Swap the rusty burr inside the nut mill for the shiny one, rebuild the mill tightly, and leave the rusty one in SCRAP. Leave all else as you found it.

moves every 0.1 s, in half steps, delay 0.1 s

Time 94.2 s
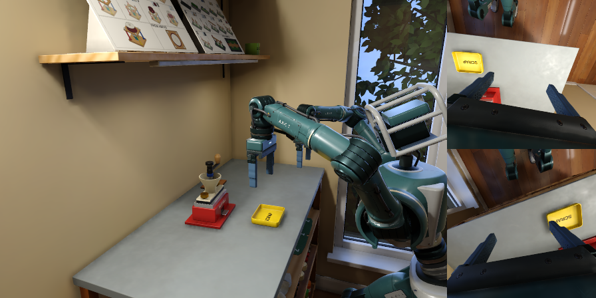C516 R582607567500600500449500414110e647566602 L524587471500600500449500414110e570557415

hold
R500496500 L500496500
R500488500e500488500 L500488500e500488500
R500478500e500476500 L500478500e500476500
R500468500e500464500 L500468500e500466498
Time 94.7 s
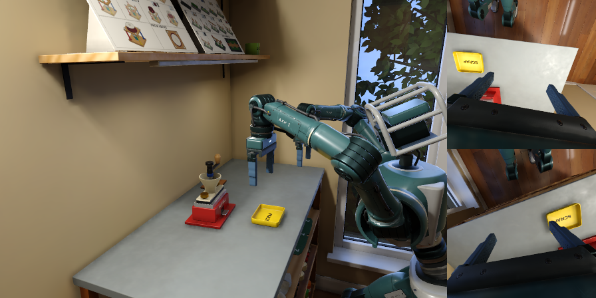C516 R582605567500600500449500414110e647563602 L524585471500600500449500414110e570554416

R500458500e500460500 L500458500e500460500
R500448500e500456498 L500448500e500454504
R500450500e500456498 L500450500e502454504
R500454500e500456500 L500456500e500456502
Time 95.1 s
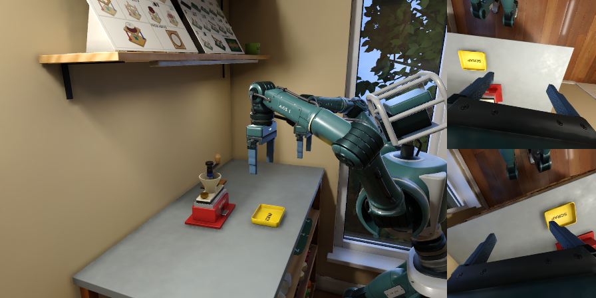C516 R582594567499600500449500414110e647554602 L524575471500600500449500414110e571545416

R500456500e500458500 L500456500e500458500
R500458500e500458500 L500458500e500458500
R500460500e500458500 L500458500e500458500
R500458500e500456500 L500456500e500458500
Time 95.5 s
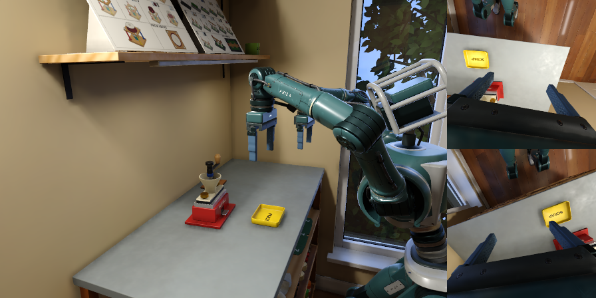C516 R582585567500600500449500414110e647545602 L524566471500600500449500414110e571536416

R500460500e500458500 L500458500e500458500
R500458500e500458500 L500460500e500458500
R500456500e500458500 L500458500e500458500
R500460500e500460500 L500460500e500460498
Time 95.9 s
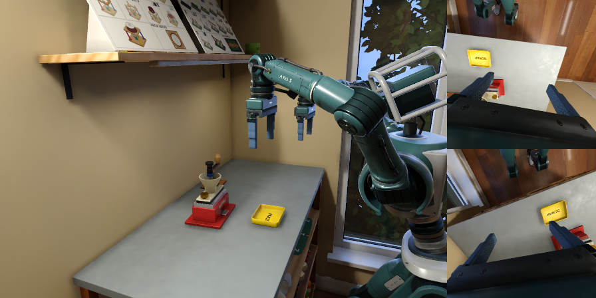C516 R582576567500600500449500414110e647536602 L524557471500600500448500414110e571527416

R500460500e500460500 L500460500e500460498
R500462500e500460500 L500462500e500460498
R500458500e500458500 L500458500e500458500
R500458500e500458500 L500458500e500458500
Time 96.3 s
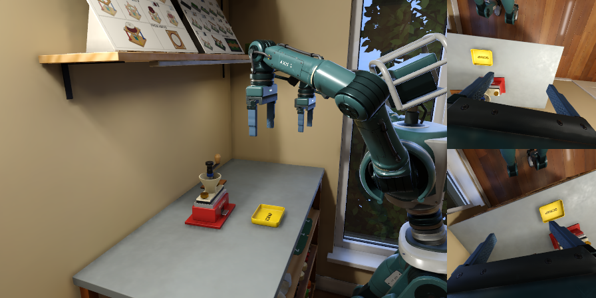C516 R582568567500600500449500414110e647527602 L524548471500600500449500414110e570518416

R500458500e500458500 L500458500e500458500
R500460500e500458500 L500460500e500458500
R500464500e500460502 L500464500e500460498
R500470500e500462504 L500470500e498462494
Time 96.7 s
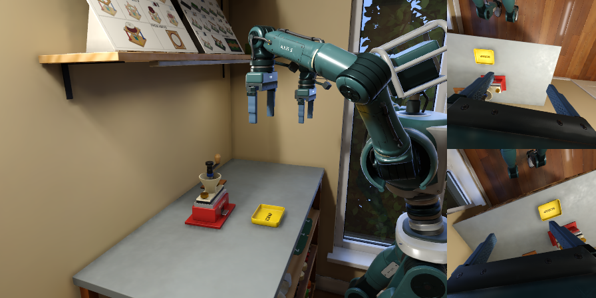C516 R582559567500600500449500414110e647519602 L525540471500600500448500414110e570510416

R500482500e500474504 L500482500e498474494
hold
hold
hold
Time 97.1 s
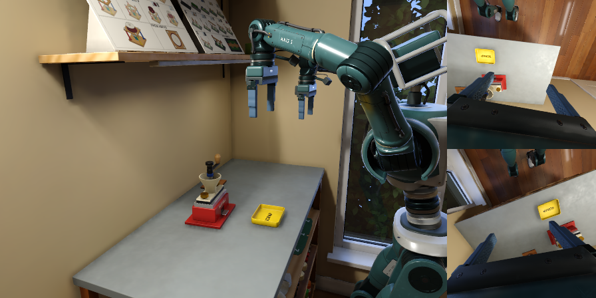C516 R582557567500600500449500414110e647515602 L524538471500600500449500414110e570506415

hold
hold
B500500501
B501502508
B502505519
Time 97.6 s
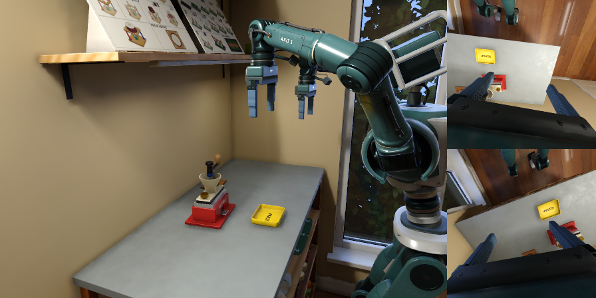C516 R582557566499600500449500414110e646515602 L525537470500600500449500414110e571506415

B503508532
B504510544
B505513554
B505515563
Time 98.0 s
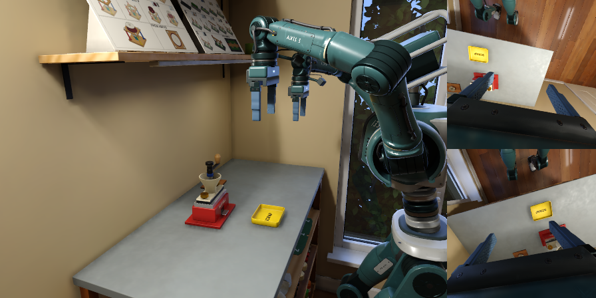C516 R570557555499600500460500408110e629515598 L525537452500600500460500408110e577506403

B506517570
B506518575
B507519579
B506519579
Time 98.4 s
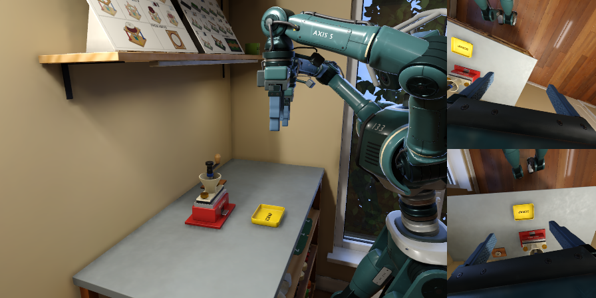C516 R552557530500600500481500402110e601515585 L530537420500600500481500402110e592506383

B506519579
B506518577
B506517571
B506515564
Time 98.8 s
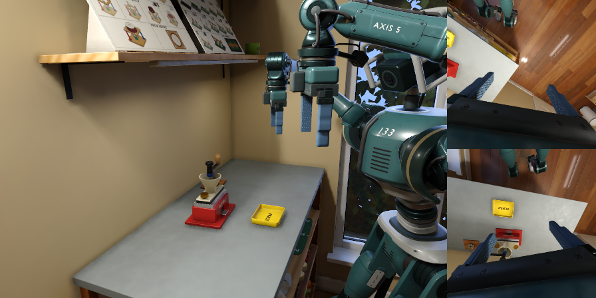C516 R539557500500600500503500400110e575515565 L543537388500600500503500400110e611506366

B505513557
B504511548
B503509536
B502506524
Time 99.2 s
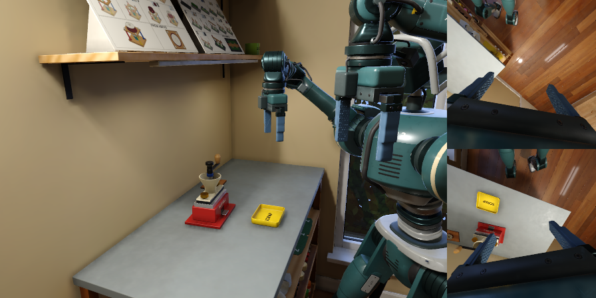C516 R535557480499600500518500402110e561515550 L555537370500600500517500402110e626506358

B501502512
hold
L500498502
hold
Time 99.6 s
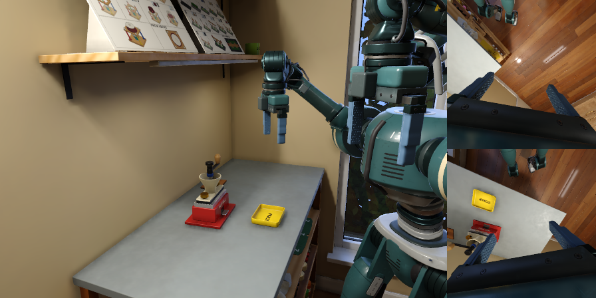C516 R535557478499600500520500402110e559515548 L557537368500600500519500402110e628506358

hold
hold
hold
hold
hold
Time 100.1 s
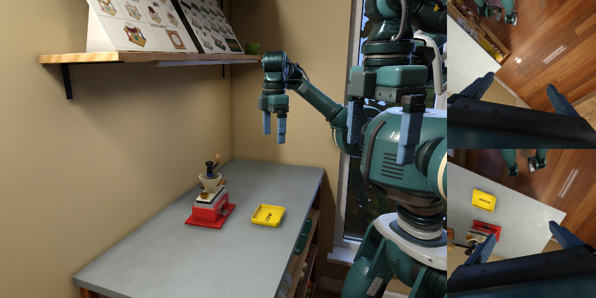C516 R535557478499600500520500402110e559515548 L557537368500600500519500402110e628506358

R498502500500506500500
R494504502500514500500
R488506507500522498500
R485508509500528498500e492512503
R481512509500538498500e488516503
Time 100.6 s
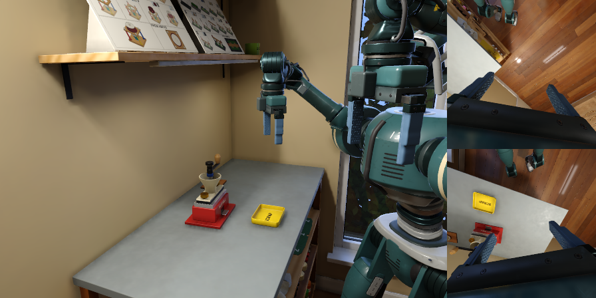C516 R533558479500600500508500400110e559516548 L557537368500600500519500402110e628506358

R479516511502546498500e488518505
R475520514502552496500e488516505
R473522516502558496500e488520505
R471524518504564496500e488522507
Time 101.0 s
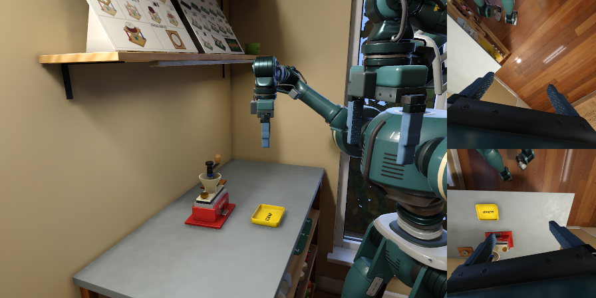C516 R528561481503600500474501403110e556520549 L557537368500600500519500402110e628506358

R469528522506572496500e486524507
R468530524506576498500e487524509
R466534526506580498500e489524509
R466536530508582495500e489528509
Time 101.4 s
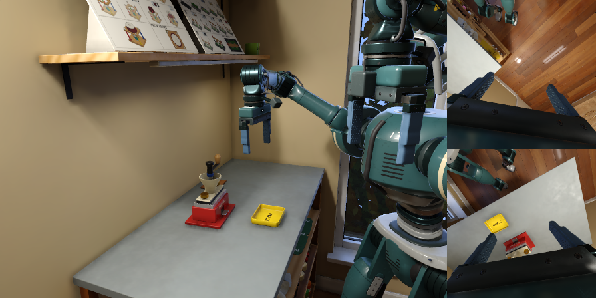C516 R522567486506600501429505430110e553525551 L557537368500600500519500402110e628506358

R468538532510584495500e489528509
R470542532512586497500e489530511
R470542534514586497500e489528509
R472542536514584497500e491528509
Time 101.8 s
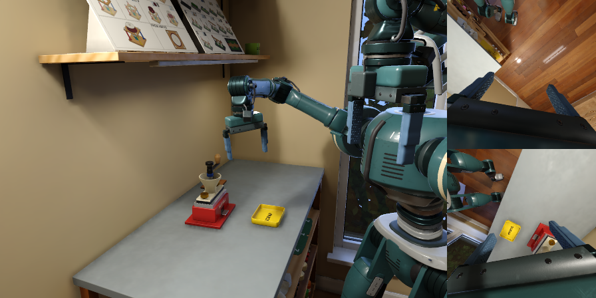C516 R515576493510599503402511485110e551531552 L557537368500600500519500402110e628506358

R474542536516584499500e493528509
R478542536516580499500e493528509
R480540535516576499500e493526509
R482540535516572499500e495524508
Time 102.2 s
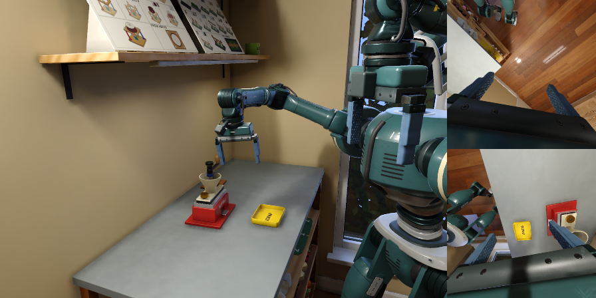C516 R510585500515599507411511544110e549537554 L557537368500600500519500402110e628506358

R484538533516568499500e494524506
R488534531516562501500e497522508
R490532529514556501500e499516508
R494526524514548501500e498516506
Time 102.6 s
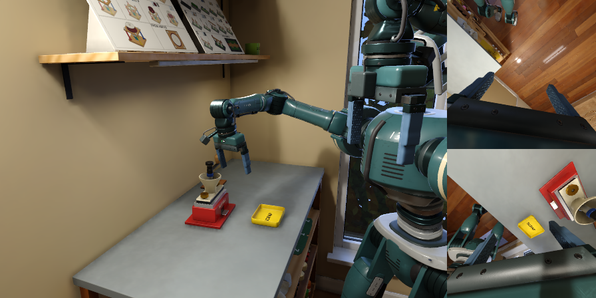C516 R507592507519598510442503581110e548542556 L557537368500600500519500402110e628506358

R495522520512540501500
R495518516510532501500
R495516514508524499500
R499510508504514500500
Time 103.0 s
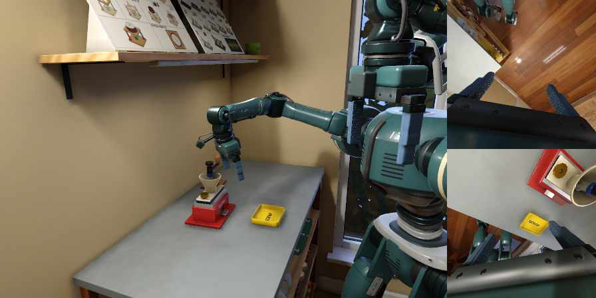C516 R505597511522597512466496594110e548544556 L557537368500600500519500402110e628506358

R500504504502506500500
hold
hold
R500500500500500500500
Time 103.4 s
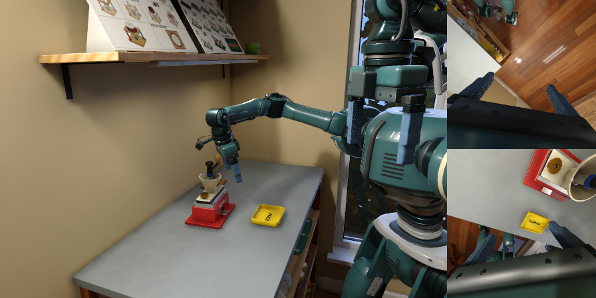C516 R505598512522597512471495596110e548544556 L557537368500600500519500402110e628506358

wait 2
R496498500500504502500
R492496503502512504500
R488492507502522506500e500506504
R485490511505532508500e498510504
R479488515507542510500e500506504
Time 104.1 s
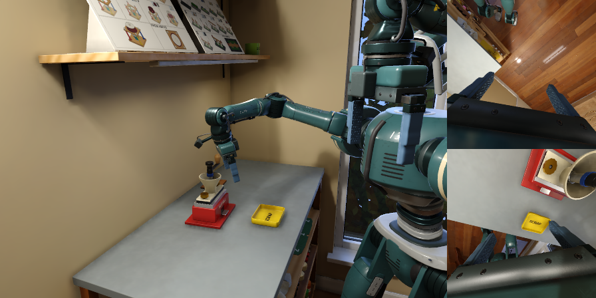C516 R503597513521597511482493598110e548545557 L557537368500600500519500402110e628506358

R473486518507552512500e502500504
R471484522507560514500e502502506
R470482526507566514500e503506508
R468480530507572514500e500506506
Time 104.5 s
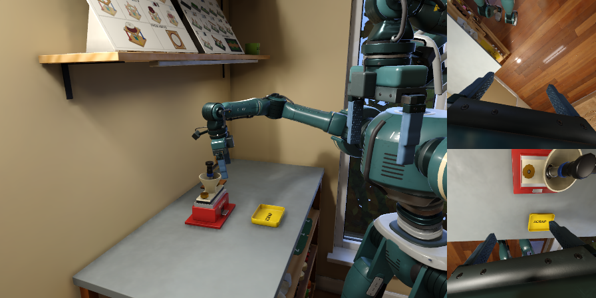C516 R498593517516598508523488597110e548546558 L557537368500600500519500402110e628506358

R466478534507578514500e502502506
R468478536507584514500e503504508
R469478540507588514500e503504508
R471478544507590512500e505502508
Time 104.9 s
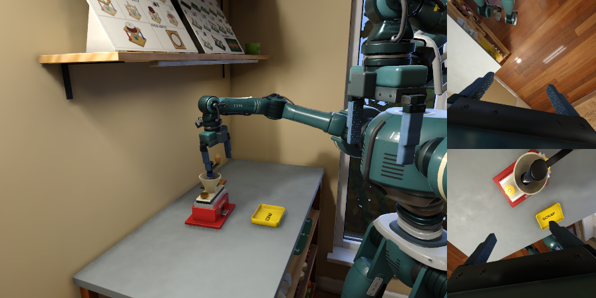C516 R491589524510599505573489568110e549546560 L557537368500600500519500402110e628506358

R473480544505590512500e507504510
R475480544503588510500e505504508
R479482545503586508500e502502506
R481484543503582508500e505504508
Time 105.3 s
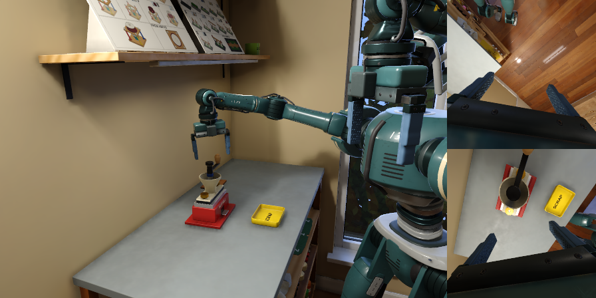C516 R485584534505600502599495509110e550547561 L557537368500600500519500402110e628506358

R485486543501576508500e503504510
R487488541500570506500e505504508
R490490537500564504500e500504504
R492492531500556502500
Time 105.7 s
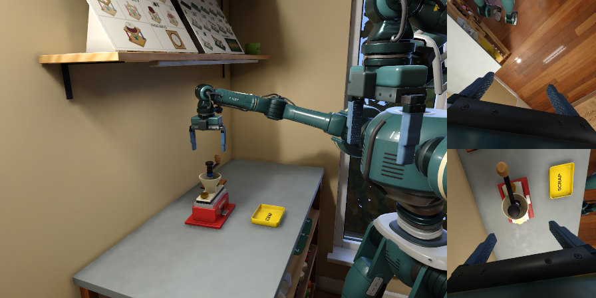C516 R482582543501600501590499455110e550548563 L557537368500600500519500402110e628506358

R494494524500544502500
R495496520500536502500
R499498514500526502500
R499498508500514502500
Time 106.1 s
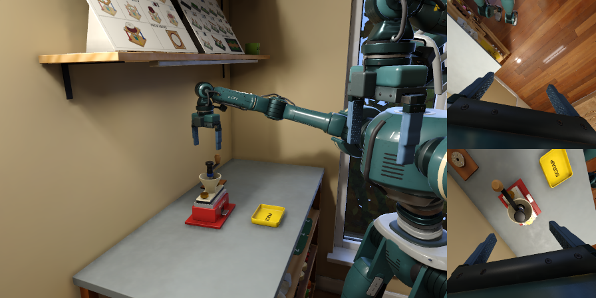C516 R481581548500600500571500430110e551548563 L557537368500600500519500402110e628506358

hold
hold
R500500500
hold
R500502500498500500460
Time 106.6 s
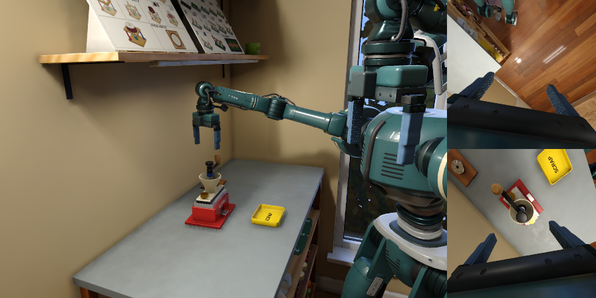C516 R481580548500600500569501427110e551548564 L557537368500600500519500402110e628506358

R502514500498500500460
R504530502500500500460
R508554503500498498460
R508574505500498498460
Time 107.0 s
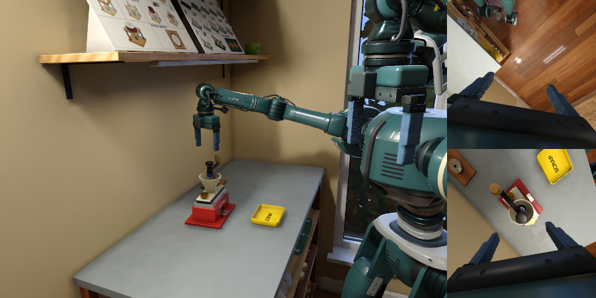C516 R481585549500600500569500427088e552551566 L557537368500600500519500402110e628506358

R506576504500498500463
R504564502
R502542500
R500524500
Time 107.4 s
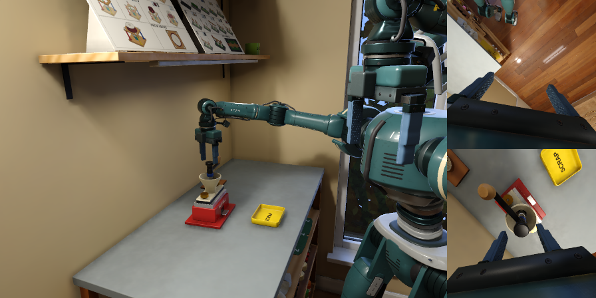C516 R483599549500600500570500428052e554556570 L557537368500600500519500402110e628506358

R500512500
R500506500
hold
hold
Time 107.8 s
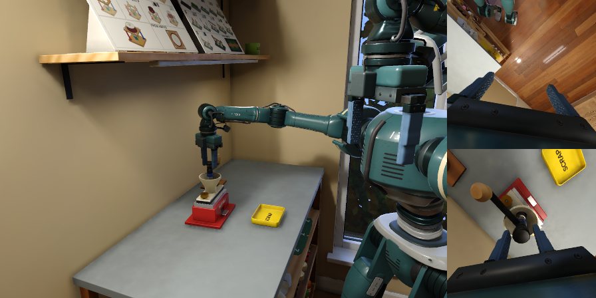C516 R483602549500600500570500428046e554557570 L557537368500600500519500402110e628506358

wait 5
R500500500500500500477
hold
hold
hold
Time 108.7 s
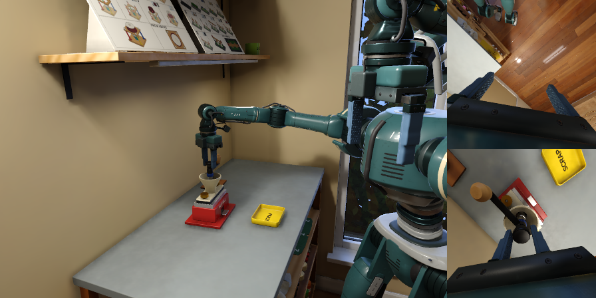C516 R483602549500600500569500428033e554557570 L557537368500600500519500402110e628506358

hold
hold
R500500500498476500500
R500500500498436500500
R500500500498406500500
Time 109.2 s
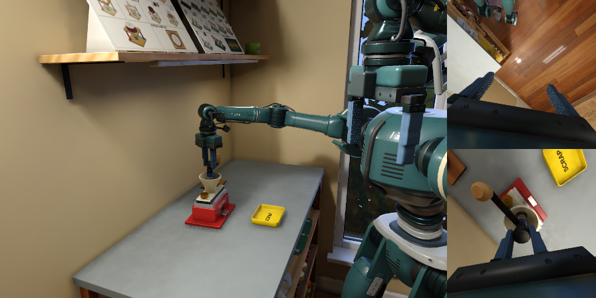C516 R483602549500600500578500437032e554557570 L557537368500600500519500402110e628506358

R500500500500394500500
R500500500500392500500
R500500500500394500500
R500500500500392500500
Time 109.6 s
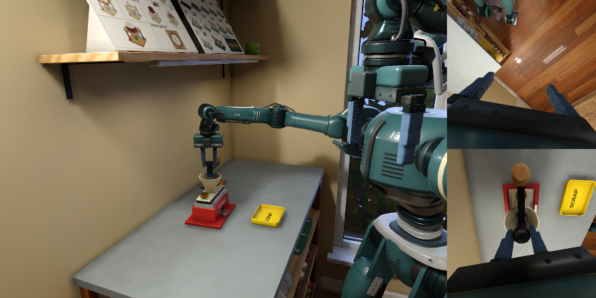C516 R483601549500600500600500508032e554558570 L557537368500600500519500402110e628506358

R500498500498392500500
R500500500498392500500
R500500500500392500500
R500500500500394500500
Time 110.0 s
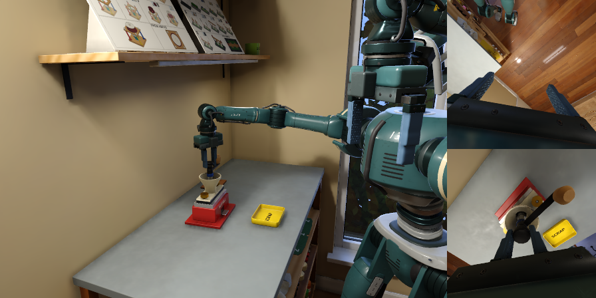C516 R483601549500600500566500576032e554558570 L557537368500600500519500402110e628506358

R500500500498392500500
R500500500498392500500
R500500500498394500500
R500500500498394500500
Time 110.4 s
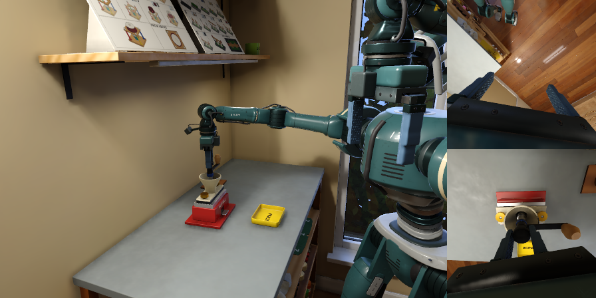C516 R483601549500600500493500600032e554558570 L557537368500600500519500402110e628506358

R500500500498394500500e502494502
R500500500498392500500
R500500500498394500500
R500500500498394500500
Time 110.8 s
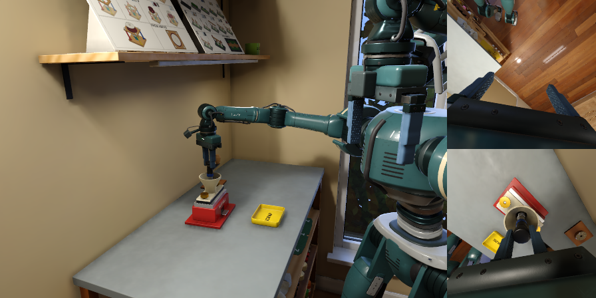C516 R483601549500600500425500567032e554557570 L557537368500600500519500402110e628506357

R500500500498392500500
R500500500498390500500
R500500500498392498500
R500500500498394498500
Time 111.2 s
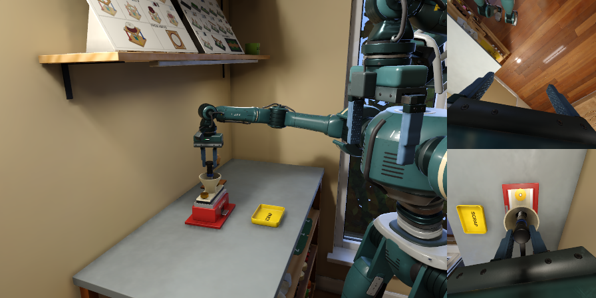C516 R483601549500600500400500495032e554558570 L557537368500600500519500402110e628506357

R500500500500392500500
R500500500500394500500
R500500500500392500500
R500500500500394500500
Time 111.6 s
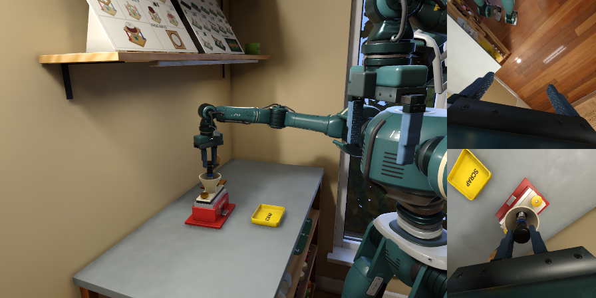C516 R483601549500600500432500427032e554558570 L557537368500600500519500402110e628506357

R500500500500392500500
R500500500500440500510
R500500500500524500509
R500500500500588500500e504494502
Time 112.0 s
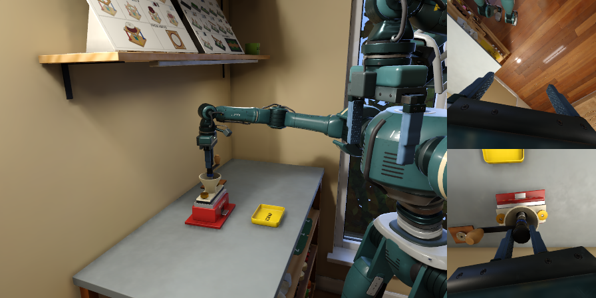C516 R483601549500600500479500402038e554558570 L557537368500600500519500402110e628506357

R500500500500612500500
R500498500500614500500
R500498500500612500500
R500500500500614500500
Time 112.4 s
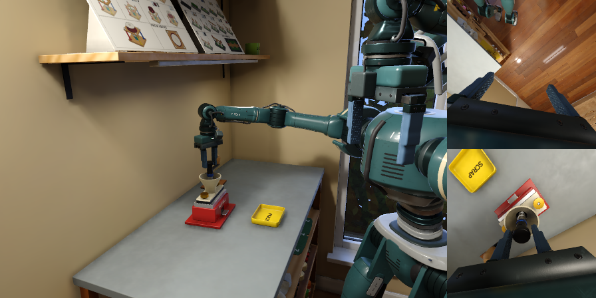C516 R483601549500600500416500446041e554558570 L557537368500600500519500402110e628506358

R500500500500614500500
R500502500500614498500
R500500500500612498500
R500500500500612500500
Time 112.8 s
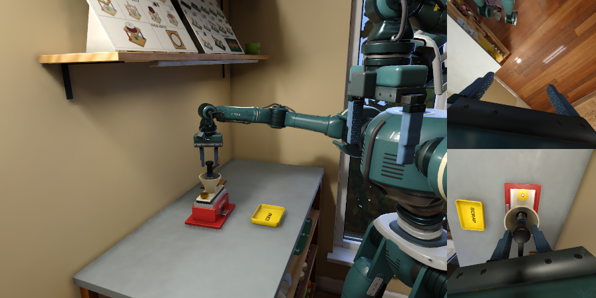C516 R483601549500600499403501525041e554558570 L557537368500600500519500402110e628506358

R500500500502614500500
R500500502502614500500e500494500
R500500500500612500500
R500498500500612500500
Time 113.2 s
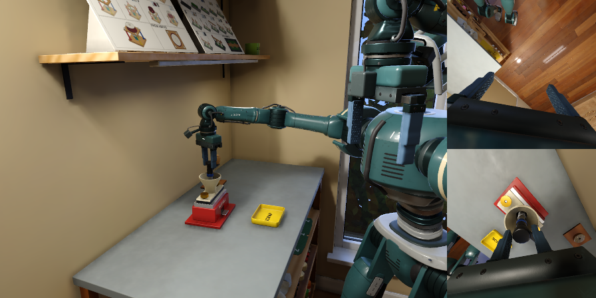C516 R483601549500600500453500588041e554557570 L557537368500600500519500402110e628507358

R500500500500614500500
R500500500500614500500
R500502500500614500500
R500500500500614498500
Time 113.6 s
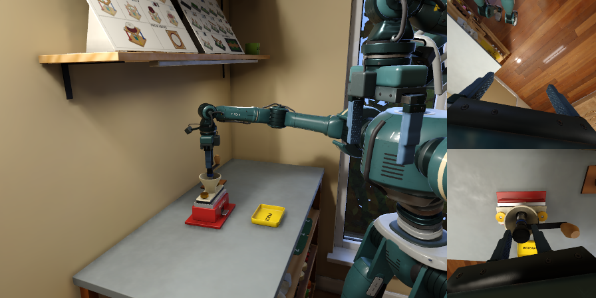C516 R483601549500600499532501595041e554558570 L557537368500600500519500402110e628506358

R500500500500614498500
R500500500502612500500
R500500500502614500500e500494500
R500500500500614500500
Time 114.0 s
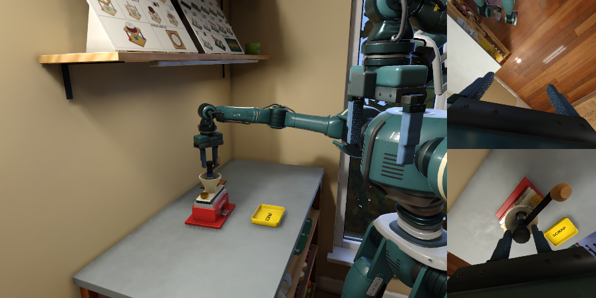C516 R483601549500600500591500541041e554558570 L557537368500600500519500402110e628507358

R500500500500612500500
R500500500500612498500
R500500500500614498500
R500500500500564500484
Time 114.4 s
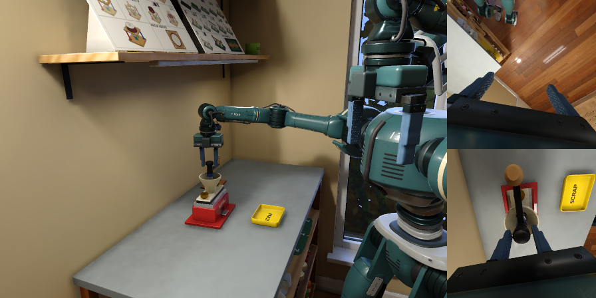C516 R483601549500600499592500460041e554558570 L557537368500600500519500402110e628507358

R500500500500476500500
R500500500500412500500
R500500500500388500500
R500500500500386500500
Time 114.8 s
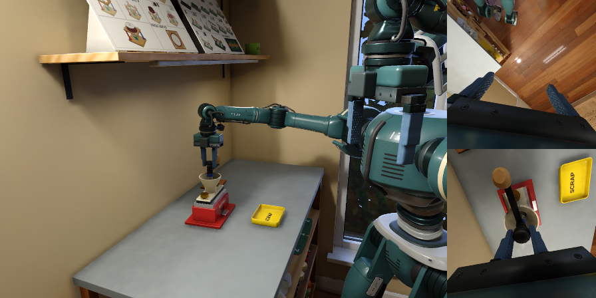C516 R483601549500600500598500481033e554558570 L557537368500600500519500402110e628507358

R500500500500386500500
R500500500498386500490
R500500500498386500500e500494500
R500500500498384502500
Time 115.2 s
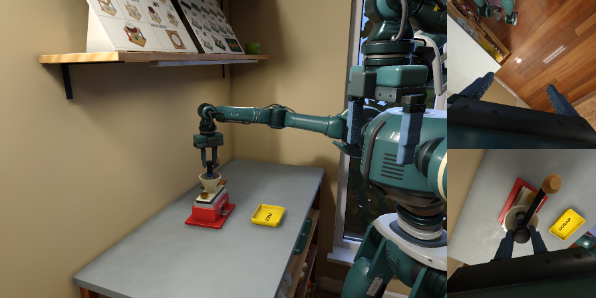C516 R483601549500600500581500559032e554558570 L557537368500600500519500402110e628507358

R500500500498384502500
R500500500498386502500
R500500500498386502500
R500500500498386500500
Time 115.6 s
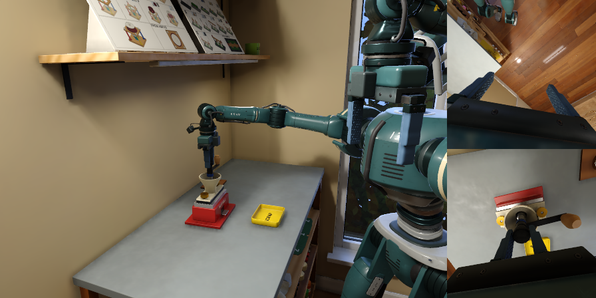C516 R482601549500600500511500599032e554558570 L557537368500600500519500402110e628507358

R500500500498388500500
R502500500498386500500
R502500500498384500500
R502500500498412500500
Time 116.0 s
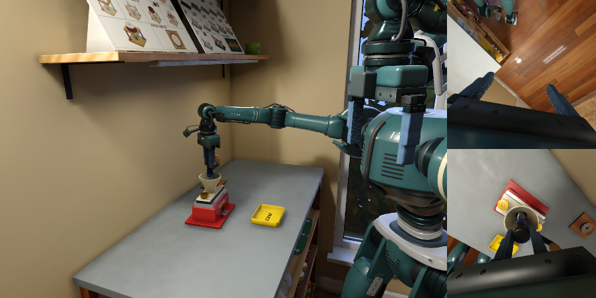C516 R482601549500600501435499576032e554558570 L557537368500600500519500402110e628507358

R500500500498456498500
R500500500498486498500
hold
hold
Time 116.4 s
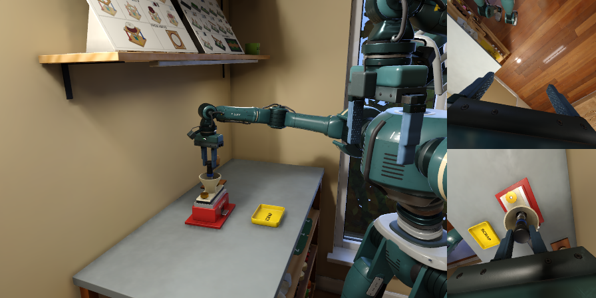C516 R482601549499600500415499553032e554558570 L557537368500600500519500402110e628507358

R502500500498456498500
R502500500498410498500
R500500500498388498500e500494498
R500500500498386498500
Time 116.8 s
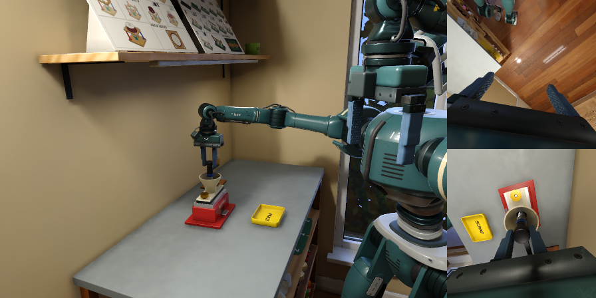C516 R483601549499600500401499514032e554558570 L557537368500600500519500402110e628507358

R500500500500386498500
R500500500500388498500
R500500500500386498500
R500500500500384500500
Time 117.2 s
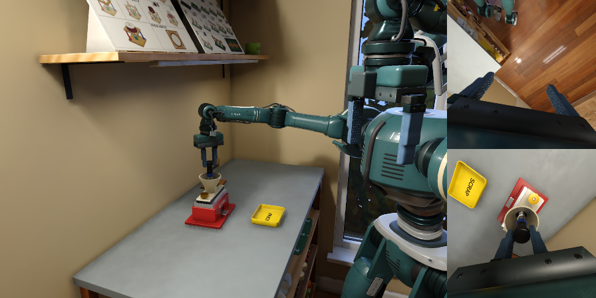C516 R483601549500600499422499437032e554558570 L557537368500600500519500402110e628507358

R500500500500384500500
R500500500500400500510
R500500500500478500509
R500500500500562500500
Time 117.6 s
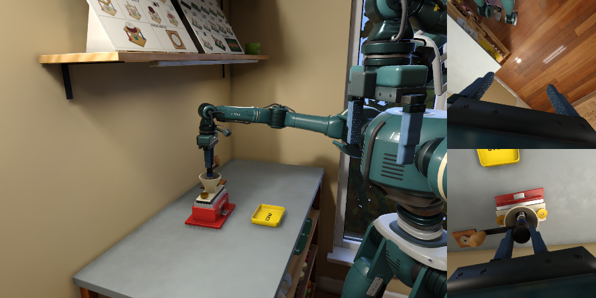C516 R483601549500600499483499401041e554558570 L557537368500600500519500402110e628507358

R500500500500604500500
R500500502500612498500e498494498
R500500502500614498500
R500500500502614500500
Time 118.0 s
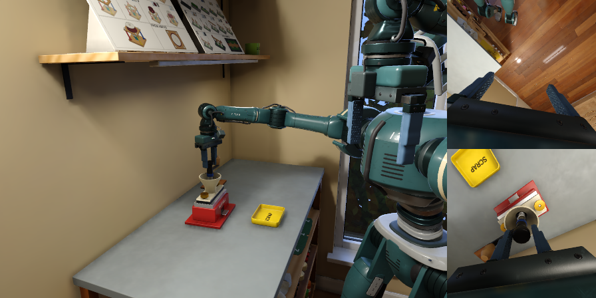C516 R483601550500600499422500438041e554557570 L557537368500600500519500402110e628507358

R500500498502614500500
R500500500500612500500
R500500500500614500500
R500500500500614500500
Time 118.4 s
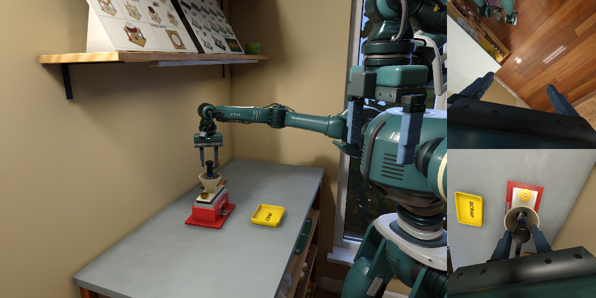C516 R483601549500600500401500515041e554558570 L557537368500600500519500402110e628507358

R500500500500614500500
R500500500500614500500
R500500500500614500500e498494500
R500500500500614500500
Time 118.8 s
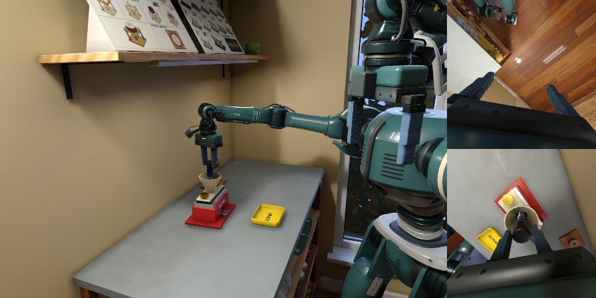C516 R483601549500600499444501583041e554558570 L557537368500600500519500402110e628507358

R500500500500614500500
R500500500500614498500
R500500500500612498500
R500500500502612500500
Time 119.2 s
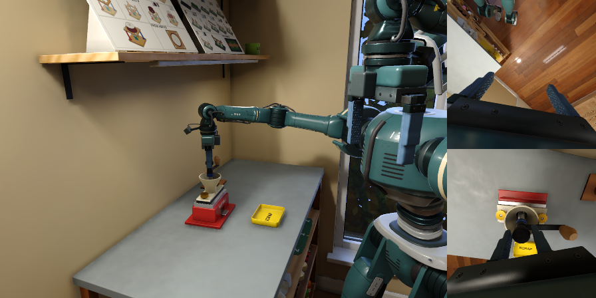C516 R483601549500600499522501597041e554558570 L557537368500600500519500402110e628506358

R502500500502614500500
R500500500500614500500
R500500500500614498500
R500500500500612498500
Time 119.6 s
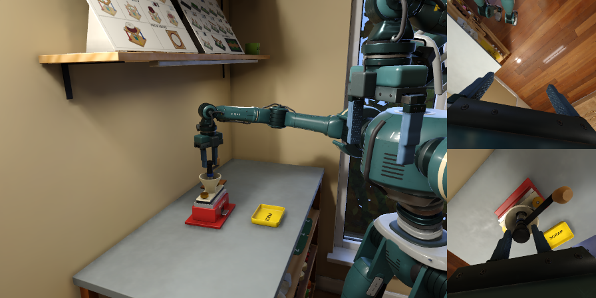C516 R483601549500600499587501550041e554558570 L557537368500600500519500402110e628506358

R500500500500614500500e498494500
R500500500502614500500
R500500500500614500500
R500500500500598500484
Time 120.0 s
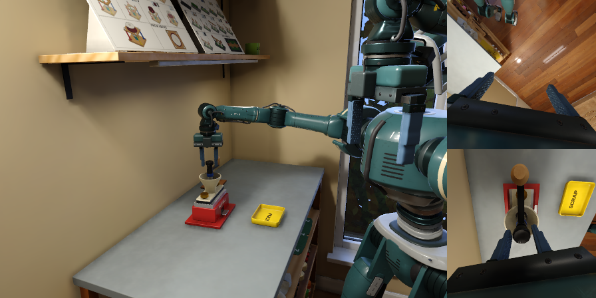C516 R483601549500600500596500470041e554557570 L557537368500600500519500402110e628506358

R500500500500522500500
R500500500500440500500
R500500500500396500500
R500500500500386500500
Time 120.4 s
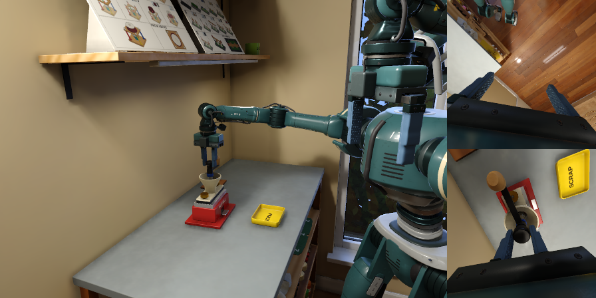C516 R483601549500600500596500471033e554558570 L557537368500600500519500402110e628506358

R500500500500386500500
R500500500500386500500
R500500500500386500490
R500500500498388500500
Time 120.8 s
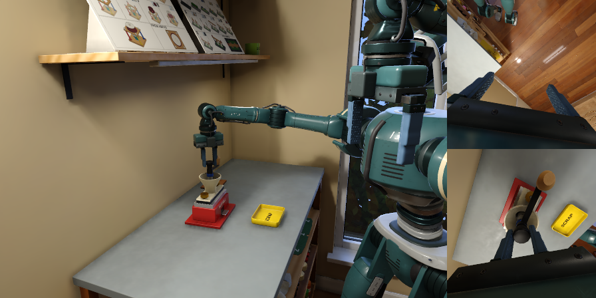C516 R483601549500600500586500551033e554558570 L557537368500600500519500402110e628506358

R500500500498386500500e500494500
R502500500498386500500
R502500500498388500500
R502500500498388500500
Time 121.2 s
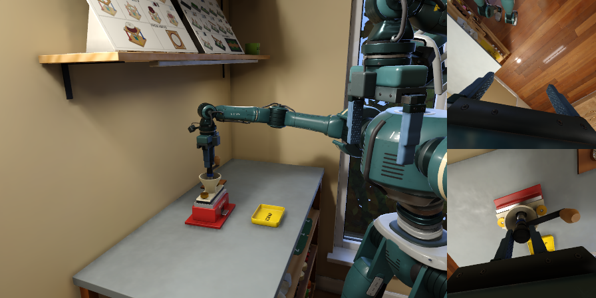C516 R482601549500600500521500598032e554557570 L557537368500600500519500402110e628506358

R502500500498388500500
R502500500498386500500
R502500500498386500500
R502500500498386500500
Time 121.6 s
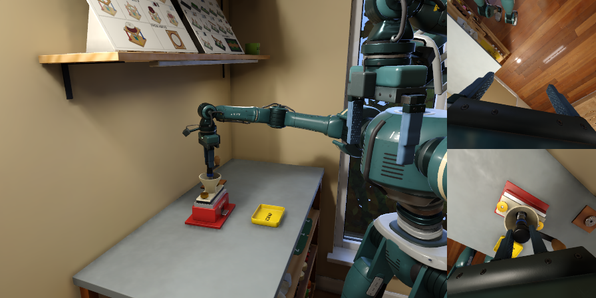C516 R482601549500600500443500582032e554558570 L557537368500600500519500402110e628506358

R502500500498386500500
R500500500498386500500
R500500500498384498500
R500500502498388498500
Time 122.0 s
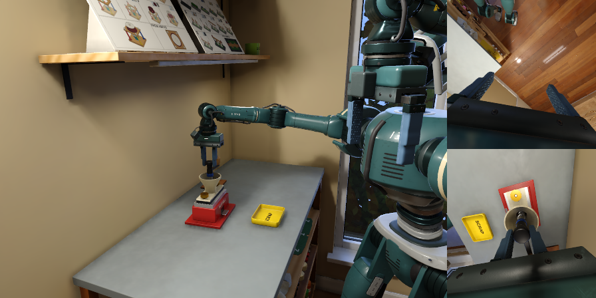C516 R483601549499600500401499514032e554558570 L557537368500600500519500402110e628506358

R500500502498386500500e502496502
R500500502500388500500
R500500502500386500500
R500500500500388500500
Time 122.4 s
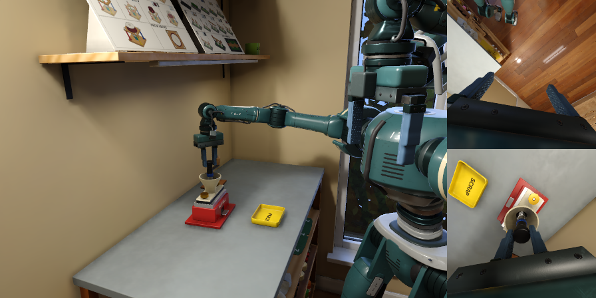C516 R483601549500600499422499437032e554558570 L557537368500600500519500402110e628506358

R500500500500386500500
R500500500500402500510
R500500500500476500509
R500500500500560500500
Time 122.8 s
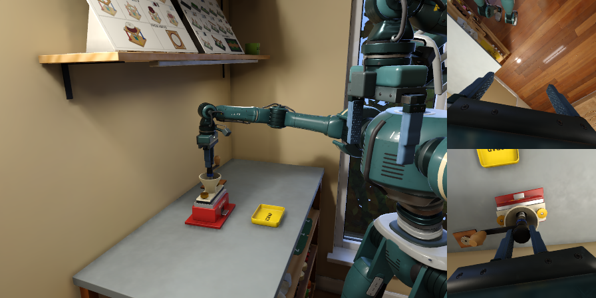C516 R483601549500600500483500401038e554558570 L557537368500600500519500402110e628506358

R500500500500604500500
R500500500500614500500e502496502
R500500500500612500500
R500500500500612500500
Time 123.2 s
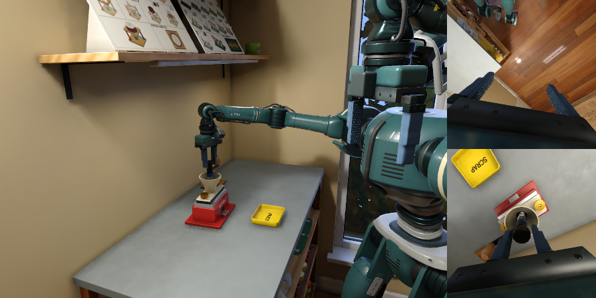C516 R483601549500600499422499438041e554557570 L557537368500600500519500402110e628506358

R500500500500614498500
R500500500500614498500
R500500500502612500500
R500500500502608500500
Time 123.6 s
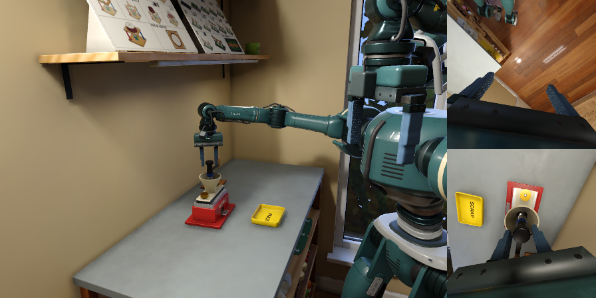C516 R483601549500600499401500515041e554558570 L557537368500600500519500402110e628506358

R500500500500568500500
hold
R500500500500504500500
hold
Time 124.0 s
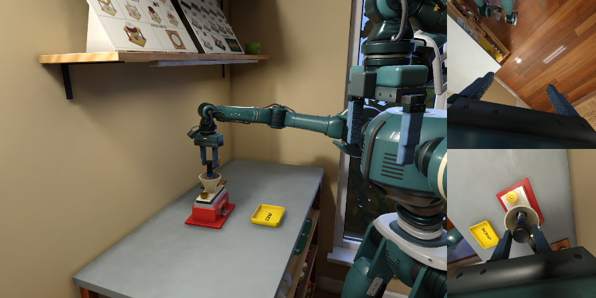C516 R483601549500600499415500553041e554558570 L557537368500600500519500402110e628506358

hold
R500500500500544500500
R500500500500590500500e502494502
R500500500500612500500
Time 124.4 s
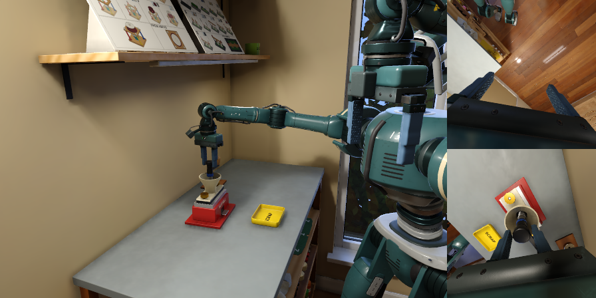C516 R483601549500600499436501576041e554558570 L557537368500600500519500402110e628506358

R500500500500614500500
R500502500500616500500
R500500500502614498500
R500500500500612498500
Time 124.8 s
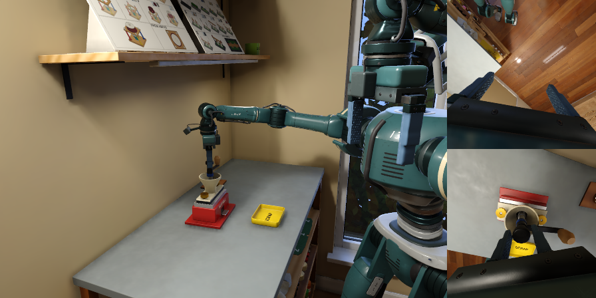C516 R483601549500600499512500599041e554558570 L557537368500600500519500402110e628506357

R500500500500612500500
R500500500502614500500
R500500500502614500500
R500500500500614500500e502494502
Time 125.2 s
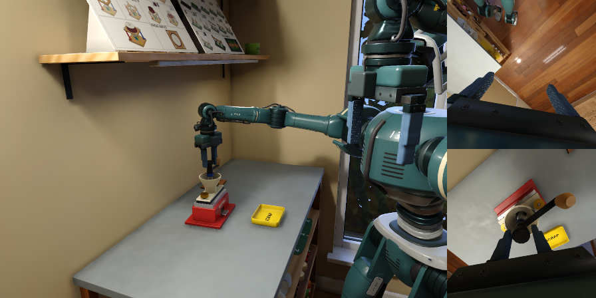C516 R483601549500600500581500558041e554558570 L557537368500600500519500402110e628506357

R500500500500614500500
R500498500500612500500
R500500500500614498500
R500500500500612498500
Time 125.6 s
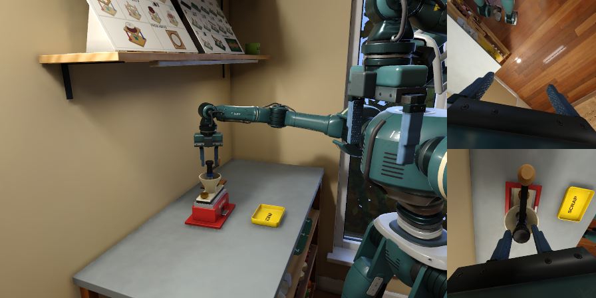C516 R483601549500600499598500480041e554557570 L557537368500600500519500402110e628506357

R500500500500598500484
R500500500500522500500
R500500500500440500500
R500500500500396500500
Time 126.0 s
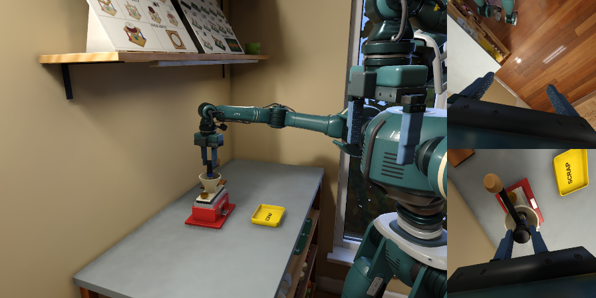C516 R483601549500600500592500461033e554558570 L557537368500600500519500402110e628506357

R500500500500386500500
R500500500500386500500
R500500500500386500500
R500500500498386500490
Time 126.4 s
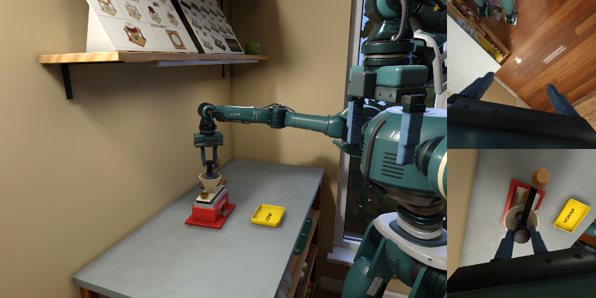C516 R482601549500600500591500541032e554558570 L557537368500600500519500402110e628506357

R500500500498386500500
R502500500500386500500e500494500
R502500500498388502500
R502500500498386500500
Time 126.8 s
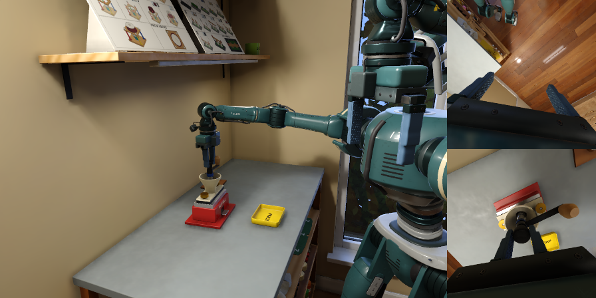C516 R482601549500600500531500595032e554557570 L557537368500600500520500402110e628507358

R502500500498388500500
R502500500498388500500
R502500500498386500500
R502500500498386500500
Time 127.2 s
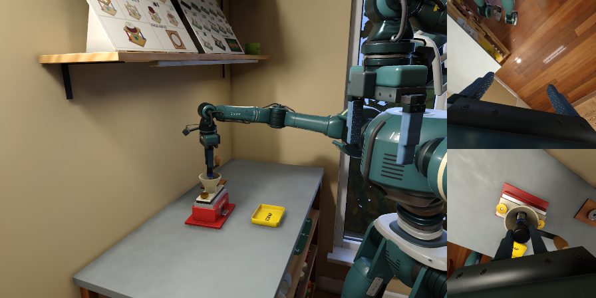C516 R482600549500600500452500588032e554558570 L557537368500600500519500402110e628507358

R502500500498386500500
R502500502498386500500
R502500502498386498500
R502500502500386498500e498494498
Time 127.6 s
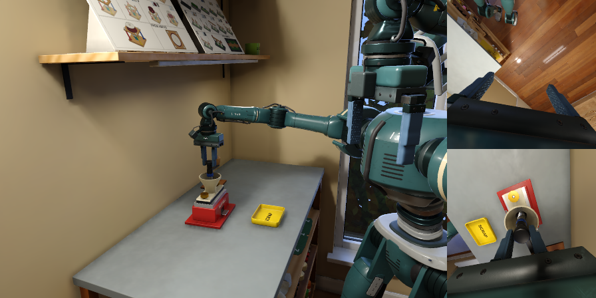C516 R482600549499600500403499524032e554558570 L557537368500600500519500402110e628507358

R500500502500386498500
R500500500500386500500
R500500500500386500500
R500500500500388500500
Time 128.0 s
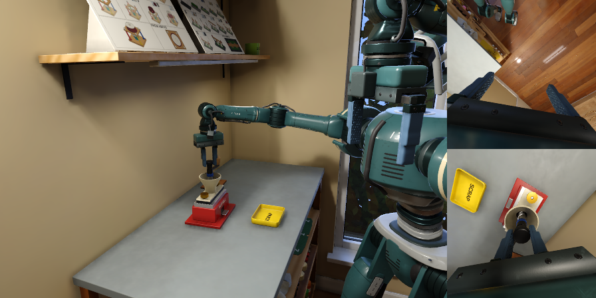C516 R483600549500600500417500445032e554557570 L557537368500600500519500402110e628506358

R500500500500388500500
R500500500500386500500
R500500500500392500500
R500496500500432500500
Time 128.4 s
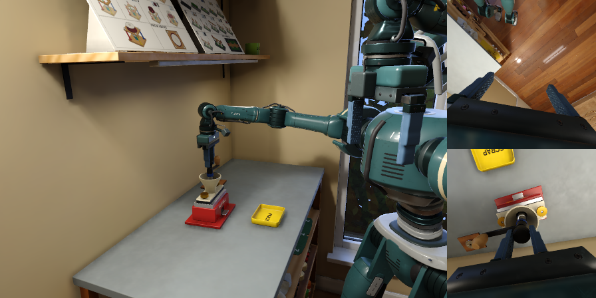C516 R483600549500600500482500402032e554558570 L557537368500600500519500402110e628506358

R500494500500474500500
R500494500
hold
hold
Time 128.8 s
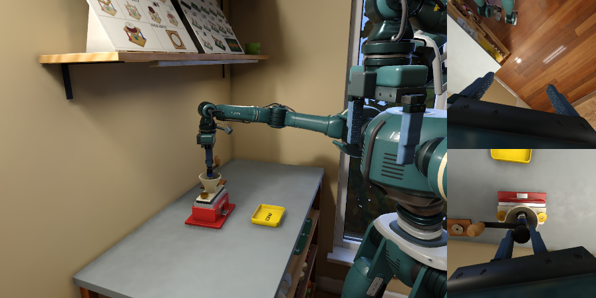C516 R483600549500600500493500400032e554557570 L557537368500600500519500402110e628506358

hold
R500484500
R502470500
R512470495500506500500
R527484490500516500500
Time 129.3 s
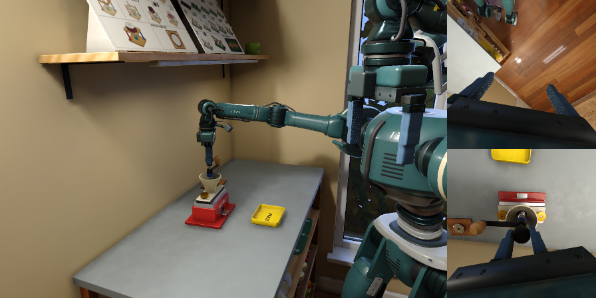C516 R483596549500600500492500400032e554556570 L557537368500600500519500402110e628506358

R545516485500524500500
R559546480500532500500e537514544
R561566480498534498500
R557570480498536498500
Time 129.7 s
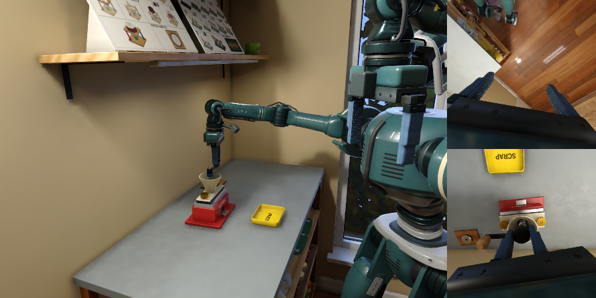C516 R493601546499600500474500404032e561559578 L557537368500600500519500402110e628507358

R551576481498536500500
R547580483500536500500
R545584485500536500500
R541586487500536498500
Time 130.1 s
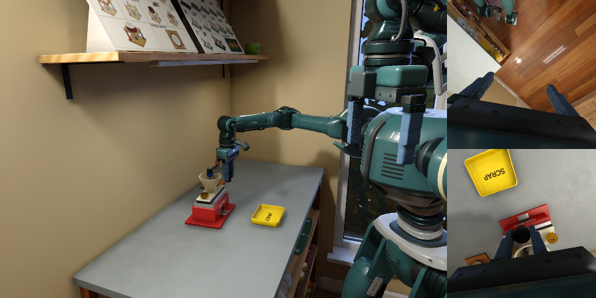C516 R504617542500600500450500414032e567564584 L557537368500600500519500402110e628506358

R535588488500536498500
R529588490500536500500
R524590492500536500500
R518588493498534500500
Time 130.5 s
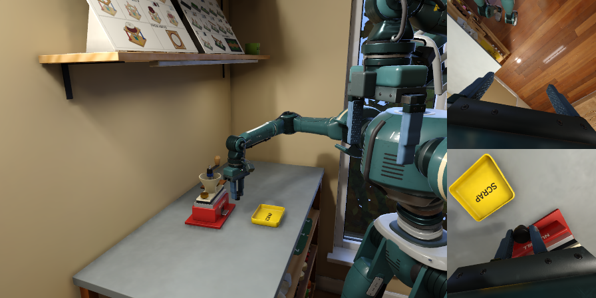C516 R511636540500600500429500430032e569569585 L557537368500600500519500402110e628506358

R510580495500528500500
R504562498500520500500e493514492
R502542500500510500500e494504494
R500528500
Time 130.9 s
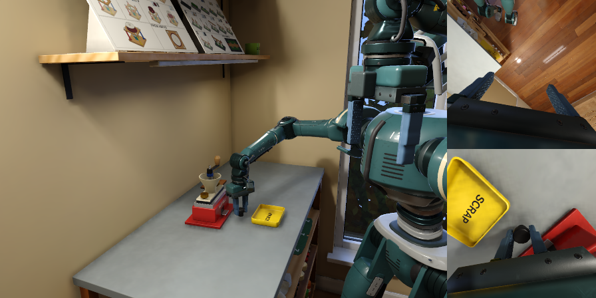C516 R512651539501600499417500444032e568573583 L557537368500600500519500402110e628506358

R500512500
R500504500500500500500
hold
hold
hold
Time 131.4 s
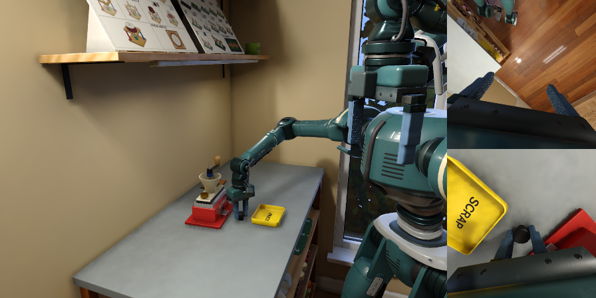C516 R512653539500600499417500445032e568573583 L557537368500600500519500402110e628506358

R502502502500500500514
hold
R500500500
hold
R500496500
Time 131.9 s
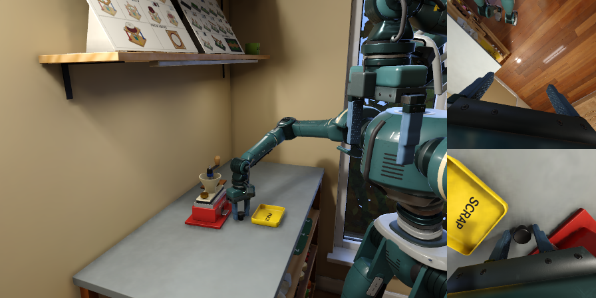C516 R513653539500600499417500445046e568573583 L557537368500600500519500402110e628506358

R500484500
R498466498
R493446490500508500500
R491430481498518498500
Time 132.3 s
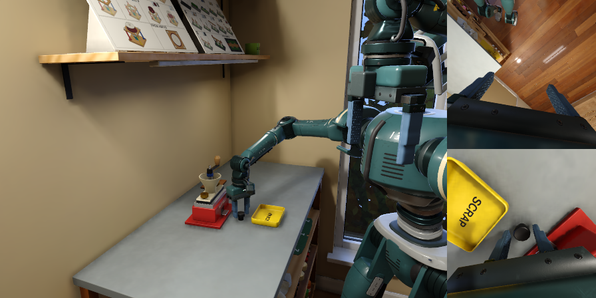C516 R512649539500600499416500445046e568571584 L557537368500600500519500402110e628506358

R484414475498526498500
R478404475498530498494
R473398482498532498500
R469396488498534498500
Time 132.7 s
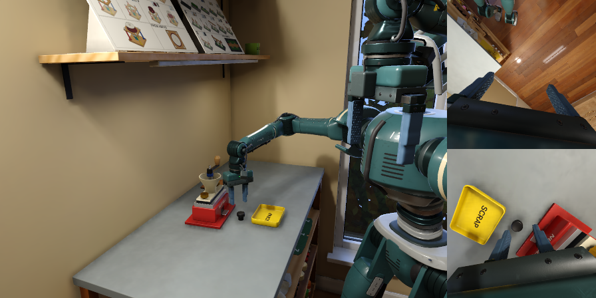C516 R509630534501600498407500462040e566567582 L557537368500600500519500402110e628506358

R466400496498534498500
R462400503498532500500
R459402513498532500500e481464481
R457404521498532500500
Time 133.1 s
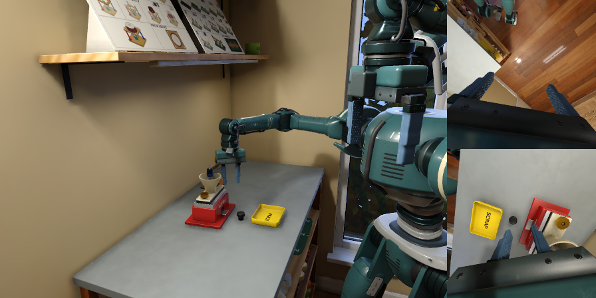C516 R501608533500600496401500486040e562560579 L557537368500600500519500402110e628506358

R450410531498534500500
R447424542498532500500
R445448550498530500500
R445476554498528500500
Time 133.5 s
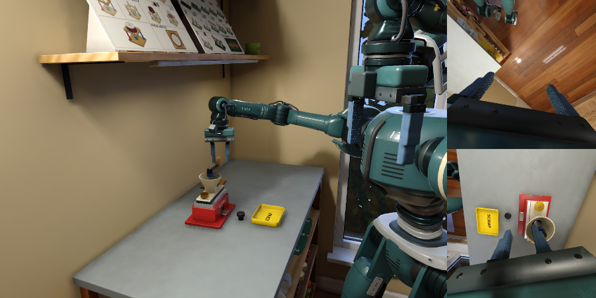C516 R491591541499600494400500510040e557554573 L557537368500600500519500402110e628506358

R457524545498528500500
R470566534498526502500
R485584519500520502500
R497578508500512502500
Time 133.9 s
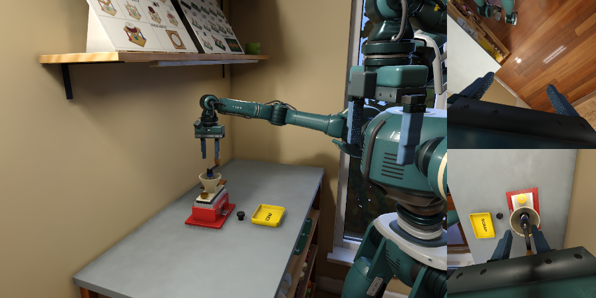C516 R483597549498600492404500529040e555558572 L557537368500600500519500402110e628506358

R500554500
R500530500500502500500
R500514498
hold
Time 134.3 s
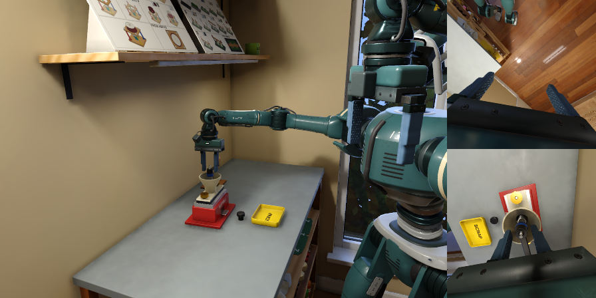C516 R483607550497600492405500533040e556561573 L557537368500600500519500402110e628506358

R500502500
hold
R500500500
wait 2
R502500500498500502500
R502500500496498502474
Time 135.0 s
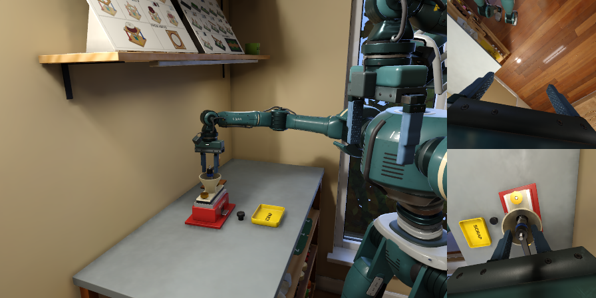C516 R483608549497600492405500533040e556561573 L557537368500600500519500402110e628506358

hold
hold
hold
hold
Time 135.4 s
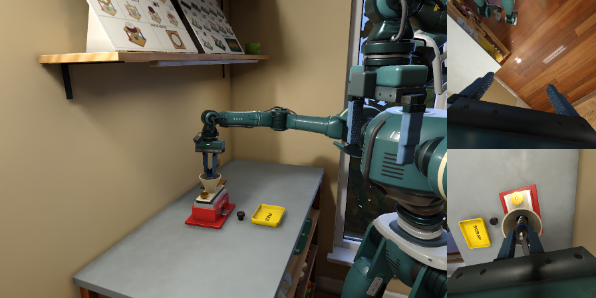C516 R483608550496599490405500532024e557561574 L557537368500600500519500402110e628506358

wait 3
R502498498
R502484498
R502466500
R502442500500502500500
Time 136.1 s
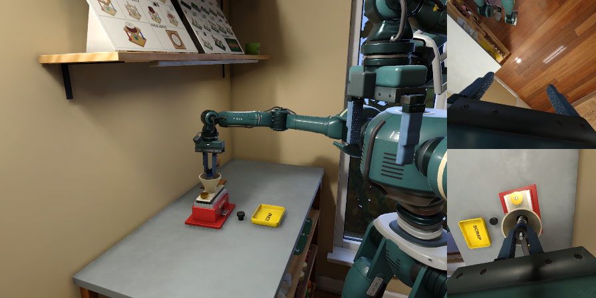C516 R483606550497599490405500532024e557560574 L557537368500600500519500402110e628506358

R502438504500504500500
R509464521502510500500
R519504543502516500500
R526542560500524500500
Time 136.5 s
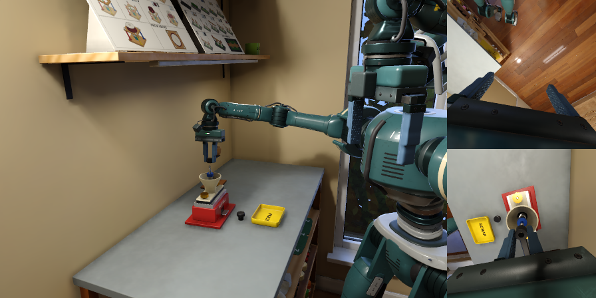C516 R484597552496600491407499537024e559558576 L557537368500600500519500402110e628506358

R531566568500528498500
R533580568502532498500
R530584566502532498500
R528586560502532500500
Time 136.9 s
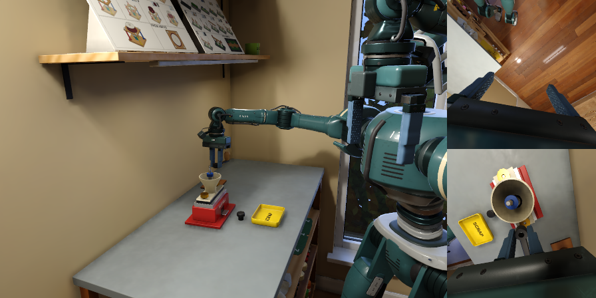C516 R490611566495600492417500555024e568564584 L557537368500600500519500402110e628506358

R526590556502530500500
R526594554502532500500
R521594549500532500500e517516511
R519596543502532498500e508514503
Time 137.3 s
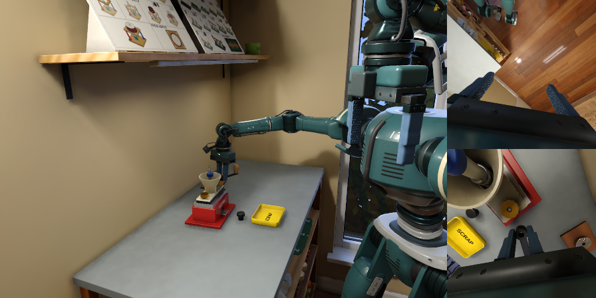C516 R495631578493600494432500573024e574568588 L557537368500600500519500402110e628506358

R516596535502530498500
R511584521502524500500
R507568512500516500500
R502546504500508500500
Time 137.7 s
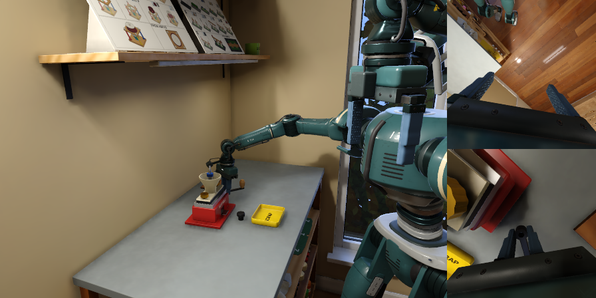C516 R498650584493600496447500585024e573572587 L557537368500600500519500402110e628506358

R500528500
R500512498
hold
hold
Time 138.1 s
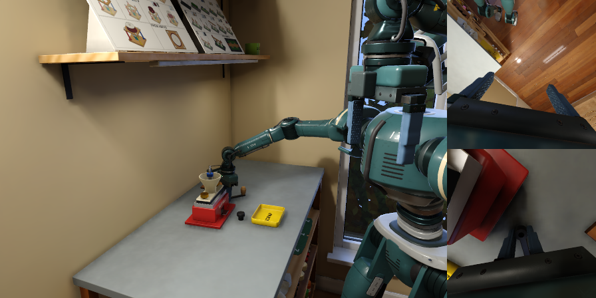C516 R498655585493600496449500586024e572574586 L557537368500600500519500402110e628506358

R500504500
R500508500
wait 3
R500506500
R500504500500500500517
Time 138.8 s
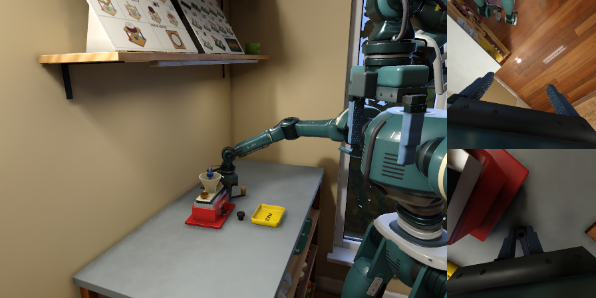C516 R498655585493600496449500586024e572574586 L557537368500600500519500402110e628506358

hold
hold
hold
R500498502
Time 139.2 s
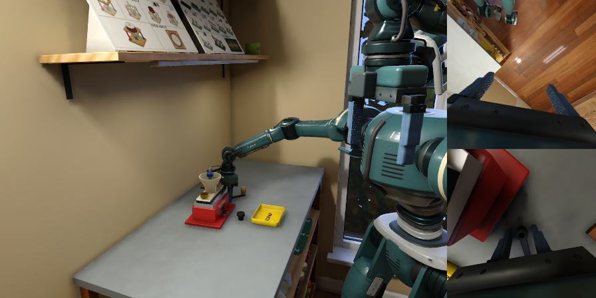C516 R498656584493600496449500586040e572574586 L557537368500600500519500402110e628506358

R500484502
R498462500500502500500
R495432492500506498500
R493410484500512498500
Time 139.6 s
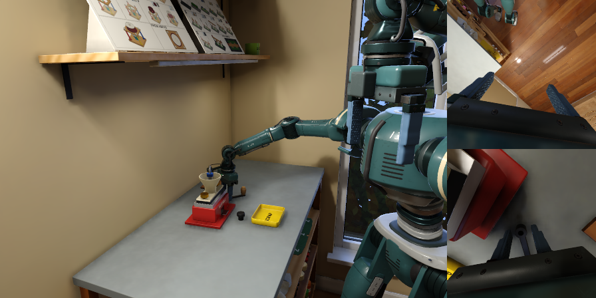C516 R498650585493600496450500587041e573571587 L557537368500600500519500402110e628506358

R488398475502516498500
R484396465502520498500
R479398457502522496500
R479400453500522496500
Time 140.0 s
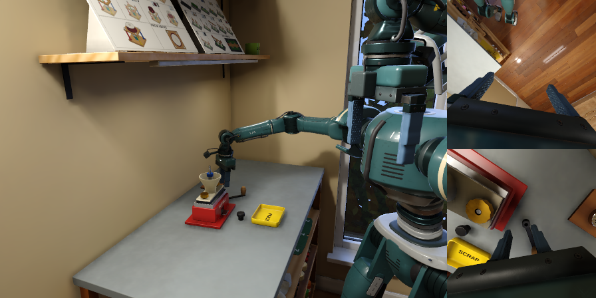C516 R496629579494600498462500592041e572566587 L557537368500600500519500402110e628506358

R477404449500522498500
R476404447502522498500e464468474 Le500500500
R474406446502522496500
R472412442500522496500
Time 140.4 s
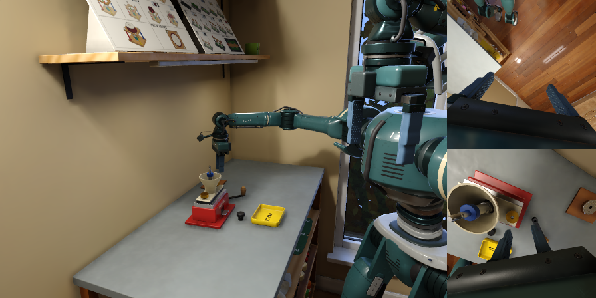C516 R491609568496600499477500597041e565560582 L557537368500600500519500402110e628506358

R470424434500522496500
R469446432500520496500
R472492440500518498500
R479536453500516498500
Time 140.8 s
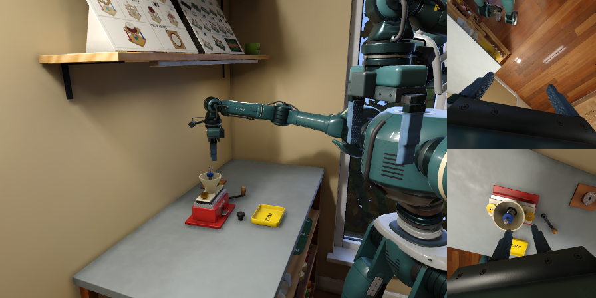C516 R485595555498600499492501600041e556556572 L557537368500600500519500402110e628506358

R488568475500516498500
R495578488500514498500
R500562498500508500500
R500536500
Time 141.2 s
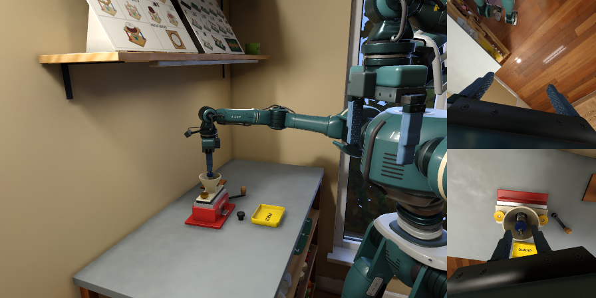C516 R483608549500600500503500600041e554561571 L557537368500600500519500402110e628506358

R500514500
R500504498500500500500
hold
R500500500500500500476
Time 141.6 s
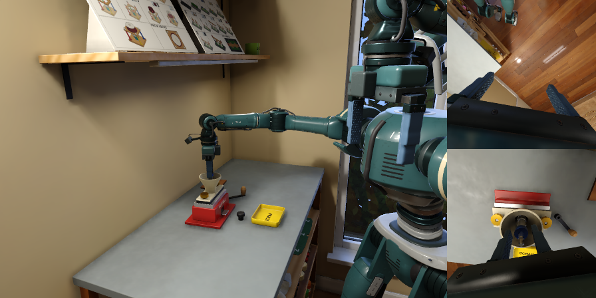C516 R483611549499600500504500600041e555562571 L557537368500600500519500402110e628506358

hold
hold
hold
hold
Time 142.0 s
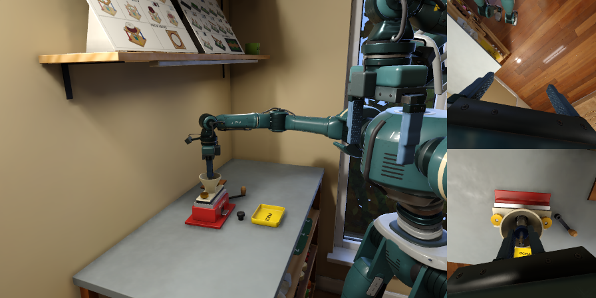C516 R483611549499600500504500600025e555562571 L557537368500600500519500402110e628506358

hold
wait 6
R500482500
R500462500
R500436500
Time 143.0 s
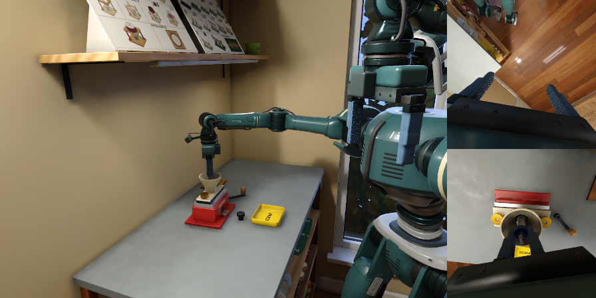C516 R483607549499600500504500600025e554560571 L557537368500600500519500402110e628506358

R504426502500502500500
R520446505500506500500
R541482507500512498500
R561526512500518498500
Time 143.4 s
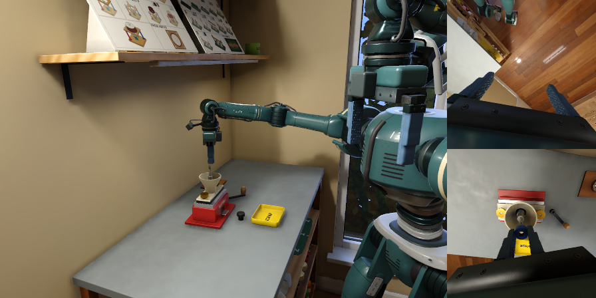C516 R487597550499600500508500600025e557557574 L557537368500600500519500402110e628506358

R575558513500522498500
R579578513500524500500e568520560
R573584511498526500500
R567590510498526498500
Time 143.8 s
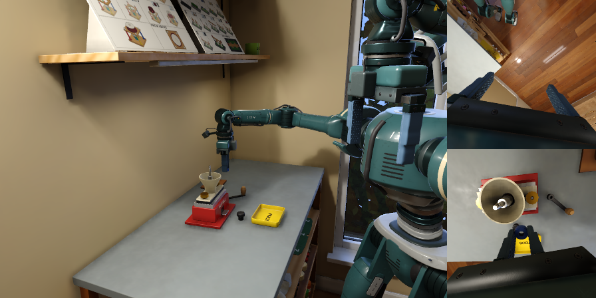C516 R502612553499600500525500597025e570562586 L557537368500600500519500402110e628506358

R561594510500526498500
R555600508500526500500
R547602509500526500500
R539606507498526500500
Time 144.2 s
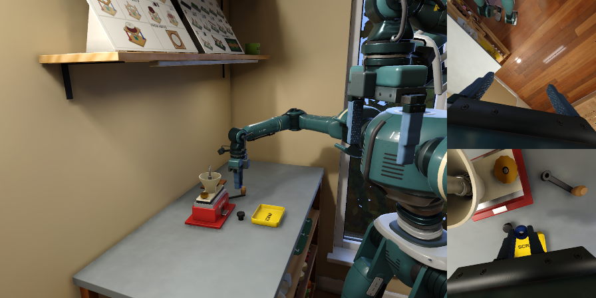C516 R514632555500600500543500590025e579566591 L557537368500600500519500402110e628506358

R528604504500524500500
R518592501500520500500
R508576499500514500500
R502550502500508500500
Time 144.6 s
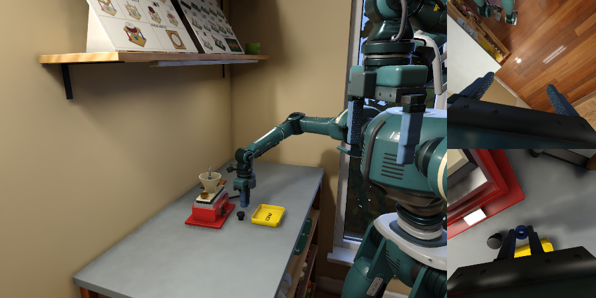C516 R518652555500600499556501583025e579570591 L557537368500600500519500402110e628506358

R500530502
R500514500
hold
hold
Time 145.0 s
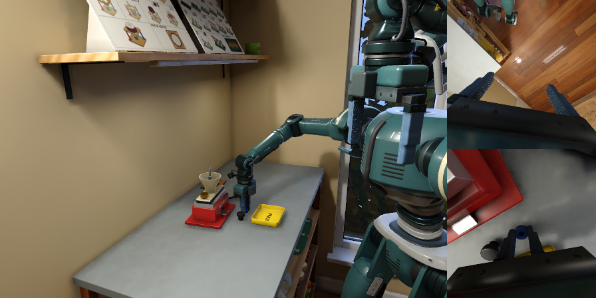C516 R518656555500600500557501582025e578571590 L557537368500600500519500402110e628506358

R500502500
hold
hold
hold
R500500500
hold
hold
hold
R500500500500500500517
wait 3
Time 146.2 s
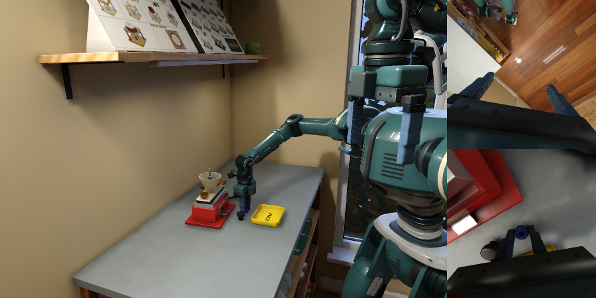C516 R518656555500600500557501582040e578571590 L557537368500600500519500402110e628506358

hold
R500492500
R500478500
R498450498500506500500
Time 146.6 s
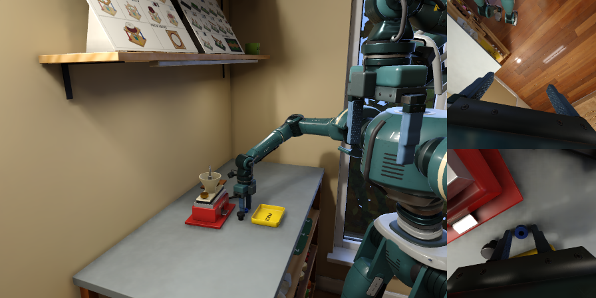C516 R518654555500600499557501582042e579571591 L557537368500600500519500402110e628506358

R498422498500512500490
R494402496500518500500
R492396495500520500500
R485398489500518500500
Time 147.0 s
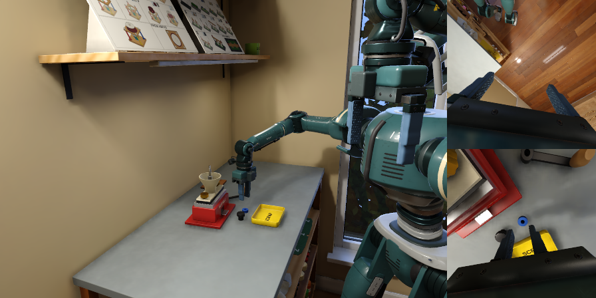C516 R517635555499600499566501575032e581567592 L557537368500600500519500402110e628506358

R481398485500518500500
R475398482500518498500
R468404478500518498500
R458410473500518498500e452478471 Le500500500
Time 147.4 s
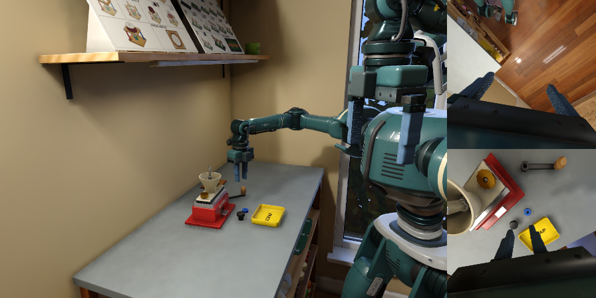C516 R512613551499600499576501565032e577564590 L557537368500600500519500402110e628506358

R450414467500520500500
R436428466502520500500
R424448467500518500500
R416482478500518500500
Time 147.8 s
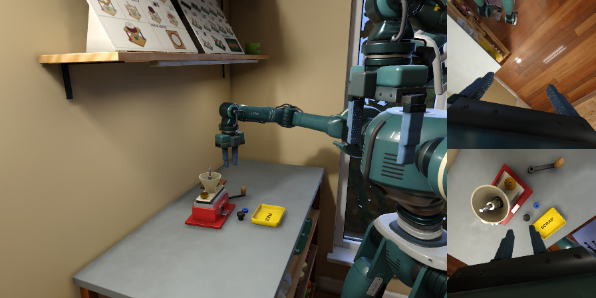C516 R499598544500600499584501554032e563559580 L557537368500600500519500402110e628506358

R418520495500518500500
R429552517500518502500
R448570534500518502500
R470572536502514502500
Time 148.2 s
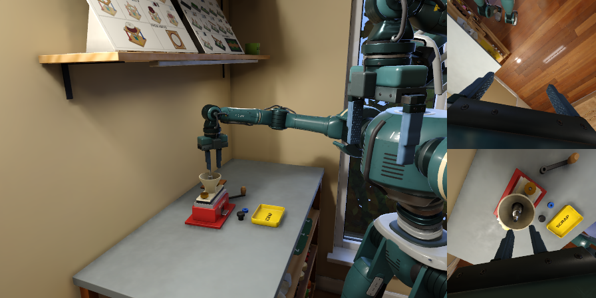C516 R485606546500600499591500542032e555561571 L557537368500600500519500402110e628506358

R486562525
R495544512500502502500
R498532506
R500520502
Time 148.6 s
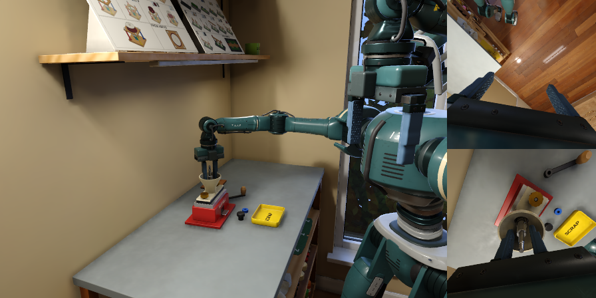C516 R482616549499600499592501539032e555565571 L557537368500600500519500402110e628506358

hold
hold
R502500500500500500478
hold
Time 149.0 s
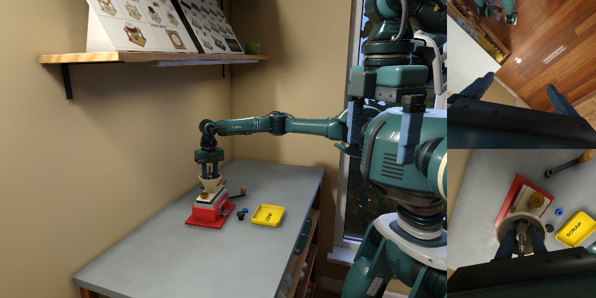C516 R483617549499600499592501539029e555565571 L557537368500600500519500402110e628506358

R500500500
hold
hold
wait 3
R500482500
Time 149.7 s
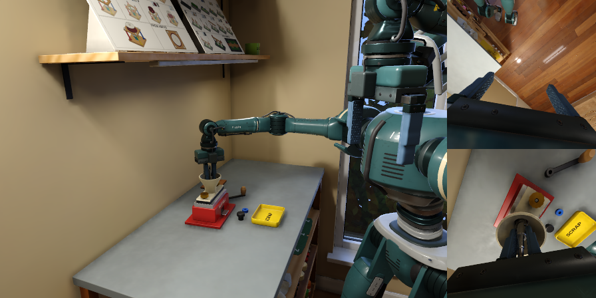C516 R483617549499600499592501539019e555565571 L557537368500600500519500402110e628506358

R500462500
R500430500
R500404500
R500390500
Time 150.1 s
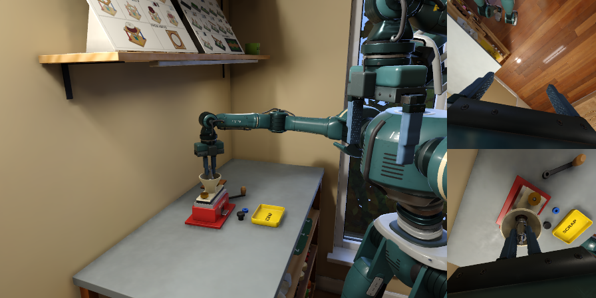C516 R483604549499600499592501539019e554561571 L557537368500600500519500402110e628506358

R500390500
R500396500502502500500
R502406496502504500500
R515440485500508500500e500470494
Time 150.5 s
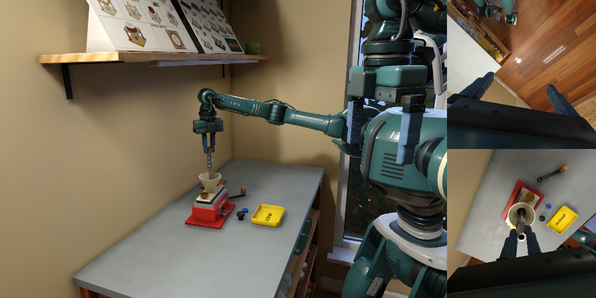C516 R483582549499600500592501538019e552552566 L557537368500600500519500402110e628506358

R528482472500512500500e513492515
R541528459500518500500e522516533
R547562451498522498500
R549584451498524498500
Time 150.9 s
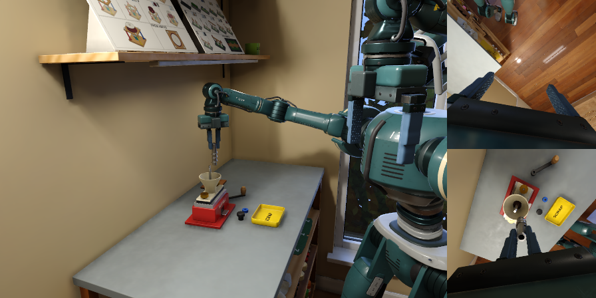C516 R491586541499600500596501527019e556554572 L557537368500600500519500402110e628506358

R545590453498524498500
R541594459500526498500
R538598463500526500500
R532602468500526500500
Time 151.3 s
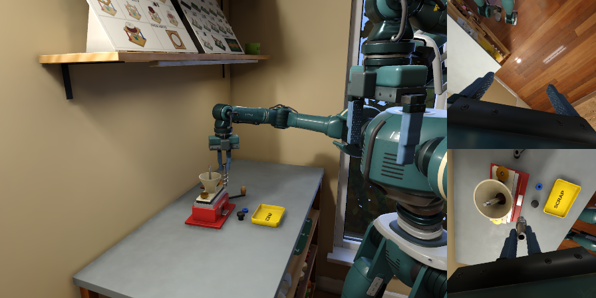C516 R499605533499600500600501508019e559561577 L557537368500600500519500402110e628506358

R528604472500526500500
R520604477500524500500
R517604483498524500500
R511588489498520500500
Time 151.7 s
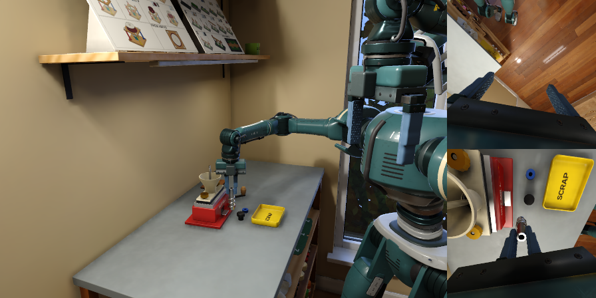C516 R504628528499600500599501490019e561569577 L557537368500600500519500402110e628506358

R506570496500514500500e498514496
R502546498e496510494
R500528500500502500500e498510496
R500512500e500502500
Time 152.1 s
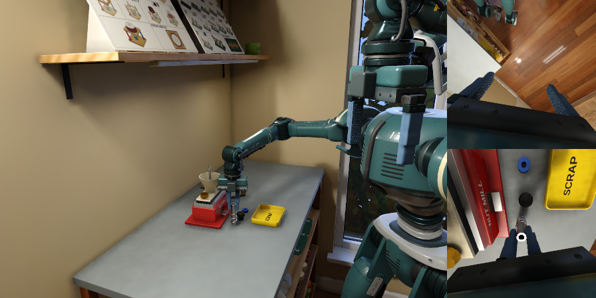C516 R505639527499600499599500484019e560572577 L557537368500600500519500402110e628506358

Re498500498
hold
hold
R500502500500500500513
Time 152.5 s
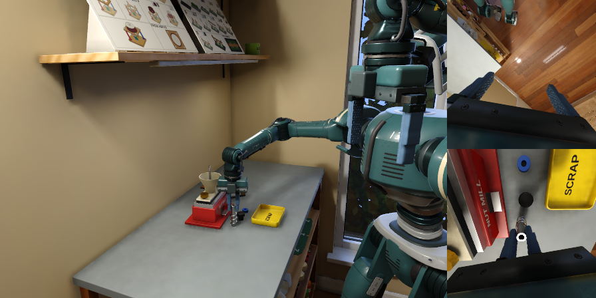C516 R505639527499600499599501484019e560572576 L557537368500600500519500402110e628506358

hold
hold
hold
hold
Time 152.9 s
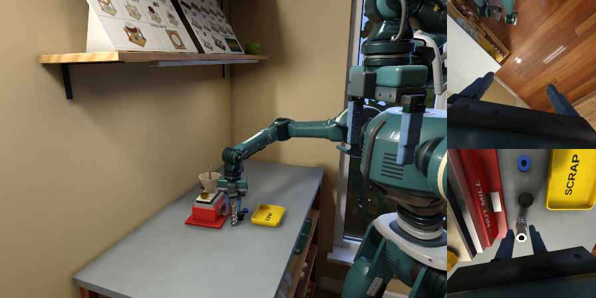C516 R505639527499600499599501484032e560572576 L557537368500600500519500402110e628506358

hold
R500498502
R500484502
R500462500500502500513
R498432504500510500500
R495410512500518500500
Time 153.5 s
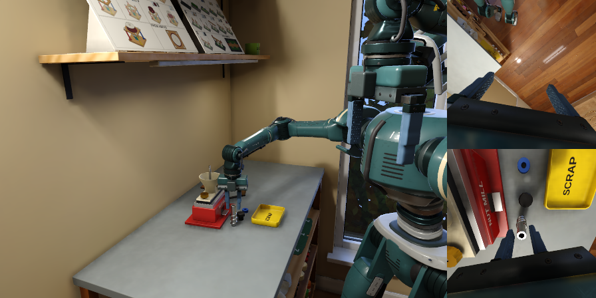C516 R505634527499600499598501482039e561570577 L557537368500600500519500402110e628506358

R492402531500522498500
R487404549500524498500
R482416567500526500500
R477434580500526500500
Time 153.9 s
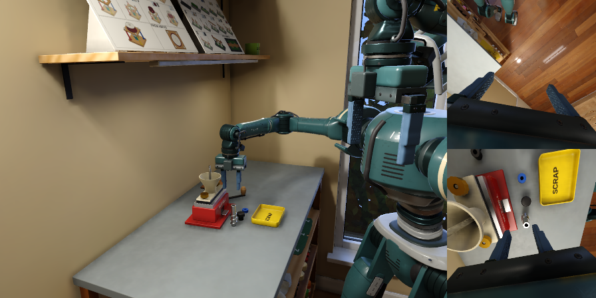C516 R503614535500600499594500466045e563564580 L557537368500600500519500402110e628506358

R472454592500526500500
R468472598502526500500
R464502599502526500500
R460530587500526500500
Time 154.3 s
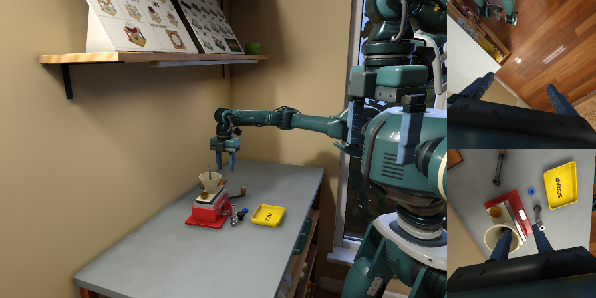C516 R497605554500600499586500449045e565562582 L557537368500600500519500402110e628506358

R462564563500526500500e487512491
R466584534502524500500e485518485
R479584511502518500500e487522487
R488568499502510502500
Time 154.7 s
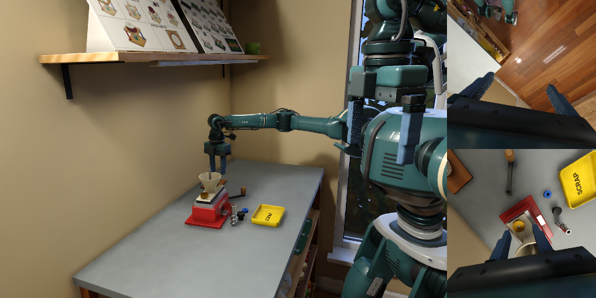C516 R489619566500600499575499434045e562566579 L557537368500600500519500402110e628506358

R496546496500504502500
R498526498
R500514500
R500508500
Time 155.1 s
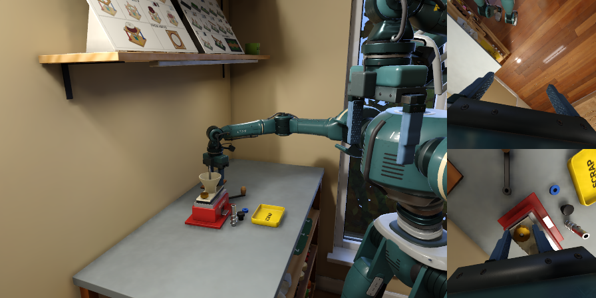C516 R488628565499600499573500432045e562568579 L557537368500600500519500402110e628506358

hold
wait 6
R500500498
R500500498500500500478
hold
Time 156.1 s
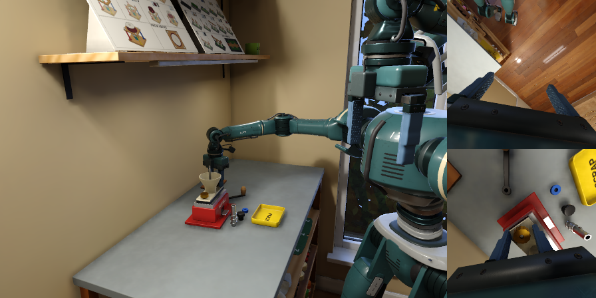C516 R488628565499600499573500432043e562568579 L557537368500600500519500402110e628506358

hold
hold
hold
hold
R500500500500494500500
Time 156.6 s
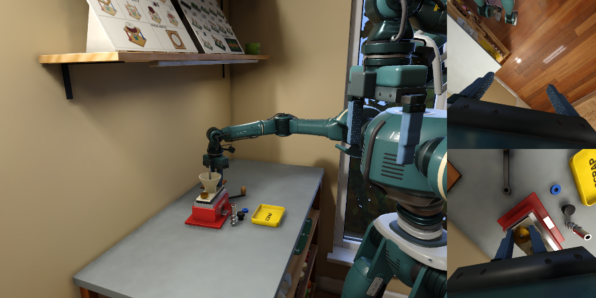C516 R488628565499600499573500432031e562568579 L557537368500600500519500402110e628506358

R500500500500460500500
R500500500500426500500
R498500500500408500500
R498500500500404500500
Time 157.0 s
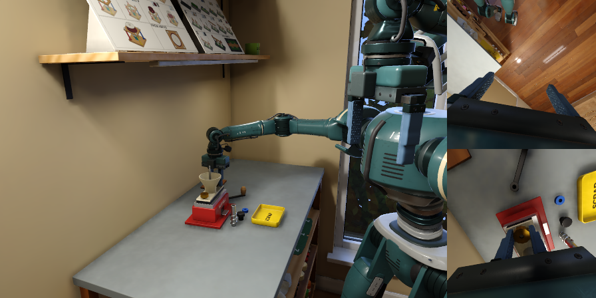C516 R488628565500600499595500470031e562569579 L557537368500600500519500402110e628506358

R498500500500404500500
R500500500500420500510
R500500500500490500507
R500500500500566500500
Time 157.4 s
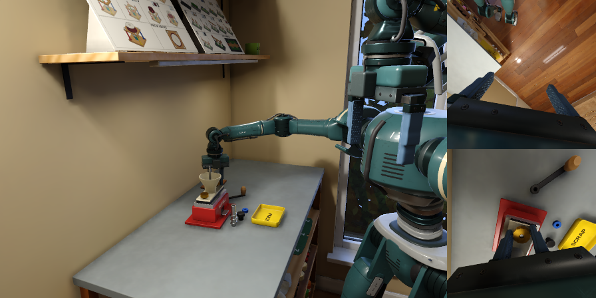C516 R488628565500600499599500515041e562569578 L557537368500600500519500402110e628506358

R502500500500606500500
R502500500500616500500e500496502
R502500500500616500500
R500500500500602500487
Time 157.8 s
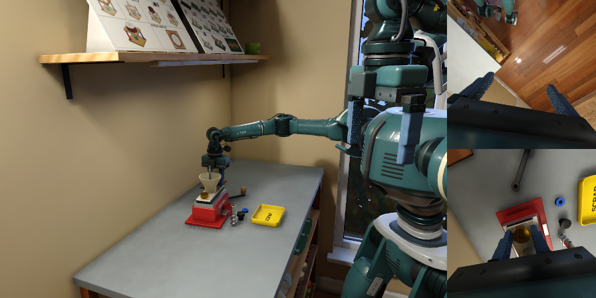C516 R488628565499600499579500439038e562568579 L557537368500600500519500402110e628506358

R500500500500522500500
R500500500500436500500
R500500500500392500500
R498500500500386500491
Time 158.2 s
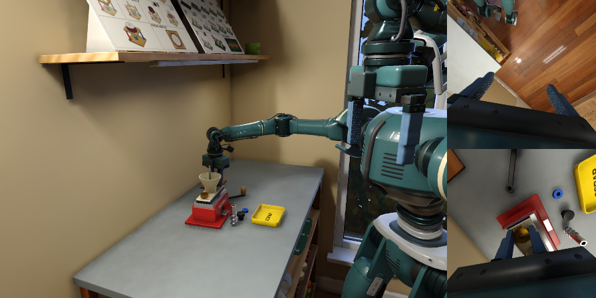C516 R488628565499600499591500458031e562569579 L557537368500600500519500402110e628506358

R498500500500384500500
R498500500500398500508
R500500500502478500500e500494500
R500500500502562500500
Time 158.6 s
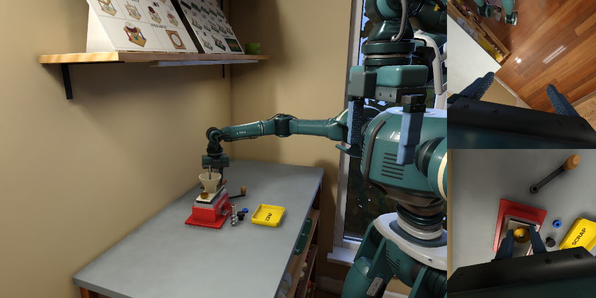C516 R488628565500600500599500515031e562569579 L557537368500600500519500402110e628506358

R502500500500608500500
R502500500500616500500
R502500500500614500500
R502500500500600500488
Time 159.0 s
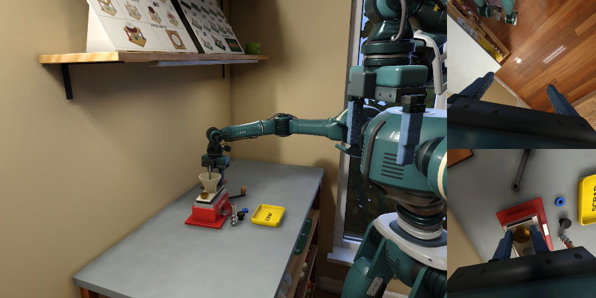C516 R488628565499600500580500440039e562569579 L557537368500600500519500402110e628506358

R500500500500524500500
R498500500500438500500
R498500498500392500500
R498500498500384500500e496492498
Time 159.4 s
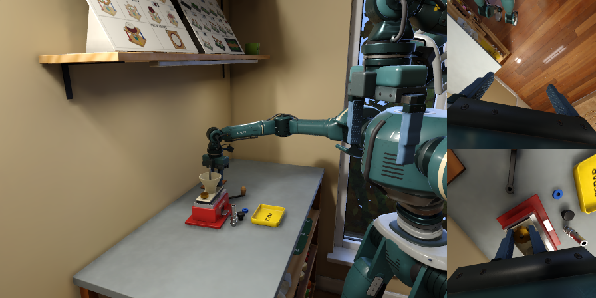C516 R488628565499600500591500458031e562569579 L557537368500600500519500402110e628506358

R498500498500384500491
R498500498500398500510
R500500498500476500508
R502500498500562500500
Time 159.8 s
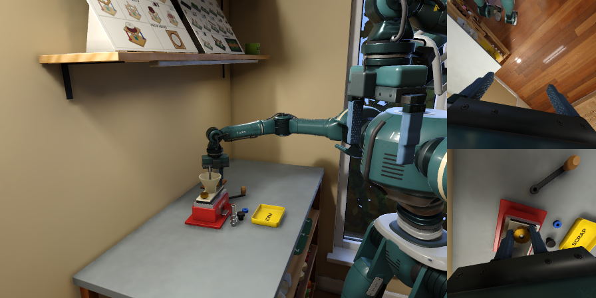C516 R488628565499600500599501515039e562568579 L557537368500600500519500402110e628507358

R502500502500606500500
R502500502500614500500
R500500500500616500500
R500500498500600500486
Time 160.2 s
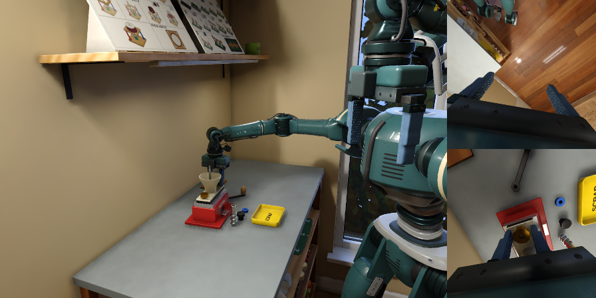C516 R488628565499600500579501439039e562569579 L557537368500600500519500402110e628507358

R500500500500522500500
R500500500500438500500
R500500500500392500500
R500500500500384500500
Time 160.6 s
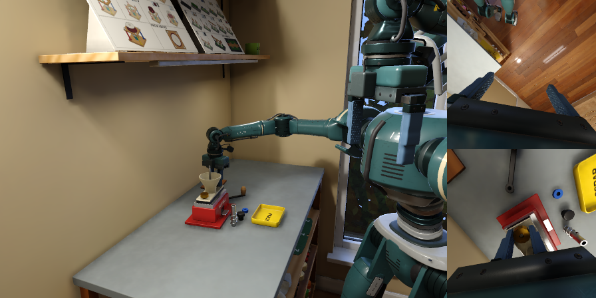C516 R488628565499600500591501458031e562569579 L557537368500600500519500402110e628507358

R500500500500384500490e500494500
R498500500500400500510
R500500500500478500508
R500500500500562500500
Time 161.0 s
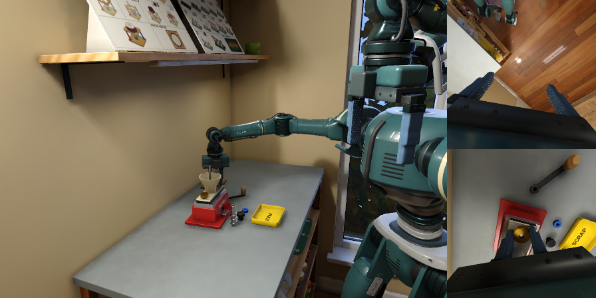C516 R488628565499600500599501515039e562568579 L557537368500600500519500402110e628506358

R502500500500606500500
R502500500500614500500
R502500500500614498500
R500500500500600498486
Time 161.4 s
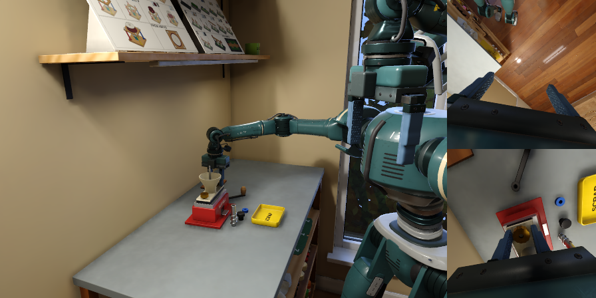C516 R488628565500600500580500439039e562569579 L557537368500600500519500402110e628506358

R500500500500522500500
R500500500500438500500
R500500500500394500500e500492500
R500500500500384500500
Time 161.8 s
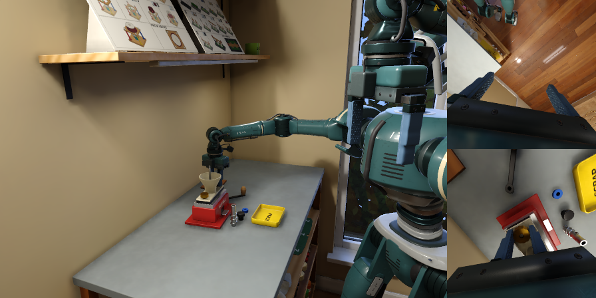C516 R488628565500600500591500458031e562568579 L557537368500600500519500402110e628506358

R498500500500384500490
R498500500500400500510
R500500500500478500507
R500500500500562500500
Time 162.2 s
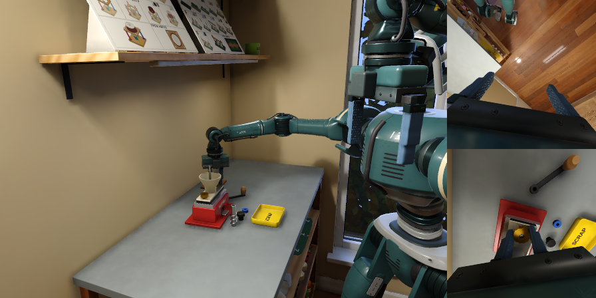C516 R488628565500600500599500515040e562568578 L557537368500600500519500402110e628506358

R502500500500606500500
R502500500500616500500
R502500500500614500500
R500500500500600500487
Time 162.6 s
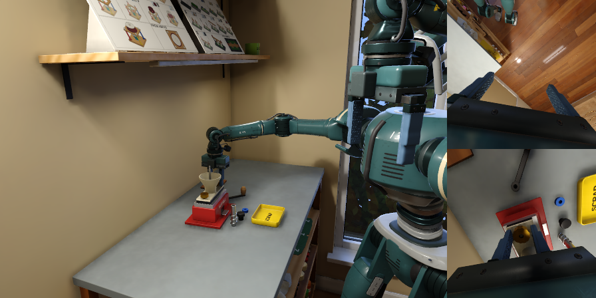C516 R488628565500600500580500440038e562569579 L557537368500600500519500402110e628506358

R500500500500522500500
R500500500500438500500
R500500500500394500500e500492500
R498500500500386500500
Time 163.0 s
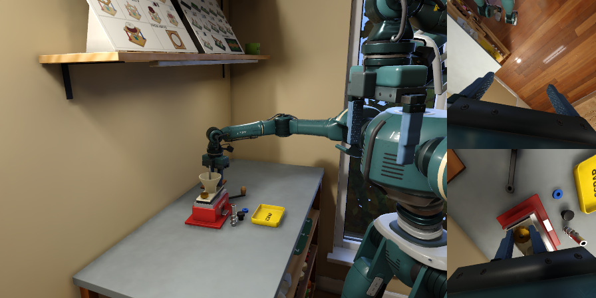C516 R488628565500600500591500458032e562568579 L557537368500600500519500402110e628506358

R498500500500384500490
R498500500500398500510
R500500500500478500507
R500500500500554500500
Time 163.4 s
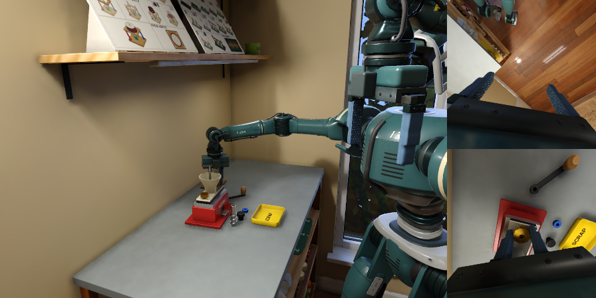C516 R488628565500600500599500515038e562568578 L557537368500600500519500402110e628506357

R502500500500560500500
R502500500500526500500
hold
hold
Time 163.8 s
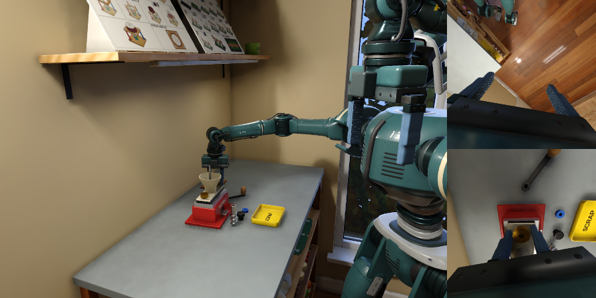C516 R488628565499600500599500488038e562568579 L557537368500600500519500402110e628506357

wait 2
R500500500500546500500
R500500500500594500500
R502500500500614500500
R502500500500598500486
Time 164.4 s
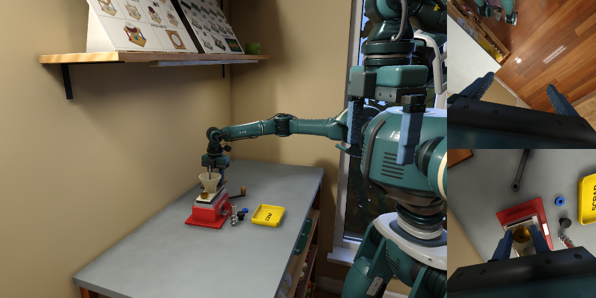C516 R488628565499600500580500440038e562569579 L557537368500600500519500402110e628506358

R500500500500522500500
R498500500500438500500
R498500500500394500500e496494498
R498500500500384500500
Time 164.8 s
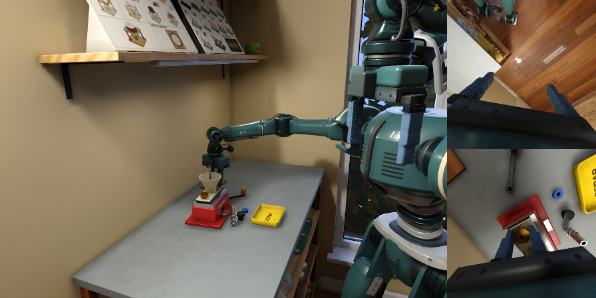C516 R488628565499600500591501458032e562568579 L557537368500600500519500402110e628506358

R498500498500384500500
R498500498500400500510
R500500498500476500507
R502500500500562500500
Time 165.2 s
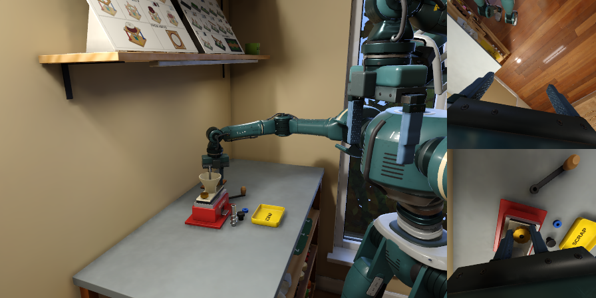C516 R488628565499600500599501515041e562568579 L557537368500600500519500402110e628506358

R502500502500606500500
R502500502500614498500
R502500500500616498500
R500500498500600500486
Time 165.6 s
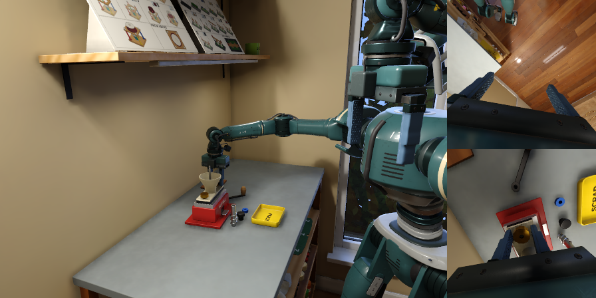C516 R488628565500600500580500439038e562569579 L557537368500600500519500402110e628506358

R500500498500522500500e500496500
R500500500500438500500
R500500500500394500500
R498500500500384500500
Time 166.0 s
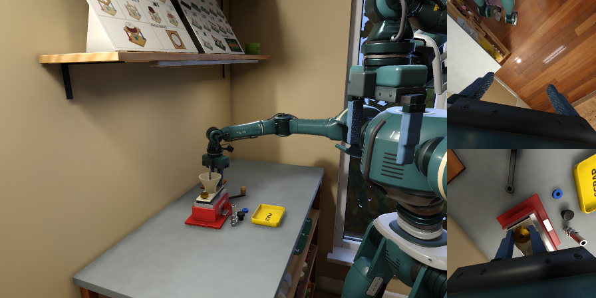C516 R488628565500600500591500458031e562568579 L557537368500600500519500402110e628506358

R498500500500384500492
R498500500500400500510
R500500500500478500508
R500500500500562500500
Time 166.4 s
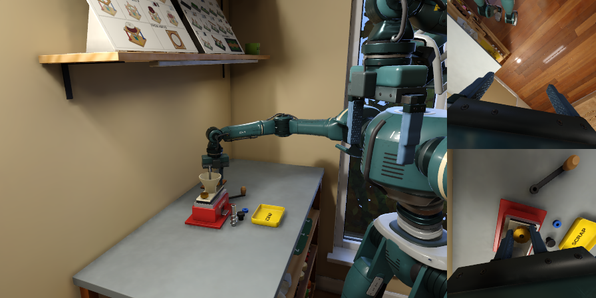C516 R488628565500600500599500515039e562569578 L557537368500600500519500402110e628506358

R502500500500606500500e500492502
R502500500500616500500
R502500500500616500500
R502500500500602500486
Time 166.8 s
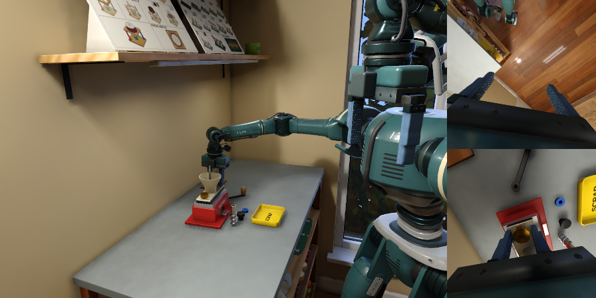C516 R488628565499600500579500439039e562568579 L557537368500600500519500402110e628506358

R500500500500522500500
R500500500500438500500
R500500500500394500500
R498500500500384500491
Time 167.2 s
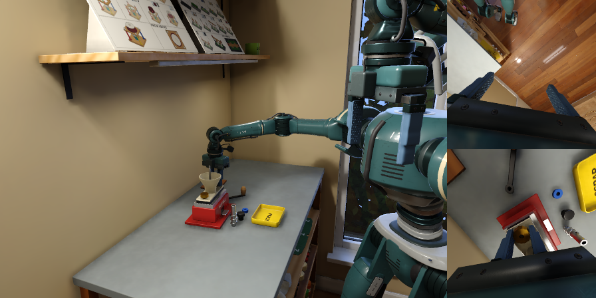C516 R488628565499600500590501457031e562568579 L557537368500600500519500402110e628506358

R498500500500382500500
R498500500500398500510
R500500500500478500508
R500500500500562500500
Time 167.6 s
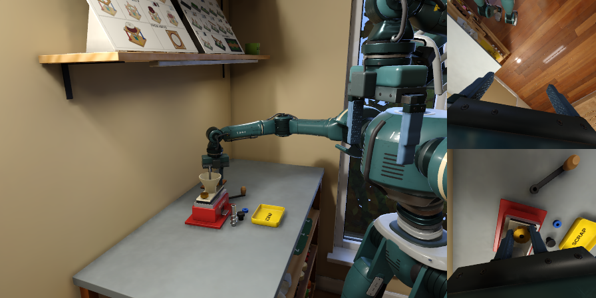C516 R488628565499600500599501515041e562569579 L557537368500600500519500402110e628506358

R502500500500606500500
R502500500500616500500e502496502
R502500500500616500500
R500500500500600500486
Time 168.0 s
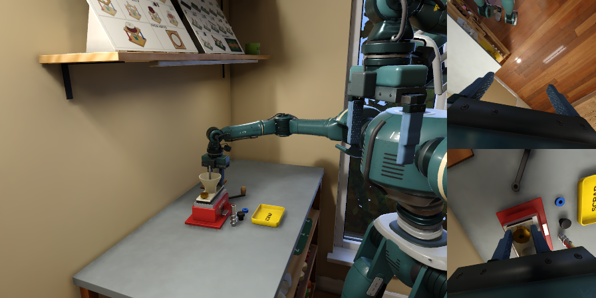C516 R488628565499600500580501440039e562568579 L557537368500600500519500402110e628506358

R500500500500524500500
R500500500500438500500
R500500500500394500500
R498500500500384500500
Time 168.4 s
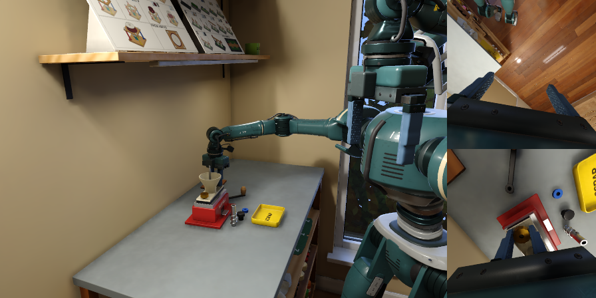C516 R488628565499600500591501458031e562569579 L557537368500600500519500402110e628506358

R498500500500382500490
R498500500500400500510
R500500500500478500507
R502500500500560500500e500492502
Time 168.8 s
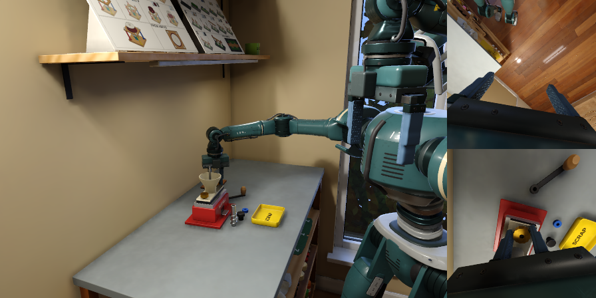C516 R488628565499600500599501515038e562569579 L557537368500600500519500402110e628506358

R502500500500606500500
R500498500500616500500
R500500498500616498500
R502502498500600498487
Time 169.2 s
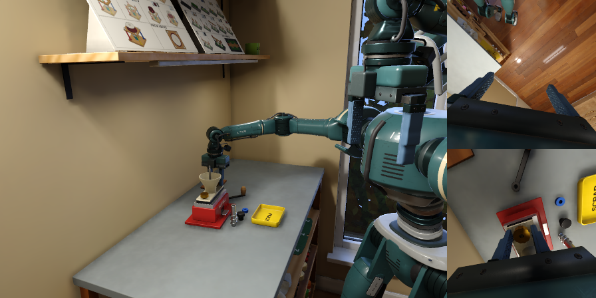C516 R488628565500600500580500439038e562568579 L557537368500600500519500402110e628507358

R502500500500522500500
R500500502500438500500
R500500502500394500500
R500500502500384500500
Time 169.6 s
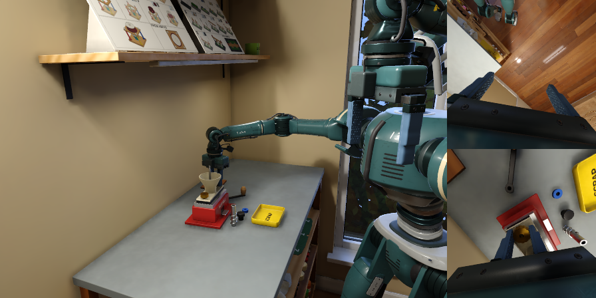C516 R488628565500600500591500458032e562568579 L557537368500600500519500402110e628507358

R500500502500384500490
R500500502500400500510
R500500502500476500507
R500500500500560500500
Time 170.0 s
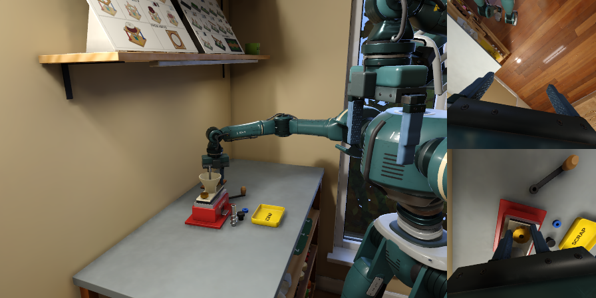C516 R488628565500600500599500515038e562569579 L557537368500600500519500402110e628507358

R500500498500608500500e500496500
R500500498500616500500
R500498500500616500500
R502500500500600500486
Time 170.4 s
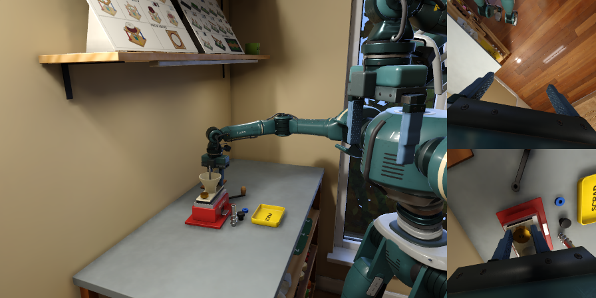C516 R488628565500600500579500439038e562568579 L557537368500600500519500402110e628506358

R502500500500522500500
R500500500500438500500
R500500500500394500500
R498500500500384500492
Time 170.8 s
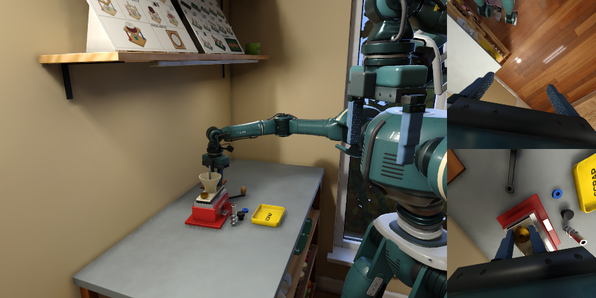C516 R488628565500600500591500458031e562569579 L557537368500600500519500402110e628506358

R498500500500382500500
R498500500500400500510e496494498
R500500500500478500508
R500500500500554500500
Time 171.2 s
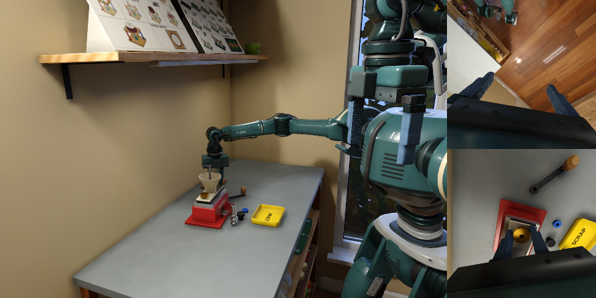C516 R488628565500600500599500515039e562568578 L557537368500600500519500402110e628507358

R502500500500560500500
R502500500500526500500
hold
hold
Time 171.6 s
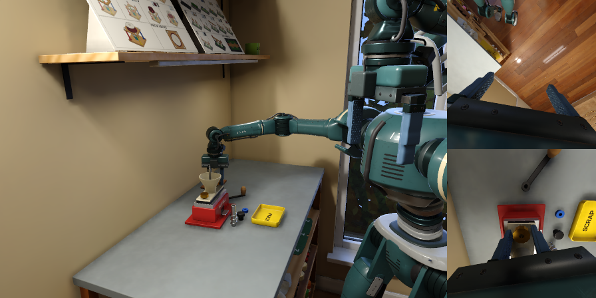C516 R488628565500600500599500488039e562568579 L557537368500600500519500402110e628507358

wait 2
R500500500500546500500
R500500500500594500500
R500500500500614500500
R502500500500600500486
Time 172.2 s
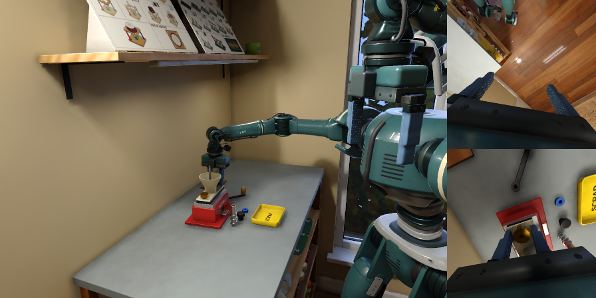C516 R488628565500600500580500440039e562568579 L557537368500600500519500402110e628507358

R500500500500524500500
R500500500500438500500
R498500500500394500500
R498500500500384500500e498494498
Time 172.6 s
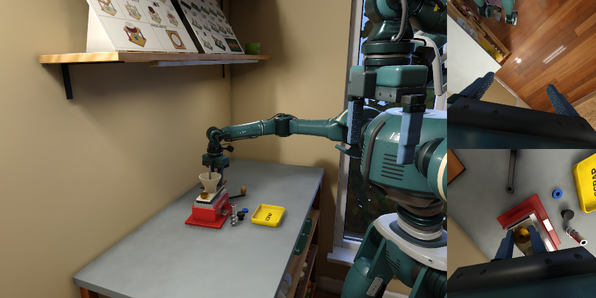C516 R488628565500600500591500458031e562569579 L557537368500600500519500402110e628507358

R498500500500384500491
R498500498500400500510
R500500498500478500508
R500500500500560500500
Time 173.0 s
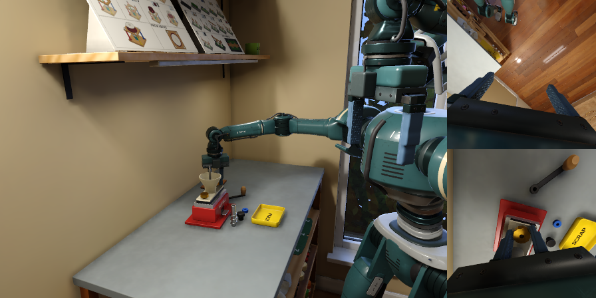C516 R488628565500600500599500514039e562568578 L557537368500600500519500402110e628506357

R502500502500606500500
R502500502500616500500
R502500500500614500500
R502500498500600500486
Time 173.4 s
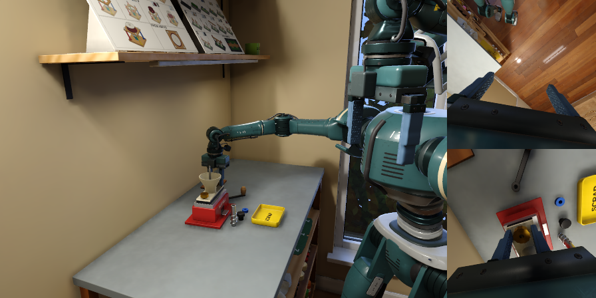C516 R488628565499600500580500440039e562569579 L557537368500600500519500402110e628506358

R500500500500524500500
R500500500500440500500e498492500
R500500500500392500500
R498500500500384500500
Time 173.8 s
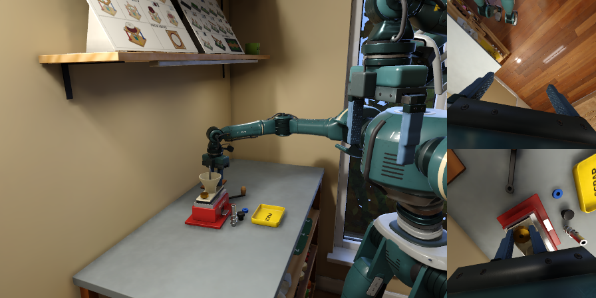C516 R488628565499600500591501458032e562568579 L557537368500600500519500402110e628506358

R498500500500384500490
R498500500500400500510
R500500500500476500507
R500500500500560500500
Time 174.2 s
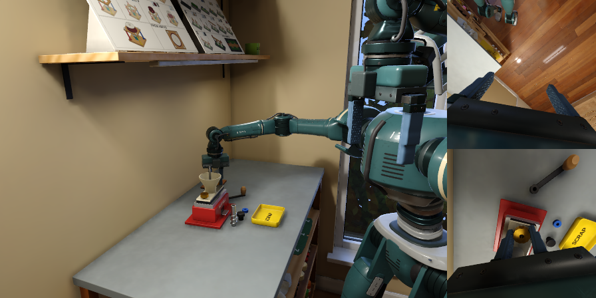C516 R488628565499600500599501514038e562568579 L557537368500600500519500402110e628506358

R502500500500606500500
R502500500500614500500
R502500500500616500500
R500500500500600498486
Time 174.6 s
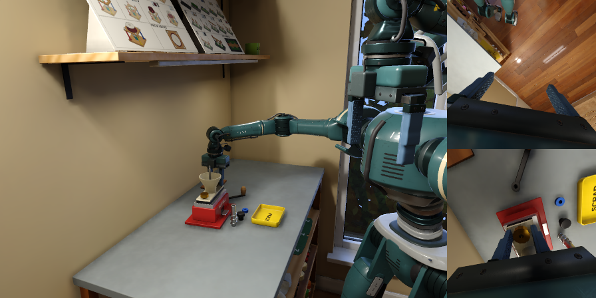C516 R488628565499600500580501440038e562569579 L557537368500600500519500402110e628506358

R500500500500524498500
R500500500500440500500e498490500
R498500500500394500500
R498500500500384500500
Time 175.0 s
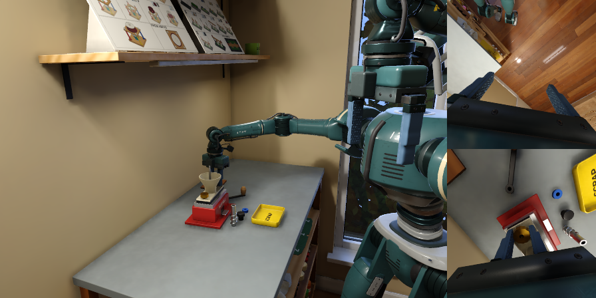C516 R488628565500600500591500459031e562568579 L557537368500600500519500402110e628507358

R498500500500386500490
R498500500498400500510
R500500500498478500507
R502500500500562500500
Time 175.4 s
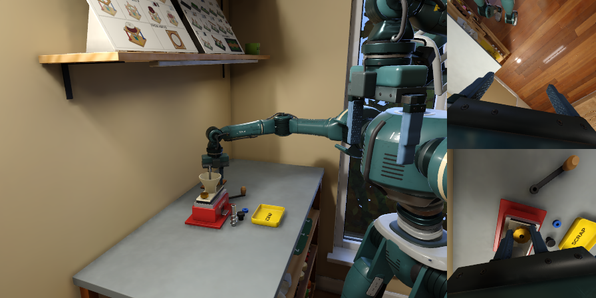C516 R488627565500600499599500514039e562568578 L557537368500600500519500402110e628507358

R502500500502606500500
R502500500500614500500
R502500498500616500500
R500500500500600500486
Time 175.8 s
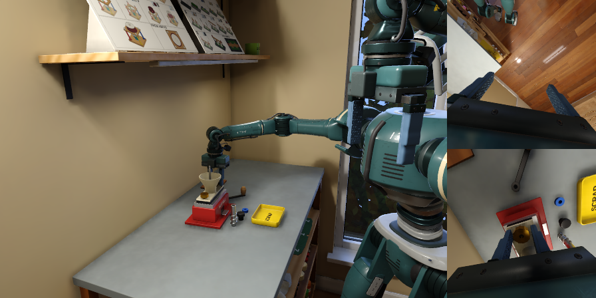C516 R488628565499600500579500439038e562568579 L557537368500600500519500402110e628507358

R500500500500522500500
R500500500500438500500
R500500500500394500500
R498500500500386500491e498494498
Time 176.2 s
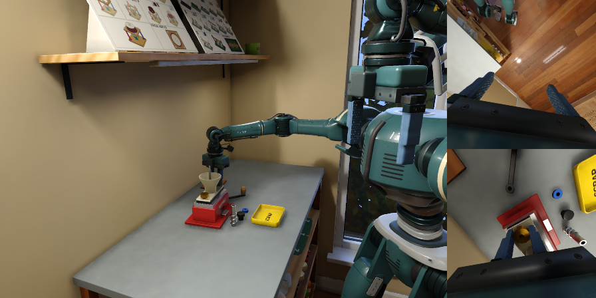C516 R488627565499600500591501458031e562569579 L557537368500600500519500402110e628507358

R498500500500382500500
R498500500500398500510
R500500500500478500508
R500500500500562500500
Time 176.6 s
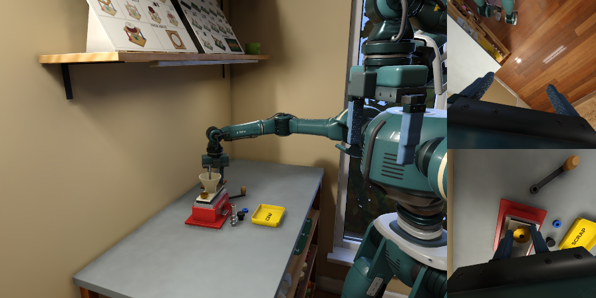C516 R488628565500600500599500515039e562568579 L557537368500600500519500402110e628506358

R502500500500606500500
R502500500500614500500
R502500500500616500500
R502500500500602500486
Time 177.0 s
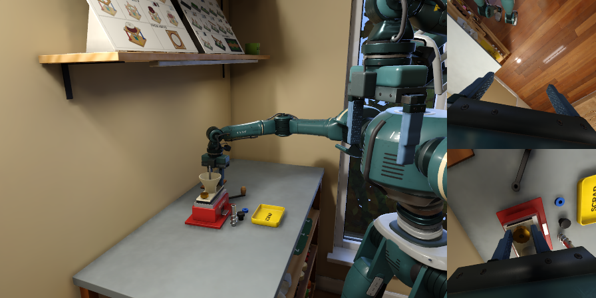C516 R488627565499600500580500439039e562569579 L557537368500600500519500402110e628506358

R500500500500522500500
R500500500500438498500e500496498
R500500500500394500500
R498500500500384500500
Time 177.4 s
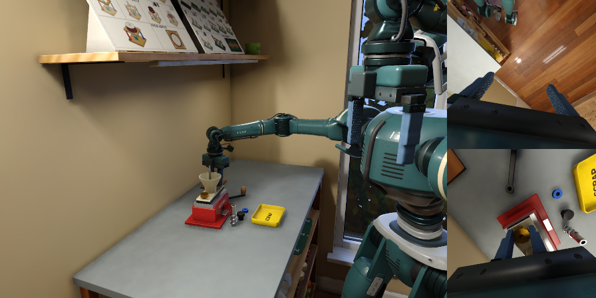C516 R488627565499600500591501458031e562568579 L557537368500600500519500402110e628506358

R498500500500384500490
R498500500500400500510
R500500500500478500508
R500500500500560500500
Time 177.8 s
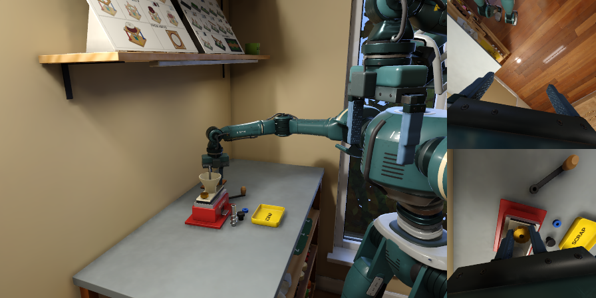C516 R488627565499600500599501514031e562569579 L557537368500600500519500402110e628506358

R502500500500606500500e500492502
R502500500500616500500
R502500500500616500500
R500500498500600498486
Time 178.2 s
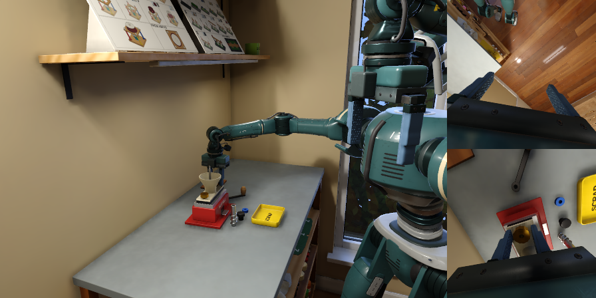C516 R488627565499600500580501439039e562568579 L557537368500600500519500402110e628506358

R500500500500522500500
R500500500500438500500
R498500500500394500500
R498500500500386500500
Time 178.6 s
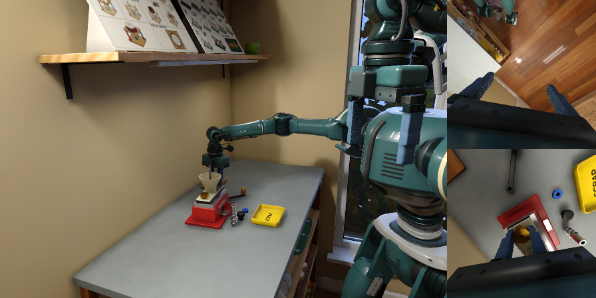C516 R488627565500600500591500458031e562568579 L557537368500600500519500402110e628506358

R498500500500382500490
R498500500500398500510
R500500500500478500508
R502500500500556500500
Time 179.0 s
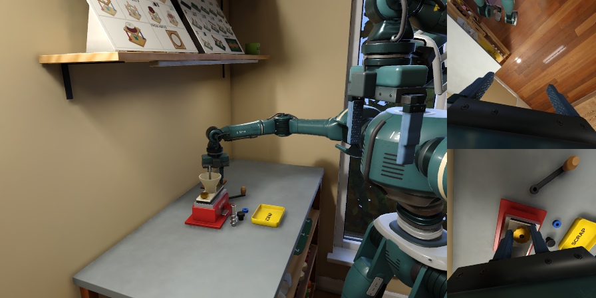C516 R488627565500600500599500515039e562568578 L557537368500600500519500402110e628506358

R502500500500562500500
hold
hold
hold
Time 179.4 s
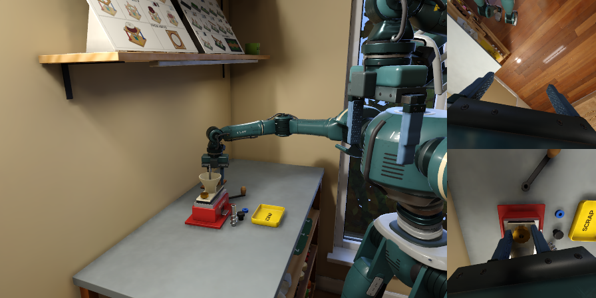C516 R488627565500600500599500488039e562569579 L557537368500600500519500402110e628506358

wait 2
R500500500500546500500
R500500500500594500500e498492500
R502500500500616500500
R502498500500600500486
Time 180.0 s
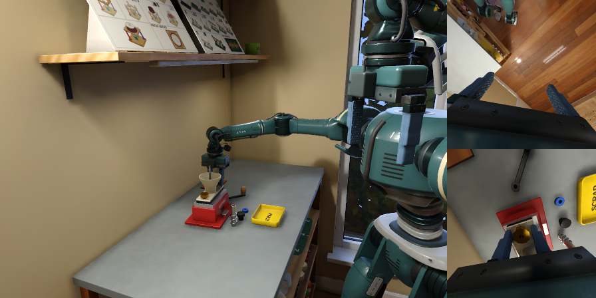C516 R488627565499600500579500439039e562568579 L557537368500600500519500402110e628507358

R500500500500522500500
R498500500500436500500
R498502500500394500500
R498502500500386500500
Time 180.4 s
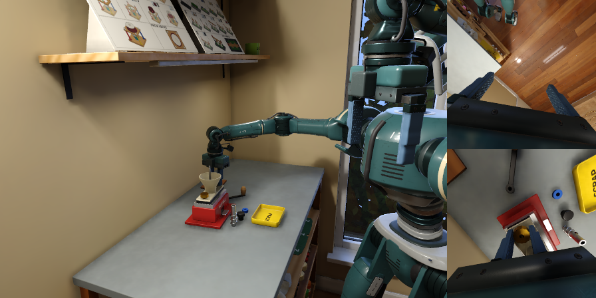C516 R488627565499600500591500458031e562568579 L557537368500600500519500402110e628506358

R498502500500384500491
R498502500500398500508
R500502500500478500500
R500500500500562500500
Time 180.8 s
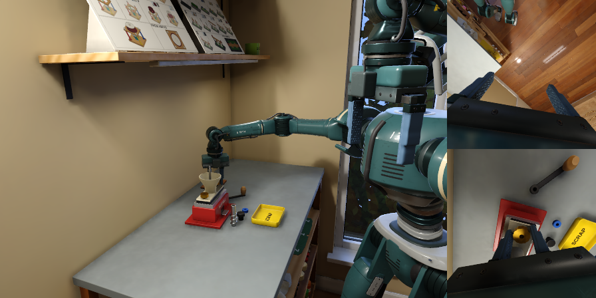C516 R488628565500600500599500515039e562568579 L557537368500600500519500402110e628507358

R502498500500606500500
R502498500500616500500
R502500500500616500500e500492502
R500500500500600500486
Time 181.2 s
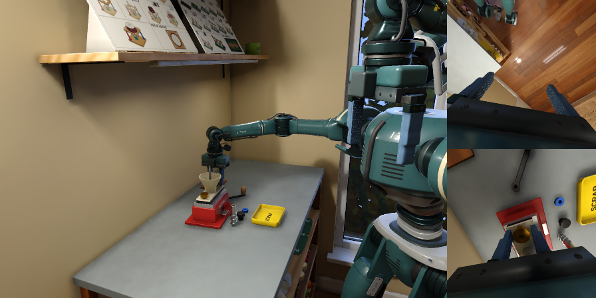C516 R488627565500600500580500440039e562568579 L557537368500600500519500402110e628507358

R500500500500524500500
R500500500500438500500
R498500500500394500500
R498500500500384500500
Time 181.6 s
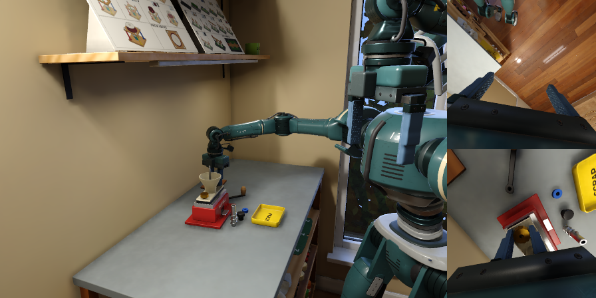C516 R488627565500600500591500458031e562568579 L557537368500600500519500402110e628507358

R498500500500384500500
R498500500500400500510
R500500500500478500507
R500500500500562500500
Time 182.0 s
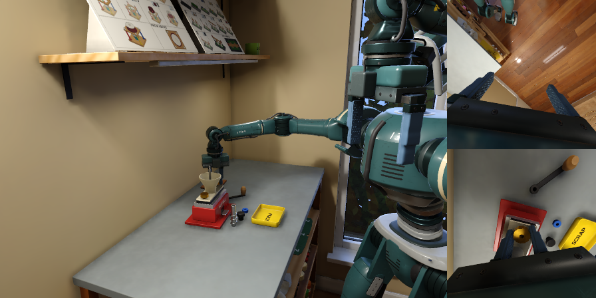C516 R488627565500600500599500514039e562568579 L557537368500600500519500402110e628507358

R502500500500606500500
R502500500500614500500
R502500500500616500500
R500500498500600500487
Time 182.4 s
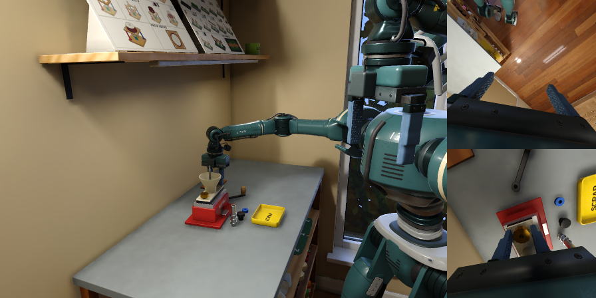C516 R488627565499600500580500439038e562569579 L557537368500600500519500402110e628507358

R500500500500522500500e500496500
R500500500500438500500
R500500500500394500500
R498500500500384500500
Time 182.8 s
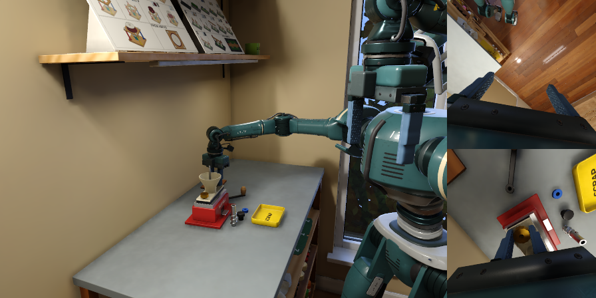C516 R488627565499600500591500458032e562568579 L557537368500600500519500402110e628506358

R498500500500382500490
R498500500500398500510
R500500500500478500507
R502500500500562500500
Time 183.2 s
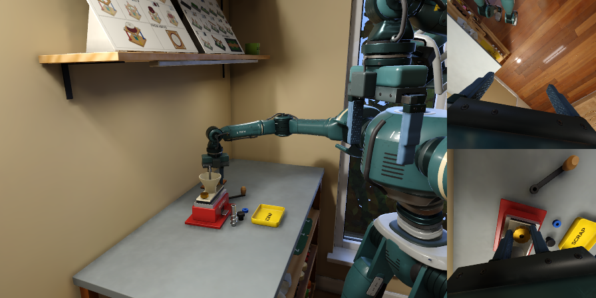C516 R488627565500600500599500515039e562568578 L557537368500600500519500402110e628506358

R502500500500606500500e500492502
R502500500500616500500
R500500500500618500500
R500500500500602500486
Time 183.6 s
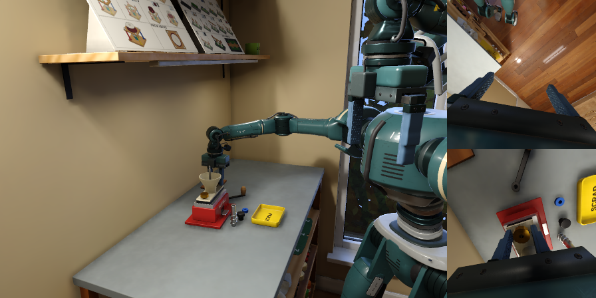C516 R488627565499600500580500439038e562568579 L557537368500600500519500402110e628507358

R500500500500522500500
R500500500500438500500
R500500500500394500500
R498500500500386500500
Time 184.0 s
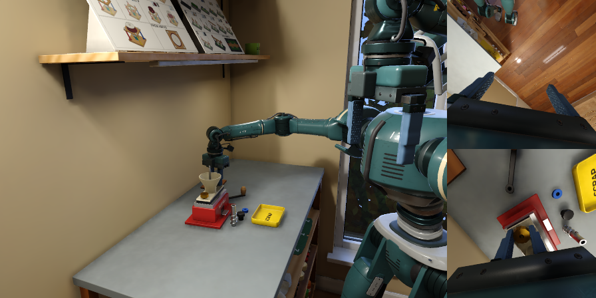C516 R488627565499600500591500458031e562568579 L557537368500600500519500402110e628506358

R498500500500392500490
R498500500500406500500
R500496500500440500500
R500492500
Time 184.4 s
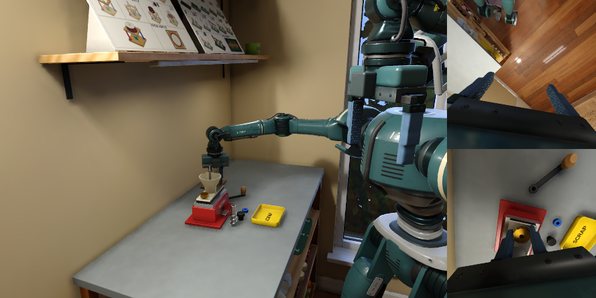C516 R488627565500600500598500521031e562568579 L557537368500600500519500402110e628506358

hold
hold
hold
R500488500500500500500
R500476504500498500500
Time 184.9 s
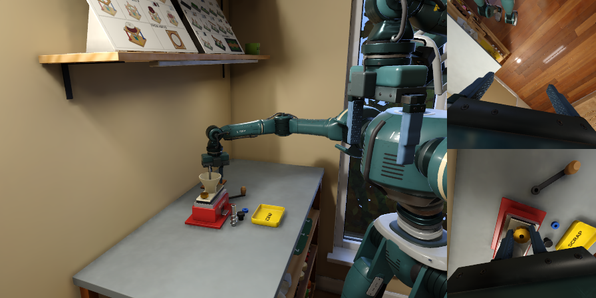C516 R488626565500600500597500522031e562568579 L557537368500600500519500402110e628506358

R509470517500486500500
R522474531500472500500
R550490535500456500500
R578510531500446500500
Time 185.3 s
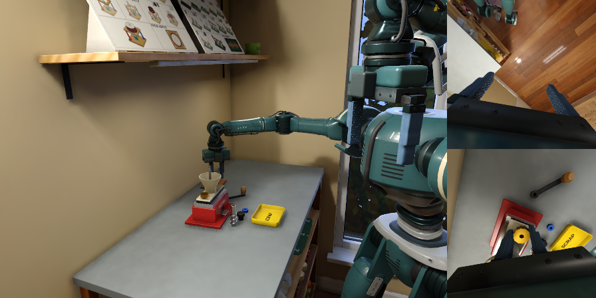C516 R491621569499600500593501536031e567566583 L557537368500600500519500402110e628506358

R588534522500442500500
R583552515498440500500
R571572507498440498500
R558582504500442498500
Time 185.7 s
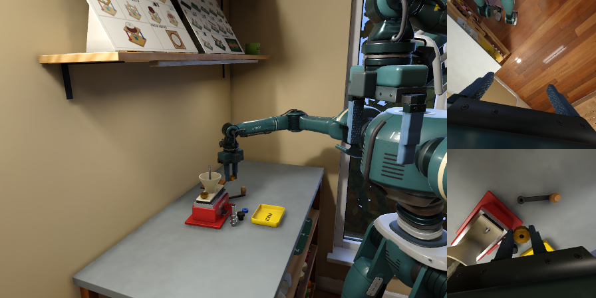C516 R508629574499600500570501572031e582567593 L557537368500600500519500402110e628506358

R542590501500442500500
R528592502500444500500
R516580501500454500500
R506558502500470500500
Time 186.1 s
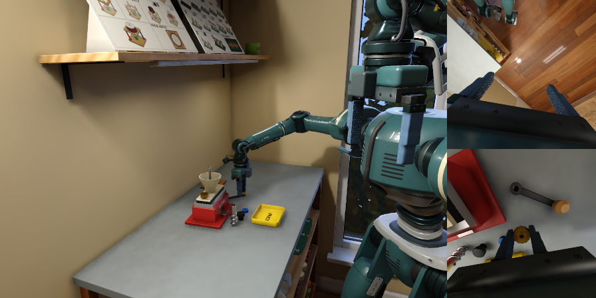C516 R516648574500600500535500594031e584569593 L557537368500600500519500402110e628506358

R500538500500486502500e488504495
R500524500
R498510500
R500504500500500500500
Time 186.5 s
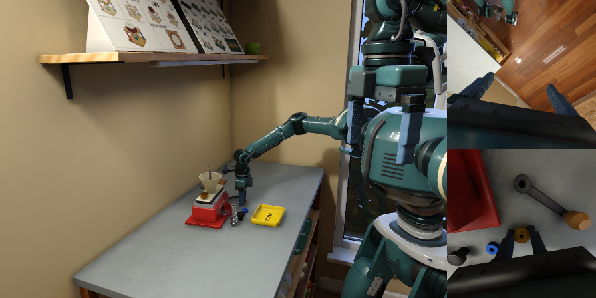C516 R517656574499600500526500597031e583570593 L557537368500600500519500402110e628506358

hold
hold
R500500500
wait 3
R500502500500500500513
hold
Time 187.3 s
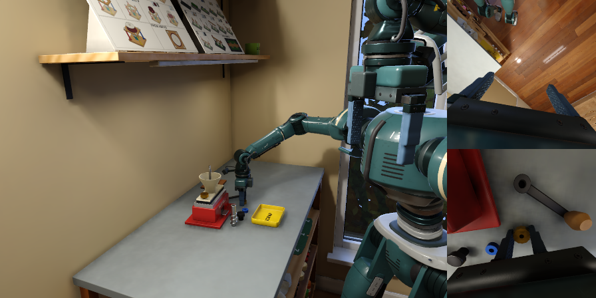C516 R517656574499600500526500597031e583570593 L557537368500600500519500402110e628506358

hold
hold
R500492500
R500478500
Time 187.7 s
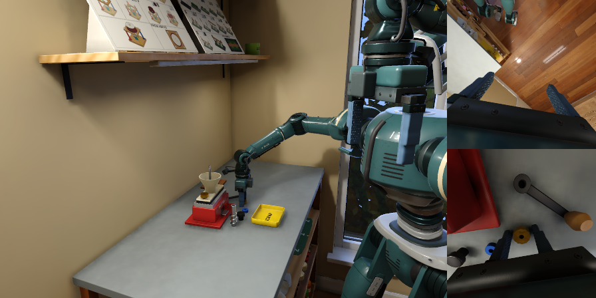C516 R517656574499600500526500597044e583570593 L557537368500600500519500402110e628506358

R498454500500496500500
R496422498500484500500
R491398493500474500500
R483388487500470500500
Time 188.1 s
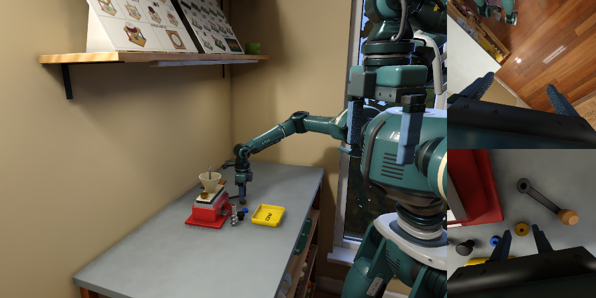C516 R516643574499600500518500598044e586567594 L557537368500600500519500402110e628506358

R475392482500468498500
R464396472500468498500
R456402467500470500500
R449408461500470500500
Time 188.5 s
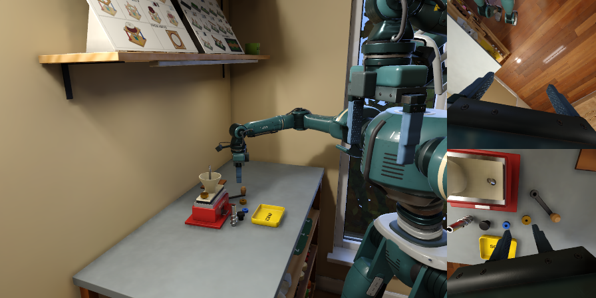C516 R510621569499600500496500600044e581565592 L557537368500600500519500402110e628506358

R441416454500468500500e433482462 Le502500500
R432424446500468500500e425476451
R428436443502470500500
R422448437502470500500
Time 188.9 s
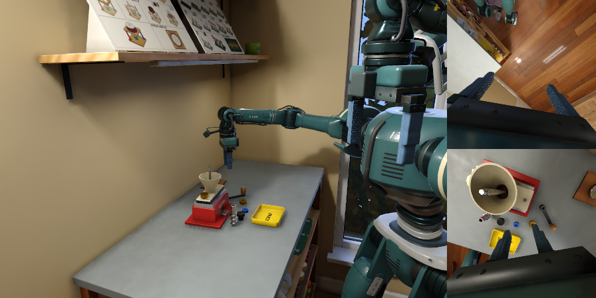C516 R497603559500600499473500596044e565561582 L557537368500600500519500402110e628506358

R419466431500470500500
R417486425500468500500
R423512425500468502500
R437546430500470502500
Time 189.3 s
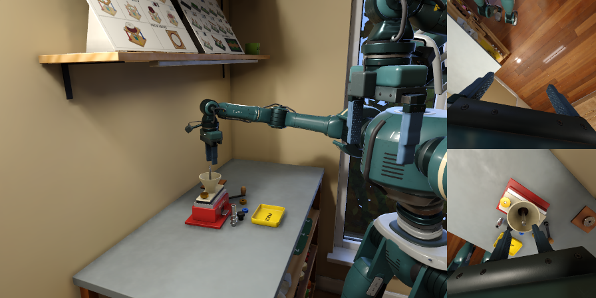C516 R481597545500600500452500588044e549558564 L557537368500600500519500402110e628506358

R458578443500470502500
R486600463500470502500
R507606480500470502500
R520592495500478500500
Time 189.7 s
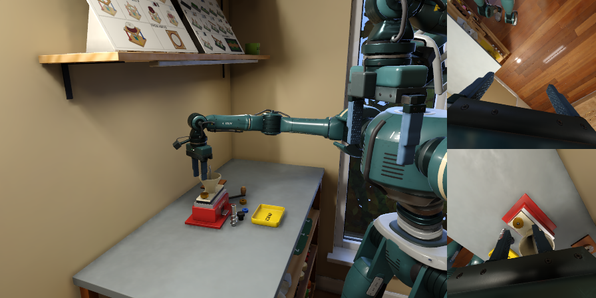C516 R474614534500600500434500575044e546565557 L557537368500600500519500402110e628506358

R520572499500486500500
R510544501
R502524500498498500500
R500512500
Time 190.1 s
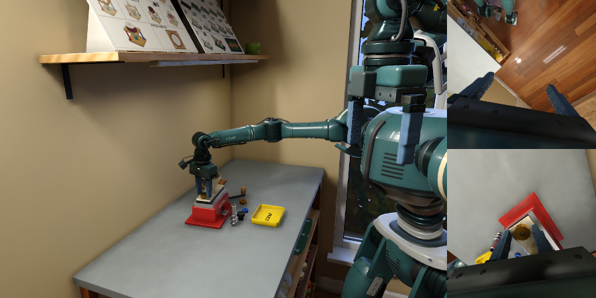C516 R477627533500600500427500568044e547570560 L557537368500600500519500402110e628506358

R500506500500500500500
hold
hold
hold
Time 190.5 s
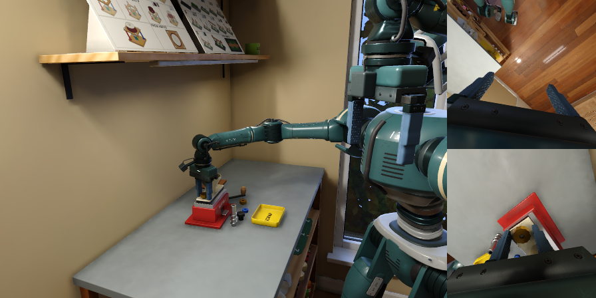C516 R477628533500600500427500568044e547571560 L557537368500600500519500402110e628506358

hold
hold
hold
hold
R500500500500500500478
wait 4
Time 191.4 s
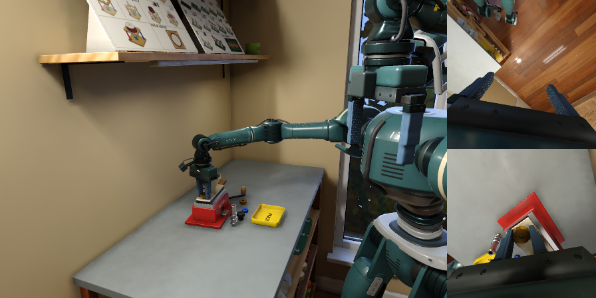C516 R477628533499600500427500568031e547571560 L557537368500600500519500402110e628506358

hold
R502500500500484500500
R502500500500450500500
R502500500500418500500
R502500500500404500500
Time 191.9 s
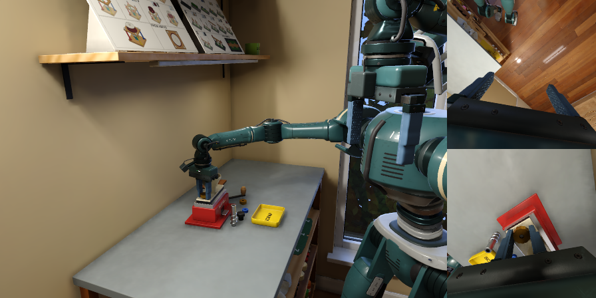C516 R477628533499600500413500550031e547570560 L557537368500600500519500402110e628506358

R502500500500402500500
R502500500500404500500
R502500500500436500510
R500500500500514500507
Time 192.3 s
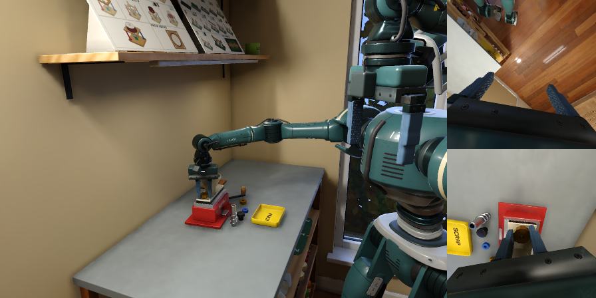C516 R477628533500600500401500484031e547570560 L557537368500600500519500402110e628506358

R500500500500582500500
R498500500500612500500
R498500500500616500500
R498500500500616500500
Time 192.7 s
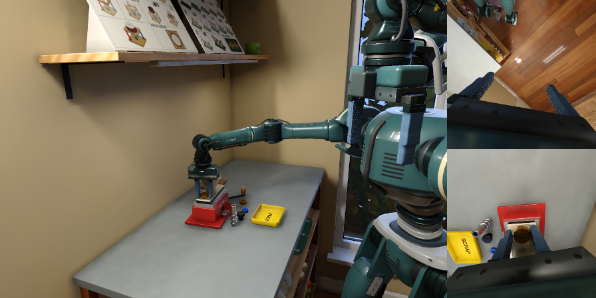C516 R477628533500600500408500539038e547571560 L557537368500600500519500402110e628506358

R500500500500580500487
R500500500500496500500
R502500500500420500500
R502500500500390500500
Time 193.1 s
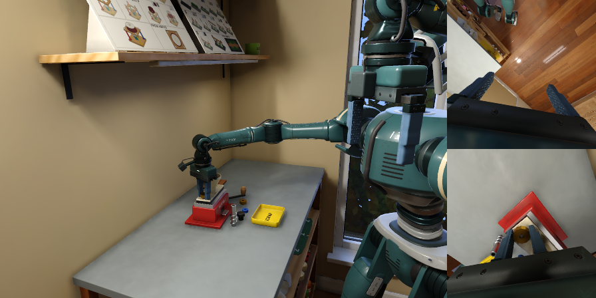C516 R477628533499600500422500563031e547571560 L557537368500600500519500402110e628506358

R502500500500384500500
R502500500500384500490
R502500500500420500510
R500500500500504500508
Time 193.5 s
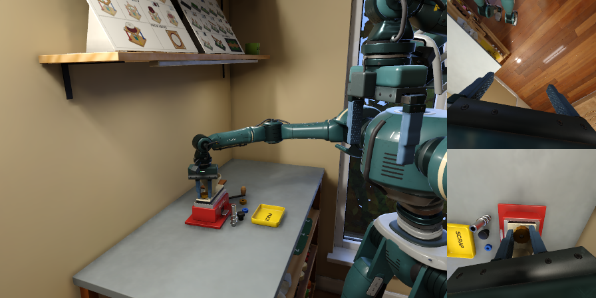C516 R477628533500600500401500486032e548571560 L557537368500600500519500402110e628506358

R500500500500578500500e498492500
R498500500500612500500
R498498500500616500500
R498500500500616500500
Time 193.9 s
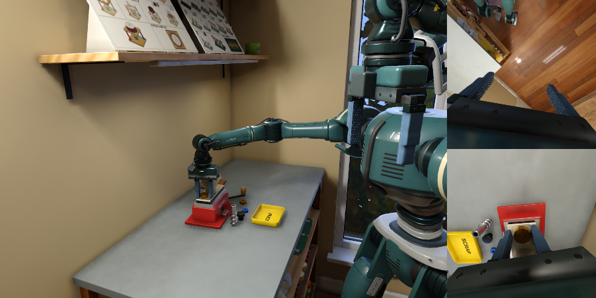C516 R477628533500600500408500539039e547570560 L557537368500600500519500402110e628506358

R500500500500580500486
R500500500500494500500
R502500498500420500500
R502500498500388500500
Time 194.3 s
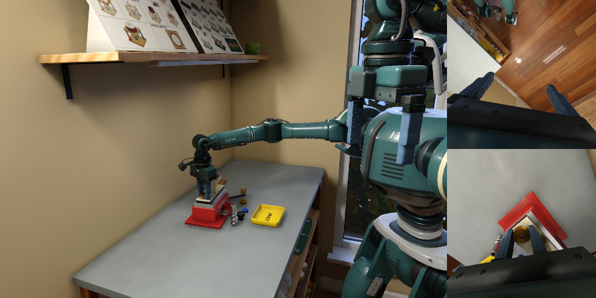C516 R477628533500600500422500563031e547570560 L557537368500600500519500402110e628506358

R502500500500384500491
R502500500500384500500
R502500500500418500508
R500500500500504500500
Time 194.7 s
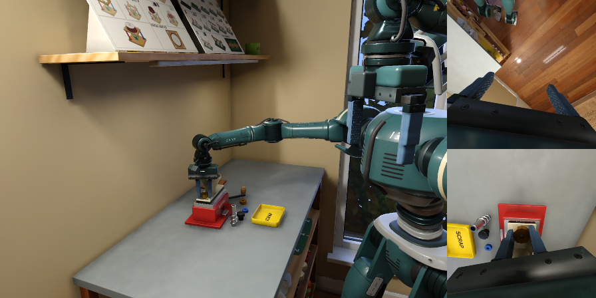C516 R477628533500600500401500486031e547570560 L557537368500600500519500402110e628506358

R498500500500580500500
R498500500500612500500
R500500500500616500500
R500500500500616500500
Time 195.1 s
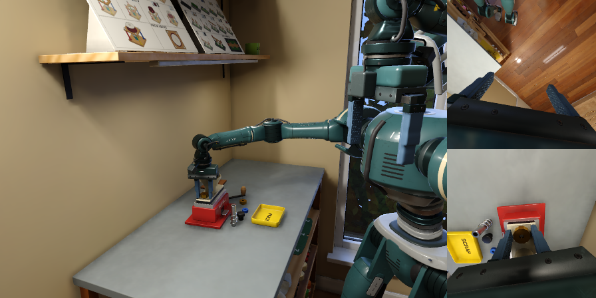C516 R477628533500600500408500539039e547570560 L557537368500600500519500402110e628506358

R498500500500580500486
R500500500500494500500
R502500500500422500500
R502500500500390500500
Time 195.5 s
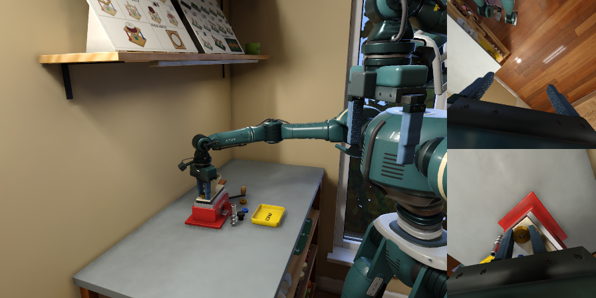C516 R477628533500600500422500563031e547571560 L557537368500600500519500402110e628506358

R502500500500384500500
R502500500500382500491
R502500500500418500510
R500500500500504500508
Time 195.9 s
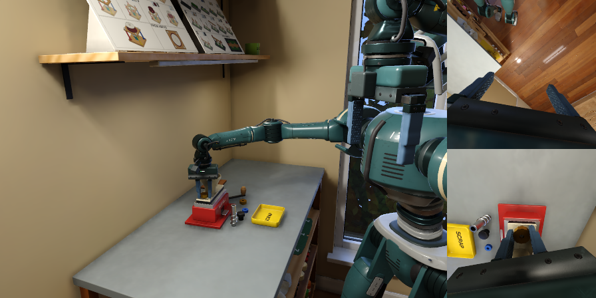C516 R477628533500600500401500486031e547570560 L557537368500600500519500402110e628506358

R500500500500580500500
R498500500500612500500
R498500500500614500500
R498500500500616500500
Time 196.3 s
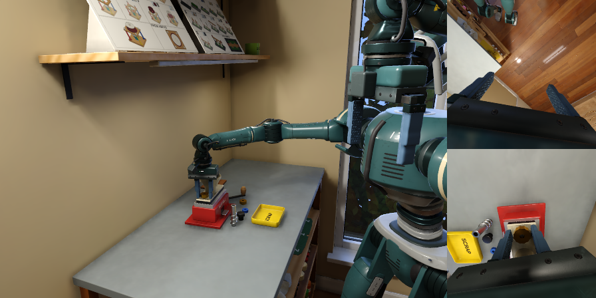C516 R477628533500600500408500539039e547571560 L557537368500600500519500402110e628506358

R500500500500580500486
R500500500500496500500
R502500500500422500500
R502500500500388500500
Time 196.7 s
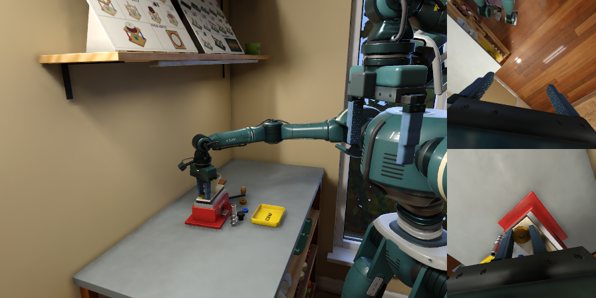C516 R477628533500600500422500563031e547571560 L557537368500600500519500402110e628506358

R502500500500384500500
R502500500500384500490e498490500
R502500500500420500510
R500500500500504500508
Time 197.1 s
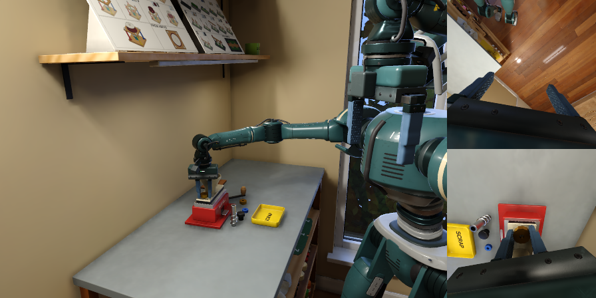C516 R477628533500600500401500486031e547570560 L557537368500600500519500402110e628506358

R500500500500580500500
R498500500500610500500
R498500500500614500500
R498500500500616500500
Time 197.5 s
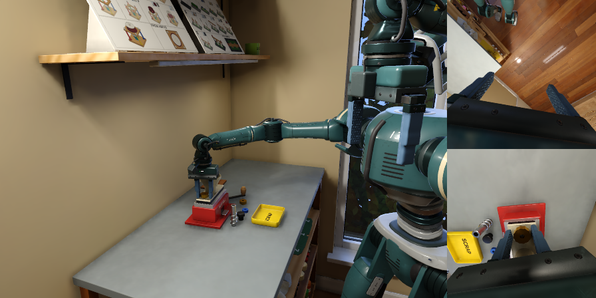C516 R477628533500600499408500538039e547570560 L557537368500600500519500402110e628506358

R500500500500582500486
R500498500500494500500
R502498500500420500500
R502498500500388500500
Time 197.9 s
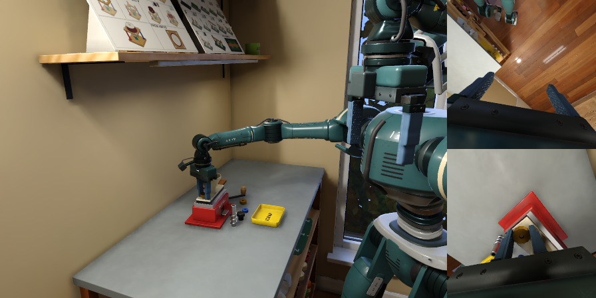C516 R477628533500600500422500563032e547570560 L557537368500600500519500402110e628506358

R502498500500384500500
R502498500500386500490
R502498500500418500510
R500498500500504500507
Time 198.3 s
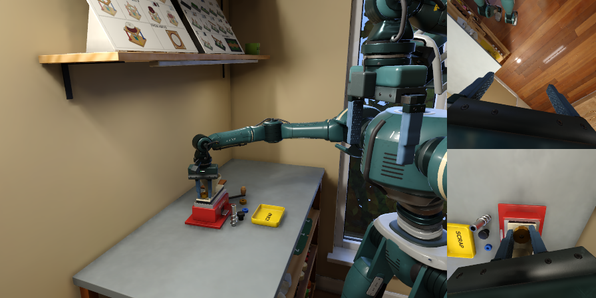C516 R477628533500600500401500487031e547570560 L557537368500600500519500402110e628506358

R500498500500580500500
R498500500500612500500
R498502500500598500500
R500502500500554500500
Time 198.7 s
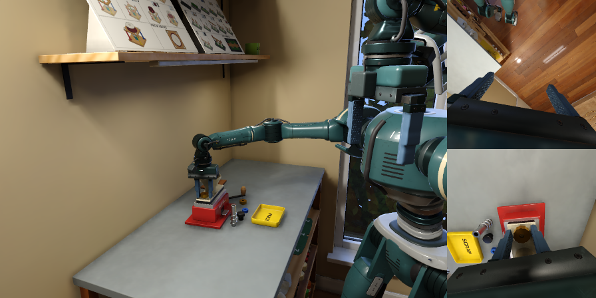C516 R477628533500600499408500538038e547570560 L557537368500600500519500402110e628506358

hold
hold
R500500500500546500500
R498500500500578500486
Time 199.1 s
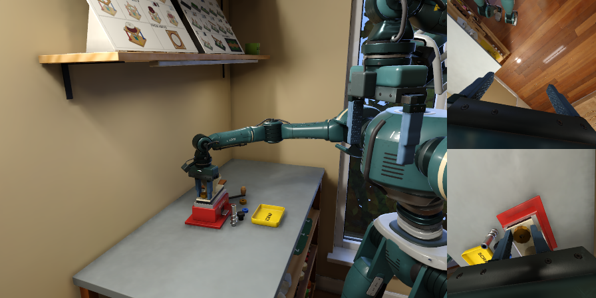C516 R477628533499600499416500554038e547571560 L557537368500600500519500402110e628506358

R500500500500520500500
R500500500500438500500
R502500500500392500500
R502500500500384500500
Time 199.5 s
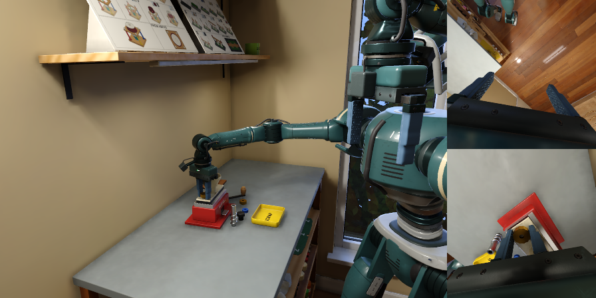C516 R477628533499600499414500551032e547571560 L557537368500600500519500402110e628506358

R502500500500386500500
R502500500500398500510
R502500500500478500507
R500500500500562500500
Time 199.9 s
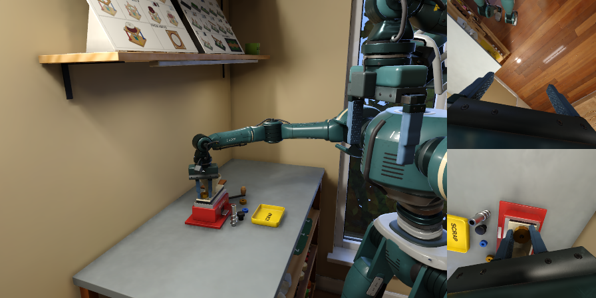C516 R477628533500600500402500480039e548571560 L557537368500600500519500402110e628506358

R498500500500606500500
R498500500500614500500e496492498
R498500500500616500500
R498498502500600500486
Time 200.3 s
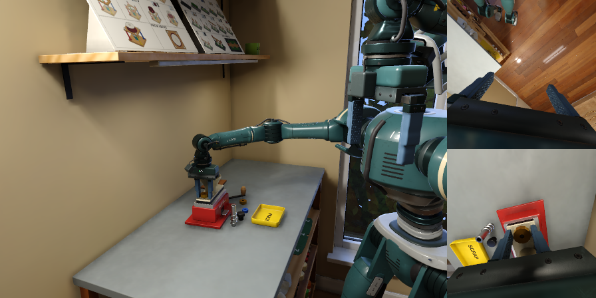C516 R477628533500600500414500552038e547570560 L557537368500600500519500402110e628506358

R500500500500524500500
R502500500500438500500
R502500500500394500500
R502500500500384500500
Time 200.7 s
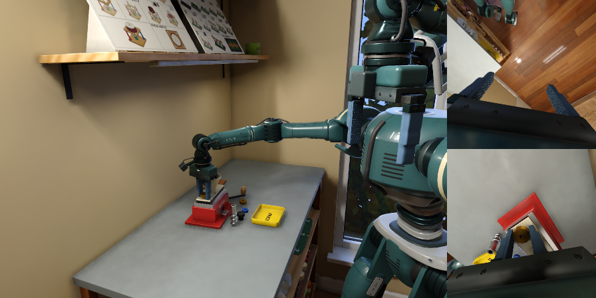C516 R477628533500600499414500551031e547570560 L557537368500600500519500402110e628506358

R502500500500386500490
R502500500500400500510
R502500500500476500507
R500500500500560500500
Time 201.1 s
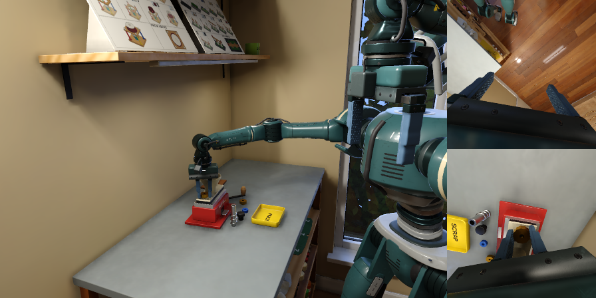C516 R477628533500600500402500481036e547570560 L557537368500600500519500402110e628506358

R498500500500606500500
R498502500500616500500
R498500500500616500500
R498500500500600500487
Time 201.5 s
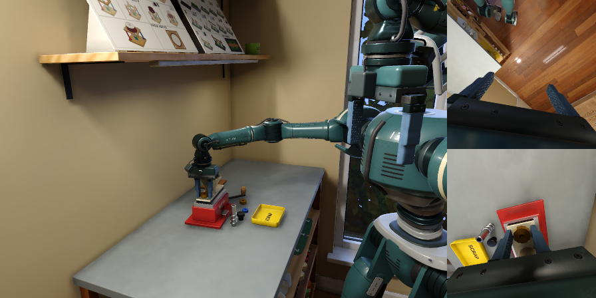C516 R477628533500600499414500552038e547570560 L557537368500600500519500402110e628506358

R500500500500522500500
R502500500500438500500
R502500500500392500500
R502500500500386500491
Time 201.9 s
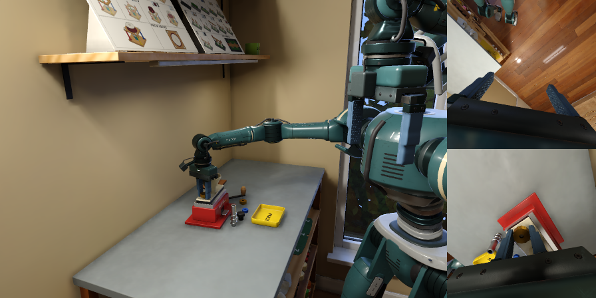C516 R477628533500600499414500551031e547570560 L557537368500600500519500402110e628506358

R502500500500386500500
R502500500500398500508
R500500500500476500500
R500500500500562500500
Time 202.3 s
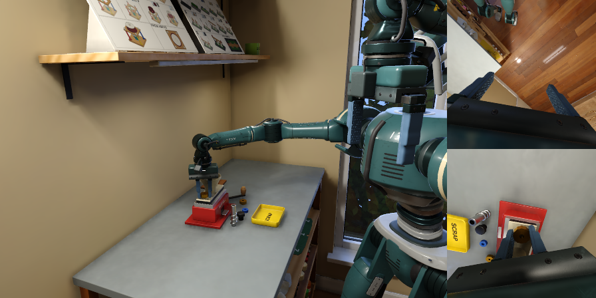C516 R477628533500600499402500480038e547570560 L557537368500600500519500402110e628506358

R498500500500608500500
R498500500500614500500
R498500500500616500500
R500500500500600500486
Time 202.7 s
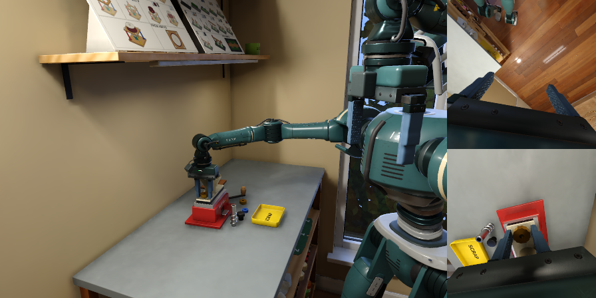C516 R477628533500600499415500552039e547571560 L557537368500600500519500402110e628506358

R500500500500522500500
R500500500500438500500
R502500498500392500500
R502500500500386500500
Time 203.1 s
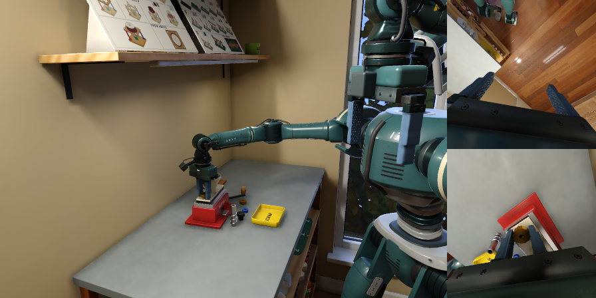C516 R477628533500600499414500551031e547571560 L557537368500600500519500402110e628506358

R502500500500384500492
R502500500500400502510
R500500500500478500508e500494500
R500500500500562500500
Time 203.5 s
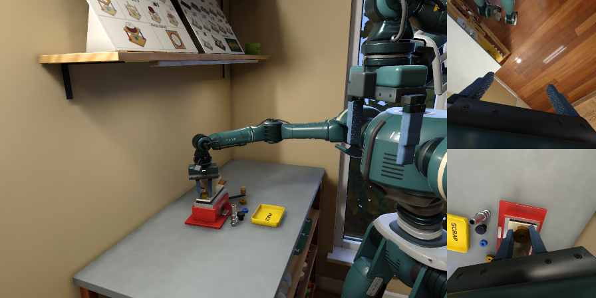C516 R477628533500600499402499481038e547570560 L557537368500600500519500402110e628506358

R498498500500606500500
R498500500500616500500
R498500500500616500500
R500500500500600500486
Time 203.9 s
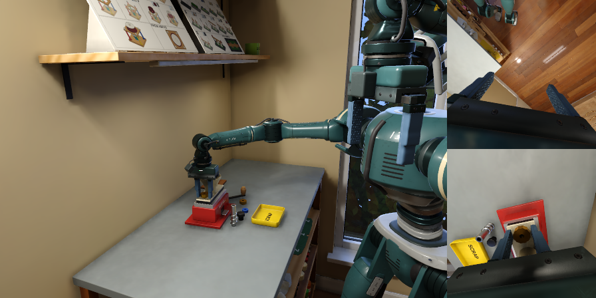C516 R477628533500600499415500552039e547570560 L557537368500600500519500402110e628506358

R500500500500522500500
R502500500500438500500
R502500500500394500500
R502500500500384500500
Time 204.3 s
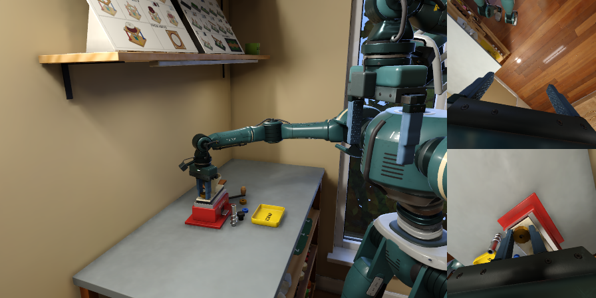C516 R477628533499600499414500551031e547570560 L557537368500600500519500402110e628506358

R502500500500384500490
R502500500500400500510
R500500500500478500507
R500500500500562500500
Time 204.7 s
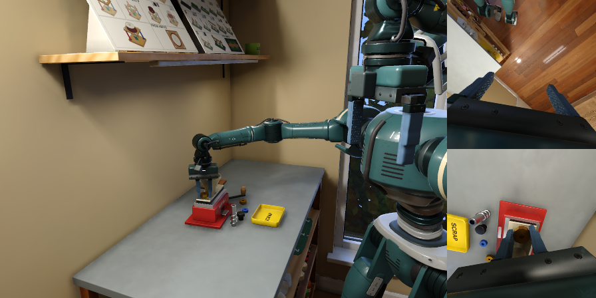C516 R477628533500600499402500481038e547570560 L557537368500600500519500402110e628506358

R498500500500606500500
R498500500500616500500
R498500500500616500500
R500500500500600500487
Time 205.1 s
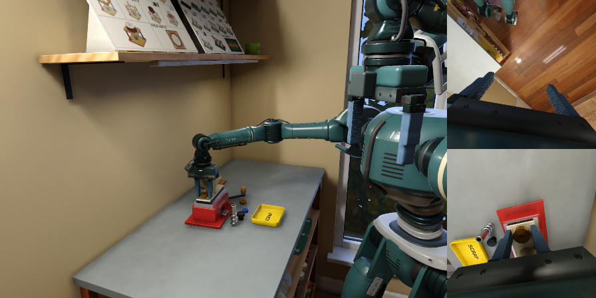C516 R477628533500600499414500552038e547571560 L557537368500600500519500402110e628506358

R500500500500522500500
R502500500500438500500
R502500500500394500500
R502500500500386500500e498490500
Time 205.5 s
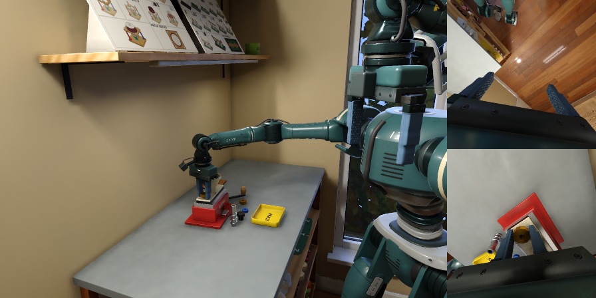C516 R477628533499600499414500551032e547571560 L557537368500600500519500402110e628506358

R502500500500384500490
R502500500500400500510
R500500500500478500507
R500500500500560500500
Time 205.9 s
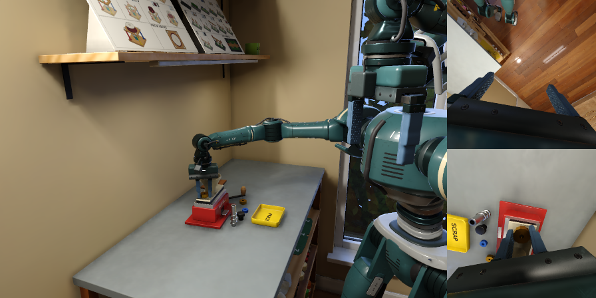C516 R477628533500600499402500481039e547570560 L557537368500600500519500402110e628506358

R498500500500606500500
R498500500500608500500
R500500500500568500500
R500500500500526500500
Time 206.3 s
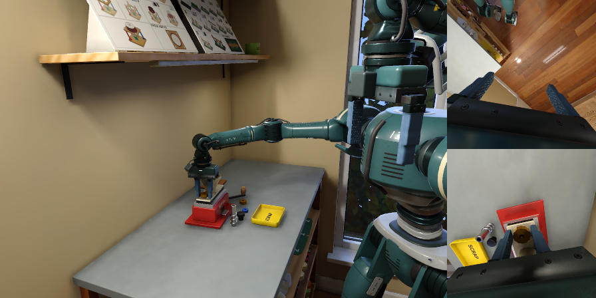C516 R477628533500600499412500547038e547570560 L557537368500600500519500402110e628506358

hold
hold
R500500500500546500500
R500500500500578500486
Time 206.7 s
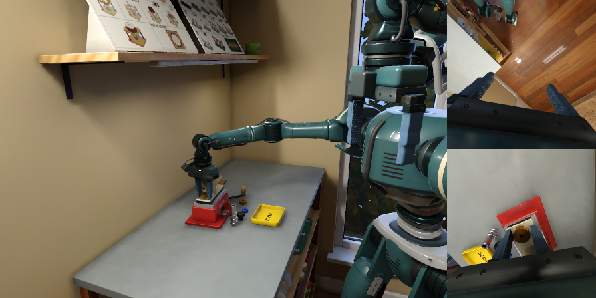C516 R477628533500600499416500554038e547570560 L557537368500600500519500402110e628506358

R500500500500522500500
R500500500500438500500
R502500498500394500500
R502500498500384500500
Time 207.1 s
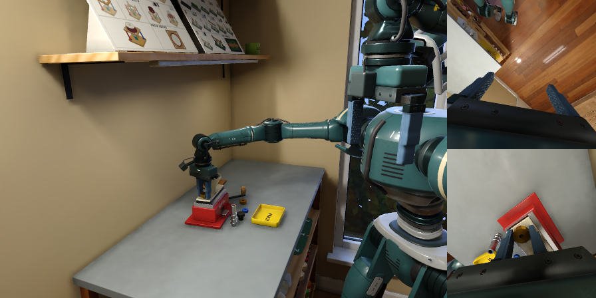C516 R477628533499600499414500551031e547570560 L557537368500600500519500402110e628506358

R502500500500382500500
R502500500500398500510
R500500500500476500507
R500500500500562500500
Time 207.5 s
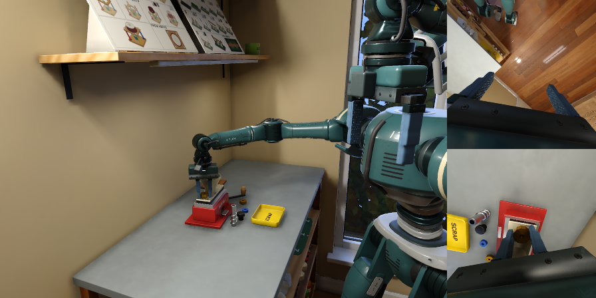C516 R477628533500600499402500480038e547570560 L557537368500600500519500402110e628506358

R498500500500608500500
R498500500500616500500
R498500500500616500500
R500500500500598500487
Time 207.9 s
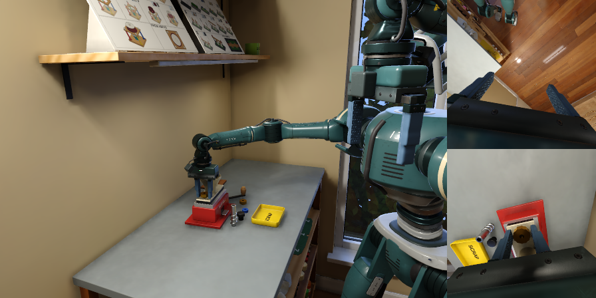C516 R477628533499600499415500552038e547571560 L557537368500600500519500402110e628506358

R500500500500522500500
R502500500500438500500
R502500500500394500500
R502500500500384500491
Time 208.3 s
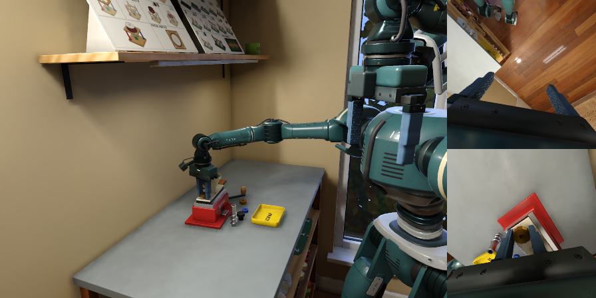C516 R477628533499600499414500551031e547571560 L557537368500600500519500402110e628506358

R502500500500384500500
R502500500500398500508
R500500500500476500500
R500500500500562500500
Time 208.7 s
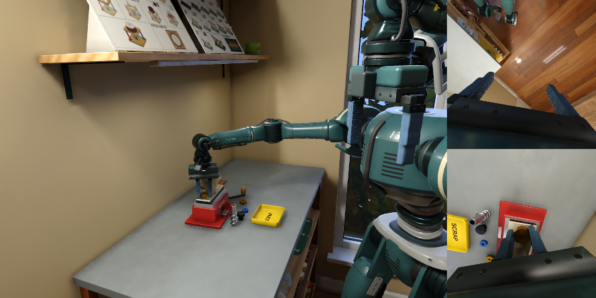C516 R477628533500600499402500480036e547570560 L557537368500600500519500402110e628506358

R498500500500606500500e500496500
R498500500500614500500
R498500502500616500500
R500500500500602500486
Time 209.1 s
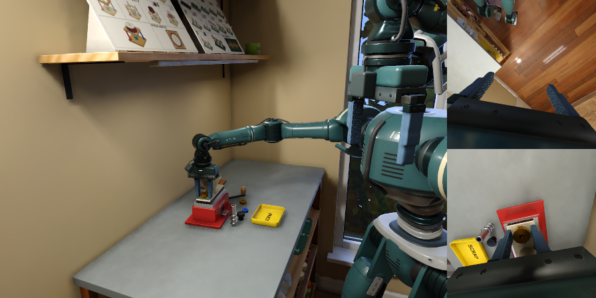C516 R477627533500600499414500551039e547570560 L557537368500600500519500402110e628506358

R500500500500524500500
R500500500500438500500
R502500500500392500500
R502500500500384500500
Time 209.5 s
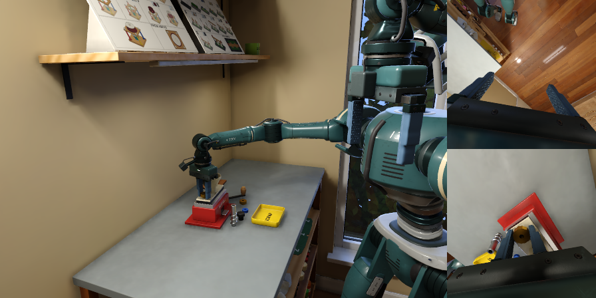C516 R477628533499600499414500551031e547570560 L557537368500600500519500402110e628506358

R502500500500384500491
R502500500500400500510
R500500500500478500508
R500500500500562500500
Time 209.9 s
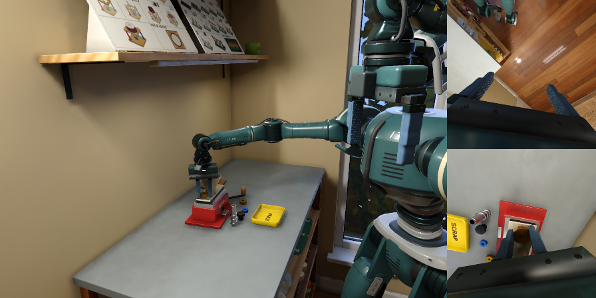C516 R477628533500600499402500480036e547570560 L557537368500600500519500402110e628506358

R498500500500606500500
R498500500500616500500
R498500500500616500500
R500500500500600500486
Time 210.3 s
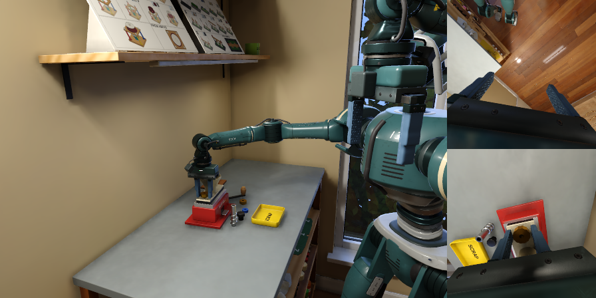C516 R477627533500600499414500552039e547571560 L557537368500600500519500402110e628506358

R500500500500524500500
R502500500500438500500
R502500500500392500500
R502500500500384500500
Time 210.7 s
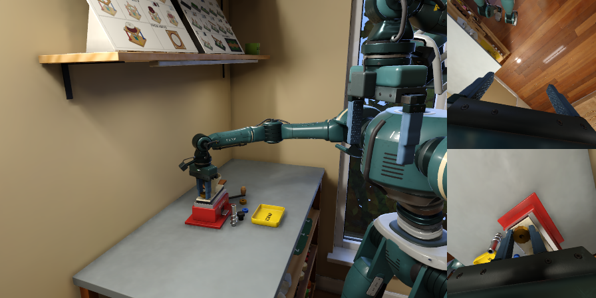C516 R477627533500600499414500551031e547571560 L557537368500600500519500402110e628506358

R502500500500386500490
R502500500500402500510
R500500500500476500507
R500500500500562500500e502496502
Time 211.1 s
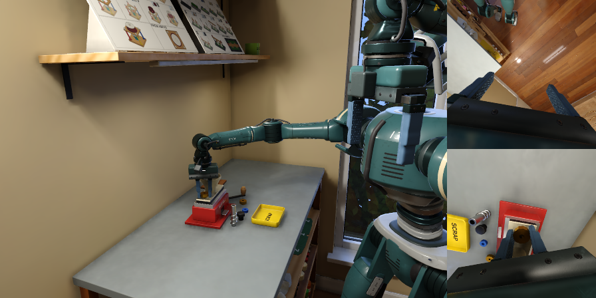C516 R477627533500600500402500481038e547570560 L557537368500600500519500402110e628506358

R498500500500606500500
R498500500500614500500
R498500500500616500500
R500500500500602500487
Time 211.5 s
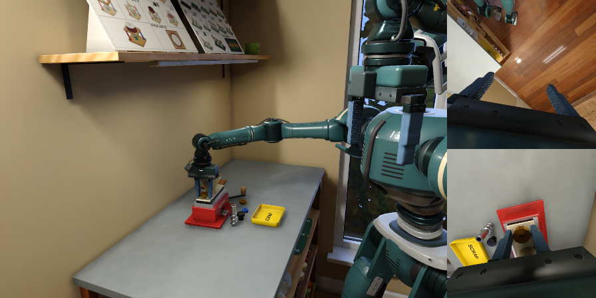C516 R477627533500600499414500552038e547570560 L557537368500600500519500402110e628506358

R500500500500522500500
R502500500500438500500
R502500500500394500500
R502500500500384500500
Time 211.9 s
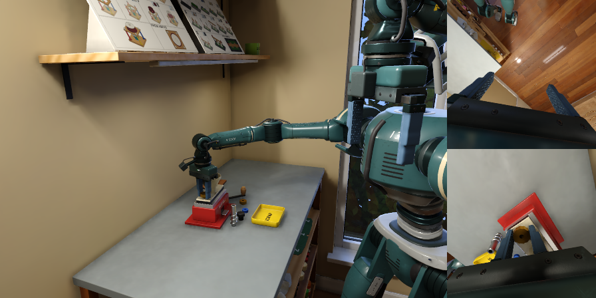C516 R477627533500600499414500551032e547570560 L557537368500600500519500402110e628506358

R502500500500384500490
R502500500500398500510
R500500500500476500507
R500500500500562500500
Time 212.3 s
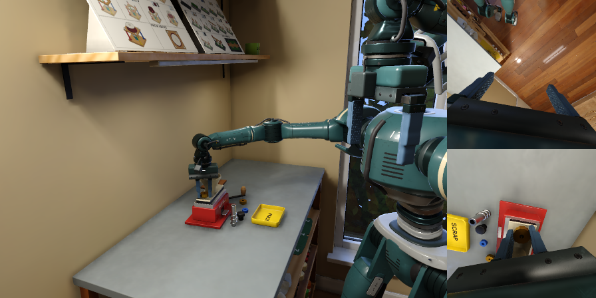C516 R477627533500600500402500480038e547570560 L557537368500600500519500402110e628506358

R498500500500608500500
R498500500500616500500
R498500500500614500500
R500500500500600500486e500492502
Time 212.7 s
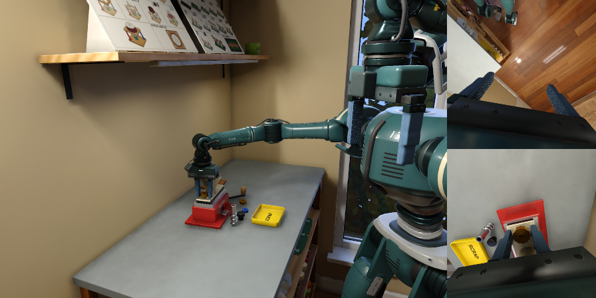C516 R477627533500600499414500552038e547571560 L557537368500600500519500402110e628506358

R500500500500524500500
R502498500500438500500
R502498500500392500500
R502498500500384500500
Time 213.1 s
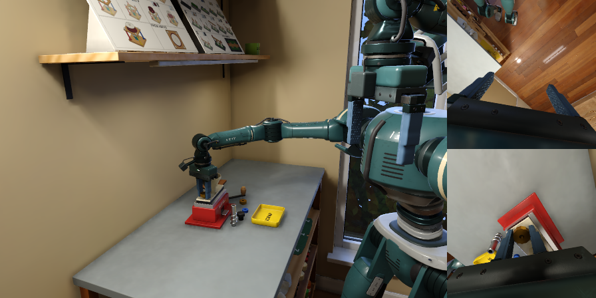C516 R477627533500600499414500551031e547570560 L557537368500600500519500402110e628506358

R502498500500386500490
R502498500500400500510
R500498500500478500508
R500498500500562500500
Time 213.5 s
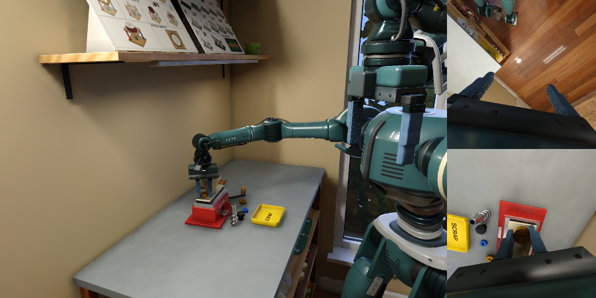C516 R477627533500600500402500481037e547569560 L557537368500600500519500402110e628506358

R500502500500606500500
R500502500500608500500
R498500500500570500500
R498500500500526500500
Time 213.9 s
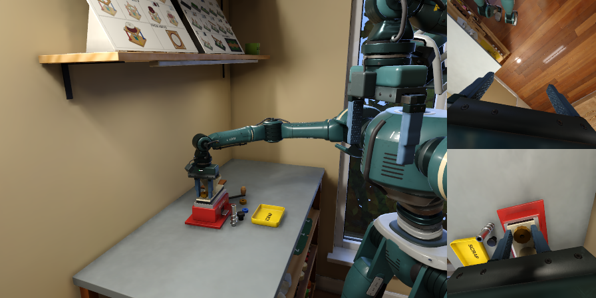C516 R477627533500600499412500547039e547570560 L557537368500600500519500402110e628506358

R500500500
hold
R500500500500508500500
R500500500500546500500
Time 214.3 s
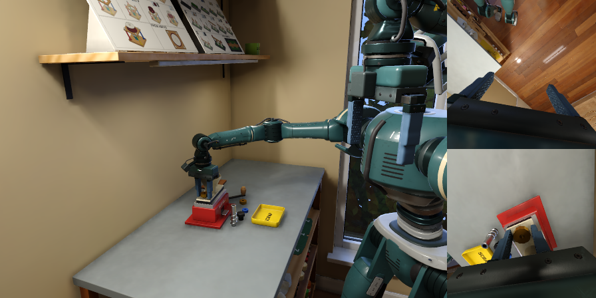C516 R477627533500600500414500552039e547570560 L557537368500600500519500402110e628506358

R500500500500572500486
R500500500500518500500
R500500500500438500500
R502500498500394500500
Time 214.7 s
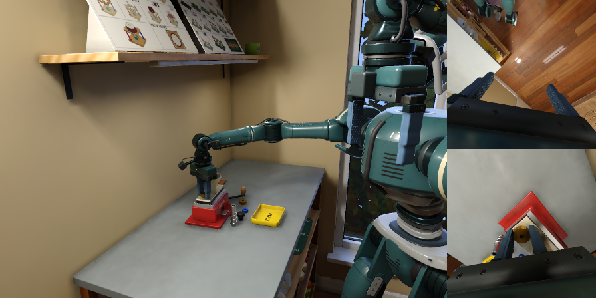C516 R477627534499600500426500567031e547570560 L557537368500600500519500402110e628506358

R502500498500384500500
R502500500500384500491
R502500500500398500508
R500500500500478500500
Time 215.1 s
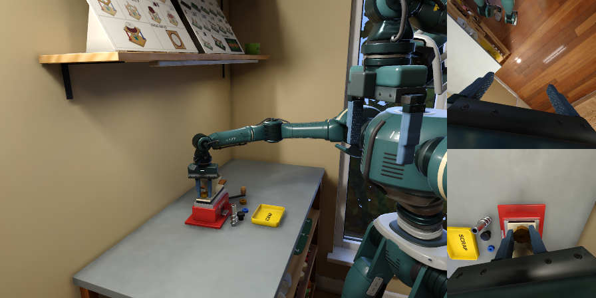C516 R477627533500600500400500491031e547570560 L557537368500600500519500402110e628506358

R500500500500564500500
R498500500500606500500
R498500500500614500500
R498500500500616500500
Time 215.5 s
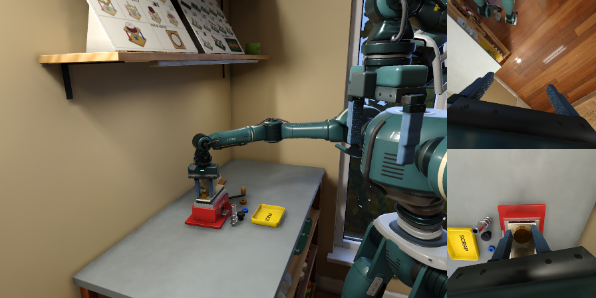C516 R477627533500600500406500533039e547570560 L557537368500600500519500402110e628506358

R500500500500600500486
R500500500500524500500
R500500500500438500500
R502500498500394500500
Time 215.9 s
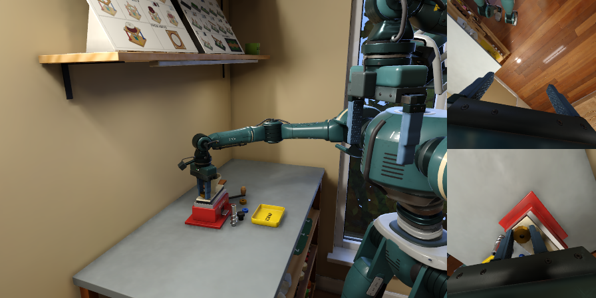C516 R477627534500600500426500567031e547571560 L557537368500600500519500402110e628506358

R502500498500386500500
R502500500500384500500
R502500500500398500510
R500500500500476500508
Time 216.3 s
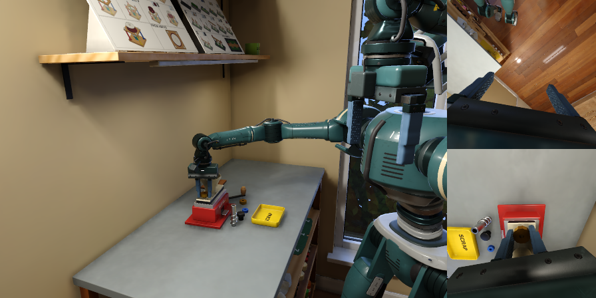C516 R477627533500600500400500491031e547570560 L557537368500600500519500402110e628506358

R500500500500562500500e498492500
R498500500500608500500
R498498500500616500500
R498500500500616500500
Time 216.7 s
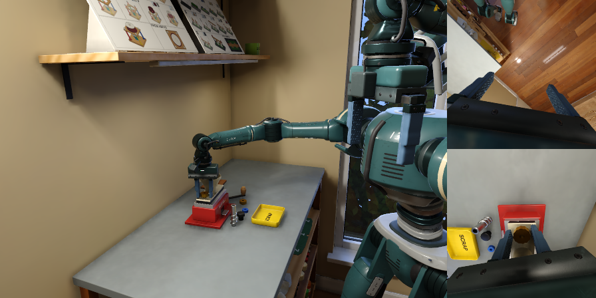C516 R477627533500600500406500533039e547569560 L557537368500600500519500402110e628506358

R500500502500600500486
R500500500500524500500
R500500500500438500500
R502500500500392500500
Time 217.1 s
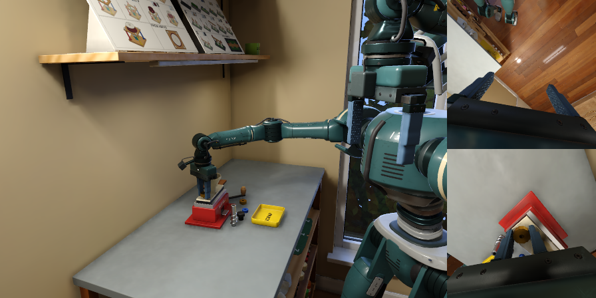C516 R477627533500600500426500567032e547570560 L557537368500600500519500402110e628506358

R502500500500386500500
R502500500500384500490
R502500500500400500510
R500500500500478500507
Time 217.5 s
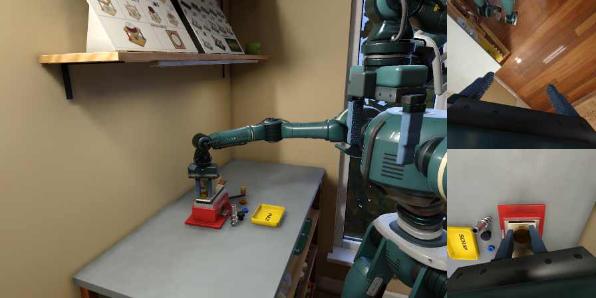C516 R477627533500600500400500492031e547570560 L557537368500600500519500402110e628506358

R498500500500562500500
R498500500500606500500
R500500500500616500500
R500500500500616500500
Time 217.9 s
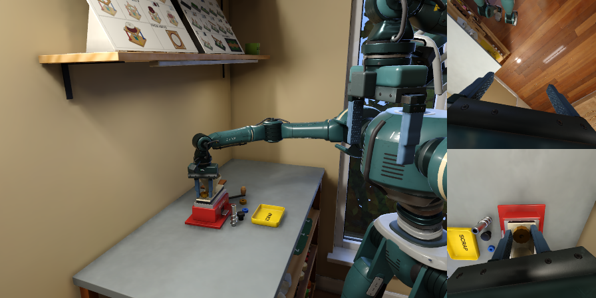C516 R477627533500600500406500533038e547570560 L557537368500600500519500402110e628506358

R498500502500600500486
R498500500500524500500
R500500498500438500500
R502500498500394500500
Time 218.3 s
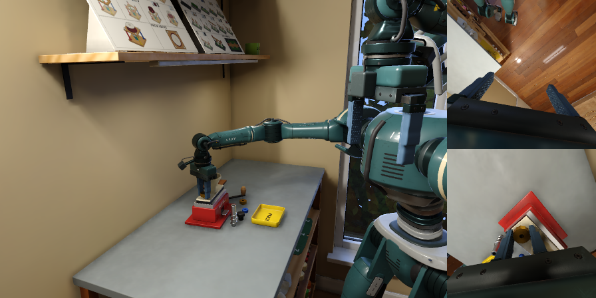C516 R477627534500600500426500567031e547570560 L557537368500600500519500402110e628506358

R502500500500384500500
R502500500500392500490
R502500500500406500500
R500496500500442500500
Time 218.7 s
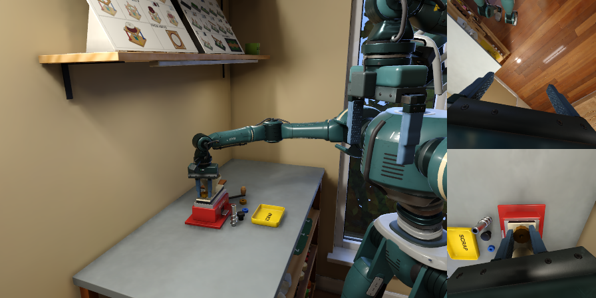C516 R477627533499600500400499494031e548570560 L557537368500600500519500402110e628506358

R500494500500478500500
R500494500
hold
R500498500
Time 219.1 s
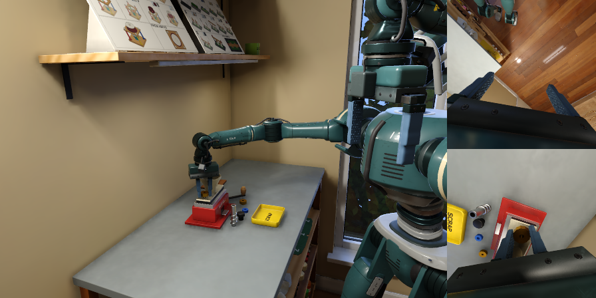C516 R477626533500600500403500477031e548570560 L557537368500600500519500402110e628506358

hold
R500496500
R500484500
R502470496
R507470478500504500500
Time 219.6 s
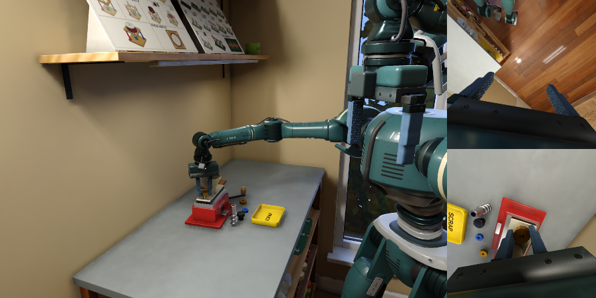C516 R477624533499600500403499477031e548568560 L557537368500600500519500402110e628506358

R513484457500508500500
R528516438500514500500
R541548429500518500500
R550572431500518498500e502524500
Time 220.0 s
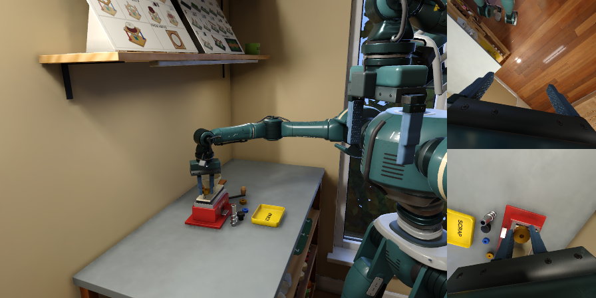C516 R481624523499600500401499484031e547570560 L557537368500600500519500402110e628506358

R548582439500518498500
R545588447498518500500
R541592455498518500500
R528584470500516500500
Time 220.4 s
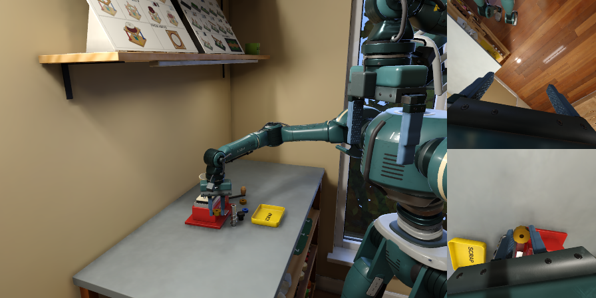C516 R491642511500600500400500498031e548577559 L557537368500600500519500402110e628507358

R515570483500512500500
R506550494
R502530498
R500512502
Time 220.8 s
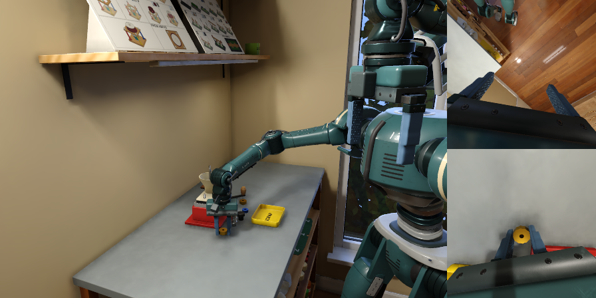C516 R494655508500600500400500505031e548582557 L557537368500600500519500402110e628507358

hold
hold
hold
R500500500
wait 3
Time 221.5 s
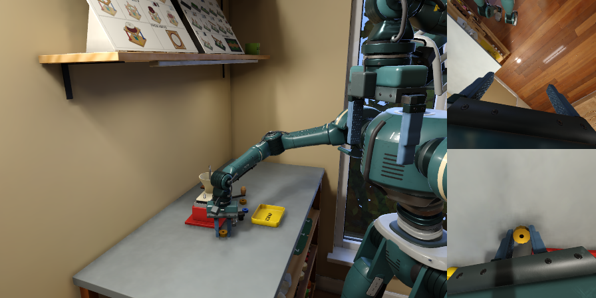C516 R494655508500600500400500505031e548582557 L557537368500600500519500402110e628507358

R500500500500500500513
hold
hold
hold
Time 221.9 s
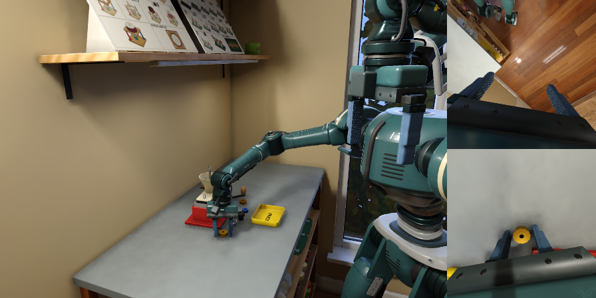C516 R494655508500600500400500505044e548582557 L557537368500600500519500402110e628507358

R500494500
R500480502
R500456502498502500540
R500424502490504501540
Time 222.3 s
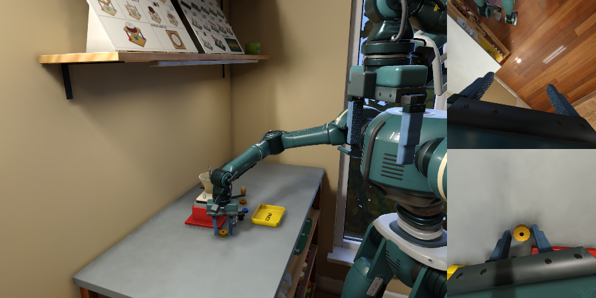C516 R494651508500600499400500505048e548580558 L557537368500600500519500402110e628507358

R500400502482506501540
R501390510480506501540
R501392518478506501500
R502394528478508501500
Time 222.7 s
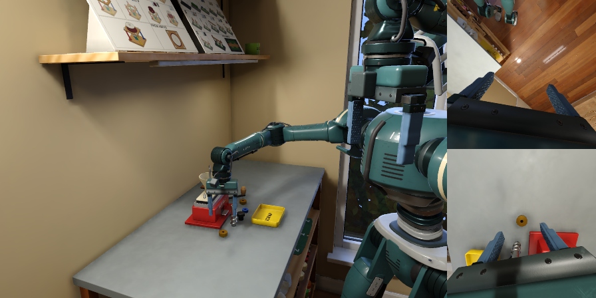C516 R494629510498599486400499509084e552573567 L557537368500600500519500402110e628507358

R503398540480508501500
R503404552480506501500
R502410564478506501500
R501422574478508503500
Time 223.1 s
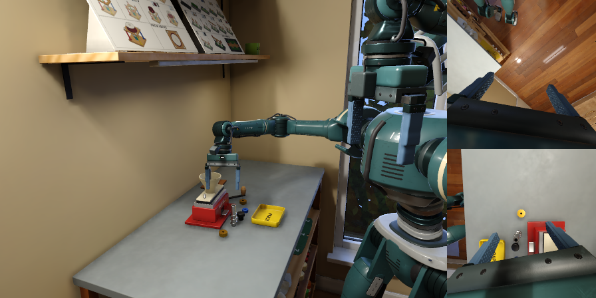C516 R495609520495595471401500514097e560568577 L557537368500600500519500402110e628507358

R502432584480508503500
R502446592480508503500
R503462598480506503500
R501480606480506503500
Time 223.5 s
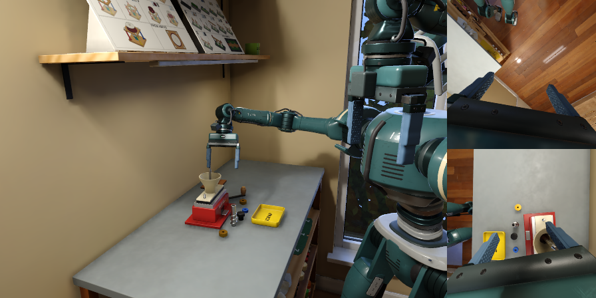C516 R496597539491590457402500520097e570565585 L557537368500600500519500402110e628507358

R497496606480506505500
R493516603480508505500
R488540591480508505500
R481566571480508505500
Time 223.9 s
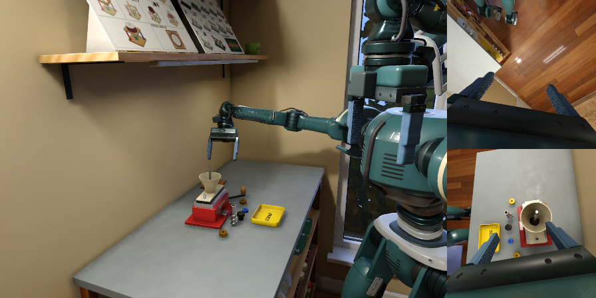C516 R494599561485582445403499525097e576567590 L557537368500600500519500402110e628507358

R475584540480508505500e492522495
R468594498480506505500e485524487
R466592464480506507500e479534483
R466582442482508507500
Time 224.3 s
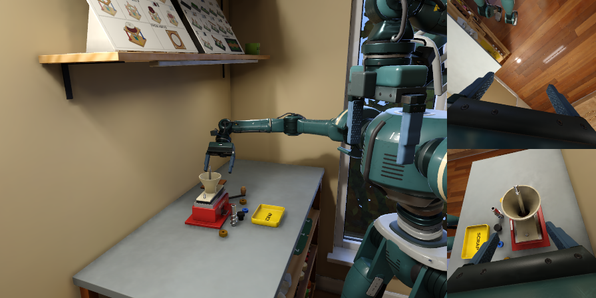C516 R488618562479572434404500529097e573573587 L557537368500600500519500402110e628507358

R472572438484508505500
R478564445
R485554459
R490536473
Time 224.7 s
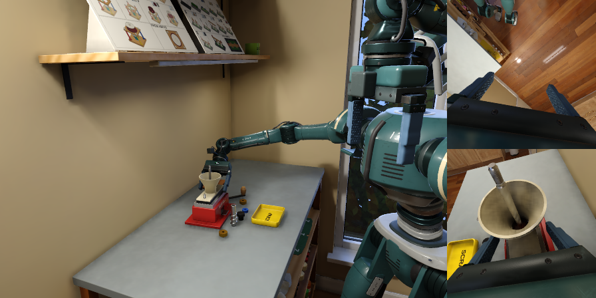C516 R483632551476567429405500532097e570580583 L557537368500600500519500402110e628506358

R495522486
R498510494
R500504498
hold
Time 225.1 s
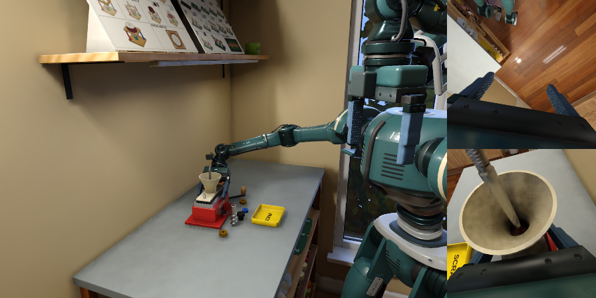C516 R482635549476567430405500533097e569581582 L557537368500600500519500402110e628506358

R500500500
hold
hold
R500500500500500500473
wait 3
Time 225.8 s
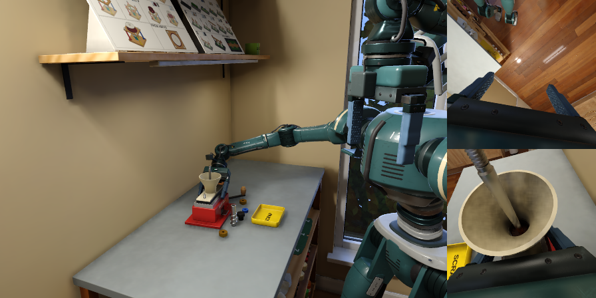C516 R482635549475567430405500533082e569581582 L557537368500600500519500402110e628506358

hold
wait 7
R500492500
R500482500
R500460500
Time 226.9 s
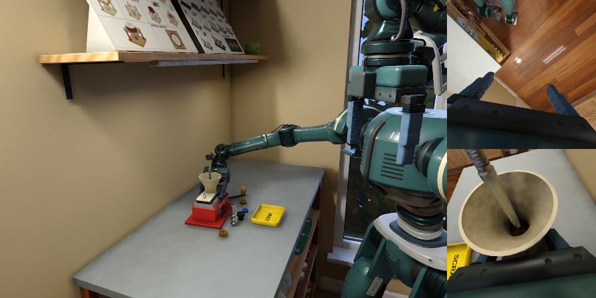C516 R482635549476567430405500533080e569581582 L556537368500600500519500402110e628507358

R500436500
R498416498
R502408500
R500408502
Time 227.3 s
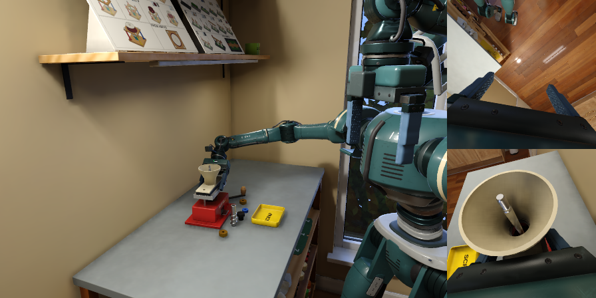C516 R482621549476568431405500533080e570576585 L557537368500600500519500402110e628506358

R502412502
R502416500
R502418498
R500420498
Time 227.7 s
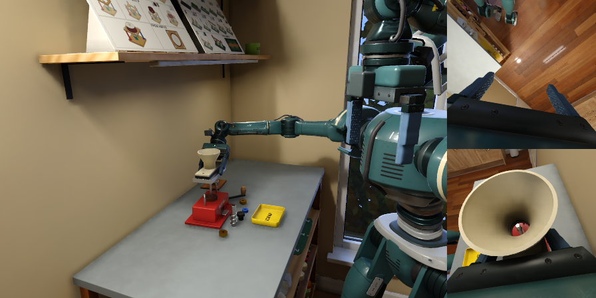C516 R482605549476568430405500533080e571571586 L556537368500600500519500402110e628506358

R500430498498504502500
R495442492498510502500
R491452483498516502500
R482462467498522502500
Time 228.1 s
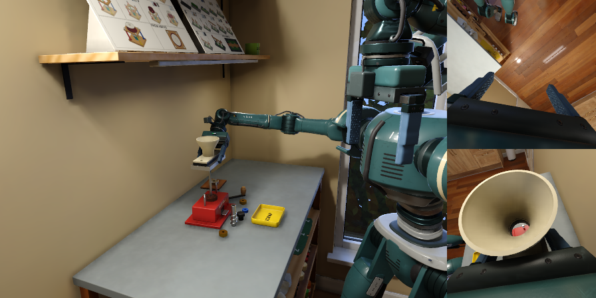C516 R481594547471568432408499539080e571568587 L556537368500600500519500402110e628506358

R475472454498526502500
R466490438498532500500e494494496
R459506429498536500500e487496491
R457524421498542502500e479504485
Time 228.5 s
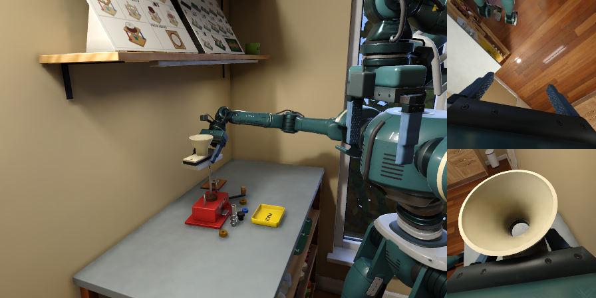C516 R474593535456568441420500559080e570567586 L557537368500600500519500402110e628506358

R455540419498546502500e473504480
R459558425498548502500
R461566432498548502500
R468576442498548502500
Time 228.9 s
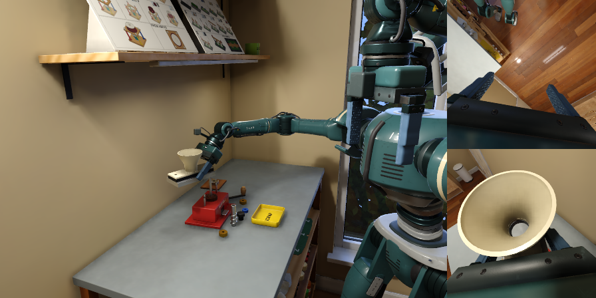C516 R464606520439568460445500584080e563569580 L556537368500600500519500402110e628507358

R473584452498546504500
R477592461500546504500
R482598469500548504500
R487600481500548502500
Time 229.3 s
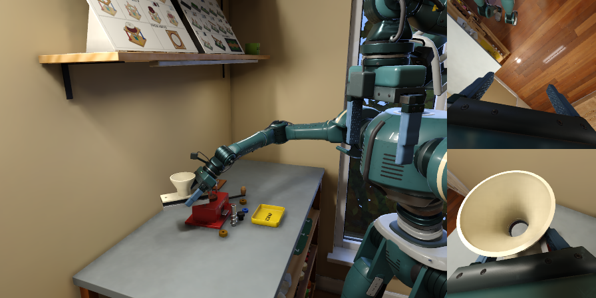C516 R458626511428567484478500598080e554577569 L556537368500600500519500402110e628507358

R491598491500546502500
R496588498502542502500
R500574500502536504500
R502554504502526504500
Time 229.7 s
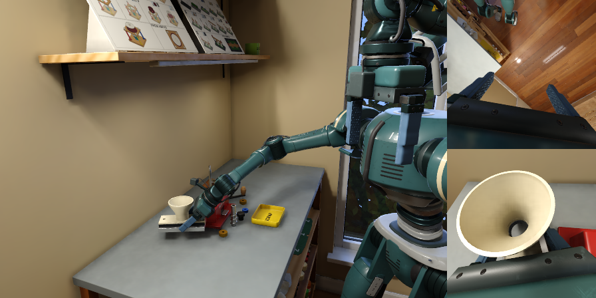C516 R457646509426567506509500600080e550590556 L556537368500600500519500402110e628507358

R504540504502516502500
R502524504
R502512502
R502502500
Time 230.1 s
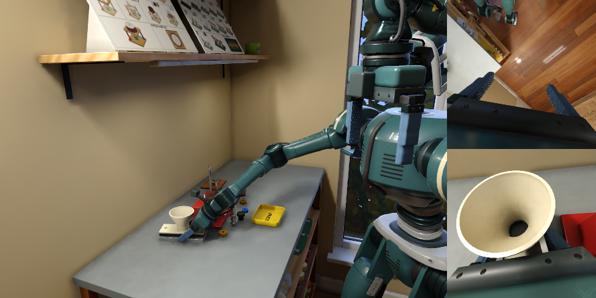C516 R457653510426567512516500599080e550594552 L556537368500600500519500402110e628507358

hold
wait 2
R504498500
R502504502500500500518
hold
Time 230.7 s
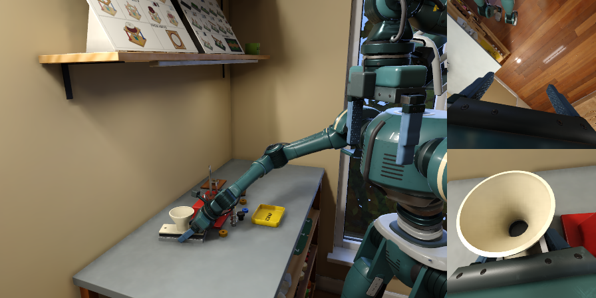C516 R457653510426567512516500599080e550594552 L557537368500600500519500402110e628507358

hold
R502502500
hold
hold
hold
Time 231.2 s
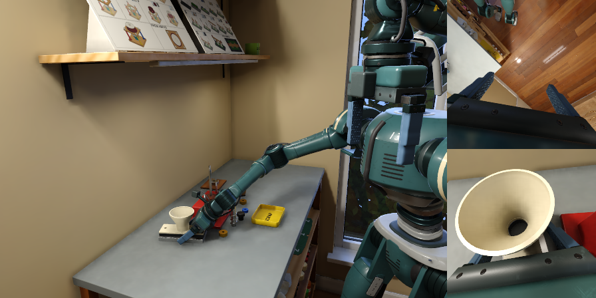C516 R457654510426567512516500599098e550594552 L557537368500600500519500402110e628507358

hold
R502498500
R510486499e499486510
R522470497
R538450493500496500500
R553436490500488500500
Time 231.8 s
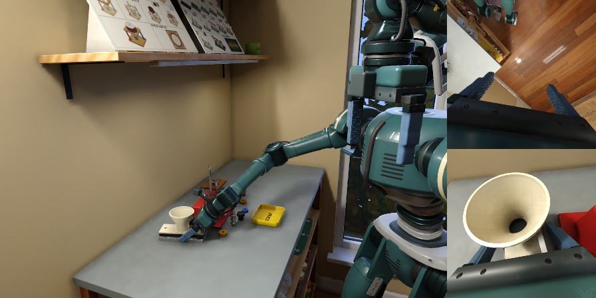C516 R460649509426567511515500599098e551591556 L557537368500600500519500402110e628506358

R568430491500476500500
R576428493500468498472
R576428501500464498500
R577426511500460498500
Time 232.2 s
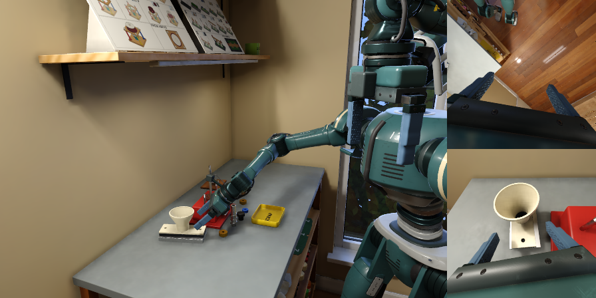C516 R475635508426567498497500600091e559583572 L557537368500600500519500402110e628506358

R574426523500460498500
R568424534500460498500
R561426546500460498500
R556430556500460498500
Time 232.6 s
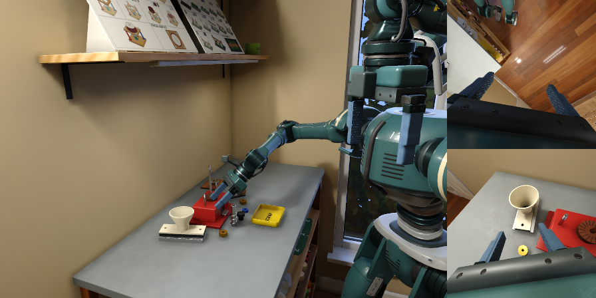C516 R490620513430568478469500595070e574572588 L557537368500600500519500402110e628507358

R547436569502460498500
R535444580502460498500
R520454589500462500500
R508468592498462500500
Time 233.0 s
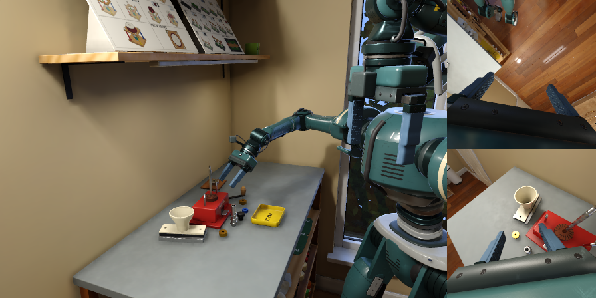C516 R499607528440570460444499583070e593564597 L557537368500600500519500402110e628507358

R490494591500462500500
R474518586500460500500
R458548565500460500500
R449570541500460500500
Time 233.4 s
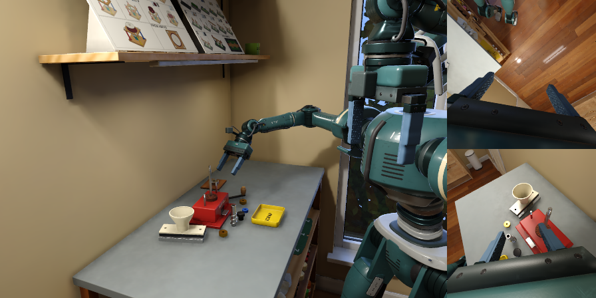C516 R496607547453569445424500564070e592565597 L557537368500600500519500402110e628506358

R447584514502460500500e407532462
R450588497502462500500e402536450
R457580489502468502500
R469572488504476502500
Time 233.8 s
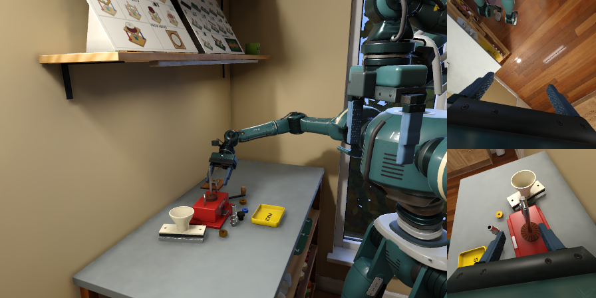C516 R485625549471570434408500540070e573572587 L557537368500600500519500402110e628507358

R481550491502486502500
R492530497502496500500
R498514502
R500508502
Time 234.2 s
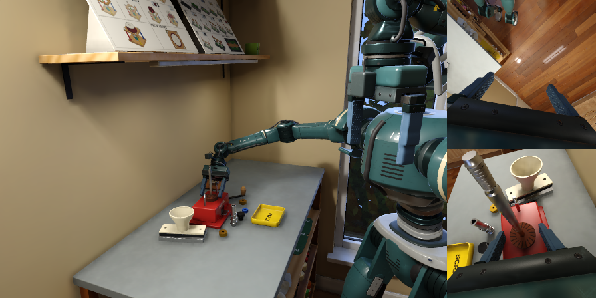C516 R482634548477570433405499532070e567576582 L557537368500600500519500402110e628507358

R500504500500500500500
hold
hold
hold
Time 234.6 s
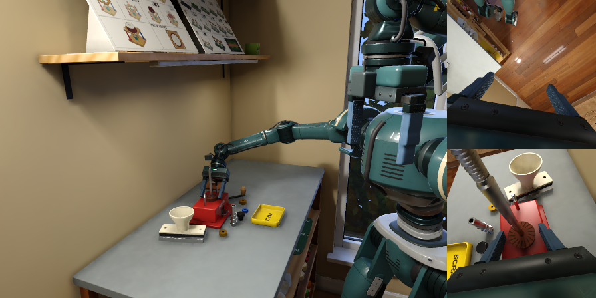C516 R482635548477570433405499532070e567577582 L557537368500600500519500402110e628507358

R500500502500500500474
hold
hold
hold
hold
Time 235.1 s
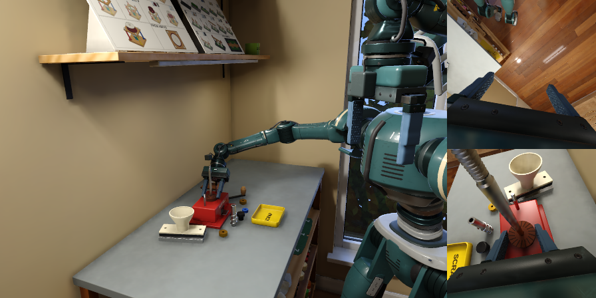C516 R482635548477570433405499532054e567577582 L557537368500600500519500402110e628507358

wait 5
R502492500
R502476500
R500448500
R500418500
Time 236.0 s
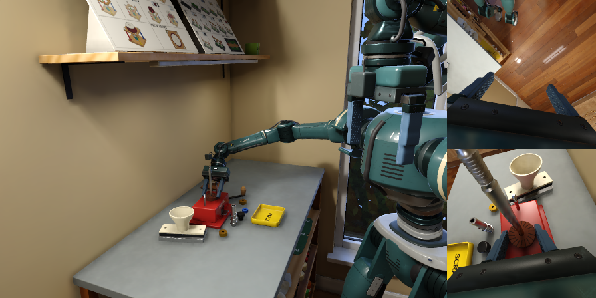C516 R482632548477571433405500532054e568575583 L557537368500600500519500402110e628507358

R500398500
R500388500
R500388500
R500392500
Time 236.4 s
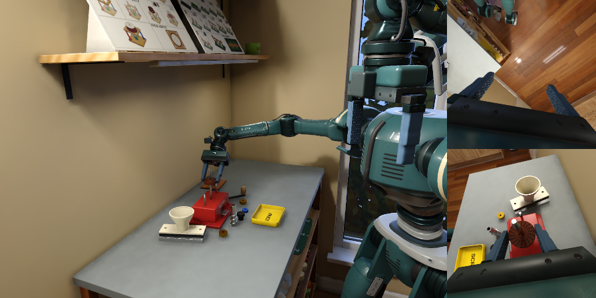C516 R482611548477571433405499532054e570568586 L557537368500600500519500402110e628507358

R508408499500494500500
R526436496500484500500
R551472491500468500500
R581506489498454500500e523496517
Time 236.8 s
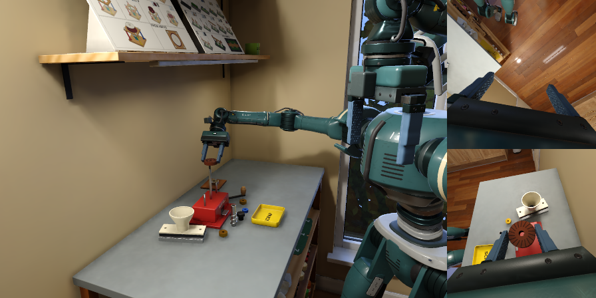C516 R486594548482571432403499525054e571564586 L557537368500600500519500402110e628507358

R603534487498442500500
R607550487500440500500
R605562487500438500500
R602568491500436498500
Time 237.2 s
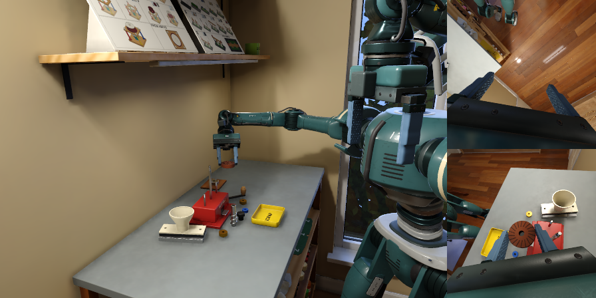C516 R507602545510571430401499485054e576566590 L557537368500600500519500402110e628506358

R596574494500436498500
R590580494500436500500
R578586497500438500500
R566592500500440498500
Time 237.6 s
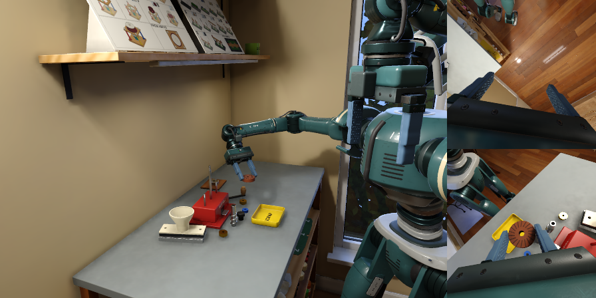C516 R526618544540571442419499442054e576569590 L557537368500600500519500402110e628506358

R548582501500448498500
R526560502500464500500
R508534501500480502500e485506489
R502518502500490500500e485500491
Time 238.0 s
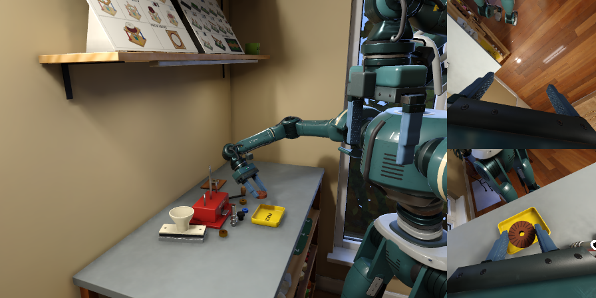C516 R534633544557571458441499419054e572573586 L557537368500600500519500402110e628506358

R500508500
R500502500500498500500
hold
hold
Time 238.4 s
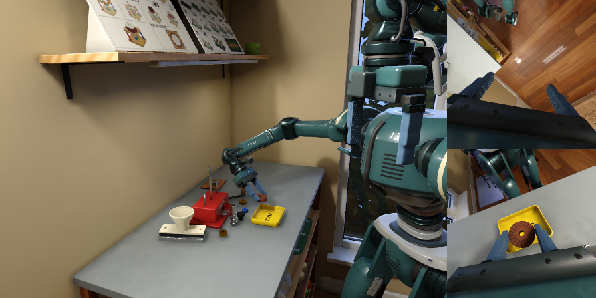C516 R534635544558571460445499417054e571573586 L557537368500600500519500402110e628507358

R512508493
R523522484
R533546478
R534560476
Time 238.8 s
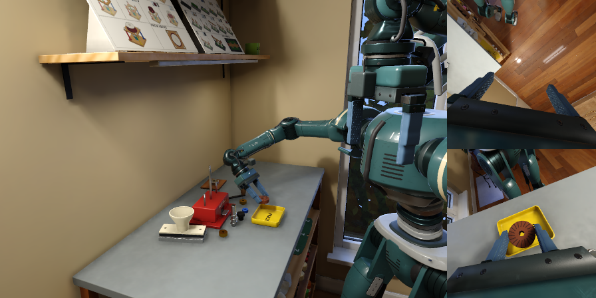C516 R538638542558571460445499417054e573574586 L557537368500600500519500402110e628507358

R525564482
R510556493
R500542500
R500528500
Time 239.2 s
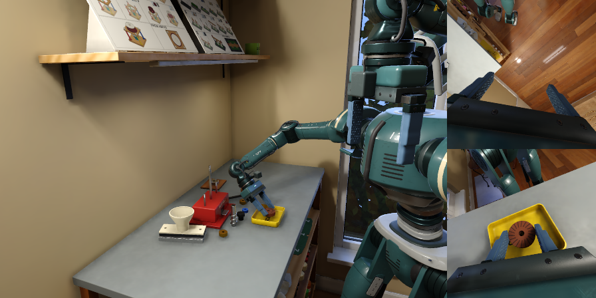C516 R542651539558571460444499417054e572579585 L557537368500600500519500402110e628507358

R500512500
hold
hold
hold
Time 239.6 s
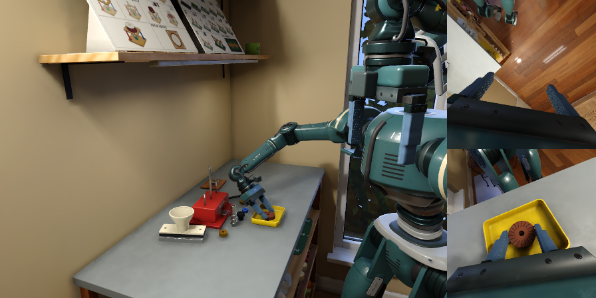C516 R542653539559571460444499417054e571579585 L557537368500600500519500402110e628507358

R500504502
R500504502500500500510
hold
hold
R502500500
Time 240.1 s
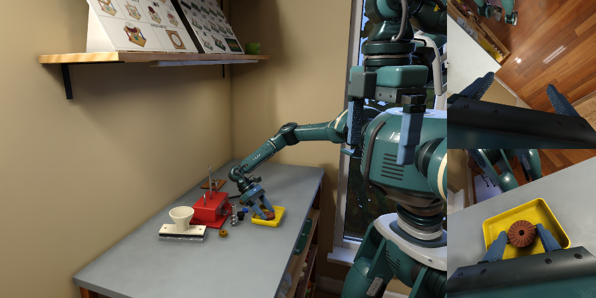C516 R541653539559570460444499417064e571579584 L557537368500600500519500402110e628507358

R502498500
R500490500
R500476500
R500460500
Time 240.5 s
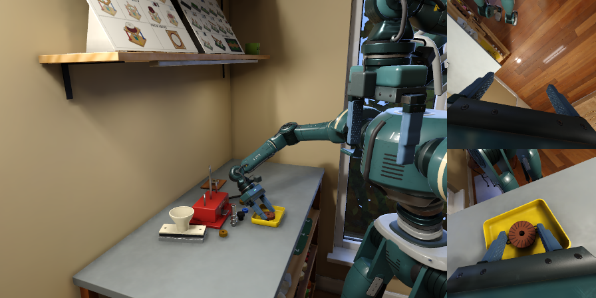C516 R542652539559571460445499417064e572578585 L557537368500600500519500402110e628507358

R500448500
R498454500
R500468500
R500484500
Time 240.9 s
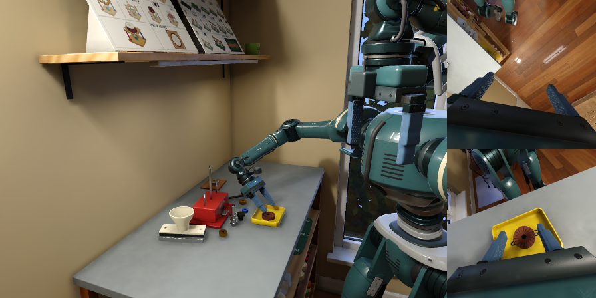C516 R542643539558571460444499417064e574575587 L557537368500600500519500402110e628507358

hold
hold
hold
B499499500
B497495500
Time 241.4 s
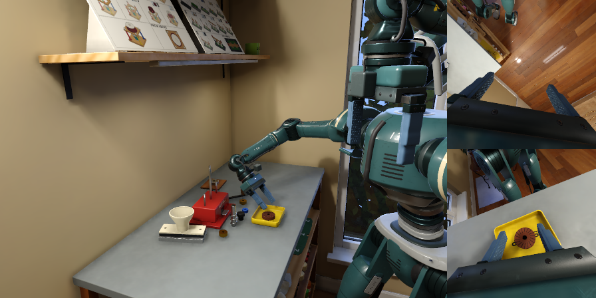C516 R542641539559571460445499417064e574575588 L557537368500600500519500402110e628507358

B494489500
B490483500
B486478499
B483474499
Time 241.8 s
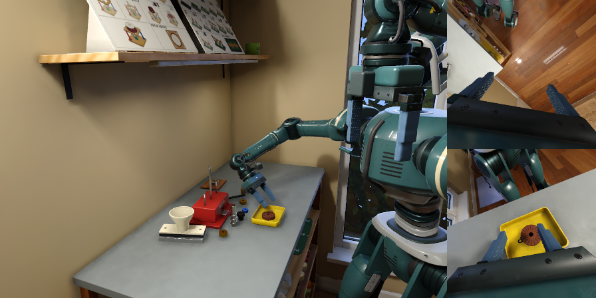C516 R544641546559571460444499417064e577575595 L559537375500600500519500402110e630507365

B481470500
B480467500
B478464499
B477463499
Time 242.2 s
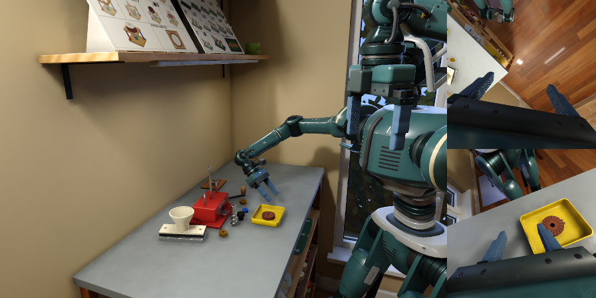C516 R550641562559571460444499417064e583575610 L565537390500600500519500402110e636507380

B477463499
B477463500
B478464500
B480467499
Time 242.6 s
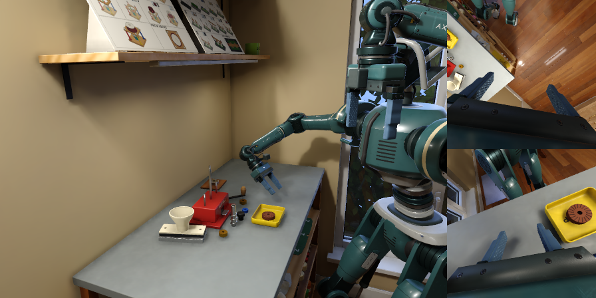C516 R557641579558571460444499417064e589575627 L571537408500600500519500402110e642507397

B481470499
B484474499
B487479500
B490483500
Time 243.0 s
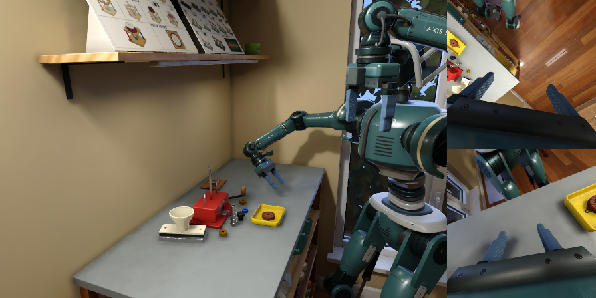C516 R562641592558571460444499417064e595575640 L576537420500600500519500402110e647507410

B493489500
B496495500
hold
hold
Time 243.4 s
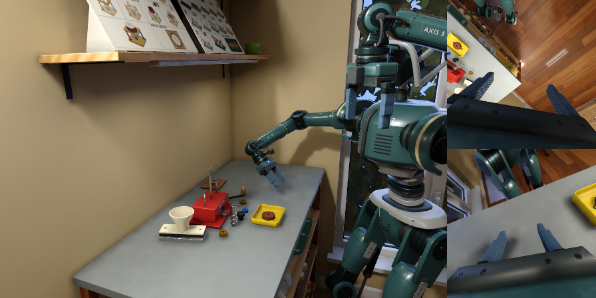C516 R563641595558571460444499417064e596575643 L577537424500600500519500402110e648507413

hold
hold
hold
hold
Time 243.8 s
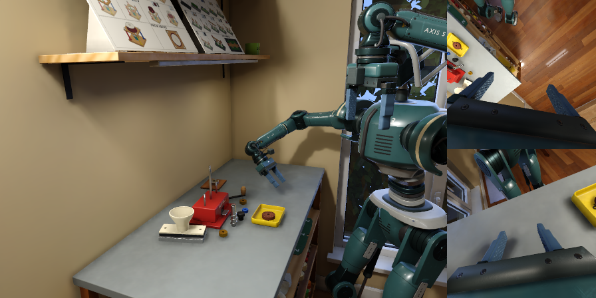C516 R563641595558571460444499417064e596575643 L577537423500600500519500402110e648507413

R484498503500518500506
R465498510500538500500
R441498518500564500500
R421496523500584500500
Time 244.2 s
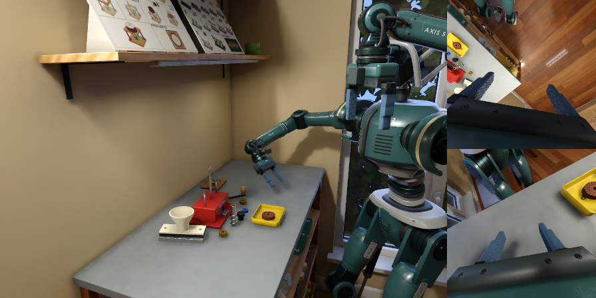C516 R557641596546570446425499434070e598575644 L577537423500600500519500402110e648507413

R410494528500596500500
R406494532500598500500
R404496534500596500500
R404496538500598500500
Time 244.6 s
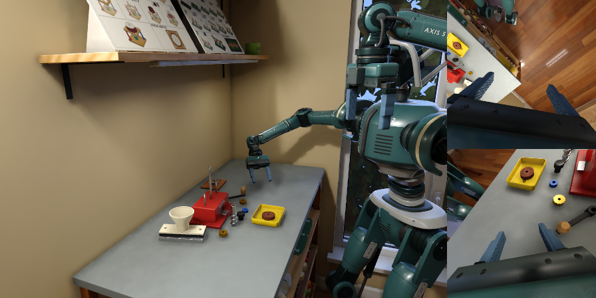C516 R537640603501570429400500498070e605572648 L577537423500600500519500402110e648507413

R406496540500596500500
R409494544500596502500
R418494539502586502500
R428496539502580500500
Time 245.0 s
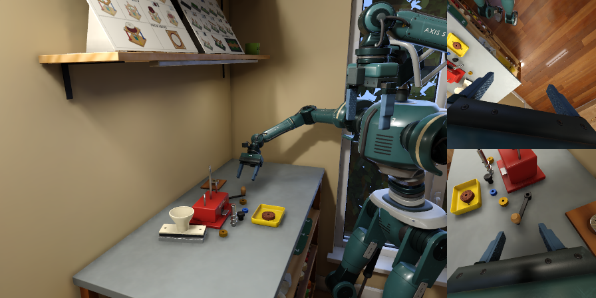C516 R518639612456570444421500561070e610570650 L577537423500600500519500402110e648507413

R436496534500570500500
R448496530500558500500
R456496525500550500500
R459498523500546500500
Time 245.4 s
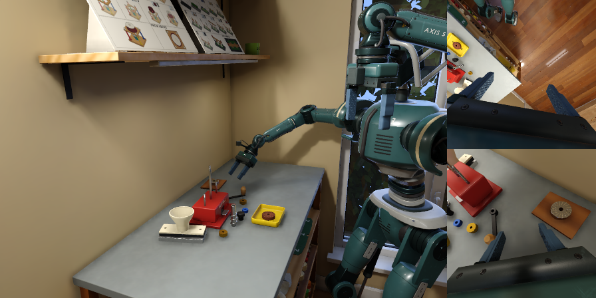C516 R507638618437571468455500589070e609570650 L577537423500600500519500402110e648507413

R462498525500546500500
R462498527500548500500
R460498529500550500500
R458496531500550500500e463504482
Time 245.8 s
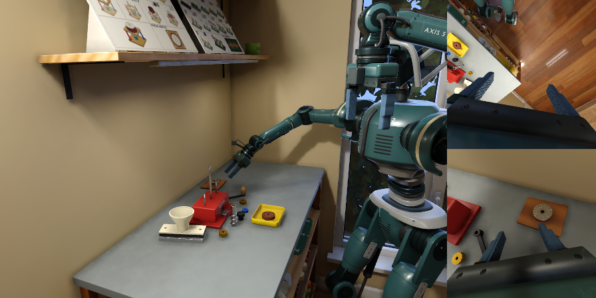C516 R498638624430571491487500599070e604571648 L577537423500600500519500402110e648507413

R456496535500556500500e456510477
R445494544502572502500e437520462
R441496546500584500500
R450494537500570500500
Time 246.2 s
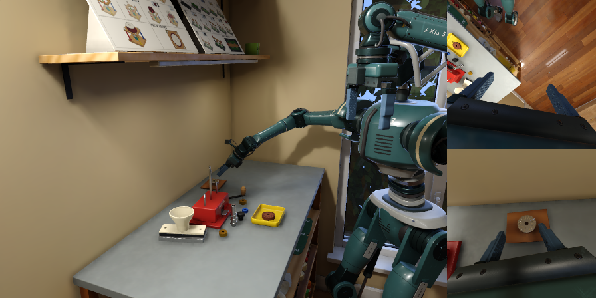C516 R487637632433570525535500594070e592574640 L577537423500600500519500402110e648507413

R470498524500546500500
R485498515500526500500
R492500507500514500500
R496500502
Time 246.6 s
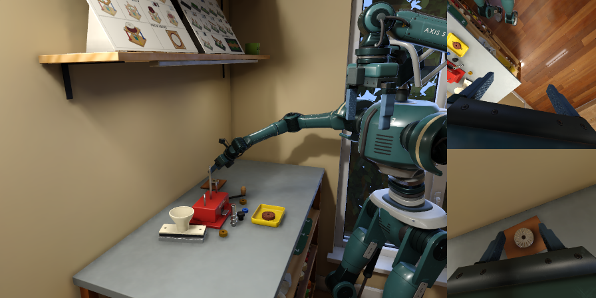C516 R483636635441571540556500583070e584577633 L577537423500600500519500402110e648507413

hold
hold
R500504500
R498518500
R496536498
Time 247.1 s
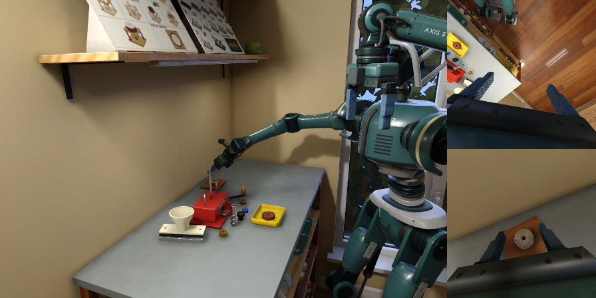C516 R482638636441571540557500583070e584577633 L577537423500600500519500402110e648507413

R494556498
R496568498
R498556498
R500534500
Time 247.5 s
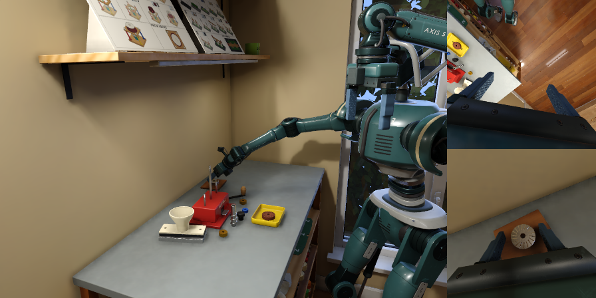C516 R481650635442571540556500583070e581583629 L577537423500600500519500402110e648507413

R500514500
hold
hold
R500500500502500500474
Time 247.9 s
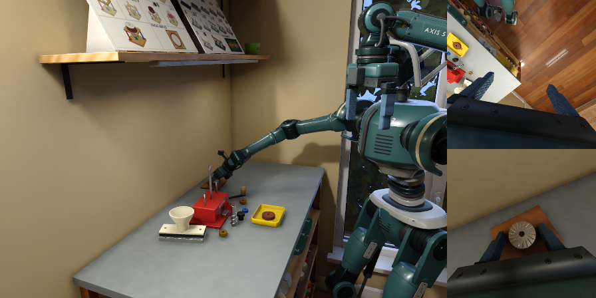C516 R481651635441571540556500583070e581584628 L577537423500600500519500402110e648507413

hold
hold
hold
hold
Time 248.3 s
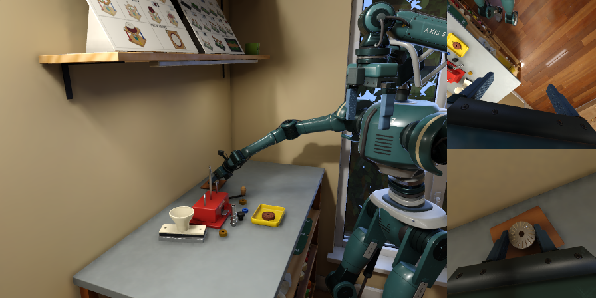C516 R481651635441570541556499583052e581584628 L577537423500600500519500402110e648507413

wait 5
R500496500
R500480500
R500458500
R500426500
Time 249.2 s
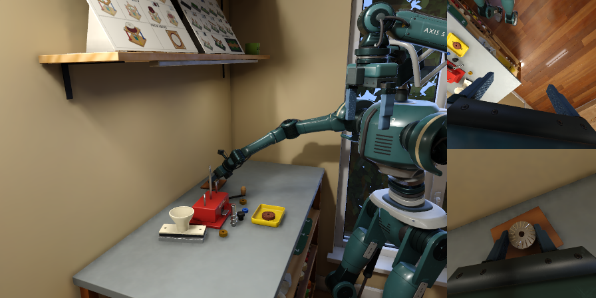C516 R481648635441570540556499583052e582582629 L577537423500600500519500402110e648507413

R502400502
R500384500e514454525
R500384500e509454519
R500384500e509460515
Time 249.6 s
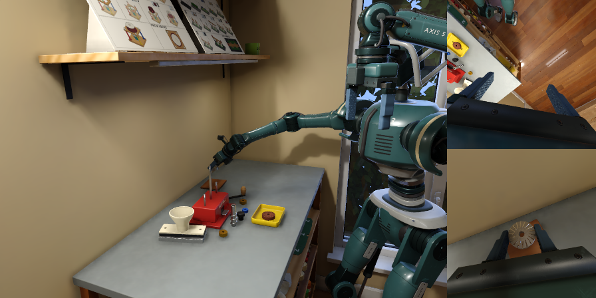C516 R481625635441570540556500583052e584573634 L577537423500600500519500402110e648506413

R500392500e509466511
R500416500e502472506
R500442500
R500472500
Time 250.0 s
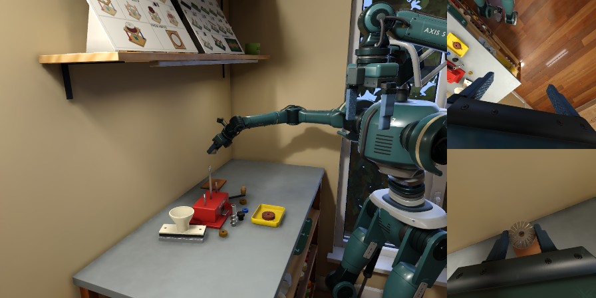C516 R482608635442570540556499583052e585567636 L577537423500600500519500402110e648507413

hold
hold
hold
B501501500
B503505500
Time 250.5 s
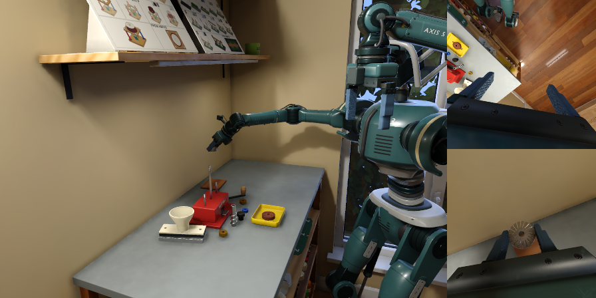C516 R482606635441570540556500583052e585567636 L577537423500600500519500402110e648507413

B507511500
B510517500
B513522500
B516527500
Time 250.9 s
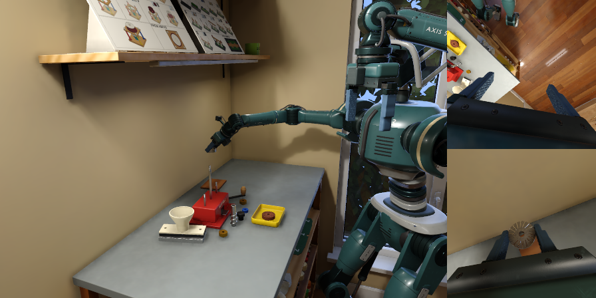C516 R479607628441570540556500583052e583567629 L575537416500600500519500402110e646507406

B519531499
B521533499
B522535500
B523537500
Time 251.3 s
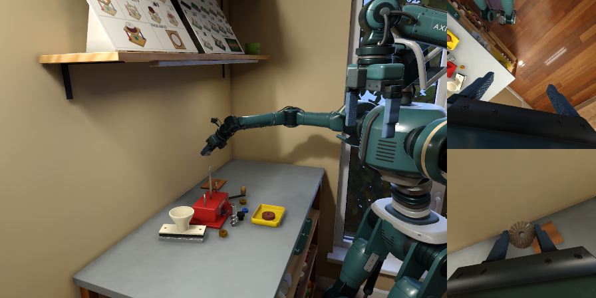C516 R473607614442570540557500582052e577567614 L569537401500600500519500402110e640507391

B522537500
B522537500
B521535500
B520532499
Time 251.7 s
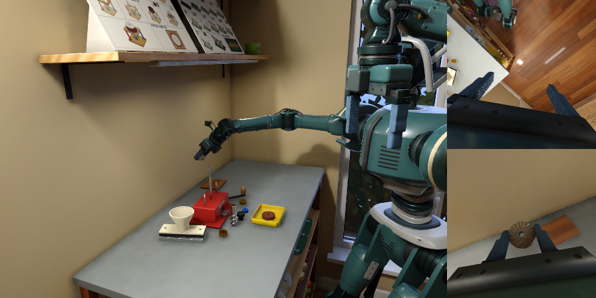C516 R467606596442570541557499582052e571567597 L562537384500600500519500402110e633507374

B517528499
B515525500
B512520500
B509515500
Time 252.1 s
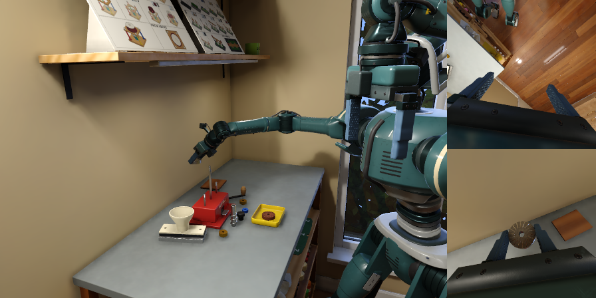C516 R463606585442570541557499582052e566567585 L558537372500600500519500402110e629507362

B506509500
hold
hold
hold
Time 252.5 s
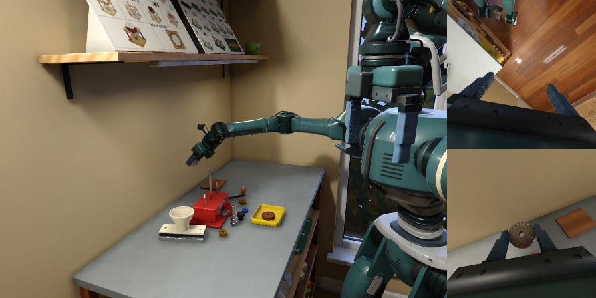C516 R462606582442570541557499582052e565567583 L557537370500600500519500402110e628507359

hold
hold
hold
hold
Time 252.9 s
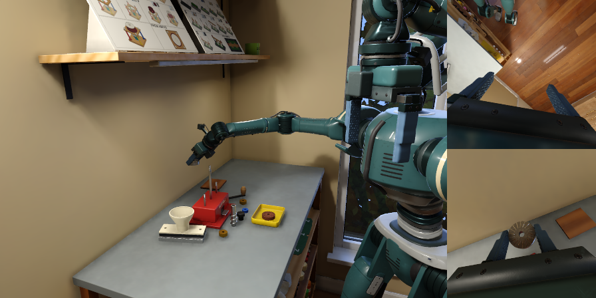C516 R462606582442570541557500582052e565567583 L557537370500600500519500402110e628507360

R502498498500498500500
R506494494500486500500
R511488487500470500500
R519482479500446500500
R526478468500426500500
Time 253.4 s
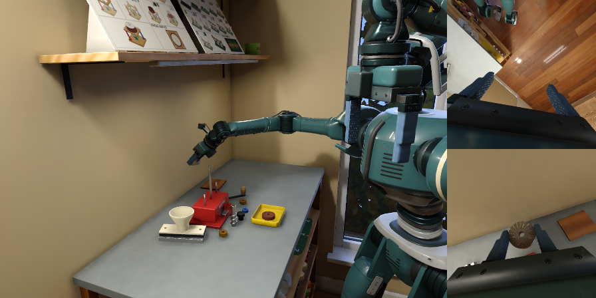C516 R463605580436571531543499590052e571566587 L557537370500600500519500402110e628507359

R532474464500420500500
R536474462498418500500
R536474462498418500500
R536476466500420500500
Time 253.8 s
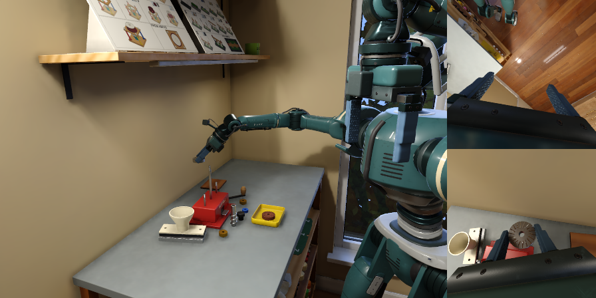C516 R470600573430571491487499599052e583565594 L557537370500600500519500402110e628507359

R540474463500418500500
R544470463498412502500
R546470463498410502500
R548472465498414500500
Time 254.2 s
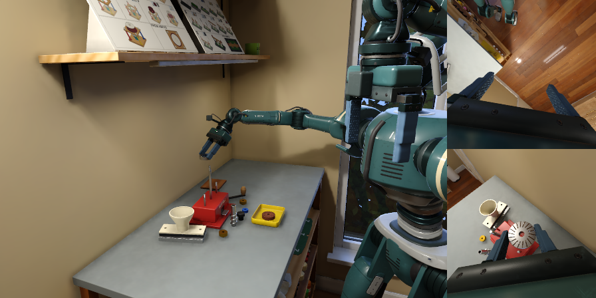C516 R479595566447571453433499574052e581565593 L557537370500600500519500402110e628507359

R542476469500428500500
R529484478500450500500
R517490489500472498500
R510494495500484498500e489492493
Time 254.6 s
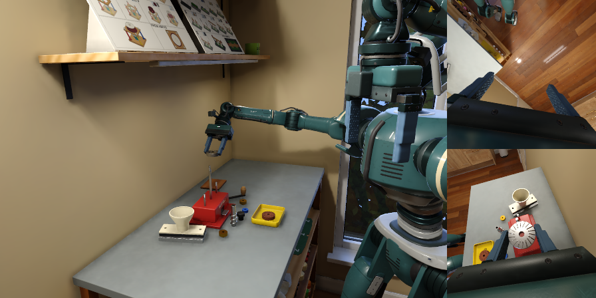C516 R486591561473571435407498537052e574565589 L557537370500600500519500402110e628507359

hold
hold
R500500500498500500500
hold
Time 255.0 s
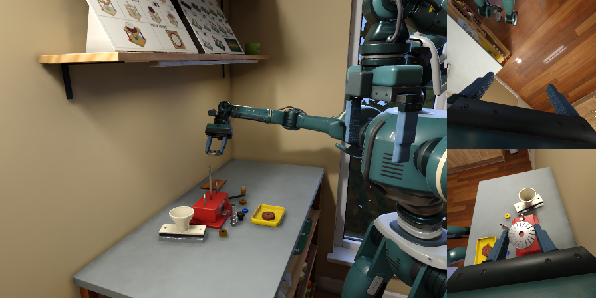C516 R487591560476571434405499533052e574564589 L557537370500600500519500402110e628507359

hold
hold
hold
R493500478
R483502457500498500500
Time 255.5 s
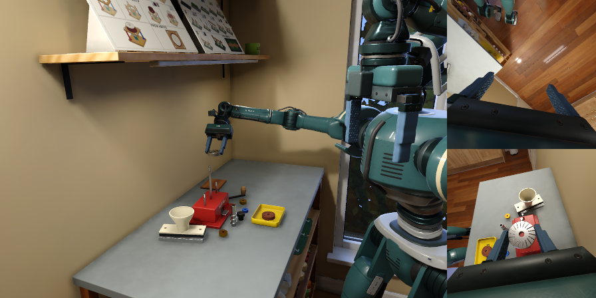C516 R487591560476570433405499533052e573565589 L557537370500600500519500402110e628507359

R478506445
R478510447
R488518463
R495524482
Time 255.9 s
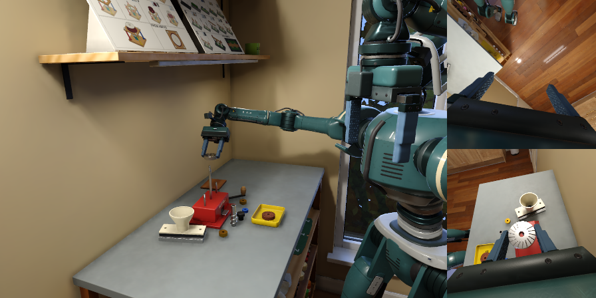C516 R482593549477570433405499532052e569566586 L557537370500600500519500402110e628507359

R498528494
R500530498
R500530500
R500528500
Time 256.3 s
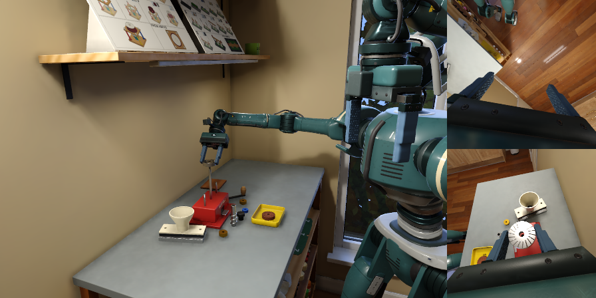C516 R482599548477570433405499532052e569568586 L557537370500600500519500402110e628507359

R500518502
hold
hold
hold
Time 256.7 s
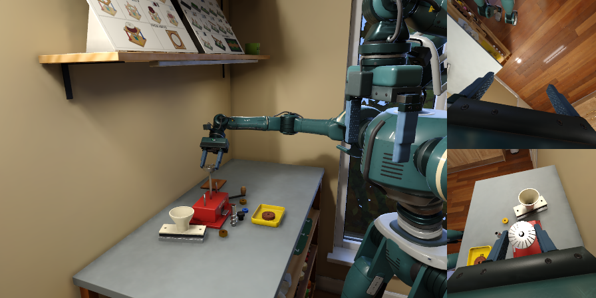C516 R482603548477570433405499532052e570569586 L557537370500600500519500402110e628507359

R500512500
R500530500
R500560500
R500582500
R500596500
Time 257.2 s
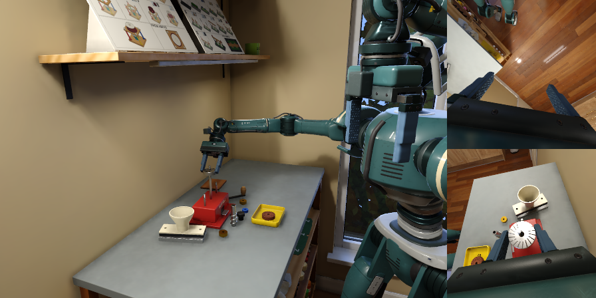C516 R482611548477570433405499532052e569572585 L557537370500600500519500402110e628507359

R500594500
R500582502
R500564500
R500540500
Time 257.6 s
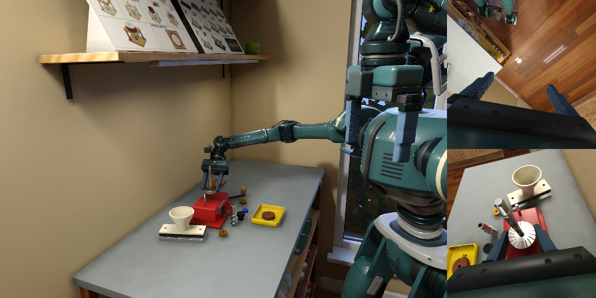C516 R482630548477570433405499531052e568579583 L557537370500600500519500402110e628507359

R500522500
R500510502
hold
R500498500
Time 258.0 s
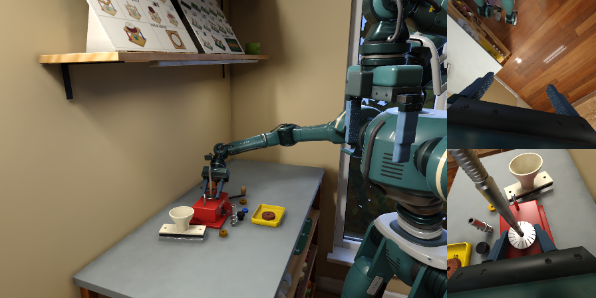C516 R482635548477570433405499532052e568580582 L557537370500600500519500402110e628507359

hold
hold
R500502500
R500504500
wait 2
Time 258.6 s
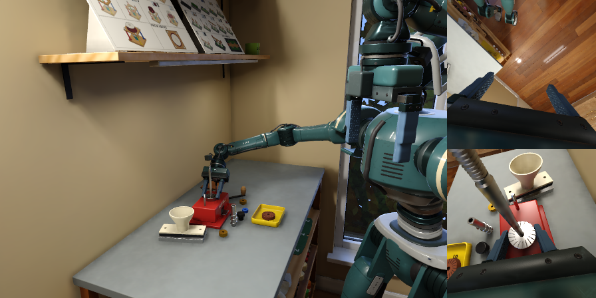C516 R482635548477570433405499532052e568580582 L557537370500600500519500402110e628507359

hold
R500502500500500498518
hold
hold
hold
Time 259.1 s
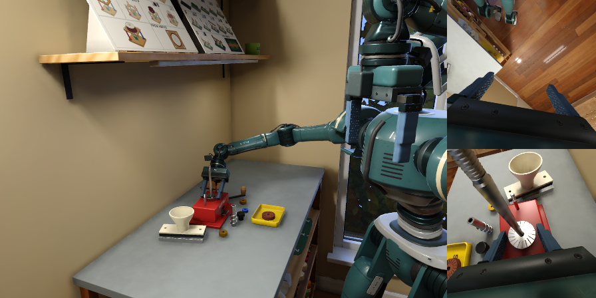C516 R482635548477570433405499532070e567580582 L557537370500600500519500402110e628507359

R500498500500500500528
R500486500e502488504
R502468502500502500500e507478512
R515446509500514500500
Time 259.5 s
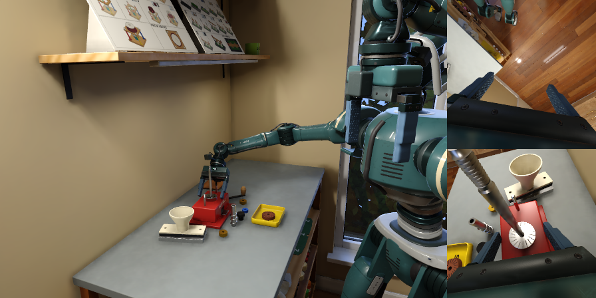C516 R482632548477570433405499532097e568578583 L557537370500600500519500402110e628507359

R527430518498526500500
R534418524498534502500
R531410520498536502500
R525406512498538500500
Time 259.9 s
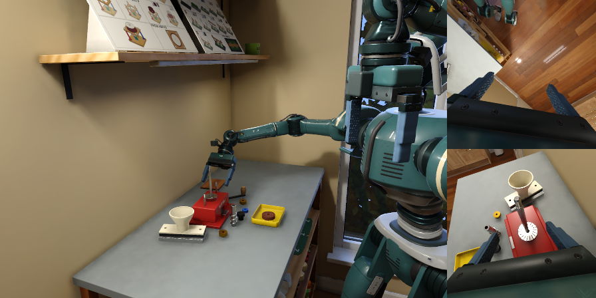C516 R488616552462570439415499553098e583569594 L557537370500600500519500402110e628507359

R516404503498538500500
R499410484498536500500
R480422465498536500500
R458454445498538500500
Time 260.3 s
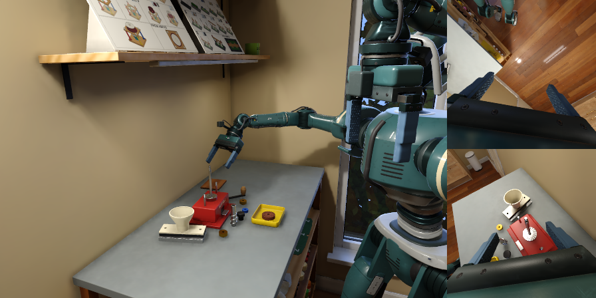C516 R488597549446569451432499574098e590565597 L557537370500600500519500402110e628507359

R445484431500540500500
R443514426500540500500
R447532427498538502500
R453548431498538502500
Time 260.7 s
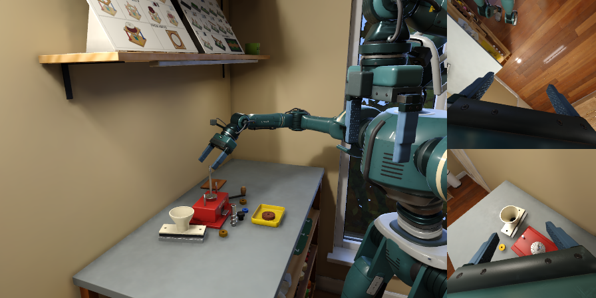C516 R477598535434568468455499589098e577567591 L557537370500600500519500402110e628507359

R460558437498540502500
R466564438500540502500e437524450
R472570440500540502500e438530444
R476570445500540502500e442532440
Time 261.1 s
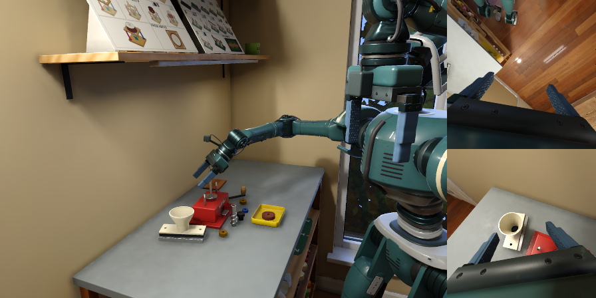C516 R470611521427567487482499598098e563573580 L557537370500600500519500402110e628507359

R483576449500538502500e445544431
R487578449500538502500e451546427
R493578452498536502500
R498574468500526502500
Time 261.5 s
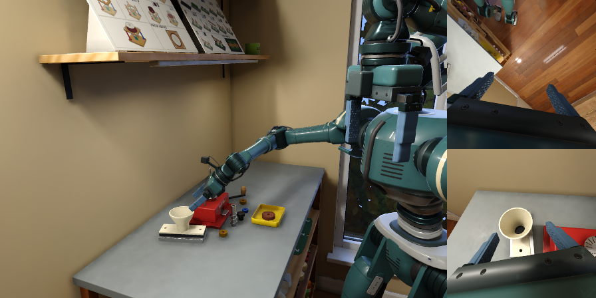C516 R467627510426567507509500600098e553582565 L557537370500600500519500402110e628507359

R499568484500514500500
R500554496500506500500
R500540500
R502524500
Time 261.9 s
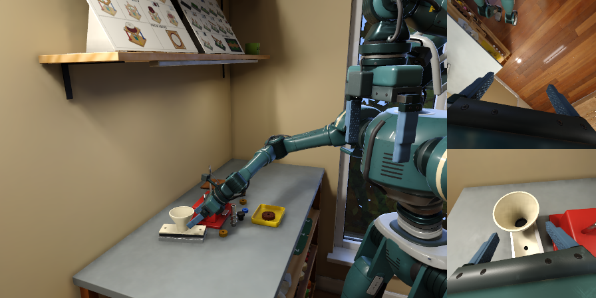C516 R466639508426566512516499599098e552588560 L557537370500600500519500402110e628507359

R500512500
hold
R500502500
hold
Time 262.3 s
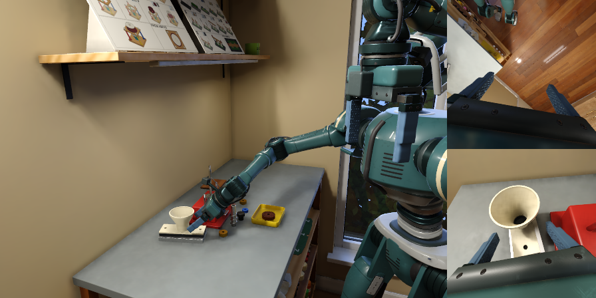C516 R466641508426566512516500599098e552589559 L557537370500600500519500402110e628507359

hold
R492508501500498500500
R484516503
R472532504500496500500
R466544504
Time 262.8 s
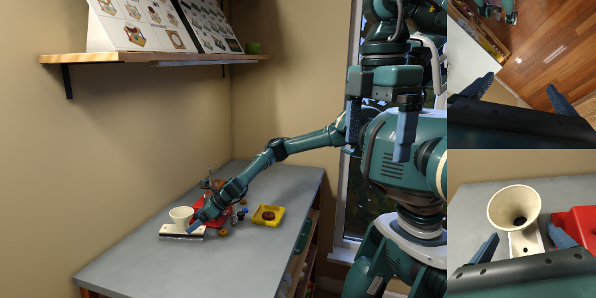C516 R463644509426566511514499599098e552590557 L557537370500600500519500402110e628507359

R468544504
R472536504
R482524503
R488516501
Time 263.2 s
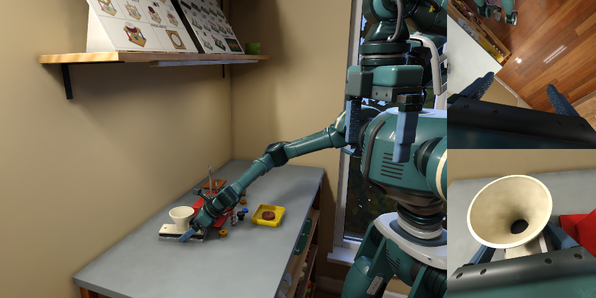C516 R457652509426566511514499599098e550593552 L557537370500600500519500402110e628507359

R494508500
hold
hold
R500498502500500500472
hold
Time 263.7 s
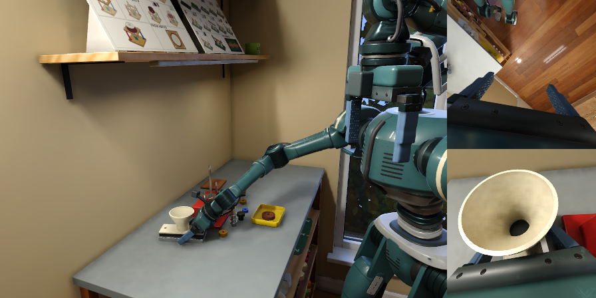C516 R457653509426566511514499599098e550594551 L557537370500600500519500402110e628507359

hold
hold
R500500498
hold
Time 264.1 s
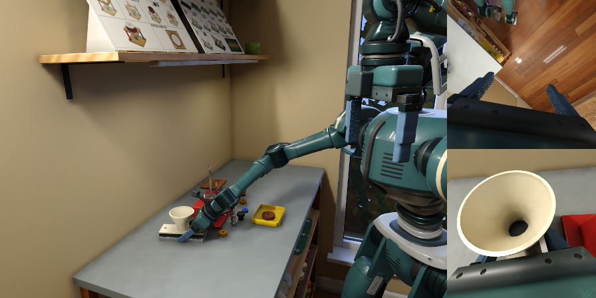C516 R457653510426566511514500599080e550594551 L557537370500600500519500402110e628507359

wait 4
R500498498
R500492498
R500482498500498500500
R500460496500490500500e497474520
R500434496500482502500
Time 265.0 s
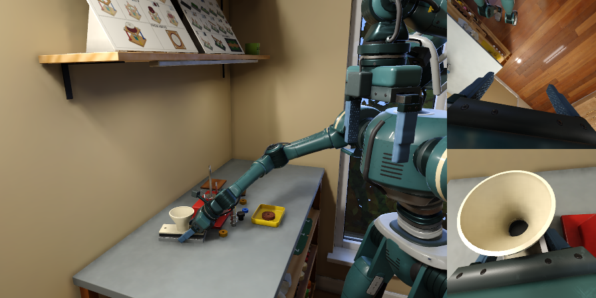C516 R457653509427567510513499599080e550592553 L556537370500600500519500402110e628507359

R500412500500474504500
R504400502500466504500
R506392506498462504500
R509394509498462504500
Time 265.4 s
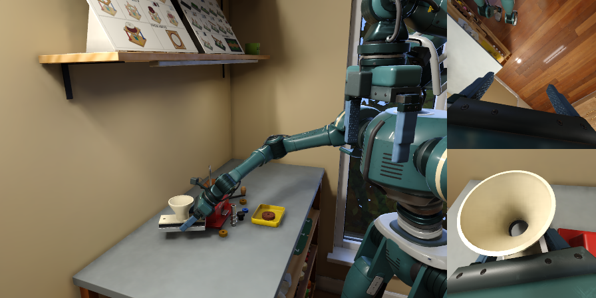C516 R457637509426567494491499600080e553583564 L556537370500600500519500402110e628507359

R511398515500462502500
R513402517500464504500e525446548
R518404525498462504500
R520406531498462504500
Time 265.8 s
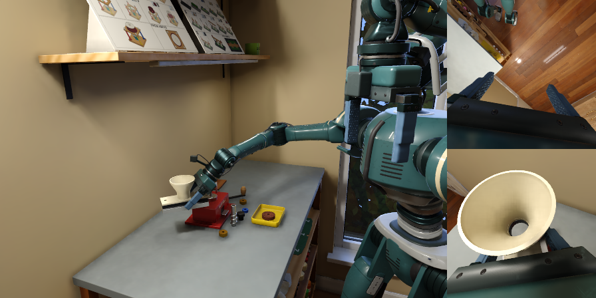C516 R460619513431568474464499593080e558572574 L556537370500600500519500402110e628507359

R523408539498462504500
R527414542498464504500
R530422552496464502500
R534424556496462504500
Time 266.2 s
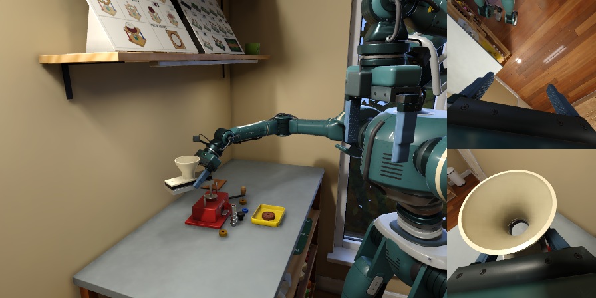C516 R466603521441568456439499579080e565567582 L556537370500600500519500402110e628507359

R536434564498462504500
R539444568498462502500
R541458571496464502500
R543470571496466502500
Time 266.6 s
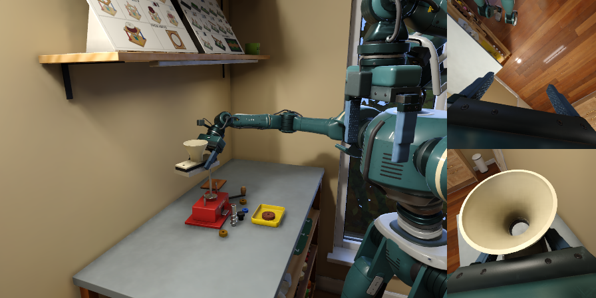C516 R474593534457568441419499559080e570566586 L556537370500600500519500402110e628507359

R538488564498468502500
R532500552498472502500
R524514536496478502500
R518522523496482502500
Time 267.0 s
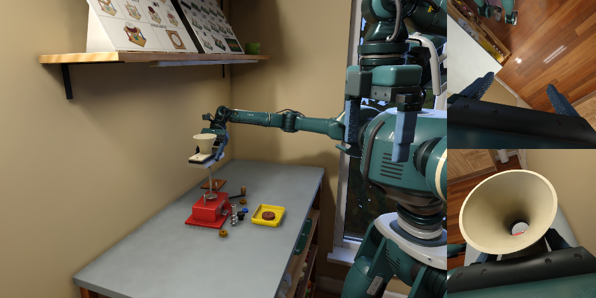C516 R481593547470568433408499539080e572567587 L556537370500600500519500402110e628507359

R511536511498488500500
R504546504498494500500
R502556500
R502558502
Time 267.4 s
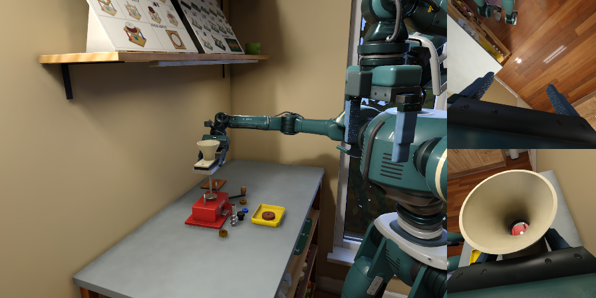C516 R482603549476567430405499532080e571571587 L556537370500600500519500402110e628507359

R502556502
R502548500
R502530500
R504514500
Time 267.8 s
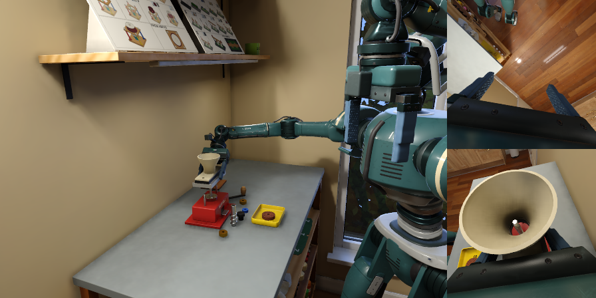C516 R482616549476567430405499532080e571574586 L556537370500600500519500402110e628507359

R502500500
R502496500
hold
hold
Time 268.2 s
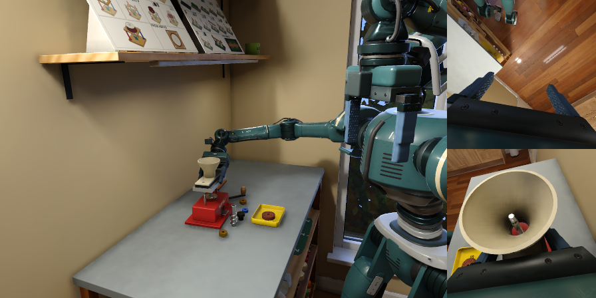C516 R482618549476567430405499532080e571575586 L556537370500600500519500402110e628507359

hold
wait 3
R502492500496500502500
hold
hold
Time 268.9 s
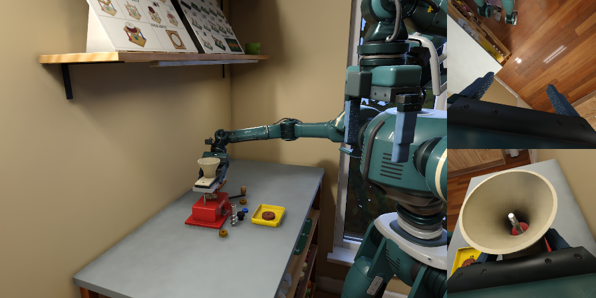C516 R482618549475566429405499532080e571575586 L556537370500600500519500402110e628507359

R502490502
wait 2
R504488500
R504486500
hold
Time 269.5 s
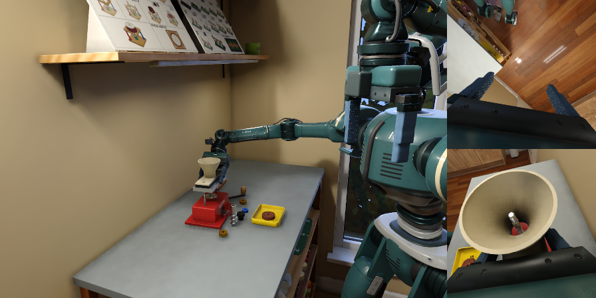C516 R482618549475567430405499532080e571575586 L556537370500600500519500402110e628507359

hold
R502492500
hold
R502496500
R504504500
R504512502
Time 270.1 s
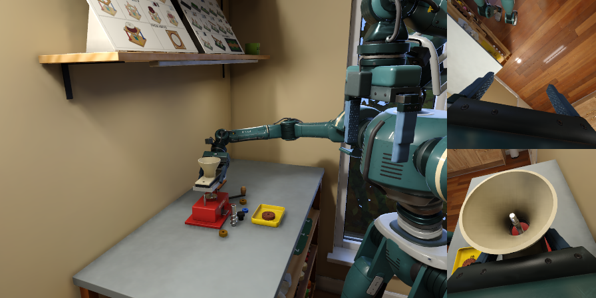C516 R482618549475566429405499532080e571575586 L556537370500600500519500402110e628507359

R502520502
R502524502
R502528500
R502520500e498502498
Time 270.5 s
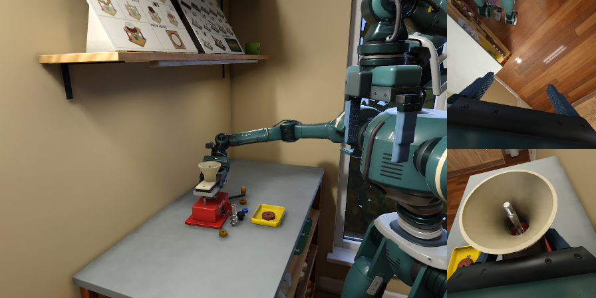C516 R482624549475566429405499532080e570578585 L556537370500600500519500402110e628507359

R502506500
hold
hold
hold
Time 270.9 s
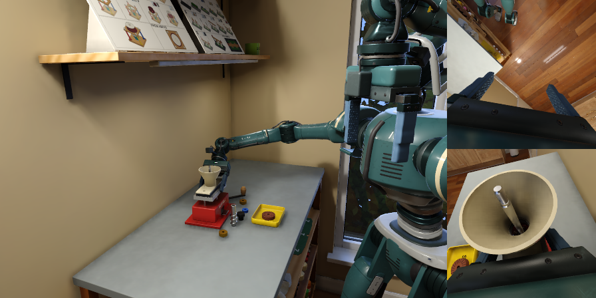C516 R482627549475566429405499532080e570577585 L556537370500600500519500402110e628507359

R502498502
R502504502
R502512500
R502514500
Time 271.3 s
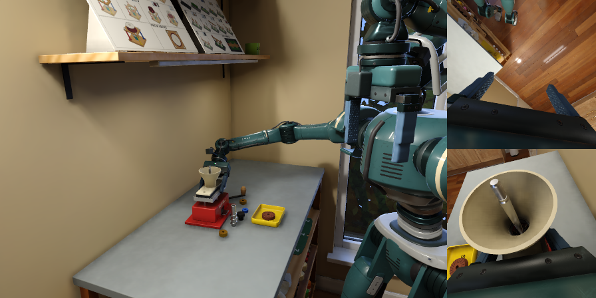C516 R482629549475566429405499532080e570578584 L556537370500600500519500402110e628507359

R502516500
R502514502
R502512502
R502508502
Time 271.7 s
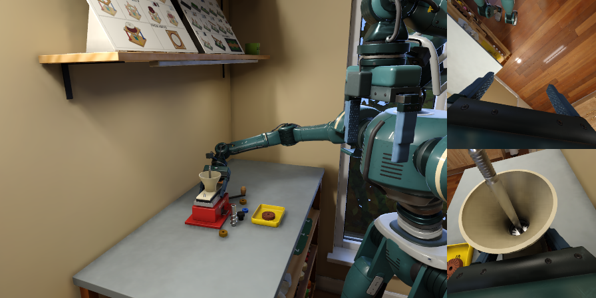C516 R482634549475566429405499532080e569580583 L556537370500600500519500402110e628507359

hold
hold
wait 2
R502500498500500500518
hold
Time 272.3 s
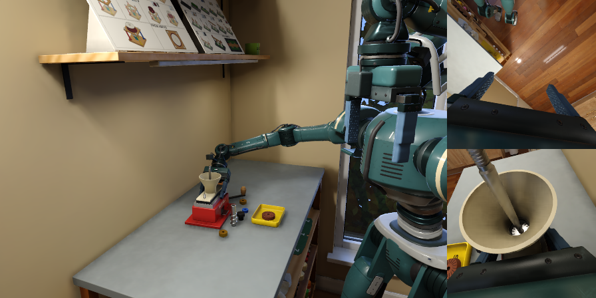C516 R482634549475566429405499533082e569581583 L557537370500600500519500402110e628507359

hold
hold
hold
hold
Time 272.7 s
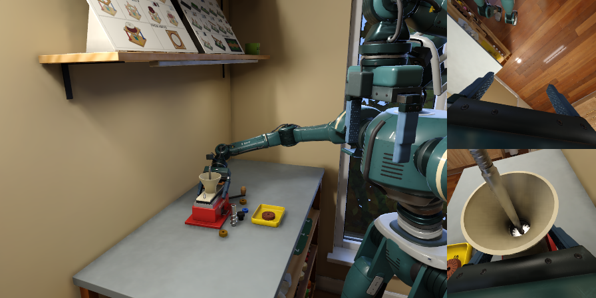C516 R482634549475566429405499532098e569581583 L557537370500600500519500402110e628507359

R502498502
R505486510
R507470522502500500500
R515448539504500498500
R520434555506498498500
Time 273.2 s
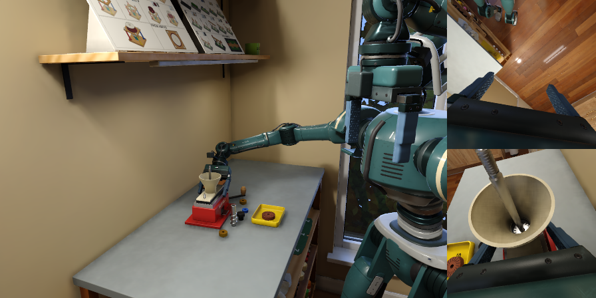C516 R484630552475567430405499532098e571578586 L557537370500600500519500402110e628507359

R528424562512496495500
R532418562518494495460
R535408544520494493460
R533402516520494493460
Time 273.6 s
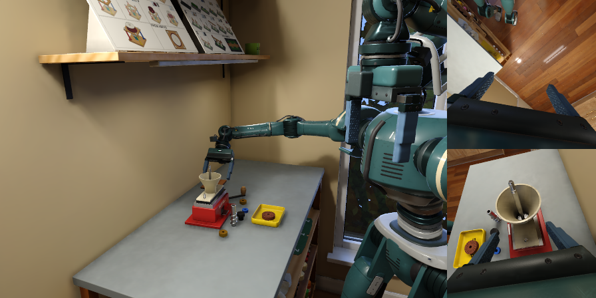C516 R490614564479574436405499530090e576570590 L557537370500600500519500402110e628507359

R526406476522494493460
R518418443522494495468
R510442415520494495500
R505464401520496493500
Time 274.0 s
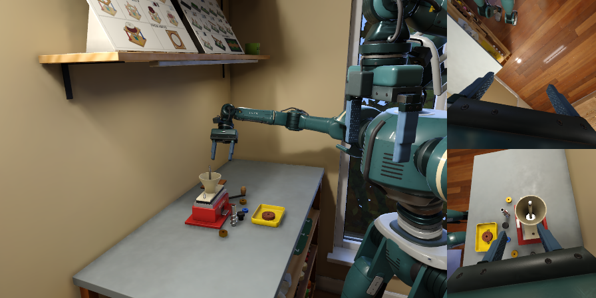C516 R495595558485584448403499526054e576565590 L557537370500600500519500402110e628507359

R503488394522496493500e460486475
R501506390522494495500e454488467 Le502494500
R499526394520494495500e449496463
R495542400520494495500e447506457
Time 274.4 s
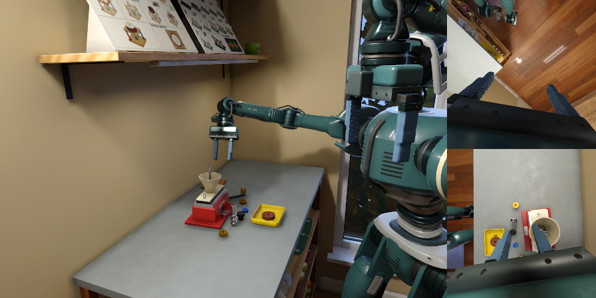C516 R496594536490592461403499522044e566563584 L557537370500600500519500402110e628506359

R496558408520494497500e449510453
R496572416520494497500e451510451
R497586430520494495500
R496594444520494497500
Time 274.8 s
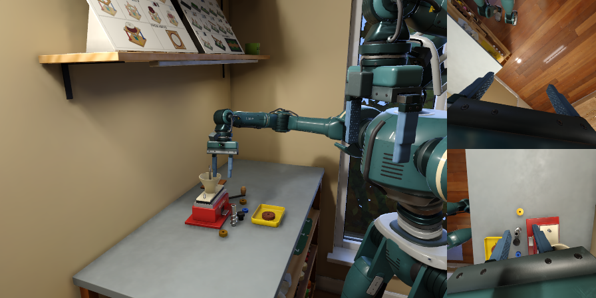C516 R495607517495597475402499518044e556565573 L557537370500600500519500402110e628507360

R497604458520496497500
R496608468520496497500
R499610480520494497500
R499604488520494499500
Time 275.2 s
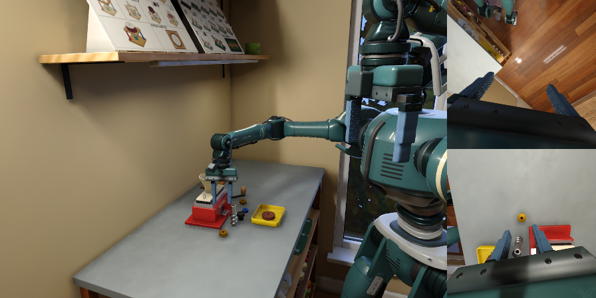C516 R494629508498599490401500515044e550572563 L557537370500600500519500402110e628507360

R500578496516496499500
R500548500508498499500
R500526502504500500500
R500514502502500500500
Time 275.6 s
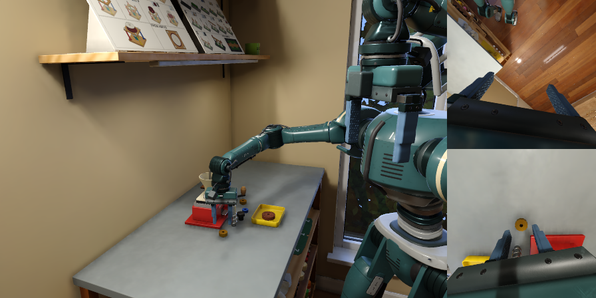C516 R494644507500600499401500512044e548577558 L557537370500600500519500402110e628507360

hold
hold
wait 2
R500500500
R498502500
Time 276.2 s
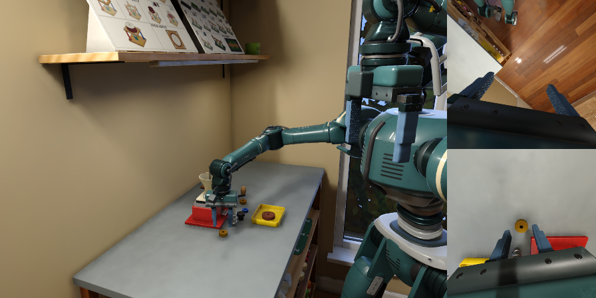C516 R494645507500600500401500512044e548577558 L557537370500600500519500402110e628507360

R498504500
hold
hold
hold
R502510500
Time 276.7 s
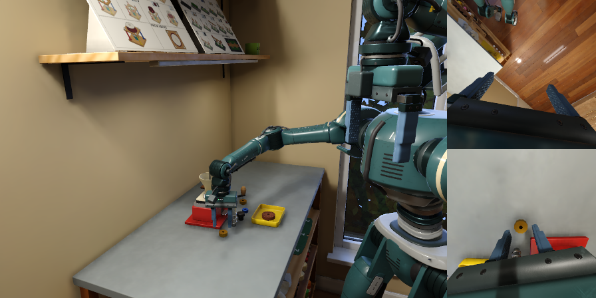C516 R494645508500600500401500512044e548577558 L557537370500600500519500402110e628507360

R502524500
R502538500
R500542500
R500536500
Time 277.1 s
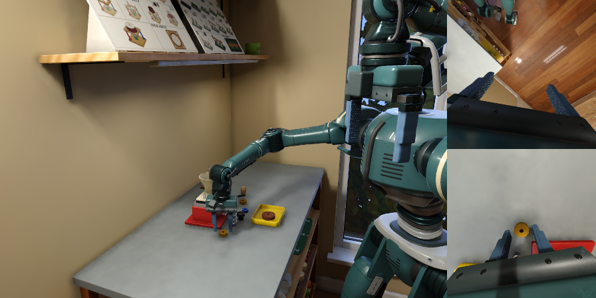C516 R494652507500600500401500512044e548580557 L557537370500600500519500402110e628507360

R500522500
R498510500
hold
hold
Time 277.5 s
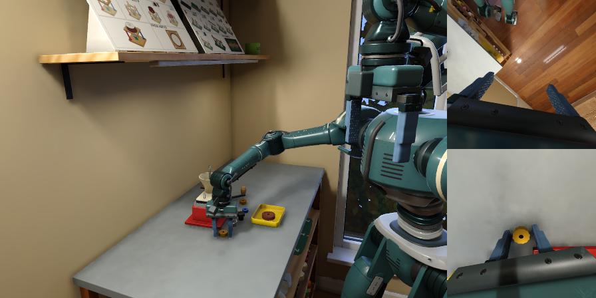C516 R494655507500600500401500512044e548582556 L557537370500600500519500402110e628507360

R502500500500500500478
hold
R500500500
hold
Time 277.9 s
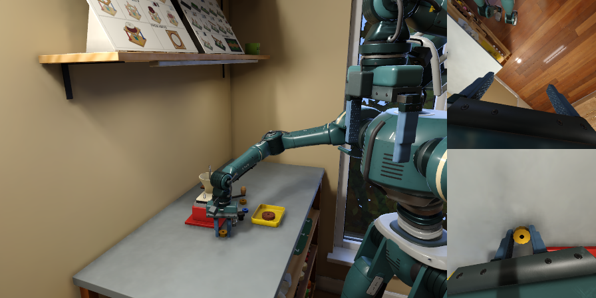C516 R494655507500600500401500512032e548582556 L557537370500600500519500402110e628507360

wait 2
R500496500
R500482500500498500500
R496462504
R487434517500494500500
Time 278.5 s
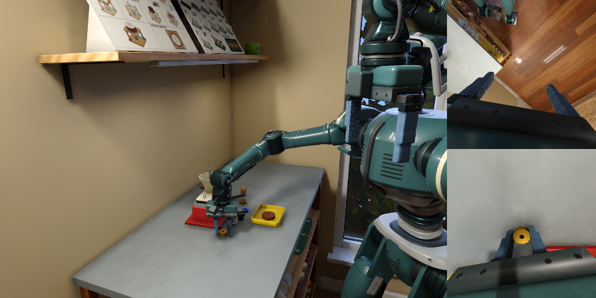C516 R494653507500600500401500511031e548580557 L557537370500600500519500402110e628507360

R478412532500490500500
R471404544500488500500
R468408554502488500500
R464412559500488500500
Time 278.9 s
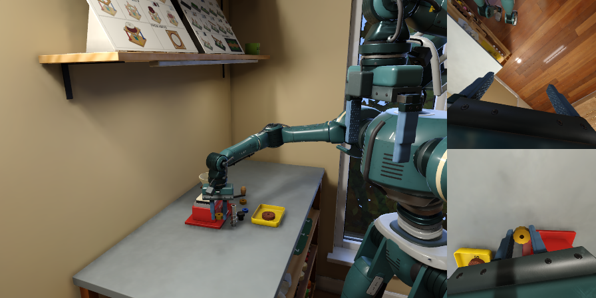C516 R489635515500600500400500504031e548572561 L557537370500600500519500402110e628507360

R460412561500488500500
R460416561500488500500
R462424557502488500500
R471444544502490500500
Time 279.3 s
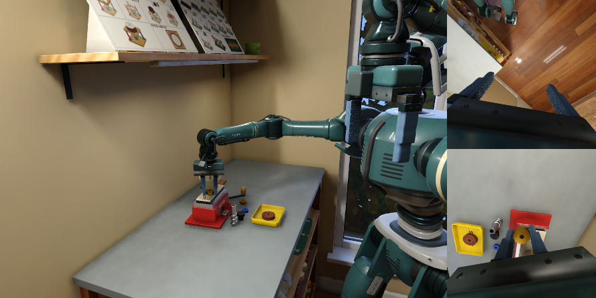C516 R481617528500600500400500495031e548564561 L557537370500600500519500402110e628507360

R480464527
R489482515500498502500
R494490506
R498496504
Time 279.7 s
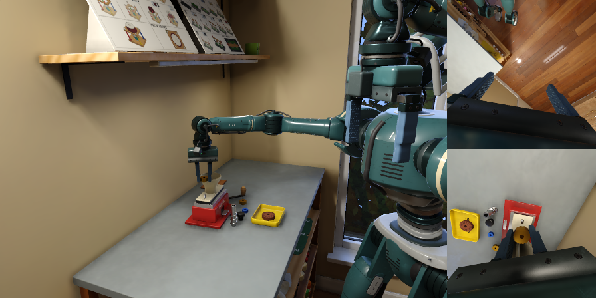C516 R477610533499600500400499492031e547562560 L557537370500600500519500402110e628507360

hold
R500500500
hold
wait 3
R500512498500498498500
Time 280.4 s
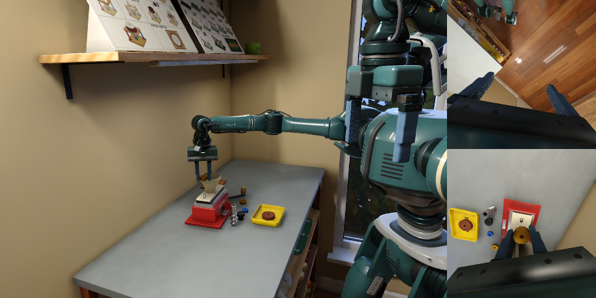C516 R477610533499600500400499492031e547562560 L557537370500600500519500402110e628507360

R502530498
R502552500
R500566500
R500556500
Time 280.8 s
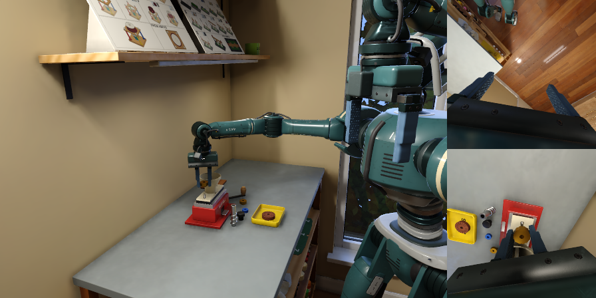C516 R477620533500600500400500491031e547566560 L557537370500600500519500402110e628507360

R500538500
R500528500
R500524500
R500516500
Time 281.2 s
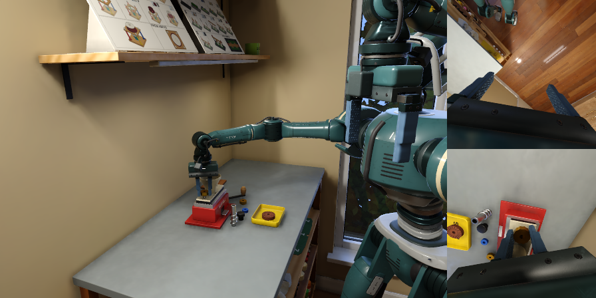C516 R477627533500600500400500491031e547569559 L557537370500600500519500402110e628507360

hold
hold
R500502500500538500500
R498502500500578500500e502496500
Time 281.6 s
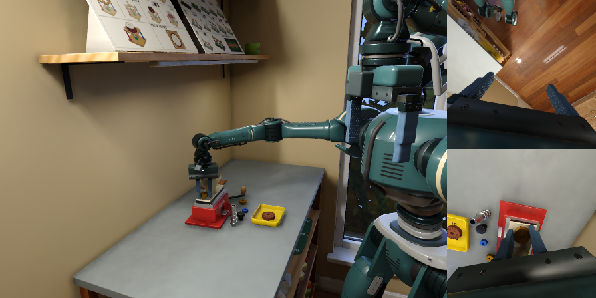C516 R477627533500600500400500501031e547569559 L557537370500600500519500402110e628507360

R498502500500596500500
R498502500500596500500
R498500500500596500500
R498500500500582500510
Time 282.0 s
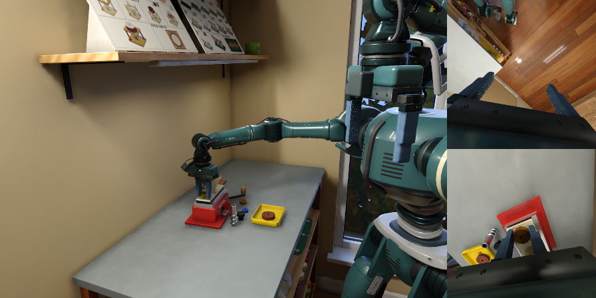C516 R477627533500600500424500565031e547569559 L557537370500600500519500402110e628506360

R500500500500512500507
R502500500500434500500
R502500500500394500500
R502500500500384500500
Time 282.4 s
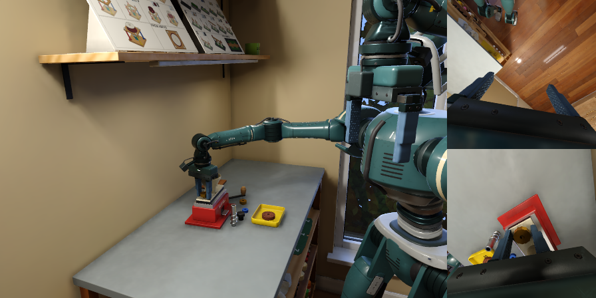C516 R477627533500600500409500542038e547569559 L557537370500600500519500402110e628506360

R502500500500386500500
R502500502500400500486
R500500502500478500500
R498500500500562500500
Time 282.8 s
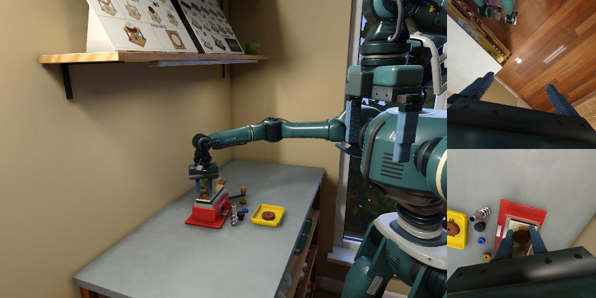C516 R477627533500600500401500486032e547569559 L557537370500600500519500402110e628506360

R498500500500606500500
R498498502500614500500
R498498502500616500490
R500498502500600502510
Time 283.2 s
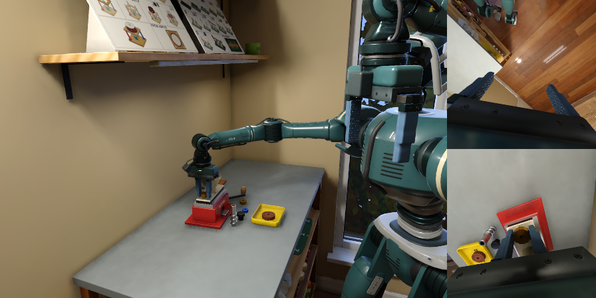C516 R477627533500600500421500561031e547570559 L557537370500600500519500402110e628506360

R500498500500522500507
R502500500500438500500
R502500498500394500500e500492502
R502500500500386500500
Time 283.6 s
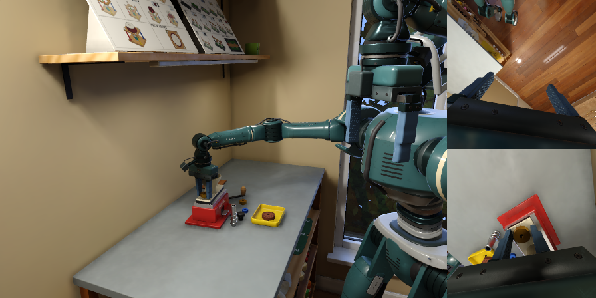C516 R477627533500600500409500542038e547569560 L557537370500600500519500402110e628506360

R500498500500384500500
R500500500500398500487
R500500500500478500500
R500500500500562500500
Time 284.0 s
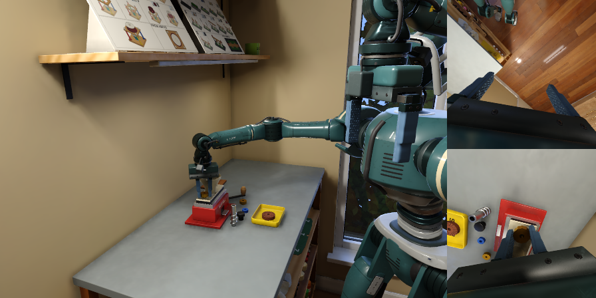C516 R477627533500600500401500486031e547569560 L557537370500600500519500402110e628506360

R498500500500606500500
R498500500500614500491
R498500500500616500500
R498500500500600500508
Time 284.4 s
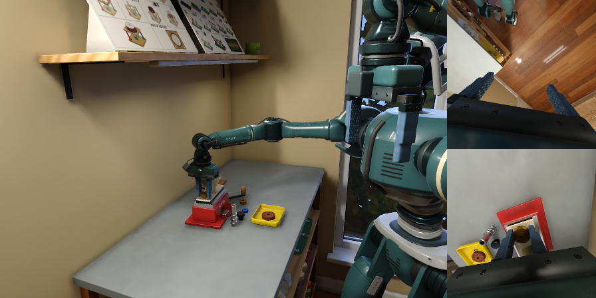C516 R477627533500600500421500561031e547569559 L557537370500600500519500402110e628506360

R500500500500522500500
R502500500500438500500
R502500500500394500500
R502500500500386500500
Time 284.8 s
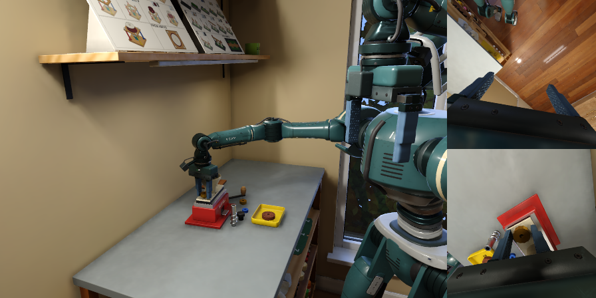C516 R477627533500600500410500543039e547569559 L557537370500600500519500402110e628506360

R502500500500382500500
R500500500500398500486
R500500500500478500500
R500500498500562500500
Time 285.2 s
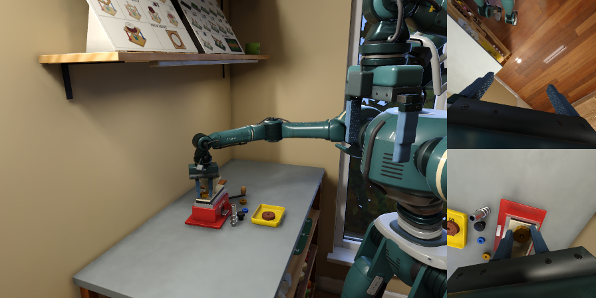C516 R477627533500600500401500486031e548569560 L557537370500600500519500402110e628506360

R498500498500606500500
R498500500500614500500
R498500500500616500500e496494496
R498500500500602500510
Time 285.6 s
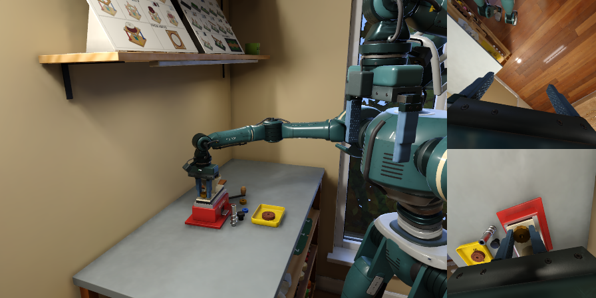C516 R477627533500600500420500560031e547569559 L557537370500600500519500402110e628506360

R500500500500524500508
R500500498500438500500
R502502500500394500500
R502500500500386500500
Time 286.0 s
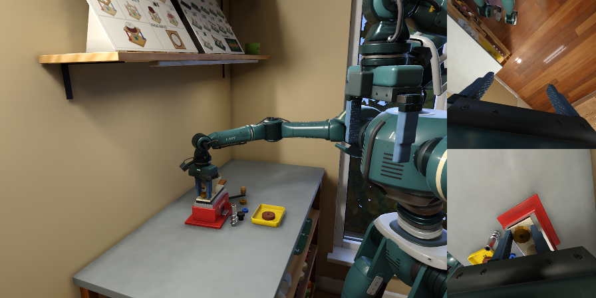C516 R477627533500600500409500542039e547569559 L557537370500600500519500402110e628506360

R502500502500386500500
R500500500500398500486
R500500500500478500500
R500500500500562500500
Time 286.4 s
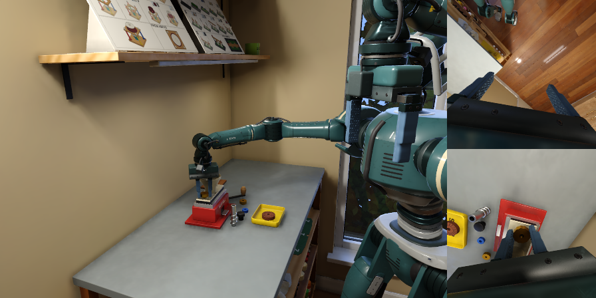C516 R477627533500600500401500486032e547569560 L557537370500600500519500402110e628506360

R498500500500606500500
R498500500500616500500
R498500500500616500490
R498500500500600500510
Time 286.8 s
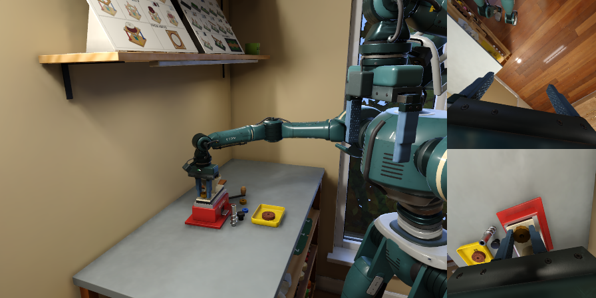C516 R477627533500600500421500561031e547569559 L557537370500600500519500402110e628506360

R500500500500522500507
R502500498500438500500
R502500500500394500500
R502500500500386500500
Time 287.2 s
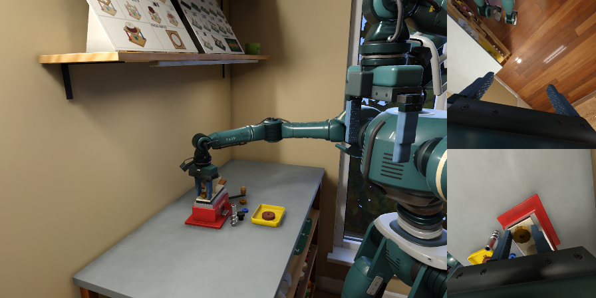C516 R477627533500600500409500542041e547569559 L557537370500600500519500402110e628506360

R500500500500384500500
R500500500500400500484
R500500500500478500500
R500500500500562500500
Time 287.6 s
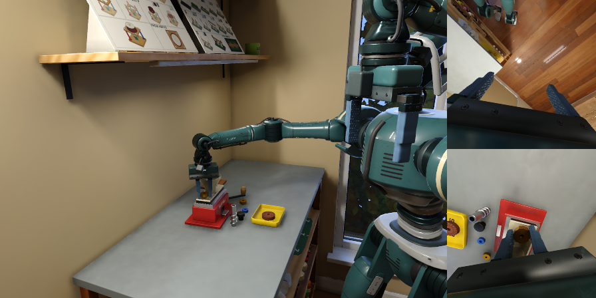C516 R477627533499600500401499486032e547569560 L557537370500600500519500402110e628506360

R498500500500606500500
R498500500500616500500e500496498
R498500500500616500490
R500500500500598500510
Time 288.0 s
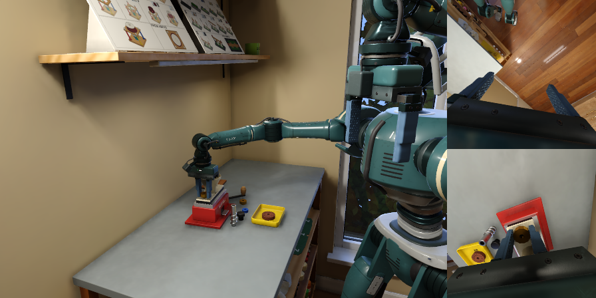C516 R477627533500600500421500561031e547569559 L557537370500600500519500402110e628506360

R500500500500522500507
R500500500500440500500
R502500500500394500500
R502500500500386500500
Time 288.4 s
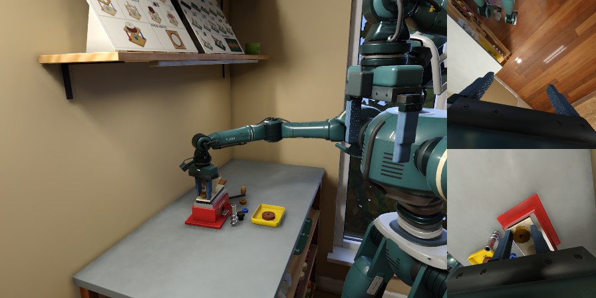C516 R477627533500600500409500542038e547569559 L557537370500600500519500402110e628506360

R502500500500392500500
R500500500500404500500
R500500500500440500500
hold
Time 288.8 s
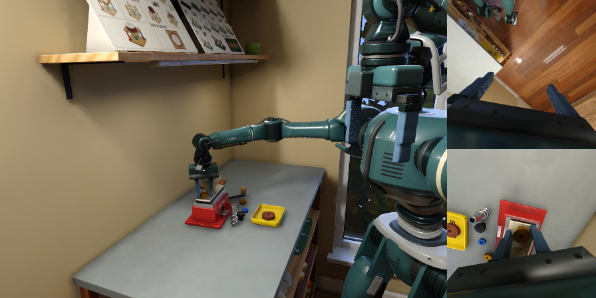C516 R477627533499600500402500479038e547569560 L557537370500600500519500402110e628506360

hold
hold
R500500500500538500486
R498500500500578500500
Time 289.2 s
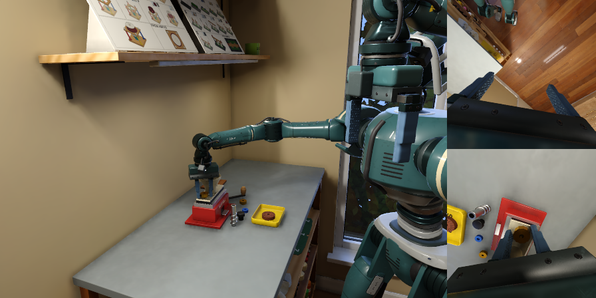C516 R477627533499600500401499488038e547569560 L557537370500600500519500402110e628506360

R498500500500602500500
R498500500500612500500
R498500500500614500500
R500500500500602500508
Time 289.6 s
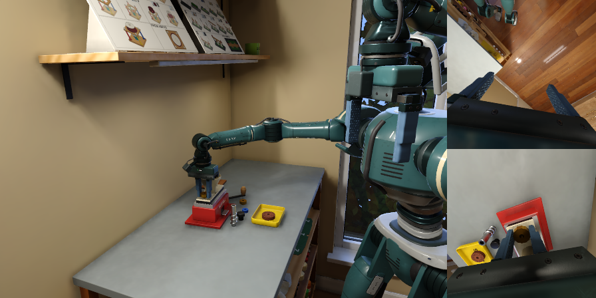C516 R477627533500600500421500561031e547569559 L557537370500600500519500402110e628506360

R500500500500522500500
R500500500500438500500
R502500500500394500500
R502500500500384500500
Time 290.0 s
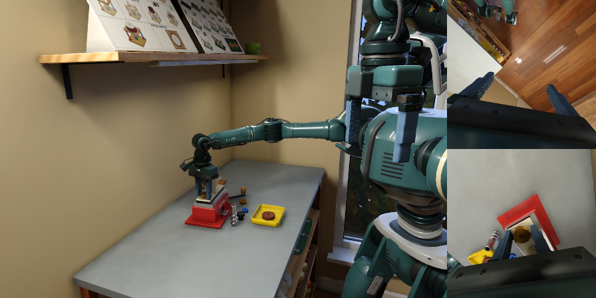C516 R477627533500600500409500542039e547570559 L557537370500600500519500402110e628506360

R502500500500386500500e502492504
R500500500500402500486
R500500500500476500500
R500502500500562500500
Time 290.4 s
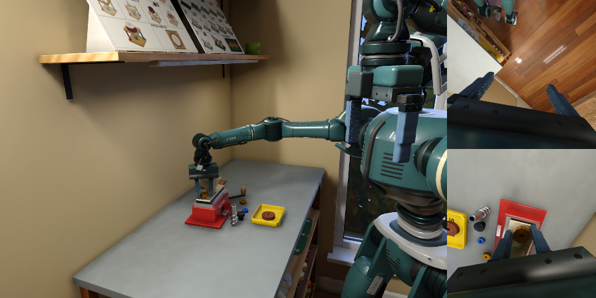C516 R477627533499600500401500486032e547569560 L557537370500600500519500402110e628506360

R498502500500606500500
R498502500500616500500
R498502500500616500500
R498502500500600500510
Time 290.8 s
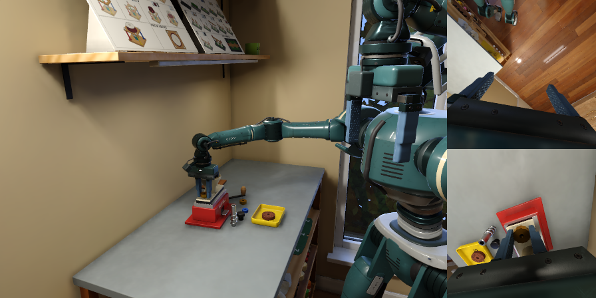C516 R477627533500600500421500561031e547569559 L557537370500600500519500402110e628506360

R500502500500522500507
R500500500500438500500
R502498500500394500500
R502498500500386500500
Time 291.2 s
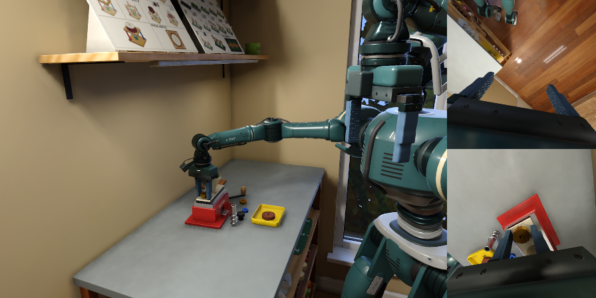C516 R477627533500600500409500542038e547569559 L557537370500600500519500402110e628506360

R502500500500384500500
R500500500500400500487
R500500500500476500500
R500500500500562500500
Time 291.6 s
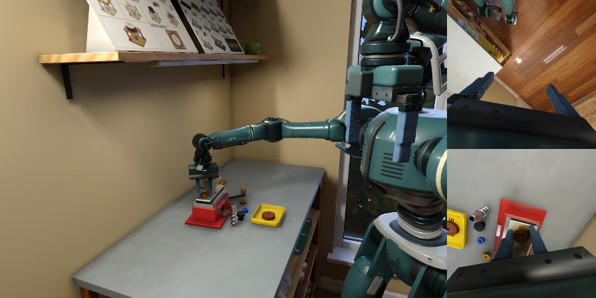C516 R477627533499600500401499486032e547569560 L557537370500600500519500402110e628506360

R498500500500606500500
R498500500500616500500
R498500500500616500490
R500500500500600500510
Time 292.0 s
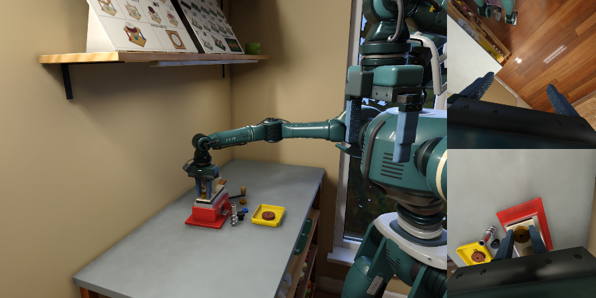C516 R477627533500600500421500561031e547570559 L557537370500600500519500402110e628506360

R500500500500524500507e502494502
R500500500500438500500
R500498500500394500500
R502500500500384500500
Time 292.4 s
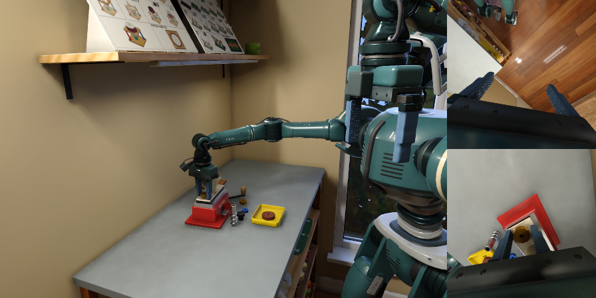C516 R477627533500600500409500542038e547569559 L557537370500600500519500402110e628506360

R502500500500384500500
R502502500500400500486
R500502500500478500500
R500500500500562500500
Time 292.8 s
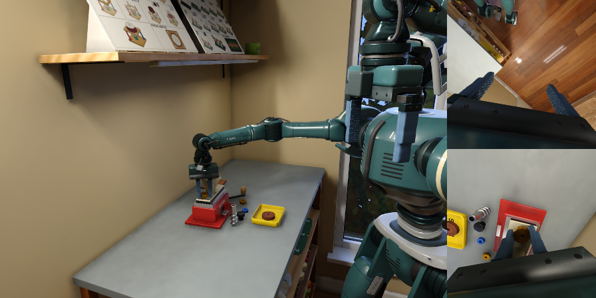C516 R477627533499600500401499486031e547569560 L557537370500600500519500402110e628506360

R498500500500606500500
R498500500500614500492
R498500500500616500500
R500500500500600500510
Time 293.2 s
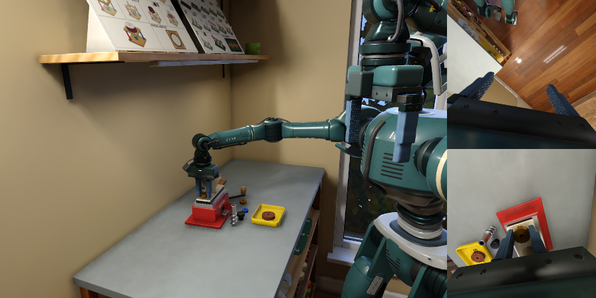C516 R477627533500600500420499560031e547569559 L557537370500600500519500402110e628506360

R500500500500524500508
R500500500500438500500
R500500500500394500500
R502500500500386500500
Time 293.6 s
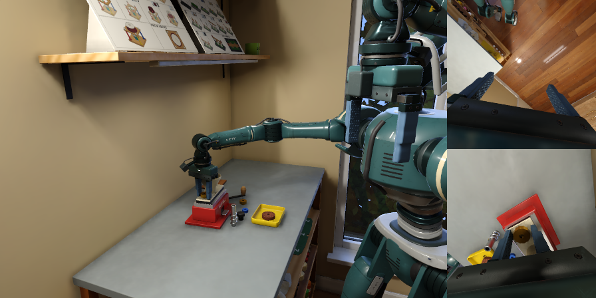C516 R477627533500600500409499542039e547569559 L557537370500600500519500402110e628506360

R502500500500386500500
R502500500500400500486
R500500500500476500500
R500500500500560500500
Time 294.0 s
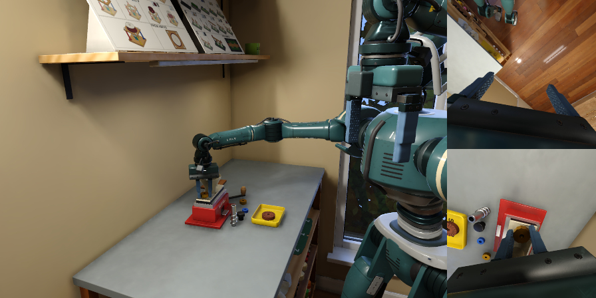C516 R477627533499600500401499486031e548569560 L557537370500600500519500402110e628506360

R498500500500606500500e500494498
R498500500498616500500
R498500500498616500490
R498500500500600500510
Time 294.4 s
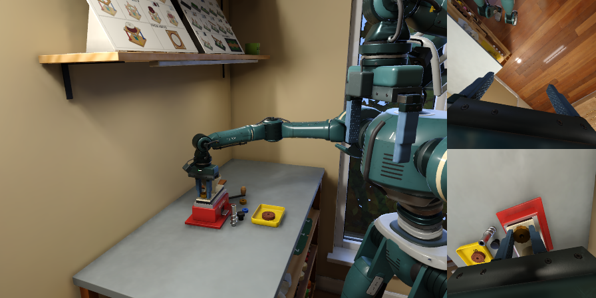C516 R477627533499600500421499561031e547569559 L557537370500600500519500402110e628507360

R500500500500522500508
R500500498500438500500
R502500500500394500500
R502500500500386500500
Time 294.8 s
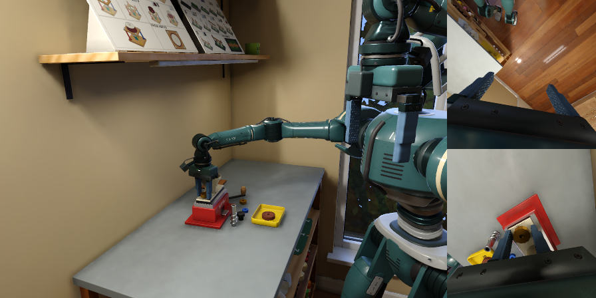C516 R477627533499600500409499542039e547569559 L557537370500600500519500402110e628507360

R502500500500386498500
R502500500500400498486
R500500500500476500500
R498500500500562500500
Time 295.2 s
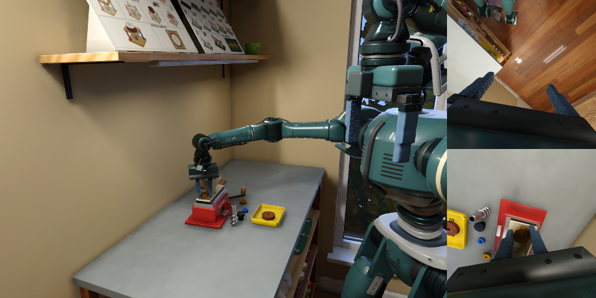C516 R477627533500600500401500486032e547569559 L557537370500600500519500402110e628507360

R498500500500606500500
R498500500500616500500
R498500500500616500490
R500500500500600500510
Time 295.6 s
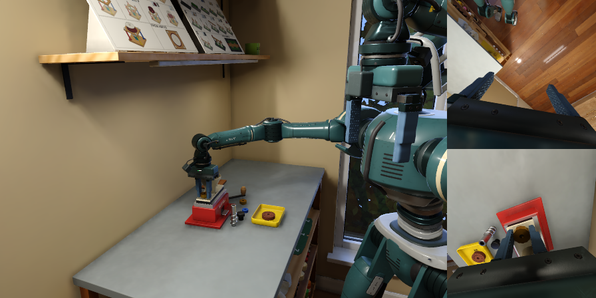C516 R477627533500600500421500561031e547569559 L557537370500600500519500402110e628507360

R500500500500524500507
R500500500500438500500
R502500500500394500500
R502500500500384500500
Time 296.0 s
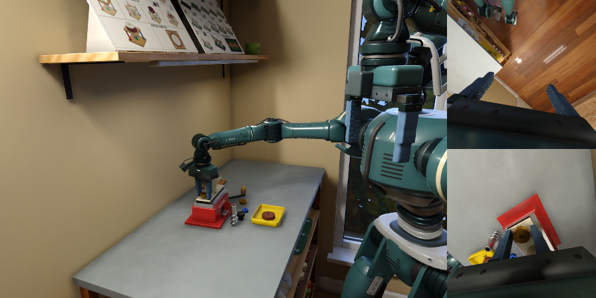C516 R477627533500600500409500542038e547570559 L557537370500600500519500402110e628507360

R502500500500392500500
R500500500500406500500
R500500500500440500500
hold
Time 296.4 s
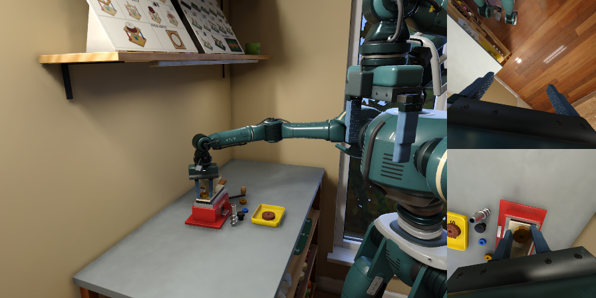C516 R477627533500600500402500479038e547570559 L557537370500600500519500402110e628507360

hold
hold
R500500500500540500486e500492500
R500500500500580500500
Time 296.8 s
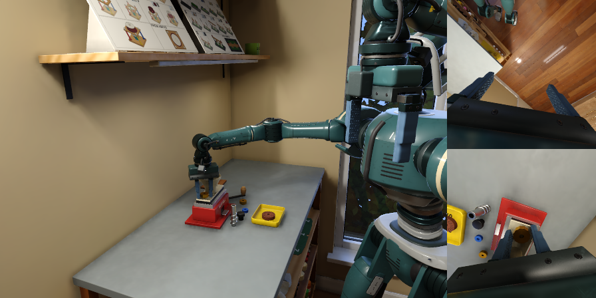C516 R477628533500600500401500488038e547569559 L557537370500600500519500402110e628506360

R498500500500602500500
R498502500500610500500
R498502500500614502500
R498502500500602500508
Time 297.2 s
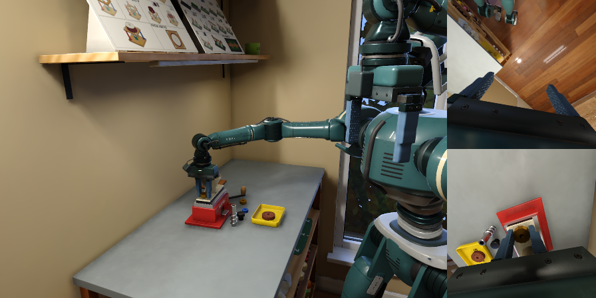C516 R477627533500600500420500561031e547569559 L557537370500600500519500402110e628506360

R500502500500524500500
R500500500500438500500
R502498500500394500500
R502498500500386500500
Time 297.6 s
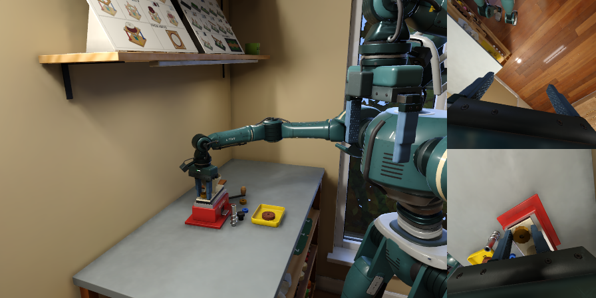C516 R477627533500600500409500542039e547569559 L557537370500600500519500402110e628506360

R502500500500384500500
R500500500500400500486
R500500500500478500500
R500500500500562500500
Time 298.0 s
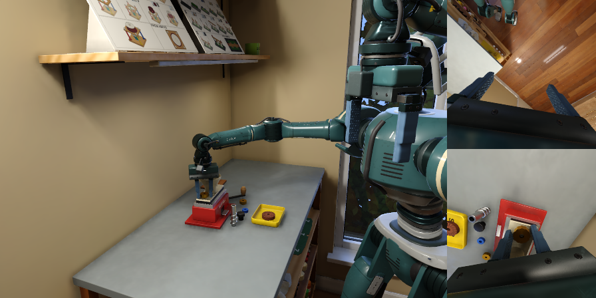C516 R477627533500600500401500486031e547569559 L557537370500600500519500402110e628506360

R498500500500606500500
R498500500500616500500
R498500500500616500491
R500500500500600500508
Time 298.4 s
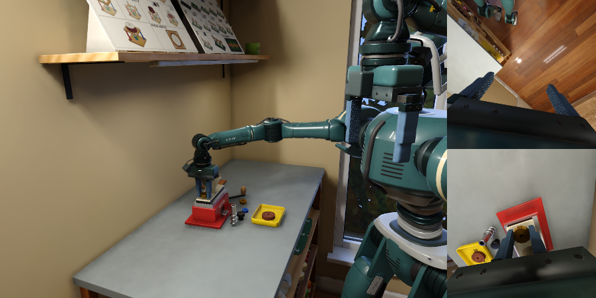C516 R477627533500600500420500560031e547569559 L557537370500600500519500402110e628506360

R500500500500524500500
R500500500500440500500
R500500500500394500500
R502500498500384500500
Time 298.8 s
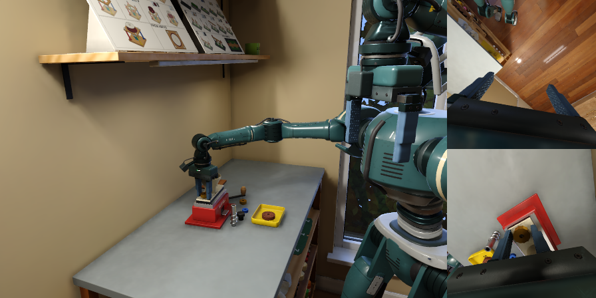C516 R477628533500600500410500543039e547570559 L557537370500600500519500402110e628506360

R502500498500384500500
R502500500500398500486
R500500502500478500500
R498500502500562500500
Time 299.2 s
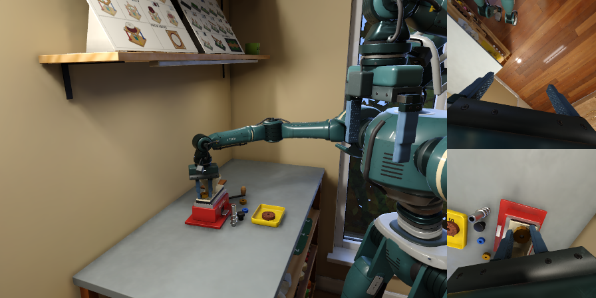C516 R477628533500600500401500485031e547569559 L557537370500600500519500402110e628506360

R498500500500608500500e502494500
R498500502500616500500
R498500502500614500500
R500500502500600500510
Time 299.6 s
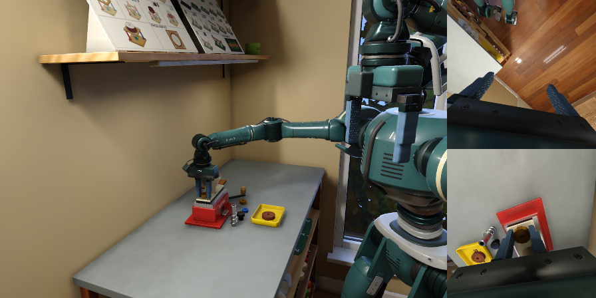C516 R477628533500600500421500561031e547569559 L557537370500600500519500402110e628506360

R500500500500522500508
R502500500500438500500
R502500498500394500500
R502500500500384500500
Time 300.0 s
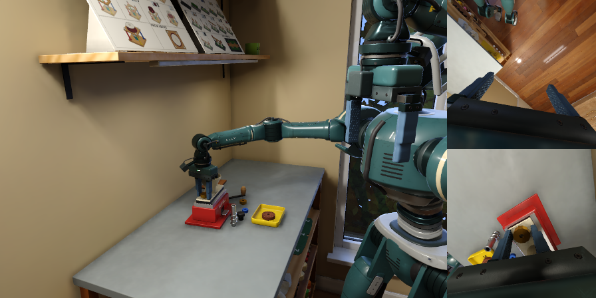C516 R477628533500600500409500542039e547569559 L557537370500600500519500402110e628506360

R500500500500384500500
R500500500500398500486
R500500500500476500500
R500500500500562500500
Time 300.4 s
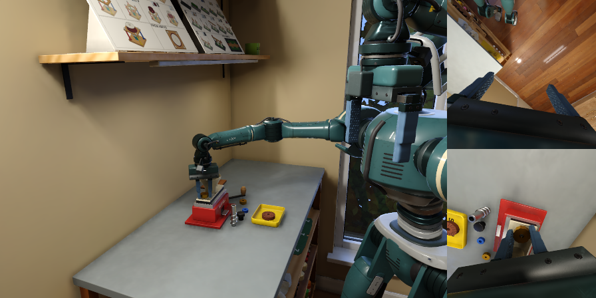C516 R477628533500600500401500485032e547569559 L557537370500600500519500402110e628506360

R498500500500606500500
R498500500500616500500
R498500500500616500490
R498500500500602500510
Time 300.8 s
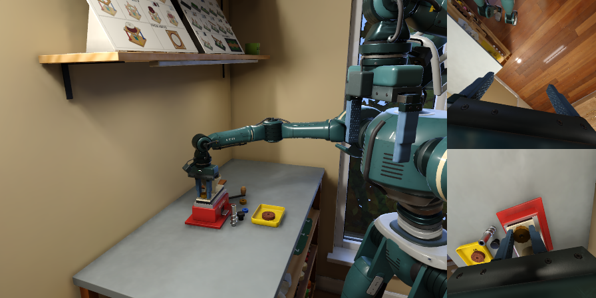C516 R477628533500600500421500561031e547570559 L557537370500600500519500402110e628506360

R500500500500522500507
R502500500500438500500
R502500500500394500500
R502500500500386500500
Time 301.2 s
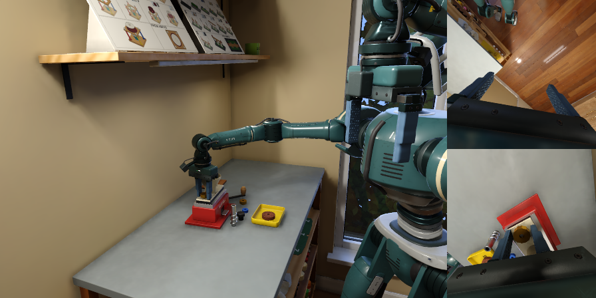C516 R477628533500600500410500543038e547570559 L557537370500600500519500402110e628506360

R500500498500382500500
R500500500500400500486
R500500500500476500500
R498500500500562500500e502494500
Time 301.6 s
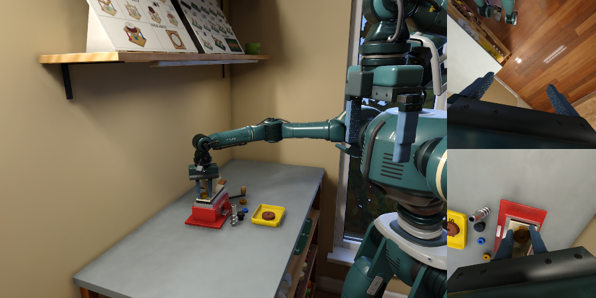C516 R477628533500600500401500486032e547570559 L557537370500600500519500402110e628506360

R498500500500606500500
R498500500500616500500
R498500502500614500490
R500500502500600500510
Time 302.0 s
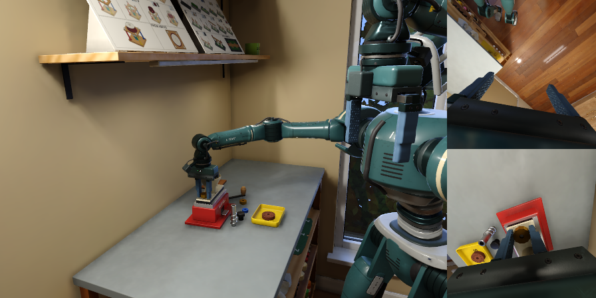C516 R477628533500600500421500561031e547569559 L557537370500600500519500402110e628506360

R500500500500522500507
R502500500500438500500
R502500500500394500500
R502500500500384500500
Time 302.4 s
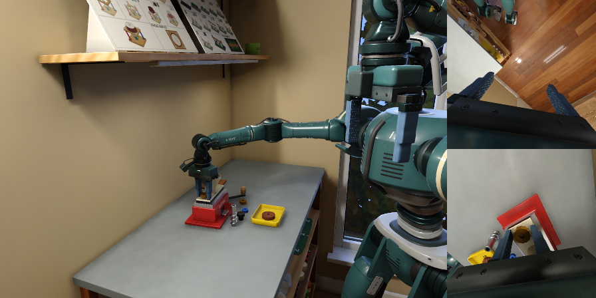C516 R477628533500600500410500543038e547569559 L557537370500600500519500402110e628506360

R500500500500384500500
R500500500500398500486
R500500500500478500500
R500500500500562500500
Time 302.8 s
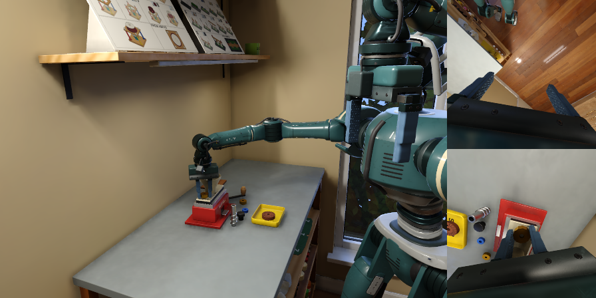C516 R477628533500600500401500486031e547569559 L557537370500600500519500402110e628506360

R498500500500606500500
R498500500500616500500
R498500500500616502490
R498500500500600502510
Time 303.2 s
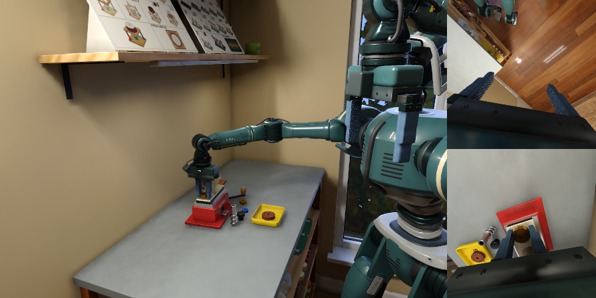C516 R477628533500600500421500561031e547570559 L557537370500600500519500402110e628506360

R500500500500522500508
R502500500500438500500
R502500498500394500500
R500500500500388500500
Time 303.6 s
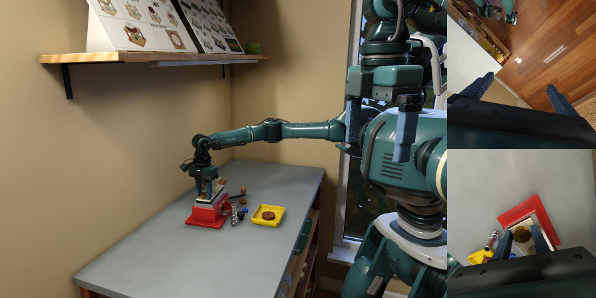C516 R477628533500600500409500542039e547570559 L557537370500600500519500402110e628506360

R500500500500394500500e502494502
R502500500500404500500
R502500500500440500500
R500500500
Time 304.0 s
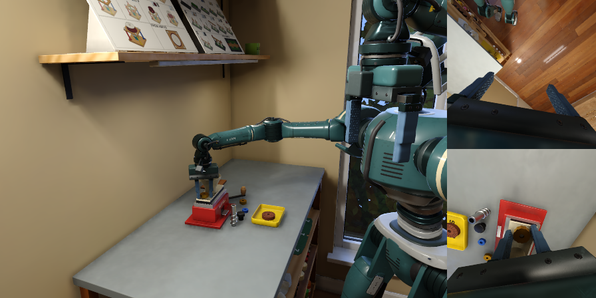C516 R477628533500600500402500479039e547569560 L557537370500600500519500402110e628506360

hold
hold
R500500500500540500486
R498500500500578500500
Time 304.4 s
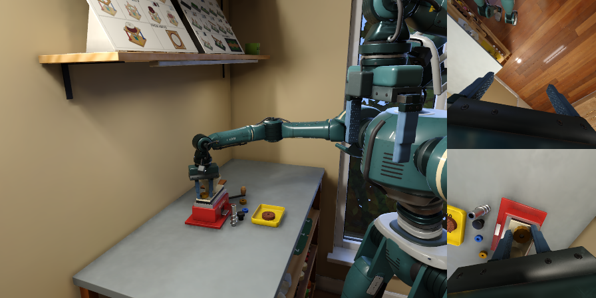C516 R477628533500600500401500488034e547569559 L557537370500600500519500402110e628506360

R498500500500602500500
R498500500500612500500
R498500500500614500500
R500500500500600500507
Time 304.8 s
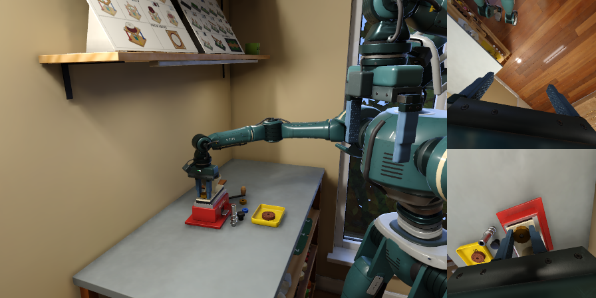C516 R477628533500600500421500561031e547570559 L557537370500600500519500402110e628506360

R500500500500522500500
R500500500500438500500
R502500500500394500500
R502500500500386500500
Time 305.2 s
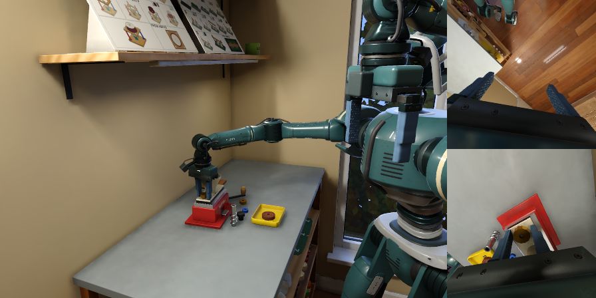C516 R477628533500600500409500542038e547570559 L557537370500600500519500402110e628506360

R502500500500386500500
R500500500500400500487
R500500500500478500500
R498500500500560500500
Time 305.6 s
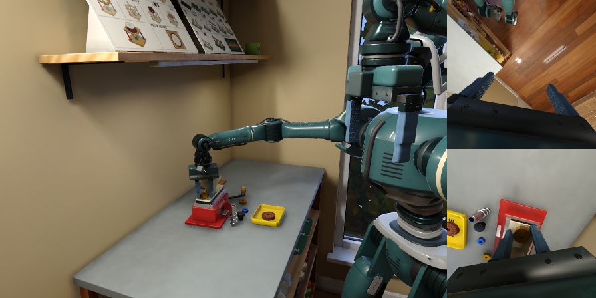C516 R477628533500600500401500486032e547570559 L557537370500600500519500402110e628506360

R498500500500606500500e502494500
R498500500500614500500
R498500500500616500500
R498500500500602500510
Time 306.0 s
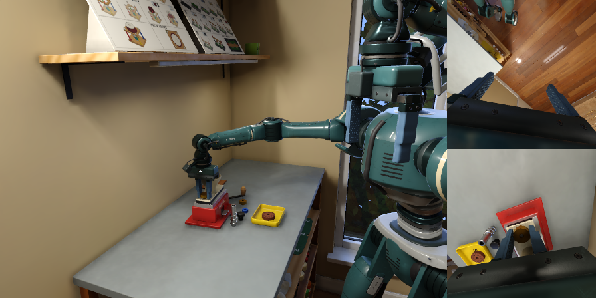C516 R477628533500600500420500560031e547569559 L557537370500600500519500402110e628506360

R500500500500524500507
R502500500500438500500
R502500500500394500500
R502500500500384500500
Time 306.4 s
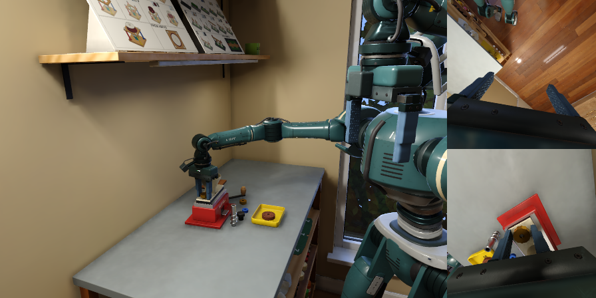C516 R477628533500600500410500543038e547569559 L557537370500600500519500402110e628506360

R502500500500384500500
R500500500500400500486
R500500500500476500500
R500500500500560500500
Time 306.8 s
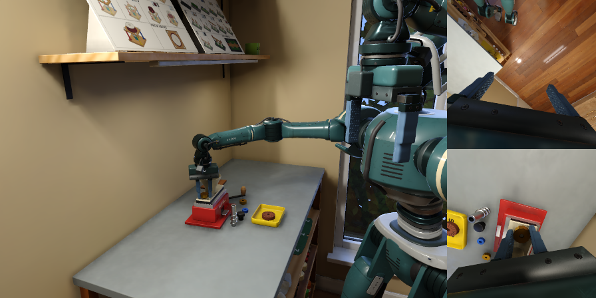C516 R477628533500600500401500486032e547569559 L557537370500600500519500402110e628506360

R498502500500606500500
R498502500500616500500
R498502500500616500490
R498502500500600500510
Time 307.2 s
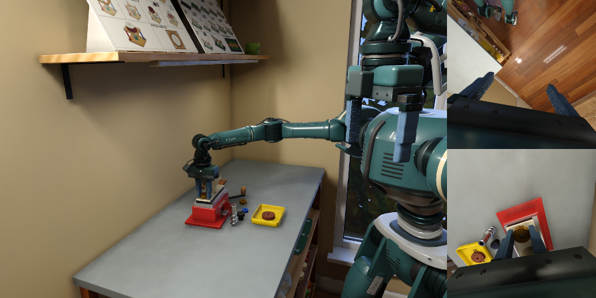C516 R477628533500600500421500561031e547570559 L557537370500600500519500402110e628506360

R500502500500522500507
R502500500500438500500
R502498500500394500500
R500498500500386500500
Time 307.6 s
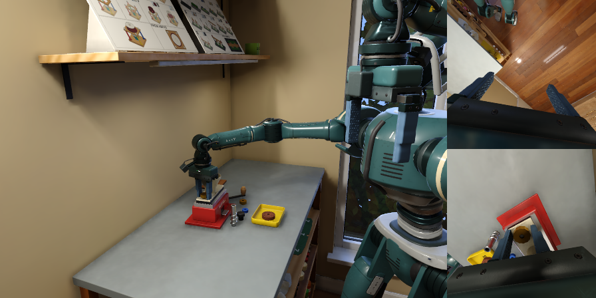C516 R477628533500600500409500541038e547570559 L557537370500600500519500402110e628506360

R500500500500386500500
R500500500500400500484
R500500500500476500500
R498500500500562500500e502492500
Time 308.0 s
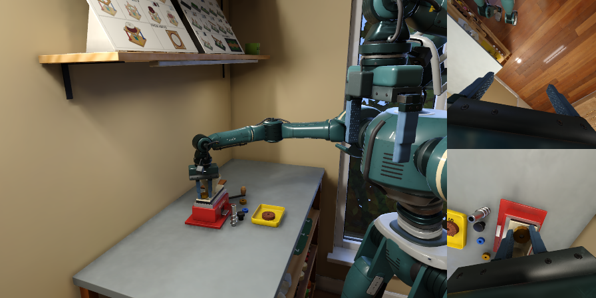C516 R477628533500600501401500485031e547570559 L557537370500600500519500402110e628506360

R498500500500608500500
R498500500500616500500
R498500500500610500500
R498500500500596500500
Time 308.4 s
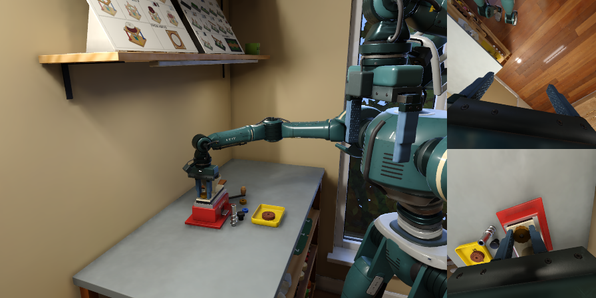C516 R477628533500600500419500558032e547569559 L557537370500600500519500402110e628506360

R500500500500560500500
R500500500500524500500
hold
hold
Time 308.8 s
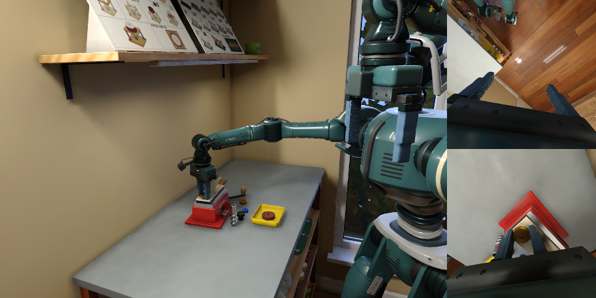C516 R477628533500600500436500577031e547569559 L557537370500600500519500402110e628506360

R500500500500502500510
R500500500500502500508
hold
hold
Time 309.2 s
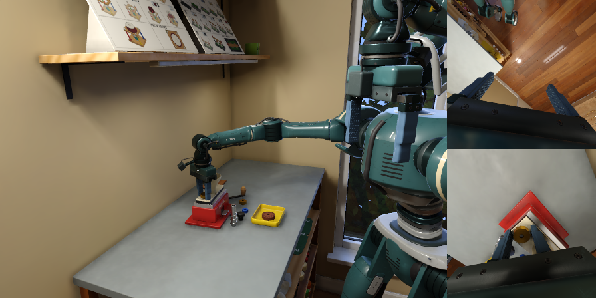C516 R477628533500600500437500578039e547569559 L557537370500600500519500402110e628506360

R500498500
R500484500
R500466500500502500505
R492444495500510500500
R484426493500518500500
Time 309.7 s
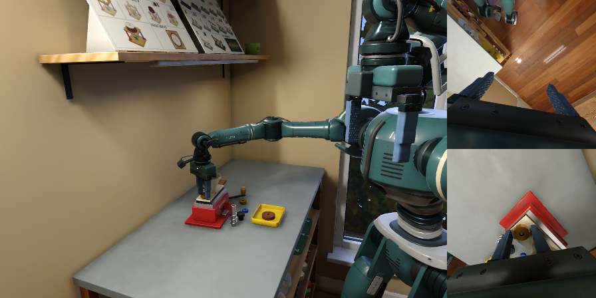C516 R477623533500600500438500579044e547566558 L557537370500600500519500402110e628506360

R484410497500524500500
R495402508500526500500
R516406527500528500500
R537420546500530500500
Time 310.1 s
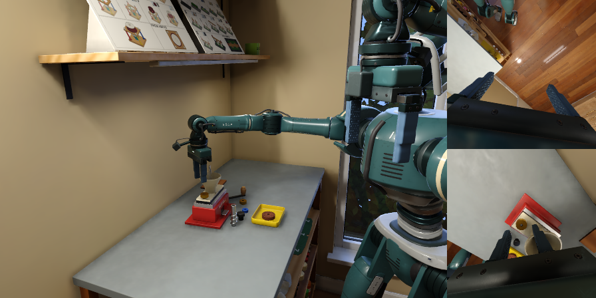C516 R474604534500600500453500588044e546558557 L557537370500600500519500402110e628506360

R558446562500530500500
R571474569500528500500
R577500573500528500500
R577520571500530498500
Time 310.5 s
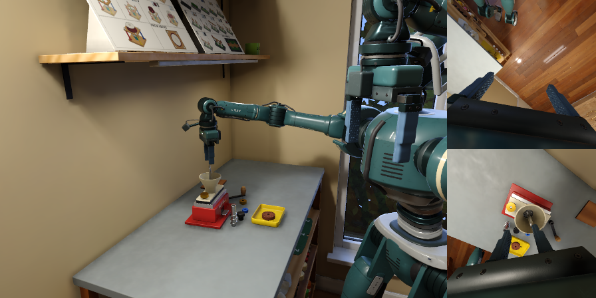C516 R487594547499600500473500596044e558557575 L557537370500600500519500402110e628506360

R575538567500530498500
R570550563500528498500
R564562560500528498500
R560570552500528500500
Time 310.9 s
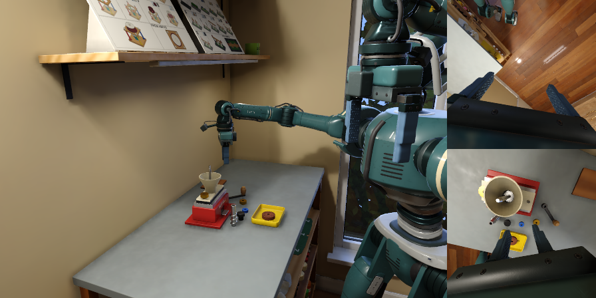C516 R502603561499600500494500600044e573561589 L557537370500600500519500402110e628506360

R553582547500530500500
R547588541500530500500
R536594534500528500500
R528600526500528500500
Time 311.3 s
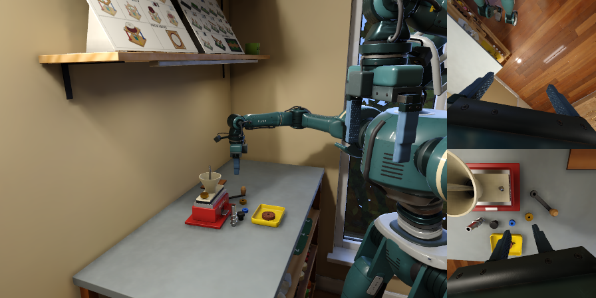C516 R513620571499600500515500599044e585565595 L557537370500600500519500402110e628506360

R521602519500528498500
R513596511500528500500
R506572506500520500500
R502544502500512500500
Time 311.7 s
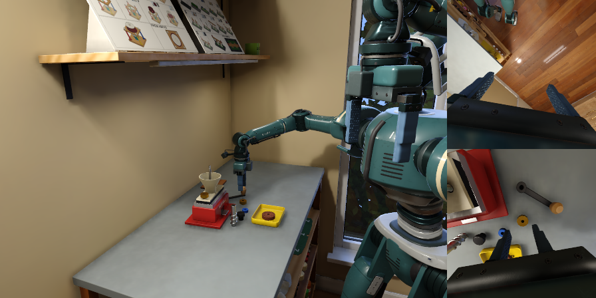C516 R516641574500600500535500594044e586568595 L557537370500600500519500402110e628506360

R502522500500506500500
R500512500
R500504500500502500500
hold
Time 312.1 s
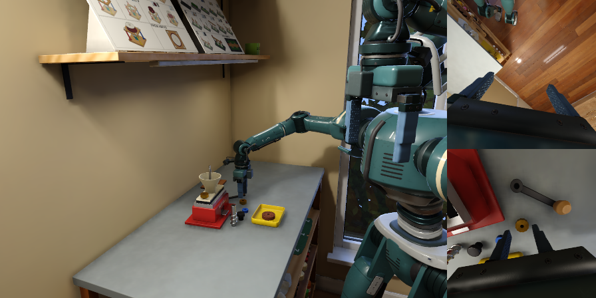C516 R517645574500600500539500592044e585569595 L557537370500600500519500402110e628506360

hold
R500510502
R498524504
R498538502e488502495
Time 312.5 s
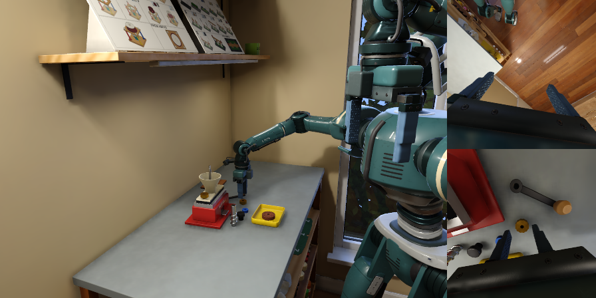C516 R517647574500600500539500592044e585569595 L557537370500600500519500402110e628506360

R500542502
R500534500500498502500
R500524500500498502478
R500512500
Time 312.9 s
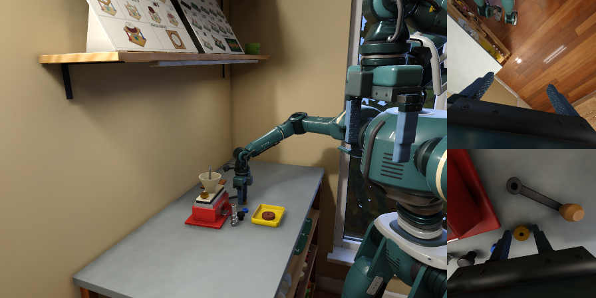C516 R516654575499600500539500592044e583570594 L557537370500600500519500402110e628506360

hold
hold
hold
hold
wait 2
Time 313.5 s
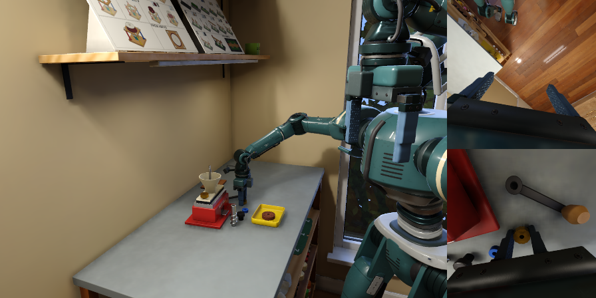C516 R516655575499600500538500592031e583570594 L557537370500600500519500402110e628506360

R500496500500502500500
R500482500500504500500
R496460498500512500500
R488430497500532500500
R477406491500552498500
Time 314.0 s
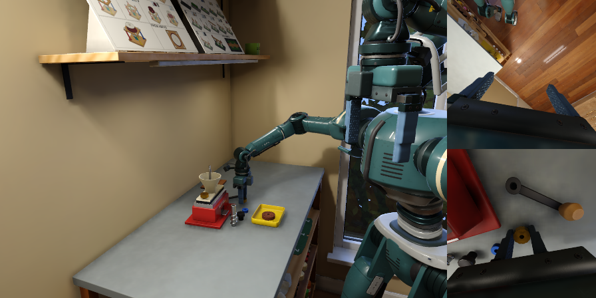C516 R516650574499600500545500589031e584569595 L557537370500600500519500402110e628506360

R461398487500562498500
R447402483500564500500
R436408478500566500500
R430414475500566500500
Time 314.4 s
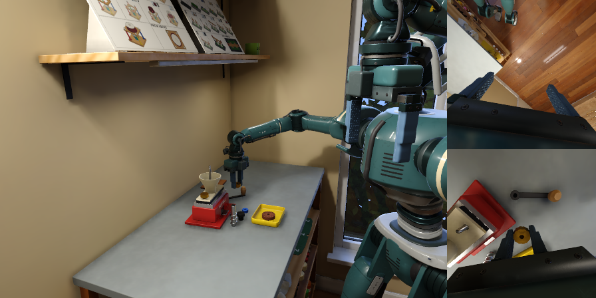C516 R507629572499600500579500561031e578566591 L557537370500600500519500402110e628506360

R424422475500566500500e431480456
R424430477500562500500e432476448
R441448480500546502500e449480457
R463470486500528502500
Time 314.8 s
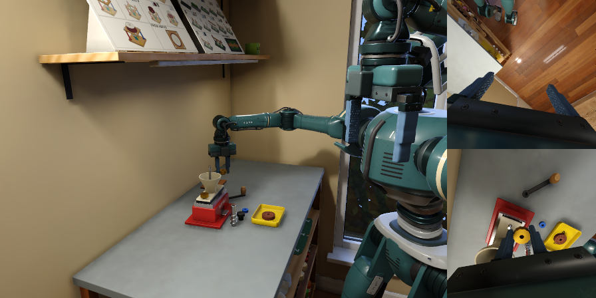C516 R492613566500600499598500519031e564562582 L557537370500600500519500402110e628506360

R482486495500516500500
R490492499500508500500
hold
R498498498
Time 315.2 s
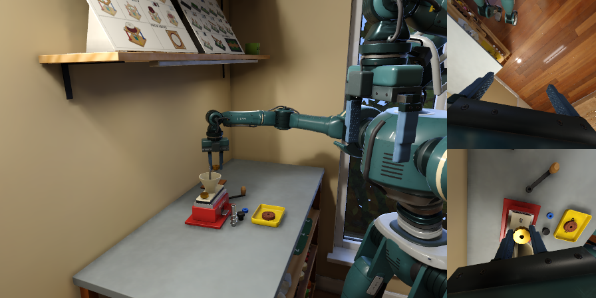C516 R488610565500600500600500509031e562561579 L557537370500600500519500402110e628506360

hold
hold
hold
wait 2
R500514502
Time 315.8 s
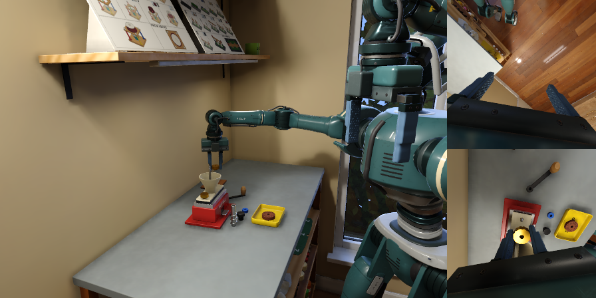C516 R488610565499600500600501509031e562561579 L557537370500600500519500402110e628506360

R500530504
R500552504
R500564502
R500558500
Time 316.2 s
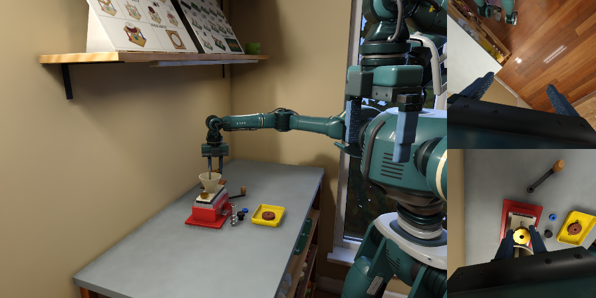C516 R488619566499600500600501509031e562565579 L557537370500600500519500402110e628506360

R500540500
R500528500
R500526500
R500514500
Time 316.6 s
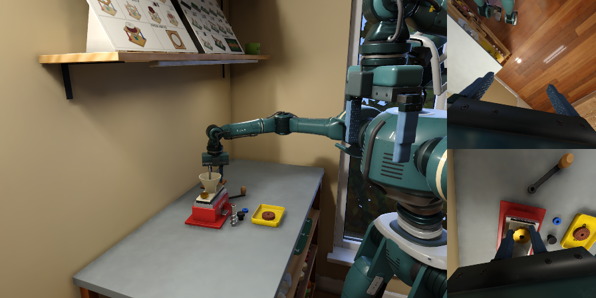C516 R488627566499600500600501509031e562567579 L557537370500600500519500402110e628506360

hold
R500502500
hold
R500502500500506500500
R500502500500538500500
R502502500500574500500
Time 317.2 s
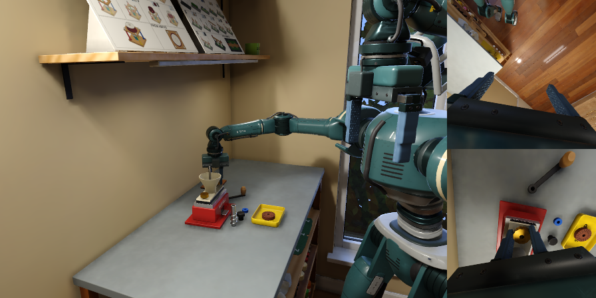C516 R488627565499600500600501505031e562567579 L557537370500600500519500402110e628506360

R502502500500594500500
R502502500500598500500
R502502500500596500500
R502502498500584500510
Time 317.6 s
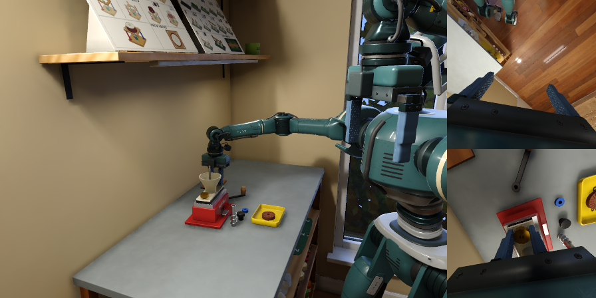C516 R488627565499600500582500442031e562568580 L557537370500600500519500402110e628506360

R500502500500512500507e498492500
R498500500500434500500
R496498500500394500500
R498498500500386500500
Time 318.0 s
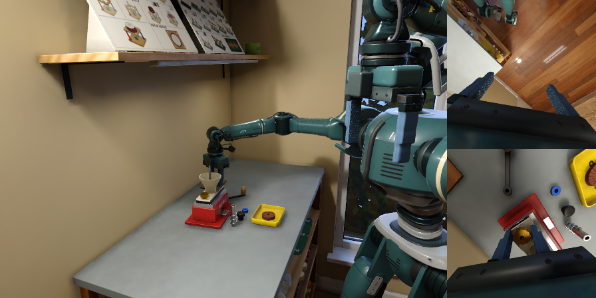C516 R488628565499600500586500449038e562567579 L557537370500600500519500402110e628507360

R498500500500386500500
R498500500500400500486
R500500498500476500500
R502500500500562500500
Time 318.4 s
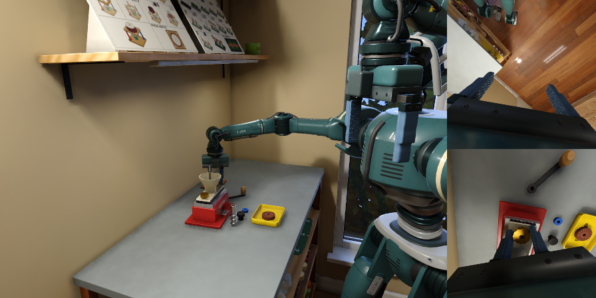C516 R488627565500600500598500519032e562567579 L557537370500600500519500402110e628507360

R502498500500606500500
R502498498500616500500
R502498498500616500490
R502498498500600500510
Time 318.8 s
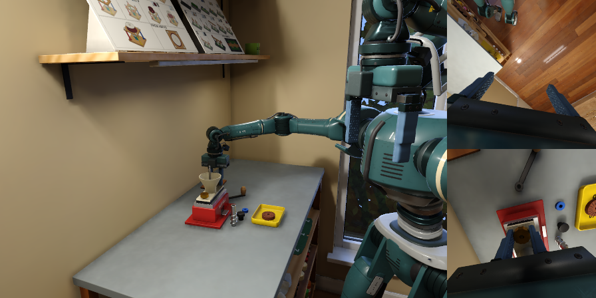C516 R488627565500600500585500447031e562568579 L557537370500600500519500402110e628507360

R500498500500522500507
R500498502500440500500e498490500
R498500502500394500500
R498500500500384500500
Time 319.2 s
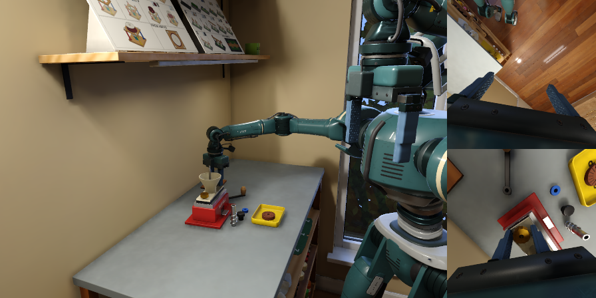C516 R488627565500600500586500448038e562567579 L557537370500600500519500402110e628507360

R498502498500382500500
R498500500500400500487
R500500500500478500500
R500500500500564500500
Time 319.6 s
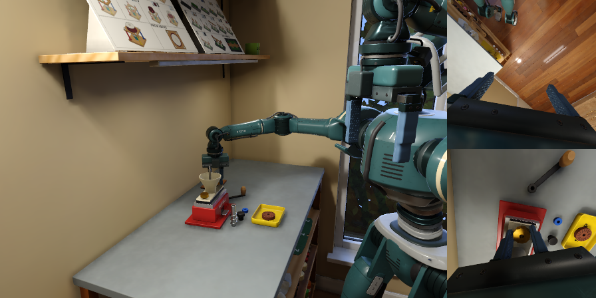C516 R488627565500600500598500519031e562567579 L557537370500600500519500402110e628507360

R502500500500606500500
R502500500500614500500
R502500500500614500492
R502500500500602500510
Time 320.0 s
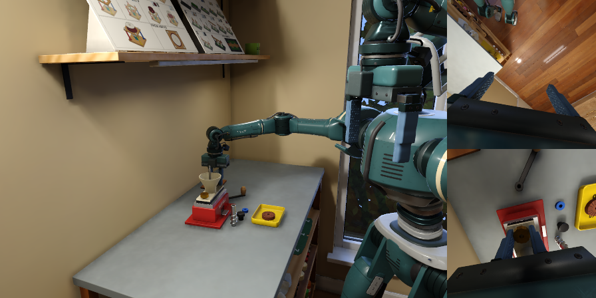C516 R488627565499600500585500448031e562568579 L557537370500600500519500402110e628507360

R500500500500524500508
R500500500500438500500
R498500500500394500500e498494498
R498500500500386500500
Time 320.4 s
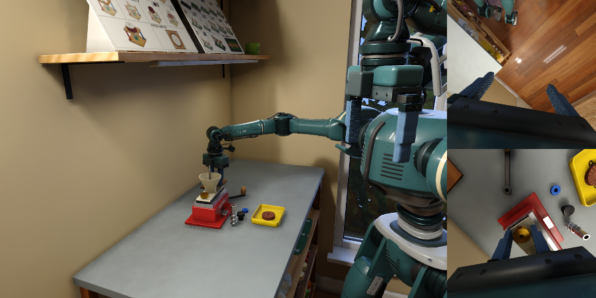C516 R488627565499600500586500449039e562567579 L557537370500600500519500402110e628507360

R498500500500384500500
R500500500500398500486
R500500500500476500500
R500500500500562500500
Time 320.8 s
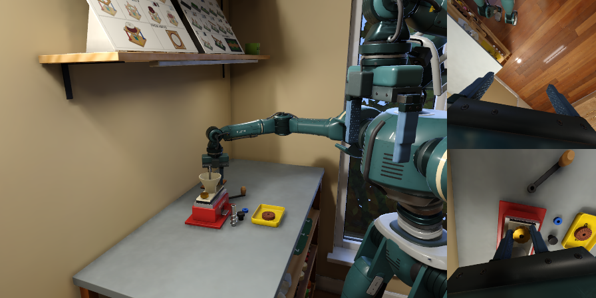C516 R488627565500600500598500519032e562567579 L557537370500600500519500402110e628507360

R502500500500606500500
R502500500500614500500
R502500500500616500490
R502500500500600500510e502494502
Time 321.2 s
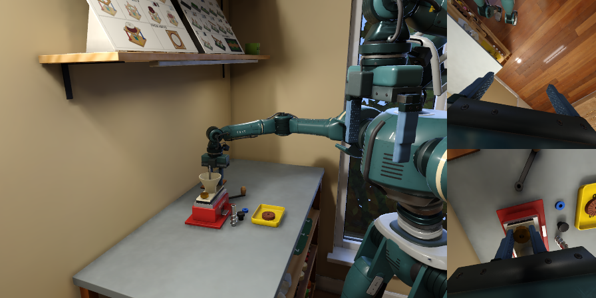C516 R488627565500600500585500448031e562568579 L557537370500600500519500402110e628507360

R500500500500524500507
R500500500500438500500
R498500500500392500500
R498500500500384500500
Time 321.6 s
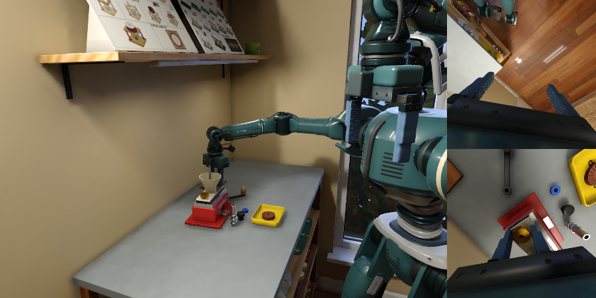C516 R488627565500600500586500448038e562567579 L557537370500600500519500402110e628506360

R498500500500384500500
R498500500500400500487
R500500500500476500500
R502500500500562500500
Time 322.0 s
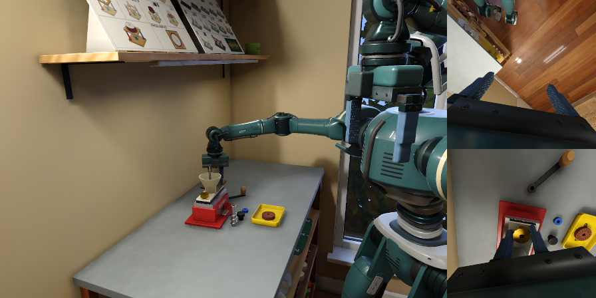C516 R488627565500600500598500519032e561568579 L557537370500600500519500402110e628506360

R502500500500606500500
R502500500500616500500
R502500500500616500490e500494502
R502500500500600500510
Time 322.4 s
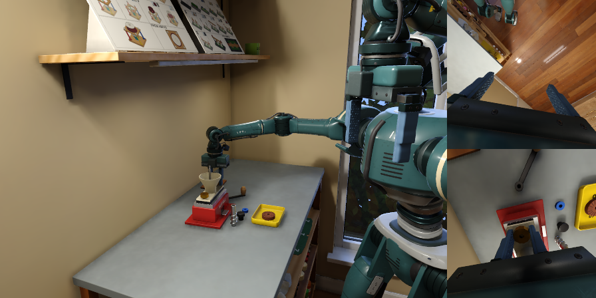C516 R488627565500600499585500448031e562567579 L557537370500600500519500402110e628506360

R500500500500522500507
R500500500500438500500
R498500500500394500500
R498500500500384500500
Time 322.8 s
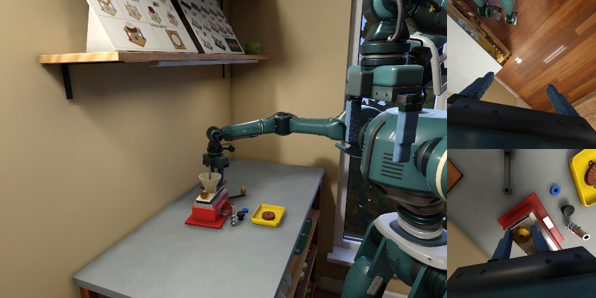C516 R488627565500600499586500449038e562567579 L557537370500600500519500402110e628506360

R498500500500386500500
R500500500500400500486
R500500500502476500500
R500500500502562500500
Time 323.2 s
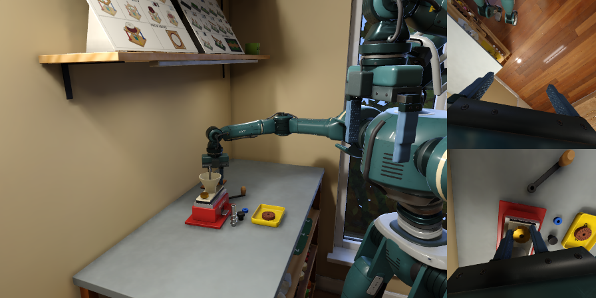C516 R488627565500600499598500519032e561568579 L557537370500600500519500402110e628506360

R502500500500606500500e502496502
R502500500500614500500
R502500500500616500490
R502500500500600500510
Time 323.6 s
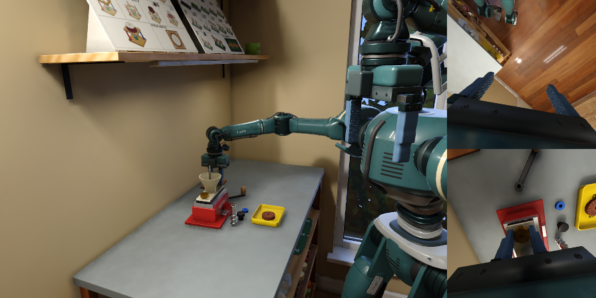C516 R488627565500600500585500448031e562567579 L557537370500600500519500402110e628506360

R500500500500522500507
R500500500500438500500
R498500500500394500500
R498500500500386500500
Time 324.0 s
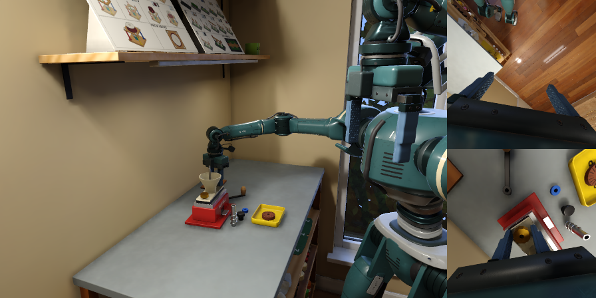C516 R488627565500600500586500449038e562568579 L557537370500600500519500402110e628506360

R498500500500392500500
R500500500500404500500
R500500500500442500500e498490500
hold
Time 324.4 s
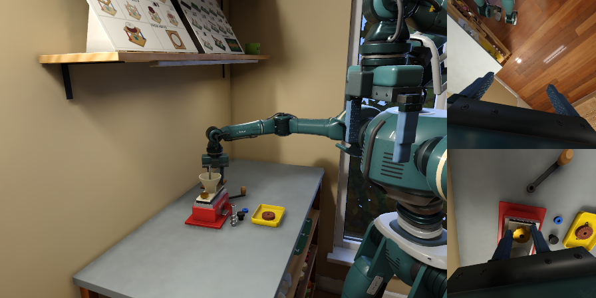C516 R488627565500600500598500519038e561567579 L557537370500600500519500402110e628506360

hold
hold
R500500500500538500487
R500500500500578500500
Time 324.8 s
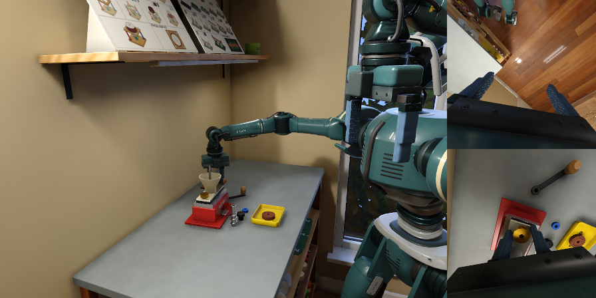C516 R488627565500600500598500520037e561567579 L557537370500600500519500402110e628507360

R502500500500602500500
R502500500500610500500
R502500500500614500500
R502500500500600500508
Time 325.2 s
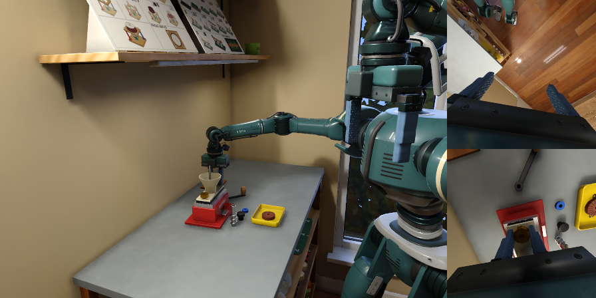C516 R488627565500600500585500448031e562567579 L557537370500600500519500402110e628507360

R500500500500522500500
R500500500500438500500
R498500500500394500500
R498500500500386500500
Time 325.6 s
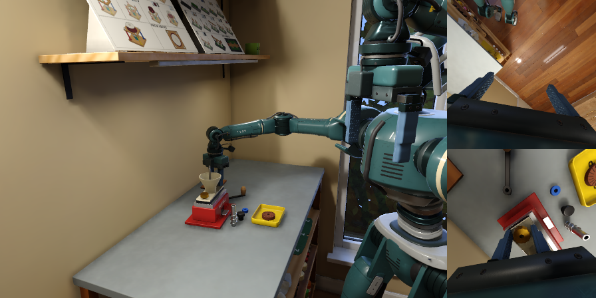C516 R488627565500600500586500449039e562567579 L557537370500600500519500402110e628507360

R498500500500386500500
R500500500500400500486
R500500500500476500500
R500500500500560500500
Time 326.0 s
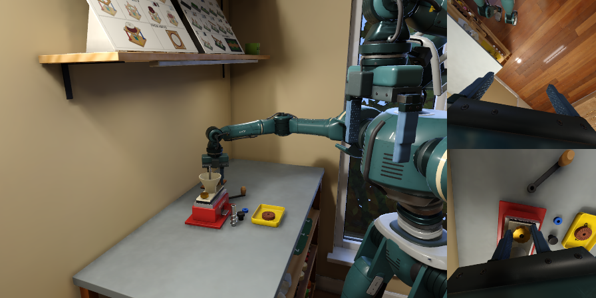C516 R488627565500600500598500519034e561568579 L557537370500600500519500402110e628507360

R502500500500606500500e500492502
R502500500500616500500
R502500500500618500500
R502500500500602500510
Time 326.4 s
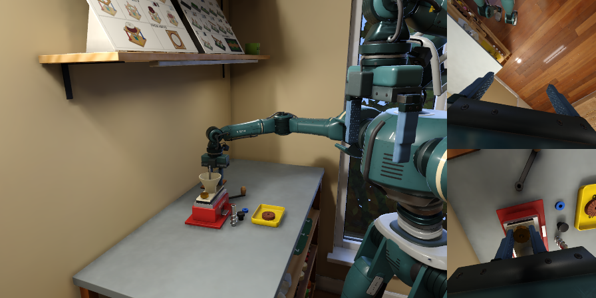C516 R488627565500600500585500448031e562567579 L557537370500600500519500402110e628507360

R500500500500522500507
R500500500500438500500
R498500500500394500500
R498500500500384500500
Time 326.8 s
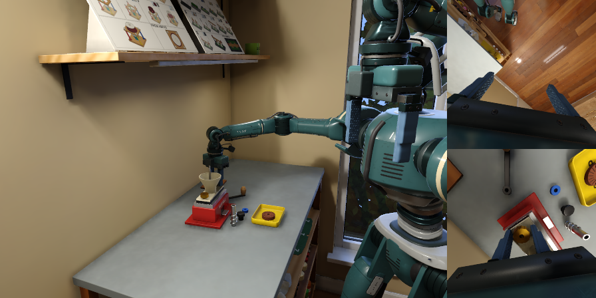C516 R488627565500600500586500449038e562567579 L557537370500600500519500402110e628507360

R498500500500386500500
R500500500500400500487
R500500500500478500500
R500500500500562500500
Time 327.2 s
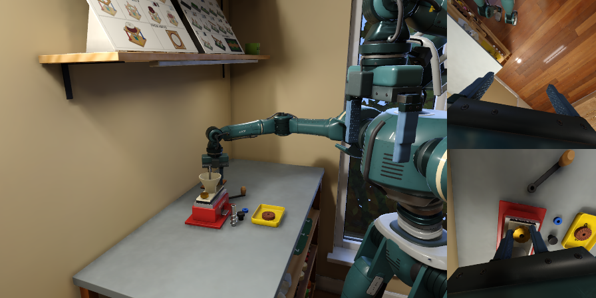C516 R488627565500600500598500519032e561568579 L557537370500600500519500402110e628507360

R502500500500606500500e500492502
R502500500502614500500
R502500500502616500490
R502500500500602500510
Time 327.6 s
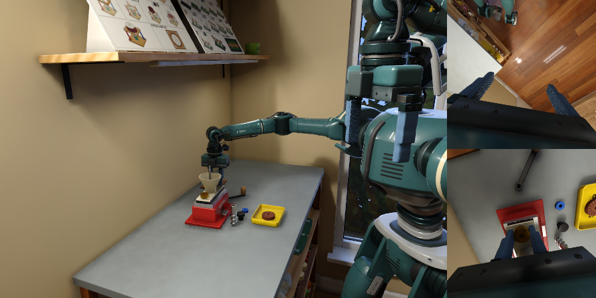C516 R488627565500600500586500448032e562567579 L557537370500600500519500402110e628507360

R500500500500524500507
R500500500500438500500
R500500502500392500500
R500500500500386500500
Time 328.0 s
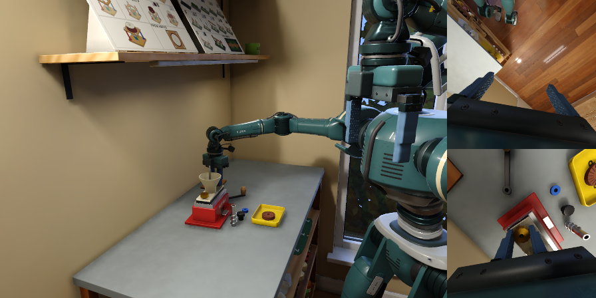C516 R488627565500600500586500448031e562567579 L557537370500600500519500402110e628507360

R498500500500384500500
R498500500500400500486
R500500500500476500500
R500502500500562500500
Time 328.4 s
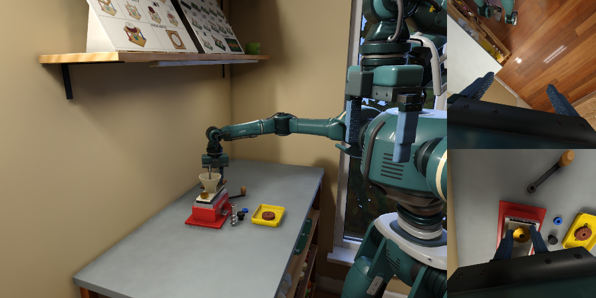C516 R488627565500600500598500519032e561568579 L557537370500600500519500402110e628507360

R502502500500606500500
R502502500500616500500e500492502
R502502500500616500490
R502502500500600500510
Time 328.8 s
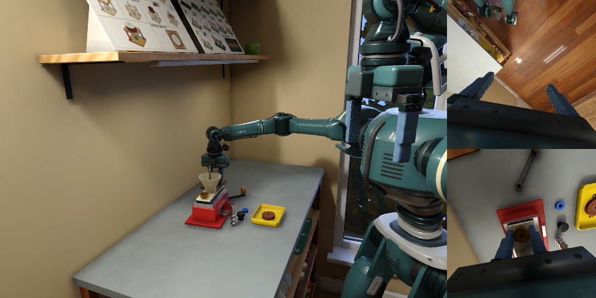C516 R488627565500600500585500448031e562567579 L557537370500600500519500402110e628507360

R500500500500522500507
R500500500500438500500
R498500500500394502500
R498500500500384502500
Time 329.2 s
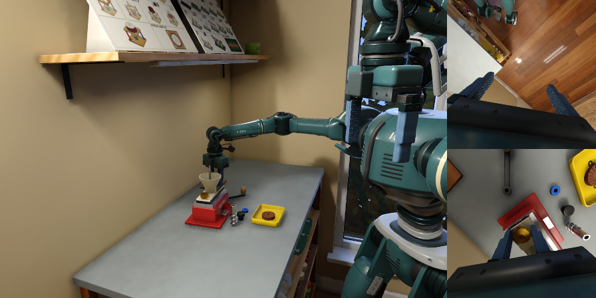C516 R488628565500600500586500449038e562567579 L557537370500600500519500402110e628507360

R498500500500384500500
R498500500500400500486
R500500500500478500500
R500500500500562500500
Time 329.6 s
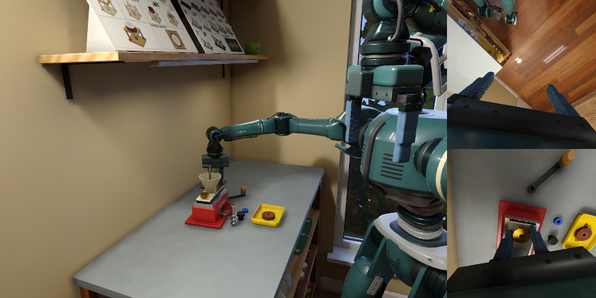C516 R488628565500600500598500519032e562568579 L557537370500600500519500402110e628507360

R502500500500606500500
R502500500500614500500
R502500500500616500490e500492502
R502500500500600500510
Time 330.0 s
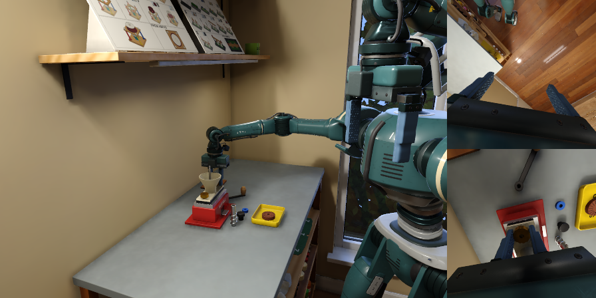C516 R488628565499600500585500448031e562567579 L557537370500600500519500402110e628507360

R500500500500522500507
R500500500500438500500
R498500500500394500500
R498500500500386500500
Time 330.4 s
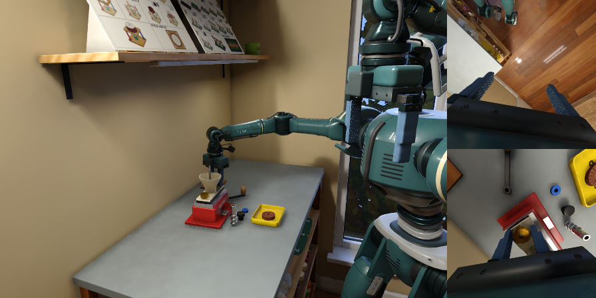C516 R488628565500600500586500449038e562567579 L557537370500600500519500402110e628507360

R498500500500386500500
R500500500500400500486
R500500500500478500500
R500500500500562500500
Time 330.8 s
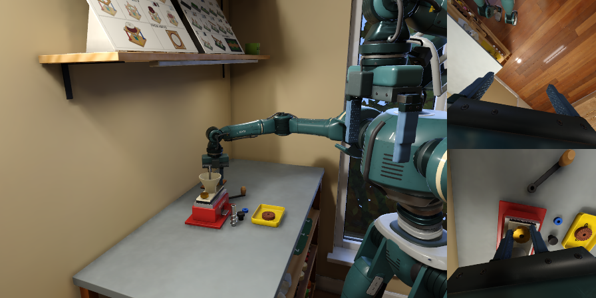C516 R488628565500600500598500519031e561568579 L557537370500600500519500402110e628507360

R502500500500606500500
R502500500500616500500
R502500500500616500490
R502500500500602500510e502494502
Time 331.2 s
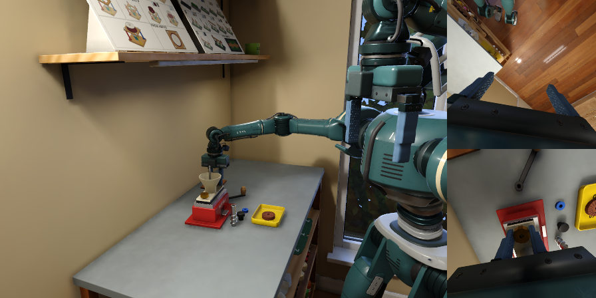C516 R488628565500600499585500448031e562568579 L557537370500600500519500402110e628507360

R500500500500524500508
R498500500500438500500
R498500500500392500500
R498500500500384500500
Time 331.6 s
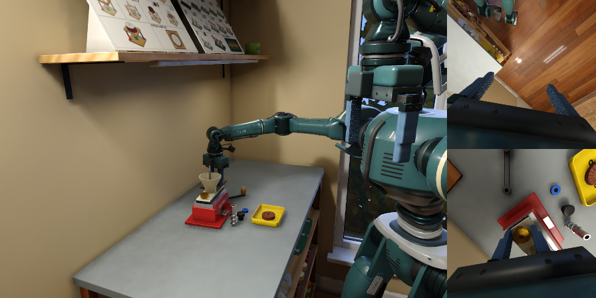C516 R488628565500600500586500449039e562567579 L557537370500600500519500402110e628506360

R500500500500394500500
R500500500500406500500
R500500500500440500500
hold
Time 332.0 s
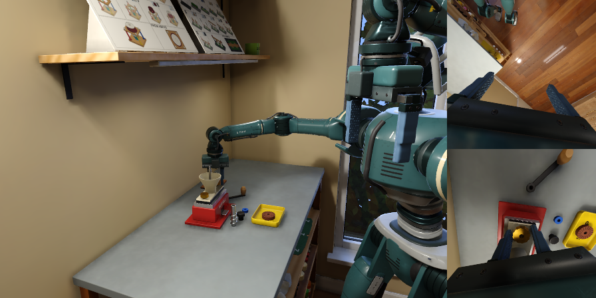C516 R488628565500600500598500518039e562568579 L557537370500600500519500402110e628506360

hold
hold
R500500500500540500486
R500500500500578500500
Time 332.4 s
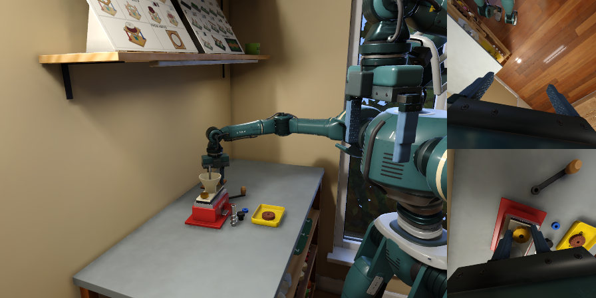C516 R488628565500600500598500520039e562568579 L557537370500600500519500402110e628506360

R500500500500602500500
R502500500500612500500e500496502
R502500500500616500500
R502500500500600500507
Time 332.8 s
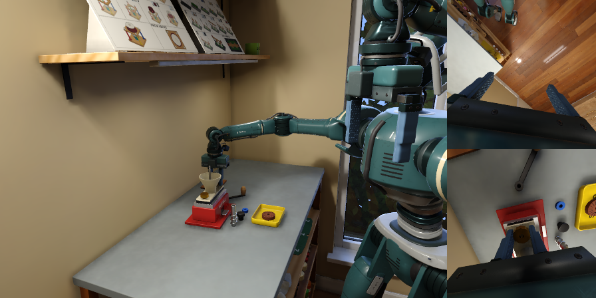C516 R488628565500600499585500448031e562567579 L557537370500600500519500402110e628506360

R500498500500522500500
R500498500500440500500
R498500500500394500500
R498502500502384500500
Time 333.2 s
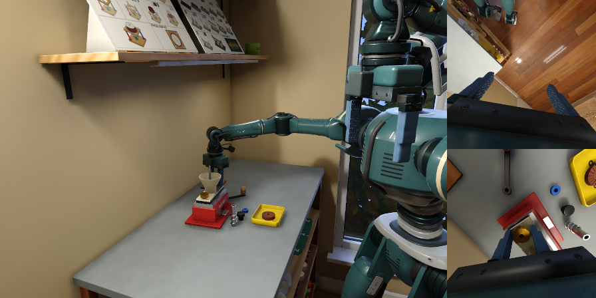C516 R488627565500600499586500448039e562568579 L557537370500600500519500402110e628506360

R498500500500384500500
R500500500500398500486
R500500500500478500500e500494500
R500500500500562500500
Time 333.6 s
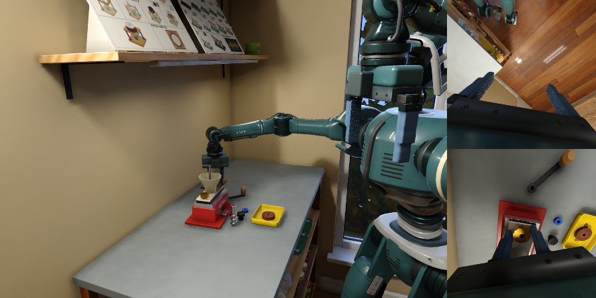C516 R488628565500600500598500519032e561568579 L557537370500600500519500402110e628506360

R502500500500606500500
R502500500500616500500
R502500500500616500500
R502500500500600500510
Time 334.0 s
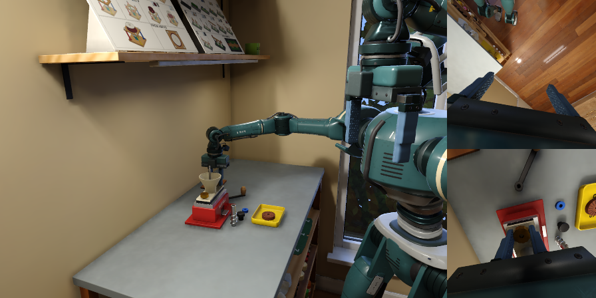C516 R488628565500600500585500448032e562568579 L557537370500600500519500402110e628506360

R500500500500522500507
R500500500500438500500
R498500500500394500500
R498500500500386500500e498494498
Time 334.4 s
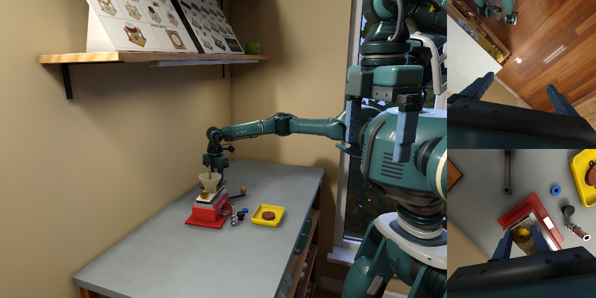C516 R488628565500600500586500449039e562568579 L557537370500600500519500402110e628506360

R498500500500384500500
R498498500500400500486
R500500500500478500500
R500500500500562502500
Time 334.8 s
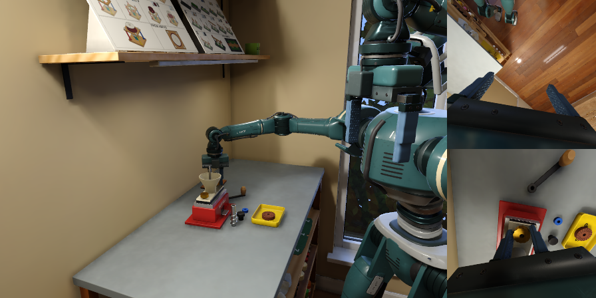C516 R488628565500600500598500519032e561567579 L557537370500600500519500402110e628506360

R502500500500606500500
R502500500500614500500
R502500500500616500490
R502500500500600500510
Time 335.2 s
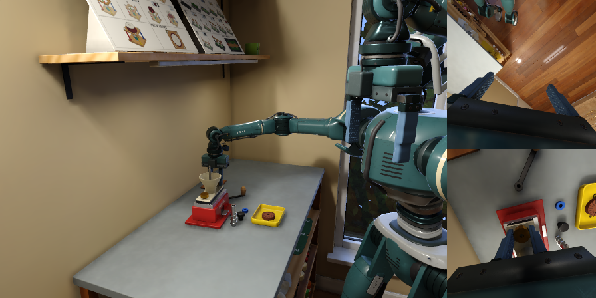C516 R488628565500600500585500447031e562568579 L557537370500600500519500402110e628506360

R500500500500522500507
R500500500500436500500e500496500
R498500500500394500500
R498500500500384500500
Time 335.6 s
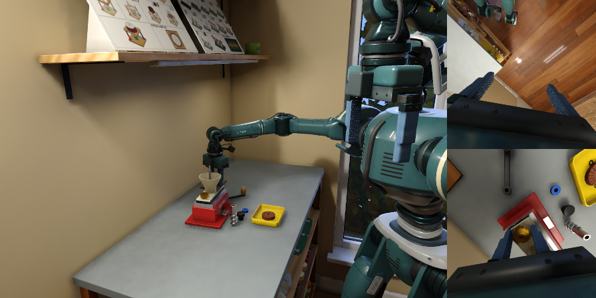C516 R488628565500600500586500449038e562568579 L557537370500600500519500402110e628506360

R498500500500384500500
R500500500500398500487
R500500500500478500500
R500500500500562500500
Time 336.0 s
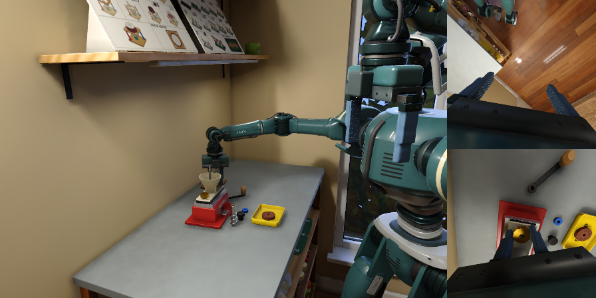C516 R488628565500600500598500519031e561568579 L557537370500600500519500402110e628506360

R502500500500606500500e500492502
R502500500500616500491
R502500500500616500500
R502500500500602500508
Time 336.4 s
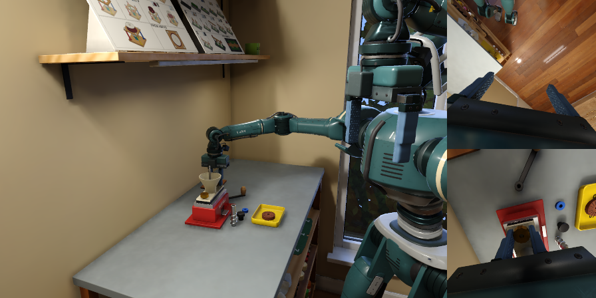C516 R488628565500600500585500448031e562567579 L557537370500600500519500402110e628506360

R500500500500522500500
R500500500500438500500
R498500500500394500500
R498500500500384500500
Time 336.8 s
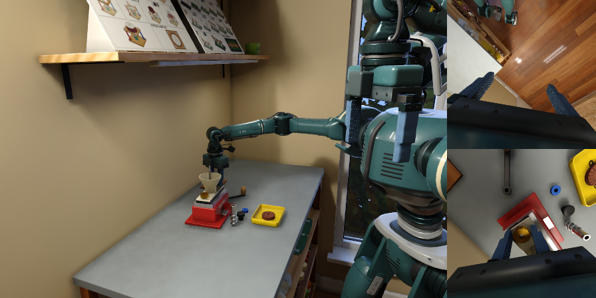C516 R488628565500600500586500449039e562567579 L557537370500600500519500402110e628506360

R498500500500384500500
R500500500500398500486
R500500500500478500500
R500500500500562500500
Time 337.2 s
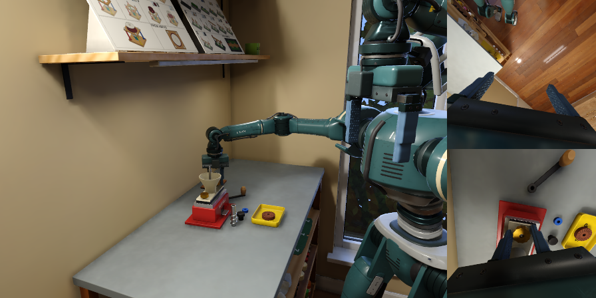C516 R488628565500600500598500519031e561568579 L557537370500600500519500402110e628506360

R502500502500608500500
R502500500500616500500e500496502
R502500500502616500492
R502500500500602500510
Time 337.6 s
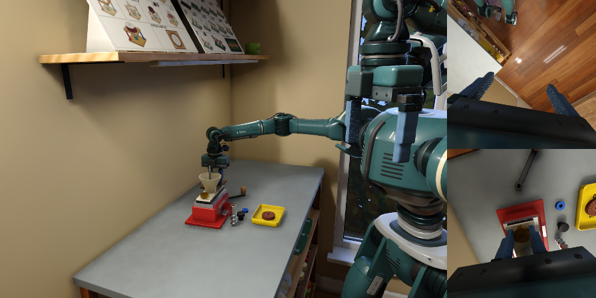C516 R488628565500600499585500448031e562567579 L557537370500600500519500402110e628506360

R500500500500522500508
R500500502502438500500
R498500500502394500500
R498500500500384500500
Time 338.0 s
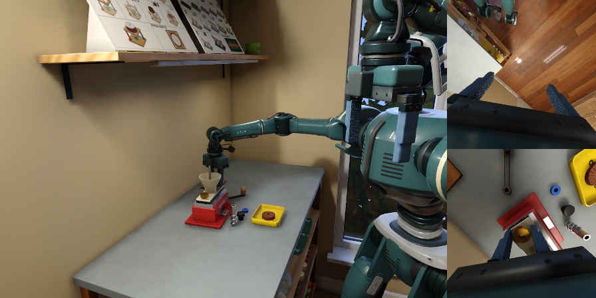C516 R488628565500600500585500448039e562568579 L557537370500600500519500402110e628506360

R498500500500382500500
R500500500500400500486
R500500500500476500500e500496500
R502500500500562500500
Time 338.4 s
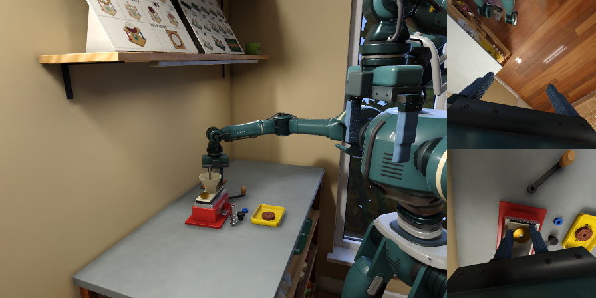C516 R488628565500600500598500519032e562568579 L557537370500600500519500402110e628506360

R502500500500606500500
R502500498500616500500
R502500498500616500490
R500500498500602500510
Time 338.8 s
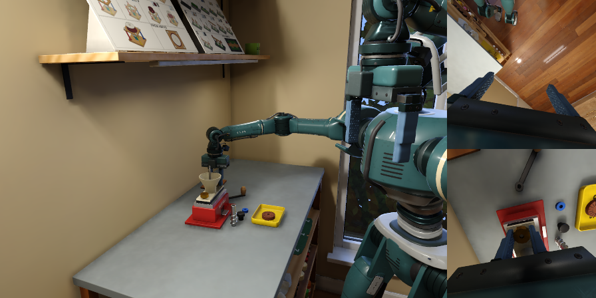C516 R488628565500600500585500448031e562568579 L557537370500600500519500402110e628506360

R500500500500524500507
R500500500500438500500e498490500
R500500502500392500500
R498498500500386500500
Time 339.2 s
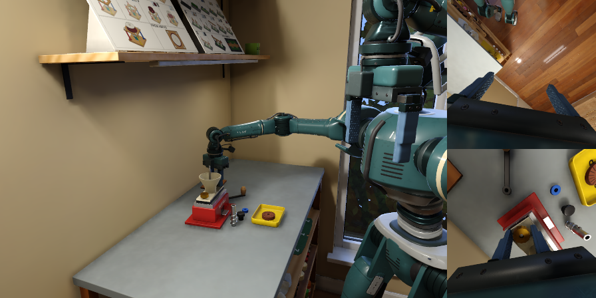C516 R488628565500600500586500449038e562567579 L557537370500600500519500402110e628507360

R498500500500394500500
R498500500500404500500
R498500500500442500500
R500500500500478500500
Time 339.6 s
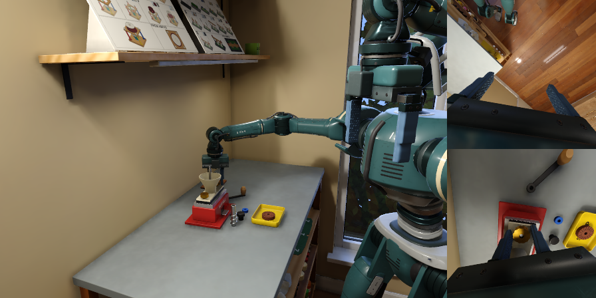C516 R488628565500600500598500518038e561567579 L557537370500600500519500402110e628507360

hold
hold
R500500500500540500487
R500500500500578500500
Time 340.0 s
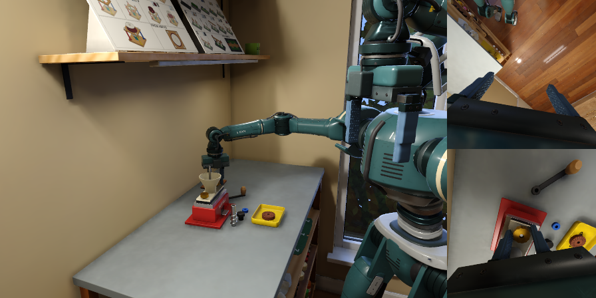C516 R488628565500600500598500520038e562567579 L557537370500600500519500402110e628507360

R502502500500602500500
R502502500500612500500
R502502500500616500500
R502502500500600500507
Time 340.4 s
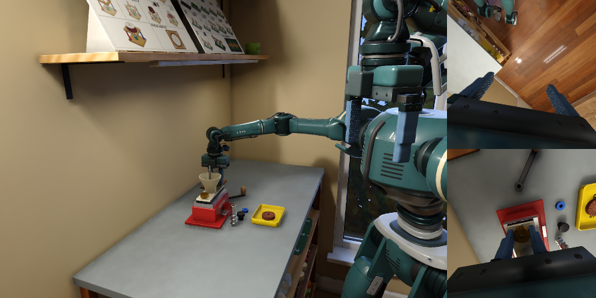C516 R488628565500600500585500447032e562568579 L557537370500600500519500402110e628507360

R500500500500522500500
R498500500500438500500
R498500500500394500500
R498500500500384500500e502492500
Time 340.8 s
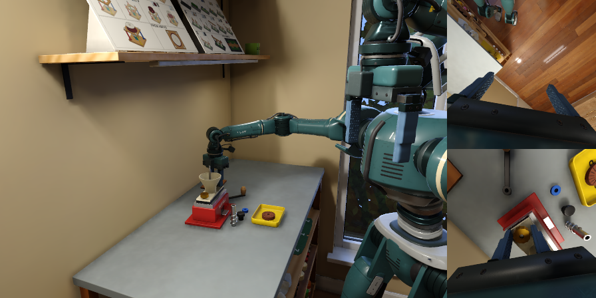C516 R488628565500600500586500448039e562568579 L557537370500600500519500402110e628507360

R498500500500384500500
R498498500500400500486
R500500500500478500500
R502500500500562500500
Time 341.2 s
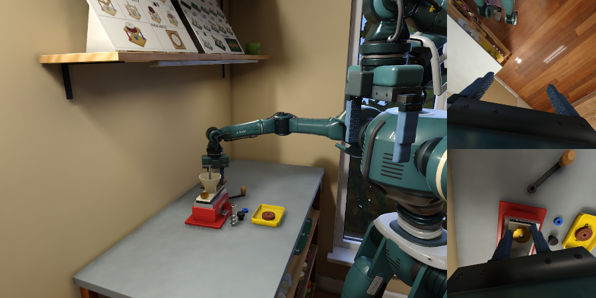C516 R488628565500600500598500519032e561567579 L557537370500600500519500402110e628506360

R502500500500606500500
R502500500500616500500
R502500500500618500500
R502500500500600500510
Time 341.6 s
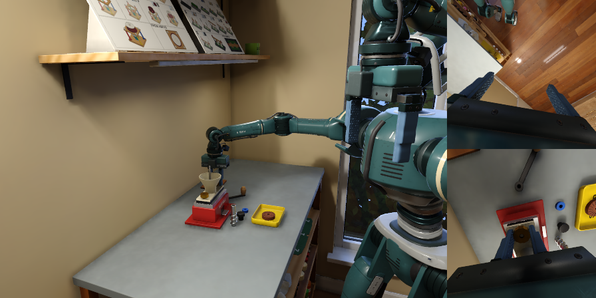C516 R488628565500600500585500448031e562568579 L557537370500600500519500402110e628506360

R500500500500522500507
R498500500500438500500
R498500500500394500500
R498500500500386500500e502496500
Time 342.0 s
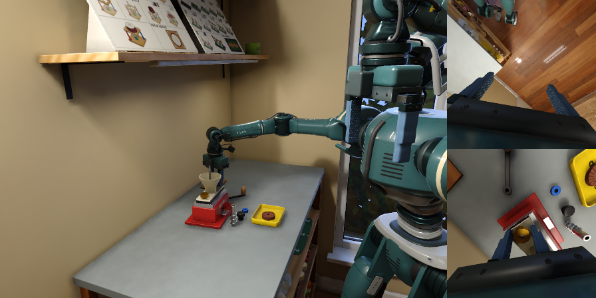C516 R488628565500600500586500449038e562568579 L557537370500600500519500402110e628506360

R500500500500386500500
R498500500500398500486
R500500500500478500500
R502500500500562500500
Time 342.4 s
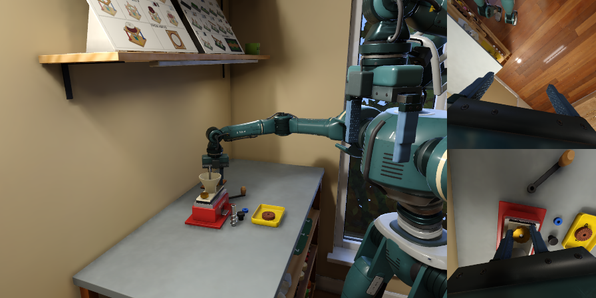C516 R488628565500600500598500519031e561568579 L557537370500600500519500402110e628506360

R502500500500606500500
R502500500500614500492
R502500500500614500500e502496502
R502500498500602500510
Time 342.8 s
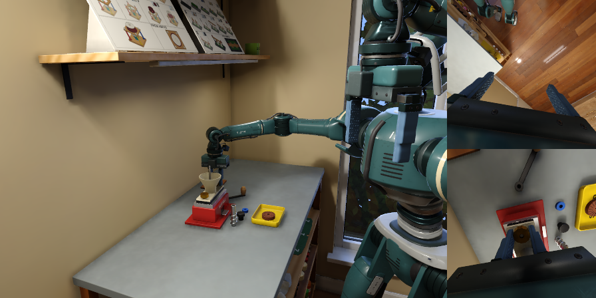C516 R488628565500600500585500448031e562568579 L557537370500600500519500402110e628506360

R500500500500524500508
R500500500500438500500
R498500500500394500500
R498500500500384500500
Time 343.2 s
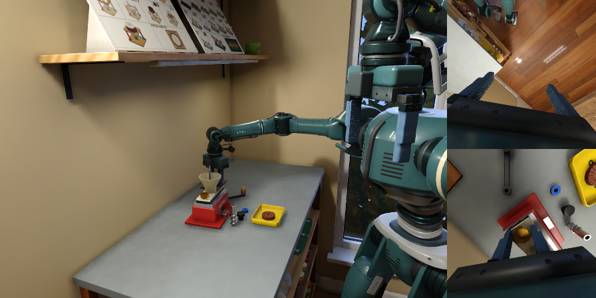C516 R488628565500600500586500448039e562568579 L557537370500600500519500402110e628506360

R498500500500384500500
R498500500500400500484
R500500500500476500500
R500500500500562502500e504496504
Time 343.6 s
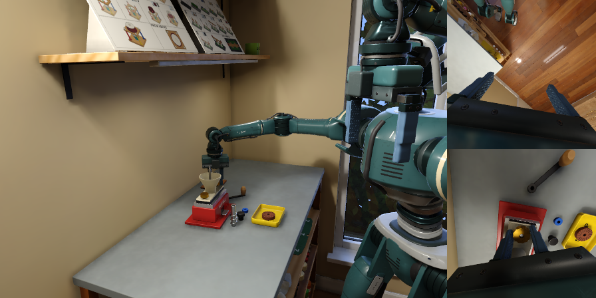C516 R488628565500600500598500519031e561568579 L557537370500600500519500402110e628506360

R502500500500606500500
R502500500500614500500
R502500500500608500500
R502500500500596500500
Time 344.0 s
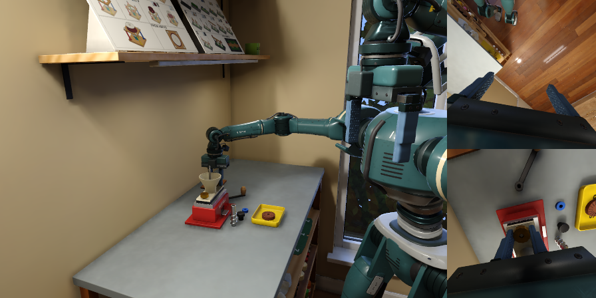C516 R488628565499600500586500449032e562568579 L557537370500600500519500402110e628506360

R500500500500560500500
R500500500500526500500
hold
hold
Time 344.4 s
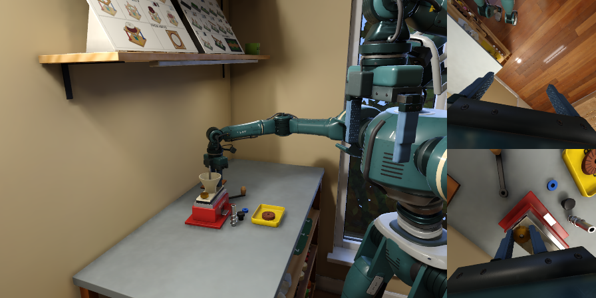C516 R488628565500600500563500423032e562568579 L557537370500600500519500402110e628506360

R500500500500502500510
R500500500500502500508
hold
hold
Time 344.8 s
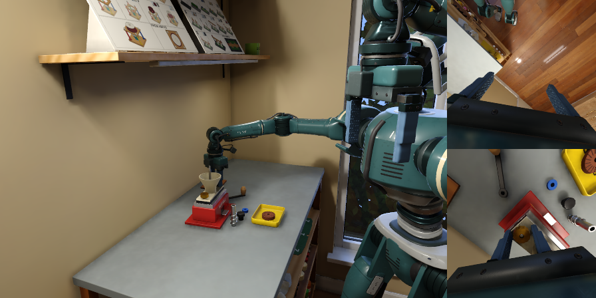C516 R488628565500600500563500422039e562568579 L557537370500600500519500402110e628506360

R500498500
R500486500
R502470500500498500500
R514462505500494500500
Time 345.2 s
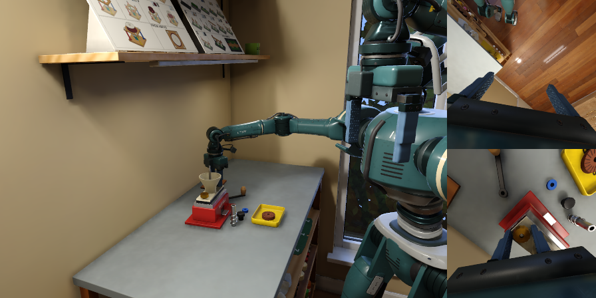C516 R488626565500600500563500422039e562567580 L557537370500600500519500402110e628506360

R530458506500486500493
R547448491500476500500
R556438468500468500500
R550444439500466500500e521478517 Le500500502
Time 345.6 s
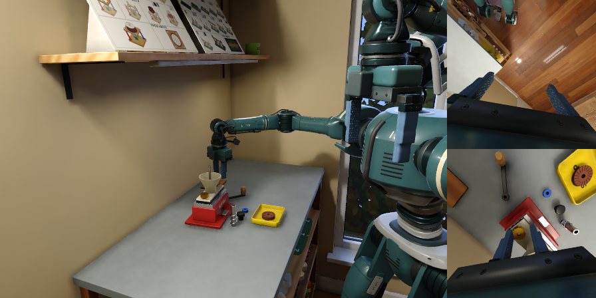C516 R495616564499600500572501431032e569564586 L557537370500600500519500402110e628506360

R540458415500464498500
R527480400500464498500
R517500395500464498500
R509526399500464498500
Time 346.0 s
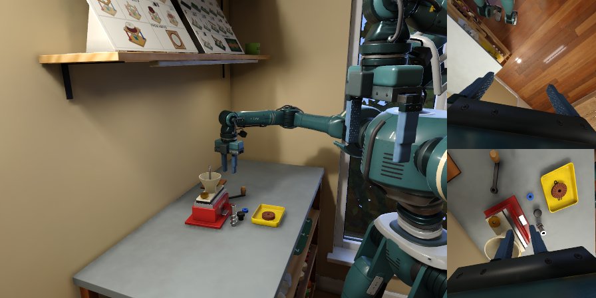C516 R503609546499600500588501452032e567562584 L557537370500600500519500402110e628506360

R506548407500464500500
R501570428498466500500
R501580452498468500500
R500568476500476500500
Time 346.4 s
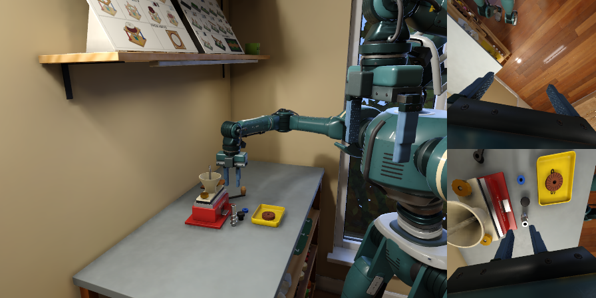C516 R504620529500600500597500475032e560566578 L557537370500600500519500402110e628506360

R499544492500486500500
R500524498500492500500e498498498
R500512500e500498500
hold
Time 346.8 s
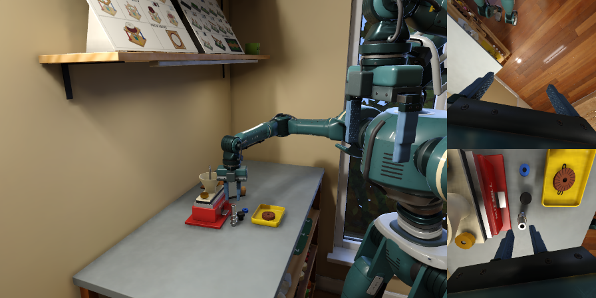C516 R504629527500600501599500486032e560568577 L557537370500600500519500402110e628506360

hold
hold
hold
R500512500
R502524500
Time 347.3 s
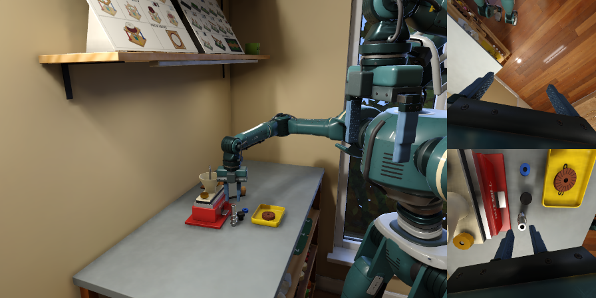C516 R504629527499600500599501486032e560568577 L557537370500600500519500402110e628506360

R502538500
R502542500
R500536500
R500522500
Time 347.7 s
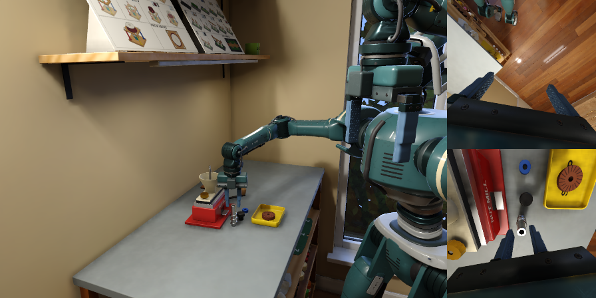C516 R505637527500600501599500486032e559571576 L557537370500600500519500402110e628506360

R500512500
hold
hold
R500498500498500500477
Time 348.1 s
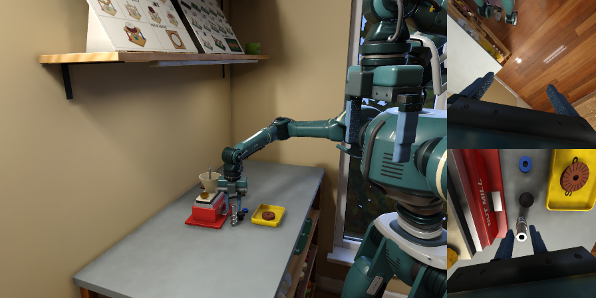C516 R504639527500600500599500486032e559572576 L557537370500600500519500402110e628506360

hold
R500500500
hold
hold
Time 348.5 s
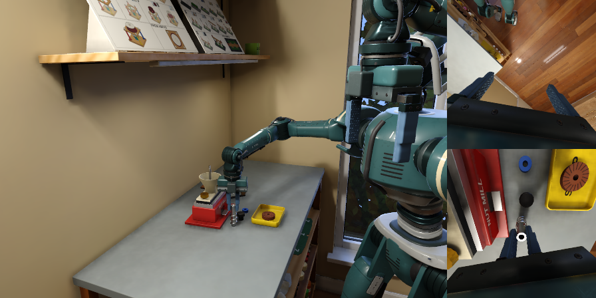C516 R504639527500600500599500486019e560572577 L557537370500600500519500402110e628506360

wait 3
R500498500
R500486500500498500500
R500468500500496500500
R498440502500488500500
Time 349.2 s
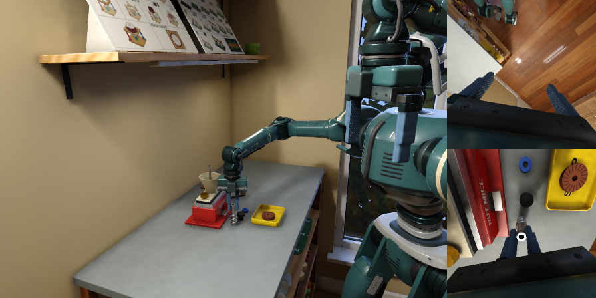C516 R505636527500600500599500487019e560571577 L557537370500600500519500402110e628506360

R496416502500478500500
R492402507500472500500
R489400511500470500500
R483400517500470500500e498462496
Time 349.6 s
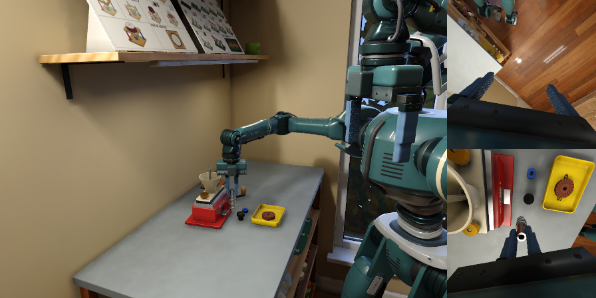C516 R503617528500600500600500505019e560565578 L557537370500600500519500402110e628506360

R479402519500470500500e496462494
R476406524502472500500e489464487
R468408528500472500500e487466483
R462414535500470502500
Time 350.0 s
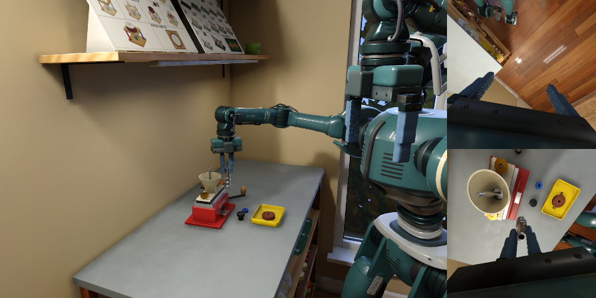C516 R498597533500600500596500526019e558557575 L557537370500600500519500402110e628506360

R457418541500470502500
R453428545500472500500
R451438545500474500500
R462458537502480502500
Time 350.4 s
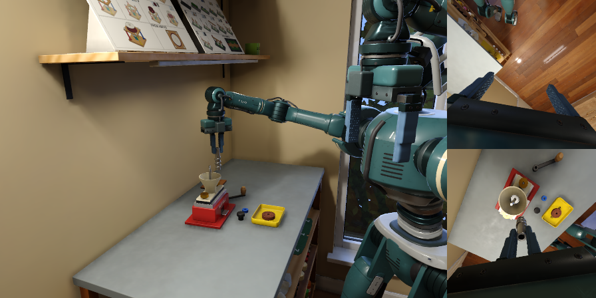C516 R488582542500600499589500546019e554550569 L557537370500600500519500402110e628506360

R477478522502488502500
R487490513
R492494507500496500500
hold
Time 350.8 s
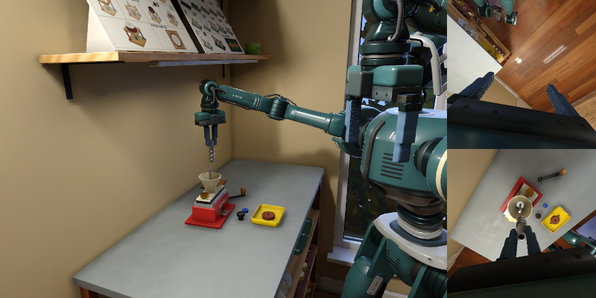C516 R485578546500600500586500551019e553548566 L557537370500600500519500402110e628506360

hold
hold
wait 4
R493504513
R487508523
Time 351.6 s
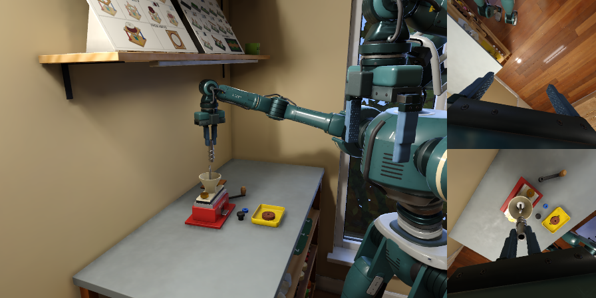C516 R485578546500600500586500552019e553548566 L557537370500600500519500402110e628506360

R489512519
R493516511
R496524504
R500530502
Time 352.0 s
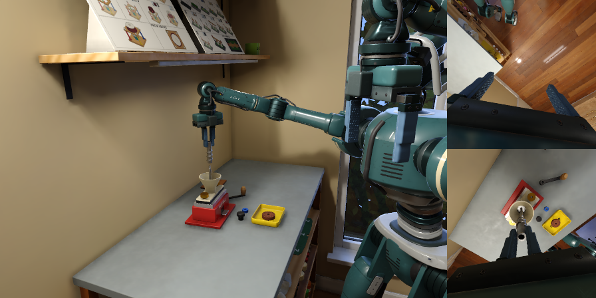C516 R483582549500600500586500552019e552550566 L557537370500600500519500402110e628506360

R500532500
R500530500
R500518500
hold
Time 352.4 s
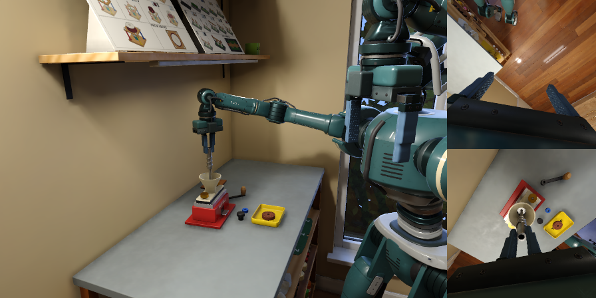C516 R482588549500600500586500551019e553553568 L557537370500600500519500402110e628506360

hold
hold
R502510500
R500526500
R500552500
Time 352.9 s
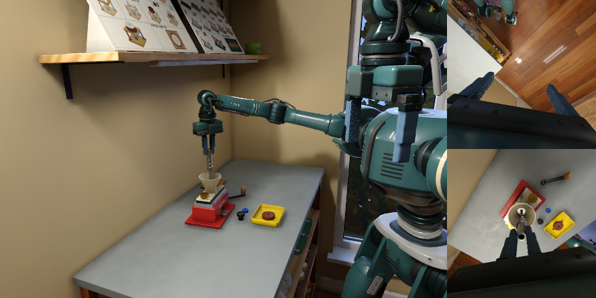C516 R483590549500600500586500552019e553554568 L557537370500600500519500402110e628506360

R500570500
R500584500
R500586500
R500572500
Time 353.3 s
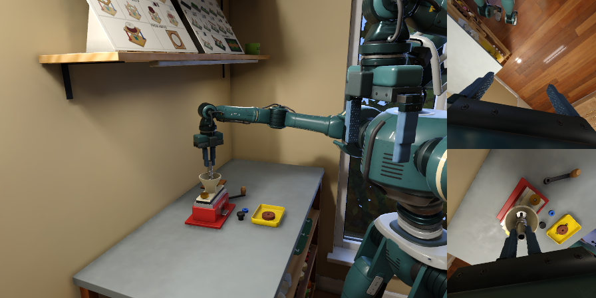C516 R482606549500600500586500551019e554561570 L557537370500600500519500402110e628506360

R500554500
R500536500
R502522500
R500510500
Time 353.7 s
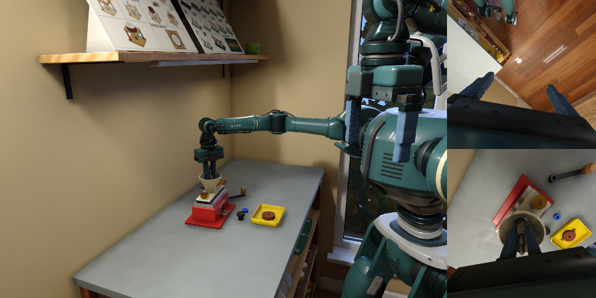C516 R482616549500600500586500552019e554564571 L557537370500600500519500402110e628506360

hold
hold
hold
R500500500
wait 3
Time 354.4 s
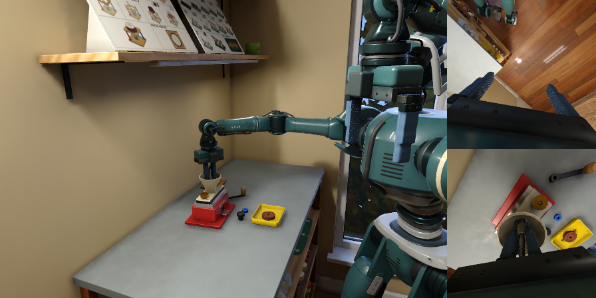C516 R482617549500600500586500552019e554564571 L557537370500600500519500402110e628506360

R500500500500500500514
hold
hold
hold
hold
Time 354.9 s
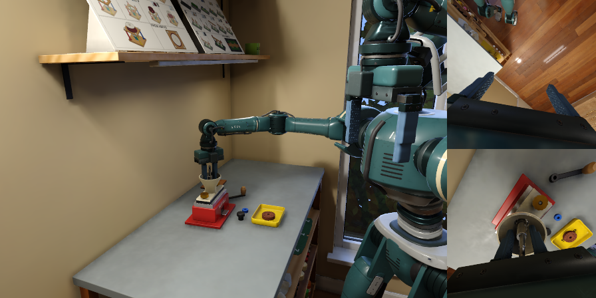C516 R482617549500600500586500552033e554564571 L557537370500600500519500402110e628506360

hold
R500496500
R500482500
R498462504500498500500
R493442511500494500500
R491426521500492500509
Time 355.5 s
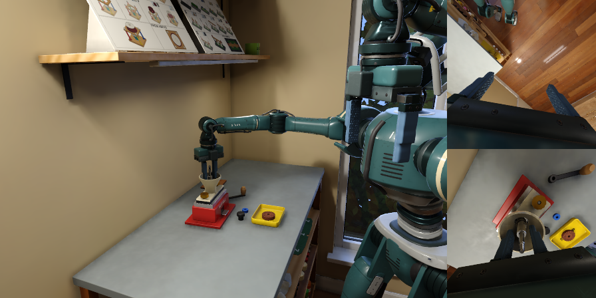C516 R482611550500600500585500553033e554562570 L557537370500600500519500402110e628506360

R496412530500490500500
R510420533500488500500
R536450530500488500500
R560492522500488500500
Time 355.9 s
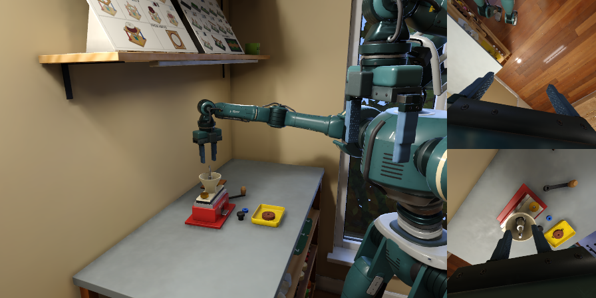C516 R483595556499600500581501559042e556556573 L557537370500600500519500402110e628506360

R575532511500488500500
R582562503500486500500
R578578497500486498500
R572586493500486498500
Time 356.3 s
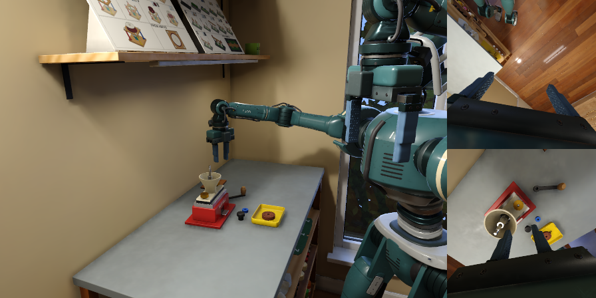C516 R498603558499600500575501566042e569561586 L557537370500600500519500402110e628506360

R564592492500486498500
R556592492500486500500
R552598493500486500500
R544600493498486500500
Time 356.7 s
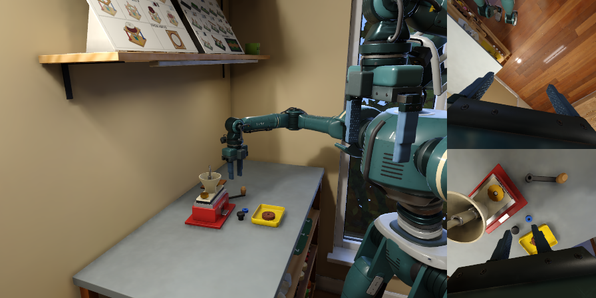C516 R511622557499600501568500574042e579566592 L557537370500600500519500402110e628506360

R534600494498486500500
R524590494500488500500
R512564497500492500500e494508496
R504540498e494502496
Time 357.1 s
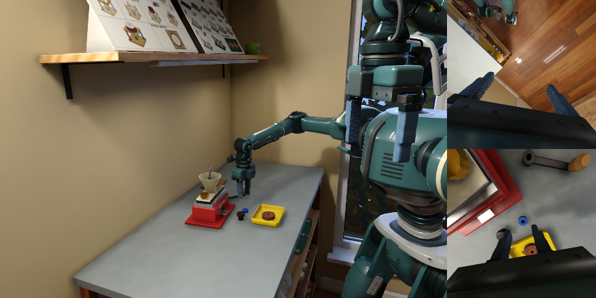C516 R518642555499600500560500580042e580569593 L557537370500600500519500402110e628506360

R500518500500498500500
R500510500
hold
hold
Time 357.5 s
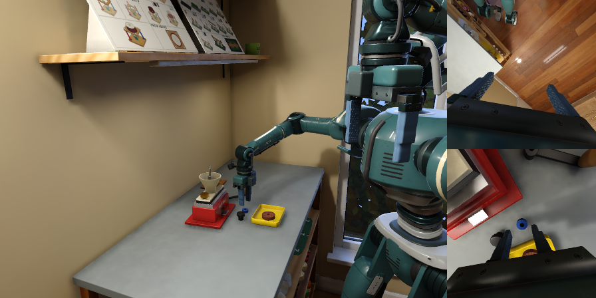C516 R518646555499600500559500581042e580569592 L557537370500600500519500402110e628506360

hold
R500510502
R500524502
R500536502
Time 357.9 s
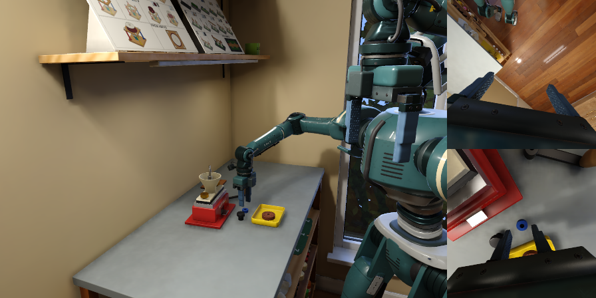C516 R518648555500600500559500581042e579570592 L557537370500600500519500402110e628506360

R500542502
R502536502
R500522500
R500510500
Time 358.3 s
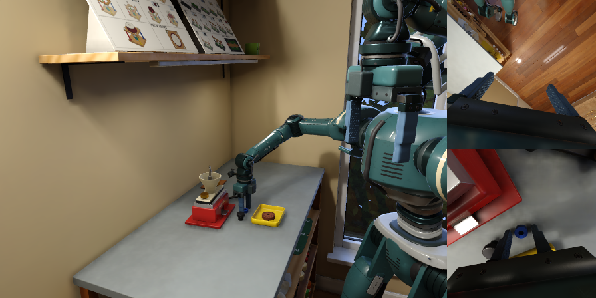C516 R518655556500600500559500581042e578572591 L557537370500600500519500402110e628506360

hold
R500500500
R500500500500500500475
hold
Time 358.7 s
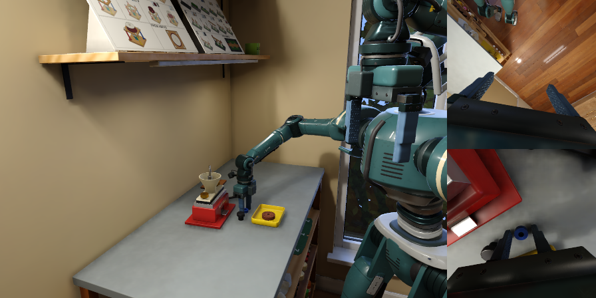C516 R518656556500600500559500581038e578572591 L557537370500600500519500402110e628506360

hold
hold
hold
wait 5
R500496500
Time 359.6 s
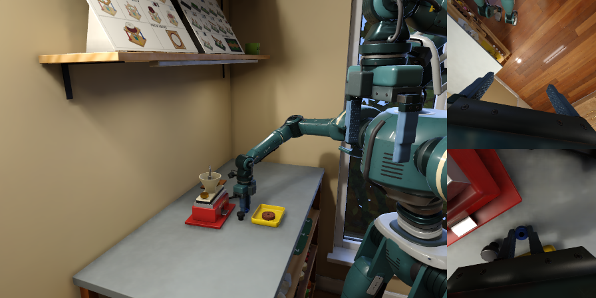C516 R518656556500600500559500581025e578572591 L557537370500600500519500402110e628506360

R500484500
R498466500500498500500
R494440498500492500500
R490416497500488500500
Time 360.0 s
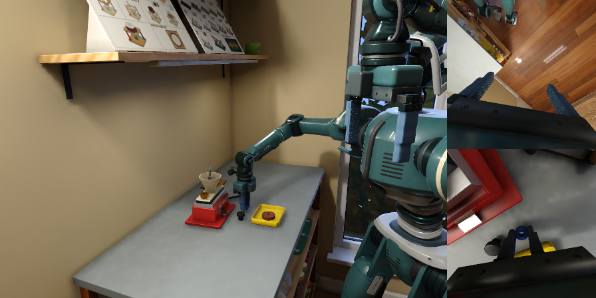C516 R517648556499600500557500582025e579570592 L557537370500600500519500402110e628506360

R482404495500486500500
R474402494500484500500
R463406490500484498500
R455408491500486498500e465478482
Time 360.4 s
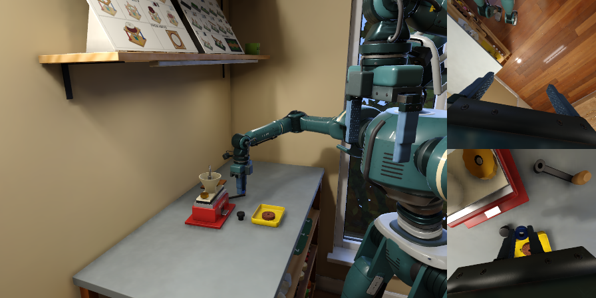C516 R512628554499600500548500588025e578567591 L557537370500600500519500402110e628506360

R449410489500486500500
R445412488500484502500
R441418486500484500500
R437422484500486500500
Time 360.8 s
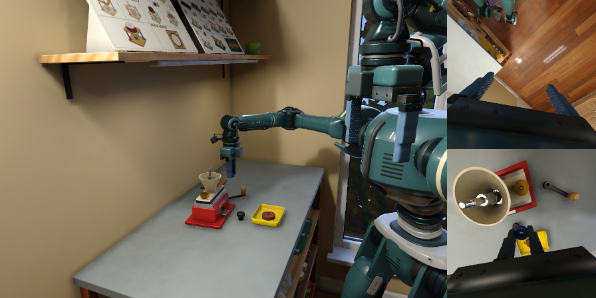C516 R501610552500600500538501593025e568562585 L557537370500600500519500402110e628506360

R433426484500486500500
R435432484502486502500
R451452489502490502500
R469470492500494500500
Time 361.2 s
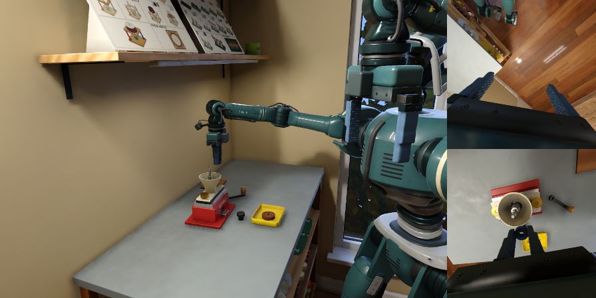C516 R488596549500600500529500596025e557557574 L557537370500600500519500402110e628506360

R484486499500496500500
R492494499
hold
hold
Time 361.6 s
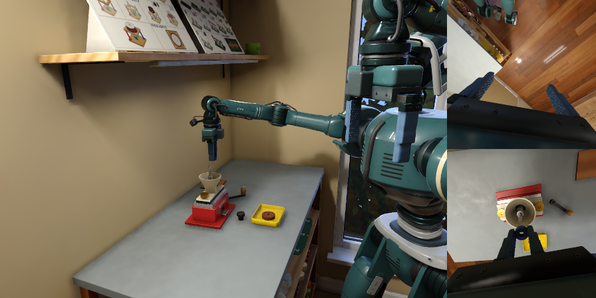C516 R486594548500600500527500596025e556556572 L557537370500600500519500402110e628506360

R500500500
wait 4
R488504505
R478510507
R480520505500498502500
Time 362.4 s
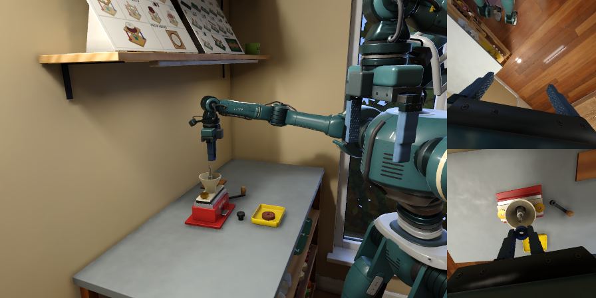C516 R484595549500600500527500596025e554556570 L557537370500600500519500402110e628506360

R488526503
R494530502
R498532502
R500534500
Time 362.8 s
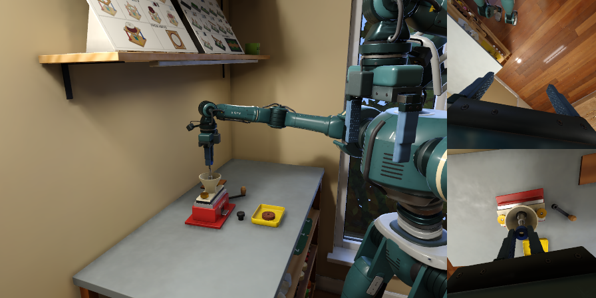C516 R482601550499600500527500596025e554559570 L557537370500600500519500402110e628506360

R500530500
R500518500
R500506500
hold
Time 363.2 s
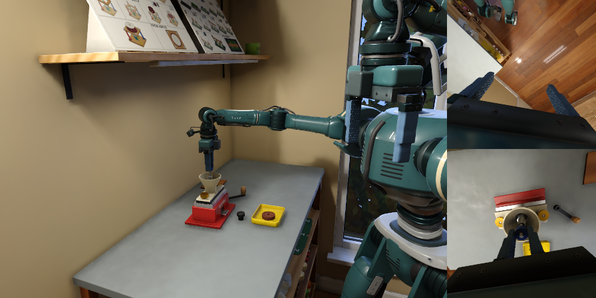C516 R482605549499600500527500596025e554560571 L557537370500600500519500402110e628506360

hold
R500508500
R500518500
R500526500
R500528500
R500524500
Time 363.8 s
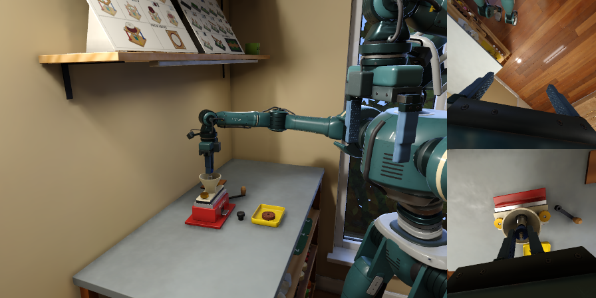C516 R482609549499600500527500596025e554562571 L557537370500600500519500402110e628506360

R500516500
R500508500
hold
hold
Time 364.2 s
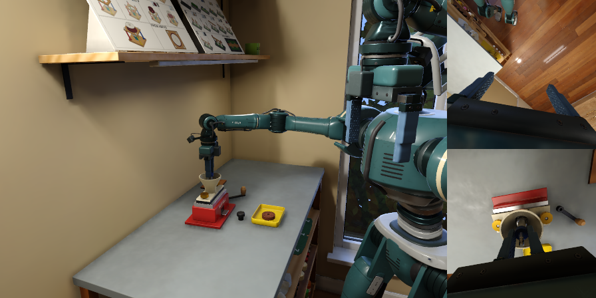C516 R482611549499600500527500596025e555563571 L557537370500600500519500402110e628506360

R500504500500500498517
hold
R500502500
hold
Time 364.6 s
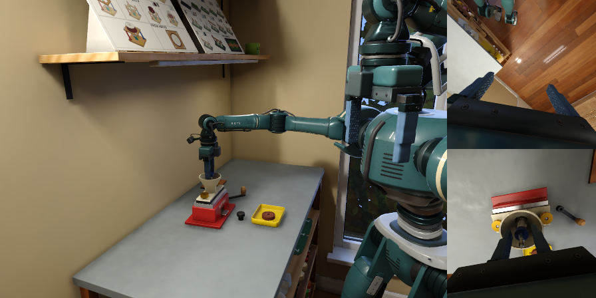C516 R482612549499600500527500596042e554563571 L557537370500600500519500402110e628506360

R500496500
R500486500
R496474502
R483466509500492502500
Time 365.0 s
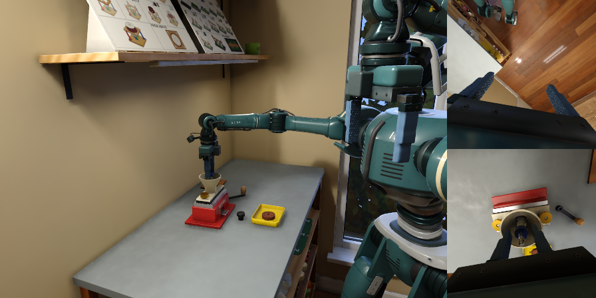C516 R482609550499600500527500596042e554562571 L557537370500600500519500402110e628506360

R467462520500484502500
R473464542500478502500
R492472563502476502500
R519492573500474502500
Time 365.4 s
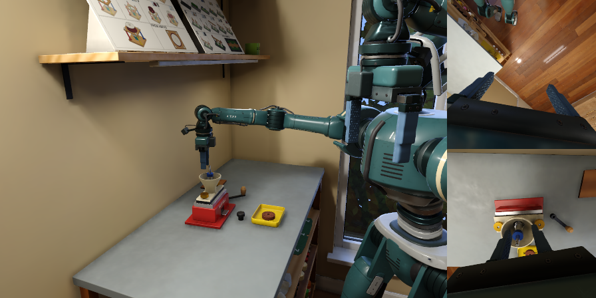C516 R478602558498600500512500599042e552559568 L557537370500600500519500402110e628506360

R537512572500474504500
R545532567500474504500
R546544561500474502500
R546554553500472502500
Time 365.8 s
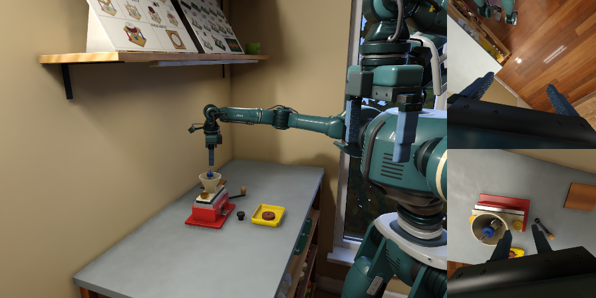C516 R486607572496600500493500600042e562562580 L557537370500600500519500402110e628506360

R543560545500472502500
R541566539500474502500
R534574534498474502500
R528578526498474502500
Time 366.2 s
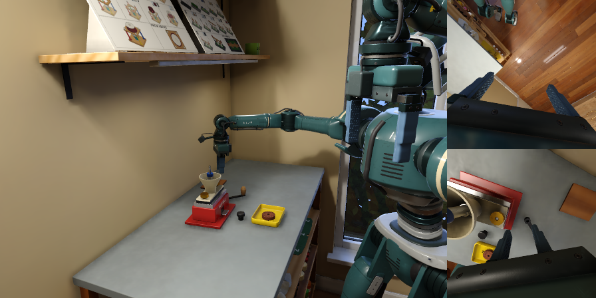C516 R494621581494600499473500596042e572566588 L557537370500600500519500402110e628506360

R524582522498474502500e523512515
R517584515500474502500
R511582509500474502500
R506564504498480502500
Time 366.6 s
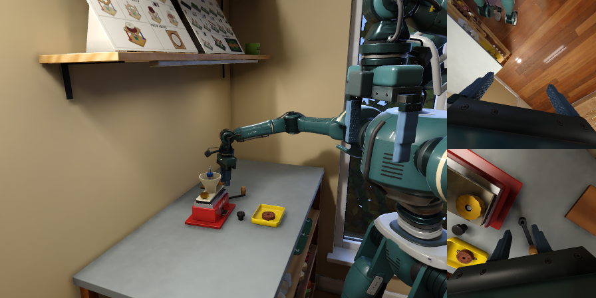C516 R498639584493600497455500589042e575570590 L557537370500600500519500402110e628506360

R502540502498488502500
R500520500500494500500
R500510498
R500504500500498500500
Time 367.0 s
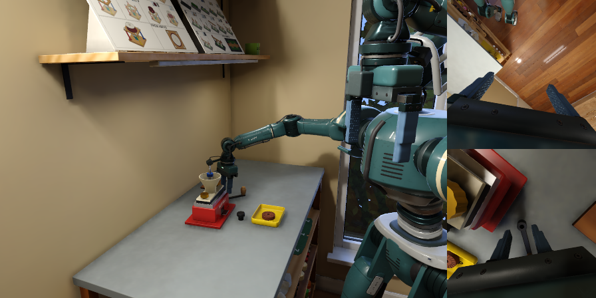C516 R498645584493600496450500586042e575571589 L557537370500600500519500402110e628506360

hold
hold
hold
R498510500500498500500
R498524502500494500500
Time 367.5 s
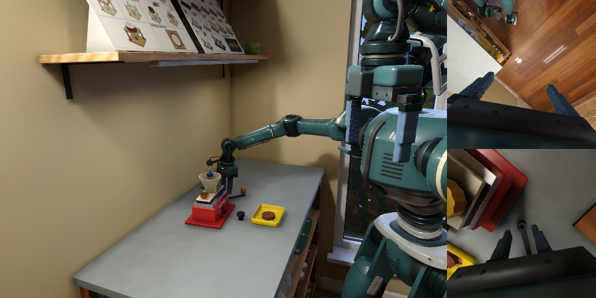C516 R498645584493600496449500586042e574572589 L557537370500600500519500402110e628506360

R498538502
R500542500
R500534500
R500524500
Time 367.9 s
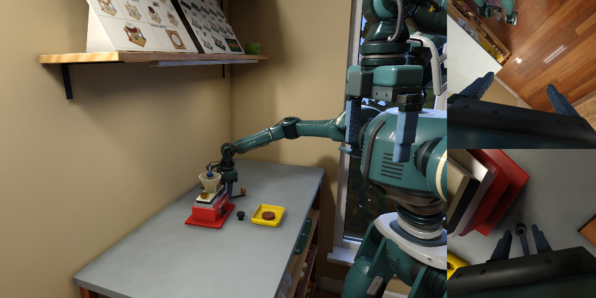C516 R498653585493600496447500585042e573574587 L557537370500600500519500402110e628506360

R500512500
hold
hold
R500500500500500500472
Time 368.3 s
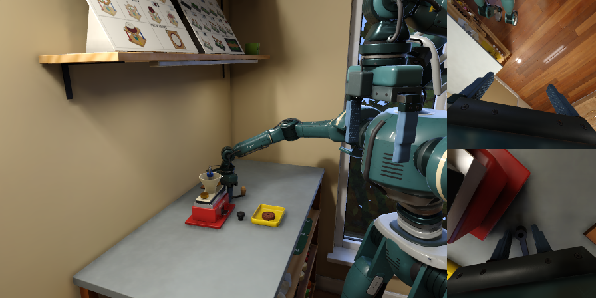C516 R498655585493600496447500585042e572575587 L557537370500600500519500402110e628506360

hold
hold
hold
hold
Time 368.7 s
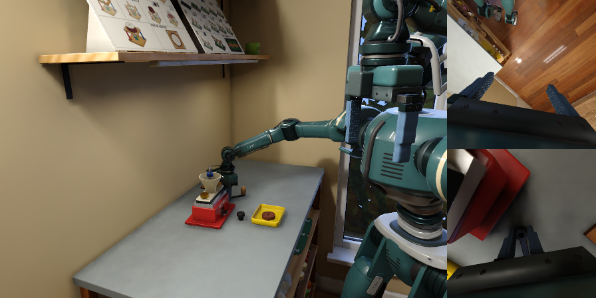C516 R498655585493600496447500585024e572575587 L557537370500600500519500402110e628506360

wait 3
R500492500
R500476500500498500500
R498452496502492500500
R495426488502482498500
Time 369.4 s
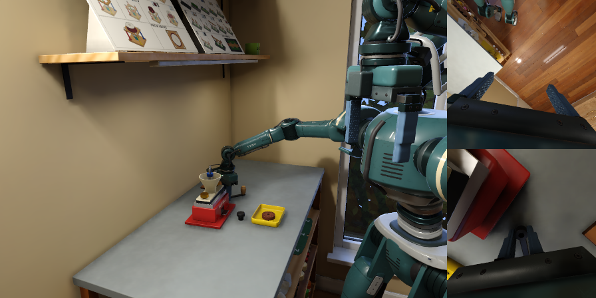C516 R498652585493600496446500584024e573573588 L557537370500600500519500402110e628506360

R491408479502474498500
R486402469502472498500
R483406459502472496500
R479410453502470496500
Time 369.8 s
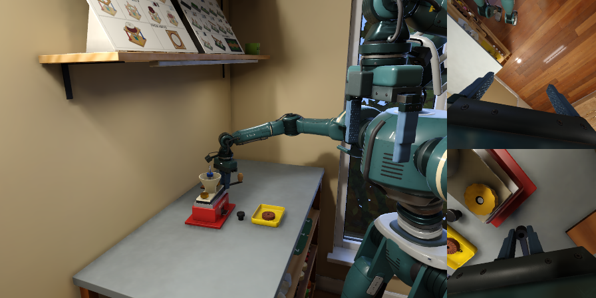C516 R496633580495600496432499573024e572568588 L557537370500600500519500402110e628506360

R477412449504470498500e469472480
R474414448504472498500e466472474
R474414446502470498500e462472468
R474418444502470498500e460472465
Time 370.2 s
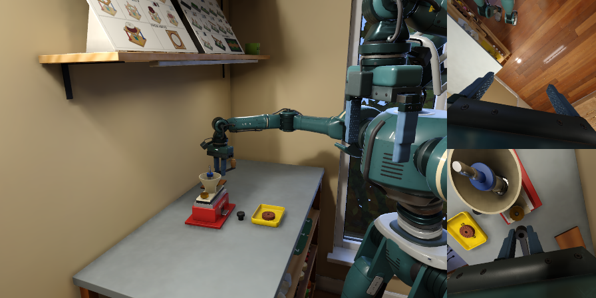C516 R491614569497600497417499556024e565563583 L557537370500600500519500402110e628506360

R472422442504472498500
R472426442504472498500
R477438449504476498500
R484456467502484500500
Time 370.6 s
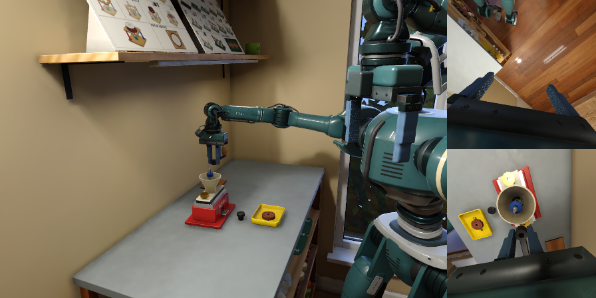C516 R485598557499600499407500538024e557557573 L557537370500600500519500402110e628506360

R493478482502492500500
R495490492500496500500
R498496494
hold
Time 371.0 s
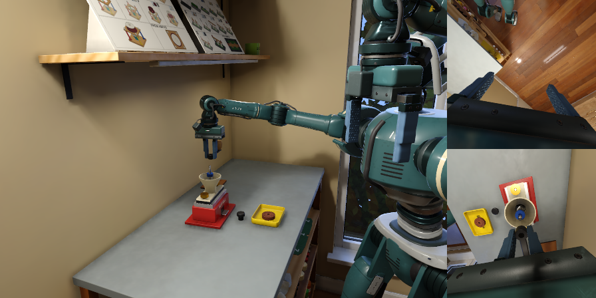C516 R484594553499600500405500532024e555555571 L557537370500600500519500402110e628506360

hold
hold
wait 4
R497504490502498500500
R493508480
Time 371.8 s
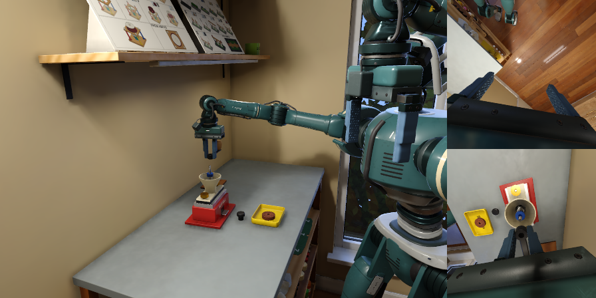C516 R484594553499600500405499532024e555555571 L557537370500600500519500402110e628506360

R493516480
R495522490
R500528496
R500532500
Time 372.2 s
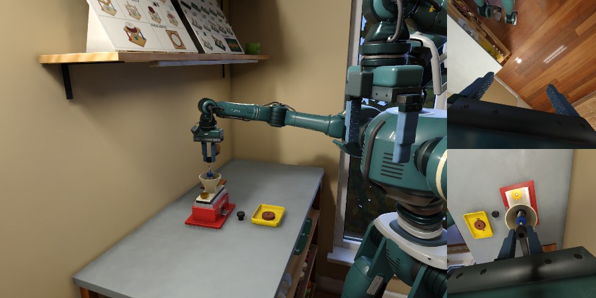C516 R482598550499600500405499531024e554557570 L557537370500600500519500402110e628506360

R500532500
R500530500
R500518500
hold
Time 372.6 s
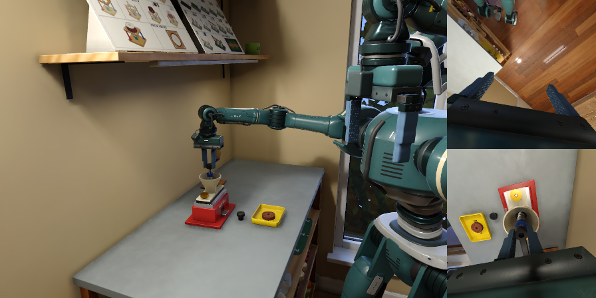C516 R482604549499600500405499531024e554560570 L557537370500600500519500402110e628506360

hold
hold
R500506500
R500514500
R500520500
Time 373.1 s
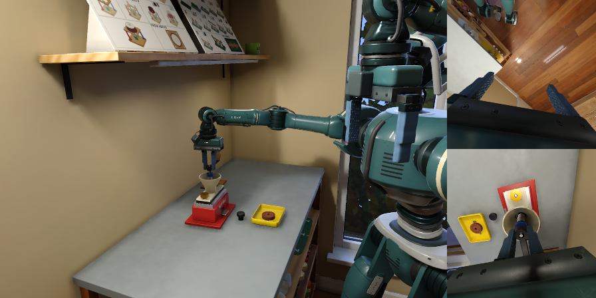C516 R482605549499600500405499531024e554560571 L557537370500600500519500402110e628506360

R500516500
R500510500
hold
hold
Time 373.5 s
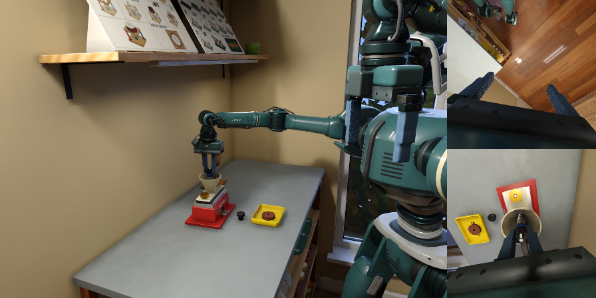C516 R482608549499600500405499531024e554561571 L557537370500600500519500402110e628506360

hold
R500502500500500500517
hold
R500502500
hold
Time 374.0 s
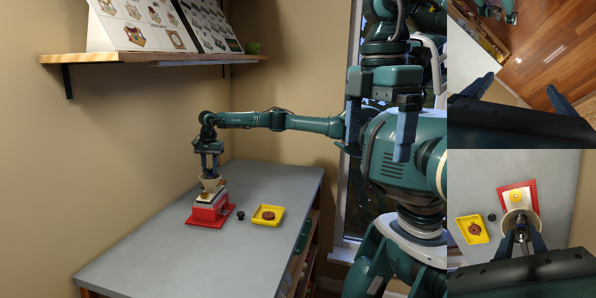C516 R482608549499600500405499531040e554561571 L557537370500600500519500402110e628506360

R500490500
R500476500
R504458498500496500506
R512444495500492500500
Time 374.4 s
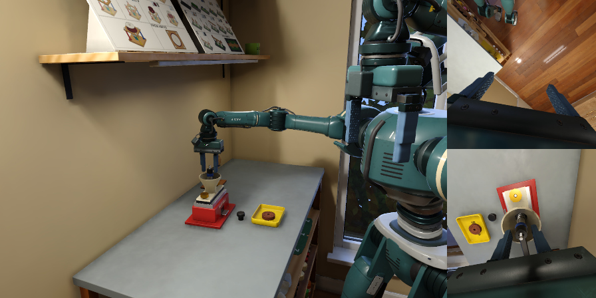C516 R482605549499600500405499531041e554560571 L557537370500600500519500402110e628506360

R531450488500482500500
R559474476500472498500
R576504469500466498500
R580528469500464500500
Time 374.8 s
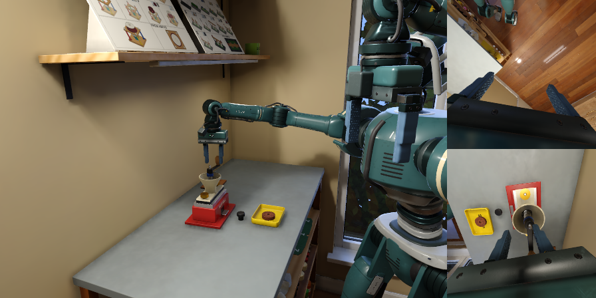C516 R491597546499600500401499516047e560558577 L557537370500600500519500402110e628506360

R576548471500464500500
R568564473500464498500
R557576478500464498500e532516524
R545586483498464498500
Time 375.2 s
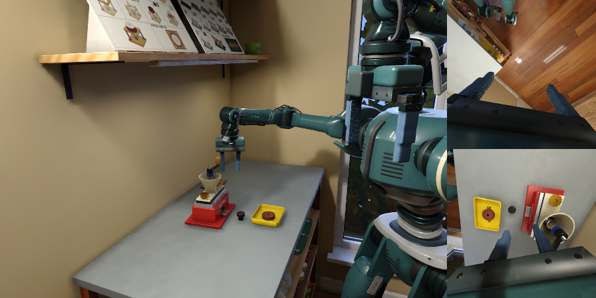C516 R506608540499600501401499490047e567562584 L557537370500600500519500402110e628506360

R533590488498462498500
R524594492500464500500
R512596497500464500500
R502594502500464500500
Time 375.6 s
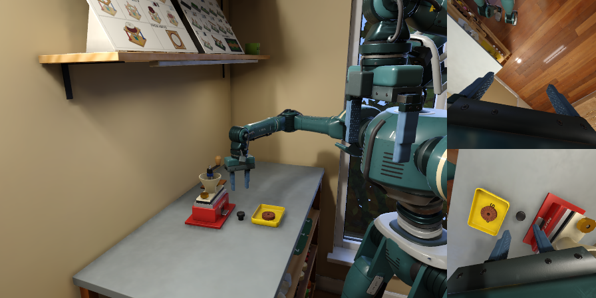C516 R513627538499600501407499464047e570568586 L557537370500600500519500402110e628506360

R498578504498470500500
R496556504500478500500
R496532502500488500500
R498516500500494500500
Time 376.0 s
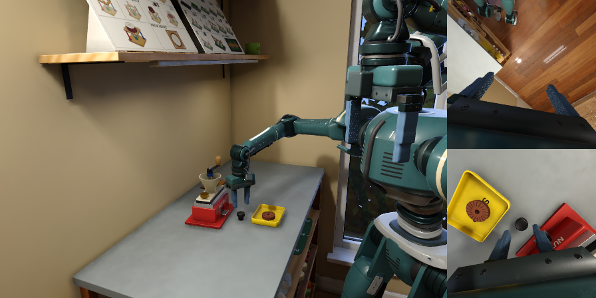C516 R512642539500600500416500446047e569571585 L557537370500600500519500402110e628506360

R498506500
hold
hold
hold
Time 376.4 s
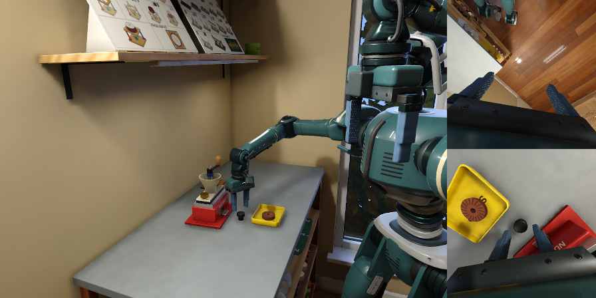C516 R512643539500600500417500445047e569572585 L557537370500600500519500402110e628506360

R500512502
R502524502
R502538502500498500500
R500542502
R500536500
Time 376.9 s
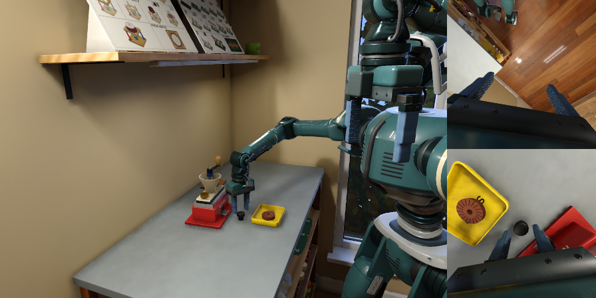C516 R512649539500600500417500444047e568574584 L557537370500600500519500402110e628506360

R500522498
R500510500
hold
hold
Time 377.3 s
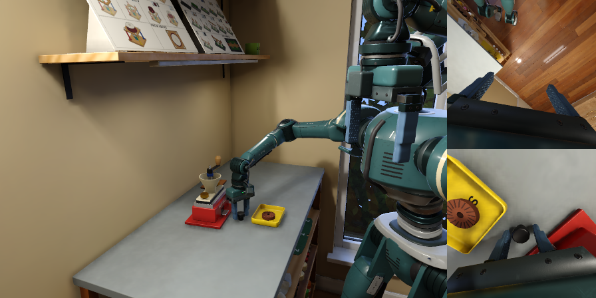C516 R512653539499600500417500444047e568575584 L557537370500600500519500402110e628506360

R500500500500500500477
hold
hold
hold
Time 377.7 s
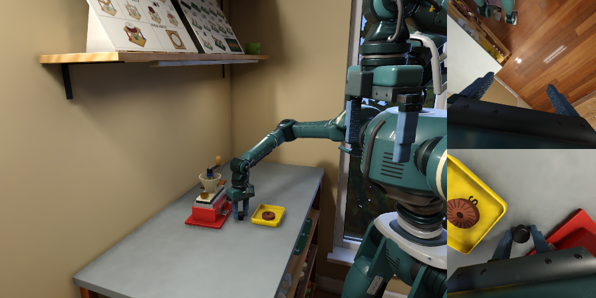C516 R512653539499600500417500444033e568575584 L557537370500600500519500402110e628506360

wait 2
R500498500
R500482500500498500500
R498460500500494500500
R496430502500482500500e505468510
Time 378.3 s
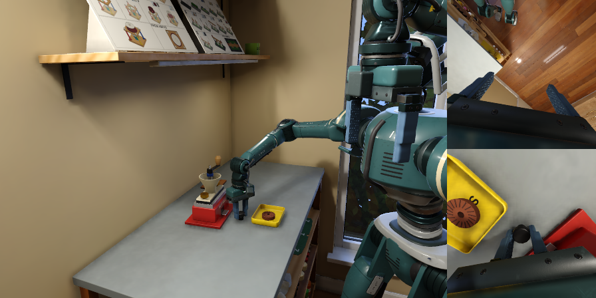C516 R512651539499600500418500443032e568574584 L557537370500600500519500402110e628506360

R492406503500470500500e505462510
R484392505500464500500
R478390505500462498500
R469396510500462498500
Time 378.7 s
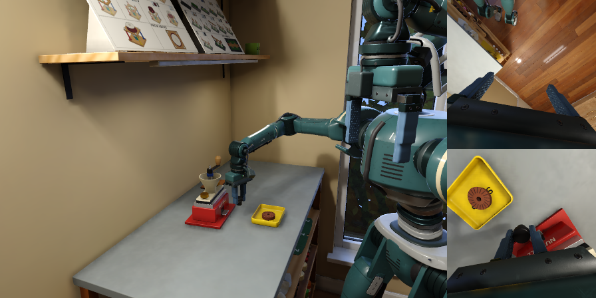C516 R510631540499600500432499427032e569567585 L557537370500600500519500402110e628507360

R461398513500460500500
R451400515500460500500
R445406518500462500500
R437410520502462500500
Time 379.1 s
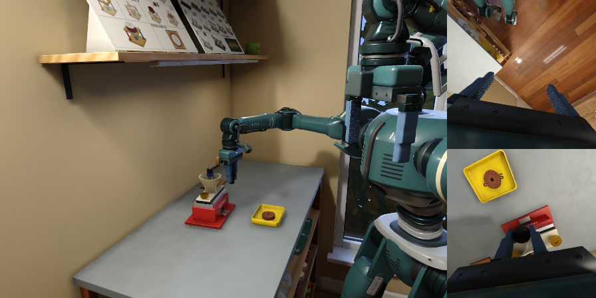C516 R501609543500600499456499410032e564561581 L557537370500600500519500402110e628507360

R431418523502462500500
R423430523500462502500
R422446525500466502500
R441474520502474502500
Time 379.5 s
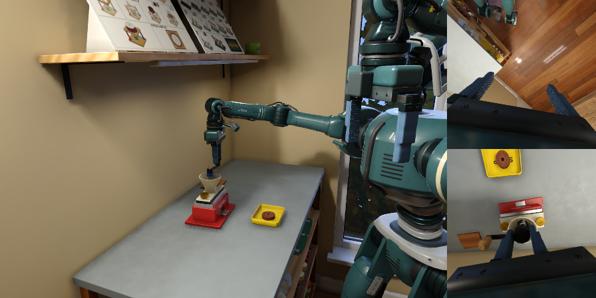C516 R486593547500600499482499402032e554555569 L557537370500600500519500402110e628507360

R463498512502484502500
R480508507502492502500
R490506505500496500500
hold
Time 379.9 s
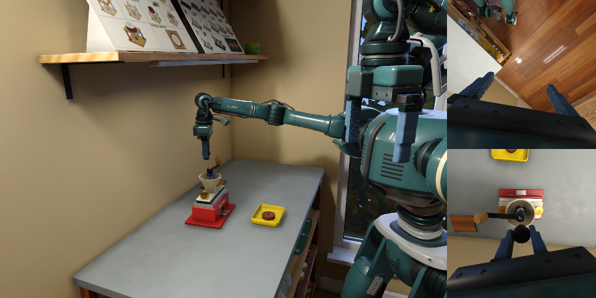C516 R479591550500600500492500400032e551554564 L557537370500600500519500402110e628507360

hold
hold
R500500500
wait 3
R510504499
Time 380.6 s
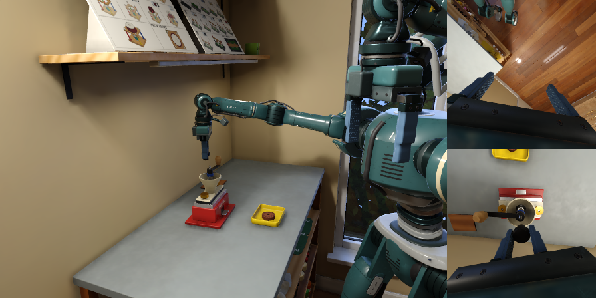C516 R479592550500600500493500400032e551554564 L557537370500600500519500402110e628507360

R520510499
R520518499500498500500
R512524499
R504526500500500500500
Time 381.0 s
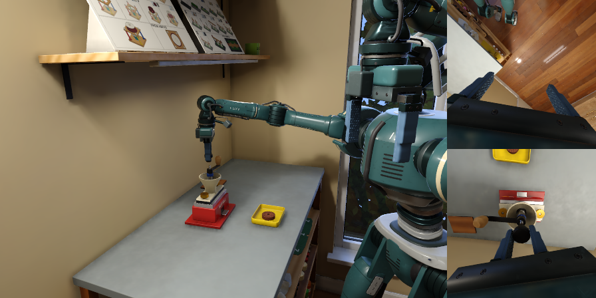C516 R482595549500600500494500400032e553556569 L557537370500600500519500402110e628507360

R500526500
R500526500
R500524500
R500514500
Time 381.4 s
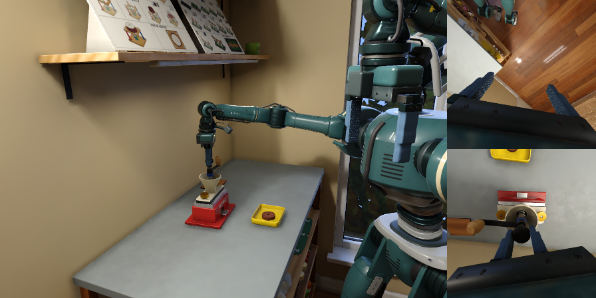C516 R482600549500600500493500400032e554558570 L557537370500600500519500402110e628507360

hold
hold
R500502500500542500500
R500502500500586500500
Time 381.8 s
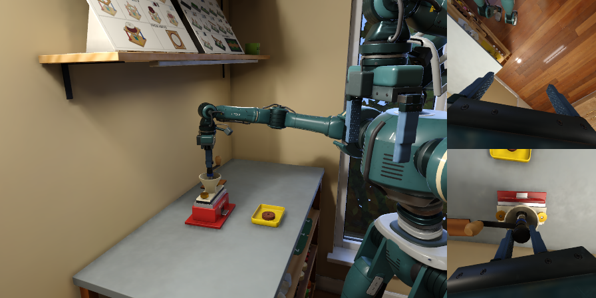C516 R482601549499600500483500401032e554558570 L557537370500600500519500402110e628507360

R500502500500608500500e502494502
R500502500500606500500
R500502500500608500500
R500500500500606500500
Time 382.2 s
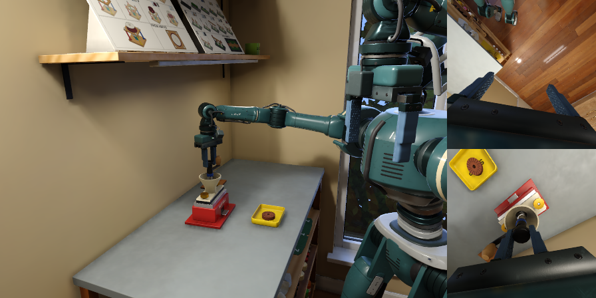C516 R482601549499600500419499441032e554558570 L557537370500600500519500402110e628506360

R500500500500608500500
R500500500500608500500
R500500500500608500500
R500500500500608500500
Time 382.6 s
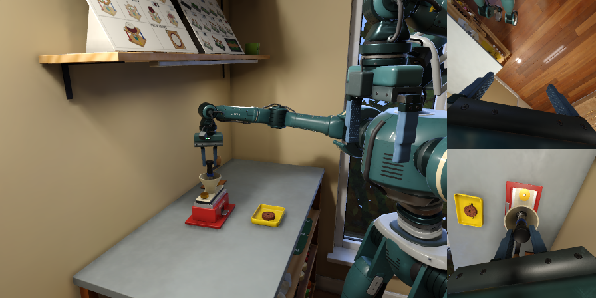C516 R483601549500600500401500516032e554558570 L557537370500600500519500402110e628506360

R500500500500608500500
R500498500500606500500
R500498500500608500500
R498498500500608500500
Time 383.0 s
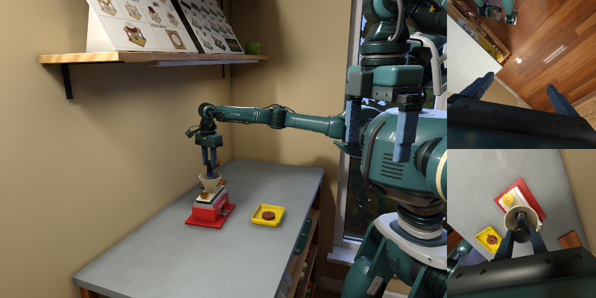C516 R483601549500600500441500581032e554559570 L557537370500600500519500402110e628506360

R498500500500608500500
R498500500500608500500e502494500
R498500500500608500500
R498500500500608502500
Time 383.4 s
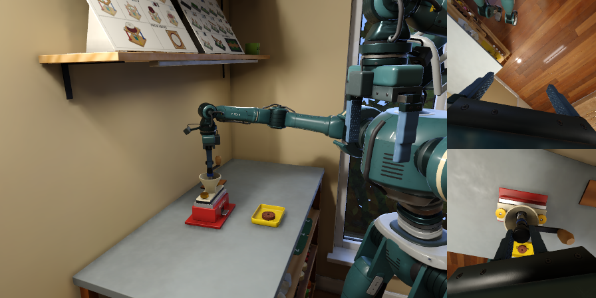C516 R483601549500600500515500599032e554558570 L557537370500600500519500402110e628506360

R498498500500606502500
R498498500500608500500
R498498500500608500500
R498498500500608500500
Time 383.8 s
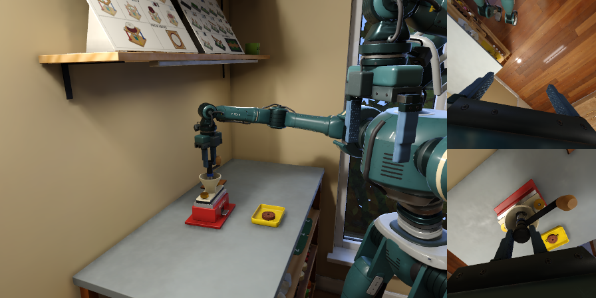C516 R483601549500600500580500560032e554558570 L557537370500600500519500402110e628506360

R498498500500608500500
R498500500500608502500
R498500500500606500500
R498500500500606500500
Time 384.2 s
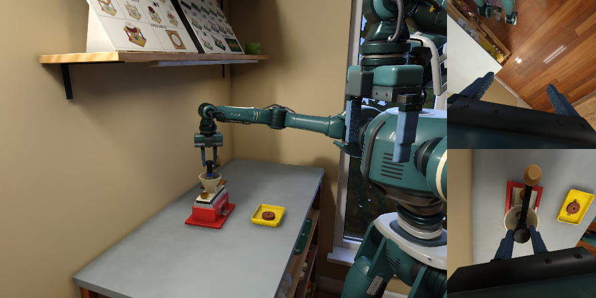C516 R483601549500600500599500486032e554559570 L557537370500600500519500402110e628506360

R498498500500608500500e502494500
R498500500500594500510
R500498500500520502509
R500500500500440500500
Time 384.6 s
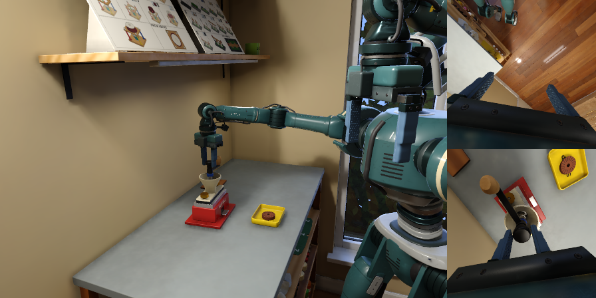C516 R482601549499600500579501438041e554558570 L557537370500600500519500402110e628506360

R500500502500398500500
R500502500500390500500
R502500500500390500500
R502500500502390500500
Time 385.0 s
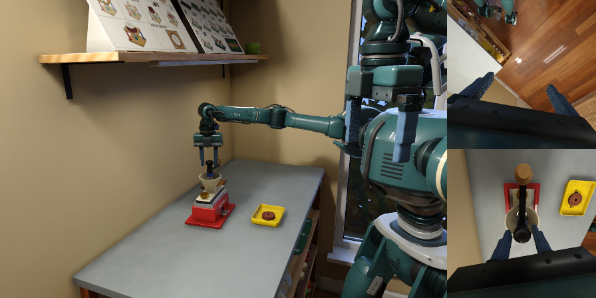C516 R482601549499600499600501510041e554558570 L557537370500600500519500402110e628506360

R500500500502388500500
R500500500500390500500
R500500500500390500500
R500500500500388500500
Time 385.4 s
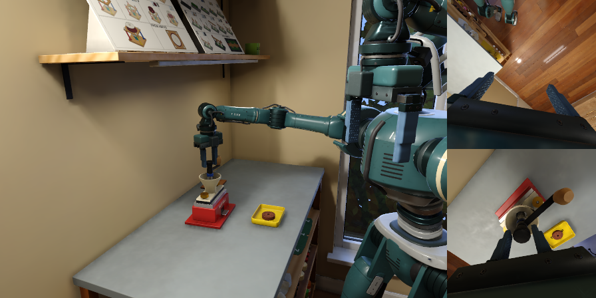C516 R482601549499600500562500578041e554559570 L557537370500600500519500402110e628506360

R500500500500388500500
R500500500500388500500
R500500500500390500500
R500500500500388500500e500492500
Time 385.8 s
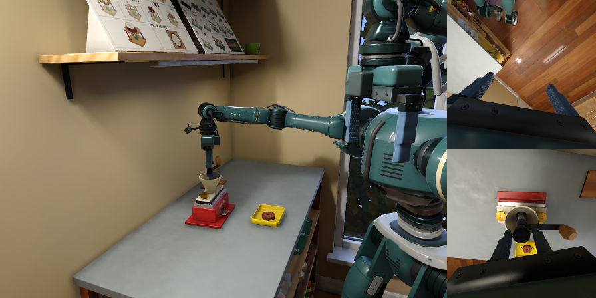C516 R483601549500600500486500599041e554559570 L557537370500600500519500402110e628506360

R500500500500390500500
R500500500500388500500
R500500500500390500500
R500500500500390500500
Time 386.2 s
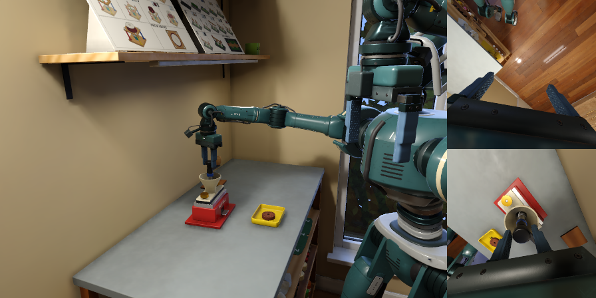C516 R482601549499600500419500559041e554558570 L557537370500600500519500402110e628506360

R500500500500388500500
R500500500500388500500
R500500500500388500500
R500500500500392500500
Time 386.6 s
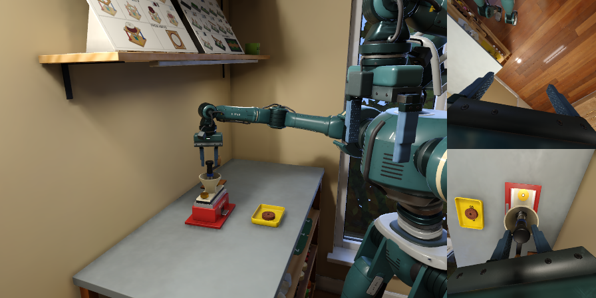C516 R482601549499600500402499482041e554558570 L557537370500600500519500402110e628506360

R500500500500390500500
R500500500500388500500
R500500500500388500500
R500500500500404500484
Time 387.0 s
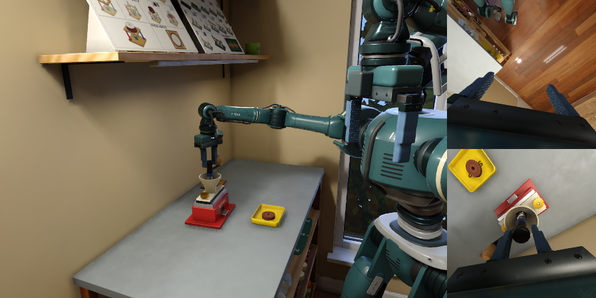C516 R482601549499600500445499417041e554558570 L557537370500600500519500402110e628506360

R500500500500480500500
R500500500500560500500e500494500
R500500500500602500500
R500500500500612500500
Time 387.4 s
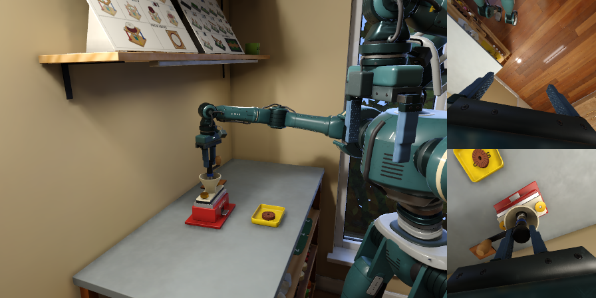C516 R483601549499600500428499431033e554558570 L557537370500600500519500402110e628507360

R500500500500610500500
R500500500500610500490
R500500500500612500500
R498500500500612500500
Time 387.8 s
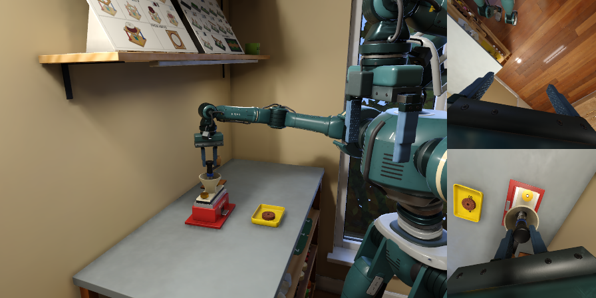C516 R483601549499600500400499503032e554558570 L557537370500600500519500402110e628507360

R498500500500612500500
R500500500500612500500
R500500500500612500500
R500500500500610500500
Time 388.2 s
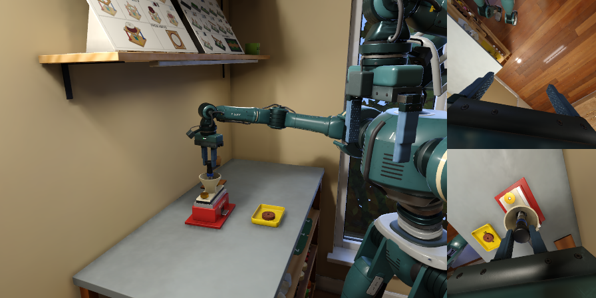C516 R483601549499600500434499575032e554559570 L557537370500600500519500402110e628506360

R498500500500610500500e502494500
R498500500498610500500
R498500500498610500500
R498500500500612500500
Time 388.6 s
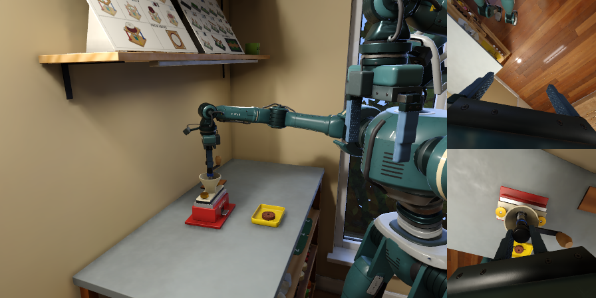C516 R483601549500600500507500600032e554558570 L557537370500600500519500402110e628506360

R498500500500612500500
R498500500500604500500
R498500500500566500500
R498500500500526502500
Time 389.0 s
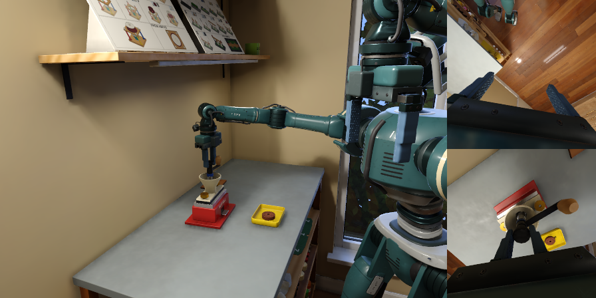C516 R483601549500600500569500573032e554558570 L557537370500600500519500402110e628506360

hold
hold
R498500500500544500500
R498500500498588500500
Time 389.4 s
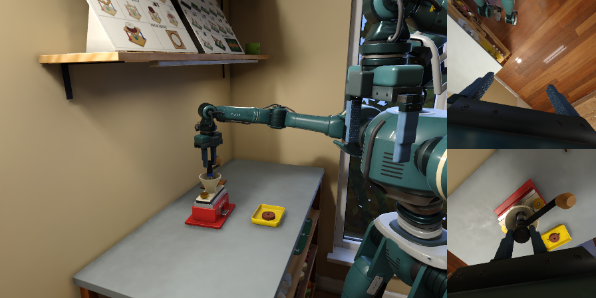C516 R483601549500600500578500563032e554558570 L557537370500600500519500402110e628506360

R498500500500608500500
R498500500500612500500
R498500500500612502500
R498500500500610502500e502494502
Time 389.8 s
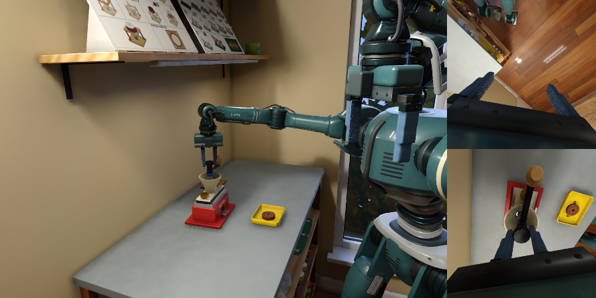C516 R483601549500600500599500488032e554559570 L557537370500600500519500402110e628506360

R498500500500610500500
R498500500500596500510
R498500500500524502509
R500502500500442500500
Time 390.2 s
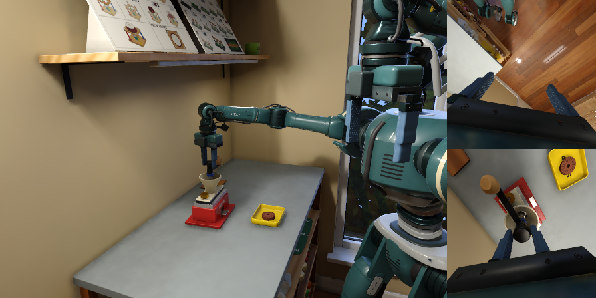C516 R482601549499600500578501438042e554558570 L557537370500600500519500402110e628507360

R502500500500398500500
R502500500500390500500
R500500500500388500500
R500500500500388500500
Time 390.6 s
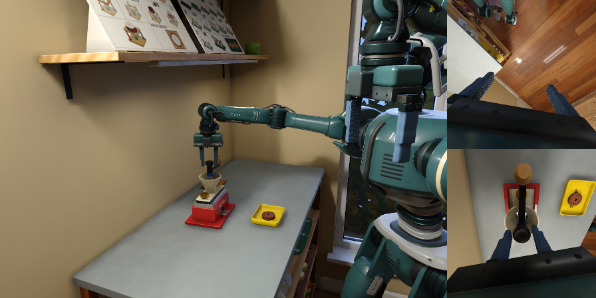C516 R482601549500600500600501510041e554559570 L557537370500600500519500402110e628507360

R500500500500388500500
R500500500500390500500
R500500500500390502500
R500500500500390502500
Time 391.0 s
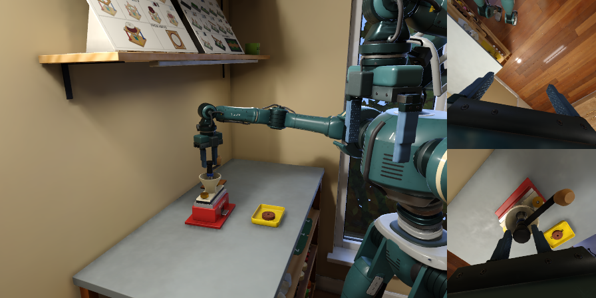C516 R482601549499600499562501578041e554559570 L557537370500600500519500402110e628507360

R500500500500388500500
R500500500502390500500e500490500
R500500500500388500500
R500500500500388500500
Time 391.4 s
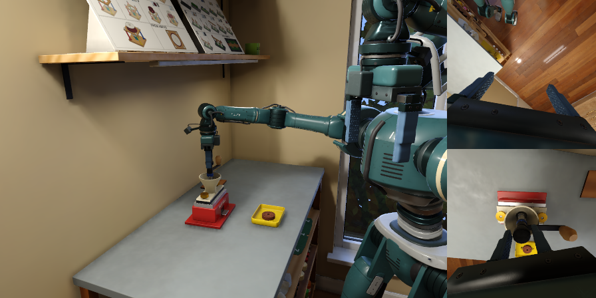C516 R482601549499600500486500599041e554557570 L557537370500600500519500402110e628506360

R500502500500388500500
R500500500500390500500
R500500500500388500500
R500500500500388500500
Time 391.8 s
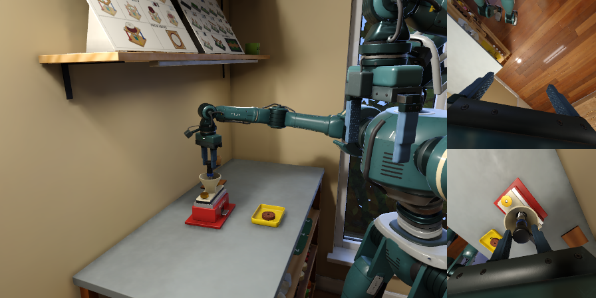C516 R482601549500600500419500559041e554558570 L557537370500600500519500402110e628506360

R500500500500388500500
R500500500500390500500
R500500500500388500500
R500500500500390500500
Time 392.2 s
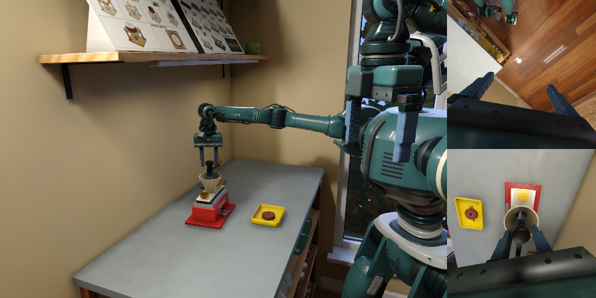C516 R482601549499600500402499483041e554558570 L557537370500600500519500402110e628506360

R500500500500390500500
R500500500500388500500
R500500500500390500500
R500500500500404500484
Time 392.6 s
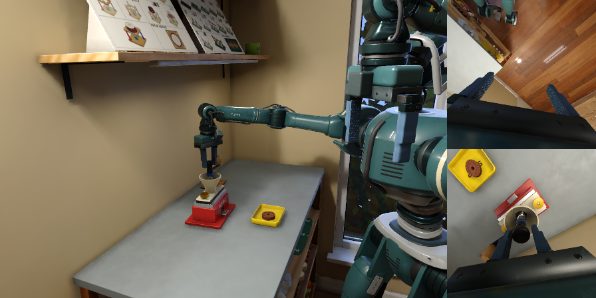C516 R482601549499600500445499417041e554558570 L557537370500600500519500402110e628506360

R500500500500478500500
R500500500500558500500
R500500500500604500500
R500500500500612500500e500494500
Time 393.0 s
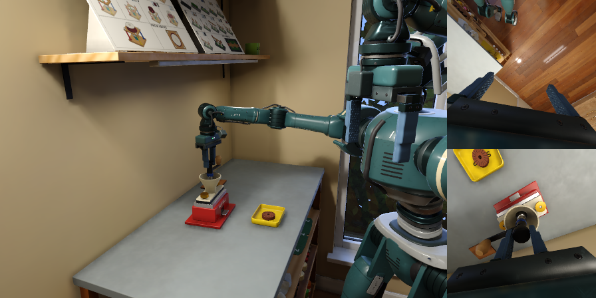C516 R482601549499600500428500430032e554559570 L557537370500600500519500402110e628506360

R500500500500612500500
R500500500500612500490
R500500498500612500500
R500500498500612500500
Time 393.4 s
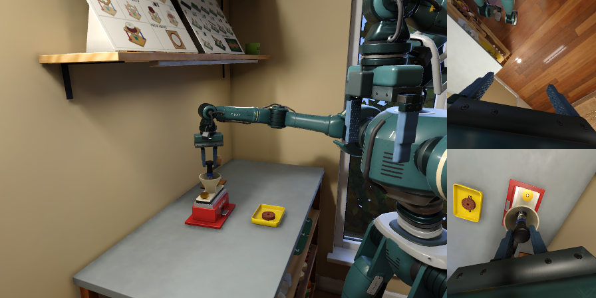C516 R483601549499600500400499503032e554558570 L557537370500600500519500402110e628506360

R500500498500612500500
R498500498500610500500
R498500498500610500500
R498500500500612500500
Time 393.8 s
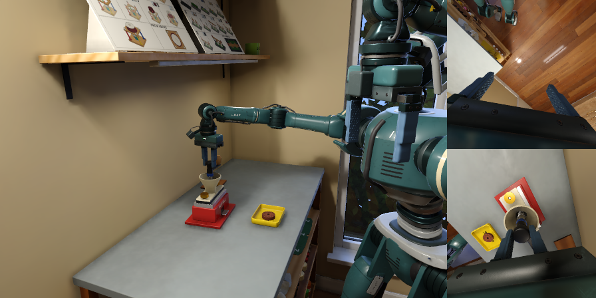C516 R483601549500600500433500574032e554559570 L557537370500600500519500402110e628506360

R498500500500612500500
R498500500500612500500
R498500500500612502500e502494502
R498500500500610502500
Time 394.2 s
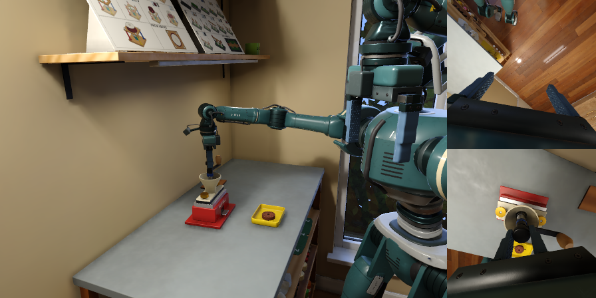C516 R483601549500600500508500600032e554558570 L557537370500600500519500402110e628506360

R498500500500610500500
R498500500500610500500
R498500500500612500500
R498500500500614500500
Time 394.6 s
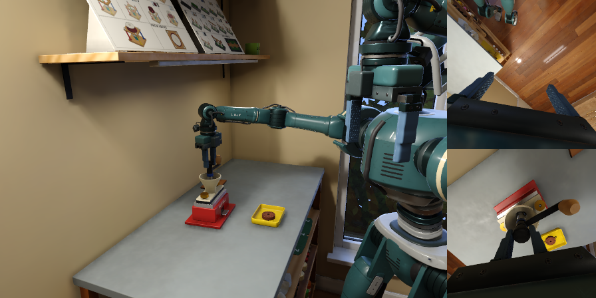C516 R483601549500600500577500564032e554558570 L557537370500600500519500402110e628506360

R498500500500612500500
R498500502500612500500
R498500502500612500500
R498500502500610500500
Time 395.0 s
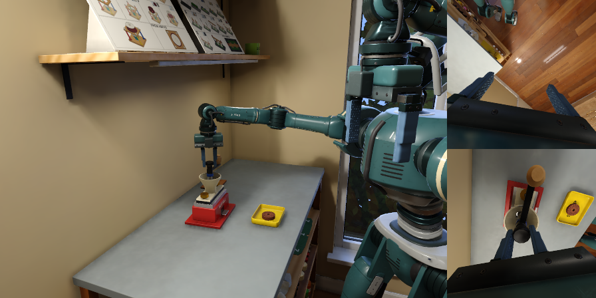C516 R483601549500600500599500488032e554559570 L557537370500600500519500402110e628506360

R498500502500610500500
R500500502500596500510
R500500502500522500509e502494502
R500500500500442500500
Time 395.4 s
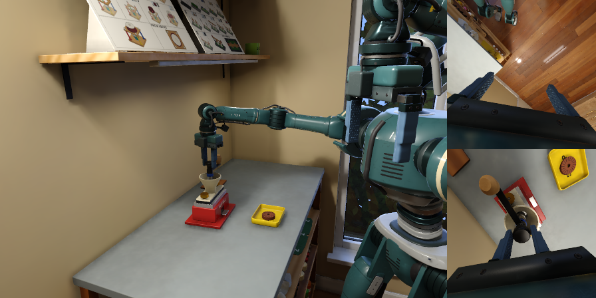C516 R482601549500600500579500438042e554559570 L557537370500600500519500402110e628506360

R500500500500398500500
R500500500500390500500
R500500500500390500500
R500500500500388500500
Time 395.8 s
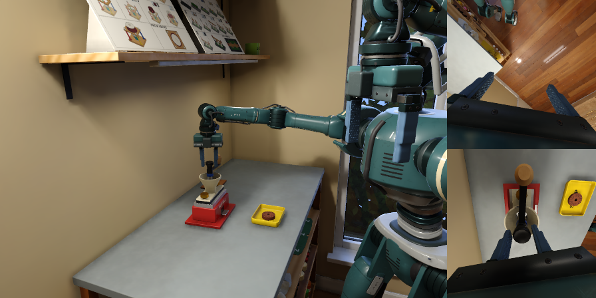C516 R482601549500600500600500509041e554558570 L557537370500600500519500402110e628506360

R500500500500388500500
R500500500500390500500
R500500500500388502500
R500500500500388502500
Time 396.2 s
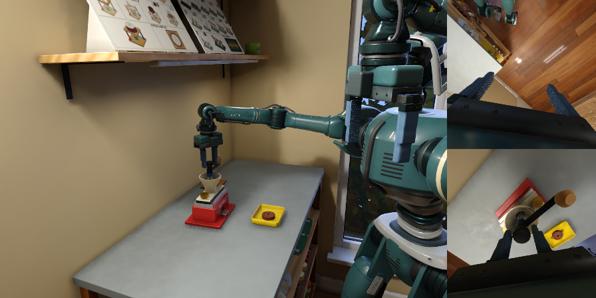C516 R482601549499600500562501579041e554559570 L557537370500600500519500402110e628506360

R500500500500390500500
R500500500500398500500
R500500500500436500500
R500500500500474500500
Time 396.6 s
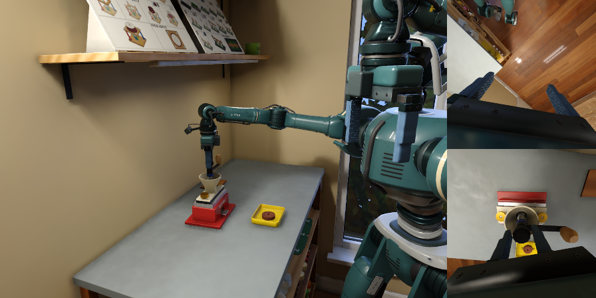C516 R482601549499600500499500600041e554559570 L557537370500600500519500402110e628506360

hold
hold
R500500500500456500500
R500500500500412500500
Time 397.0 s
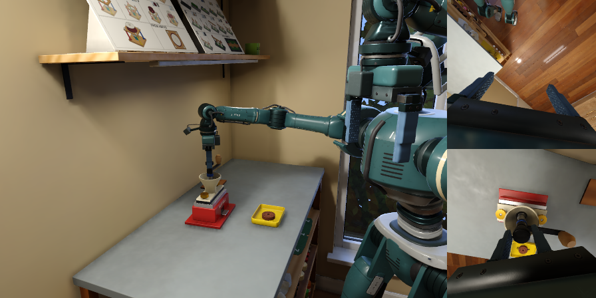C516 R482601549500600500486500599041e554559570 L557537370500600500519500402110e628506360

R500500500500392500500e504492502
R500500500500388500500
R500500500500390500500
R500500500500388500500
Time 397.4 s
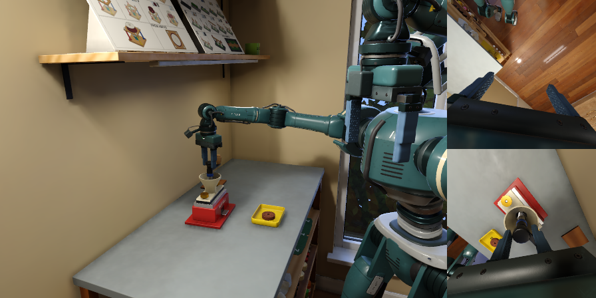C516 R482601549500600500419500559041e554558570 L557537370500600500519500402110e628506360

R500500500500390502500
R500500500500388502500
R500500500500388500500
R500500500500388500500
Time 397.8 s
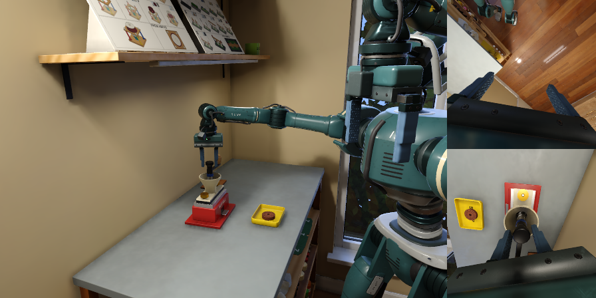C516 R482601549499600500402499482041e554558570 L557537370500600500519500402110e628506360

R500500500500390500500
R500500500502388500500
R500500500502390500500
R500500500500404500484
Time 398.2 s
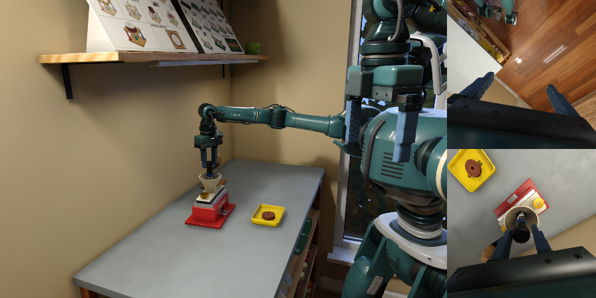C516 R482601549499600500444500417041e554558570 L557537370500600500519500402110e628506360

R500500500500478500500
R500500500500560500500
R500500500500604500500
R500500500500610500500
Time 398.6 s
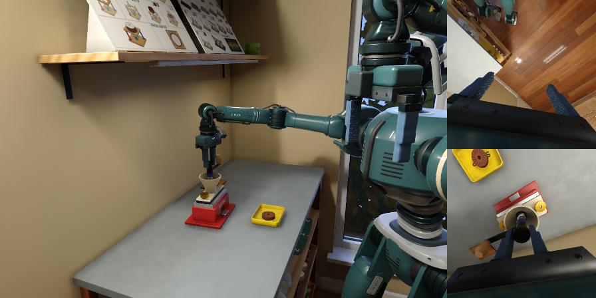C516 R482601549499600500428499431033e554559570 L557537370500600500519500402110e628506360

R500500500500610500500e498494498
R500500500500612500490
R500500500498612500500
R500500500498610500500
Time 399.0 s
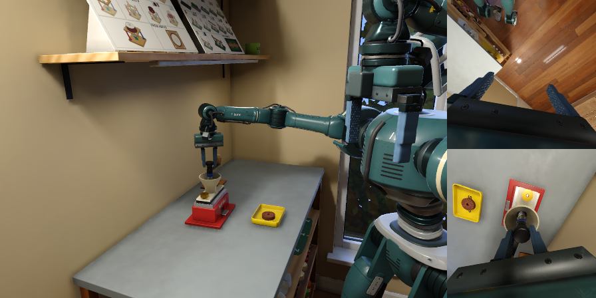C516 R483601549499600500400499504032e554558570 L557537370500600500519500402110e628507360

R500500500500610500500
R498500500500612500500
R498500500500612500500
R498500500500612500500
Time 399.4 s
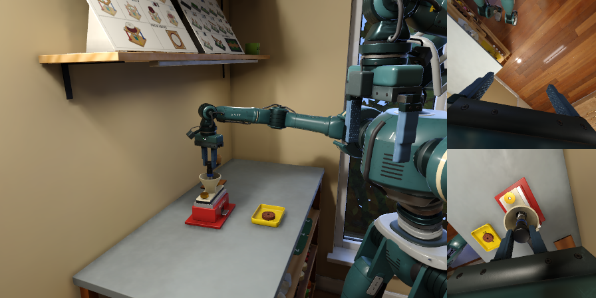C516 R483601549499600500434500575032e554559570 L557537370500600500519500402110e628506360

R498500500500610500500
R498500500500610500500
R498500500500612500500e498494498
R498500500500612500500
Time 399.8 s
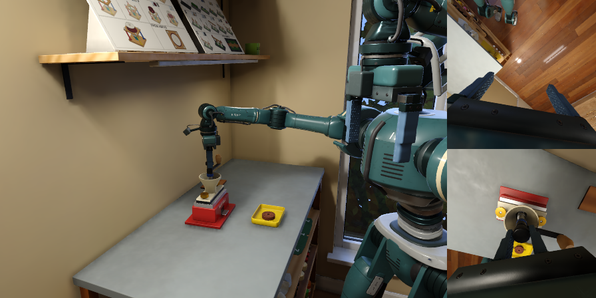C516 R483601549500600500507500600032e554559570 L557537370500600500519500402110e628506360

R498500500500612500500
R498500500500610500500
R498500500500610500500
R498500500500612500500
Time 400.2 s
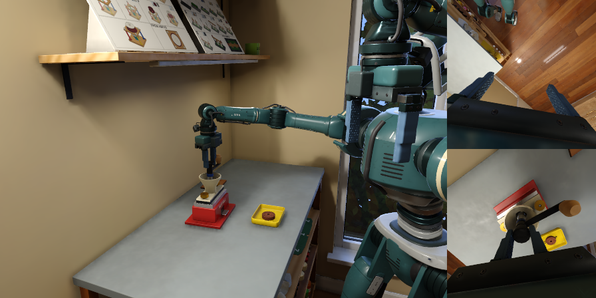C516 R483601549500600500577500564032e554559570 L557537370500600500519500402110e628506360

R498500500500612500500
R498500500500610500500
R498500500500614500500
R498500500500612500500
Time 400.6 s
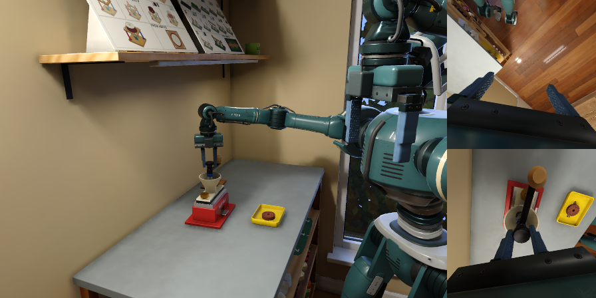C516 R483601549500600500599500490032e554559570 L557537370500600500519500402110e628506360

R498500500500614500500
R500500500500608500500e502494502
R500500500500572500500
R500500502500532500500
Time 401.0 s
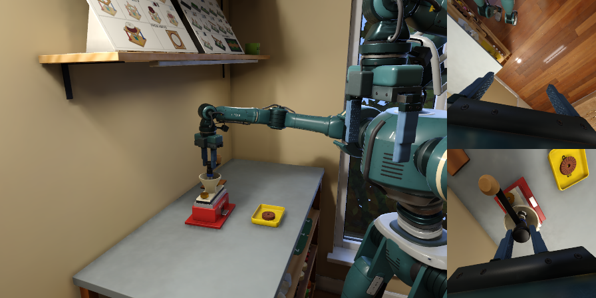C516 R482601549499600500572500431033e554558570 L557537370500600500519500402110e628506360

hold
hold
hold
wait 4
R500500502500504500514
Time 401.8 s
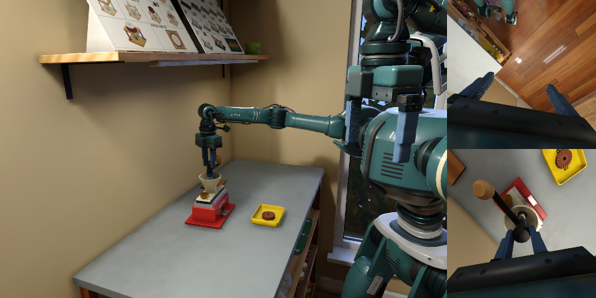C516 R482601549499600500570500428032e554558570 L557537370500600500519500402110e628506360

hold
hold
R500500500
R500494500
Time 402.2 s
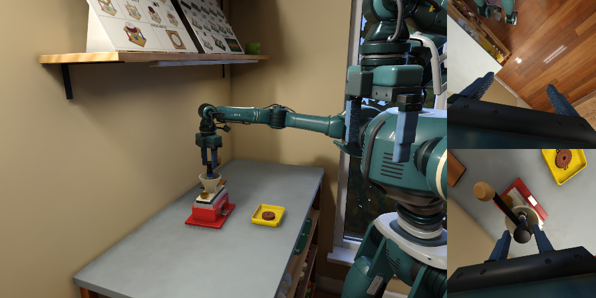C516 R482601550499600500569500427046e554558570 L557537370500600500519500402110e628506360

R500480500
R504462498500496500524
R508448495500490500500
R523444490500482500500
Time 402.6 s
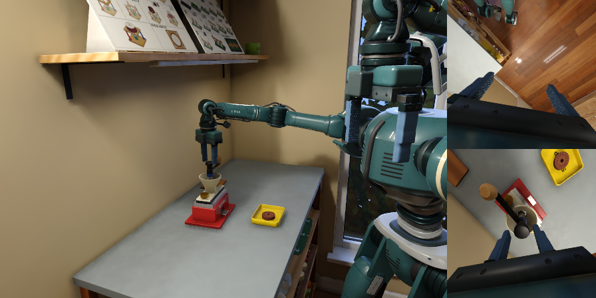C516 R483594549499600500571500429056e554556570 L557537370500600500519500402110e628506360

R543450483500474500500
R561462480500470500500
R569472477500468500500
R569480477500466500500
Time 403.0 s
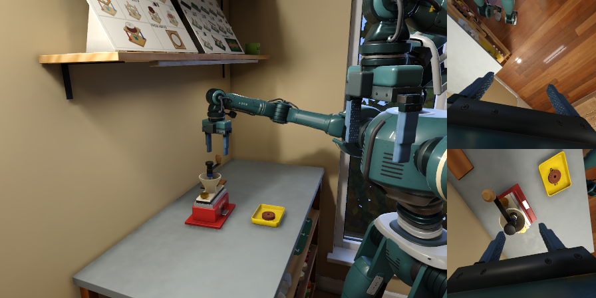C516 R495586545499600500584501446070e560554576 L557537370500600500519500402110e628506360

R569484475500466498500
R563488478500472498500
R547492483500480498500
R527496490500488498500
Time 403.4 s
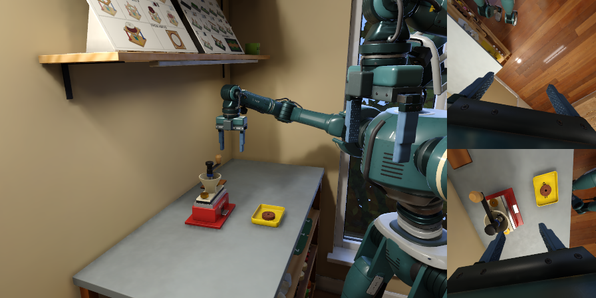C516 R507583541499600500593501464070e565554582 L557537370500600500519500402110e628506360

hold
hold
hold
hold
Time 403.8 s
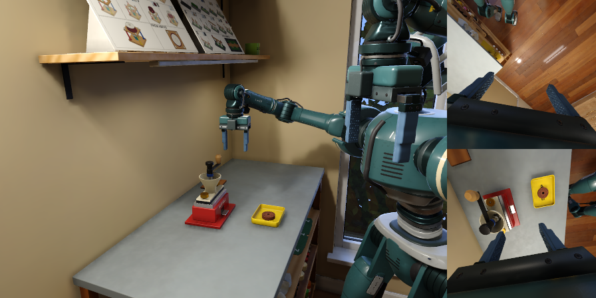C516 R509583541500600500594500466070e565554582 L557537370500600500519500402110e628506360

hold
R500502498
hold
hold
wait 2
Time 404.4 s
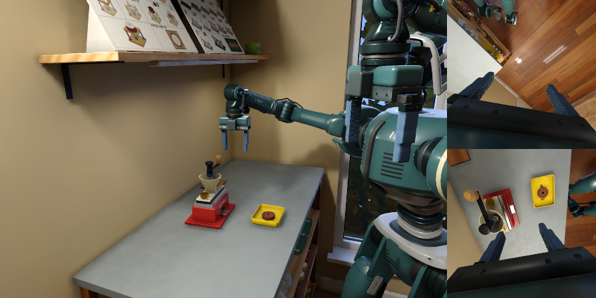C516 R509583540500600500594500466070e565554582 L557537370500600500519500402110e628506360

hold
hold
hold
hold
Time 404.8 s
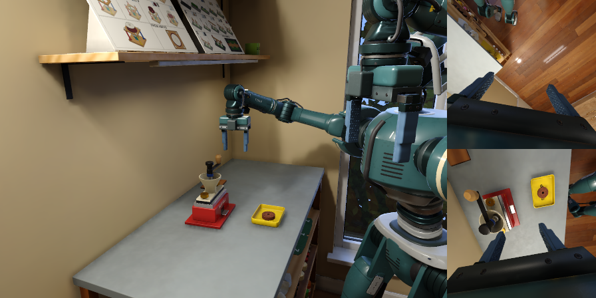C516 R509583540500600500594500466070e565554582 L557537370500600500519500402110e628506360

hold
hold
hold
hold
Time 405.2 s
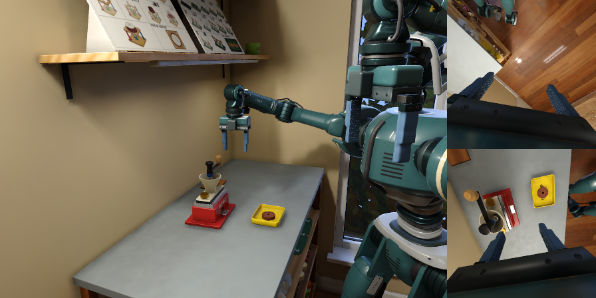C516 R509583540500600500594500466070e565554582 L557537370500600500519500402110e628506360

done
